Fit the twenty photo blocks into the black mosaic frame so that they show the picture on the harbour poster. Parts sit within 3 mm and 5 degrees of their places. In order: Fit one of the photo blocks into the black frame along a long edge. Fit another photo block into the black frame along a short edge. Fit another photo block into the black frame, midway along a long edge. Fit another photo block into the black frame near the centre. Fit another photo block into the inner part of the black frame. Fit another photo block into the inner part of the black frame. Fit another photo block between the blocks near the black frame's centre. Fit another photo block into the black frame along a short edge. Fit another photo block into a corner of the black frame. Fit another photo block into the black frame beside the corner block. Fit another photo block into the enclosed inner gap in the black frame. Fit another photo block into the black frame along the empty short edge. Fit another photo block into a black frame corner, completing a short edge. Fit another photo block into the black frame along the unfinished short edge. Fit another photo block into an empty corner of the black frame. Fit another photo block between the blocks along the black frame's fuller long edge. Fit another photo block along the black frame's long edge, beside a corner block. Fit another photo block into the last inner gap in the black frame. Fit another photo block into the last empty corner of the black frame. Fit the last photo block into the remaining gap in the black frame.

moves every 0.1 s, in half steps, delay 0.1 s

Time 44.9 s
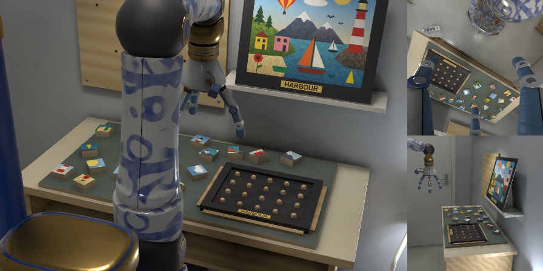C528 R502631506500600500404500529142t500418647i571541647m429541647e484555428

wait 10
B502502500
B507507500
B515515501
B522522501
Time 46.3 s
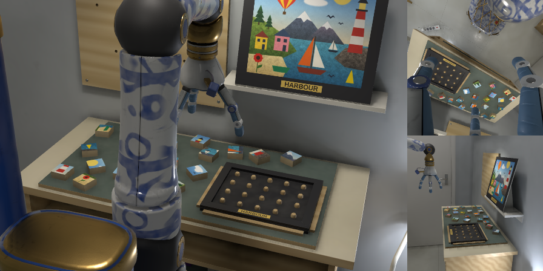C528 R500631509500600500404500529142t500418647i571541647m429541647e483555429

B528528501
B534534501
B539539501
B542542502
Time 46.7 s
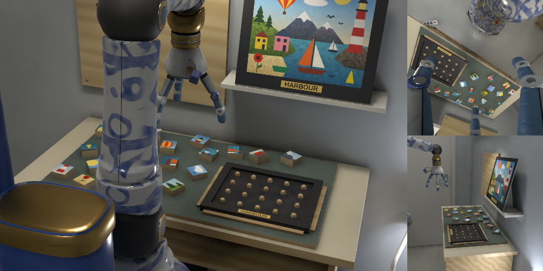C528 R491631525500600500404500528142t500418647i571541647m429541647e475555444

B544544502
B545545501
B544545501
B542543502
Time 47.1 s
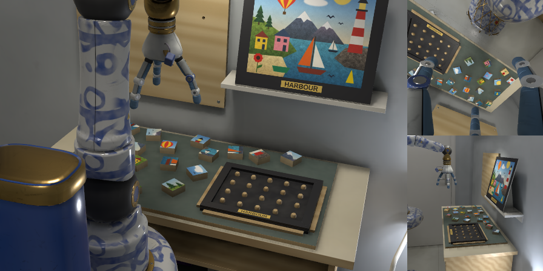C528 R479631546500600500404500528142t500418647i571541647m429541647e462555467

B540539502
B535535501
B529530501
B523523501
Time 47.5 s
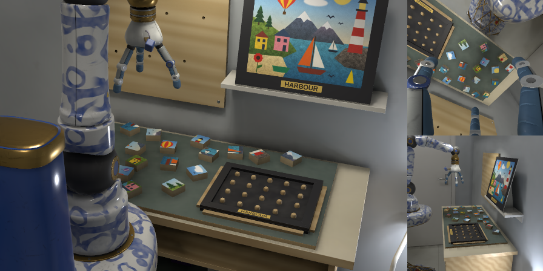C528 R465631570500600500404500527142t500418647i571541647m429541647e450555489

B517516501
B509509500
hold
hold
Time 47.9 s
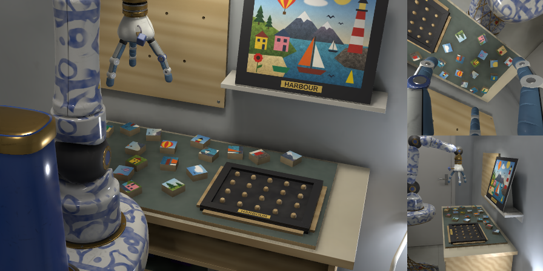C528 R461631577500600500404500527142t500418647i571541647m429541647e445555498

hold
hold
hold
hold
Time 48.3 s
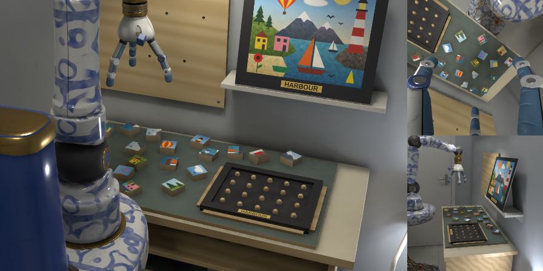C528 R461631577500600500404500527142t500418647i571541647m429541647e444555498

R499508507501506502500t500505500i495497500m505497500
R495518519503514501500t500511500i491495500m509495500
R493532535503526503500t500512500i490494500m510494500
R489544550504536505500t500510500i491495500m509495500
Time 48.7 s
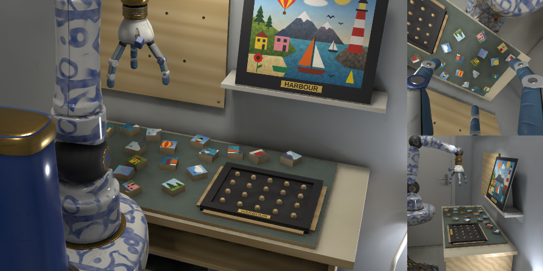C528 R460634580499600501406499534132t500426647i564537647m436537647e445556500

R488554559505542507500t500507500i491495500m509495500
R486558565508546508500t500505500i491495500m509495500
R486560565508546508500t500505500i491495500m509495500
R486560565506546508500t500506500i491495500m509495500
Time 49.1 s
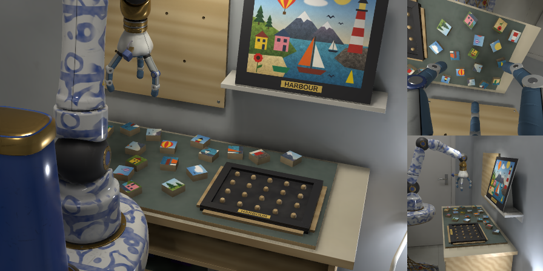C528 R458644591496600504419494559112t500435647i555532647m445532647e446558511

R487558566507546510500t500507500i491494500m509495500
R487558566507548510500t500508500i491494500m509494500
R486558565505548511500t500508500i490494500m510494500
R486560565505546511500t500508500i490495500m510494500
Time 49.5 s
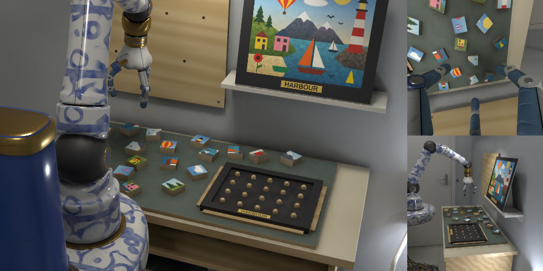C528 R455657605492599510445487583091t500442647i544525647m455526647e447564525

R486560565505546511500t500508500i496498500m504498500
R486558565503546512500t500508500i496498500m504498500
R487558566504546514500t500510500
R487560566504546514500t500506499i489493498m512493498
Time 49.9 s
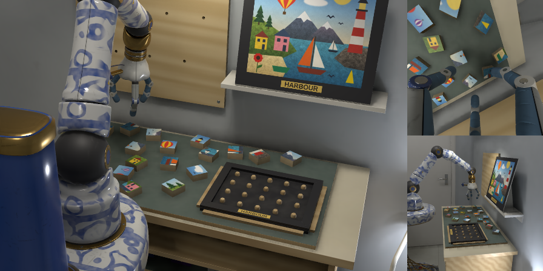C528 R451670619488598514478483596073t500452647i537521647m463521647e447572539

R489560566502546514500t500502500i499499500m501499500
R486558565502546514500t500504499i496498499m504498499
R487556562502544514500t500502500i504503500m495503500
R490552557502540514500i503502500m497502500
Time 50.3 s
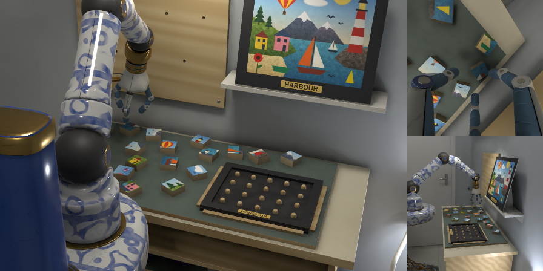C528 R448685635483597520517483597060t500459646i532518646m468518646e447583551

R492538543502528510500
R494522527502518506500
R498508512
R500502504501502502500
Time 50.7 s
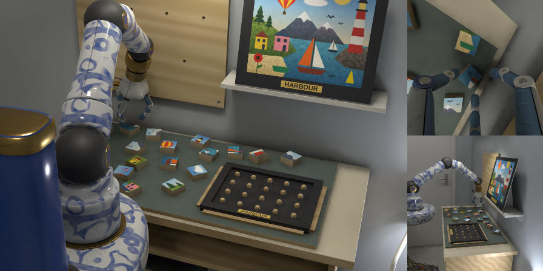C528 R446692643481595523536485592064t500460646i534520646m466520646e446592558

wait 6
R500498500
hold
hold
hold
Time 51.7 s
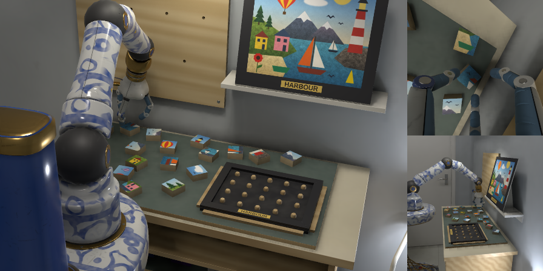C528 R446692644480595524537485592064t500460646i535520646m466520646e446593558

R501514502
R500528504502502499500
R497532508
R494530507t500503500i498499500m502499500
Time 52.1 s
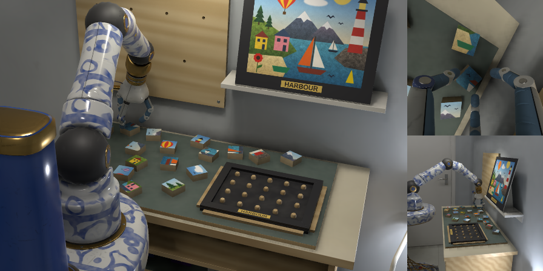C528 R446696644481595524537484591064t500460646i535520646m466520646e446594559

R496522506t500508500i493496500m507496500
R497516503t500512500i490494500m510494500
Rt500502500i499499500m501499500
Rt500503499i496497499m505497499
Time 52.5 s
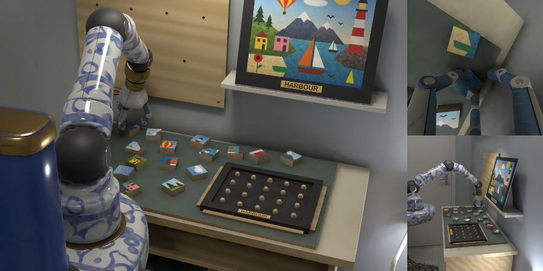C528 R445700645481595524537484591050t500468647i528516647m471517647e446598561

R500500500t500504498i495497498m507495497
hold
Rt500507499i494497499m507494498
hold
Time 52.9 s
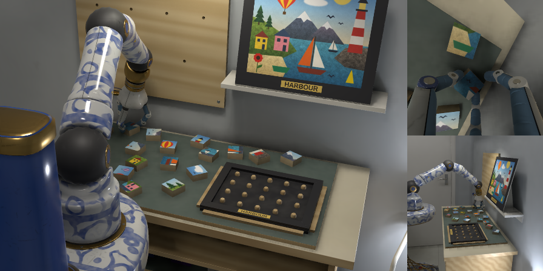C528 R445700646481595524537484591045t500468646i524513645m473517646e446598562

hold
Rt500506498m505493498
hold
hold
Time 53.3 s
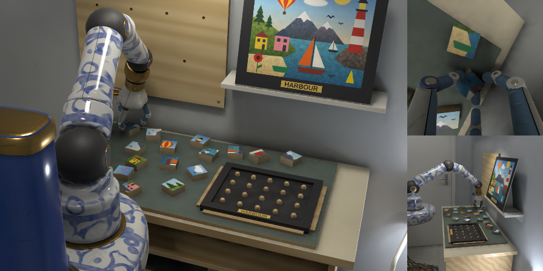C528 R445700645481595524537484591043t500469647i521512645m473518646e446598562

R500492500
R502484499
R504468494
R509458490m505492498
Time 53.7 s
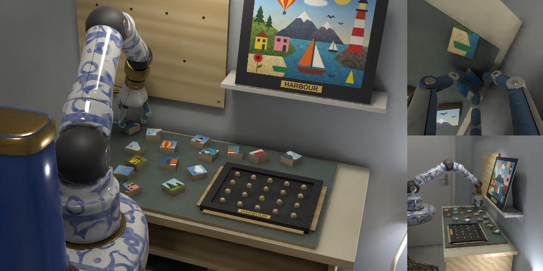C528 R445698645481595524537484591043t500469646i521512645m473518646e446597561

R508458488
R507466491
R512480486498496501500
R521492478498488501500
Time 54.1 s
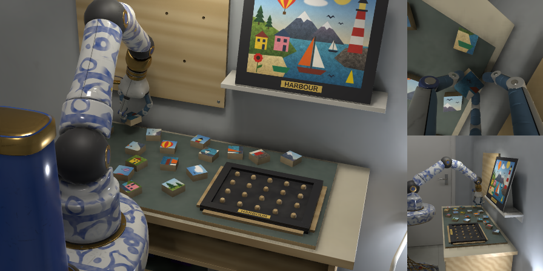C528 R446690643481595525537484591043t500468646i521512645m473517646e446591557

R537496460500478500500
R553498440500470500500
R563498429500466500500e546474471
R568498425498464501500e546478471
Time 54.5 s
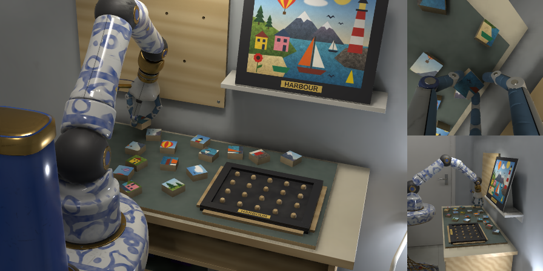C528 R456689633477595521520484597043t500468646i521512645m473517646e453587553

R570498424498462501500
R570500424498462501500
R570500424500462500500
R570500424500460500500
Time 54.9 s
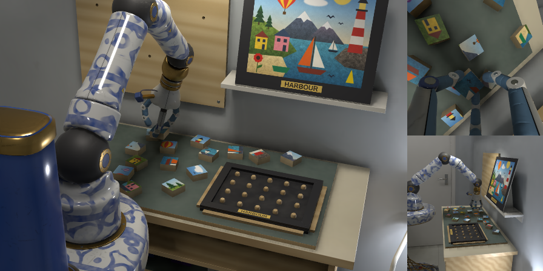C528 R471689616472595514493484598043t500468646i521512645m473517646e464583547

R570500424497462499500m505491498
R567500423497462499500
R568500425498462501500
R570500424498462501500
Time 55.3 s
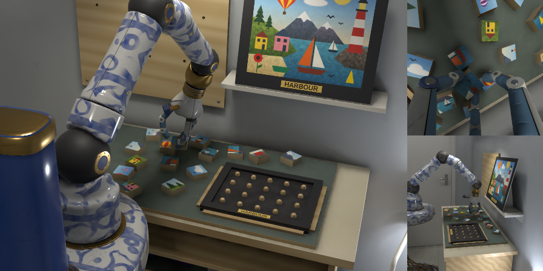C528 R486689600469595505465484592043t500468646i521512645m472516647e473580540

R568500425499462498500
R568500425499462498500
R568500425497462499500
R568500425498462501500
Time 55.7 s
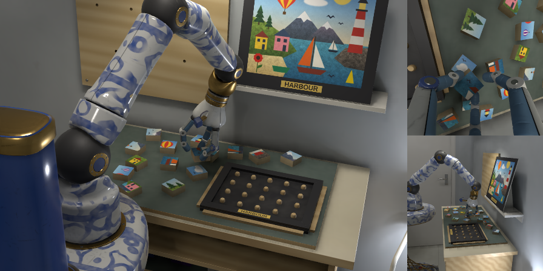C528 R501689583469595496440484578043t500468646i521512645m471516647e481580534

R568500425500462500500
R568500425499462498500
R568500425499462498500
R567500423497462499500
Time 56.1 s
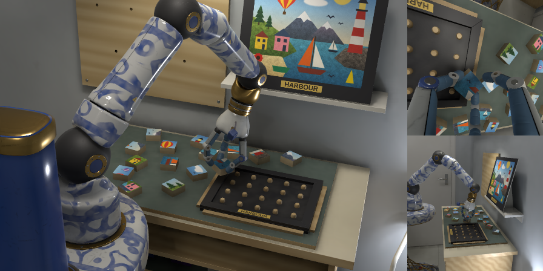C528 R514689569471595489422484561043t500468646i521512645m471516647e488580529

R567500423497462499500e520504481
R566500426499462498500e518504481
R566500426500462500500
R567500423500462500500
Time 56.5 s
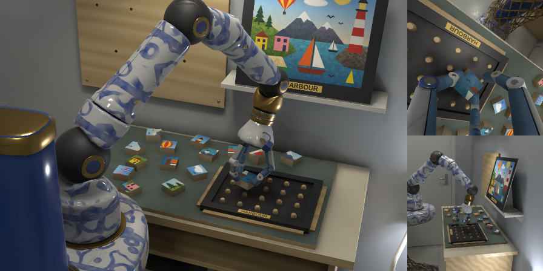C528 R531689550477595480407484533043t500468646i521512645m471516647e493581524

R564502427499464498500
R557504436499468498500
R543508453499476498500
R527510471499486498500
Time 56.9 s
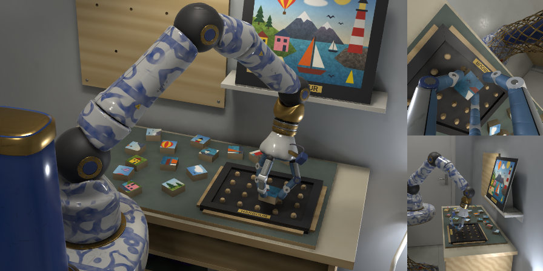C528 R543690536481595475402484511043t500468646i521512645m471516647e498583518

R510506487499494498500
R503502497
hold
hold
hold
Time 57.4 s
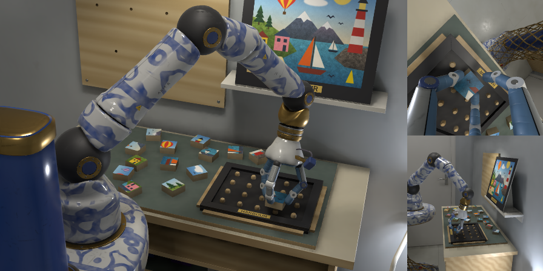C528 R547691532484595474401484504043t500468646i521512645m471516647e500584517

R499500498500498500500
R500500496500488500500
R500500496500482500500
R499504498500488500500
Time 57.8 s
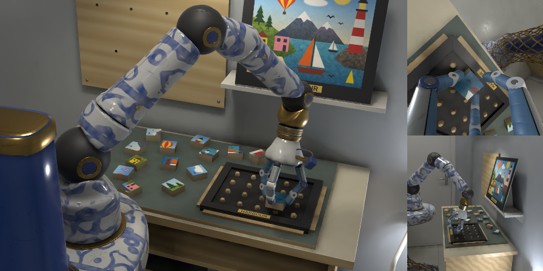C528 R547691532485595473401484499043t500468646i521512645m471516647e499584516

R500510500m507493497
R500512500
R500510500
R500510500
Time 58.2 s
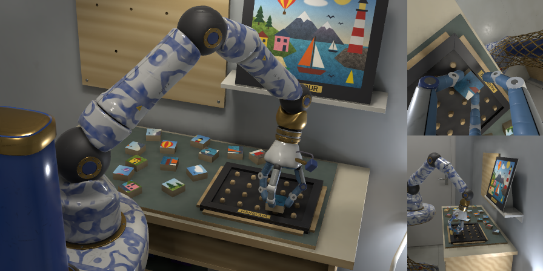C528 R547694532486595472401484495043t500468646i521512645m472517646e500584517

R500510500
R500510500
R500512500
R500512500
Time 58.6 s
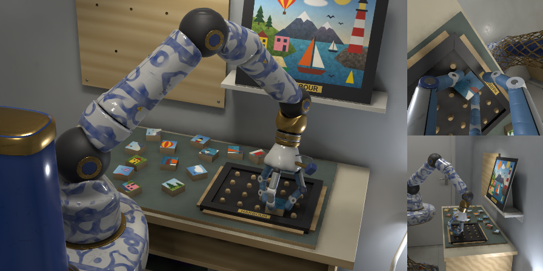C528 R547696532486595472401484495043t500468646i521512645m472517646e500585517

R500510500
R500508500
hold
hold
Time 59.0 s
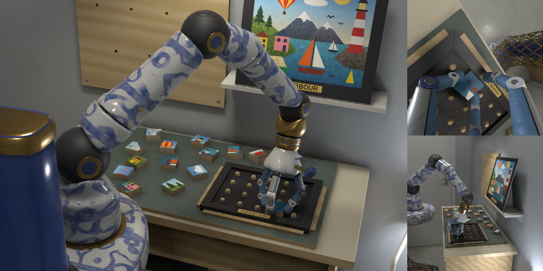C528 R547698532486595472401484495043t500468646i521512645m472517646e501586518

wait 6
R500498500t500503500m503496499
Rt500501500m501500500
Rt500499500i501501500m499500500
Rt500498500i502501500m498501500
Rt500498500i503502500
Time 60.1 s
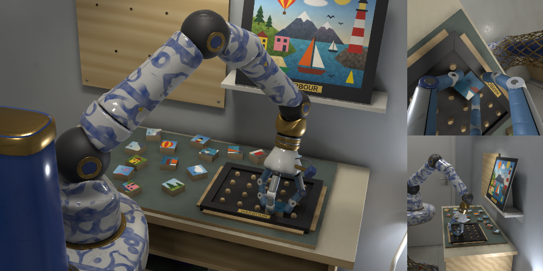C528 R547698532486595472401484495045t500467647i521512645m471518647e501586518

R500498500t500497500i503502500m498501500
R500492500t500497500i503502500m497501500
R500484500t500498500i505503501m498501500
R500476500i506503501m499500500
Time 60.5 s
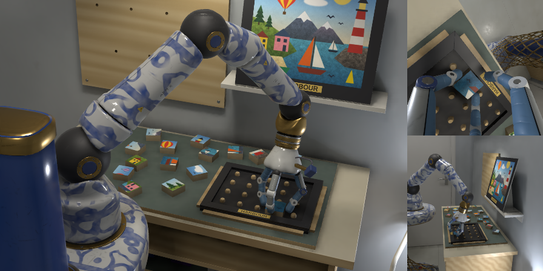C528 R547697532486595472401484495051t500464647i525515645m469519647e501586517

R496472502t500499500i507504501m499500500
R485478511499504498500t500496500i507504501m497501500
R470488522500512496500
R441496540503524492500i504502501
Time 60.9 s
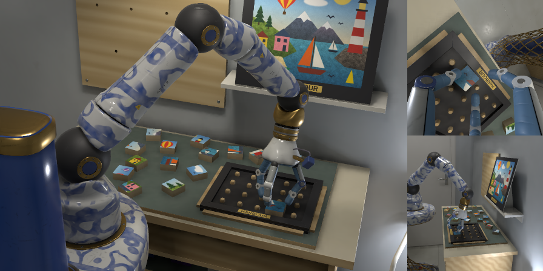C528 R545692533487595473401486498060t500462647i532519646m467520647e498583517

R413498557503534488500
R395498569503540486500
R390498573505542487500
R390498573506544489500
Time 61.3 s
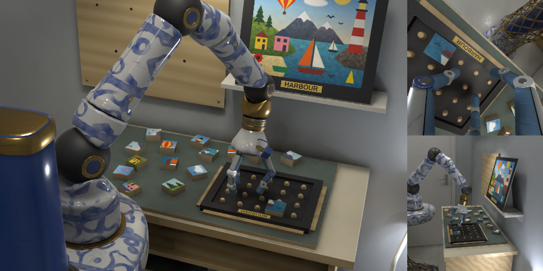C528 R526692546490597478403495523064t500460647i535520647m466520647e488576521

R388498574506544489500
R386500575506544489500
R388500574507544491500
R388498574509546490500
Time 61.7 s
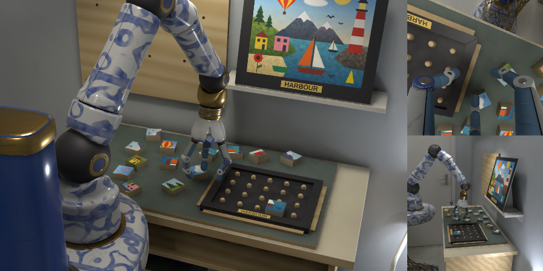C528 R501692562494599486416502554064t500460647i535520647m466520647e474571525

R388498574509546492500
R387500572508544494500
R390500573508544494500
R395502571508544494500
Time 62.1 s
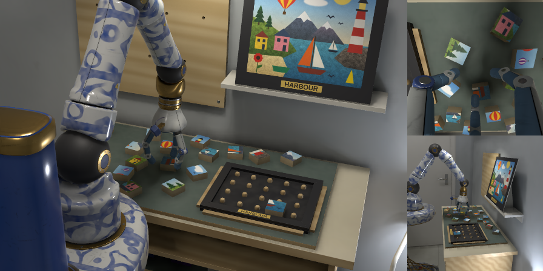C528 R477692578497600493438503579064t500460647i535520647m466520647e461569530

R403506563509540496500
R428508546507530497500
R458508529506518498500
R482506514
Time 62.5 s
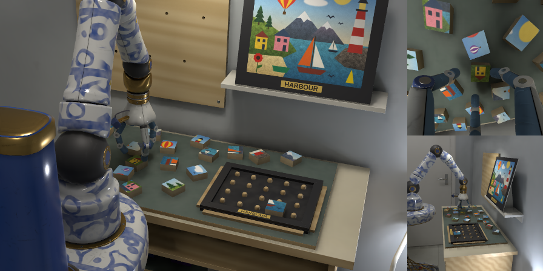C528 R459693590500600499461501592064t500460647i535520647m466520647e450570536

R495502504
hold
hold
hold
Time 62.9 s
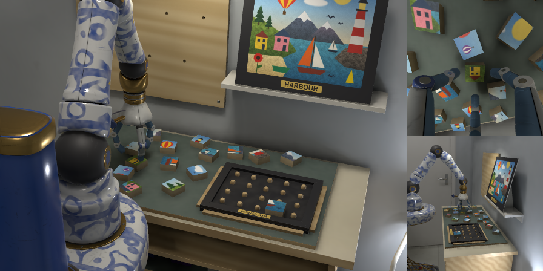C528 R457693591500600500462500593064t500460647i535520647m466520647e448571537

R501512497
R501522497
R500528500
R500528500t500503500i497498500m502498500
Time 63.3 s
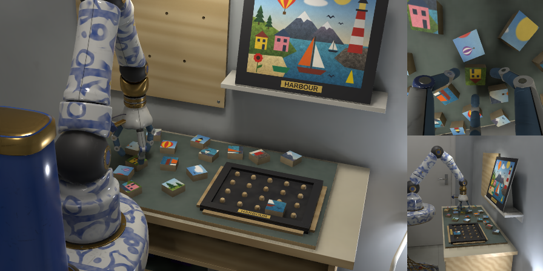C528 R457697591500600500462500593064t500460647i535520647m466520647e449572538

R499524498t500508500i492496500m507496500
R500516500t500512500i489494500m510494500
R500508500t500502499i497499499m502499499
Rt500505499i494496498m506496498
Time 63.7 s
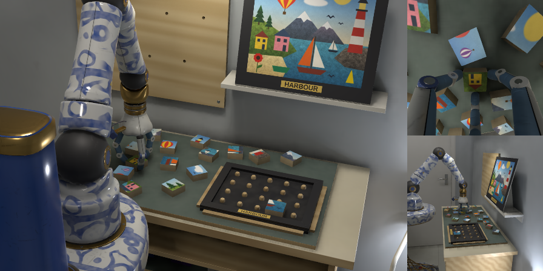C528 R457701591500600500462500593049t500467647i528517647m472516647e449574541

hold
Rt500506499i494495498m505497499
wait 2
Ri495494499
hold
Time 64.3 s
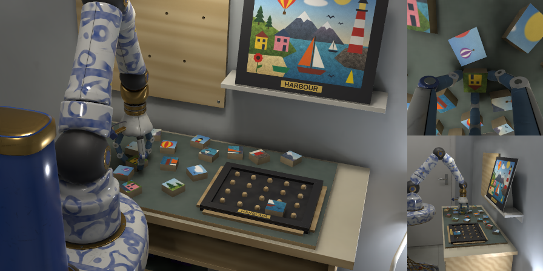C528 R457701591500600500462500593046t500468646i527517646m475514645e449574542

hold
R500492500
R500484500
R500476500
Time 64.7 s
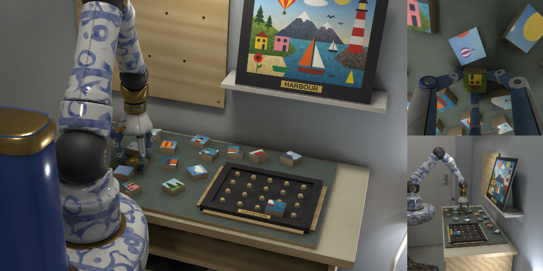C528 R457701591500600500462500593045t500468646i527517647m475514645e449574541

R502468499
R514460492500498500500i496494498
R529460481500496500500
R558468467500492500500e516480467
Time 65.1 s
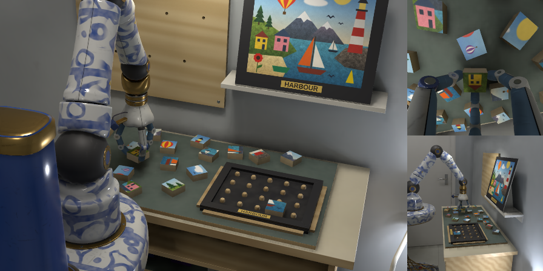C528 R459693590500600500461500592045t500468646i527517647m476514645e449571537

R582480454500488500500
R599490447500486500500
R606498442498484501500
R607500439497484499500
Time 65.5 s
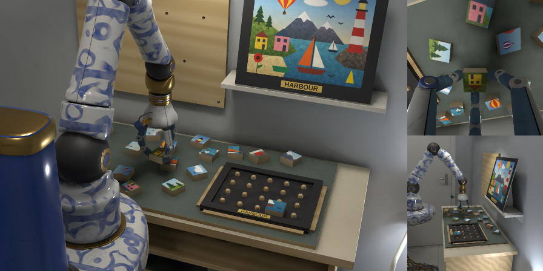C528 R478689580500600501453499588045t500468646i527516647m476514645e455567529

R607500439499484498500
R607500439499484498500
R606502442500484500500
R600506444500484500500
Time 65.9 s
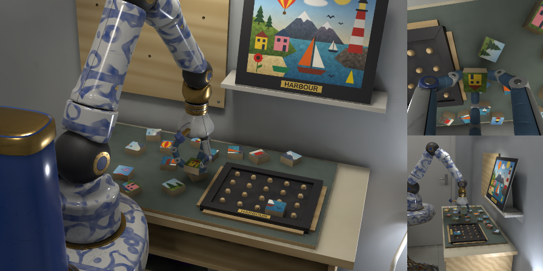C528 R501689567500600500442500582045t500468646i527516647m476514645e466567524

R593510447499486498500i496493498
R567514463499490498500
R541516478499494498500
R519510489
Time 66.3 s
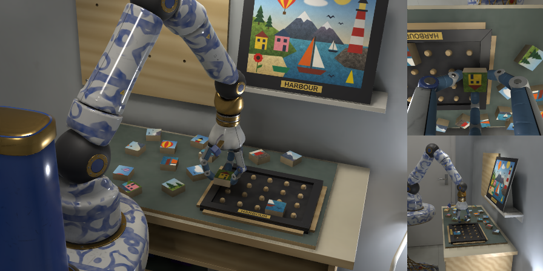C528 R518692557499600500435499576045t500467647i528516647m476514645e477569521

hold
hold
hold
hold
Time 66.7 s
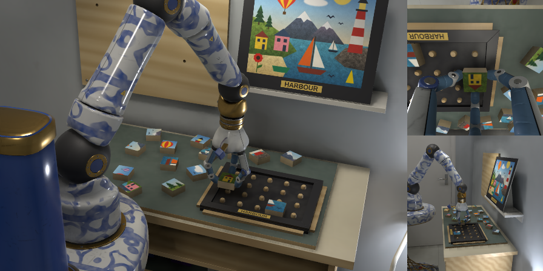C528 R520693557500600500435500576045t500467647i528516647m476514645e478570521

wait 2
R500502500
R500508500
R500510500
R500510500
R500512500
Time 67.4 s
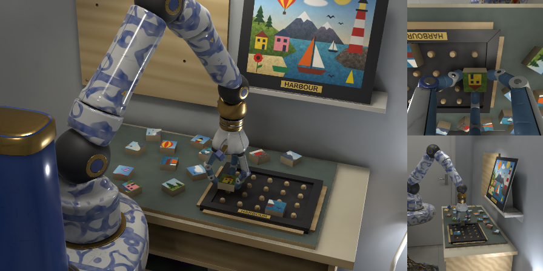C528 R520694557500600500435500576045t500467647i528516647m476514645e479571521

R500512500
R500510500
R500510500i496494498m500498500
R499510498
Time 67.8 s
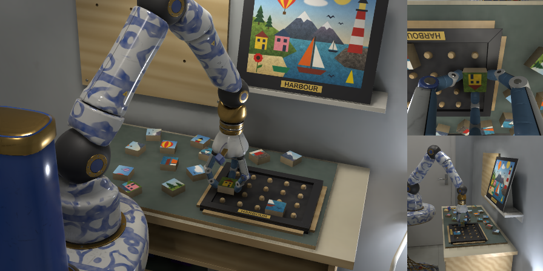C528 R520697557500600500435500576045t500467647i528516647m476514645e480572522

R500512500
R500508500
R500504500
R500500500
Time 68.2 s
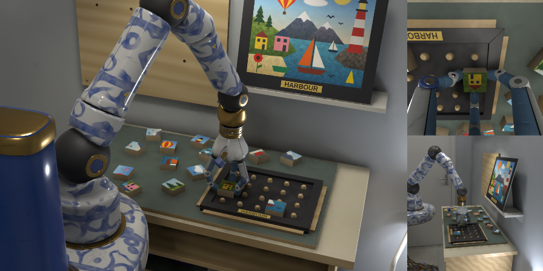C528 R520699557500600500435500576046t500467647i528516646m475513645e481573523

hold
Rm502500499
hold
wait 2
R502498499t500503499i497497499m501500500
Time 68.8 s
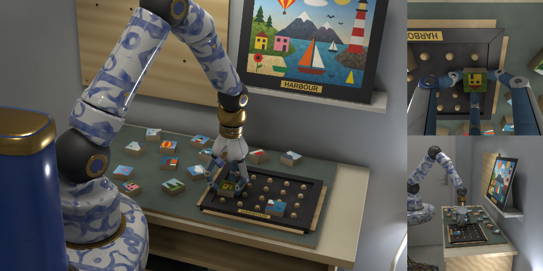C528 R520699557500600500435500576045t500467647i528516646m476513645e481573523

Rt500501500i499500500m500500501
Rt500499500i501500500m499500500
Rt500498500i501500500m498501500
Rt500497500i502500500
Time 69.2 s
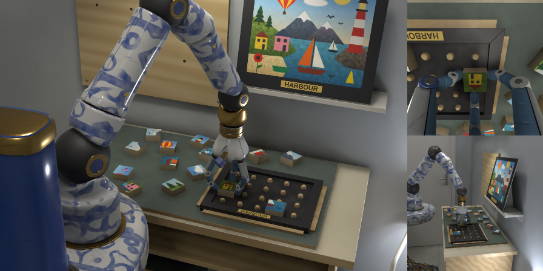C528 R520699557500600500435500576047t500466647i529517647m475513645e481573523

R500498500t500497500i503501500m497502500
R500492500
R500484500m496502500
R500476500m496503501
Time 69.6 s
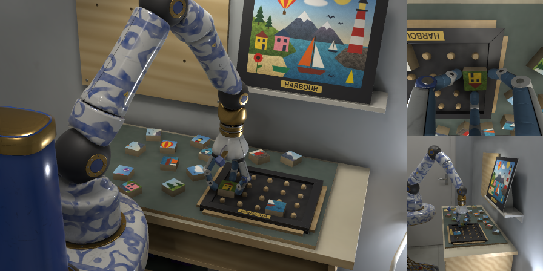C528 R520697557500600500435500576053t500463647i532518647m472515645e481572523

R498472501500502500500t500498500i501501500m495504501
R492476506500510500500t500497500i503502500m495504501
R484484513500522500500
R469490529500542500500
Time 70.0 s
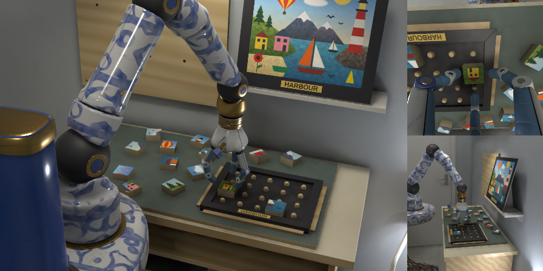C528 R519693557500600500437500578059t500462647i533518647m468518646e478570521

R456496540500560500500
R448498546500572500500
R444500548501578502500
R443500550501580502500
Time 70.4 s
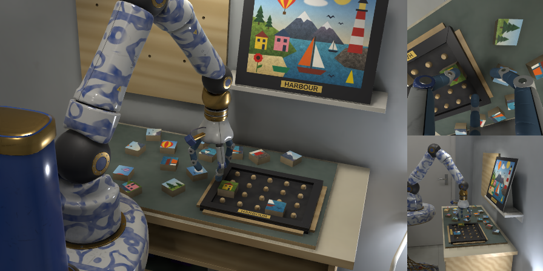C528 R511691565501600500474500596063t500460647i535520647m466520646e471569526

R443500550500580500500
R443500550500578500500
R443498550500578500500
R443498550501580502500
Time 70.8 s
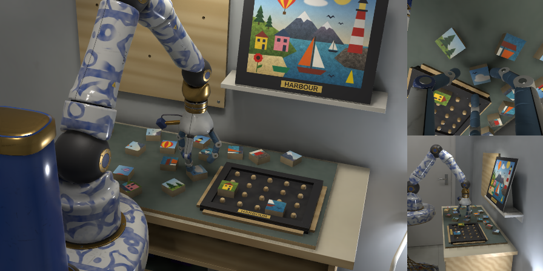C528 R497691577500600500540500592063t500460647i535520647m466520646e461570533

R443500550501580502500
R446504547500576500500
R451506543500568500500
R463508531500550500500
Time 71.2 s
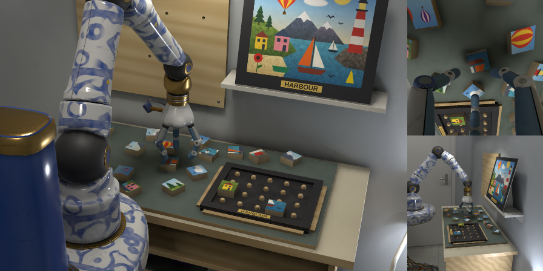C528 R485692587500600499584500555063t500460647i535520647m466520646e451572539

R478510520500530500500
R491506508502514499500
hold
hold
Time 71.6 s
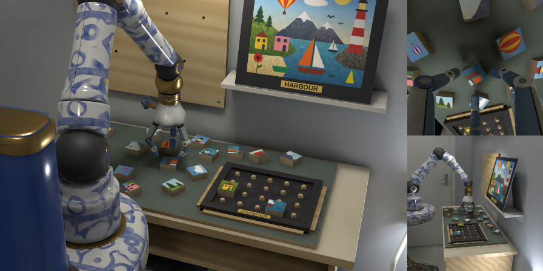C528 R480693591501600500593500536063t500460647i535520647m466520646e446575542

R500500500
hold
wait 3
R500510500
R502522499
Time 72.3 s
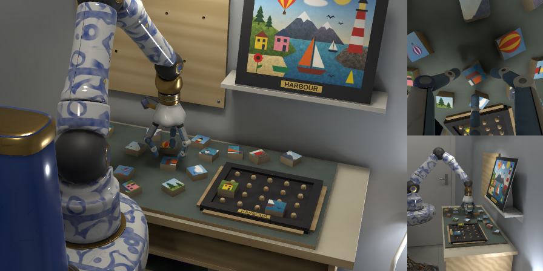C528 R480693591501600500593499537063t500460647i535520647m466520646e446575542

R502530499
R500530500t500503500i497499500m502499500
R500524500t500509500i492496500m507496500
R499516498t500512500i489494500m510494500
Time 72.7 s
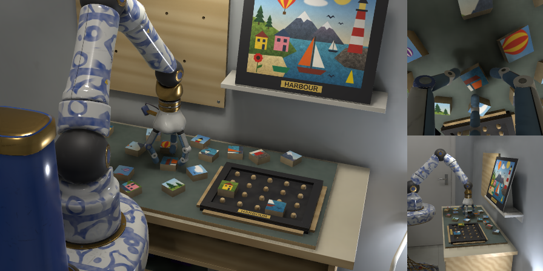C528 R481699591501600500593499537063t500461647i535520647m466520646e448577545

R499508498t500502499i497498499m503498499
R500502500t500504498i494497498m506496498
Ri497498498
Rt500506499i495497499m506496499
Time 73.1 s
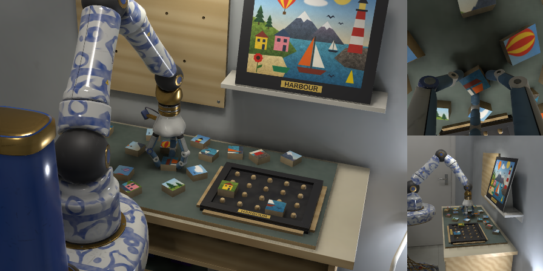C528 R480701591501600500593499537049t500467646i527515646m472517646e448578546

Rm505496499
hold
Rm504495499
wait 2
R500492500
R500484500
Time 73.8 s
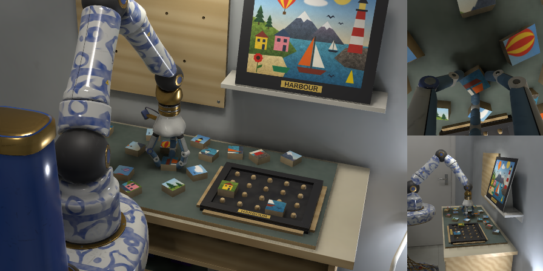C528 R480701591501600500593499537046t500468646i525514646m472517646e448578546

R500476500
R501468497
R512462488498492501500
R528458475498482501500i498498499m504494498
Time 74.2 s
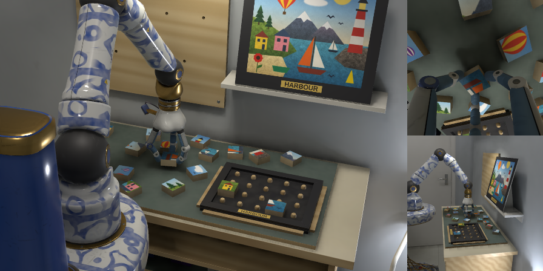C528 R480696591501600500593499537046t500468646i524514646m472517646e447576544

R553468451500464500500
R574480429500448500500
R590490416500438500500
R597498411498432501500
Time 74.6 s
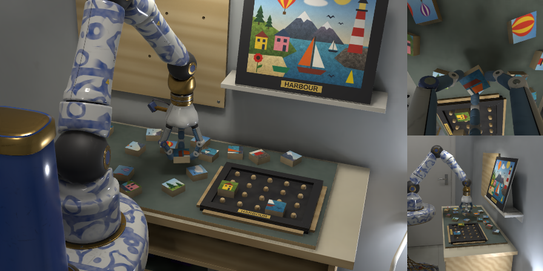C528 R491690581500600500580500559046t500468647i524514646m472516646e454570535

R596500409498430501500e557494465
R596500409500430500500
R596498409499432498500
R596500409499432498500
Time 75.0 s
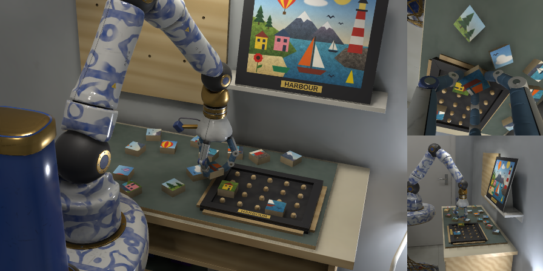C528 R512689562499600500541500591046t500468647i524514645m472516646e467568527

R592506415499434498500
R583510421499440498500
R562514441500456500500
R537516465500472500500
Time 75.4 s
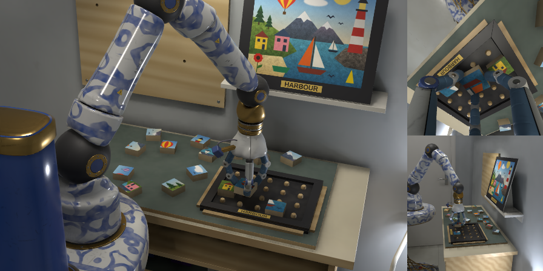C528 R532691543500600500493500600046t500468647i524514645m472516646e480570518

R517510484
hold
R500500500499500498500
hold
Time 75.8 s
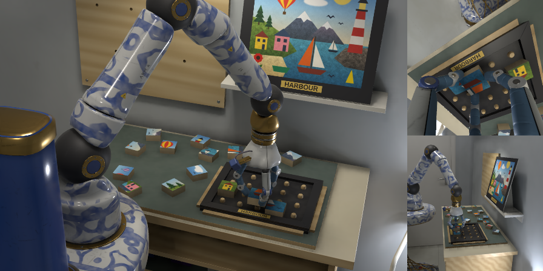C528 R537693538499600500481500598046t500468647i524514645m472516646e485572516

hold
hold
R500498500500502500500
R500500500500504500500
R499502503
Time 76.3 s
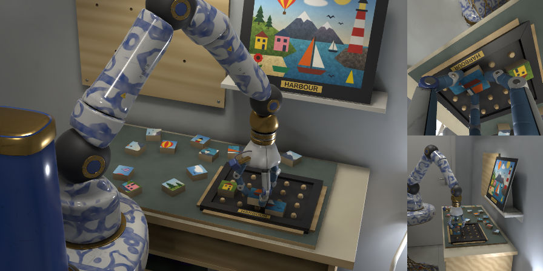C528 R537693538500600500481500598046t500468647i524514645m472516646e485572516

R498508501i499498500
R500510500
R500510500
R503510501
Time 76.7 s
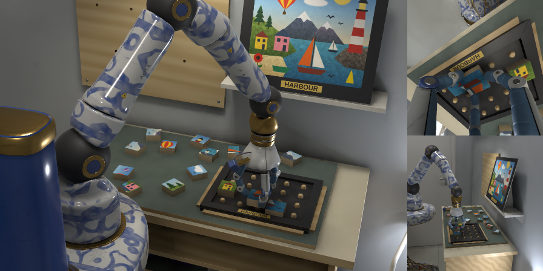C528 R537694538500600500482500598046t500468647i525514646m472516646e485572517

R503512501
R502512499
R500510500
R500510500
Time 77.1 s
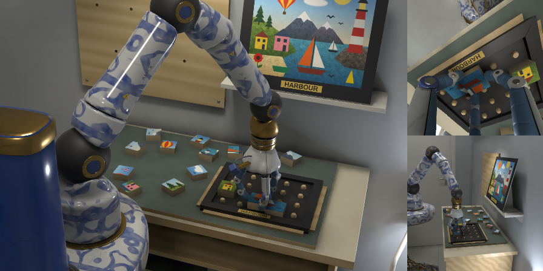C528 R538697538500600500482500598046t500468647i525514646m472516646e487574518

R500510500
R500512500
hold
R500500500
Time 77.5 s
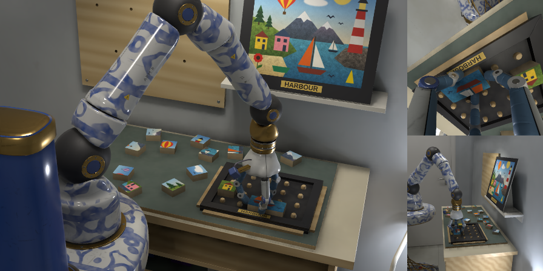C528 R538699538500600500482500598046t500468646i525513646m472516646e488575518

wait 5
R501498502t500503499i498499499m503496499
Rt500501500i499500500m501499500
Rt500499500i501500500m499500500
Rt500499500i502501500m499501500
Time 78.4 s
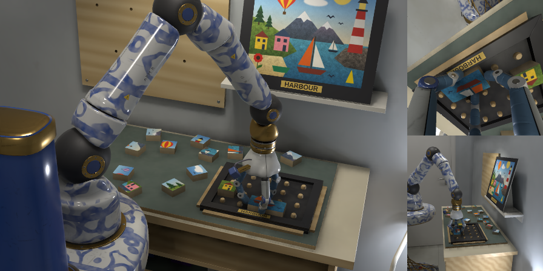C528 R538699538500600500482500598046t500467647i525513646m472516646e488575518

R500498500t500499500m498501500
Rt500498500i503502500m498501500
R500492500t500497500i503502500m497501500
R500484500m498501500
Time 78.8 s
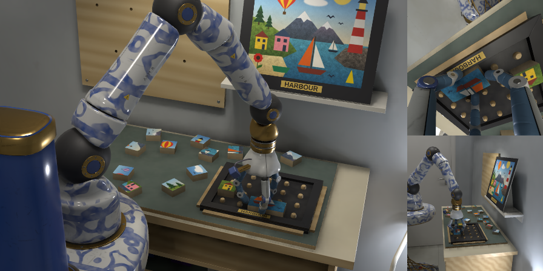C528 R538698538500600500482500598050t500465647i527514646m470517647e488575518

R498476501t500499500i504503500
R498472501500502500500t500499500i504503501m499501500
R504476509502510499500t500497500i505504501m497502500
R511486519505520496500
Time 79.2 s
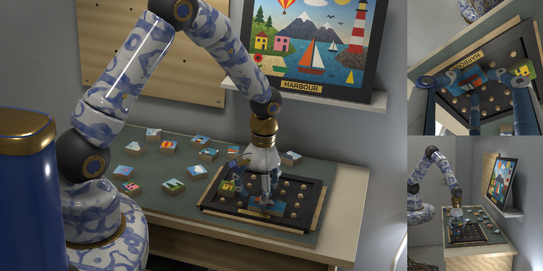C528 R538694539500600500483500599057t500463647i531517646m468518647e485572517

R519492540510538493500
R527496558516554491500
R533498571518564490500
R534500575522570491500
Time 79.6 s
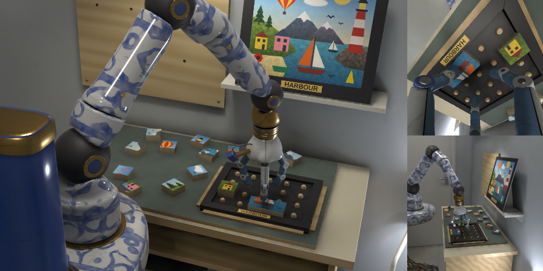C528 R542692547506600506510493599063t500460647i534519647m465520647e484573519

R534500575525572492500
R534500575528570494500
R535500576531568496500
R537500576532568499500
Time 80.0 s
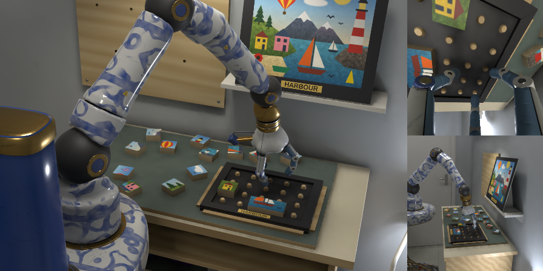C528 R549692564517597517557476578063t500460647i534520647m465520647e483576527

R535500576535568500500
R534500575536568502500
R534500575539566505500
R534500575540562507500
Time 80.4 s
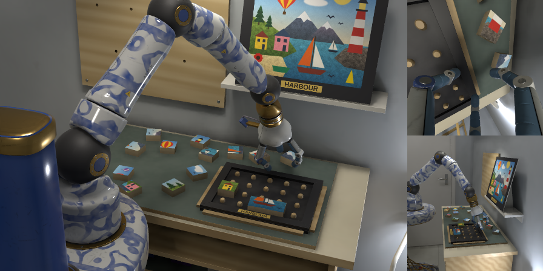C528 R557691581528592529587463532063t500460647i534520647m465520647e484582534

R533500571540558507500
R530500565538554508500
R525500548528540505500
R515500530519524503500
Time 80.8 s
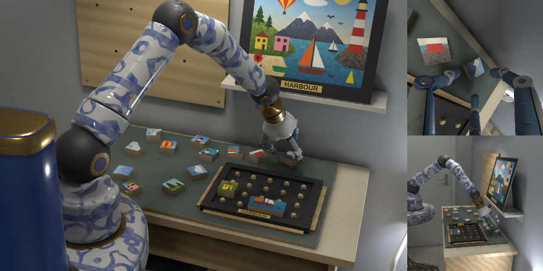C528 R563691595537585538593466487064t500460647i534520647m465520647e486588539

R506498515511510500500
hold
hold
R500500500500500500500
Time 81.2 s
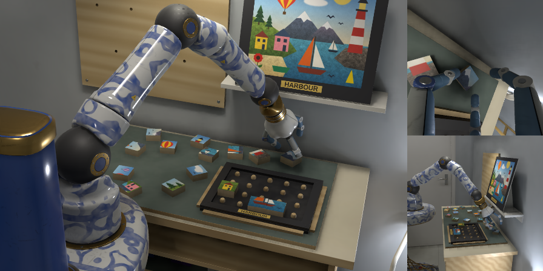C528 R566691600541581542590470469064t500460647i534520647m465520647e487589540

hold
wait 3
R504516500
R508530503
R510532509
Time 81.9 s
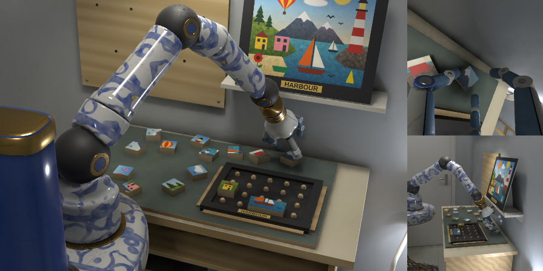C528 R566693600541581542590470469064t500460647i534520647m465520647e488590540

R511526511t500503500i497498500m502499500
R509520511t500509500i492496500m507496500
R507514506t500512500i490494500m510494500
R503506503t500502499i497499499m502499499
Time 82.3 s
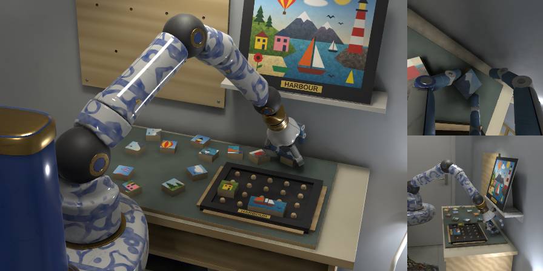C528 R569699603541581542590470469058t500463647i532518647m467519647e491596542

Rt500505498i494496497m506496498
Rt500506498i493496497m507494497
Rm507495498
Rm506495498
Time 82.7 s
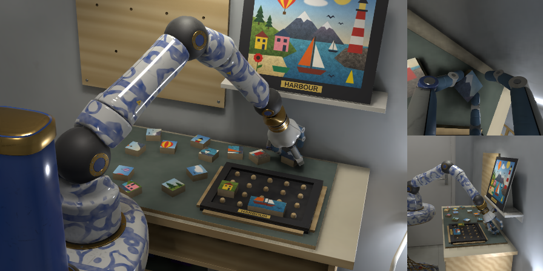C528 R569700603541581542590470469045t500468646i524514645m472517646e491597542

Rm506494499
Rm505493498
hold
hold
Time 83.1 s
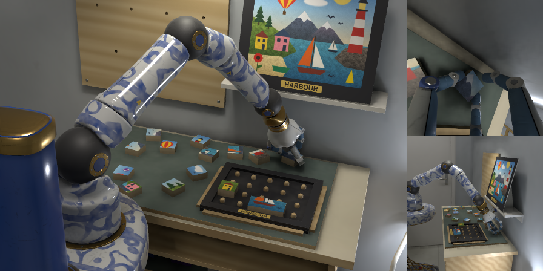C528 R569700603541581542590470469041t500469646i520511644m473518646e491596542

R500492500
R497484499
R490472491
R484462483m504492498
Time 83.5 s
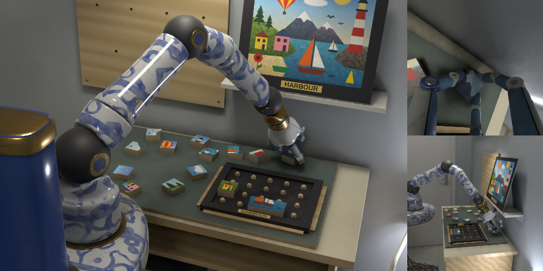C528 R569698603541581542590470469041t500469646i520511644m473518646e490595542

R483462481
R487472484
R488484481500498500500
R487492475500494500500
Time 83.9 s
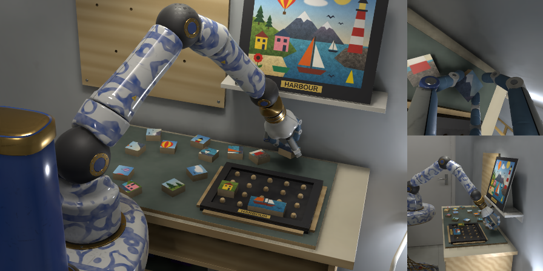C528 R566691599541581542590470469041t500469647i520511644m472517646e487588539

R479496457501486502500e521472443
R470496439499478503500e534466411
R463496424500474500500e541466389
R462498421500472500500e540474381
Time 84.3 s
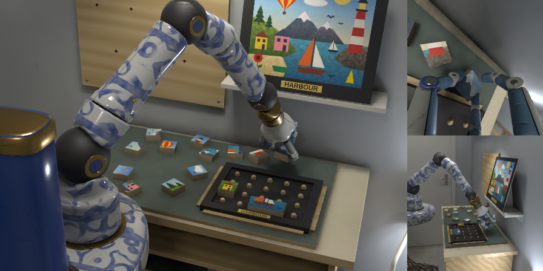C528 R562690593538581545592471475042t500469647i520511644m472517646e492582526

R459498420501472502500e531482384
R459500420501472502500e519488396
R461502425501472502500e510492411
R464506431501474502500e504494429
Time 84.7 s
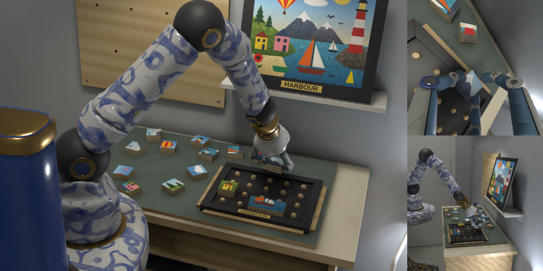C528 R552689573528581552595470496042t500469647i520511644m472517646e499577501

R473508448501482502500e501498452
R484510468501488502500e503502471
R492508486e502504488
R498502494498498501500e501500497
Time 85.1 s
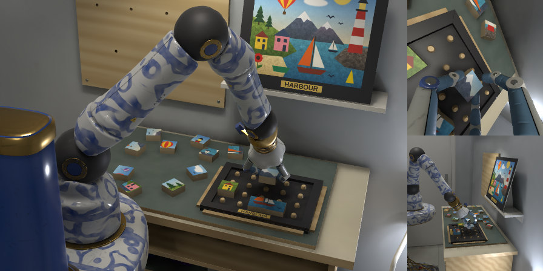C528 R546690562520581556595470509042t500469647i520511644m472517646e500577489

Re499498503
R500500500
hold
Rm504492498
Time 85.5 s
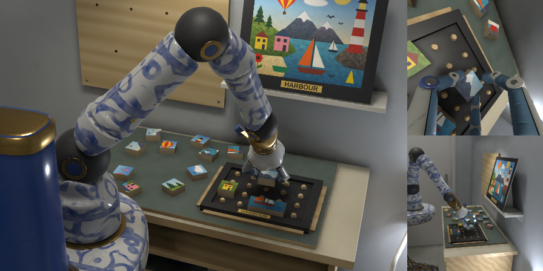C528 R546691562519581555595470510042t500469647i520511644m472517646e500577488

hold
hold
R499500498
R497500497
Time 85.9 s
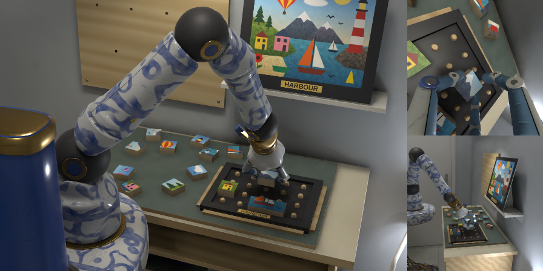C528 R546691562519581555595471510042t500469647i520511644m472516646e500577488

R495504498
R497508499
R500510500
R500510500
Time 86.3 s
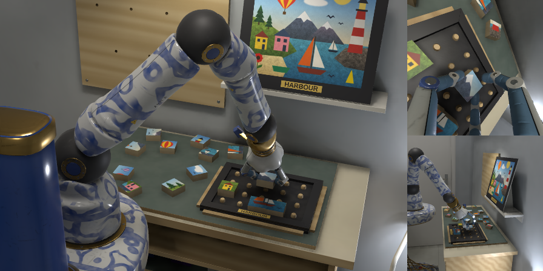C528 R545692561519581555595471510042t500469647i520511644m471516646e501578487

R500510500
R500510500
R500510500
R500510500
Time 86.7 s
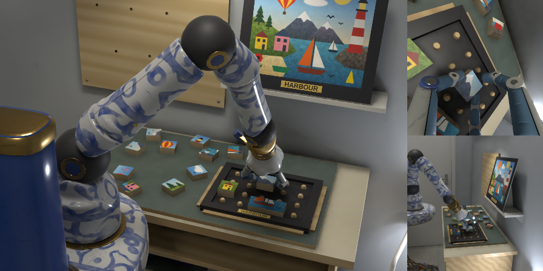C528 R545695561519581555595471510042t500469647i520511644m471516646e503580486

R500512500
R500512500
R500510500
R500508500
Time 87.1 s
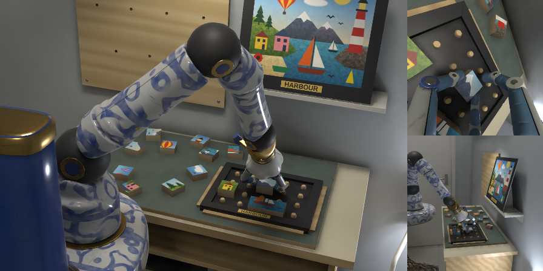C528 R545697561519581555595471510042t500469647i520511644m471516646e505583484

hold
R500500500
hold
R500500500
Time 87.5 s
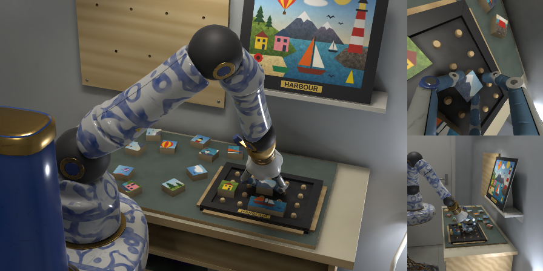C528 R545698561519581555595471510042t500469647i520511644m472516646e506583484

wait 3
R500498500t500504499m504495499
Rt500501500m501498500
Rt500499500i501500500m499500500
Rt500499500i501501500m499500500
Rt500498500i502501500m498501500
R500498500t500498500i503502500m498501500
R500492500t500496499i504502500m496502499
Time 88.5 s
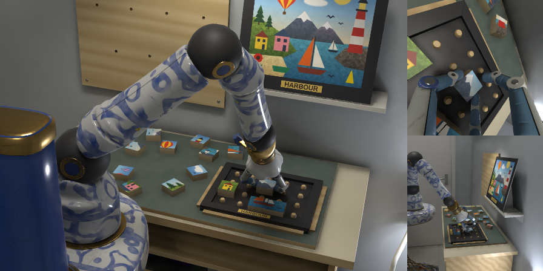C528 R545697561519581555595471510045t500467647i520512644m470517647e506583484

R500484500t500497500i504502501m498501500
R498476501t500498500i507504502m499500500
R496472500t500498500i508505502m499500500
R484482498497496497500t500497500i509505501m498501500
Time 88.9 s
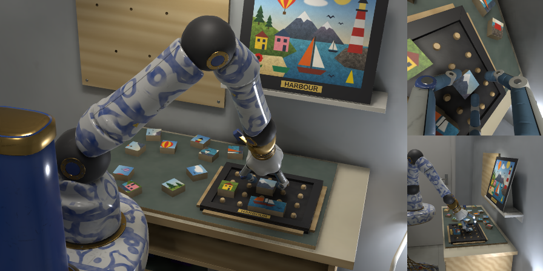C528 R545693561519581555595470510054t500463647i526515645m467519646e503580486

R465492500491490495500i507504501
R433498501482478493500t500498500
R400498499475470491500
R382498498469464489500
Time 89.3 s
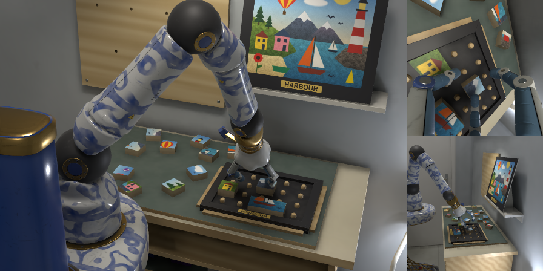C528 R534692561517585550592468524063t500460647i534520646m466519646e496574490

R375500497467460490500
R370500497468458492500
R370500497469458494500
R369500495468458496500
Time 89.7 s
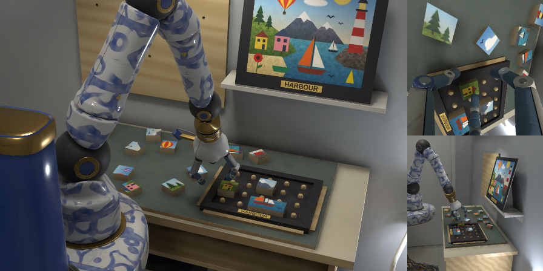C528 R507691560512593534577470556064t500460647i534520647m465520646e477564505

R370500497469456498500
R372500496470454500500
R373500498470454502500
R377502498473458503500
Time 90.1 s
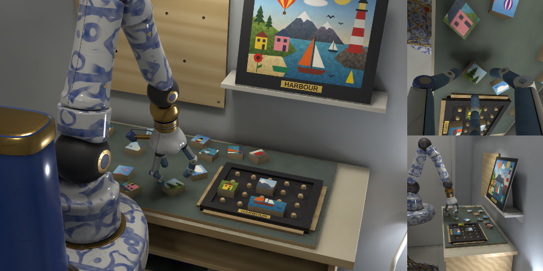C528 R479691558505599516553484583064t500460647i534520647m465520646e455560513

R390506497476462504500
R419508498483470505500
R448508501489480505500
R476506499
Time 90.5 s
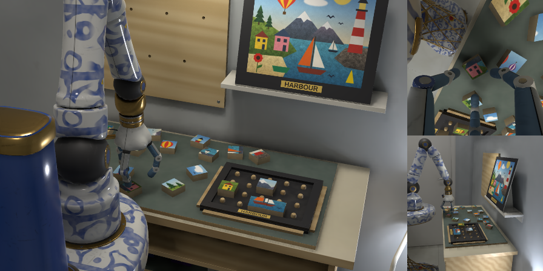C528 R459693557501600502530498595064t500460647i534520647m465520646e446560516

R491502499497498503500
hold
R500500500500500500500
hold
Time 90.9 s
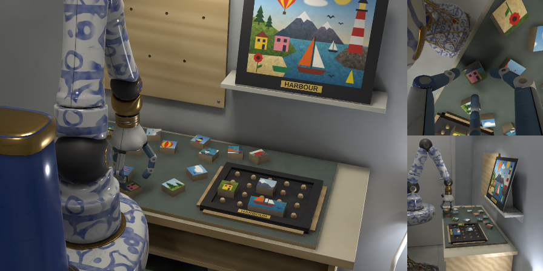C528 R456693557500600500528500596064t500460647i534520647m465520646e445560518

hold
hold
R500512500
R500524500
R500530500
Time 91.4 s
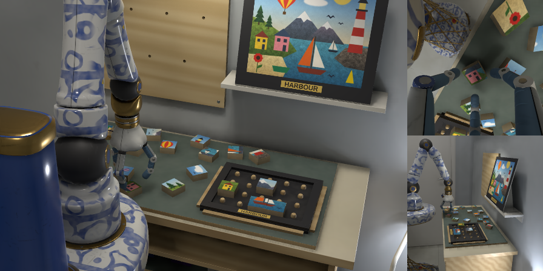C528 R456694557500600500528500596064t500460647i534520647m465520646e445561519

R500530500t500503500i498499500m502499500
R500524500t500508500i493496500m507496500
R500516500500502500500t500512500i490494500m510495500
Rt500505500i496498500m504498500
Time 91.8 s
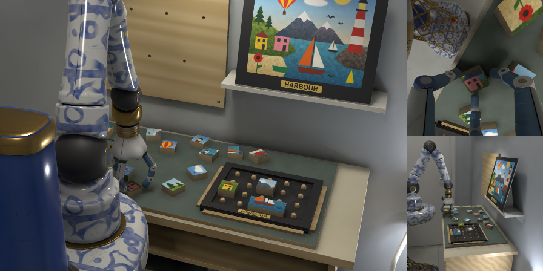C528 R456700557500600500528500596062t500461647i534520647m466519646e446564525

Rt500503499i495497499m505498499
R500500500t500503498i496498498m505496498
Rt500506498i494497498m507494498
hold
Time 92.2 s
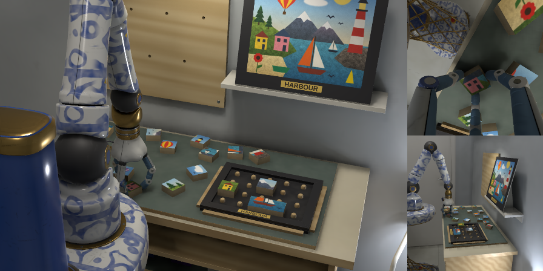C528 R456701557500600500529500596047t500468646i526515646m472517646e447564526

Ri497498499
Rm505494498
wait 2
R500492500
R500484500
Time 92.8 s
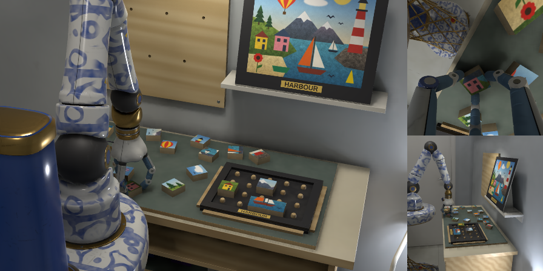C528 R456701557500600500529500596046t500468646i525514645m472517646e447564526

R499476498
R502468499
R511462500500510500500
R523460499500524500500
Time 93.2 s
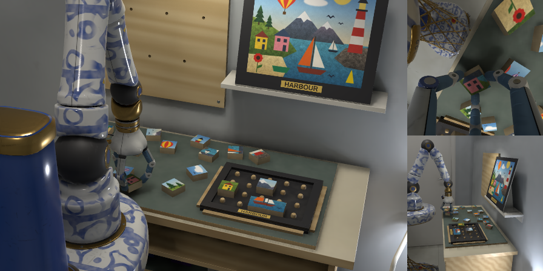C528 R457695557500600500530500595046t500468646i525514645m472517646e446562521

R544468496498544501500
R564480497498564501500
R575492496500578500500
R580498494500584500500
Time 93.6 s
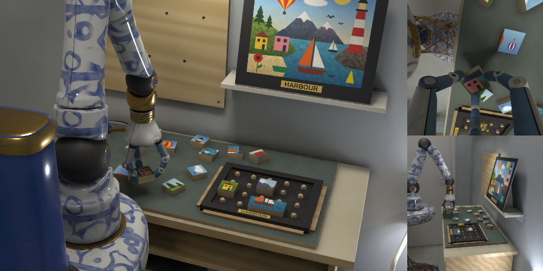C528 R465690557499600500558500582046t500468646i525514645m472517646e447559515

R582500493499584498500t500505499i497499500m505493498
R583500495499584498500
R580500494499582498500
R582500493499582498500
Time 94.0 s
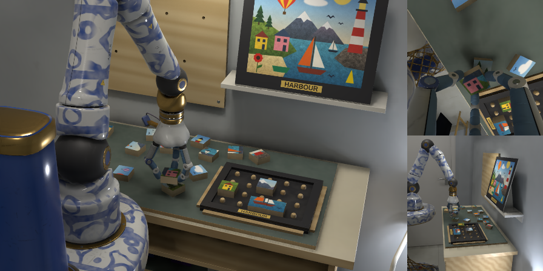C528 R485689555499600500597501524046t500468646i524515646m472516646e451561519

R583500495499584498500
R582500493500584500500
R580500494500584500500
R580500494501584497500
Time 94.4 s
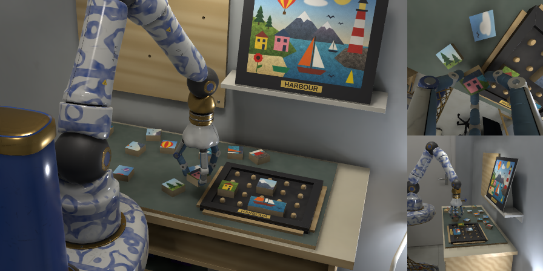C528 R501689554499600500595501469046t500468646i524515646m472516646e456565526

R580500494499582498500i499498499
R580500494499582498500
R578506495499580498500
R572510495501572497500
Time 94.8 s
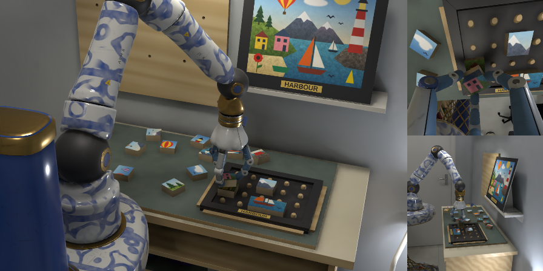C528 R519689553499600500558500419046t500468647i525514646m472516646e462571534

R550514496501552497500
R532516497499532498500
R513510501500516500500
R504504498
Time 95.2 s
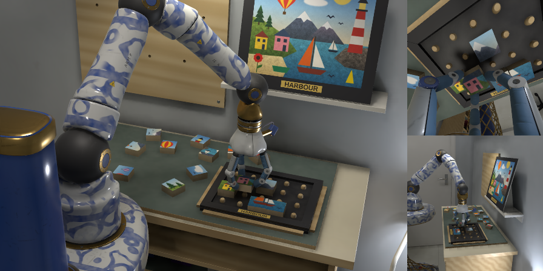C528 R531693553500600499519500402046t500468647i525514646m472516646e468578541

hold
R500498500501498497500
hold
hold
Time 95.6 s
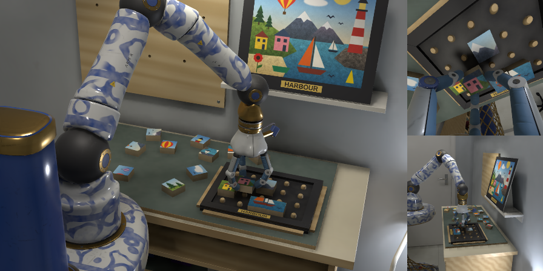C528 R531693553500600500518500402046t500468647i525514646m472516646e469579541

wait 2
R500500500500502500500
R502504499
R502508499
R500510500
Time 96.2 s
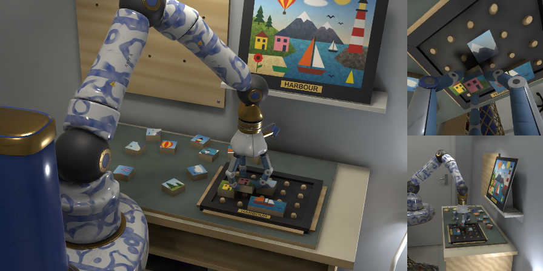C528 R531693553501600500518500402046t500468647i525514646m472516646e469579541

R498510501
R496512502
R497512499
R499512498
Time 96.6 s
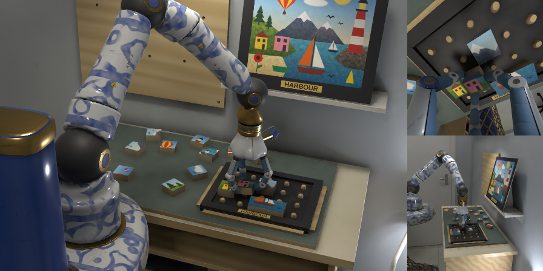C528 R531695553501600500518500402046t500468647i525514646m472516646e469580542

R500510500
R500510500
R500510500
R500508500
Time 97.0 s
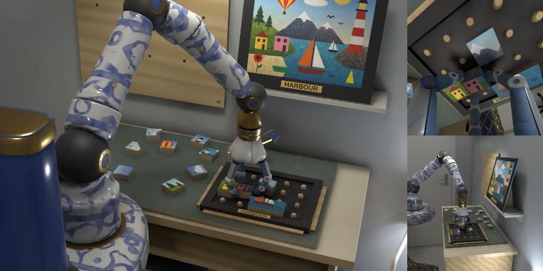C528 R531698553500600500518500402046t500468647i525514646m472515646e470581542

hold
R500500500
hold
Ri499500500
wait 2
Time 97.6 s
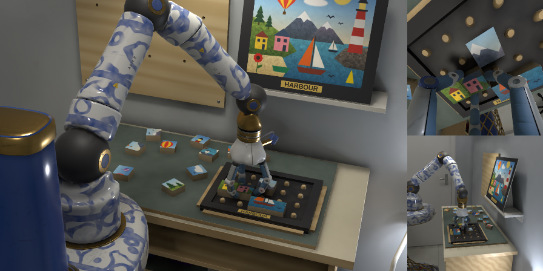C528 R531699553500600500518500402046t500468647i525514646m472516646e471581543

hold
Rm505495498
R500498500t500503499i499500500m503498499
Rt500499500i501500500m499500500
Rm499500500
Rt500498500i502501500m498500500
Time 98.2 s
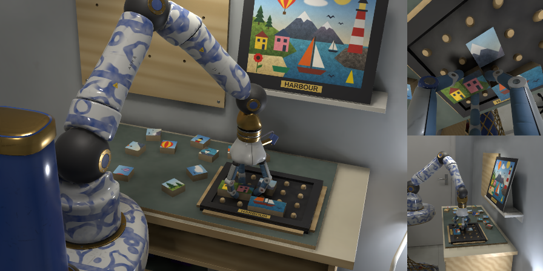C528 R531699553500600500518500402047t500467647i525514646m471516646e471581543

Rt500498500i502502500m498501500
R500498500t500497500i503502500m497501500
R500490500
R500484500i504502500m499501500
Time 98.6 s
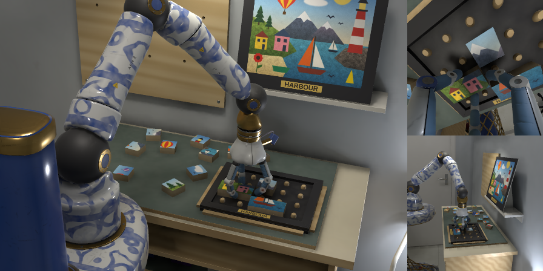C528 R531698552501600500518500402053t500464647i528516646m469517646e471581543

R498476501i503502500
R499472503500498500500t500498500i505503500m499502500
R498476505500490500500t500497500i505503500m497502500
R496484511500478500500t500497500
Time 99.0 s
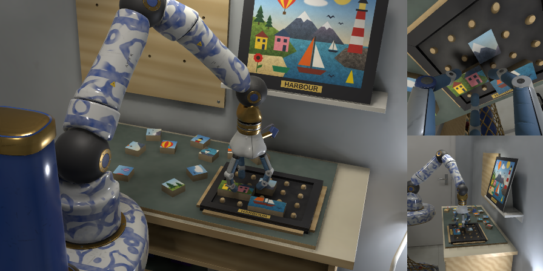C528 R531693553501600500519500402059t500462647i532518646m468519646e469579541

R491490524502456499500
R486494534505436496500
R483498538507426495500
R482500540504422494500
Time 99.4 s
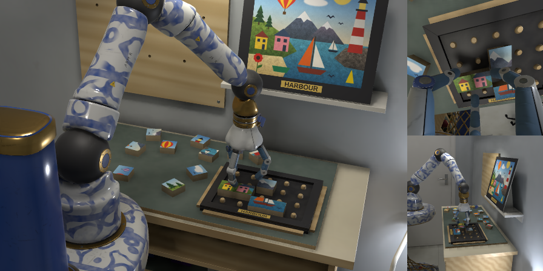C528 R528691559502600503554501416064t500460647i535520646m465520646e468576538

R483498542503418492500
R481498543505418491500
R483500542505420491500
R483500542502420490500
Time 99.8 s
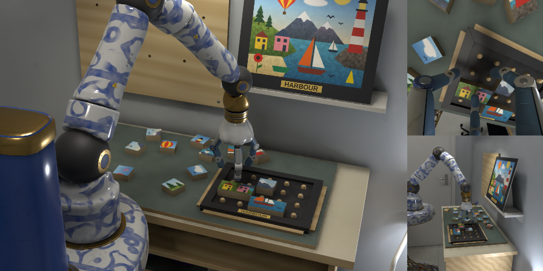C528 R524691568505600508593499462064t500460647i535520646m465520646e468574535

R481500543502418488500
R481500543503418488500
R483498542503420488500
R483498542501420487500
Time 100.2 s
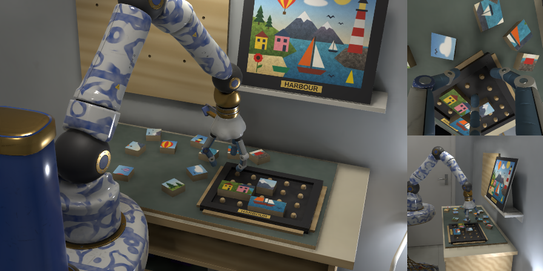C528 R520692577507599513597490523064t500460647i535520646m465520646e469573534

R481500543500420485500
R481500543499420483500
R482500540499420483500
R483500542499420483500
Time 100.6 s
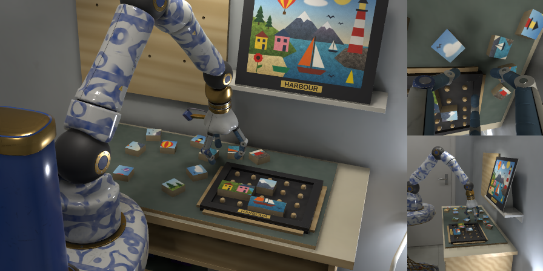C528 R516691587510598517564481574064t500460647i535520646m465520646e470573533

R481500543498422481500
R481500543498422479500
R481500543498420479500
R482500540498422479500
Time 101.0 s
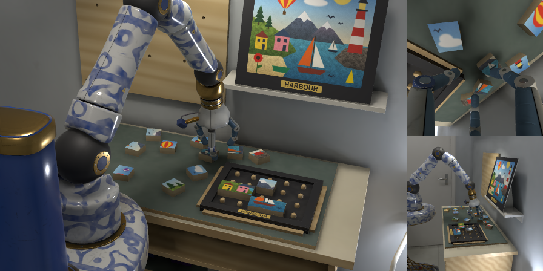C528 R512692596512597522508477597064t500460647i535520646m465520646e472574533

R484500539497426477500
R483500538498432479500
R488502527498452486500
R493504514498472490500
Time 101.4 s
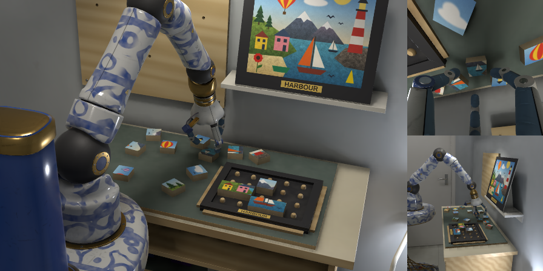C528 R509692604514595526458482589064t500460647i535520646m465520646e473576535

R497502508500486496500
hold
R502498499500500500500
hold
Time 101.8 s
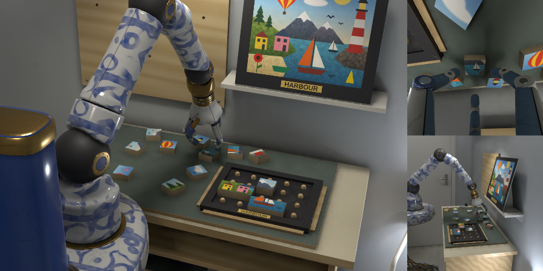C528 R508692606514595528446484582064t500460647i535520646m465520646e474577535

hold
hold
hold
R503514501
R504528505
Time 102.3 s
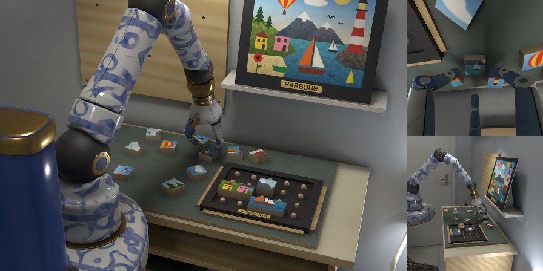C528 R508692606515595527446485583064t500460647i535520646m465520646e474577535

R506532508
R506530508t500503500i498499501m502499500
R504524505t500509500i493496501m507496500
R502514504t500512500i490495500m510494500
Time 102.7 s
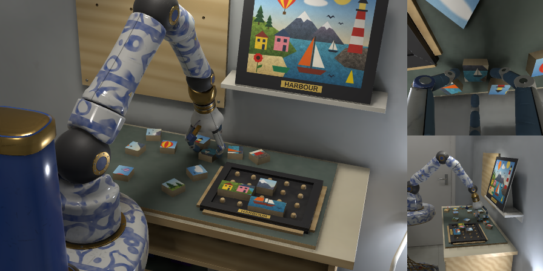C528 R510699608514595527446485583062t500461647i534520646m466520646e476581539

R501506502t500505500i495498500m504498500
Rt500504499i495497498m505497499
Rt500505498i493494497m506497498
hold
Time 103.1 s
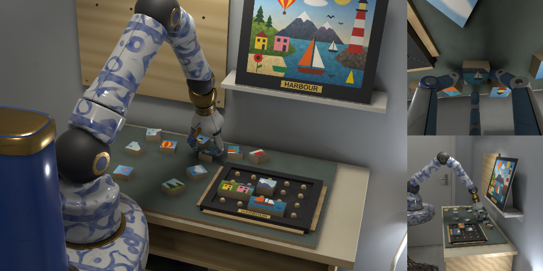C528 R510700608515595527446485583048t500468647i528518647m473515646e476582540

Rt500507498i493493498m506497498
hold
hold
R500492500
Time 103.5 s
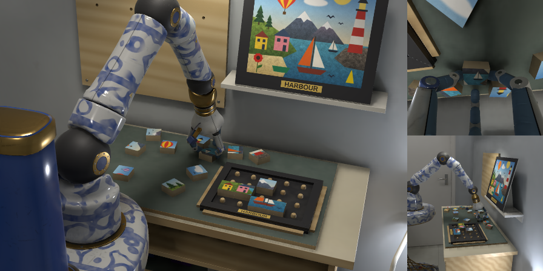C528 R510700608515595527446485583042t500469646i527518646m479512644e476582540

R499484498
R495470493
R493458490
R495458489i494491498
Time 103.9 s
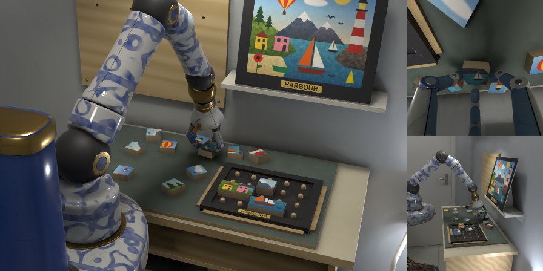C528 R509696607515595528446484583042t500469646i527518646m480512644e475580538

R497466488
R501480491500506500500
R505492487500516500500
R513498479498530501500
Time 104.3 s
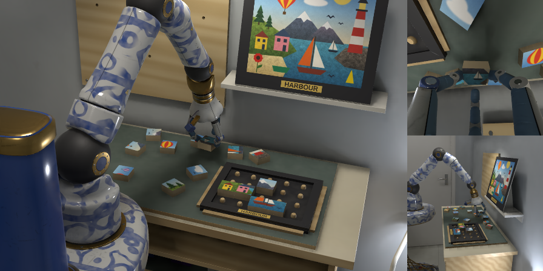C528 R509690605515595527447484583042t500469646i527517647m480512644e473575534

R520498470498542501500
R524498464500550500500
R525500461500554500500
R525500461499556498500
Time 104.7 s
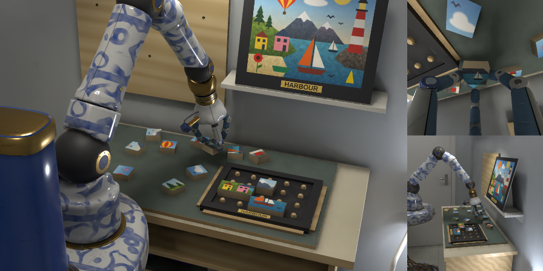C528 R514689598523595521478484596042t500469646i528517647m480512644e468574535

R525500461497556499500
R527500460498554501500
R527500460500554500500i495491497
R527500460499556498500
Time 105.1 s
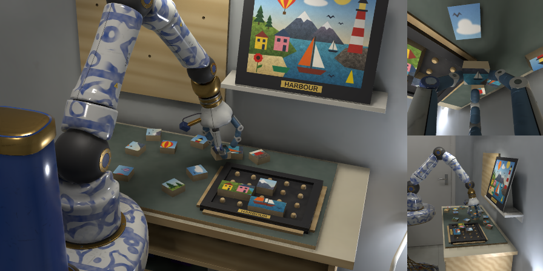C528 R520689589529595510519484597042t500469646i528517647m480512644e463574538

R525500461497556499500
R527498462498554501500
R528500460500554500500
R527500460499554498500
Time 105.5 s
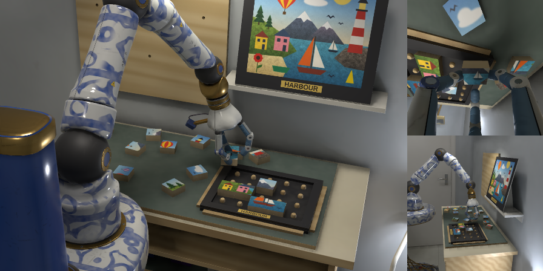C528 R526689580530595497557485581042t500469646i528517647m480512644e460576541

R527500462497554499500
R527500462498554501500e503520523
R529500461500554500500
R527500460499554498500
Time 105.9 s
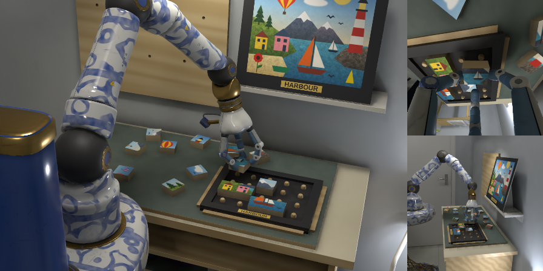C528 R531689571526595484585485551042t500469646i528517647m480512644e461580545

R528500460499554498500
R528500460500554500500
R528500460498554501500
R528500460498554501500
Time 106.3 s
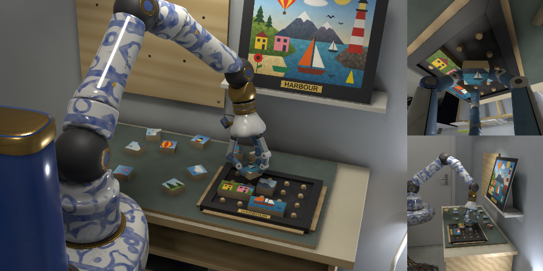C528 R537689562518595475598485513042t500469646i528517647m480512644e464584548

R528500460500554500500
R528500460500554500500
R528500460500554500500
R528500460500554500500
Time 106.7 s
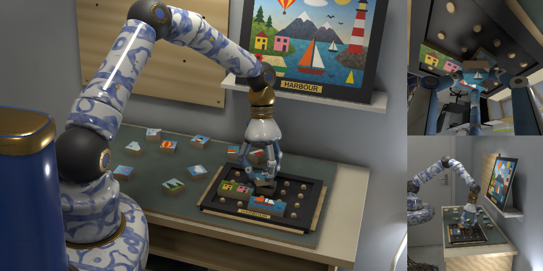C528 R543689553506595469595485472042t500469646i528517647m480512644e471589550

R528500460500554500500
R527502460500552500500
R525506463500548500500
R519510472500534500500
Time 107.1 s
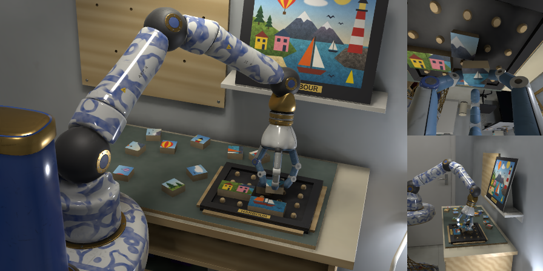C528 R549690545494595469576485437042t500469646i529517647m480512644e480594549

R511512485500520500500
R503506492500510500500
R501502497
hold
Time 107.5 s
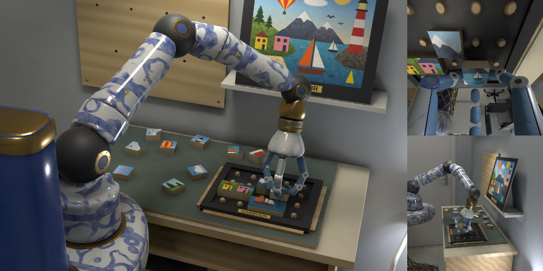C528 R551692542489595471567485427042t500469646i529517647m480512644e485597548

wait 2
R501498502
R500500504
R500504504
R502506504
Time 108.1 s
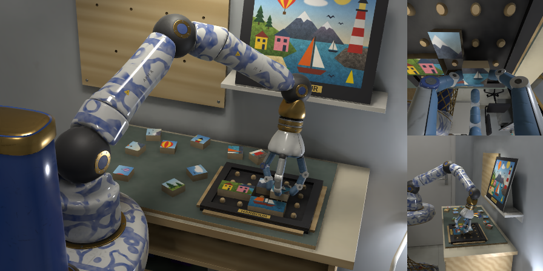C528 R551692542490595471567485427042t500469646i529516647m480512644e485597548

R501510502
R499512498
R498510496
R498510496
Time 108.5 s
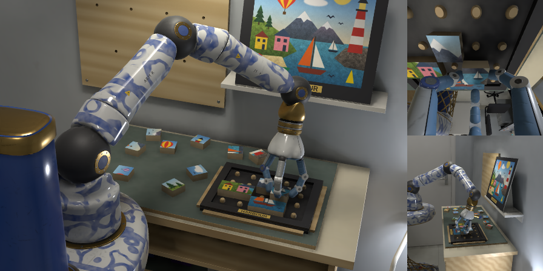C528 R551694543490595471567485427042t500469646i529516647m480512644e485598548

R499510498
R500510500
R500510500
R500512500
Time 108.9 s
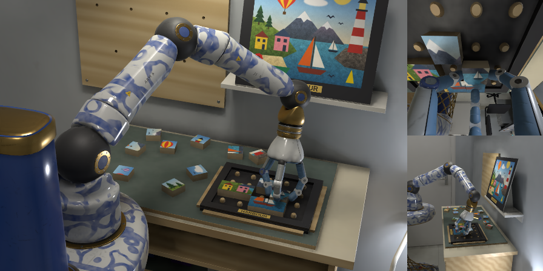C528 R551696542490595471567485427042t500469646i529516647m480512644e486599549

R500510500
hold
R500500500
hold
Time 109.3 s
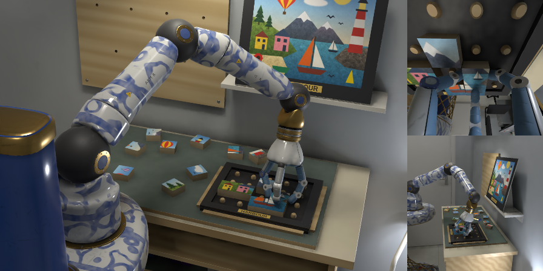C528 R551698542490595471567485427042t500469646i528517646m480512644e486600549

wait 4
R499498498t500505499i496494499
Rt500501500i499498500
Rt500499500i501500500m499500500
Rt500499500i501501500m498501500
Rt500498499i501501499
R500498500t500498499i502501499m497502500
R500492500t500496500i503502500m497502501
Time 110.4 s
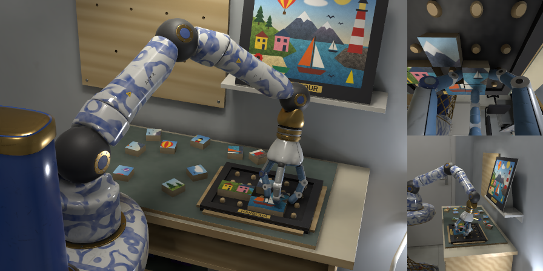C528 R551698542490595471567485427045t500467647i530518647m479512644e486600549

R500484500t500497500i503501500m496502500
R500476500i501500500m494504501
R499472503500498500500t500498500i501500500m492505501
R498478510502492499500t500496500i502501500m491505502
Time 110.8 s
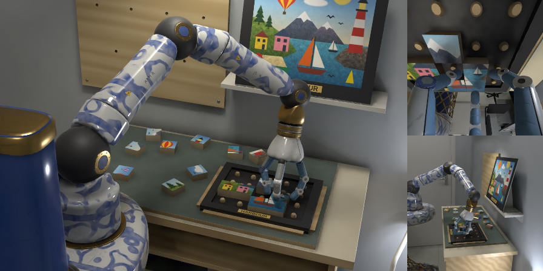C528 R551694542490595471567485427053t500464646i532519646m475515644e485598548

R492488521506482499500
R483496538510462498500
R478498555514446496500
R474496566515436494500
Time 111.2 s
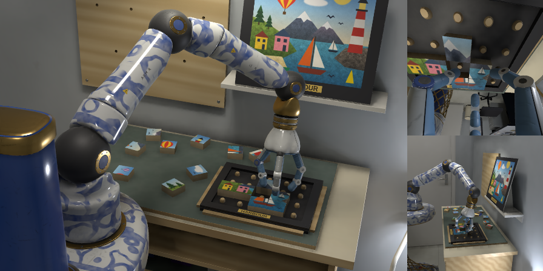C528 R549692547495596474577487438063t500460646i534520646m466519646e481594548

R471498569514432492500
R470500572511430491500
R470500572508430488500
R470498572505428487500
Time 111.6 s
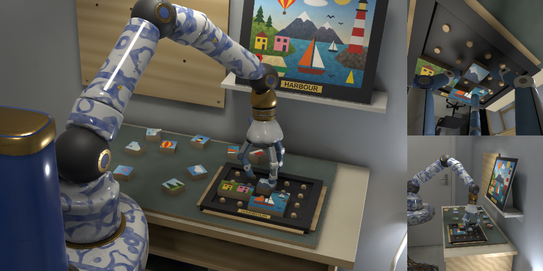C528 R543691562511598484597487482063t500460646i534520646m466520646e473586546

R470498572502430484500
R472500571498430481500
R472500571496430480500
R472500571493432479500
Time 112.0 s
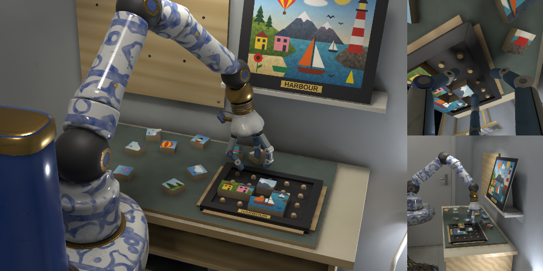C528 R537691578528596496591475534063t500460646i534520646m466520646e465582546

R472500571490434476500
R470502572487436475500
R469502570486436473500
R474502566484440472500
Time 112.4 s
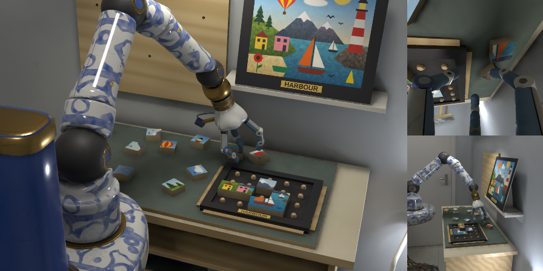C528 R531691594543590507558467575063t500460646i534520646m466520646e456583549

R476502560484446472500
R480504545487462480500
R488502527492478486500
R497500512497490493500
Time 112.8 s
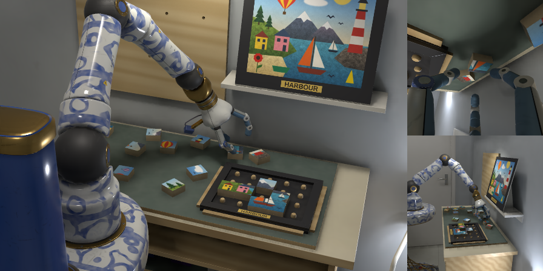C528 R527692606554583515521469593063t500460646i534520646m466520646e447587555

hold
hold
R500500500
hold
hold
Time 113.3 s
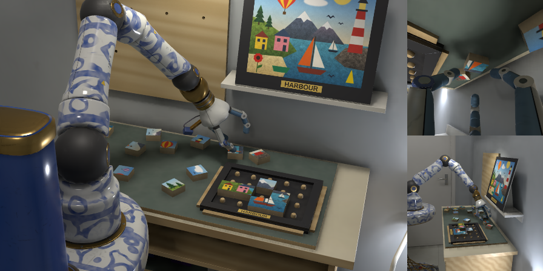C528 R526692608556581517513471595063t500460646i534520646m466520646e445588556

hold
hold
hold
R501500497
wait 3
R505514502500498500500
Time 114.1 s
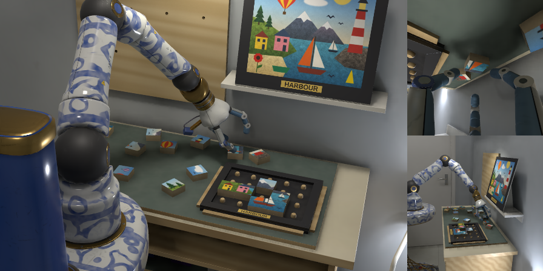C528 R526692608556581517513471595063t500460646i534520646m466520646e445588556

R511528504
R515530504
R517526504t500502500i498499500m502499500
R514518503t500508500i493496500m507496500
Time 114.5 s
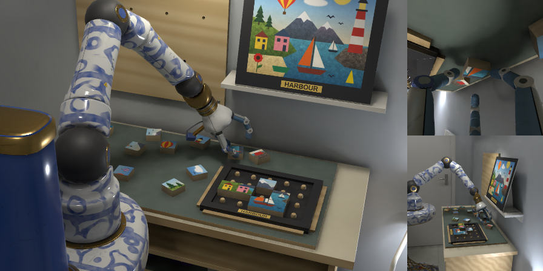C528 R528697609556581517512471595063t500460646i534520646m466520646e447592558

R508514503t500511500i490494500m510494500
R504506500t500508500i494496500m506497500
Rt500501499i497498499m503498499
Rt500503498i495495497m504498498
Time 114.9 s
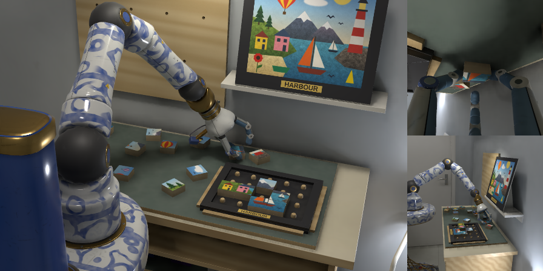C528 R530700609556581517512471595048t500467647i528518647m474515646e449594559

hold
Rt500507498i493494498m506497498
Rt500507499i494495499m504498499
Ri495494499
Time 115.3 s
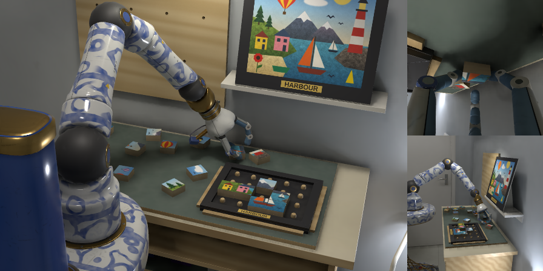C528 R530700609556581517512471595044t500467646i527517645m478513644e449594559

hold
Ri495492498
hold
hold
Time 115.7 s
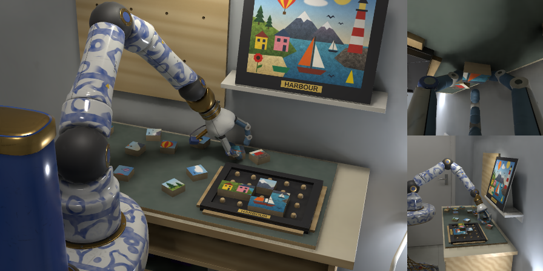C528 R530700609556581517512471595042t500468646i527517646m480512644e449594559

R500492500
R497484499
R488472497
R478464494
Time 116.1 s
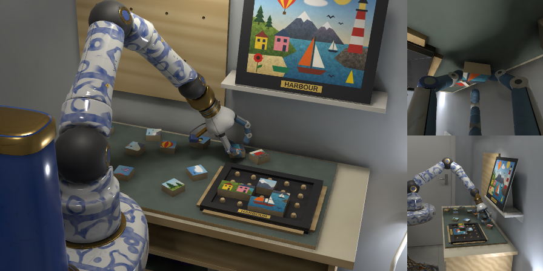C528 R530698609556581518512471595043t500468646i527517646m480512644e448593559

R477464492
R479470492
R478482494500496500500
R469490494500490500500
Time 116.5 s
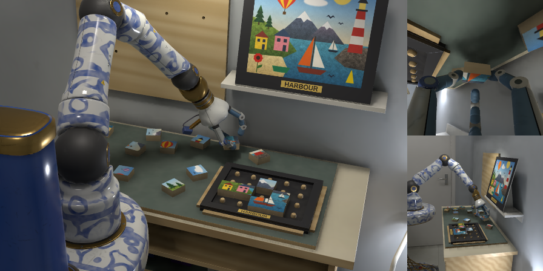C528 R525690608556581518512471595043t500468646i527517646m480512644e444587555

R448492490500482500500
R428496485500474500500
R419508483500470500500
R420520482498472501500
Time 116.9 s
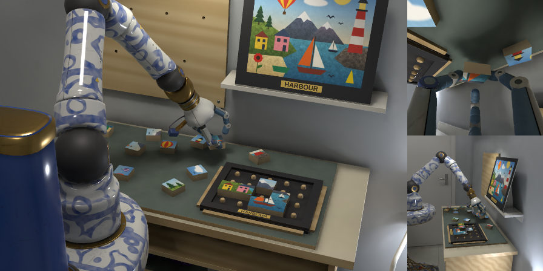C528 R512689605553581527497470595043t500468646i527517646m480512644e438582550

R440530487498480501500
R462534492500488500500
R483522496500494500500
R495508498
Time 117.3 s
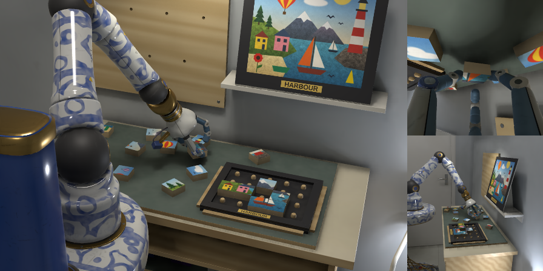C528 R501696603549581533484471594043t500468646i527517646m480512644e430582549

Ri495492498
hold
hold
R500504500
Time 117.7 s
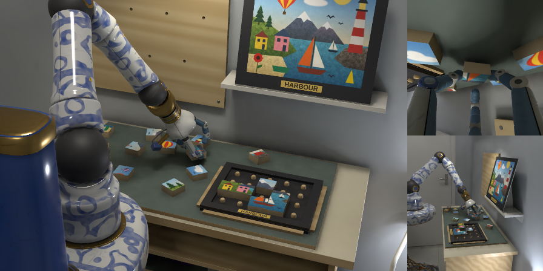C528 R500696603549581533483471594043t500467646i527517646m480512644e429583549

R500508500
R500510500
R500512500
R500512500
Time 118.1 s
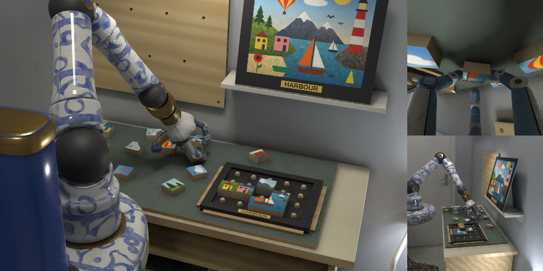C528 R500698603549581533484471594043t500467646i528517646m480512644e429584550

R500510500
R502510499
R502510499
R500498500
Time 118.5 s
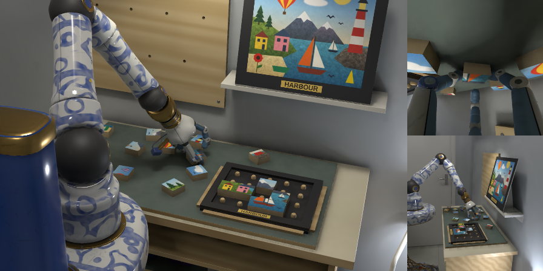C528 R500700603549581533484471594042t500468646i527517646m480512644e429586552

hold
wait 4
R500498500t500503499i497495499
Rt500501500i499499500
R500498500t500499500i501500500m499500500
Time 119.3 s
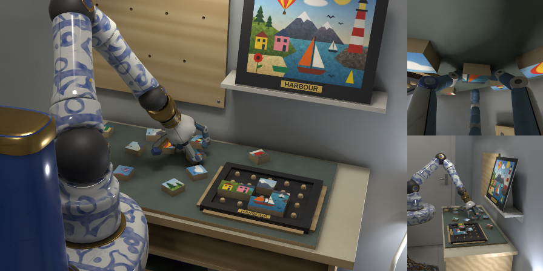C528 R500700603549581533484471594043t500468646i527517646m480512644e429585552

Rt500499500i501501500m498501500
R500498500t500498500i502501500m497502500
R500496500t500497500i502501500m497502500
R500492500i503501500
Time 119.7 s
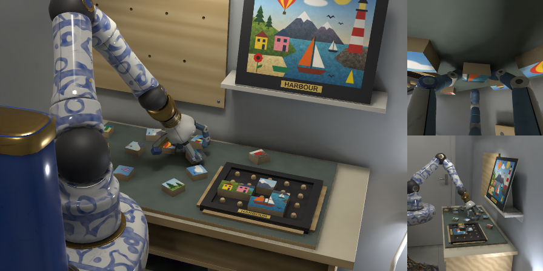C528 R500700603549581533484471594046t500466647i529518647m478512644e429585552

R502484499t500499500i502500500m494503501
R502476499m493504502
R500472500t500499500i502501500m492505502
R498474501501506506500t500496500i503502500m492504502
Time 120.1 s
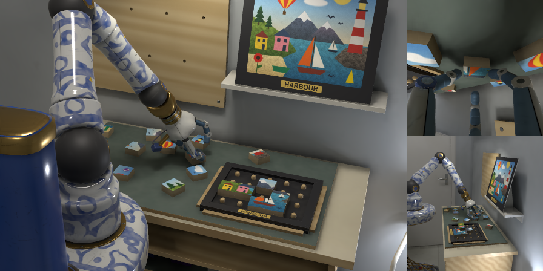C528 R500696603549581533483471594053t500463647i531518647m473515645e429583549

R500478500502512514500
R500484500500524526500i502501500m496502501
R498488501501536537500
R498492501498546542500m499501500
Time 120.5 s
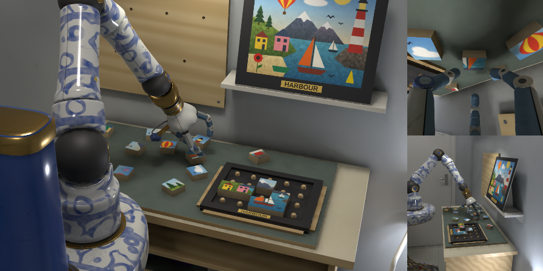C528 R500692603543585529496469595063t500460647i534520647m466519647e438576544

R498494501497550543500
R496496502495552544500
R498500501492552543500
R498504501488550538500
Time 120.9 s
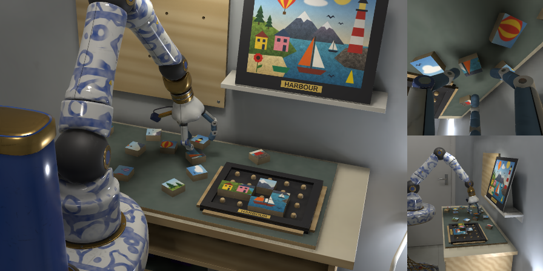C528 R499691602523596515539477589064t500459647i534520647m465520647e454575542

R498508501486546534500
R498510501489536524500
R500510500493522514500
R500506500496510506500
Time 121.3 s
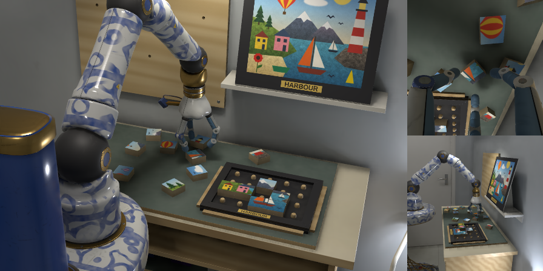C528 R498692602503600502570497572064t500459647i534520647m465520647e462581546

hold
hold
hold
hold
R502512499500472500500
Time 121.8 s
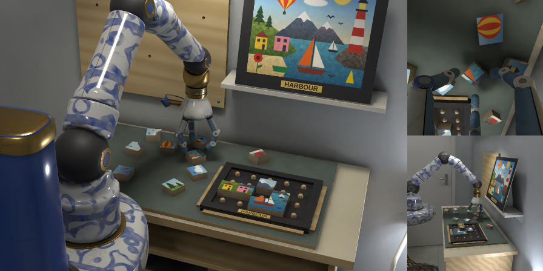C528 R498693602500600500573500568064t500459647i534520647m465520647e463582547

R505524496501450502500
R505530496500464500500
R502530499500488500500t500503500i498498500m503498500
R498524501500498500500t500508500i493496500m507496500
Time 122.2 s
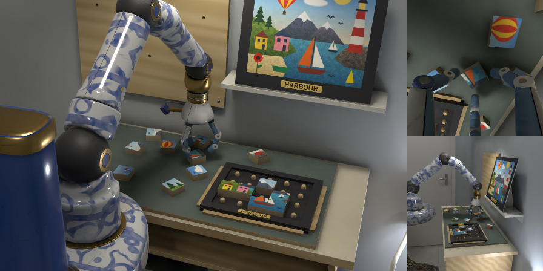C528 R499697601500600500555500584064t500459647i534520647m465520647e466584547

R500516500t500512500i490494500m511494500
Rt500502499i497499499m503499499
Rt500505499i493496498m507496498
hold
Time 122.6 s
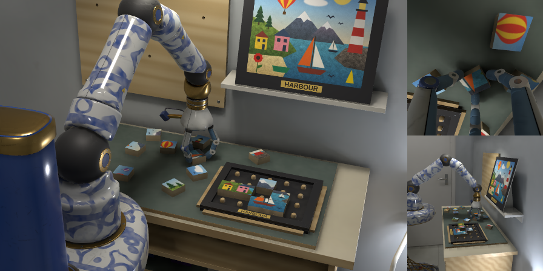C528 R499701602500600500554500584049t500467647i527516647m472517647e466586549

Rt500506499m505495499
hold
hold
hold
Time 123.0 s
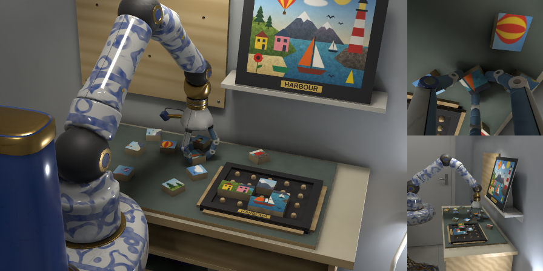C528 R499701602500600500554500584046t500468646i525515645m473517646e466586549

R500492500m504495498
R500484500
R500476500
R503470497500498500500
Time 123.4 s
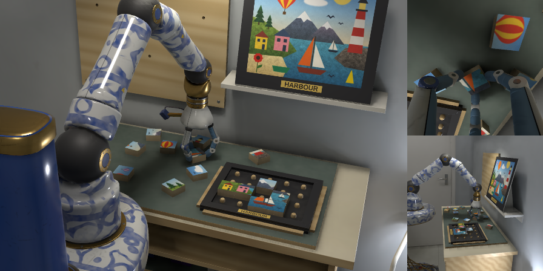C528 R499700602500600500554500584046t500468646i525515645m473516646e466585548

R510462487500494500500
R519458474500490500500
R538466451500480500500
R555480431500472500500
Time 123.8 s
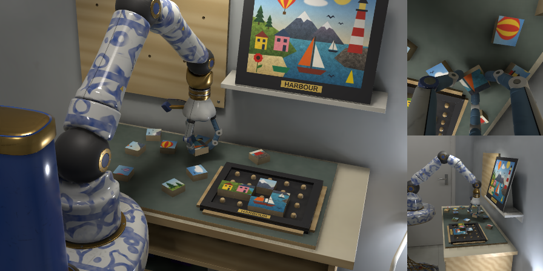C528 R501692599500600500551500586046t500468646i525515645m473516646e466580544

R569492416500466500500
R571498411498464501500
R570498409498462501500
R572500408500462500500m503494499
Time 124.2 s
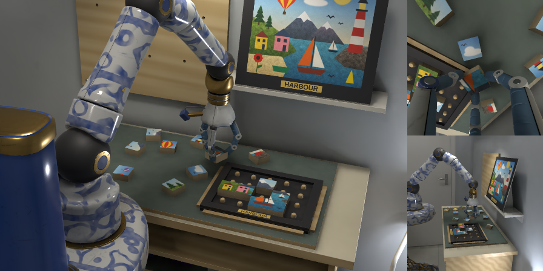C528 R515689582500600500528500596046t500468646i525515645m473516646e474575534

R572500408500464500500
R570500409497464499500
R570504414497464499500
R562510421500468500500
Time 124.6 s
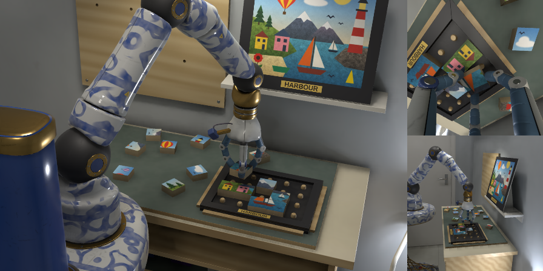C528 R530689562500600500500500600046t500467647i524514645m471516647e482573523

R545514442500476500500
R528514464499486498500i499498500m505495499
R513508486499494498500
hold
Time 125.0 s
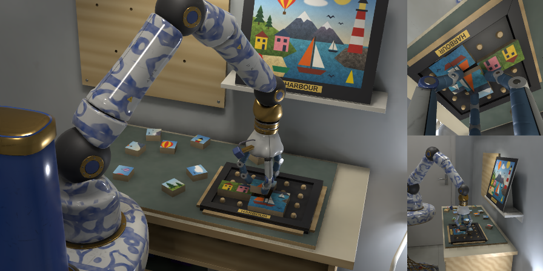C528 R540692550499600500483500599046t500467647i524514645m471516647e489575517

R500500500
hold
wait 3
R498500501500498500500
R499500503
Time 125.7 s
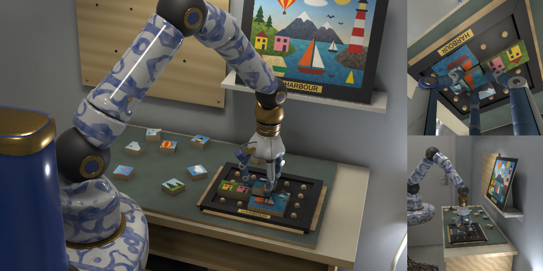C528 R541693549500600500481500598046t500467647i525514646m472516647e490575517

hold
R501504502
R501506502
R500508500
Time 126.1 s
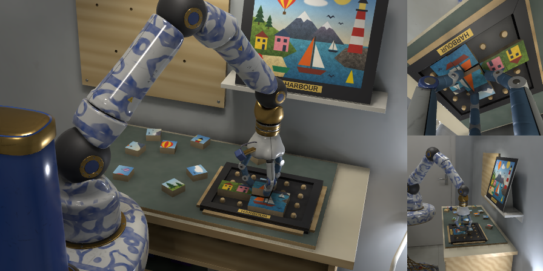C528 R541693549500600500481500598046t500467647i525514646m472516647e490575517

R499510498
R499512498
R500496500
hold
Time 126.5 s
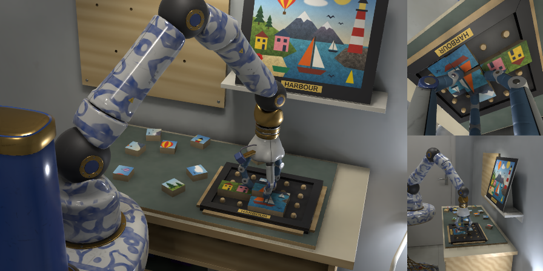C528 R541695549500600500481500598046t500467647i525514646m472516647e491576518

hold
hold
Rm505494497
hold
hold
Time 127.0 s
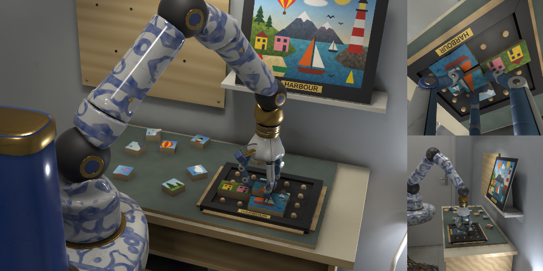C528 R541694549500600500481500598046t500467647i525514646m472516647e490576517

R499498498500498500500
hold
R499504498
R499508498
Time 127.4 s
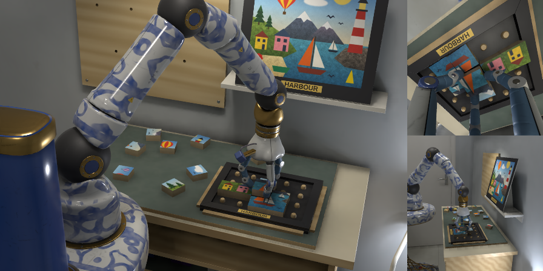C528 R541694549500600500480500598046t500467647i525514646m472516646e490576517

R500510500
R500510500
R500508500
R500500500
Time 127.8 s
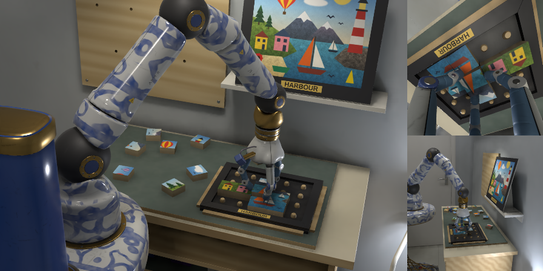C528 R541696549500600500480500598046t500467646i525514646m472516646e491577518

hold
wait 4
R500498500t500504499i499500499m504495499
Rt500502500i499500500m502498500
Rt500499500i501500500m499500500
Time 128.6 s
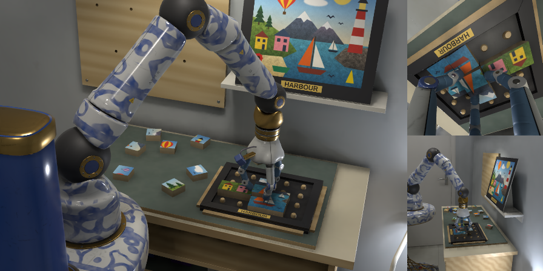C528 R541696549500600500480500598047t500467646i525514646m471516646e491577518

Ri501500500m499500500
Rt500498500i502501500m499501500
R500496500t500498500i503501500m498501500
R500490500t500497499i503502500
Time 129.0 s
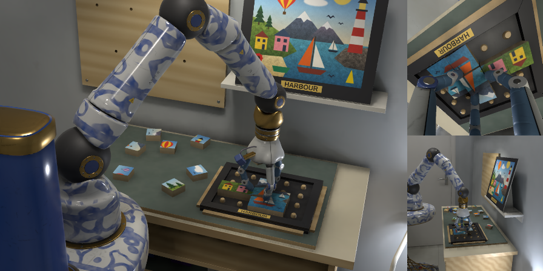C528 R541696549500600500480500598050t500465647i526514646m470517647e491577518

R500486500t500498500i503502501
R500482500i504503501
R497482499t500498501i505503501m498501500
R484488503500502500500t500497500i505504500m497502500
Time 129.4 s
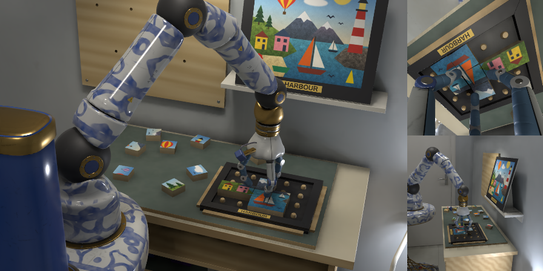C528 R541692549500600500480500598056t500463647i530517647m469518647e490575517

R466496508500508500500t500497500i504503500m497502500
R435500515500516500500
R407500522498522501500
R389498526498526501500
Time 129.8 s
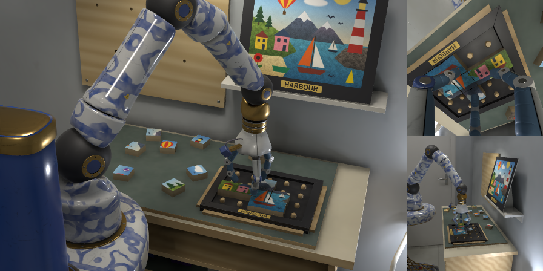C528 R530692551500600500488500599063t500460647i534520647m466520647e485572517

R383500526500528500500
R378500526500530500500
R378500526498530501500
R387502525498528501500
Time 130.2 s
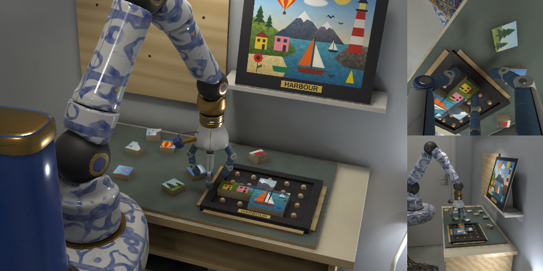C528 R505691556501600500510500600064t500460647i535520647m466520647e470566519

R397506524498524501500
R425508517500518500500
R453510512501512502500
R478506505
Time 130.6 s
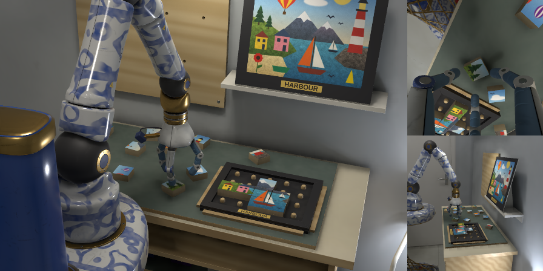C528 R485693561502600499526501597064t500460647i535520647m466520647e459563522

hold
hold
hold
hold
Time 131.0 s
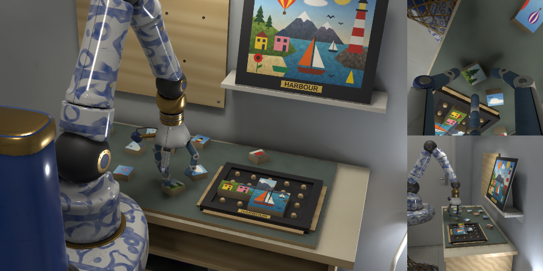C528 R484693561501600499527501596064t500460647i535520647m466520647e459564522

R502512499
R502524499
R502530499
R500528500t500503500i498499500m503499500
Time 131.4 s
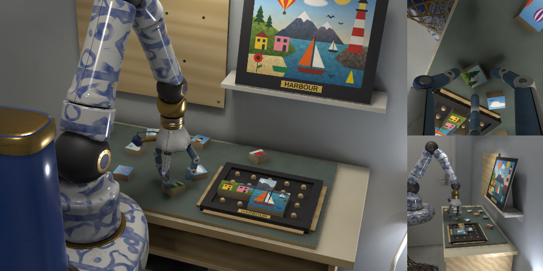C528 R484697561501600499527501596064t500460647i535520647m466520647e460565524

R500524500t500509500i493496500m507496500
R500516500t500512500i490494500m511494500
Rt500511500i490494500m510494500
R499502498t500502499i497498499m504498499
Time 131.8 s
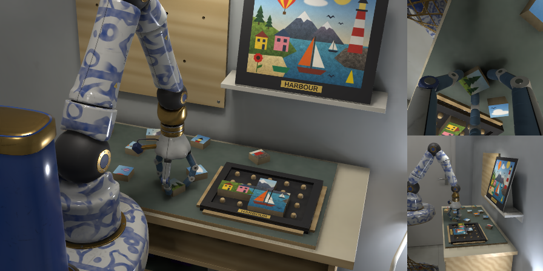C528 R484701561501600499527501596051t500467647i530517647m471517647e462567528

Rt500505498i496498498m507494497
hold
R500500500t500508498i494497498m509492497
Rm508492497
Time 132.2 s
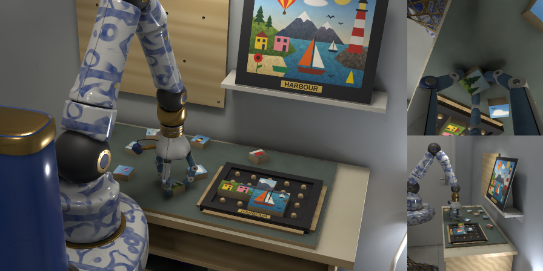C528 R484701561501600499527501596045t500469647i524514645m473517647e462567528

Rt500508498
Ri496498499
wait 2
R500494500m507491497
R500484500
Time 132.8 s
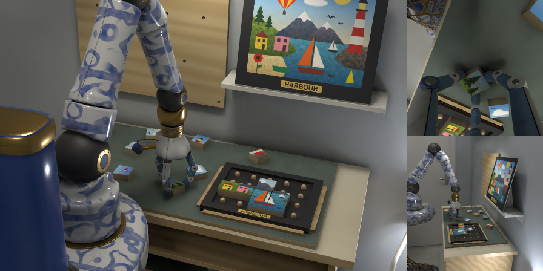C528 R484701561501600499527501596044t500469647i523514645m473517647e462567528

R500474500
R503468501499502498500
R514462503498510501500
R530458504500524500500
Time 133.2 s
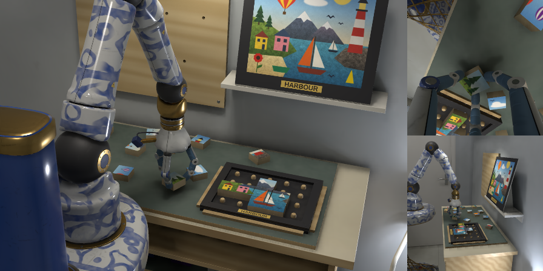C528 R484695561502600499529501596044t500469647i523514645m473517647e460565525

R559468510500546500500
R584482514498566501500
R601492518498580501500i497498499m507490497
R607498517500584500500
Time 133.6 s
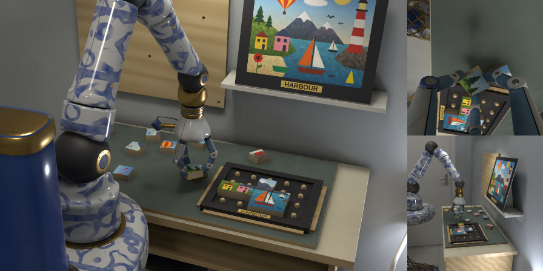C528 R499690563500600498563502577044t500469647i523514645m473517647e462565524

R603506517501582497500
R594512516501574497500
R568514512501554497500
R544514505502534499500
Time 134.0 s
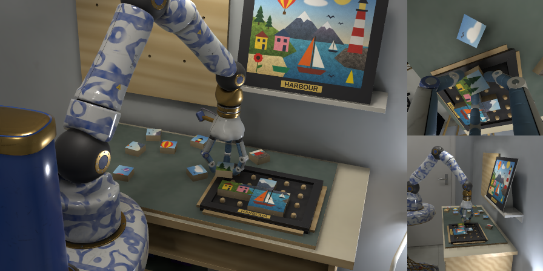C528 R520691567499600498595502530044t500469647i523513645m472516647e470573532

R520510502502516499500
hold
hold
hold
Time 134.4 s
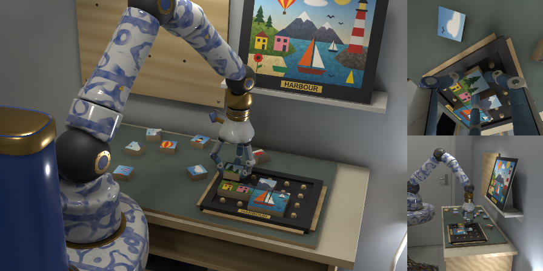C528 R524693568499600498598501519044t500469647i523513645m472516647e474576535

hold
hold
R497500499500502500500
R497502499500504500500
R498506501i498498500
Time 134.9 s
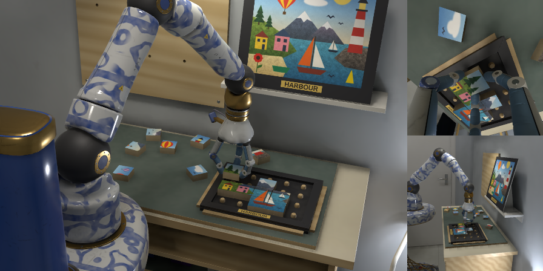C528 R524693568499600499598501519044t500469647i523513645m472516647e473576535

R500510500
R500512500
R501512497
R501510497
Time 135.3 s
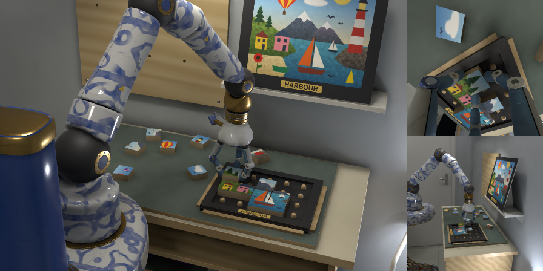C528 R523695568499600499598501518044t500469647i523513646m472516647e474577536

R502510499
R500510500
R500510500
R499512498
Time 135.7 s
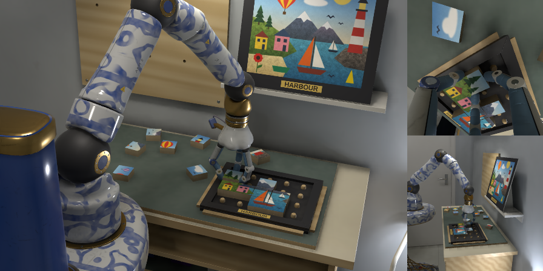C528 R524698568499600499598501518044t500469647i523513646m472516647e475578537

R500510500
R500506500
R500500500
hold
hold
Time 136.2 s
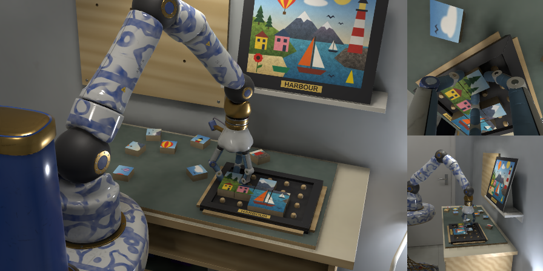C528 R524699567499600499598501518044t500469647i523513646m472516647e475579537

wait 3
R500498500t500506498i499498499m505494498
R501498502t500502500i500499500m502498500
Rt500499500i501500500m499500500
Rt500499500i501501500m499501500
R501498502t500498500i502502500m498501500
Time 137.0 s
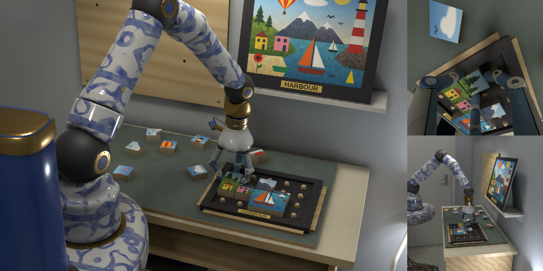C528 R524699568499600499598501518046t500467647i524513646m471517647e475579537

Rt500498500i503502500m498501500
R500492500t500495499i507504500m496502499
R500484500t500497499m497501499
R500476500m499500500
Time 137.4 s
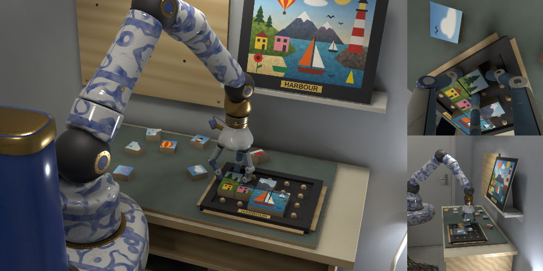C528 R524697568499600499598501518054t500464647i528516646m469519647e475578537

R497472499t500498500i504502500m499500500
R485476500498496501500t500497500i504502500m498501500
R465484504500492500500
R430490510500484500500m498501500
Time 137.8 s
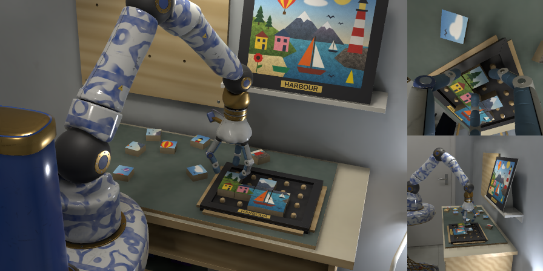C528 R521692568499600498598501520061t500461646i533519646m467519647e473576535

R402494514500478500500
R384498515500474500500
R376500516500472500500
R374500517501470502500
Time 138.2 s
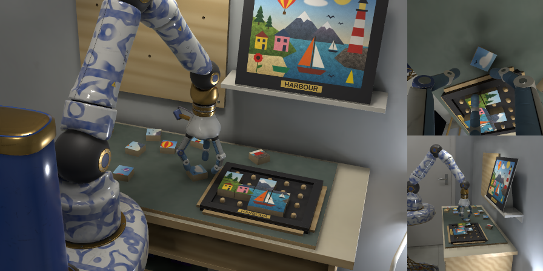C528 R500691571500600499593500536063t500460646i534520646m466520647e463570532

R374500517501470502500
R374500515500470500500
R374500515500472500500
R380502514501472502500
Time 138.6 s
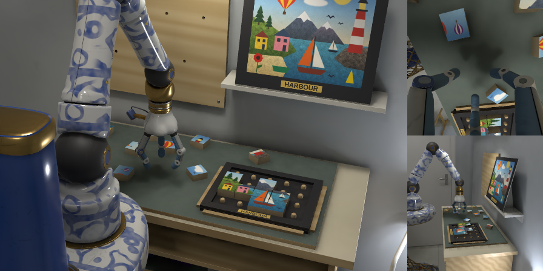C528 R472692574501600500583499556063t500460646i534520646m466520647e451566529

R393504513499474503500
R420508511499482503500
R451510508501490502500
R477506503
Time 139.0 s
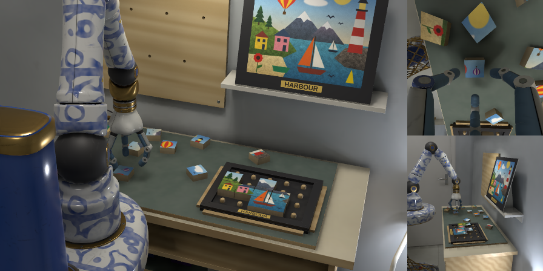C528 R452693577501600499572500569063t500460646i534520646m466520647e442565528

hold
R500500500
hold
hold
hold
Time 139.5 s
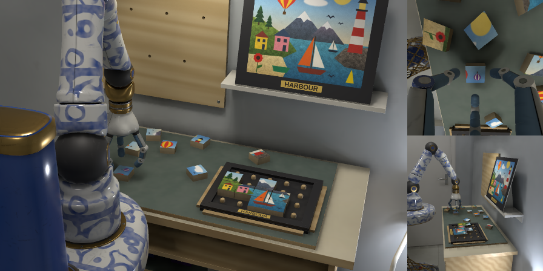C528 R450693577500600500572500570063t500460646i534520646m466520647e441565529

R500512500
R500524500
R501530502
R500528500t500502500i498499500m502499500
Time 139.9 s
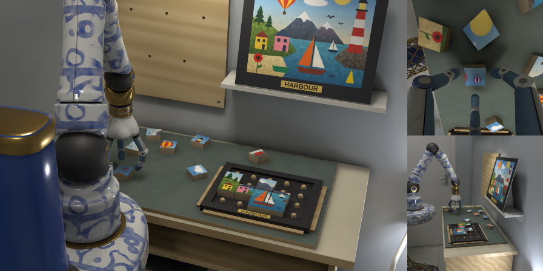C528 R450697577500600500572500569063t500460646i534520646m466520647e441566531

R500522500t500508500i493496500m507496500
R500516500t500512500i490495500m510494500
R500508500t500508500i494497500m507496500
Rt500502499i496498499m504497498
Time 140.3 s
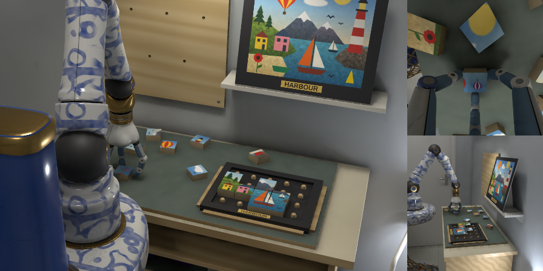C528 R450701577500600500572500570049t500468647i528517646m472516647e442569535

Rt500502498i496496498m503498498
Rt500505499i493494498m505497498
Rt500506499
hold
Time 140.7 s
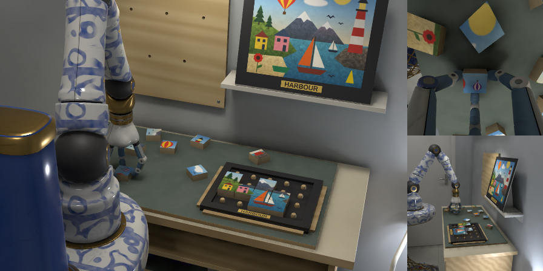C528 R450702577500600500572500570046t500468646i527517646m475514645e442569535

hold
R502494499i495494498
R502486499
R500476500
R503466501500498500500
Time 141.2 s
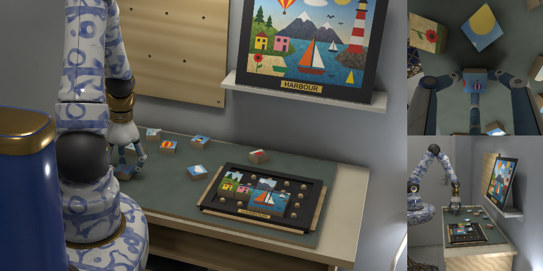C528 R450700577500600500572500569045t500468646i527516646m476514645e442568534

R517460499500490500500
R537458499500478500500
R570468501500460500500
R603480502500442500500i494494498m503499500
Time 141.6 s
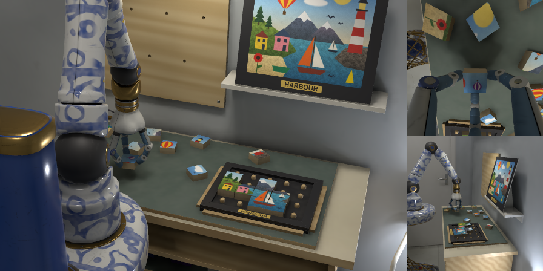C528 R456691577500600500563500578045t500468646i527516646m476514645e444565528

R623492502500432500500
R631498500499428498500
R633500500499426498500
R633498500500424500500
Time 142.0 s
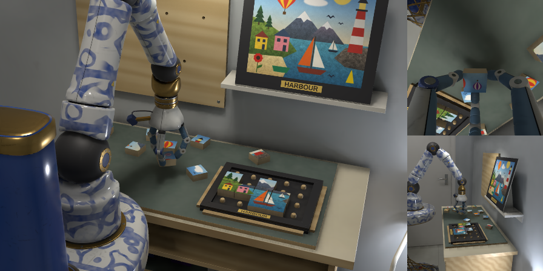C528 R482689577500600500517500599046t500468646i527516646m476514646e457566528

R633500500502424499500
R631502500501426497500
R624504501501430497500
R614508501501434497500i495493498
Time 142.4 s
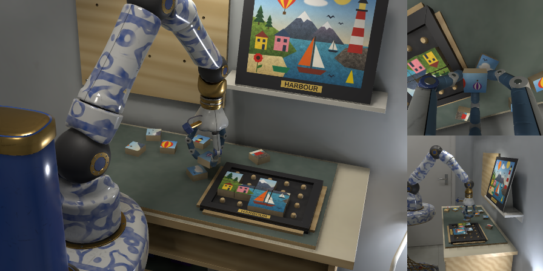C528 R508690578499600500468500595046t500468646i527516646m476514646e474572528

R582514499501452497500
R550516500502470499500
R522510501
R507502501501496497500
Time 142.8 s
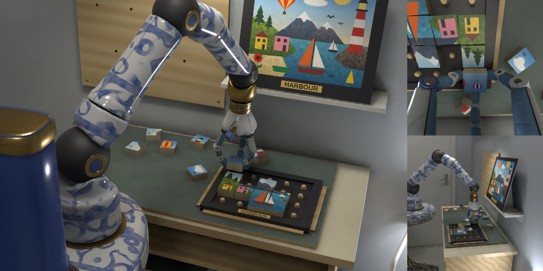C528 R527692578499600500435499576046t500468647i528516646m476514646e487579528

hold
hold
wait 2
R499500503
R500502504500502500500m501498500
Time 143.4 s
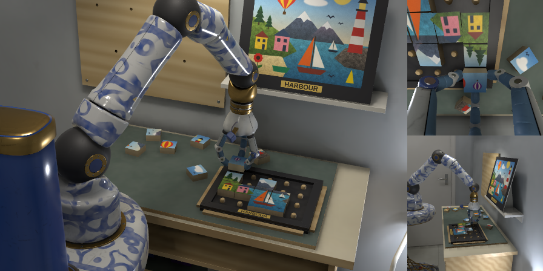C528 R527693578500600500434500575046t500468647i528516646m476514646e487579528

R502506504
R501508502
R500510500
R499510498
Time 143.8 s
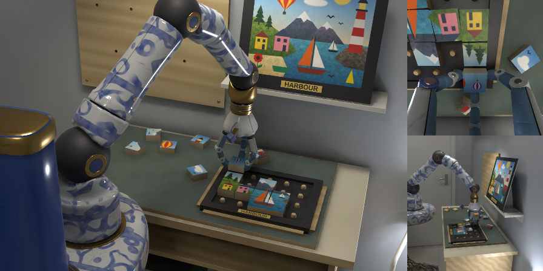C528 R527694579500600500435500576046t500468647i528516646m475514647e487580529

R498510496
R500510496
R501512497
R500512500
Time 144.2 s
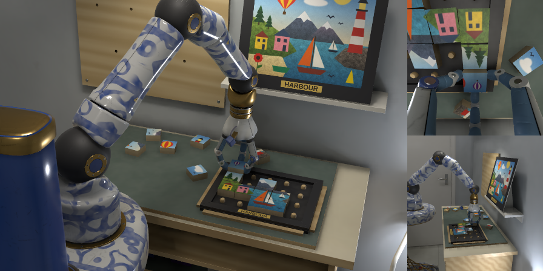C528 R527696578500600500435500576046t500468647i528516646m475514647e488581529

R500510500
R500510500
R500508500
R500504500
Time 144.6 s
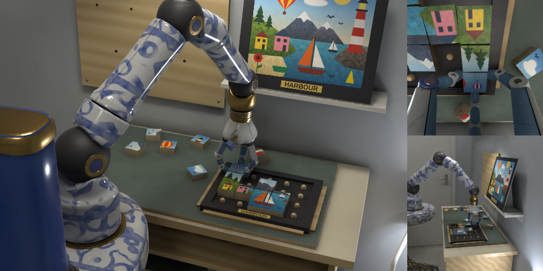C528 R527699578500600500435500576046t500468647i528516646m475514647e489582530

R500500500
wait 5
R500498500t500504499i497496499m501499499
Rt500501500i499499500m501500500
Rt500499500i501500500m499500500
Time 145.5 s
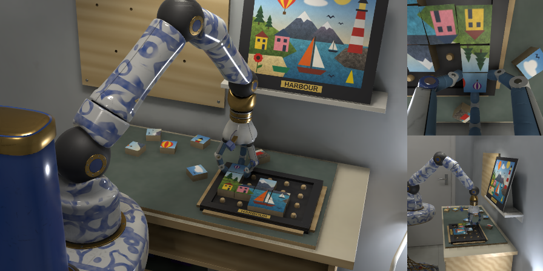C528 R527699578500600500435500576046t500467647i528516646m475514647e489582530

Rt500498500i501501500m498501500
Rt500498500i502501500m497501500
R500498500t500497500i502501500m497502500
R500490500t500497500i503501500m497502500
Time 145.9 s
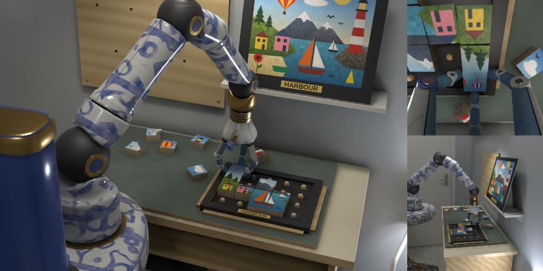C528 R527699578500600500435500576050t500465647i530517647m473515647e489582530

R500484500t500499500i502501500m495503500
R500476500
R498472501t500499500i501501500m496503500
R489476509498510501500t500497500i503502500m496503500
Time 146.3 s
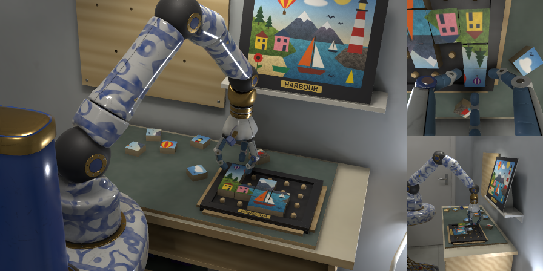C528 R527695578500600500435500576057t500463647i532518647m469517647e488581529

R472484521498524501500
R445492543501544502500
R422496562501564502500
R407498573499576503500
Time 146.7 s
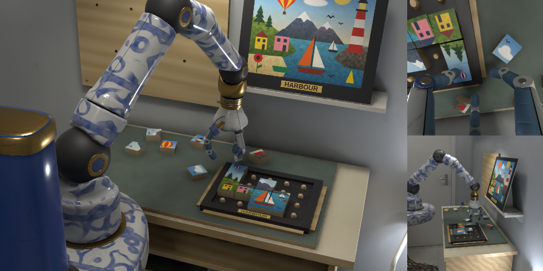C528 R519692585500600500456500590063t500460647i535520647m466520647e483579531

R402500577499582503500
R399500578498584501500
R400500576498584501500
R403502574501580502500
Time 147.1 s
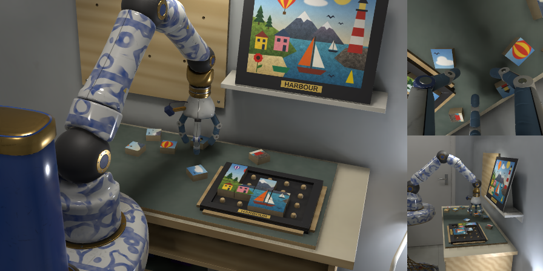C528 R500691599499600500507501600064t500460647i535520647m465520647e469580542

R414506568501572502500
R436510549501554502500
R461510530501534502500
R484506513500516500500
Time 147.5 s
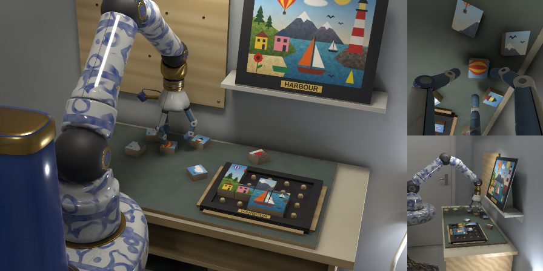C528 R481693613498600500556501583064t500460647i535520647m465520647e457584551

hold
hold
hold
hold
R500510500
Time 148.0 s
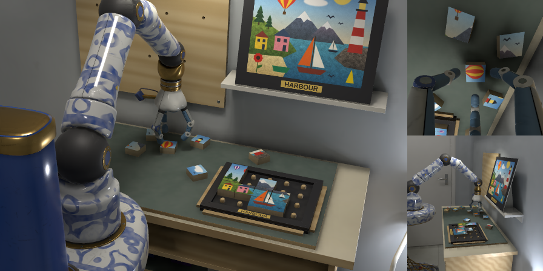C528 R479694615498600500562501579064t500460647i535520647m465520647e456585552

R500522500
R500530500
R500530500503500501500t500503500i497499500m502499500
R500524500t500509500i492496500m507496500
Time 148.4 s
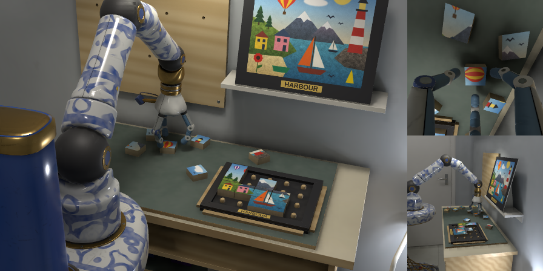C528 R479697615498600500562501579064t500460647i535520647m465520647e456587553

R500514500t500513500i489494500m510494500
R500506500t500511500i490494500m510494500
R502502499t500502499i497498499m503498499
Rt500504497i493494496m504498497
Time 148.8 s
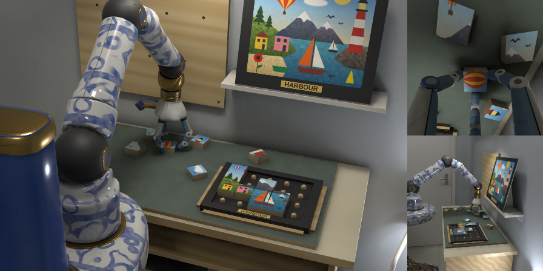C528 R479701615498600501562501579047t500469648i528517648m474515647e457589554

hold
Rt500509498i491492497m506497498
Ri493493498m504498500
Ri493492498
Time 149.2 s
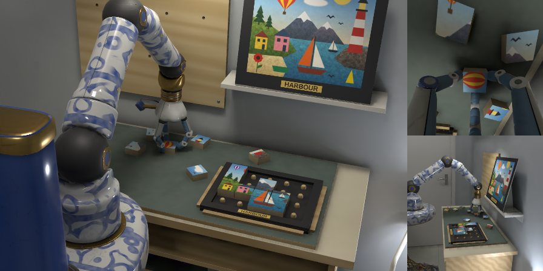C528 R479701615498600501562501579044t500468646i526517646m477514644e457589554

hold
hold
R500494500
R500486500
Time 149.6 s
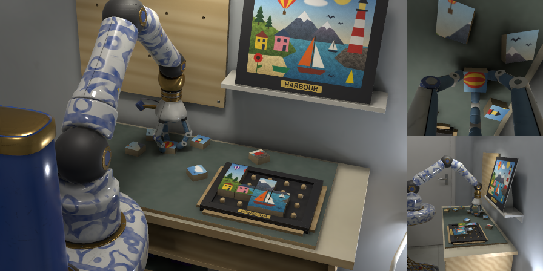C528 R479701615498600501562501579044t500469647i527517647m477514645e457589554

R500476500
R502468499
R511460491500502500500i493490497m503497498
R528458479
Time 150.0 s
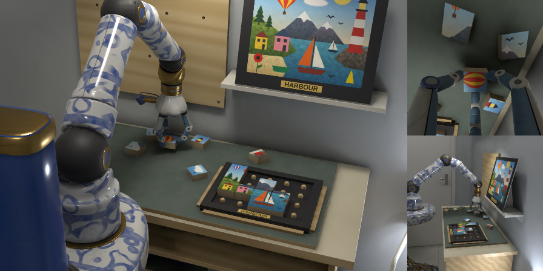C528 R480696615498600501562501579044t500469647i527517647m477514646e457586553

R555466461500504500500
R579480445498508501500
R593490434498508501500
R599496431500508500500
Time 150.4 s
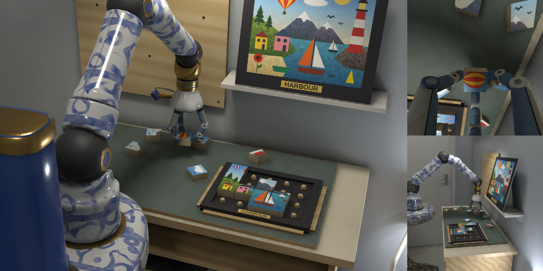C528 R493690605498600501565501576044t500469647i527517647m478513645e461581547

R600498429499510498500
R600500429499510498500
R600500429500508500500
R600502429498508501500
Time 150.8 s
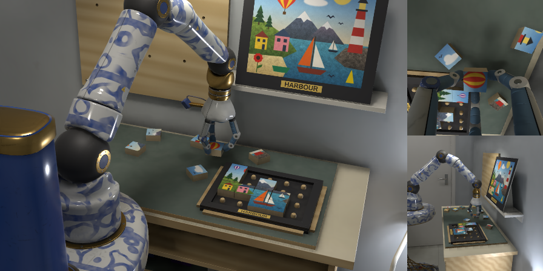C528 R515689590498600501570500571043t500469647i527517647m478513645e471579540

R597506432498510501500
R588510441499508498500m502498500
R563514454499506498500
R538514471
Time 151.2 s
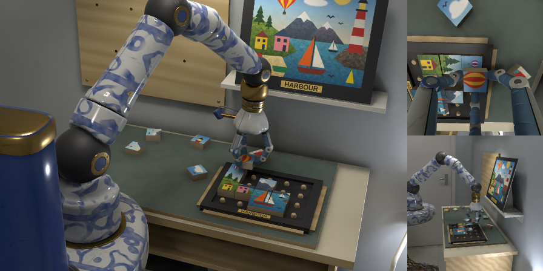C528 R535691576498600501574501567044t500469647i527517647m477514645e482582536

R519508488
hold
R500500500
hold
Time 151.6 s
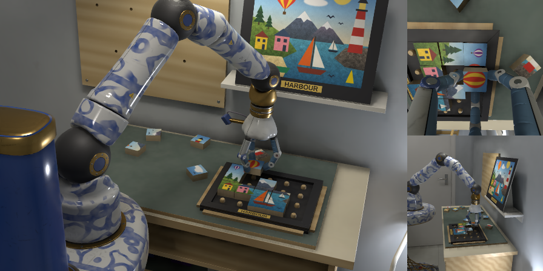C528 R539693574498600500575501566044t500469647i527517647m477514645e485583535

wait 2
R501500497500498500500
R503504497
R502508499
R500510500
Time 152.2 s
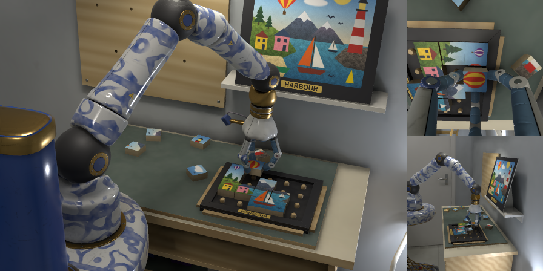C528 R539693573498600500574501567044t500469647i527517647m477514645e485583535

R498510501
R497510499
R496510500
R497510499
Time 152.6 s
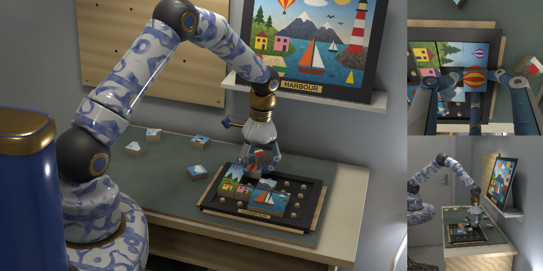C528 R539695573498600500574501567044t500469647i527517647m477514645e486584536

R500510500
R500512500
R500512500m501497499
R499510498
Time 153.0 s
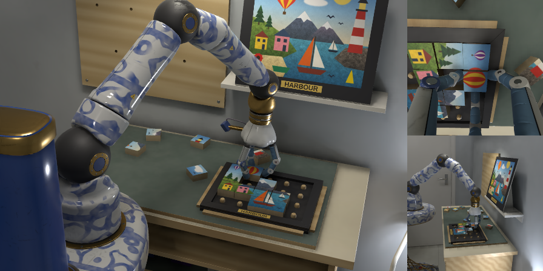C528 R538698573498600500574501567044t500469647i527517647m477514645e486585536

hold
R500500500
hold
hold
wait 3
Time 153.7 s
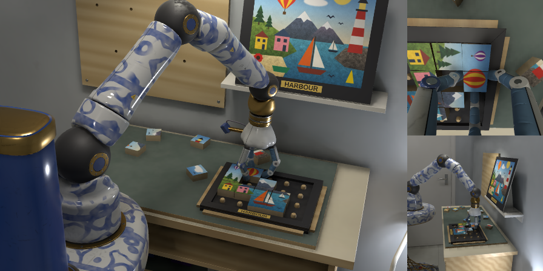C528 R539699573498600501574501567044t500469647i528517647m477512645e487586536

R500498500t500506498i495494498m502499499
Rt500501500i499499500m501500500
R502498499t500499500i501500500m499500500
Rt500498500i501501500m498501500
Rt500498500i502501500m497501500
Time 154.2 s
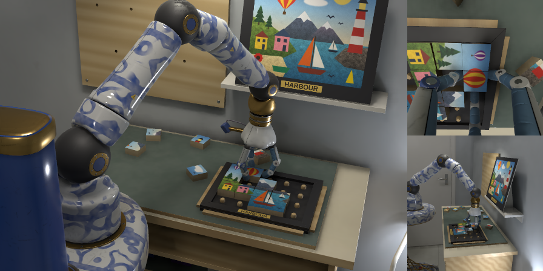C528 R539699573498600500574501567046t500468647i529518647m476513645e487586536

R502498499t500498500i502501500m497502500
R502492499t500495500i504502500m494504501
R500484500t500496500i503501500
R500476500t500498499i501500500m495503501
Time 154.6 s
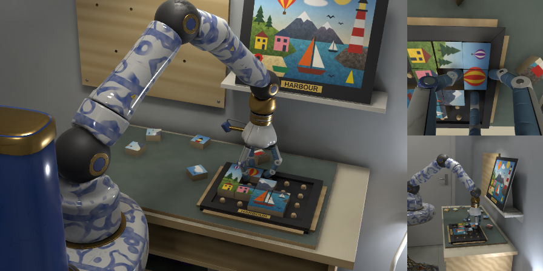C528 R539697573498600500574501567054t500464647i531519647m472515646e487586536

R497472499t500499499m497503500
R485476506500498500500t500497499i502501499m495503500
R466484517500494500500t500497500
R435492530500490500500i503501500
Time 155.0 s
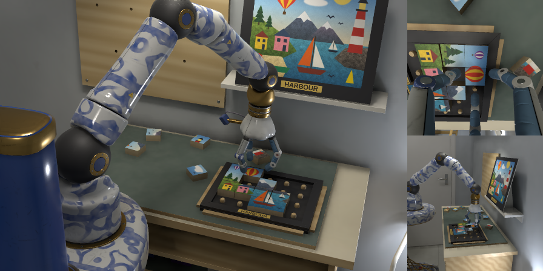C528 R537692574498600501573501568061t500461646i533520647m467519646e484583535

R405494543500488500500
R387498551500486500500
R380498556500484500500
R378498556500484500500
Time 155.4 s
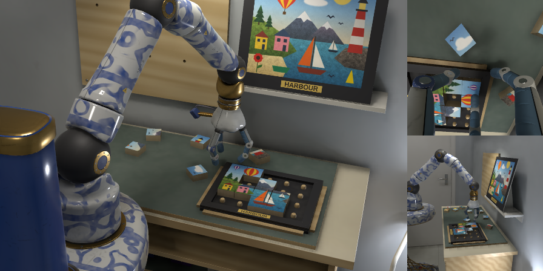C528 R516691584499600501567500575064t500460647i535520647m465520646e475578537

R378500555500484500500
R378500555500484500500
R378500555500484500500
R378500555500484500500
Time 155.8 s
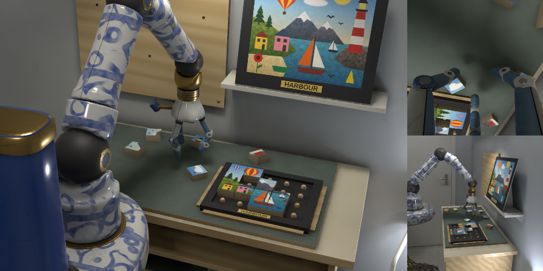C528 R492691594500600501558500581065t500460647i535520647m465520646e462575540

R380500556500484500500
R386502553500484500500
R396506547500486500500
R424508535501490502500
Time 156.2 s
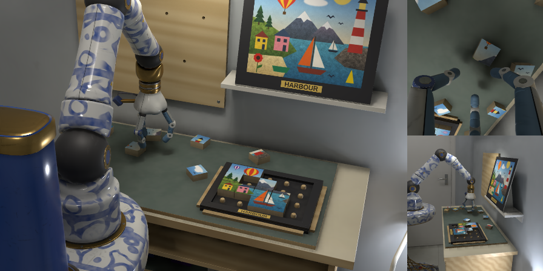C528 R466692606500600500548500588065t500460647i535520647m465520646e450577545

R453510522501492502500
R478506509
hold
hold
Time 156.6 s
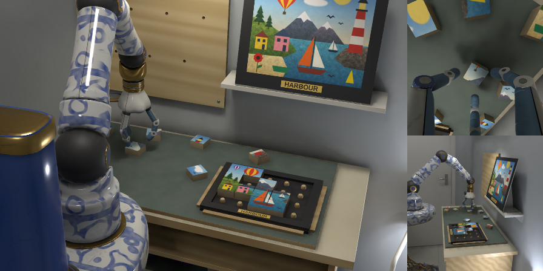C528 R454693611500600500543500590065t500460647i535520647m465520646e445580548

hold
hold
R503510501
R503522501
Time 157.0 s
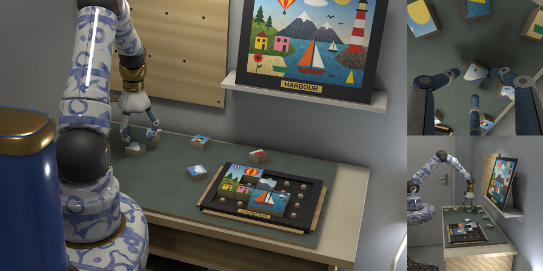C528 R454693611500600500543500590065t500460647i535520647m465520646e445580548

R501530502
R500530500t500503500i497498500m502499501
R500524500t500509500i492496500m507496501
R500516500t500512500i489494500m510495500
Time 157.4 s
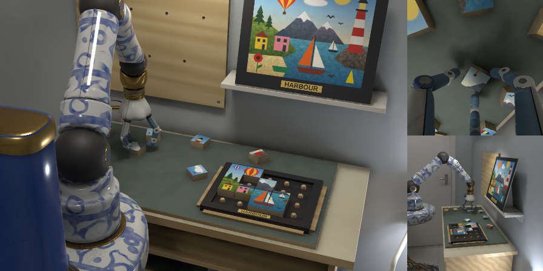C528 R454699611500600500543500590064t500460647i535520647m465520646e445583551

Rt500502499i498499499m503499499
Rt500505499i493496498m507496498
Rt500504498i493496497m507496497
Rt500505499
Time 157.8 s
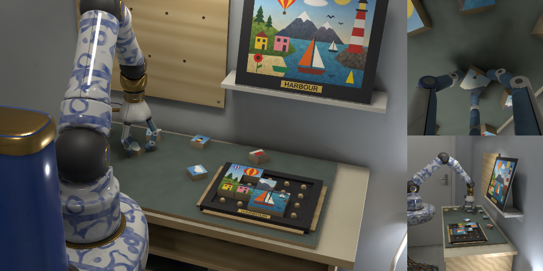C528 R454701611500600500543500590048t500469646i528516646m471516646e446584552

hold
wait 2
R500494500
R500486500
R500476500
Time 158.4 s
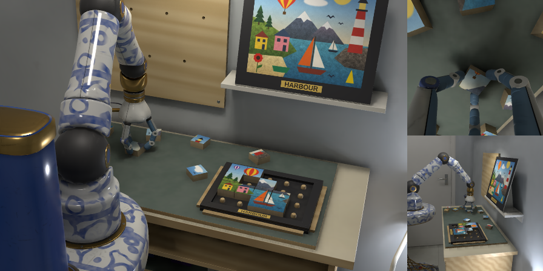C528 R454701611500600500543500590046t500470646i528515646m472515646e446583551

R504468498500502500500
R516460491500508500500
R533458480499516498500
R560466463500532500500m507499498
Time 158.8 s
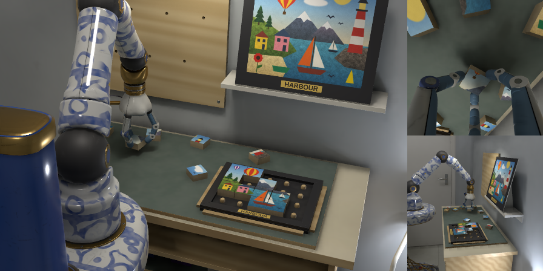C528 R456694610500600501545500589046t500470646i528515646m472515646e446580548

R587480445498546501500
R605492435498556501500
R612498430498560501500i493498498m506498499
R613498430500560500500
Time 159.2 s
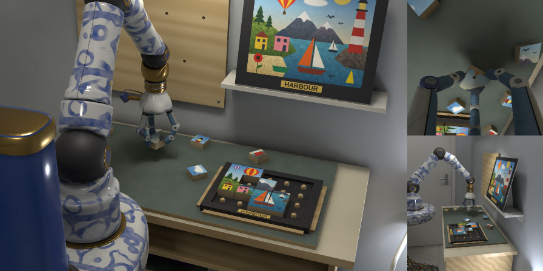C528 R473689600500600500571500571046t500470646i528515646m472515646e451574541

R615500429499560498500
R616500431497560499500
R614500431497560499500
R616500431499560498500
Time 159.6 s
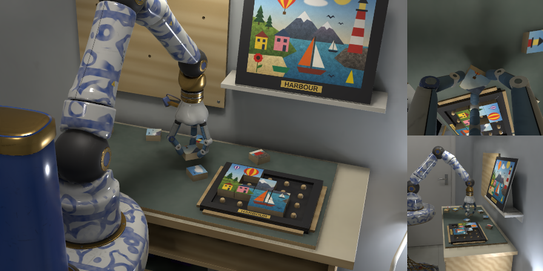C528 R495689587500600501593500537046t500470646i528515646m472515646e460573537

R613500430500560500500i493498498
R608504432500558500500
R598510440499552498500m507498498
R572514456499538498500
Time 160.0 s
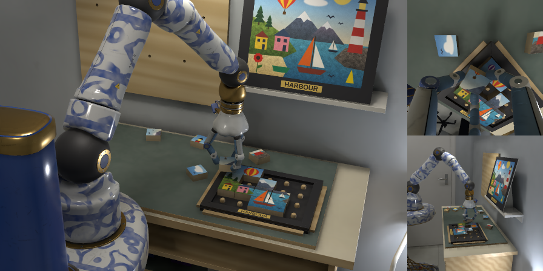C528 R523690570499600500599501487046t500470646i528515646m472515646e470575536

R545514472499522498500
R520508487499510498500
hold
hold
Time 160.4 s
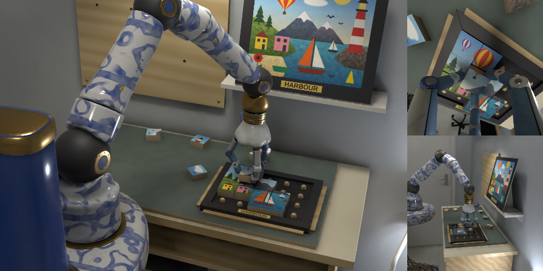C528 R534692563500600500595500468046t500470646i528515646m472515646e476579537

hold
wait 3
R500500500
R500502500500498500500
R501502497500496500500i492499498
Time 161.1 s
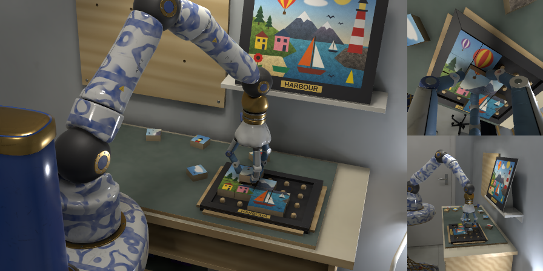C528 R534692563500600500595500468046t500470646i528515646m472515646e476579537

R501504497
R500506500
R500510500i493498498
R500510500
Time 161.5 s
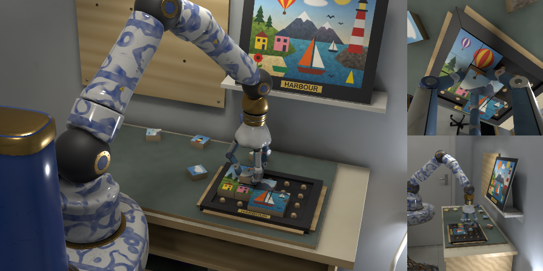C528 R534694563500600500595500469046t500471646i527516646m472515646e477579537

R500510500
R500510500
hold
R500500500
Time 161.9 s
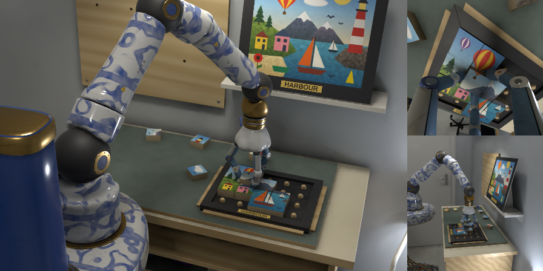C528 R534696563500600500595500469046t500471646i527516646m472515646e478580538

hold
hold
Rm507499499
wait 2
R498498501i494498499
Rt500501500i497499500m503499500
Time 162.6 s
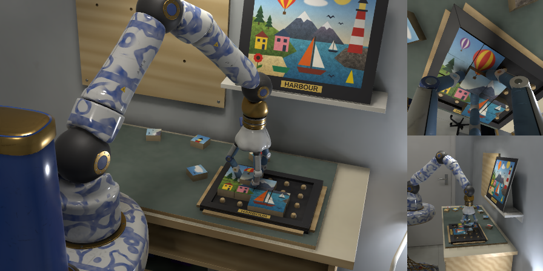C528 R534696563500600500595500469046t500471646i528516646m472515646e478580538

Rt500499500i501500500m500500499
Ri501500500m499500500
Rt500498500i501501500m498501500
R500498500t500497500i501501500m498501500
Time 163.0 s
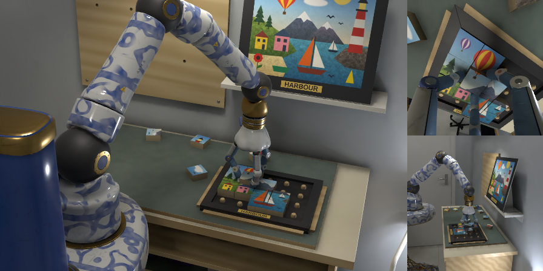C528 R534696563500600500595500469048t500470646i529516646m471516646e477580538

R500490500t500497500i502502500m497502500
R502484499t500497500m498501500
R500480500t500497500m499501500
R501482502502500499500t500496501i502501500m499502500
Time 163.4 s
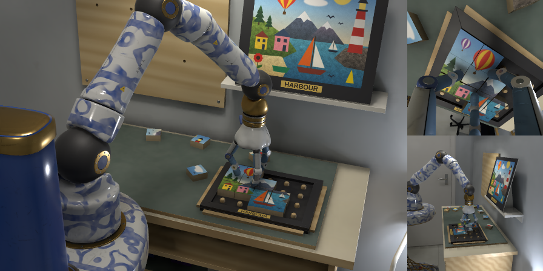C528 R534694563500600500595500469054t500467646i531518646m468517646e477579537

R503488512505500496500t500494501i503502500m497503500
R507496527508500492500i503502500
R513500555515498485500t500497500
R519500581520498476500
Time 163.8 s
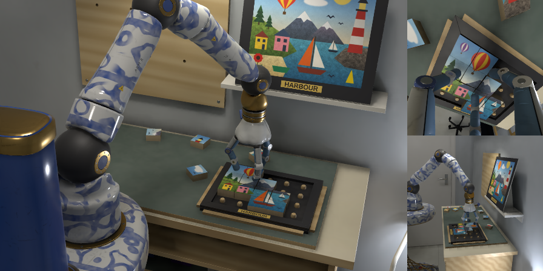C528 R535691566503600503595498469062t500461647i533519647m466519646e476578536

R521500595525498472500
R522502602529498470500
R524502601529498470500
R522500593527498471500
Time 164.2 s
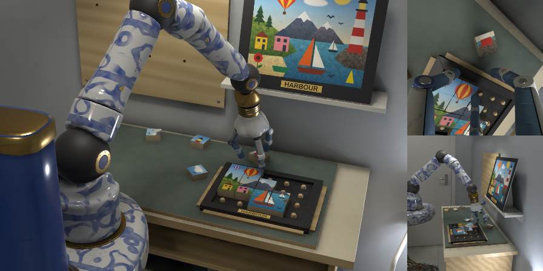C528 R540692586521596520594486469064t500460647i534520647m465520646e474580539

R514500568521498478500
R509498542513498486500
R504498520
R501500506
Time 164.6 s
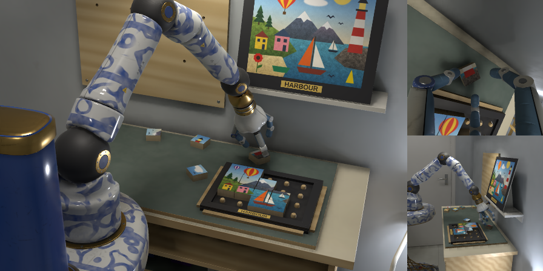C528 R544692601534588533592476468064t500460647i534520647m465520646e474583542

hold
hold
hold
R503516503
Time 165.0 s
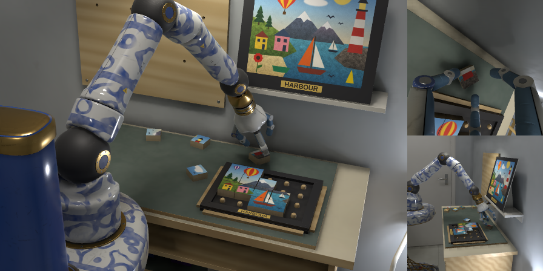C528 R544691602536587535591475468064t500460647i534520647m465520646e474583542

R509532505
R510536509
R510528509t500503500i498499500m502499500
R509518507502500499500t500509500i493496500m507496500
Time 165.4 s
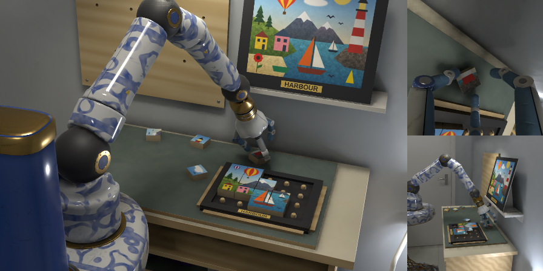C528 R545696603536587534591475468064t500460647i534520647m465520646e477586544

R506514504t500512500i490494500m510494500
R503506503t500505500i496498500m504498500
Rt500503499i495497499m505497499
Rt500505498i495497498m507494497
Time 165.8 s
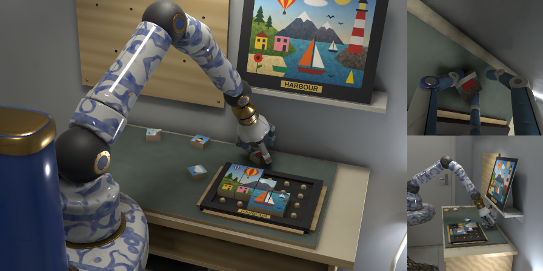C528 R547700605536587535591475468049t500468647i527516647m471518647e480589545

Rt500505498
Rt500507498i494497498m507493497
Rm506493498
R500500500
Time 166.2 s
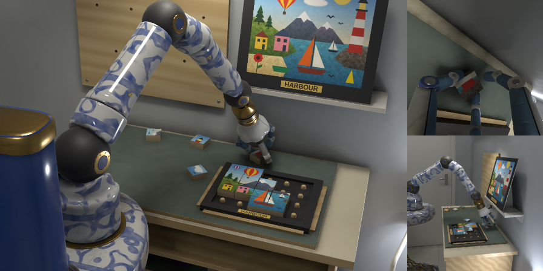C528 R547700605536587535591475468044t500468646i522513645m473518646e480589545

hold
hold
R500492500
R499484498
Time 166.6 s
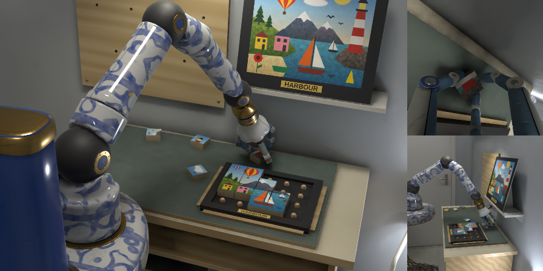C528 R547700605536587535591475468042t500469646i520512644m473518646e480589545

R492470492
R486460487m505492498
R483462486
R488470488500502500500
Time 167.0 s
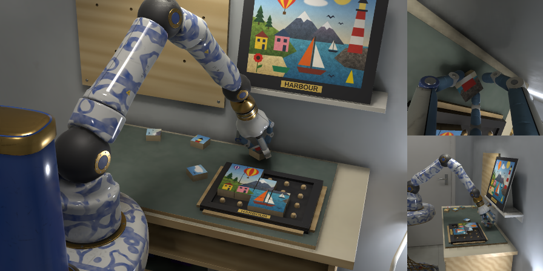C528 R545694603536586535591475468042t500469646i520512644m473518646e477585543

R497482484500506500500
R506490473498510501500
R515496454498520501500
R522498434500528500500
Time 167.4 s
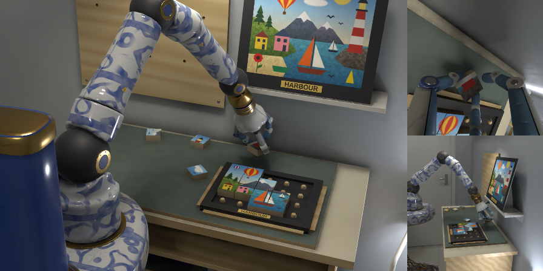C528 R545690599537586534590475464042t500469646i520512644m473517646e473581541

R526500419500534500500
R531498415499536498500
R531500415497536499500
R530500413498538501500m505491498
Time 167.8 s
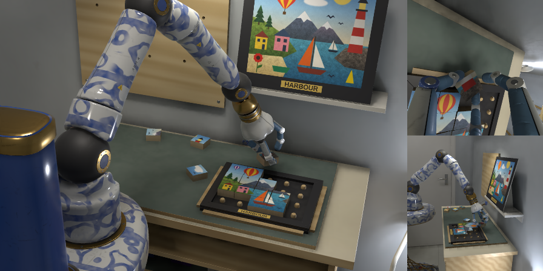C528 R551689583544586524579475444042t500469646i520512644m473517646e471579539

R530500413498538501500
R530500413498536501500
R531502415498536501500
R531502415499538498500
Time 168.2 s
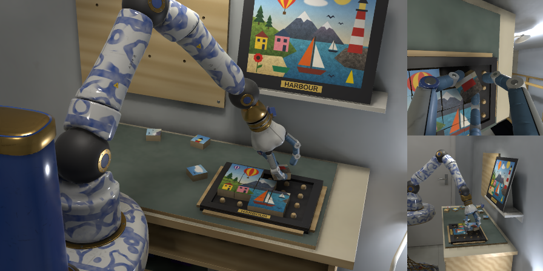C528 R557689564549587511561476425042t500469646i520512644m472517646e470579540

R529502420499536498500
R527504425497532499500
R519508444498524501500
R512508467500514500500
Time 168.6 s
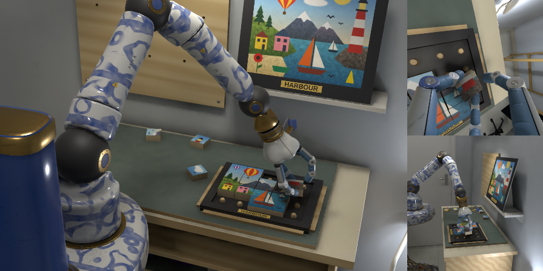C528 R563690548550586500542475412042t500469646i520512644m472517646e472582543

R504504485500506500500
R500502496497502499500
hold
hold
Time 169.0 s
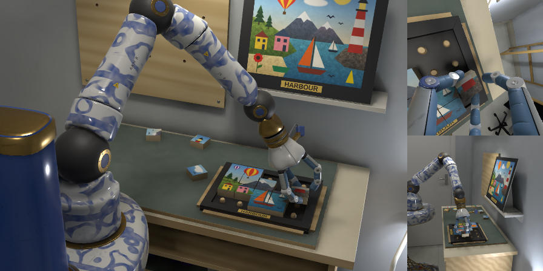C528 R566691541550586494533475409042t500469646i520512644m472517646e473583543

hold
R500500500500502500500
R500500500500510500500
R498502501500516500500
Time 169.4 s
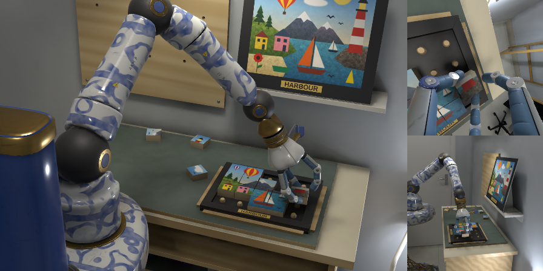C528 R566691541550586493532474409042t500469646i520512644m472517646e472584544

R499504503500512500500
R500508500
R500512500
R498512501
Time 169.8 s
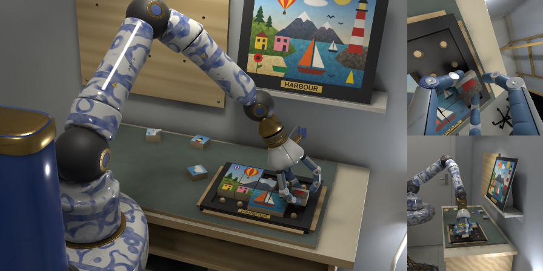C528 R565692541549586490525475407042t500469646i520512644m472517646e471587548

R496510502
R496508500
R498510501
R500512500
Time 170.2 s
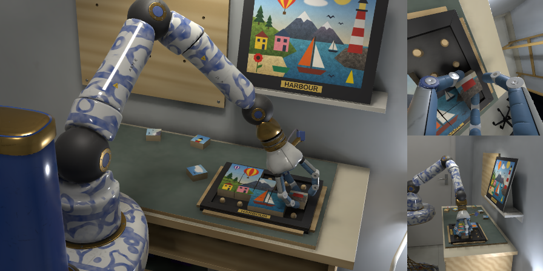C528 R565695541549586490525474407042t500469646i520512644m472517646e471588549

R500512500
R500510500
R500508500
hold
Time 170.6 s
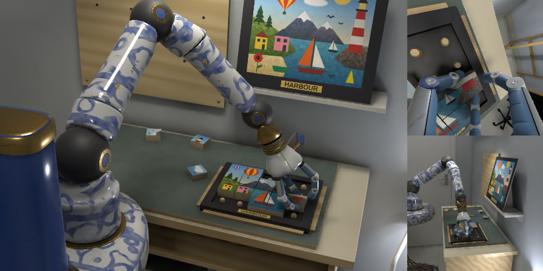C528 R565697541549586490525474407042t500469646i520512644m472517646e473589549

R500500500
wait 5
R498498501t500505499m506493498
Rt500502499m502496499
Rt500499500m499500500
Ri501501500m499500500
Rt500498500i502501500m498501500
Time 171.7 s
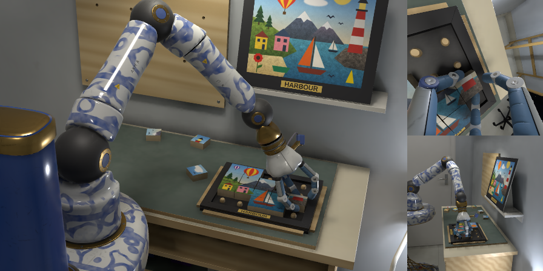C528 R565697541549586490525474407043t500468646i520512644m472518647e473589549

R500496500t500498500i503502500m498501500
R500490500t500496500i504502500m497501500
R499484498t500497500m497501500
R501476497i507504502m499500500
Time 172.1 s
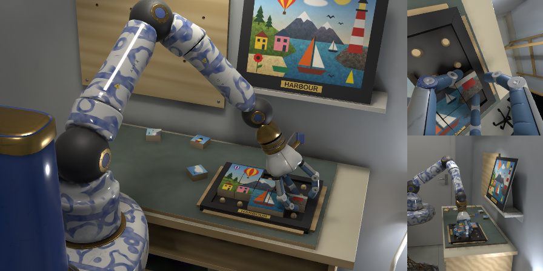C528 R565697541549586490525474407047t500466646i522513644m470519647e472589549

R498472501t500498500i508504502m499500500
R485480504501500502500t500496500i510505502m498501500
R467492505502500504500
R436498512501498508500m498501500
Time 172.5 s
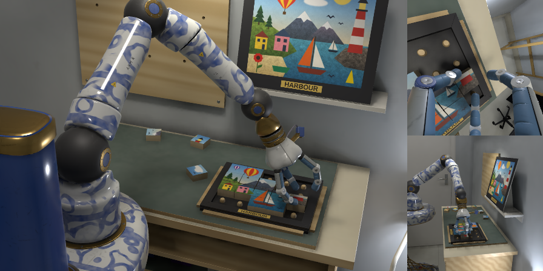C528 R563692542549587490526475407058t500462646i530517646m467519647e469586548

R405498517500498511500
R386498518501498513500i501501500
R381500521501498513500
R379500522502498514500
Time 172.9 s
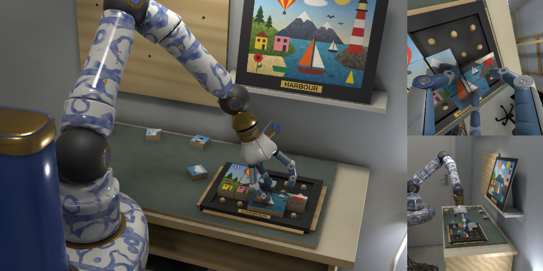C528 R545691545543590492529478407064t500460646i534519646m466520647e457580547

R376500521502498514500
R376500521502498514500
R376500521500498515500
R377500522500498515500
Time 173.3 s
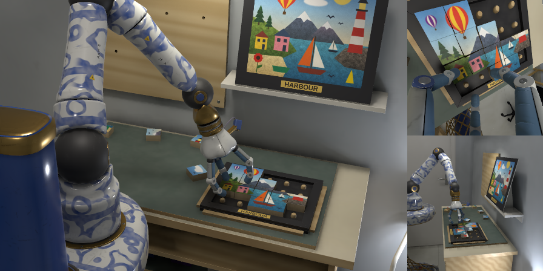C528 R518691549535594495532483407064t500460646i534520646m466520647e440574542

R377500522502498514500
R378500520502498514500
R378500520502498514500
R377500522502498514500
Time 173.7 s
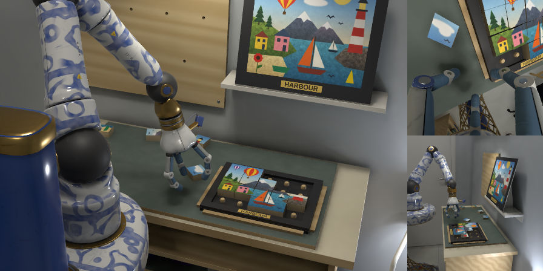C528 R491691553526597496535487407064t500460646i534520646m466520647e423571535

R376500521503498516500
R376500521503498516500
R377500522502498514500
R377500522502498514500
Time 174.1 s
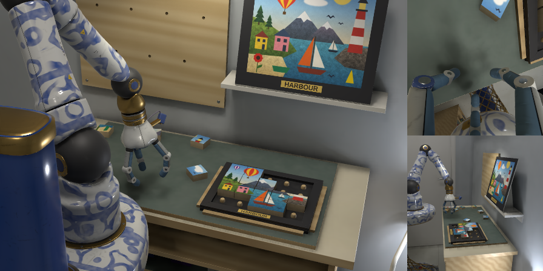C528 R464691558516599499538493408064t500460646i534520646m466520647e411569524

R377500522503496516500
R382502520503496516500
R393506520504498514500
R421510514502500510500
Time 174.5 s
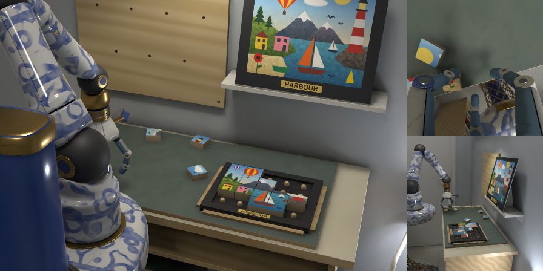C528 R438692562506600501541498409064t500460646i534520646m466520647e404569515

R452510510501500506500
R476506506
hold
hold
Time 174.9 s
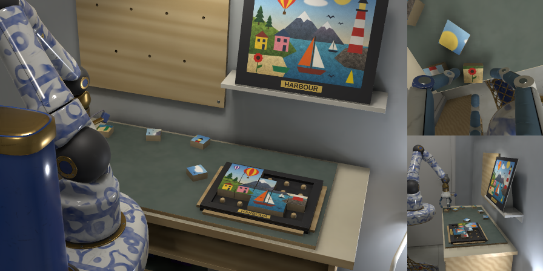C528 R426694564502600501541500409064t500460646i534520646m466520647e400571514

R502500499501500502500
hold
hold
hold
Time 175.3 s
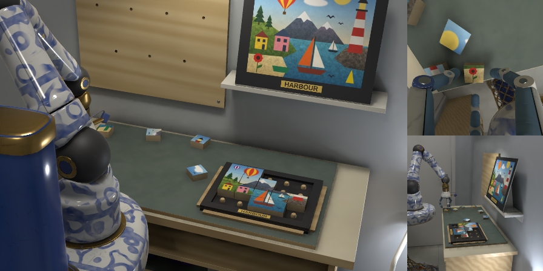C528 R426694564501600501541501409064t500460646i534520646m466520647e401570514

R498510501
R498522501
R498528501
R500528500t500502500i498499500m502498500
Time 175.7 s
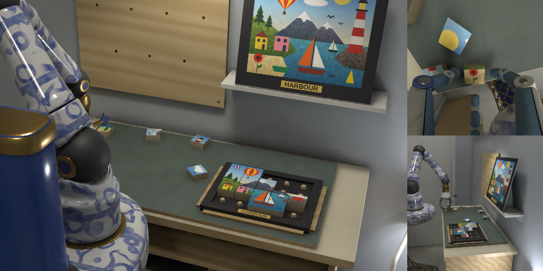C528 R425696564501600501541501409064t500460646i534520646m466520647e400572516

R500522500t500508500i493496500m507495500
R500516500t500512500i490494500m510494500
Rt500512500i490494500m510494500
Rt500501500i498499500m503499499
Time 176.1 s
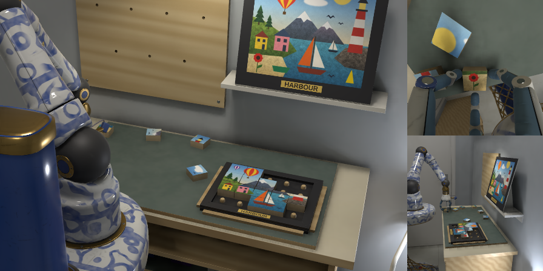C528 R425701564501600501541501409052t500466647i529517646m471517647e399574520

Rt500503498i495496498m504498498
Rt500504498i494494497m504498498
Rt500508498i492493497m506496498
hold
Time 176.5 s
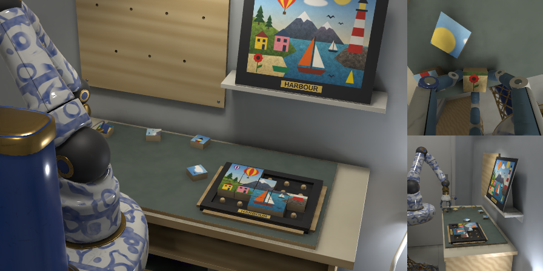C528 R425701564501600501541501409045t500468646i527517646m477514645e399574520

Rm504498499
hold
hold
R500494500
R500486500
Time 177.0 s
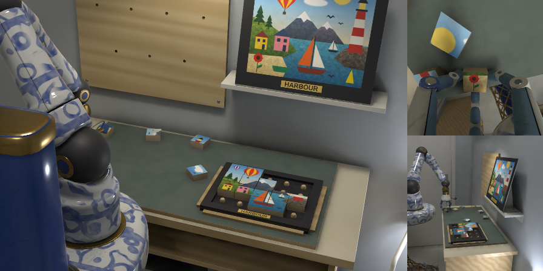C528 R425701564501600501541501409044t500468647i527517646m478513645e399574520

R500476500i494492498
R504468498
R515460496500498500500
R535458491500496500500e522478475
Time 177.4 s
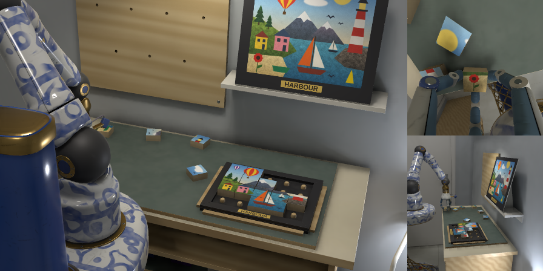C528 R425697564501600502541501409044t500468647i527517646m478513645e401571516

R572468484500492500500
R602480478500490500500
R620490475500490500500
R627498472499488498500
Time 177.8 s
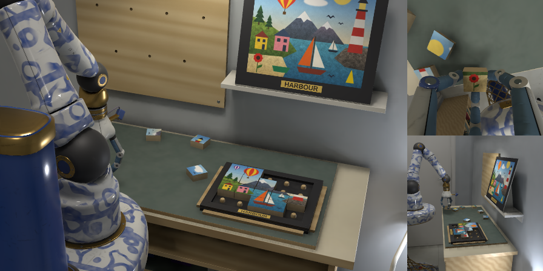C528 R440689561500600502546502411044t500468647i528516646m478513645e410566515

R633500469499488498500
R633500469499488498500
R632500472499488498500
R632500472499486498500
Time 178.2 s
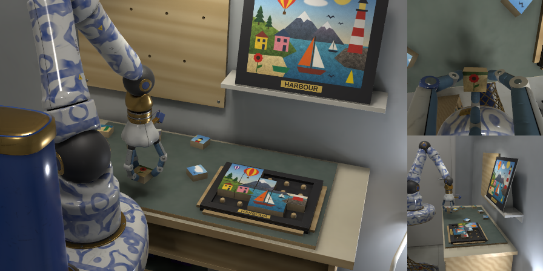C528 R468689555500600502553502415044t500468647i528516647m478513645e427563522

R633500471499486498500
R633502469499488498500i493492497m502497499
R625506472501490497500
R613510475501490497500
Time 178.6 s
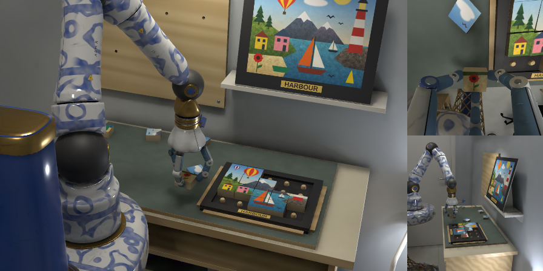C528 R496689549499600502561502421044t500468647i528516646m478513645e444567531

R583514480501492497500
R551516487499496498500
R524510494499498498500
hold
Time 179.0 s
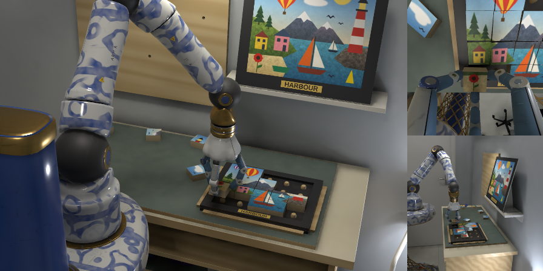C528 R515692545500600502566501425044t500468647i527516646m478513645e457572537

R500500500501500497500
hold
Ri494491498m502499500
hold
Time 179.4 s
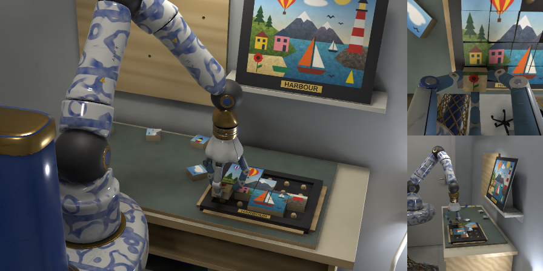C528 R516693545501600502566501425044t500468647i527516646m478513645e458572537

hold
R500498500500498500500
R500500500500496500500
R499502498
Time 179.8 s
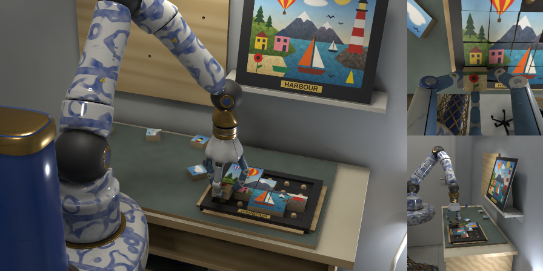C528 R516693545501600502566501425044t500468647i528516647m478513646e458572537

R499508498
R500510500
R500510500e503510512
R501510502
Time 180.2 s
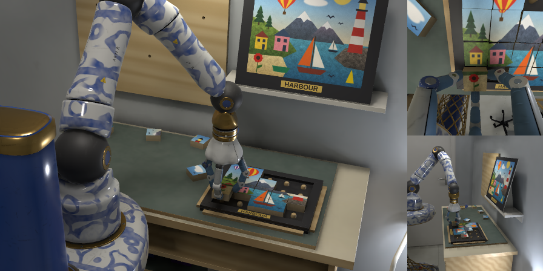C528 R516694544501600502567501426044t500468647i528516647m478513646e459573538

R502510504
R503510503i493492497m501498499
R501510502
R500510500
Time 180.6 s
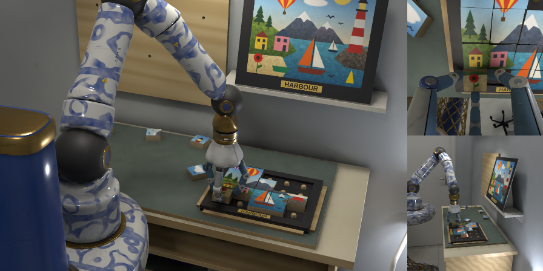C528 R516696545501600502567501426044t500468647i528516647m478513646e460575540

R499512498
R500512500
R500508500
R500500500
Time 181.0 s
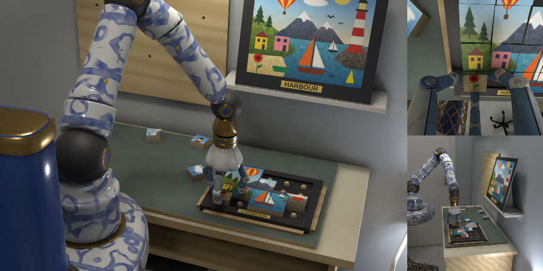C528 R516699545501600502567501426044t500468647i528516647m478513645e461576541

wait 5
R500498500t500506499i494494498m501499500
Rt500502499i498498499
R499498498t500499500i501500500m499500500
Ri501500500m499501500
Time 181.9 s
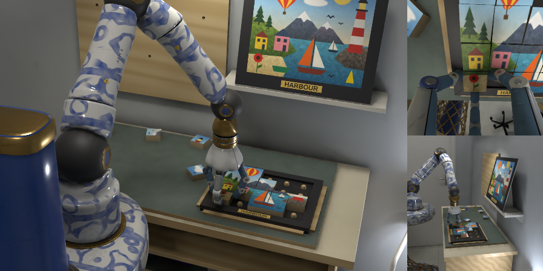C528 R516699545501600502567501426044t500468647i528516647m477513646e461575541

Rt500498500i502501500m498501500
R500498500t500498500i502501500m497502500
R502492499t500496500i504502500m495503500
R499484498i503501500m494504501
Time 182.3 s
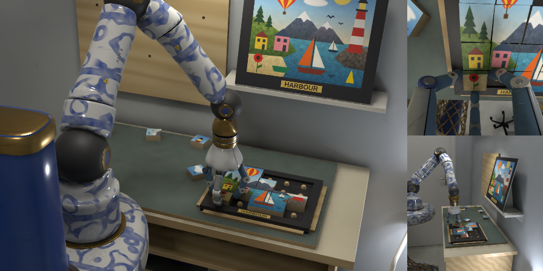C528 R516698545501600502567501426049t500465647i530517647m476514646e461575540

R500476500t500499500i501501500m494504501
R498472501500498500500t500499500i501500500m495503501
R486478504500496500500t500497499i502502499m495503500
R467484510498492501500t500497500i503501500
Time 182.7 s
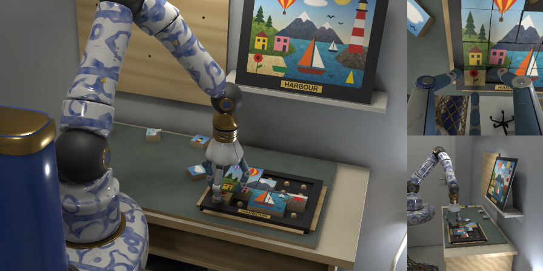C528 R516694545501600502568501426057t500463647i532519647m469518647e458573538

R437490520498482501500i502501500m497502500
R409496530498476501500
R390498534498472501500
R385500536498470501500
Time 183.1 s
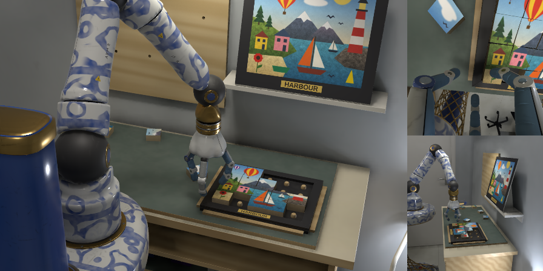C528 R503691549501600501576500435064t500460647i535520647m466520647e449568534

R383500537498470501500
R383500537499470503500
R383498537499468503500
R383500537499468503500e445496478
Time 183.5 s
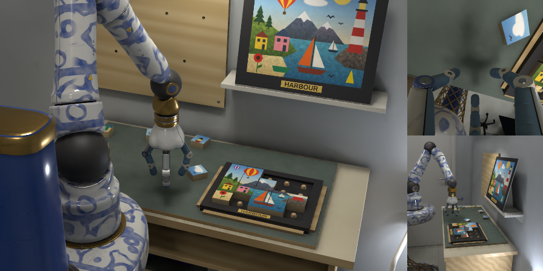C528 R478691556501600500589500454064t500460647i535520647m465520647e436564527

R383500537499470503500e445500482
R383500537499470503500
R383498537499470503500
R384500539501470502500
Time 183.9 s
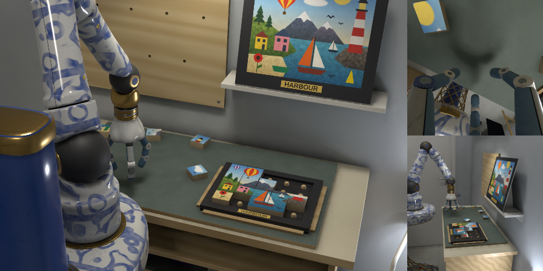C528 R452691564500600499597499476064t500460647i535520647m465520647e424564523

R384500539501470502500
R383500537499468503500
R389502537499470503500
R401506534499474503500
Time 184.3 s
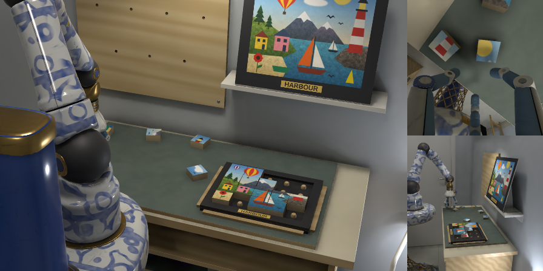C528 R426691572501600499600499499064t500460647i535520647m465520647e414567521

R426510525500482504500
R454510515502488504500
R480506509
R495502504501498502500
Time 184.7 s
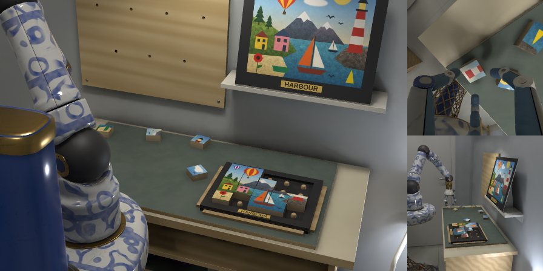C528 R410693577500600498599500514064t500460647i535520647m465520647e407571523

hold
hold
hold
R500510500
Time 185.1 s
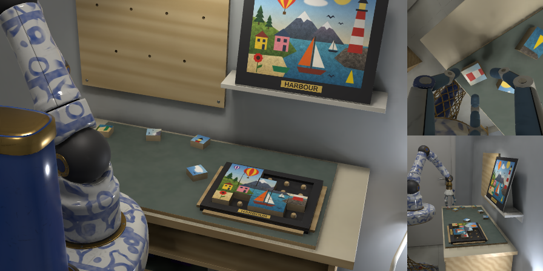C528 R409694578499600498599501515064t500460647i535520647m465520647e407571523

R501522502
R501528502
R500528500t500504500i497499500m502499500
R500524500t500509500i492496500m507496500
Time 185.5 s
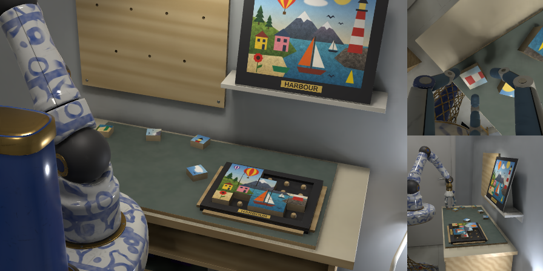C528 R409698578499600498599501515064t500460647i535520647m465520647e406573526

R500516500t500513500i489494500m510494500
Rt500508500i490494500m510494500
Rt500501500i495497500m501500500
Rt500504499i499499499m502498499
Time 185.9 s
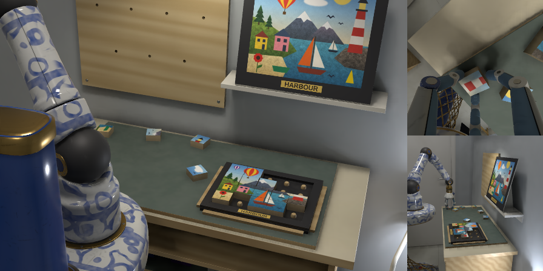C528 R409701578499600498599501515047t500469648i525515647m471517647e405575528

Rt500508498i496498498m506495498
Rt500510497i494496497m509493497
Rt500508497
Rt500508497m509492496
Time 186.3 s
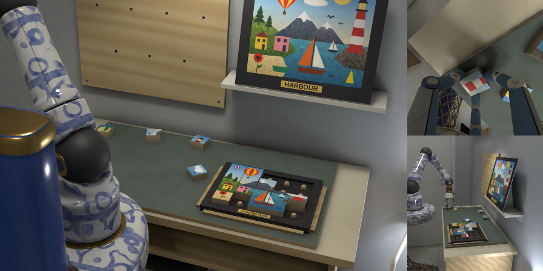C528 R409701578499600498599501515044t500470647i523513646m472518647e405575528

Rm509492497
hold
hold
R500492500
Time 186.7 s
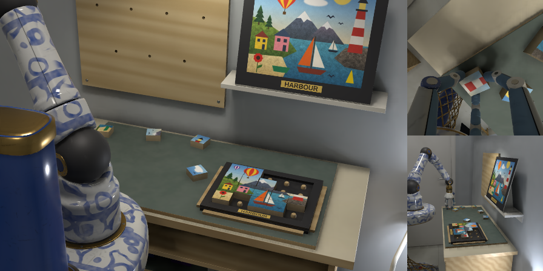C528 R409701578499600498599501515043t500470647i522513646m472518647e405575528

R500484500
R500476500
R502468499i495498499
R515462496
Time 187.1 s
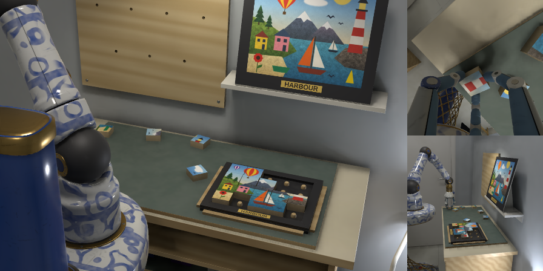C528 R409699578499600498599501515043t500470647i522513646m472518647e406573526

R536458493e518478477
R570468490i495498498m508491497
R598480484
R617490483
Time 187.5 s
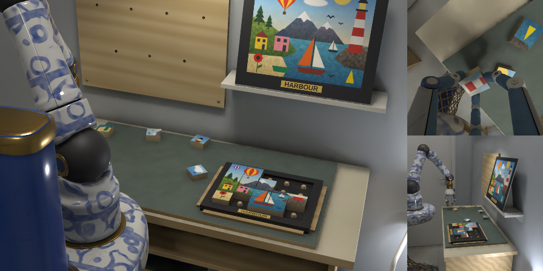C528 R417690576499600499599501515043t500470647i522513646m472518647e411568522

R624496479499498498500
R628500478
R628500480
R628500480
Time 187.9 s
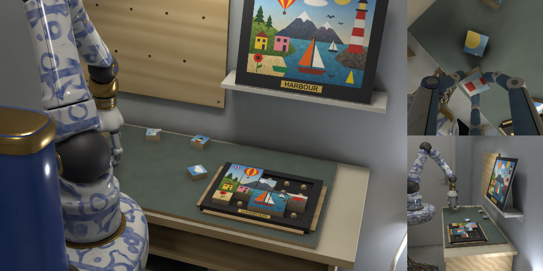C528 R443689572499600498599501516043t500470647i522514646m471517647e423565524

R628500478500498500500
R628500478
R628500480
R628500480
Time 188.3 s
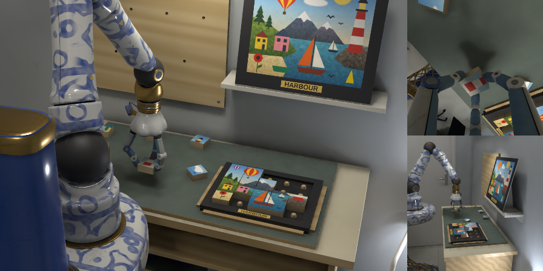C528 R471689568498600499599502517043t500470647i522514646m471517647e436565529

R626500479499498498500e555520531
R626500479e557524532
R626500479
R628500480501500497500
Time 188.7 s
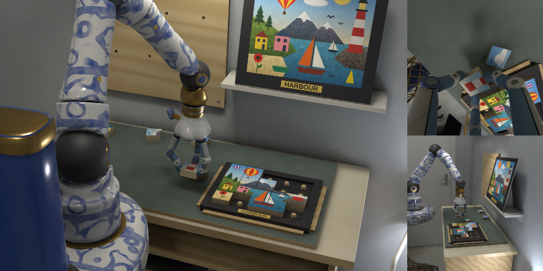C528 R496689564498600498598502518043t500470647i522514646m471517647e450570536

R628500478
R626500479
R628500478
R628500478501498497500
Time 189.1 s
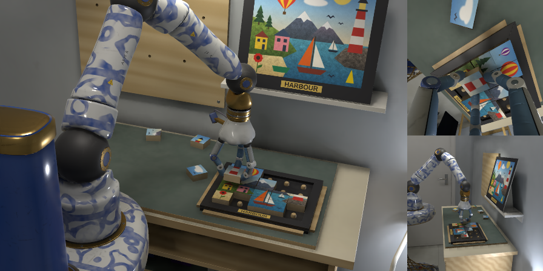C528 R527689559499600498598502518043t500470647i522514646m471517647e466577540

R626500479
R620506481
R610510483e575564498
R580514488
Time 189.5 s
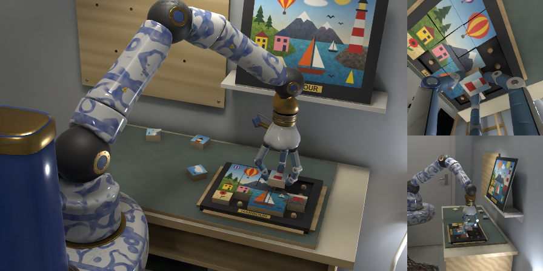C528 R554690555499600498598502519043t500470647i522514646m471517647e485588541

R547516493
R523510497
Ri497498499
hold
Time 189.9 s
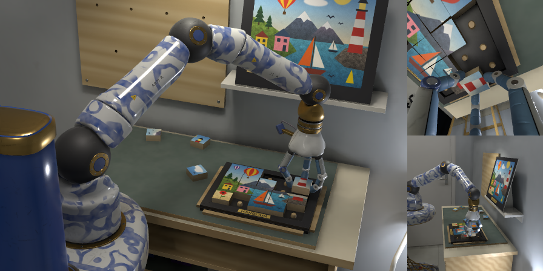C528 R566693552499600498598502519043t500470647i522514646m471517647e494597540

R498498501500498500500
hold
R500500500500500500500
hold
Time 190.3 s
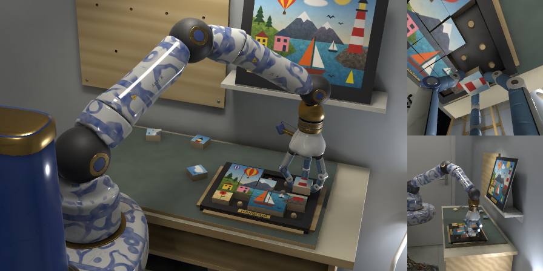C528 R567693553499600498598501520043t500470647i522514646m471517647e494597540

hold
R499500503
R498500505
R497502503500502500500
R498506501
R500510500
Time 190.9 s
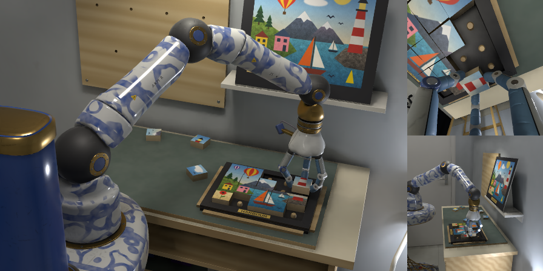C528 R567693553499600498598501519043t500470647i522514646m471517647e494597540

R500512500
R499510498
R498510496
R499510498
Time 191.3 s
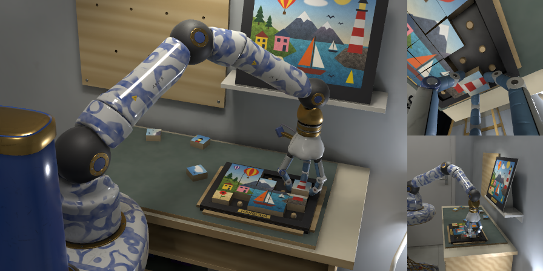C528 R566695553499600498598501519043t500470647i522514646m471517647e494598541

R500510500
R500510500
R500510500
R500510500
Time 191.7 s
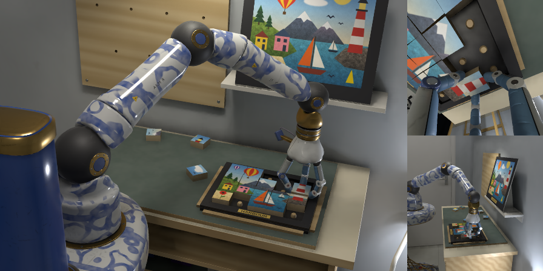C528 R566698553499600498598501519043t500470647i522514646m471517647e495599541

R500506500
R500500500
hold
hold
hold
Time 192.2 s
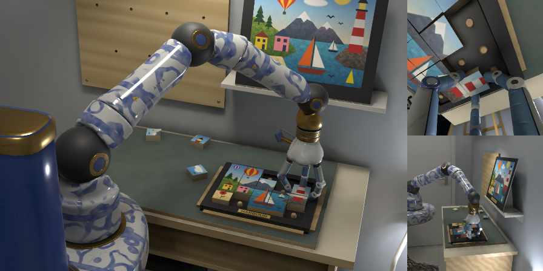C528 R566699553499600498598501519043t500470647i522513646m472517647e495599541

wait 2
R500498500t500505499i498499500m506494498
Rt500501500i499500500m501499500
R501498502t500499500i501500500m499500500
Rt500499500i501501500m499501500
Rt500498500i502501500m499501500
R498498501t500498500i503502500m498501500
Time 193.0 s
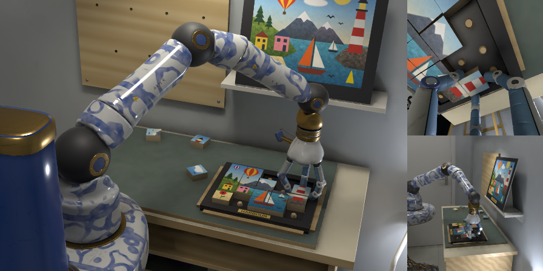C528 R567698553499600498598501519047t500468647i523514646m470519647e495599541

R498492501t500494499i507504500m495502499
R500484500t500496499i507504500m496501499
R500476500m498500500
R499470503t500498500i505502500m499500500
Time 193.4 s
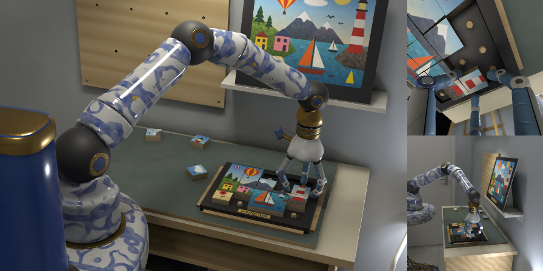C528 R566697553499600498598501519056t500464647i528517646m467520646e495598541

R488476512504500498500t500497500i505502500
R474486526507502497500t500497500
R449492554514504492500
R426496577519506489500
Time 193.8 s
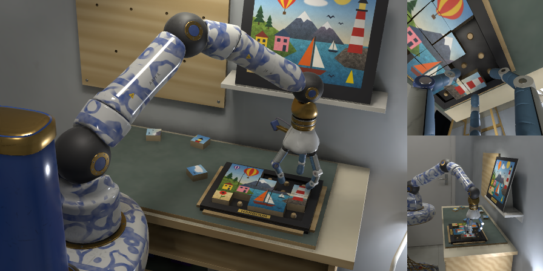C528 R562692558501600502598498518063t500461646i534520646m466520647e491594540

R410498589523506488500
R406498595525506487500
R404498596525508487500
R404500596526508489500
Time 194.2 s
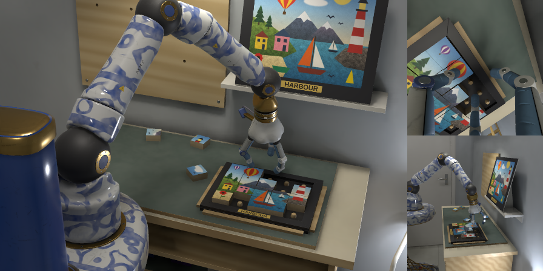C528 R546691575510598517598488512064t500460646i535520646m466520647e477583541

R405500597528506488500e449474498
R405500597528506488500
R405500597528506488500
R408502596528506488500
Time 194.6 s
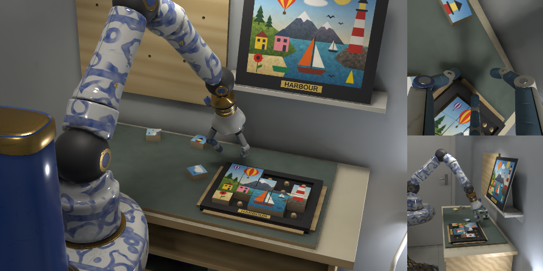C528 R522691599521590538597476502064t500460646i535520646m466520647e465577541

R419502580522506491500
R433498568519504494500e572508469
R444494561519502494500e564516481
R459492552517502495500e540518496
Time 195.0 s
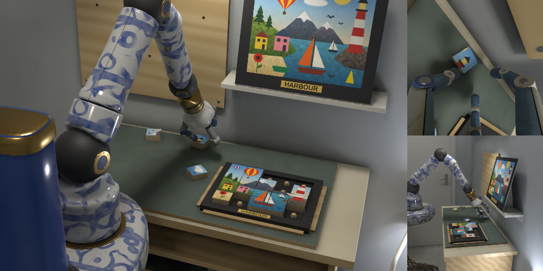C528 R507692614528583548595470495064t500460646i535520646m466520647e471577537

R473496533512500497500
R489498515
hold
hold
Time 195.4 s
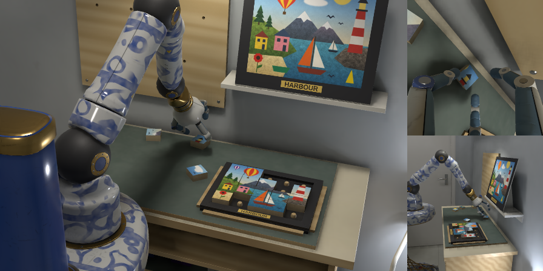C528 R501691622531578555594468492064t500460646i535520646m466520647e476579537

hold
hold
R504516505
R507532510500502500500
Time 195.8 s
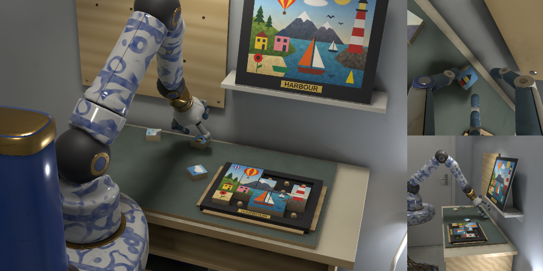C528 R501692622531578555594468492064t500460646i535520646m466520647e477579537

R509534516
R509526516t500502500i498499500m502499500
R507518512t500508500i493496500m507496500
R506512508t500512500i490494500m510494500
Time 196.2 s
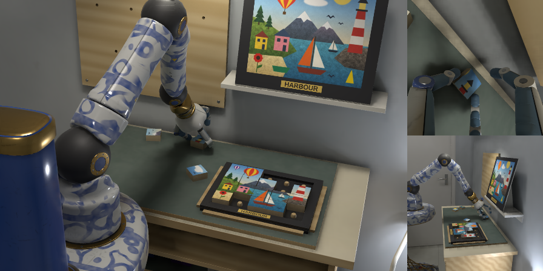C528 R503699625531578555594468491062t500461646i534520646m466520647e480585541

Ri491495500m509495500
Rt500502499i497498499m504498499
Rt500503498i496498498m507494497
hold
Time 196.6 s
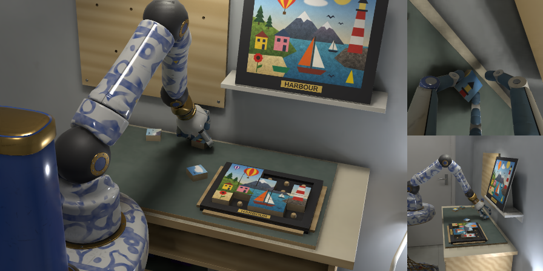C528 R503700626531578555594468491047t500468647i525515646m473518647e481586542

Rt500508498i495497498m507493497
Ri496498499m506493498
Ri497498500
Rm506492498
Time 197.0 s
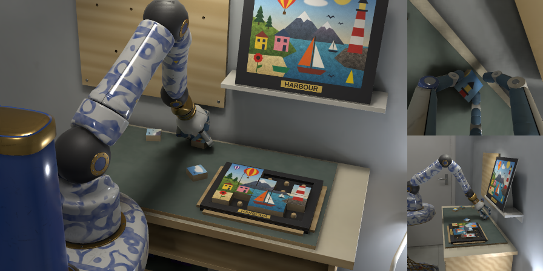C528 R503700626531578555594468491042t500469646i521512644m474517646e481587542

hold
hold
R500492500
R499484498m506491498
R493472488
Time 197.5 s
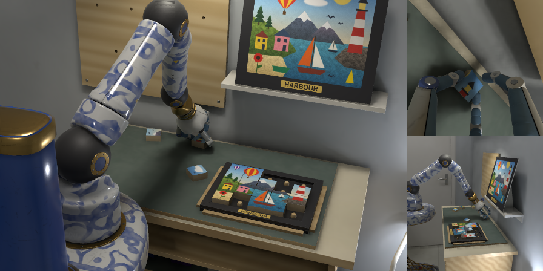C528 R503699626531578555594468491041t500469646i520511644m474518646e480586542

R487464480
R486466478
R491474480
R503484481
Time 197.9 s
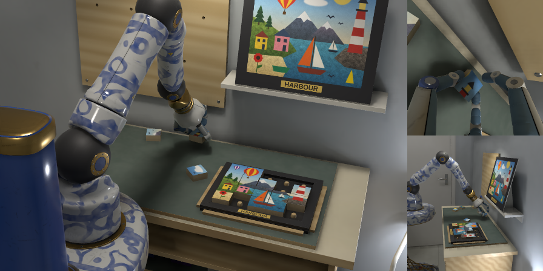C528 R501693623531577555594468491041t500469646i520511644m473517647e477580538

R519490479500498500500m506490497
R542494467498496501500
R562496452498496501500
R571498441500494500500
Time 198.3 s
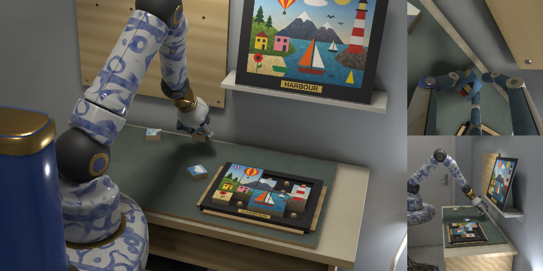C528 R504690618531578555594468492041t500469646i520511644m473517647e479577533

R575500437500494500500
R578500438501494502500
R578500438501494502500
R579500436500494500500
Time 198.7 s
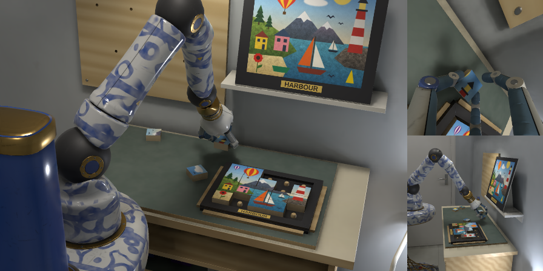C528 R521690604528578556595469496041t500469646i520511644m473517647e490577520

R579498436500494500500
R578500438500494500500
R578500438500494500500
R578500438502494499500
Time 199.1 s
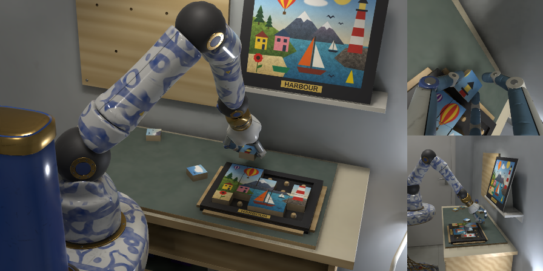C528 R538690591525578557595469501041t500469646i520511644m473517647e500580505

R577500436502494499500
R577500436500494500500
R576498439500494500500
R572500441500496500500
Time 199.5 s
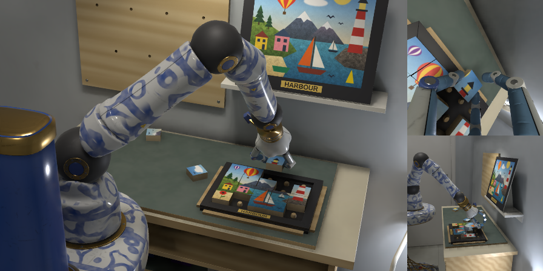C528 R553690579523578559595469504041t500469646i520511644m473517647e507585492

R568504445500496500500
R551506461
R531506476499498498500
R512504488
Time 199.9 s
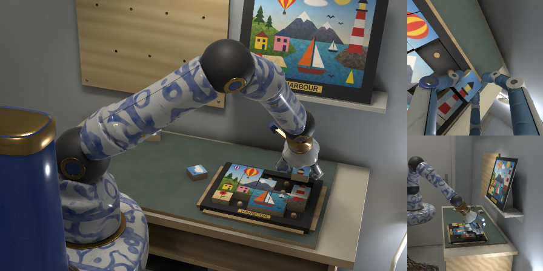C528 R569690566520578559595469508041t500469646i520511644m473517647e512590484

hold
hold
hold
hold
hold
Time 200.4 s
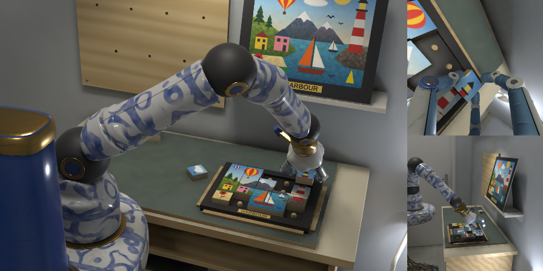C528 R571691565521578559594468509041t500469646i520511644m473517647e512591483

hold
R500500500500502500500
R498502501500504500500
R498506501
R500508500
R500510500
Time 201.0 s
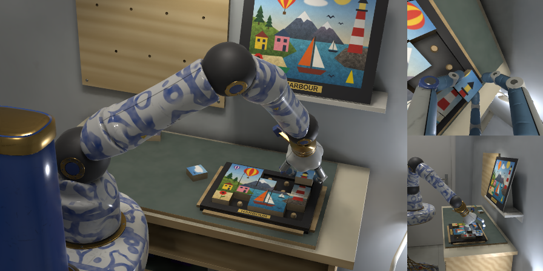C528 R571692565522578559595468507041t500469646i520511644m473517647e512591484

R500510500
R497512499
R497512497
R499510498
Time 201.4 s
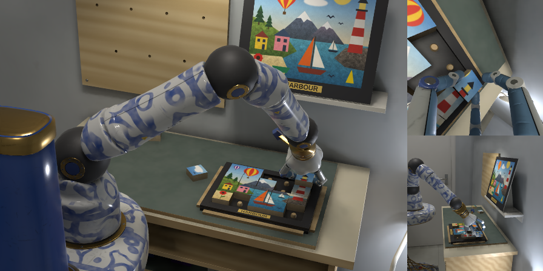C528 R571694565522578559595468507041t500469646i520511644m473517647e513593483

R500510500
R500510500
R500510500
R500510500
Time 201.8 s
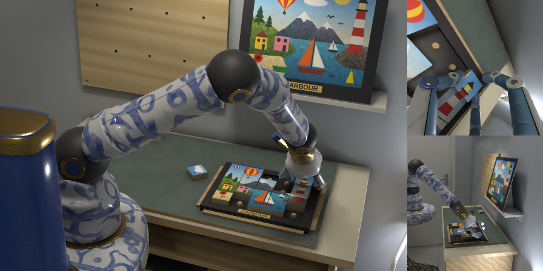C528 R570696564522578559595468507041t500469646i520511644m473517647e514594483

R500500500
hold
hold
hold
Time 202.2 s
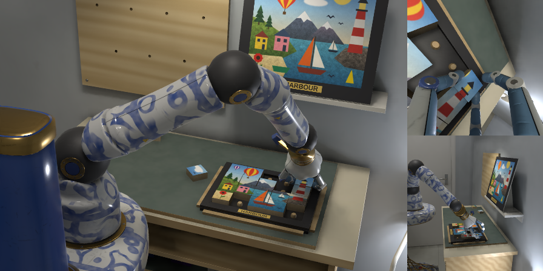C528 R571697564522578559595468507041t500468646i520511644m474517647e514595483

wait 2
R498498501t500506499m505493498
Rt500503499m502496499
R500498500t500499500m499500500
Ri501501500
R500498500t500498500i502501500m499501500
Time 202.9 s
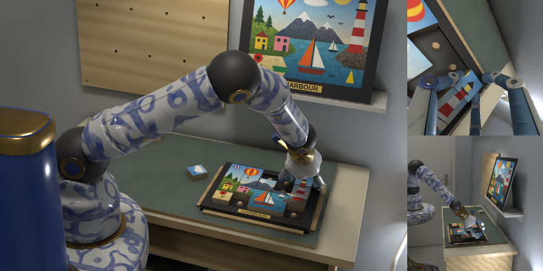C528 R570697564522578559595468507042t500467647i520511644m473517647e514595483

Rt500498500i503502500m498501500
R500492500t500496500i504502500m497502500
R500484500m497502500
R500476500t500499500i507504501m498501500
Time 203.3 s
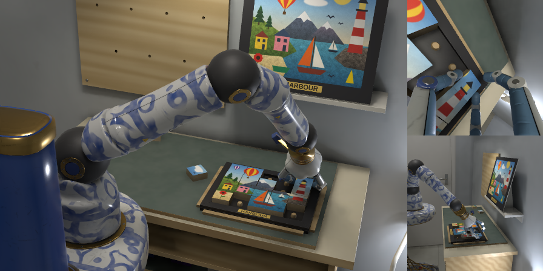C528 R571696564522578559595468507048t500465647i523513644m471519647e514594483

R496470502t500499500i507504502m498500500
R485476506497494497500t500497500i509505502m496501500
R468484518492486492500i507504501
R439490535485472485500
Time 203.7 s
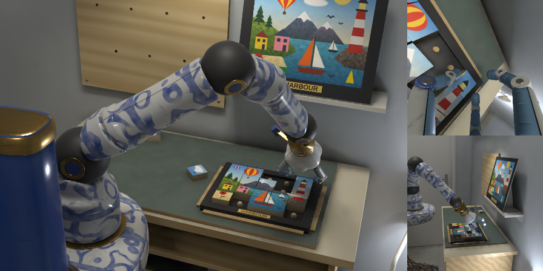C528 R569691565522578558594467509057t500462647i530517646m468519647e511590484

R410492549479460476500
R394496558475452472500
R389498561473448472500
R385498562472444475500
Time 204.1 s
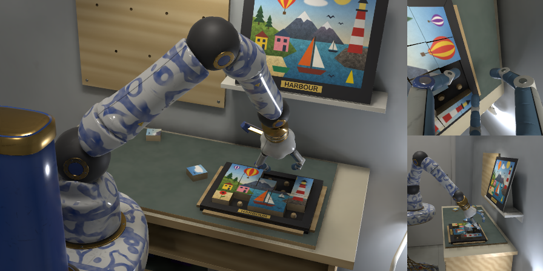C528 R555689573520582554584458533064t500460647i534520646m465521647e504581495

R385498562473444477500
R385498562473444479500
R385498562473442479500
R385498562474442481500
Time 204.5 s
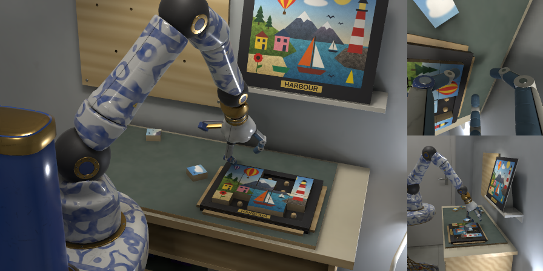C528 R526689587515589543548455575064t500460647i534520646m465521647e489573513

R385498562475442482500
R385498562476440484500
R386498564477440486500
R385500562477440486500
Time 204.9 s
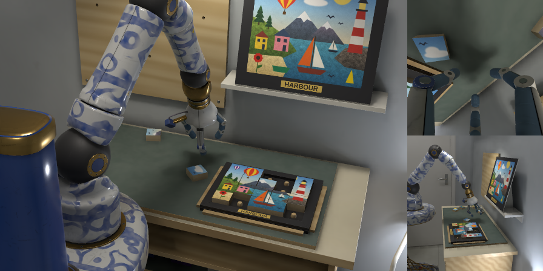C528 R501689600511594532503467594064t500460647i534520646m465521647e474571527

R385500562479440487500
R385500562481438491500
R385498562480438493500
R386498564481438495500
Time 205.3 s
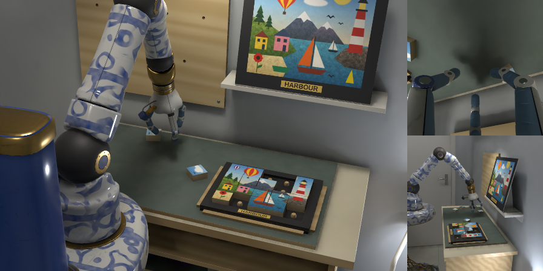C528 R476689613508597521457484589064t500460647i534520646m465521647e466575538

R386500564483436496500
R387500561484436498500
R387500561485436500500
R391506560486440502500
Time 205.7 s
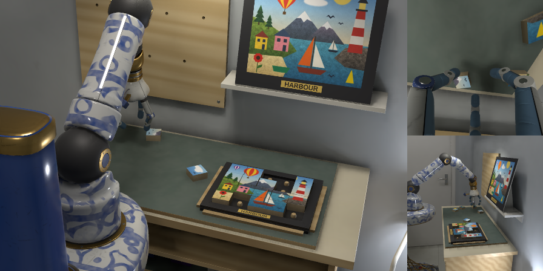C528 R454689625505599511424496565064t500460647i534520646m465521647e460586551

R402514555488446503500
R428520540493460503500
R456522523496476502500
R481514511498488501500
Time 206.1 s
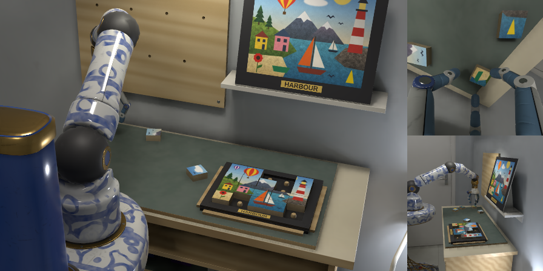C528 R430692637501600500403501525064t500460647i534520646m465521647e451602563

R495504504
hold
hold
hold
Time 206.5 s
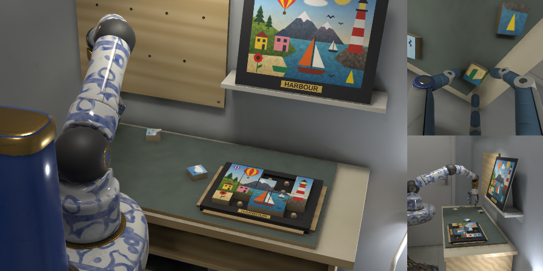C528 R428693639501600499402501519064t500460647i534520646m465521647e449606565

R501510502
R500524504503500501500
R497530503
R500530500t500503500i498499501m503498500
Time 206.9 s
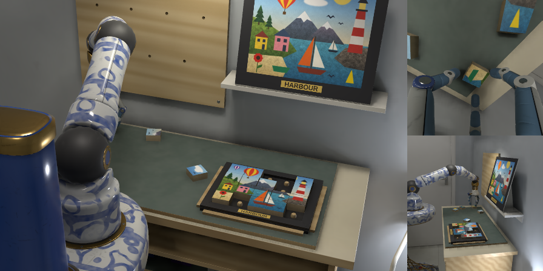C528 R427697639500600500402500519064t500460647i534520646m465521647e449607566

R499524498t500508500i493496501m507495500
R500516500t500512500i490494500m511493500
Rt500502499i498499499m502498499
Rt500504499i494497498m506496498
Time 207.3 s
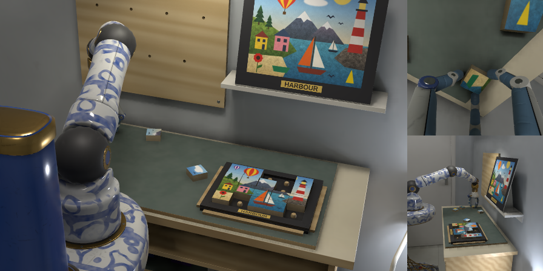C528 R427701639500600500402500519049t500469647i529516647m472516647e449609567

Rt500503498i493497497m507497497
Rt500505499
hold
hold
hold
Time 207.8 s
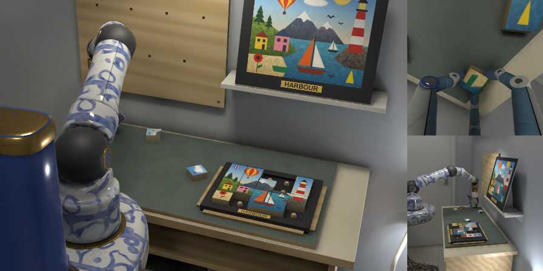C528 R427701639500600500402500519046t500470646i528515646m472515646e449609567

R500494500
R500486500
R500474500i493498499
R503466497500502500500
R512460486500506500500
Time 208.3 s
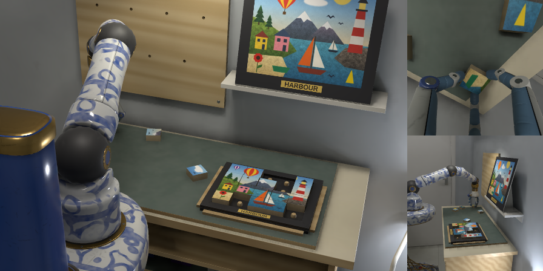C528 R427698639500600500402500519046t500470646i528515646m472515646e449608566

R528460473498514501500e527458477
R553468447498526501500e544440461
R574480425500536500500e553424445
R590488409500544500500
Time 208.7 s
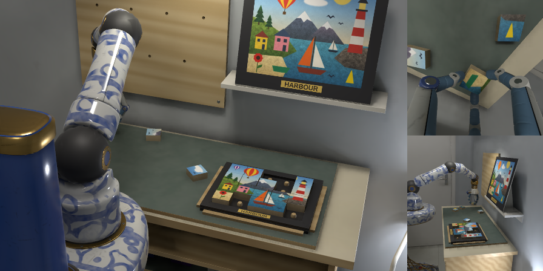C528 R433691633500600500405500530046t500470646i528515646m472515646e455598561

R596494404498548501500
R600500403498548501500
R599500401497548499500
R597500402496548500500
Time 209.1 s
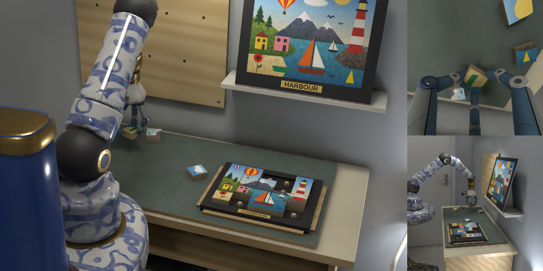C528 R454689613500600502420499560046t500470646i528515646m472515646e465582546

R598500404496548502500
R598500404498548501500i493498498
R598500404498548501500
R598500404497548499500
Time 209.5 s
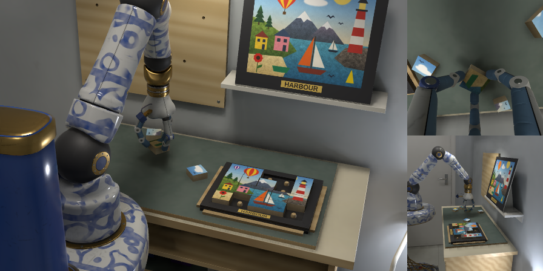C528 R475689592500600501447499585046t500470646i528515646m472515646e470572531

R598500404497548499500
R595498403498548501500
R595498403500548500500
R598500404499548498500
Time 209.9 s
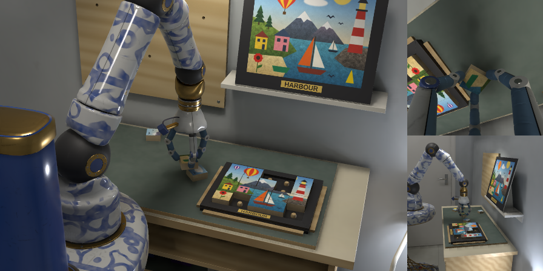C528 R496689571499600501481499598046t500470646i528515646m472515646e474568520

R596502404497548499500
R591504409498546501500
R584508416497540499500
R563512438499530498500
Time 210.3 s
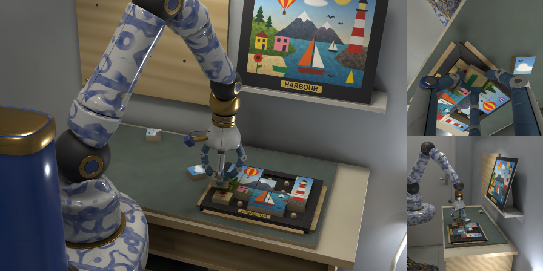C528 R515690553500600501513499599046t500470646i528515646m472515646e480567511

R537514465499518498500
R517510484499508498500
Rm507499499
hold
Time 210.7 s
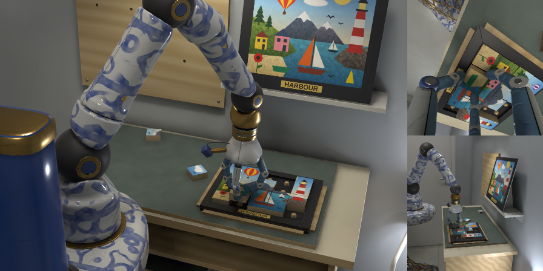C528 R527692542500600500532500595046t500470646i528515646m472515646e484568509

hold
Rm507498498
hold
Ri492498498
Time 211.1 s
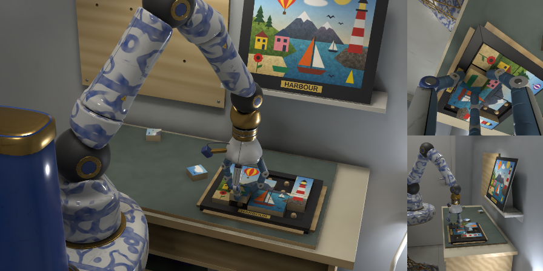C528 R527692542501600500532500595046t500471646i528515646m472515646e484568509

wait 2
R499500498500498500500
R499500498500494500500
R500500500500494500500
R500502500
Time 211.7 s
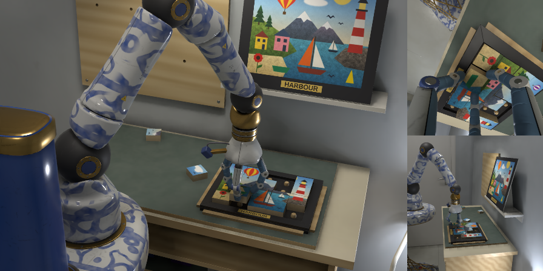C528 R527693541501600500530500595046t500471646i528515646m472515646e484568509

R500506500t500501500
R500508500
R500510500
R501510502
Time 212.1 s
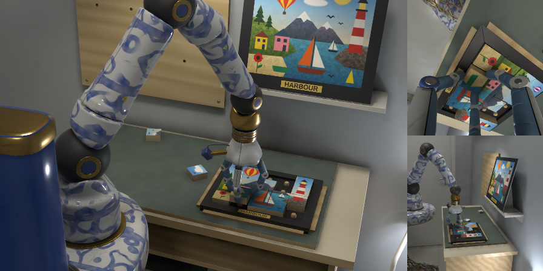C528 R527694542501600500529500596046t500470646i528515646m472515646e485569509

R502508504
R501508502
hold
R500502500
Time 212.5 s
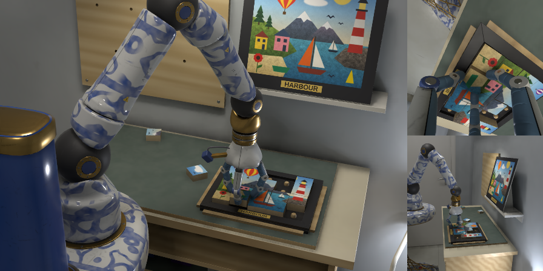C528 R527696542500600500529500596046t500470646i528515646m472515646e486570510

R500500500
Rm507499498
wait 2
Rt500502499
hold
Rt500501500i496499499m504499499
R500498500t500500501i499500500m501500500
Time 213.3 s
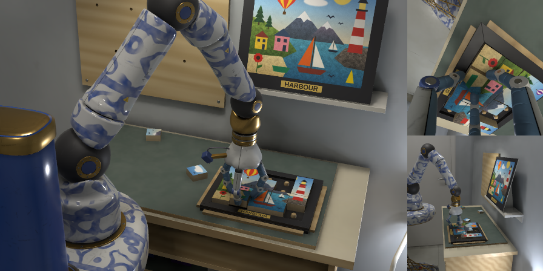C528 R527696542500600500529500596046t500470646i528515646m472515646e486570510

Rt500499500i501500500m499500500
Rt500498500i501501500m499501500
Rt500497500i502501500m498501500
R500498500t500497500i502502500m498502500
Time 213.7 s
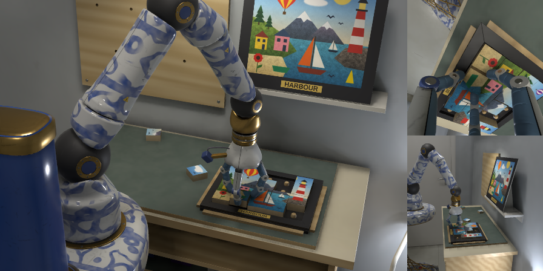C528 R527696542500600500529500596049t500469646i529516646m471515646e486570510

R500494500t500496500
R500488500
R500484500t500497500i501501500m499502500
R500482500
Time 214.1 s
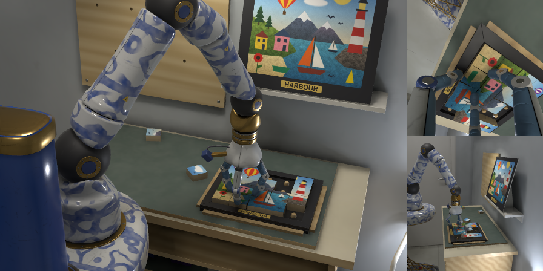C528 R527695542501600500529500596054t500465646i531517646m469517646e485569510

R494484502500494500500t500496500i503502500m497503500
R482490508500484500500i503502500m497502500
R460498519500468500500
R431502532501444502500
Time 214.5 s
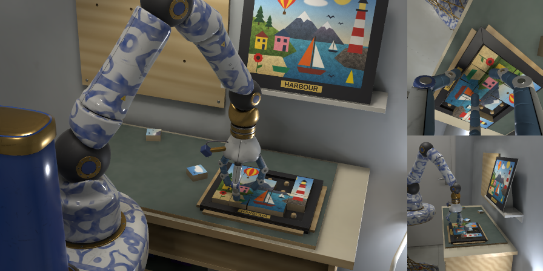C528 R525691543501600500524499597061t500461646i533519647m467519646e483568509

R411500540501426502500
R400498545500418500500
R394500548500414500500
R394500548500412500500
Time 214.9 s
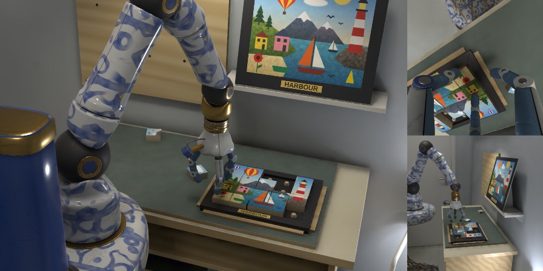C528 R507691551500600501473499596063t500460646i534520647m466520646e477565510

R394500548501414502500
R394498548501414502500
R394500548500412500500
R393500546500412500500
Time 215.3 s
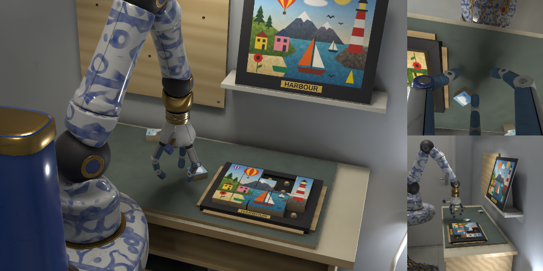C528 R484691561500600501420500559063t500460646i534520647m466520646e471564513

R394500548501414502500
R394500548501414502500
R394500548501414502500
R394500548503414501500
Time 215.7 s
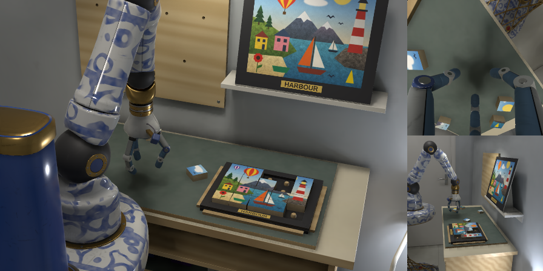C528 R464691570500600501400500505063t500460646i534520647m466520646e468565520

R398500546503416501500
R402504544503420501500
R418508537503434501500
R444510526502454499500
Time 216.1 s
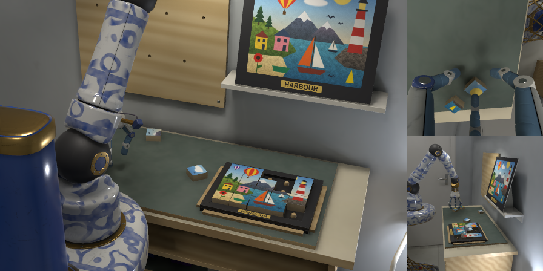C528 R438692581500600501422501438063t500460646i534520647m466520646e466570531

R469508513500474500500
R489504505501490502500
hold
hold
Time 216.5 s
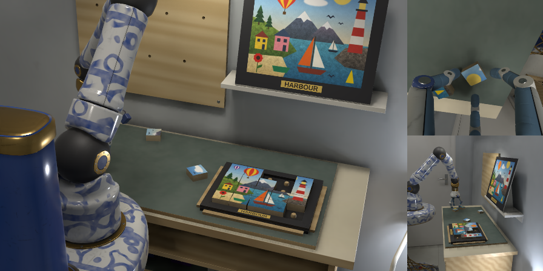C528 R430694585500600501439501421063t500460646i534520647m466520646e465574537

hold
hold
R497512499
R496524500
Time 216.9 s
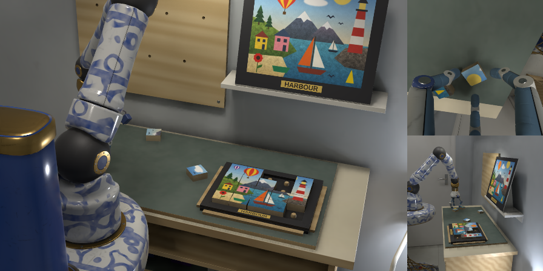C528 R430694585499600502438501421063t500460646i534520647m466520646e465574537

R498530501
R500528500t500502500i498499500m502499500
R500522500t500508500i493496500m507496500
R500514500t500511500i490494500m510494500
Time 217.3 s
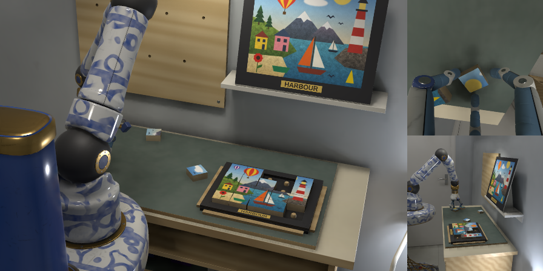C528 R430700584499600501438501421062t500461646i534519647m466519646e464577541

R500508500t500511500i490494500m510494500
Rt500501500i498499499m503499499
Rt500503498i496498498m506496497
Rm506495497
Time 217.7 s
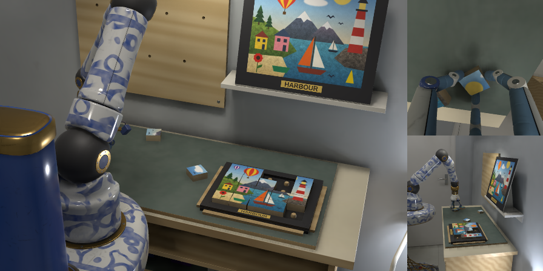C528 R430702585499600502438501421047t500468647i525514646m472517647e464578542

Rt500507498i494497498m507493497
Rm506493498
Ri496498499
hold
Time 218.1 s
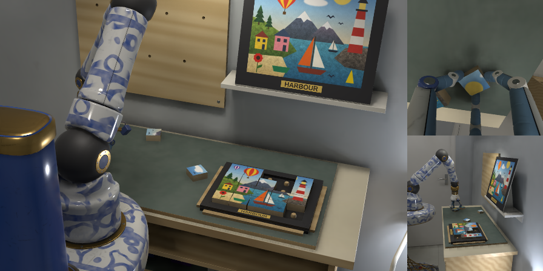C528 R430702585499600502438501421044t500468646i523514645m473517646e464578542

Rm506493498
hold
R500498500
R500492500
R500486500
R500476500
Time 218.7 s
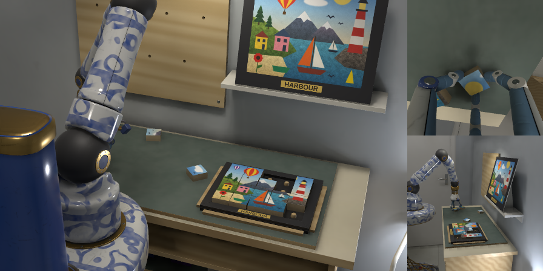C528 R430701585499600502438501421044t500468646i523514645m473517646e464577542

R503468501500502500500m506492498
R516460497500508500500e513482470
R536458493500518500500i498497500
R570468490500534500500
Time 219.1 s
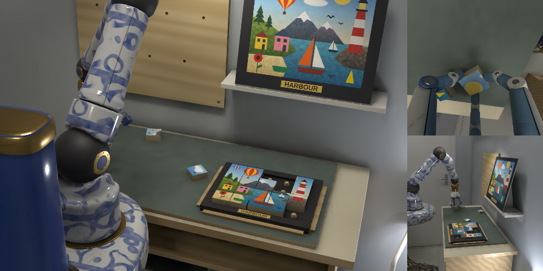C528 R431694585499600502436501423044t500468646i523514645m473516646e465574537

R598480486500550500500
R617492483498558501500
R623498482498562501500
R626500483499564498500
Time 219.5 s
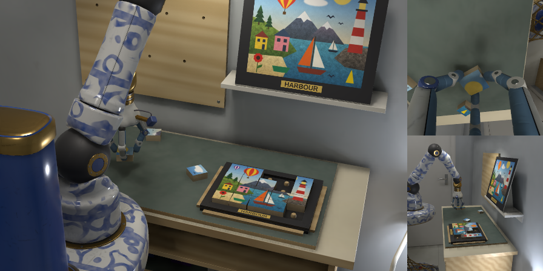C528 R450689582500600502414501449044t500468646i523513646m473516646e470569526

R627498481499564498500
R627498481499564498500
R627500481499564498500
R627500482499564498500
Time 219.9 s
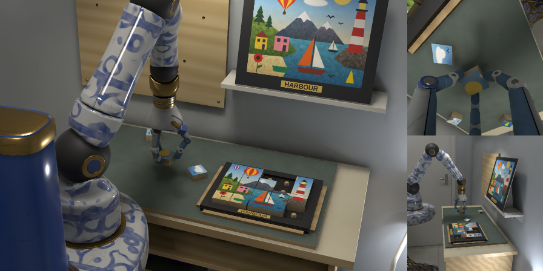C528 R478689578500600502400500495044t500468646i523513646m473516646e477569520

R627500482500564500500
R625500481500564500500
R625500481499564498500
R625500481499564498500
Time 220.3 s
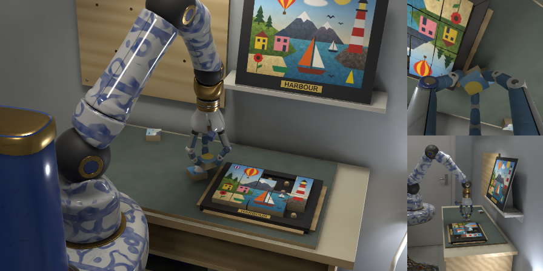C528 R509689574500600501412500548044t500468646i523513646m473516646e484572517

R627500482501564497500
R627500482501564497500
R626500483499564498500
R619504484499560498500
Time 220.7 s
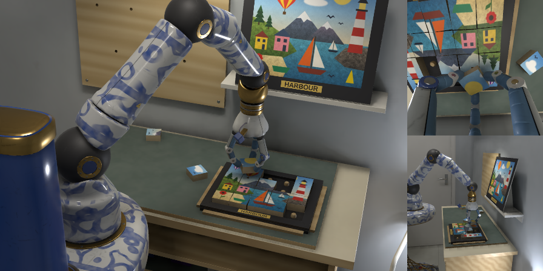C528 R537689570501600500445500584044t500468646i523513646m473516646e493578518

R608510484499554498500
R580516488501540497500
R550518494501526497500
R522510499
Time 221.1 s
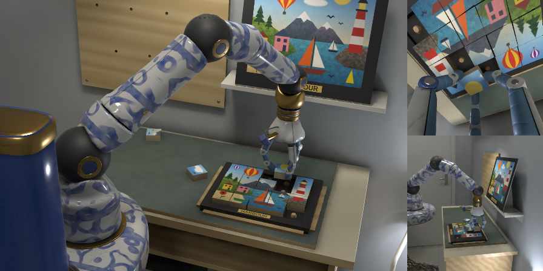C528 R556692567501600499475501597044t500468646i523513646m473516646e503589520

hold
R500500500
hold
hold
hold
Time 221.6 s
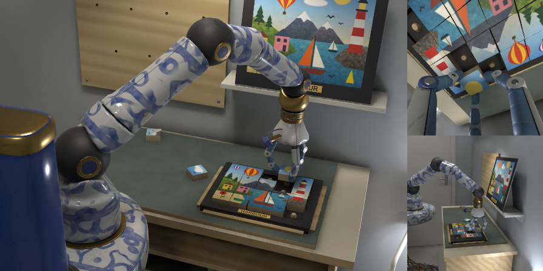C528 R559693567502600499480501598044t500468646i523513646m473516646e504591521

R498498501500502500500
R498500501500504500500
R498502501500504500500
R500504500
R500508500500502500500
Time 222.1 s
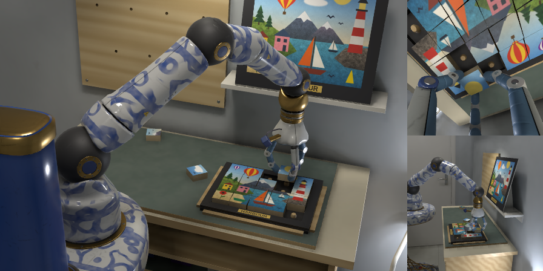C528 R559693567502600499483501598044t500468646i523513646m473516646e504591521

R500510500
R499512498
R501512497
R501510497
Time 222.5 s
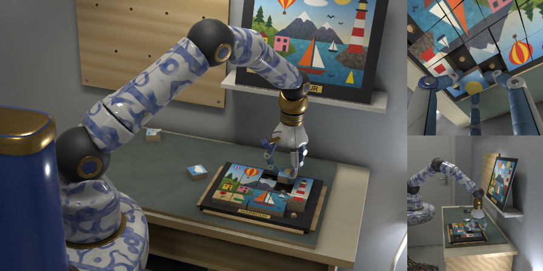C528 R559695567502600499483501599044t500468646i523513646m473516646e504592521

R502510499
R500510500
R500510500
R500510500e507506497
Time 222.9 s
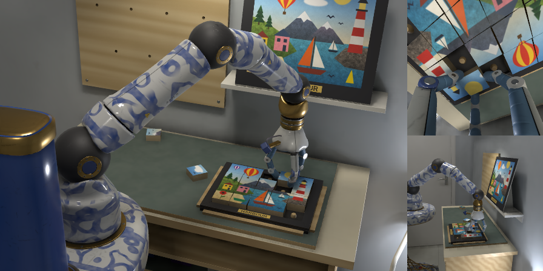C528 R559697567502600499483501599044t500468646i523513646m473516646e505593522

R500510500e507506495
hold
R500498500
hold
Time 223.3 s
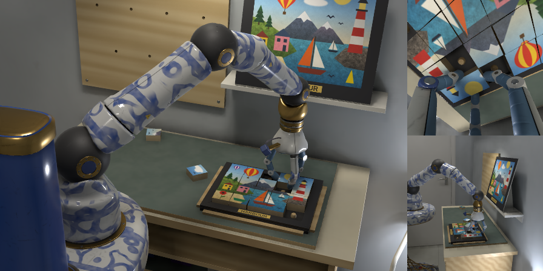C528 R559699567502600500483501599044t500468646i523513646m473516646e506594521

hold
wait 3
Rt500504499i499499499m503496499
R497498499t500501500i499500500m500499500
Rt500499500i501500500m499500500
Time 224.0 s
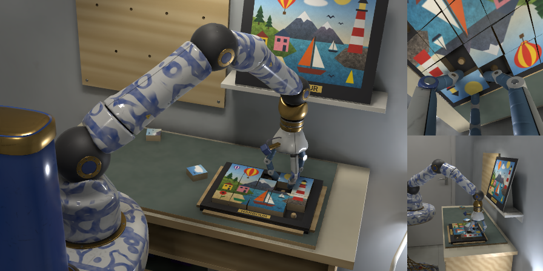C528 R559699567502600499483501599045t500467646i523513646m473516647e506594521

R498498501t500498500i502501500m499501500
Rt500498500i503501500m498501500
R498498501t500497500i503502500m498501500
R498492501t500497500i503502500m497501500
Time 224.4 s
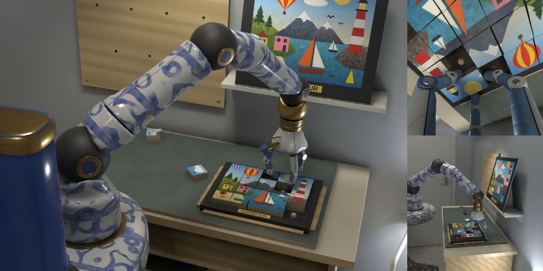C528 R559699567502600499483501599049t500465647i525514646m471517647e506593521

R500484500t500498500i505504501
R500476500i505503501
R498472501t500499500i505504501m498501500
R485476506500502500500t500497500i505503500m497502500
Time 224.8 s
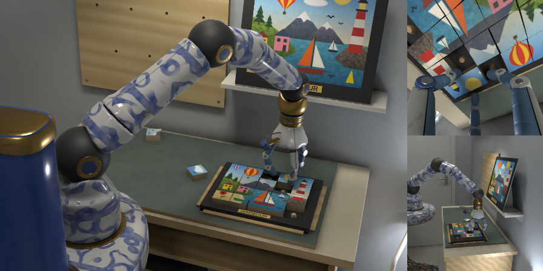C528 R559696567502600499483501599056t500463647i529517647m468518647e505592521

R468486516500506500500
R440492532500512500500
R414494548501518502500
R401496558501522502500
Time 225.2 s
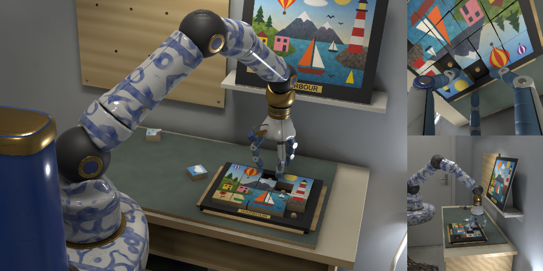C528 R549692572502600500490501599063t500460647i534520647m466520647e500587522

R394498563500522500500
R391500566499522503500
R395500569499522503500
R397500570501522502500
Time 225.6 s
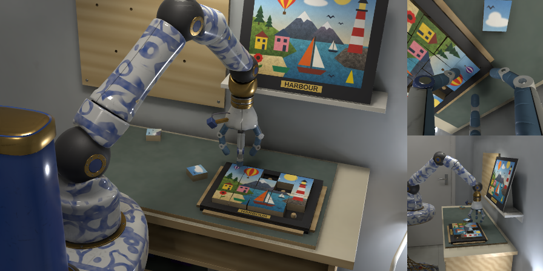C528 R526692586501600499507501600064t500460647i534520647m465520647e489582530

R396498573501522502500
R399498574501522502500
R402500577500522500500
R403500579500522500500
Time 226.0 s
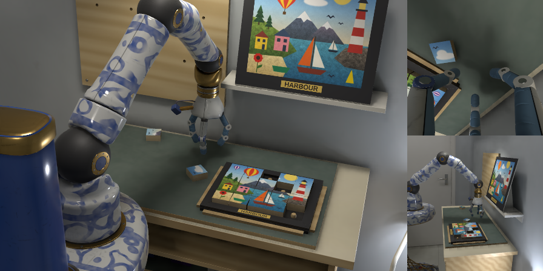C528 R506691599501600499522500598064t500460647i534520647m465520647e478582539

R402500581501520502500
R407500581501520502500
R407500583503520501500
R411502582503520501500
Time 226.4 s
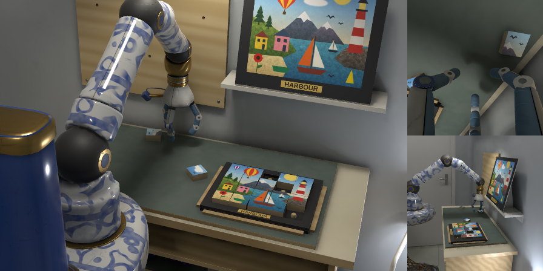C528 R485691617500600499537501593064t500460647i534520647m465520647e467587550

R421506575503518501500
R444508557502514499500
R467508534502508499500
R485506515
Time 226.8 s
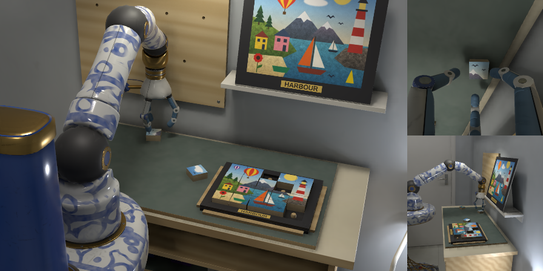C528 R467693633501600499550500587064t500460647i534520647m465520647e458596559

hold
R500500500501500502500
hold
hold
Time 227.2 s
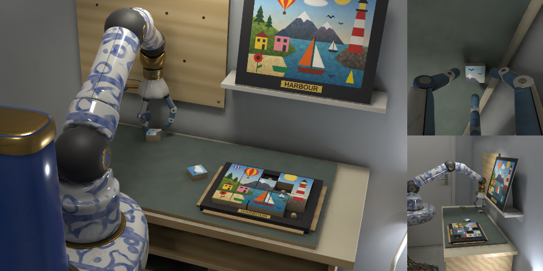C528 R466693634500600500550500586064t500460647i534520647m465520647e457598560

hold
R500510500
R500522500500502500500
R500530500
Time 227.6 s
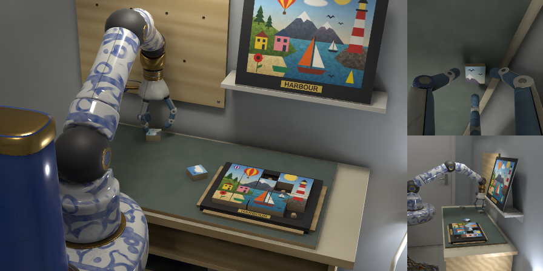C528 R466695634500600500551500586064t500460647i534520647m465520647e457598560

R500530500t500503500i498499500m503498500
R502522499t500508500i493496500m508495500
R502516499t500512500i490494500m511494500
Rt500503499i496498499m504498499
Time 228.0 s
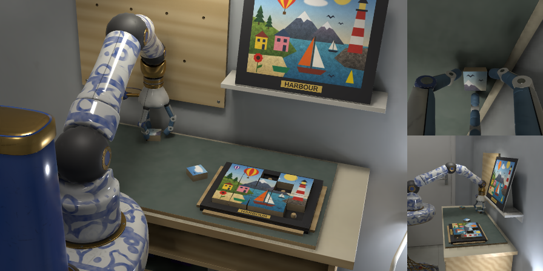C528 R466701634500600500551500586055t500465647i531518647m470517647e457601562

Rt500505499i493496498m506497498
Rm504498498
Rt500507499i494495499m505497499
hold
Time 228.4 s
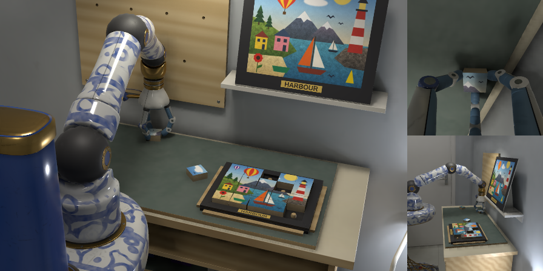C528 R466701634500600500551500586046t500468647i527517646m475514646e457602562

hold
Ri495494498m503498499
hold
hold
R500494500
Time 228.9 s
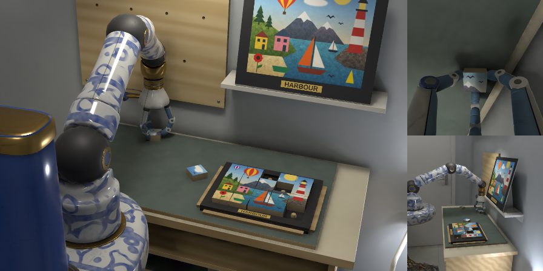C528 R466701634500600500551500586045t500468647i527517647m476514646e457602562

R500486500
R500474500
R501468497
R510462487500506500500
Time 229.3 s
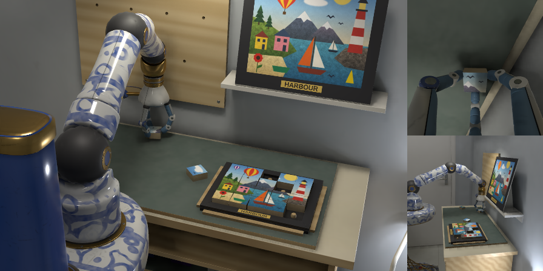C528 R466699634500600500551500586045t500468647i527517647m476514646e457600561

R523458473500516500500i495493498
R546468445500530500500
R567480423500544500500
R581490409498552501500
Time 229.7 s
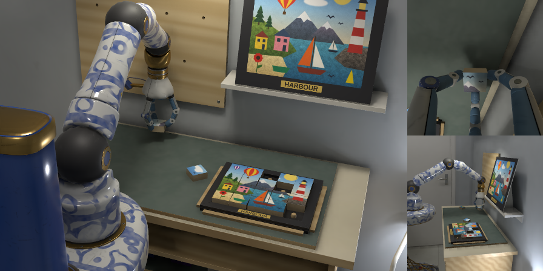C528 R472691628500600501561499579045t500468647i528516647m476514646e459591556

R587496404498556501500
R592498404497558499500
R593498408497558499500
R594500410498558501500
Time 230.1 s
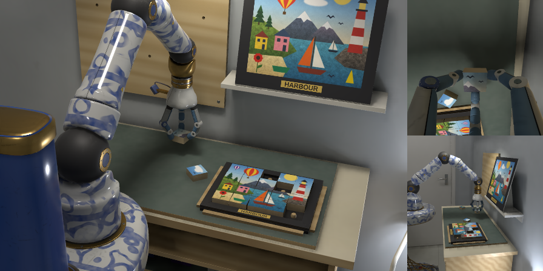C528 R488689611500600501585500552045t500468647i528516647m476514646e464581545

R596500409498560501500
R597500413498560501500
R598500414497560499500e538494471
R601500415499560498500
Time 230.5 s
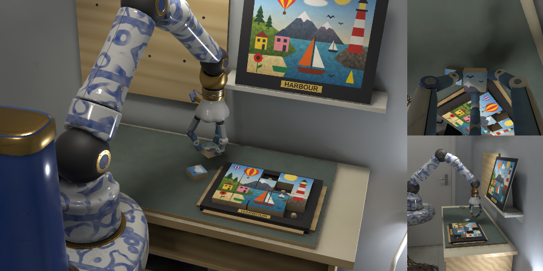C528 R509689591500600500600500510045t500468647i528516647m476514646e471577538

R602500417500560500500
R601500420500560500500
R604500423497560499500
R602504428499558498500
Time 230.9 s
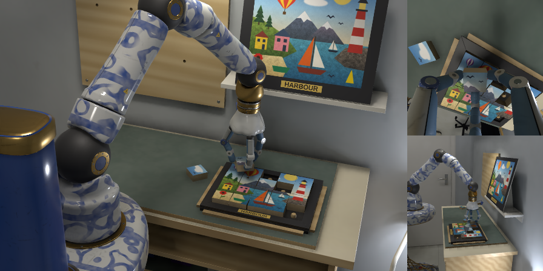C528 R534689571499600500591501459045t500468647i528516647m476514646e480578533

R594510436500554500500
R569514453500540500500
R542514471499524498500
R519508488499510498500
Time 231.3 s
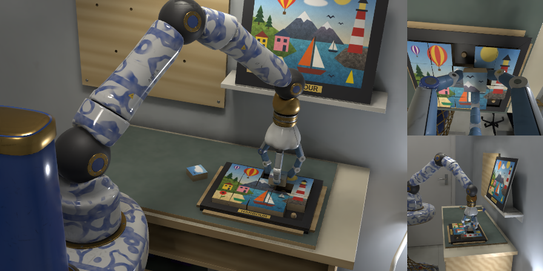C528 R553691557499600500569501428045t500468647i528516647m476514646e490584532

Ri495493498m501498499
hold
hold
hold
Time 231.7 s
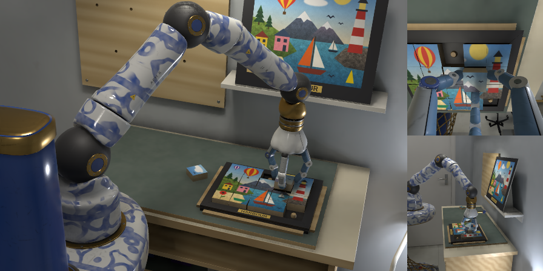C528 R556692556500600500566500424045t500468647i528516647m476514646e492586532

R500500500
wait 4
R498502501
R498504501
R500506500
R500508500
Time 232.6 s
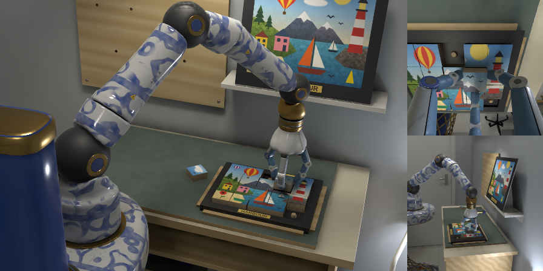C528 R556693556500600500566500425045t500468647i528516647m476514645e492586532

R500510500
R500510500
R499512498
R499508498
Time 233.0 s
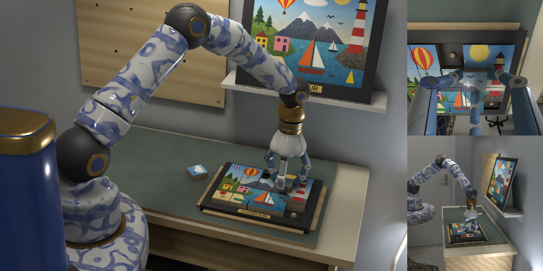C528 R556695556500600500566500425045t500468647i528516647m476514645e492587532

R500500500
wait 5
R500498500t500505498i496494498m501499500
Rt500502499i498497499
R500498500t500499500i500501500m499500500
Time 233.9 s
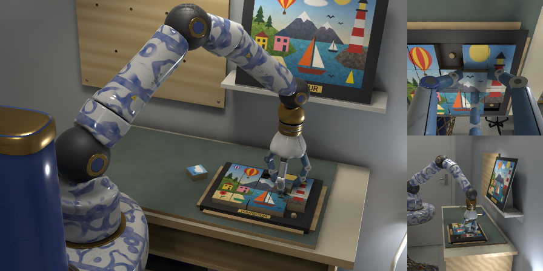C528 R556696556500600500566500425045t500468647i528516647m476514645e492587532

Ri501501500m499501500
Rt500499500i502501500m498501500
R500498500t500498500m498502500
R500492500t500496500i504501500m496502500
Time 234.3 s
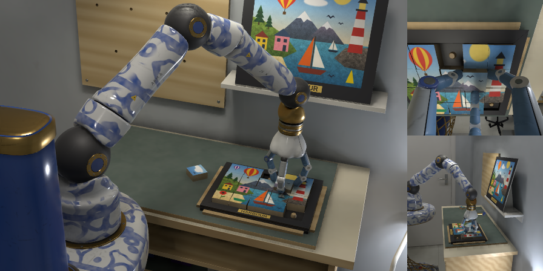C528 R556695556500600500566500425048t500466647i529517647m475514646e492587532

R500484500i503501500m496502500
R500480500t500498500i502501500m496502501
R498480501t500499500i501501500m496503501
R485488506500496500500t500497500i503502500m495504501
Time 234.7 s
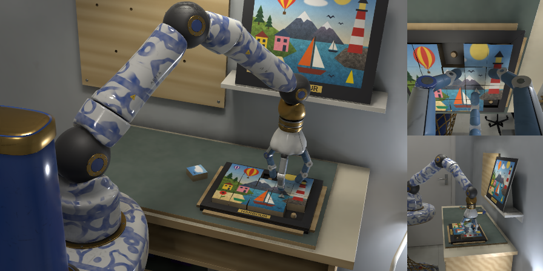C528 R556693556500600500566500425056t500462647i532518647m471516646e492586532

R466496512500490500500
R435500526500478500500m497502500
R407500538500468500500i501501500
R389500545500462500500
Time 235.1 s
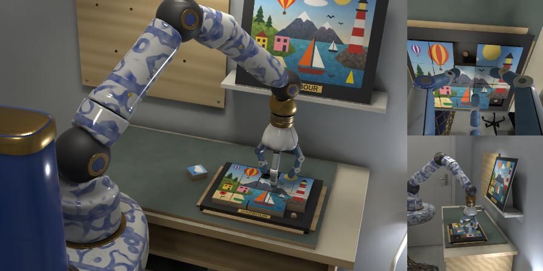C528 R548691559500600500572500431063t500460647i535520647m466520647e487582532

R383500548500460500500
R382500549500458500500
R383500546498458501500
R381498547499458503500
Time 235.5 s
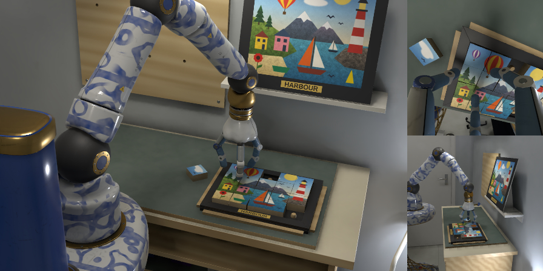C528 R523691568501600500589499455064t500460647i535520647m466520647e474574532

R382498549501460502500
R382500549501460502500
R382500549498460501500
R383500546498460501500
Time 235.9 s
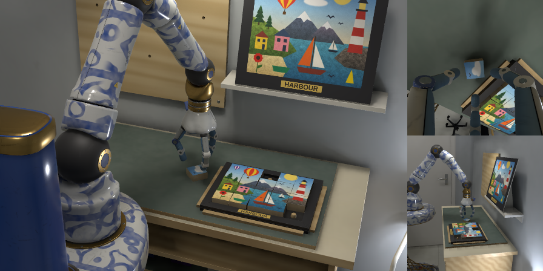C528 R497691579501600501599499485064t500460647i535520647m466520647e462570533

R381500547501458502500
R383498546501458502500
R383498548501460502500
R382500549501460502500
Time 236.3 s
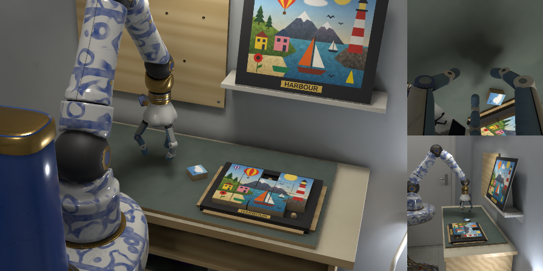C528 R474691587501600500599499512064t500460647i535520647m466520647e452570535

R381500547501460502500
R381500547500458500500
R383500548500458500500
R389504545501462502500
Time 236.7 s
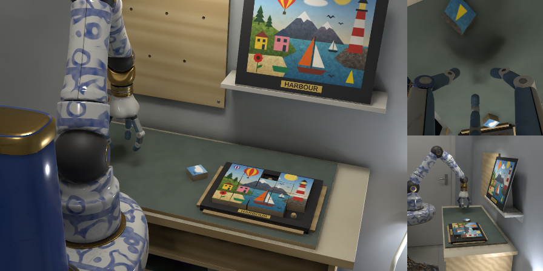C528 R448691598500600500591500542064t500460647i535520647m466520647e442572540

R397506540501466502500
R424508530501474502500
R454508520501484502500e492516517
R480506509
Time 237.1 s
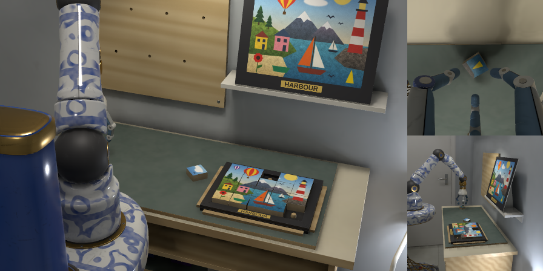C528 R425692607501600500576500565064t500460647i535520647m466520647e434578546

hold
hold
hold
hold
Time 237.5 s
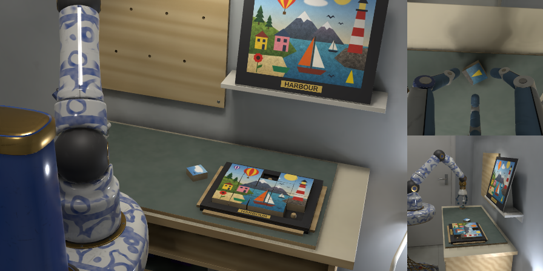C528 R421693608500600500573500568064t500460647i535520647m466520647e434579547

R500512500500498500500
R500524500
R500530500
R500530500t500504500i497499500m502498500
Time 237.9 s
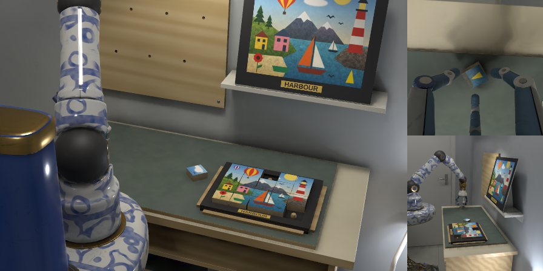C528 R421697609500600500572500569064t500460647i535520647m466520647e434580548

R499524498t500509500i493496500m507495500
R500516500t500513500i490494500m510494500
Rt500503499i497498499m503499499
R500502500t500505498i494496498m506496498
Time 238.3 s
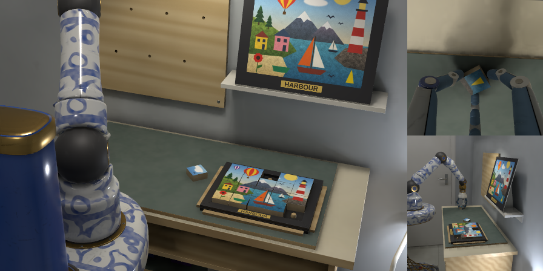C528 R421701608500600500572500569049t500468647i528516647m471517647e434583550

hold
Rt500506499i495497499m506495499
hold
hold
Rm505495498
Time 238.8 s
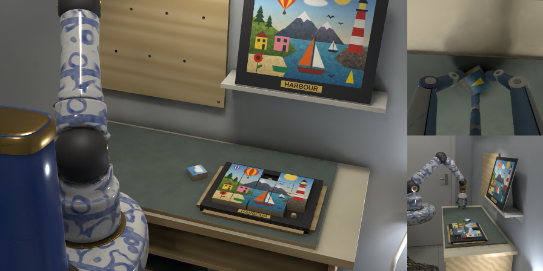C528 R421702608500600500572500569046t500468647i525515646m472517647e434583551

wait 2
R500494500
R500484500
R500474500i497499499m505494498
R504468498500498500500
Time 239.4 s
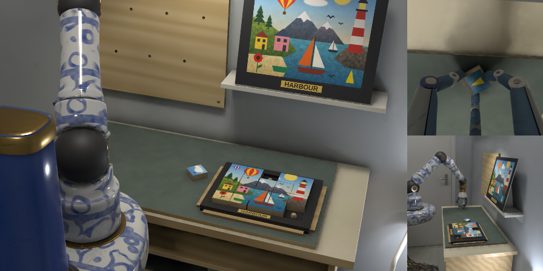C528 R421699608500600500572500569046t500468647i525515646m472517646e434582550

R514462492500492500500
R531458480500484500500
R561466465500468500500
R588480451500454500500
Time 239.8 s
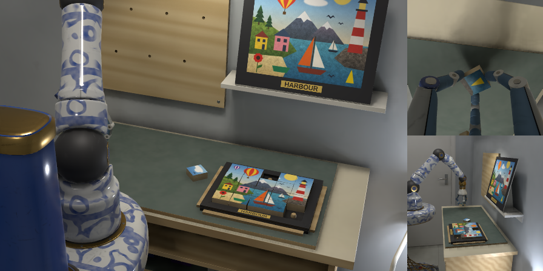C528 R424692606500600500568500573046t500468647i525515646m472517646e436577545

R604490442500446500500
R608496438499442498500
R609500436499440498500
R611500435497440499500m504494498
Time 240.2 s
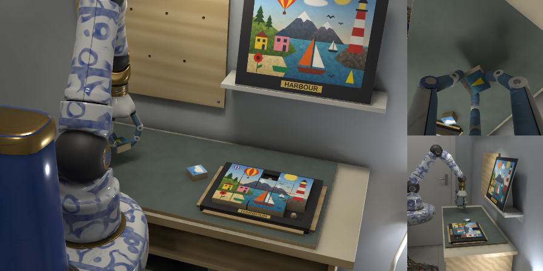C528 R448689593500600501529499596046t500468647i525515646m472516646e449570536

R611500435497440499500
R610500437500440500500
R612500437500440500500
R612498437499440498500
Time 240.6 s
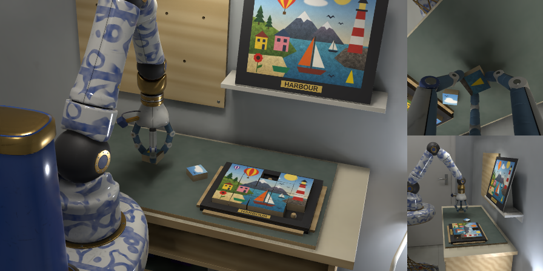C528 R473690579499600501485499599046t500468647i525515645m471516646e462566527

R610500437499440498500
R611500435497440499500
R611500435497440499500
R609500436499440498500i499498499
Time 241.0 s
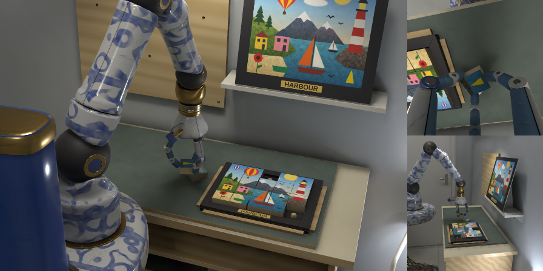C528 R497689565499600500443499582046t500468647i525515645m471516646e473566517

R610498437499440498500
R610498437499440498500e557518450
R612500437499440498500e558522447
R611500435501440497500e552524449
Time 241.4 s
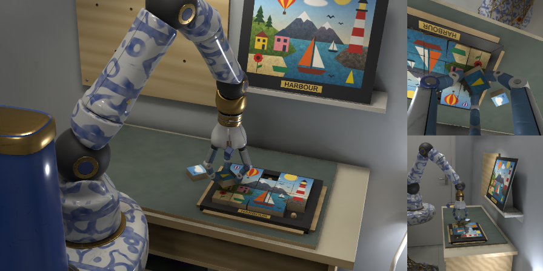C528 R521689552499600500413499549046t500468647i525514645m471516646e485569507

R610500437501440497500
R608500438499442498500
R605504440499444498500
R596510444499448498500
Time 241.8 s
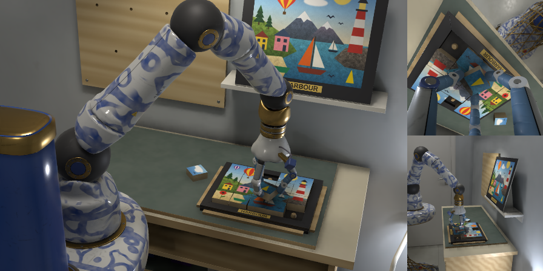C528 R545690538499600500400499507046t500468647i525514645m471516646e498575496

R570514459499462498500
R544514475499476498500
R519508489501488497500
hold
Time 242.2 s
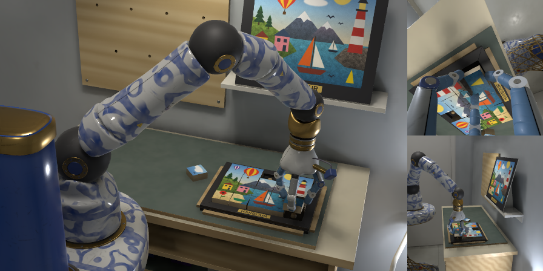C528 R559692530499600500402499481046t500468647i525514645m471516646e506583490

hold
R499500503
hold
hold
hold
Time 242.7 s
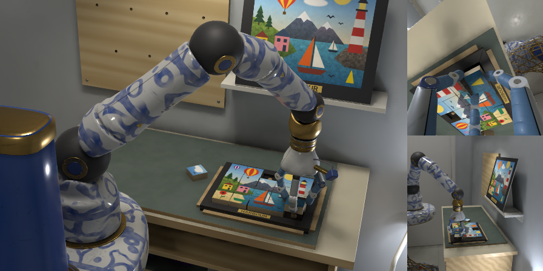C528 R559693530500600500402500481046t500468647i525514645m471516646e506583489

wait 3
R500500500i500499500
R502504499
R502510499
R500512500
R497510503
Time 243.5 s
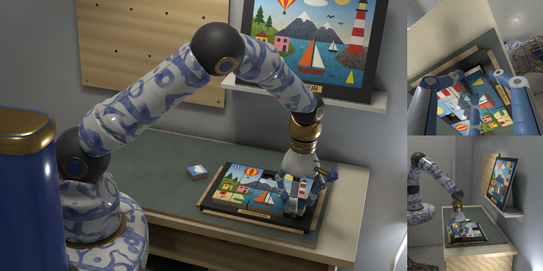C528 R559694530500600500402500481047t500468647i526514645m471516646e507584490

R497506503
R499506503
R498506501
R500504500
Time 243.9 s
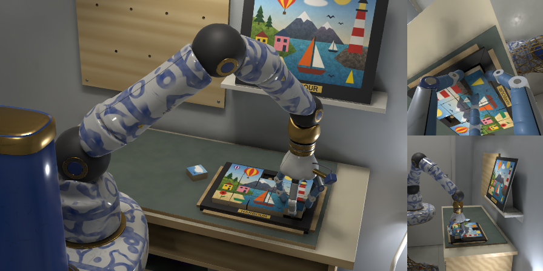C528 R559696531500600500402500481047t500468647i526514645m471516646e507585490

R500502500
R500500500
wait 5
R500498500t500503499i499500500m502497500
Rt500499500i499500500m501500500
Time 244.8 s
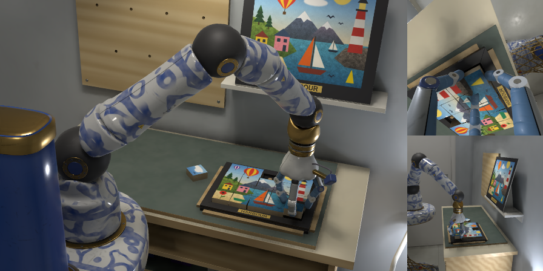C528 R559696531500600500402500481047t500468647i526514645m471516646e508585490

R500498500i501500500m499500500
Rt500498500i502501500m499501500
Rt500498500i503501500m498501500
R500498500t500497500i503502500m497501500
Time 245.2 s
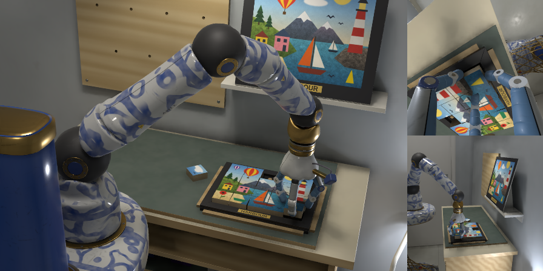C528 R559696531500600500402500481049t500467647i526514645m470517647e507585490

R500492500t500497500i503502500
R500484500i503502501m499500500
R500480500
R496482502t500498500i504503501m499501500
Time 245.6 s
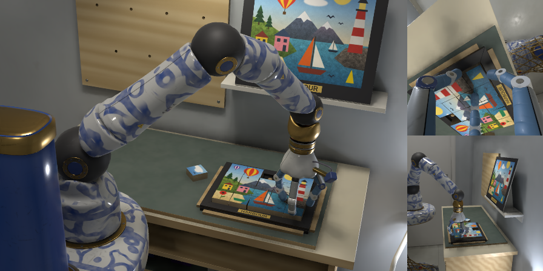C528 R559694531500600500402500481056t500463647i530517646m468518647e507584490

R487488510500504500500t500497500i504503501m497502500
R473494523500510500500i504503500
R446498547501520502500
R422500566499530503500
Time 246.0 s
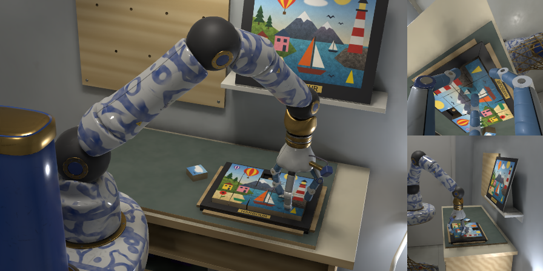C528 R556691533501600500401501485062t500461647i534519647m466519647e504581491

R407500577498536501500
R400500582500538500500
R398498583500538500500
R398500583501538502500
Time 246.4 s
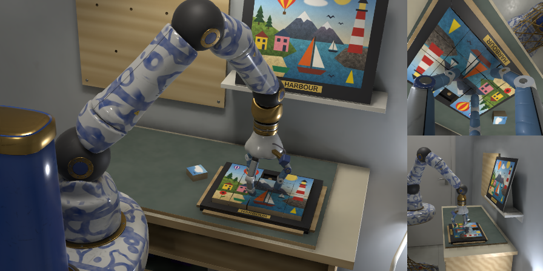C528 R537691549500600500400500510064t500460647i535520646m465520647e497576502

R399500585501538502500
R400500582501538502500
R403502579501538502500
R413504572501534502500
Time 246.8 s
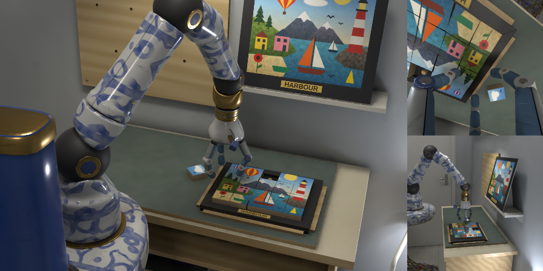C528 R515691567500600500407500538064t500460647i535520646m465520647e487572515

R438508553501524502500
R461510532500516500500
R482506514
hold
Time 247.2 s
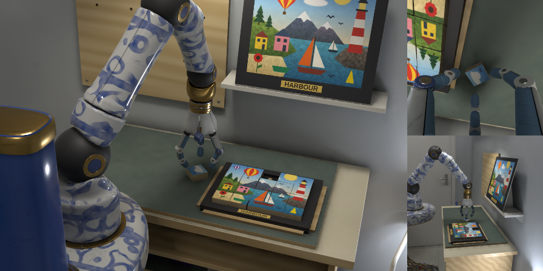C528 R501693578500600500416500554064t500460647i535520646m465520647e481573524

R500500500
hold
hold
hold
R500512500
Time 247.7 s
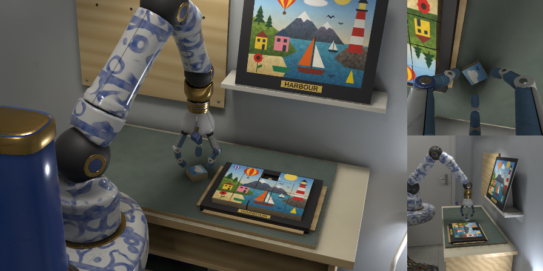C528 R500693579500600500417500556064t500460647i535520646m465520647e481573525

R499526503
R499532503
R501528502t500504500i498499500m503499500
R500522500t500509500i493496500m507496500
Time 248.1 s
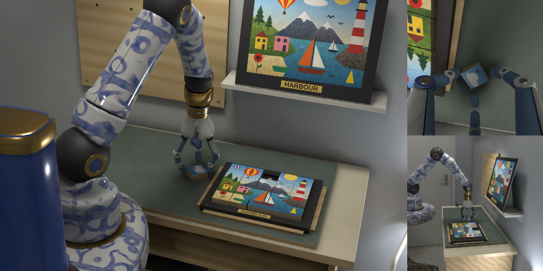C528 R499698580500600500417500556064t500460647i535520646m465520647e483576527

R500516500t500512500i490494500m511494500
Rt500506500i490494500
Rt500501499i496498500m500500499
Rt500503499m502498499
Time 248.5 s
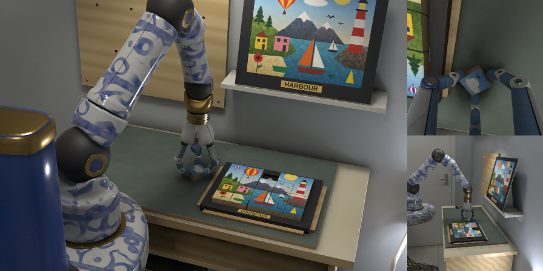C528 R499702580500600500417500556049t500468647i528516647m471517647e484577529

Rt500508498i497498499m506495498
R500500500i495497498m508494498
hold
hold
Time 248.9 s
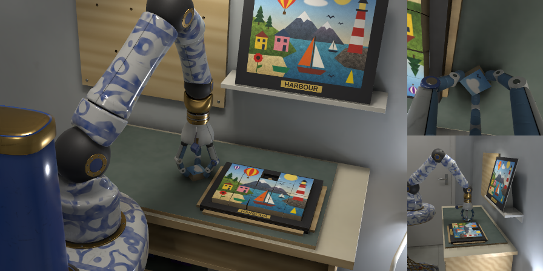C528 R499702580500600500417500556046t500470647i525515646m472518647e484577529

R500492500
R500484500
R500476500
R502470499501502502500
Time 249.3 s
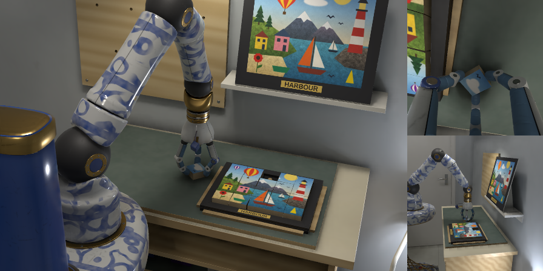C528 R499700580500600500417500556046t500470647i525515646m472518647e483576528

R508460499501510502500
R517458495500524500500
R532468493500546500500
R548480490498566501500
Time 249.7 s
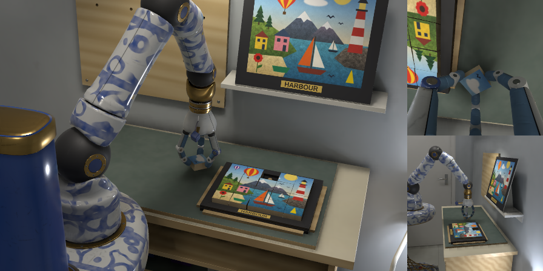C528 R501692579500600500422500563046t500470647i525515646m472518647e481573524

R559490490498576501500
R561496489500582500500
R561500489500584500500
R562500487500584500500
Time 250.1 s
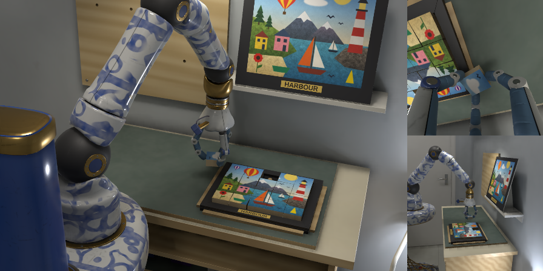C528 R513689577499600500467500594046t500470647i525515646m472518647e482573524

R562500487499584498500i495499499m507493498
R562500488499584498500
R561500489500584500500
R562500488500584500500
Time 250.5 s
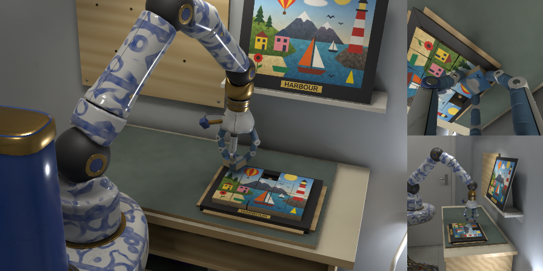C528 R526689575500600500530500595046t500470647i525515646m471517647e484576527

R562500487499584498500
R560500487499582498500
R556504489502580499500
R554508490502572499500
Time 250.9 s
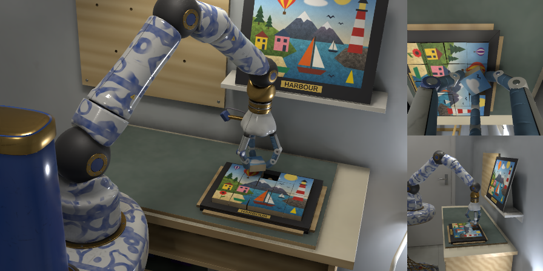C528 R540689572500600500581501559046t500470647i524516646m471517647e487581530

R540512492499554498500i497497498
R524514494499532498500
R509510496499516498500
R504502498
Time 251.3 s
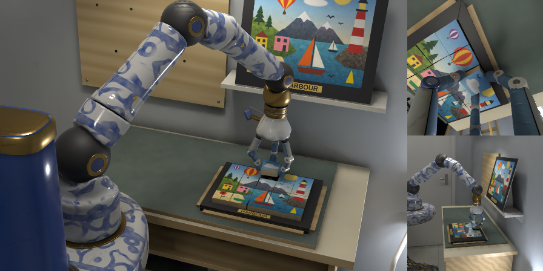C528 R548692571500600500598500522046t500470647i524515646m471517647e490586533

hold
R498498501502498499500
hold
R500500500
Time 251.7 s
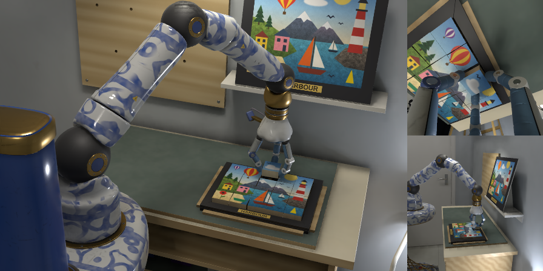C528 R549692570500600500598500519046t500470647i525515646m471517647e490586533

hold
hold
hold
R500500500500502500500
R500500500500506500500
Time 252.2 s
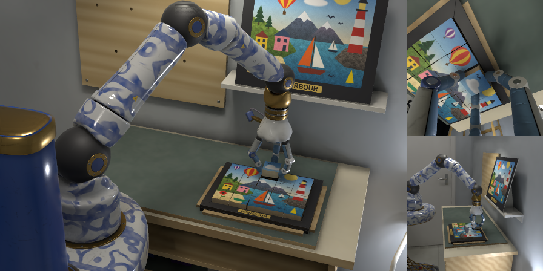C528 R549692570501600500598499520046t500470647i525515646m471517647e490586533

R497502499500506500500
R497506499
R500510500
R500510500
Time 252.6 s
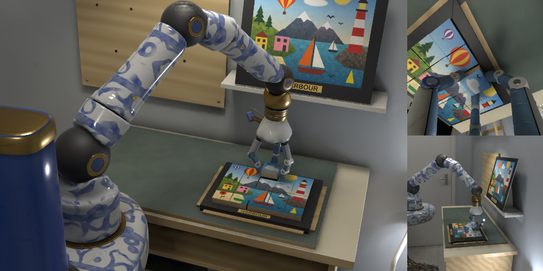C528 R549693570501600500599499516046t500470647i525515646m471517647e490586533

R500508500
R499508498i497498500m508494497
R498506496
R498506496
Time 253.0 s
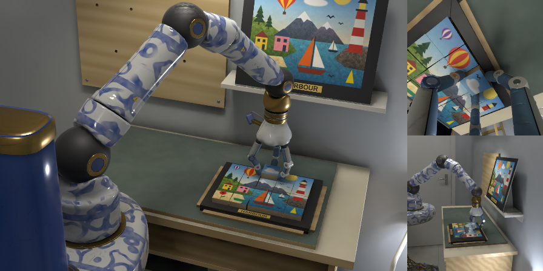C528 R549695570501600500599499517046t500470647i525515646m471517647e491587534

R500506500
R500500500
hold
hold
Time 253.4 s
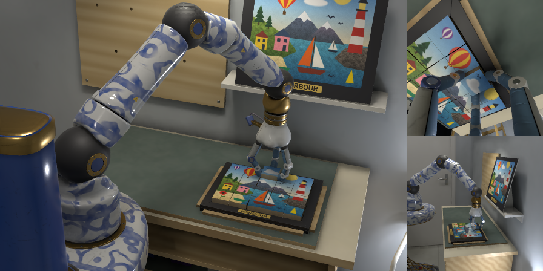C528 R549696570501600500599499517046t500470647i525515646m472518647e491587534

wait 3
R500498500t500505499i497499499m505495499
Rt500502500i499500500m502498500
R500498500t500499500i501500500m499500500
Ri502501500m499500500
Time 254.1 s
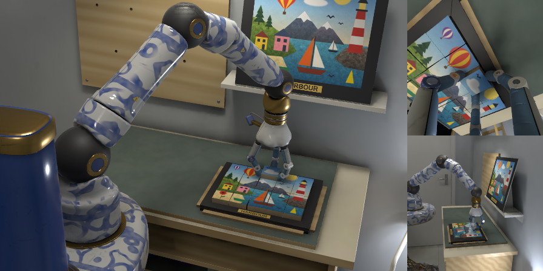C528 R549695570501600500599499517047t500469647i525515647m471518647e491587534

Rt500498500i502501500m499501500
R500498500t500498500i503502500m498501500
R500492500t500494499i505503500m496502499
R500484500t500495499m496501499
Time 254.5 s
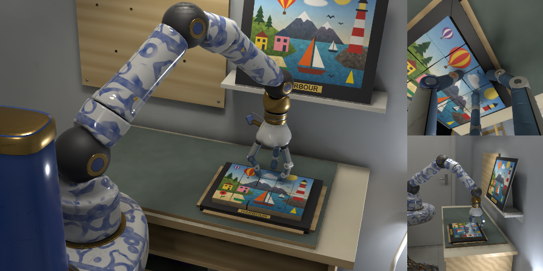C528 R549695570501600500599499517051t500467647i527516647m470519647e491587534

R500480500m498500500
R499478498t500498500i503501500
R497476493498496501500t500493500i507503500m495502500
R495470483498490501500t500488500i511506500m490505500
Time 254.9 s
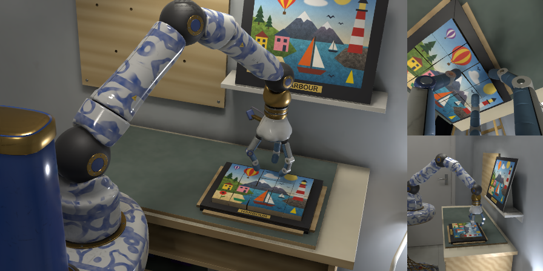C528 R549691570501600500599499517059t500462646i532519647m467520647e490585533

R488448468500478500500t500484500i515508500m486508500
R484426452501470502500t500485500i514508500m486508500
R481418445500466500500
R482420449498466501500
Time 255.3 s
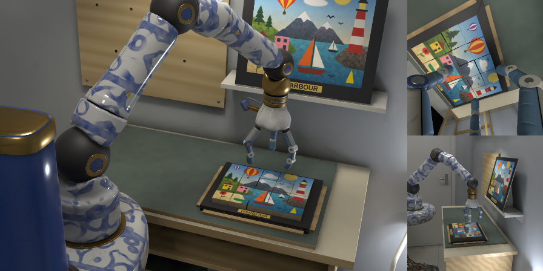C528 R546678562501600501594499534094t500445647i547527647m453527647e486577526

R485438461498474501500
R492462475499484503500
R497484488
hold
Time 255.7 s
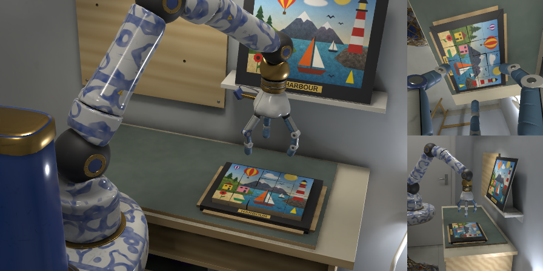C528 R543667555501600501587499549100t500442647i550529647m450529647e480569517

R500500500
hold
hold
hold
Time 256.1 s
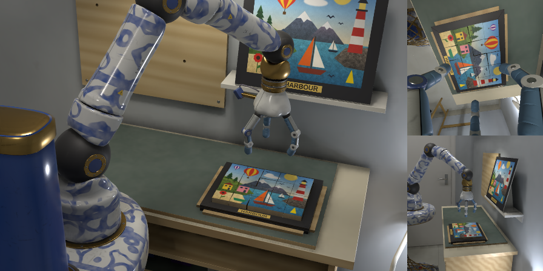C528 R543667554500600500587500549100t500442647i550529647m450529647e480569517

hold
hold
hold
hold
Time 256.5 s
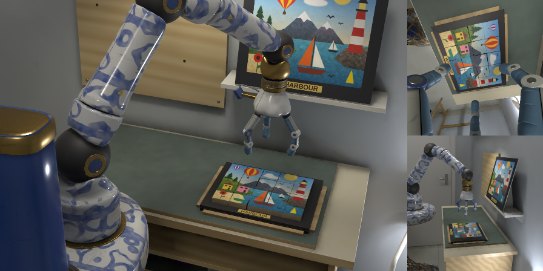C528 R543667554500600500587500549100t500442647i550529647m450529647e480569517

hold
hold
hold
hold
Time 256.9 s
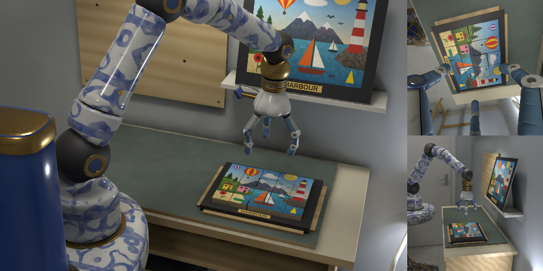C528 R543667554500600500587500549100t500442647i550529647m450529647e480569517

done
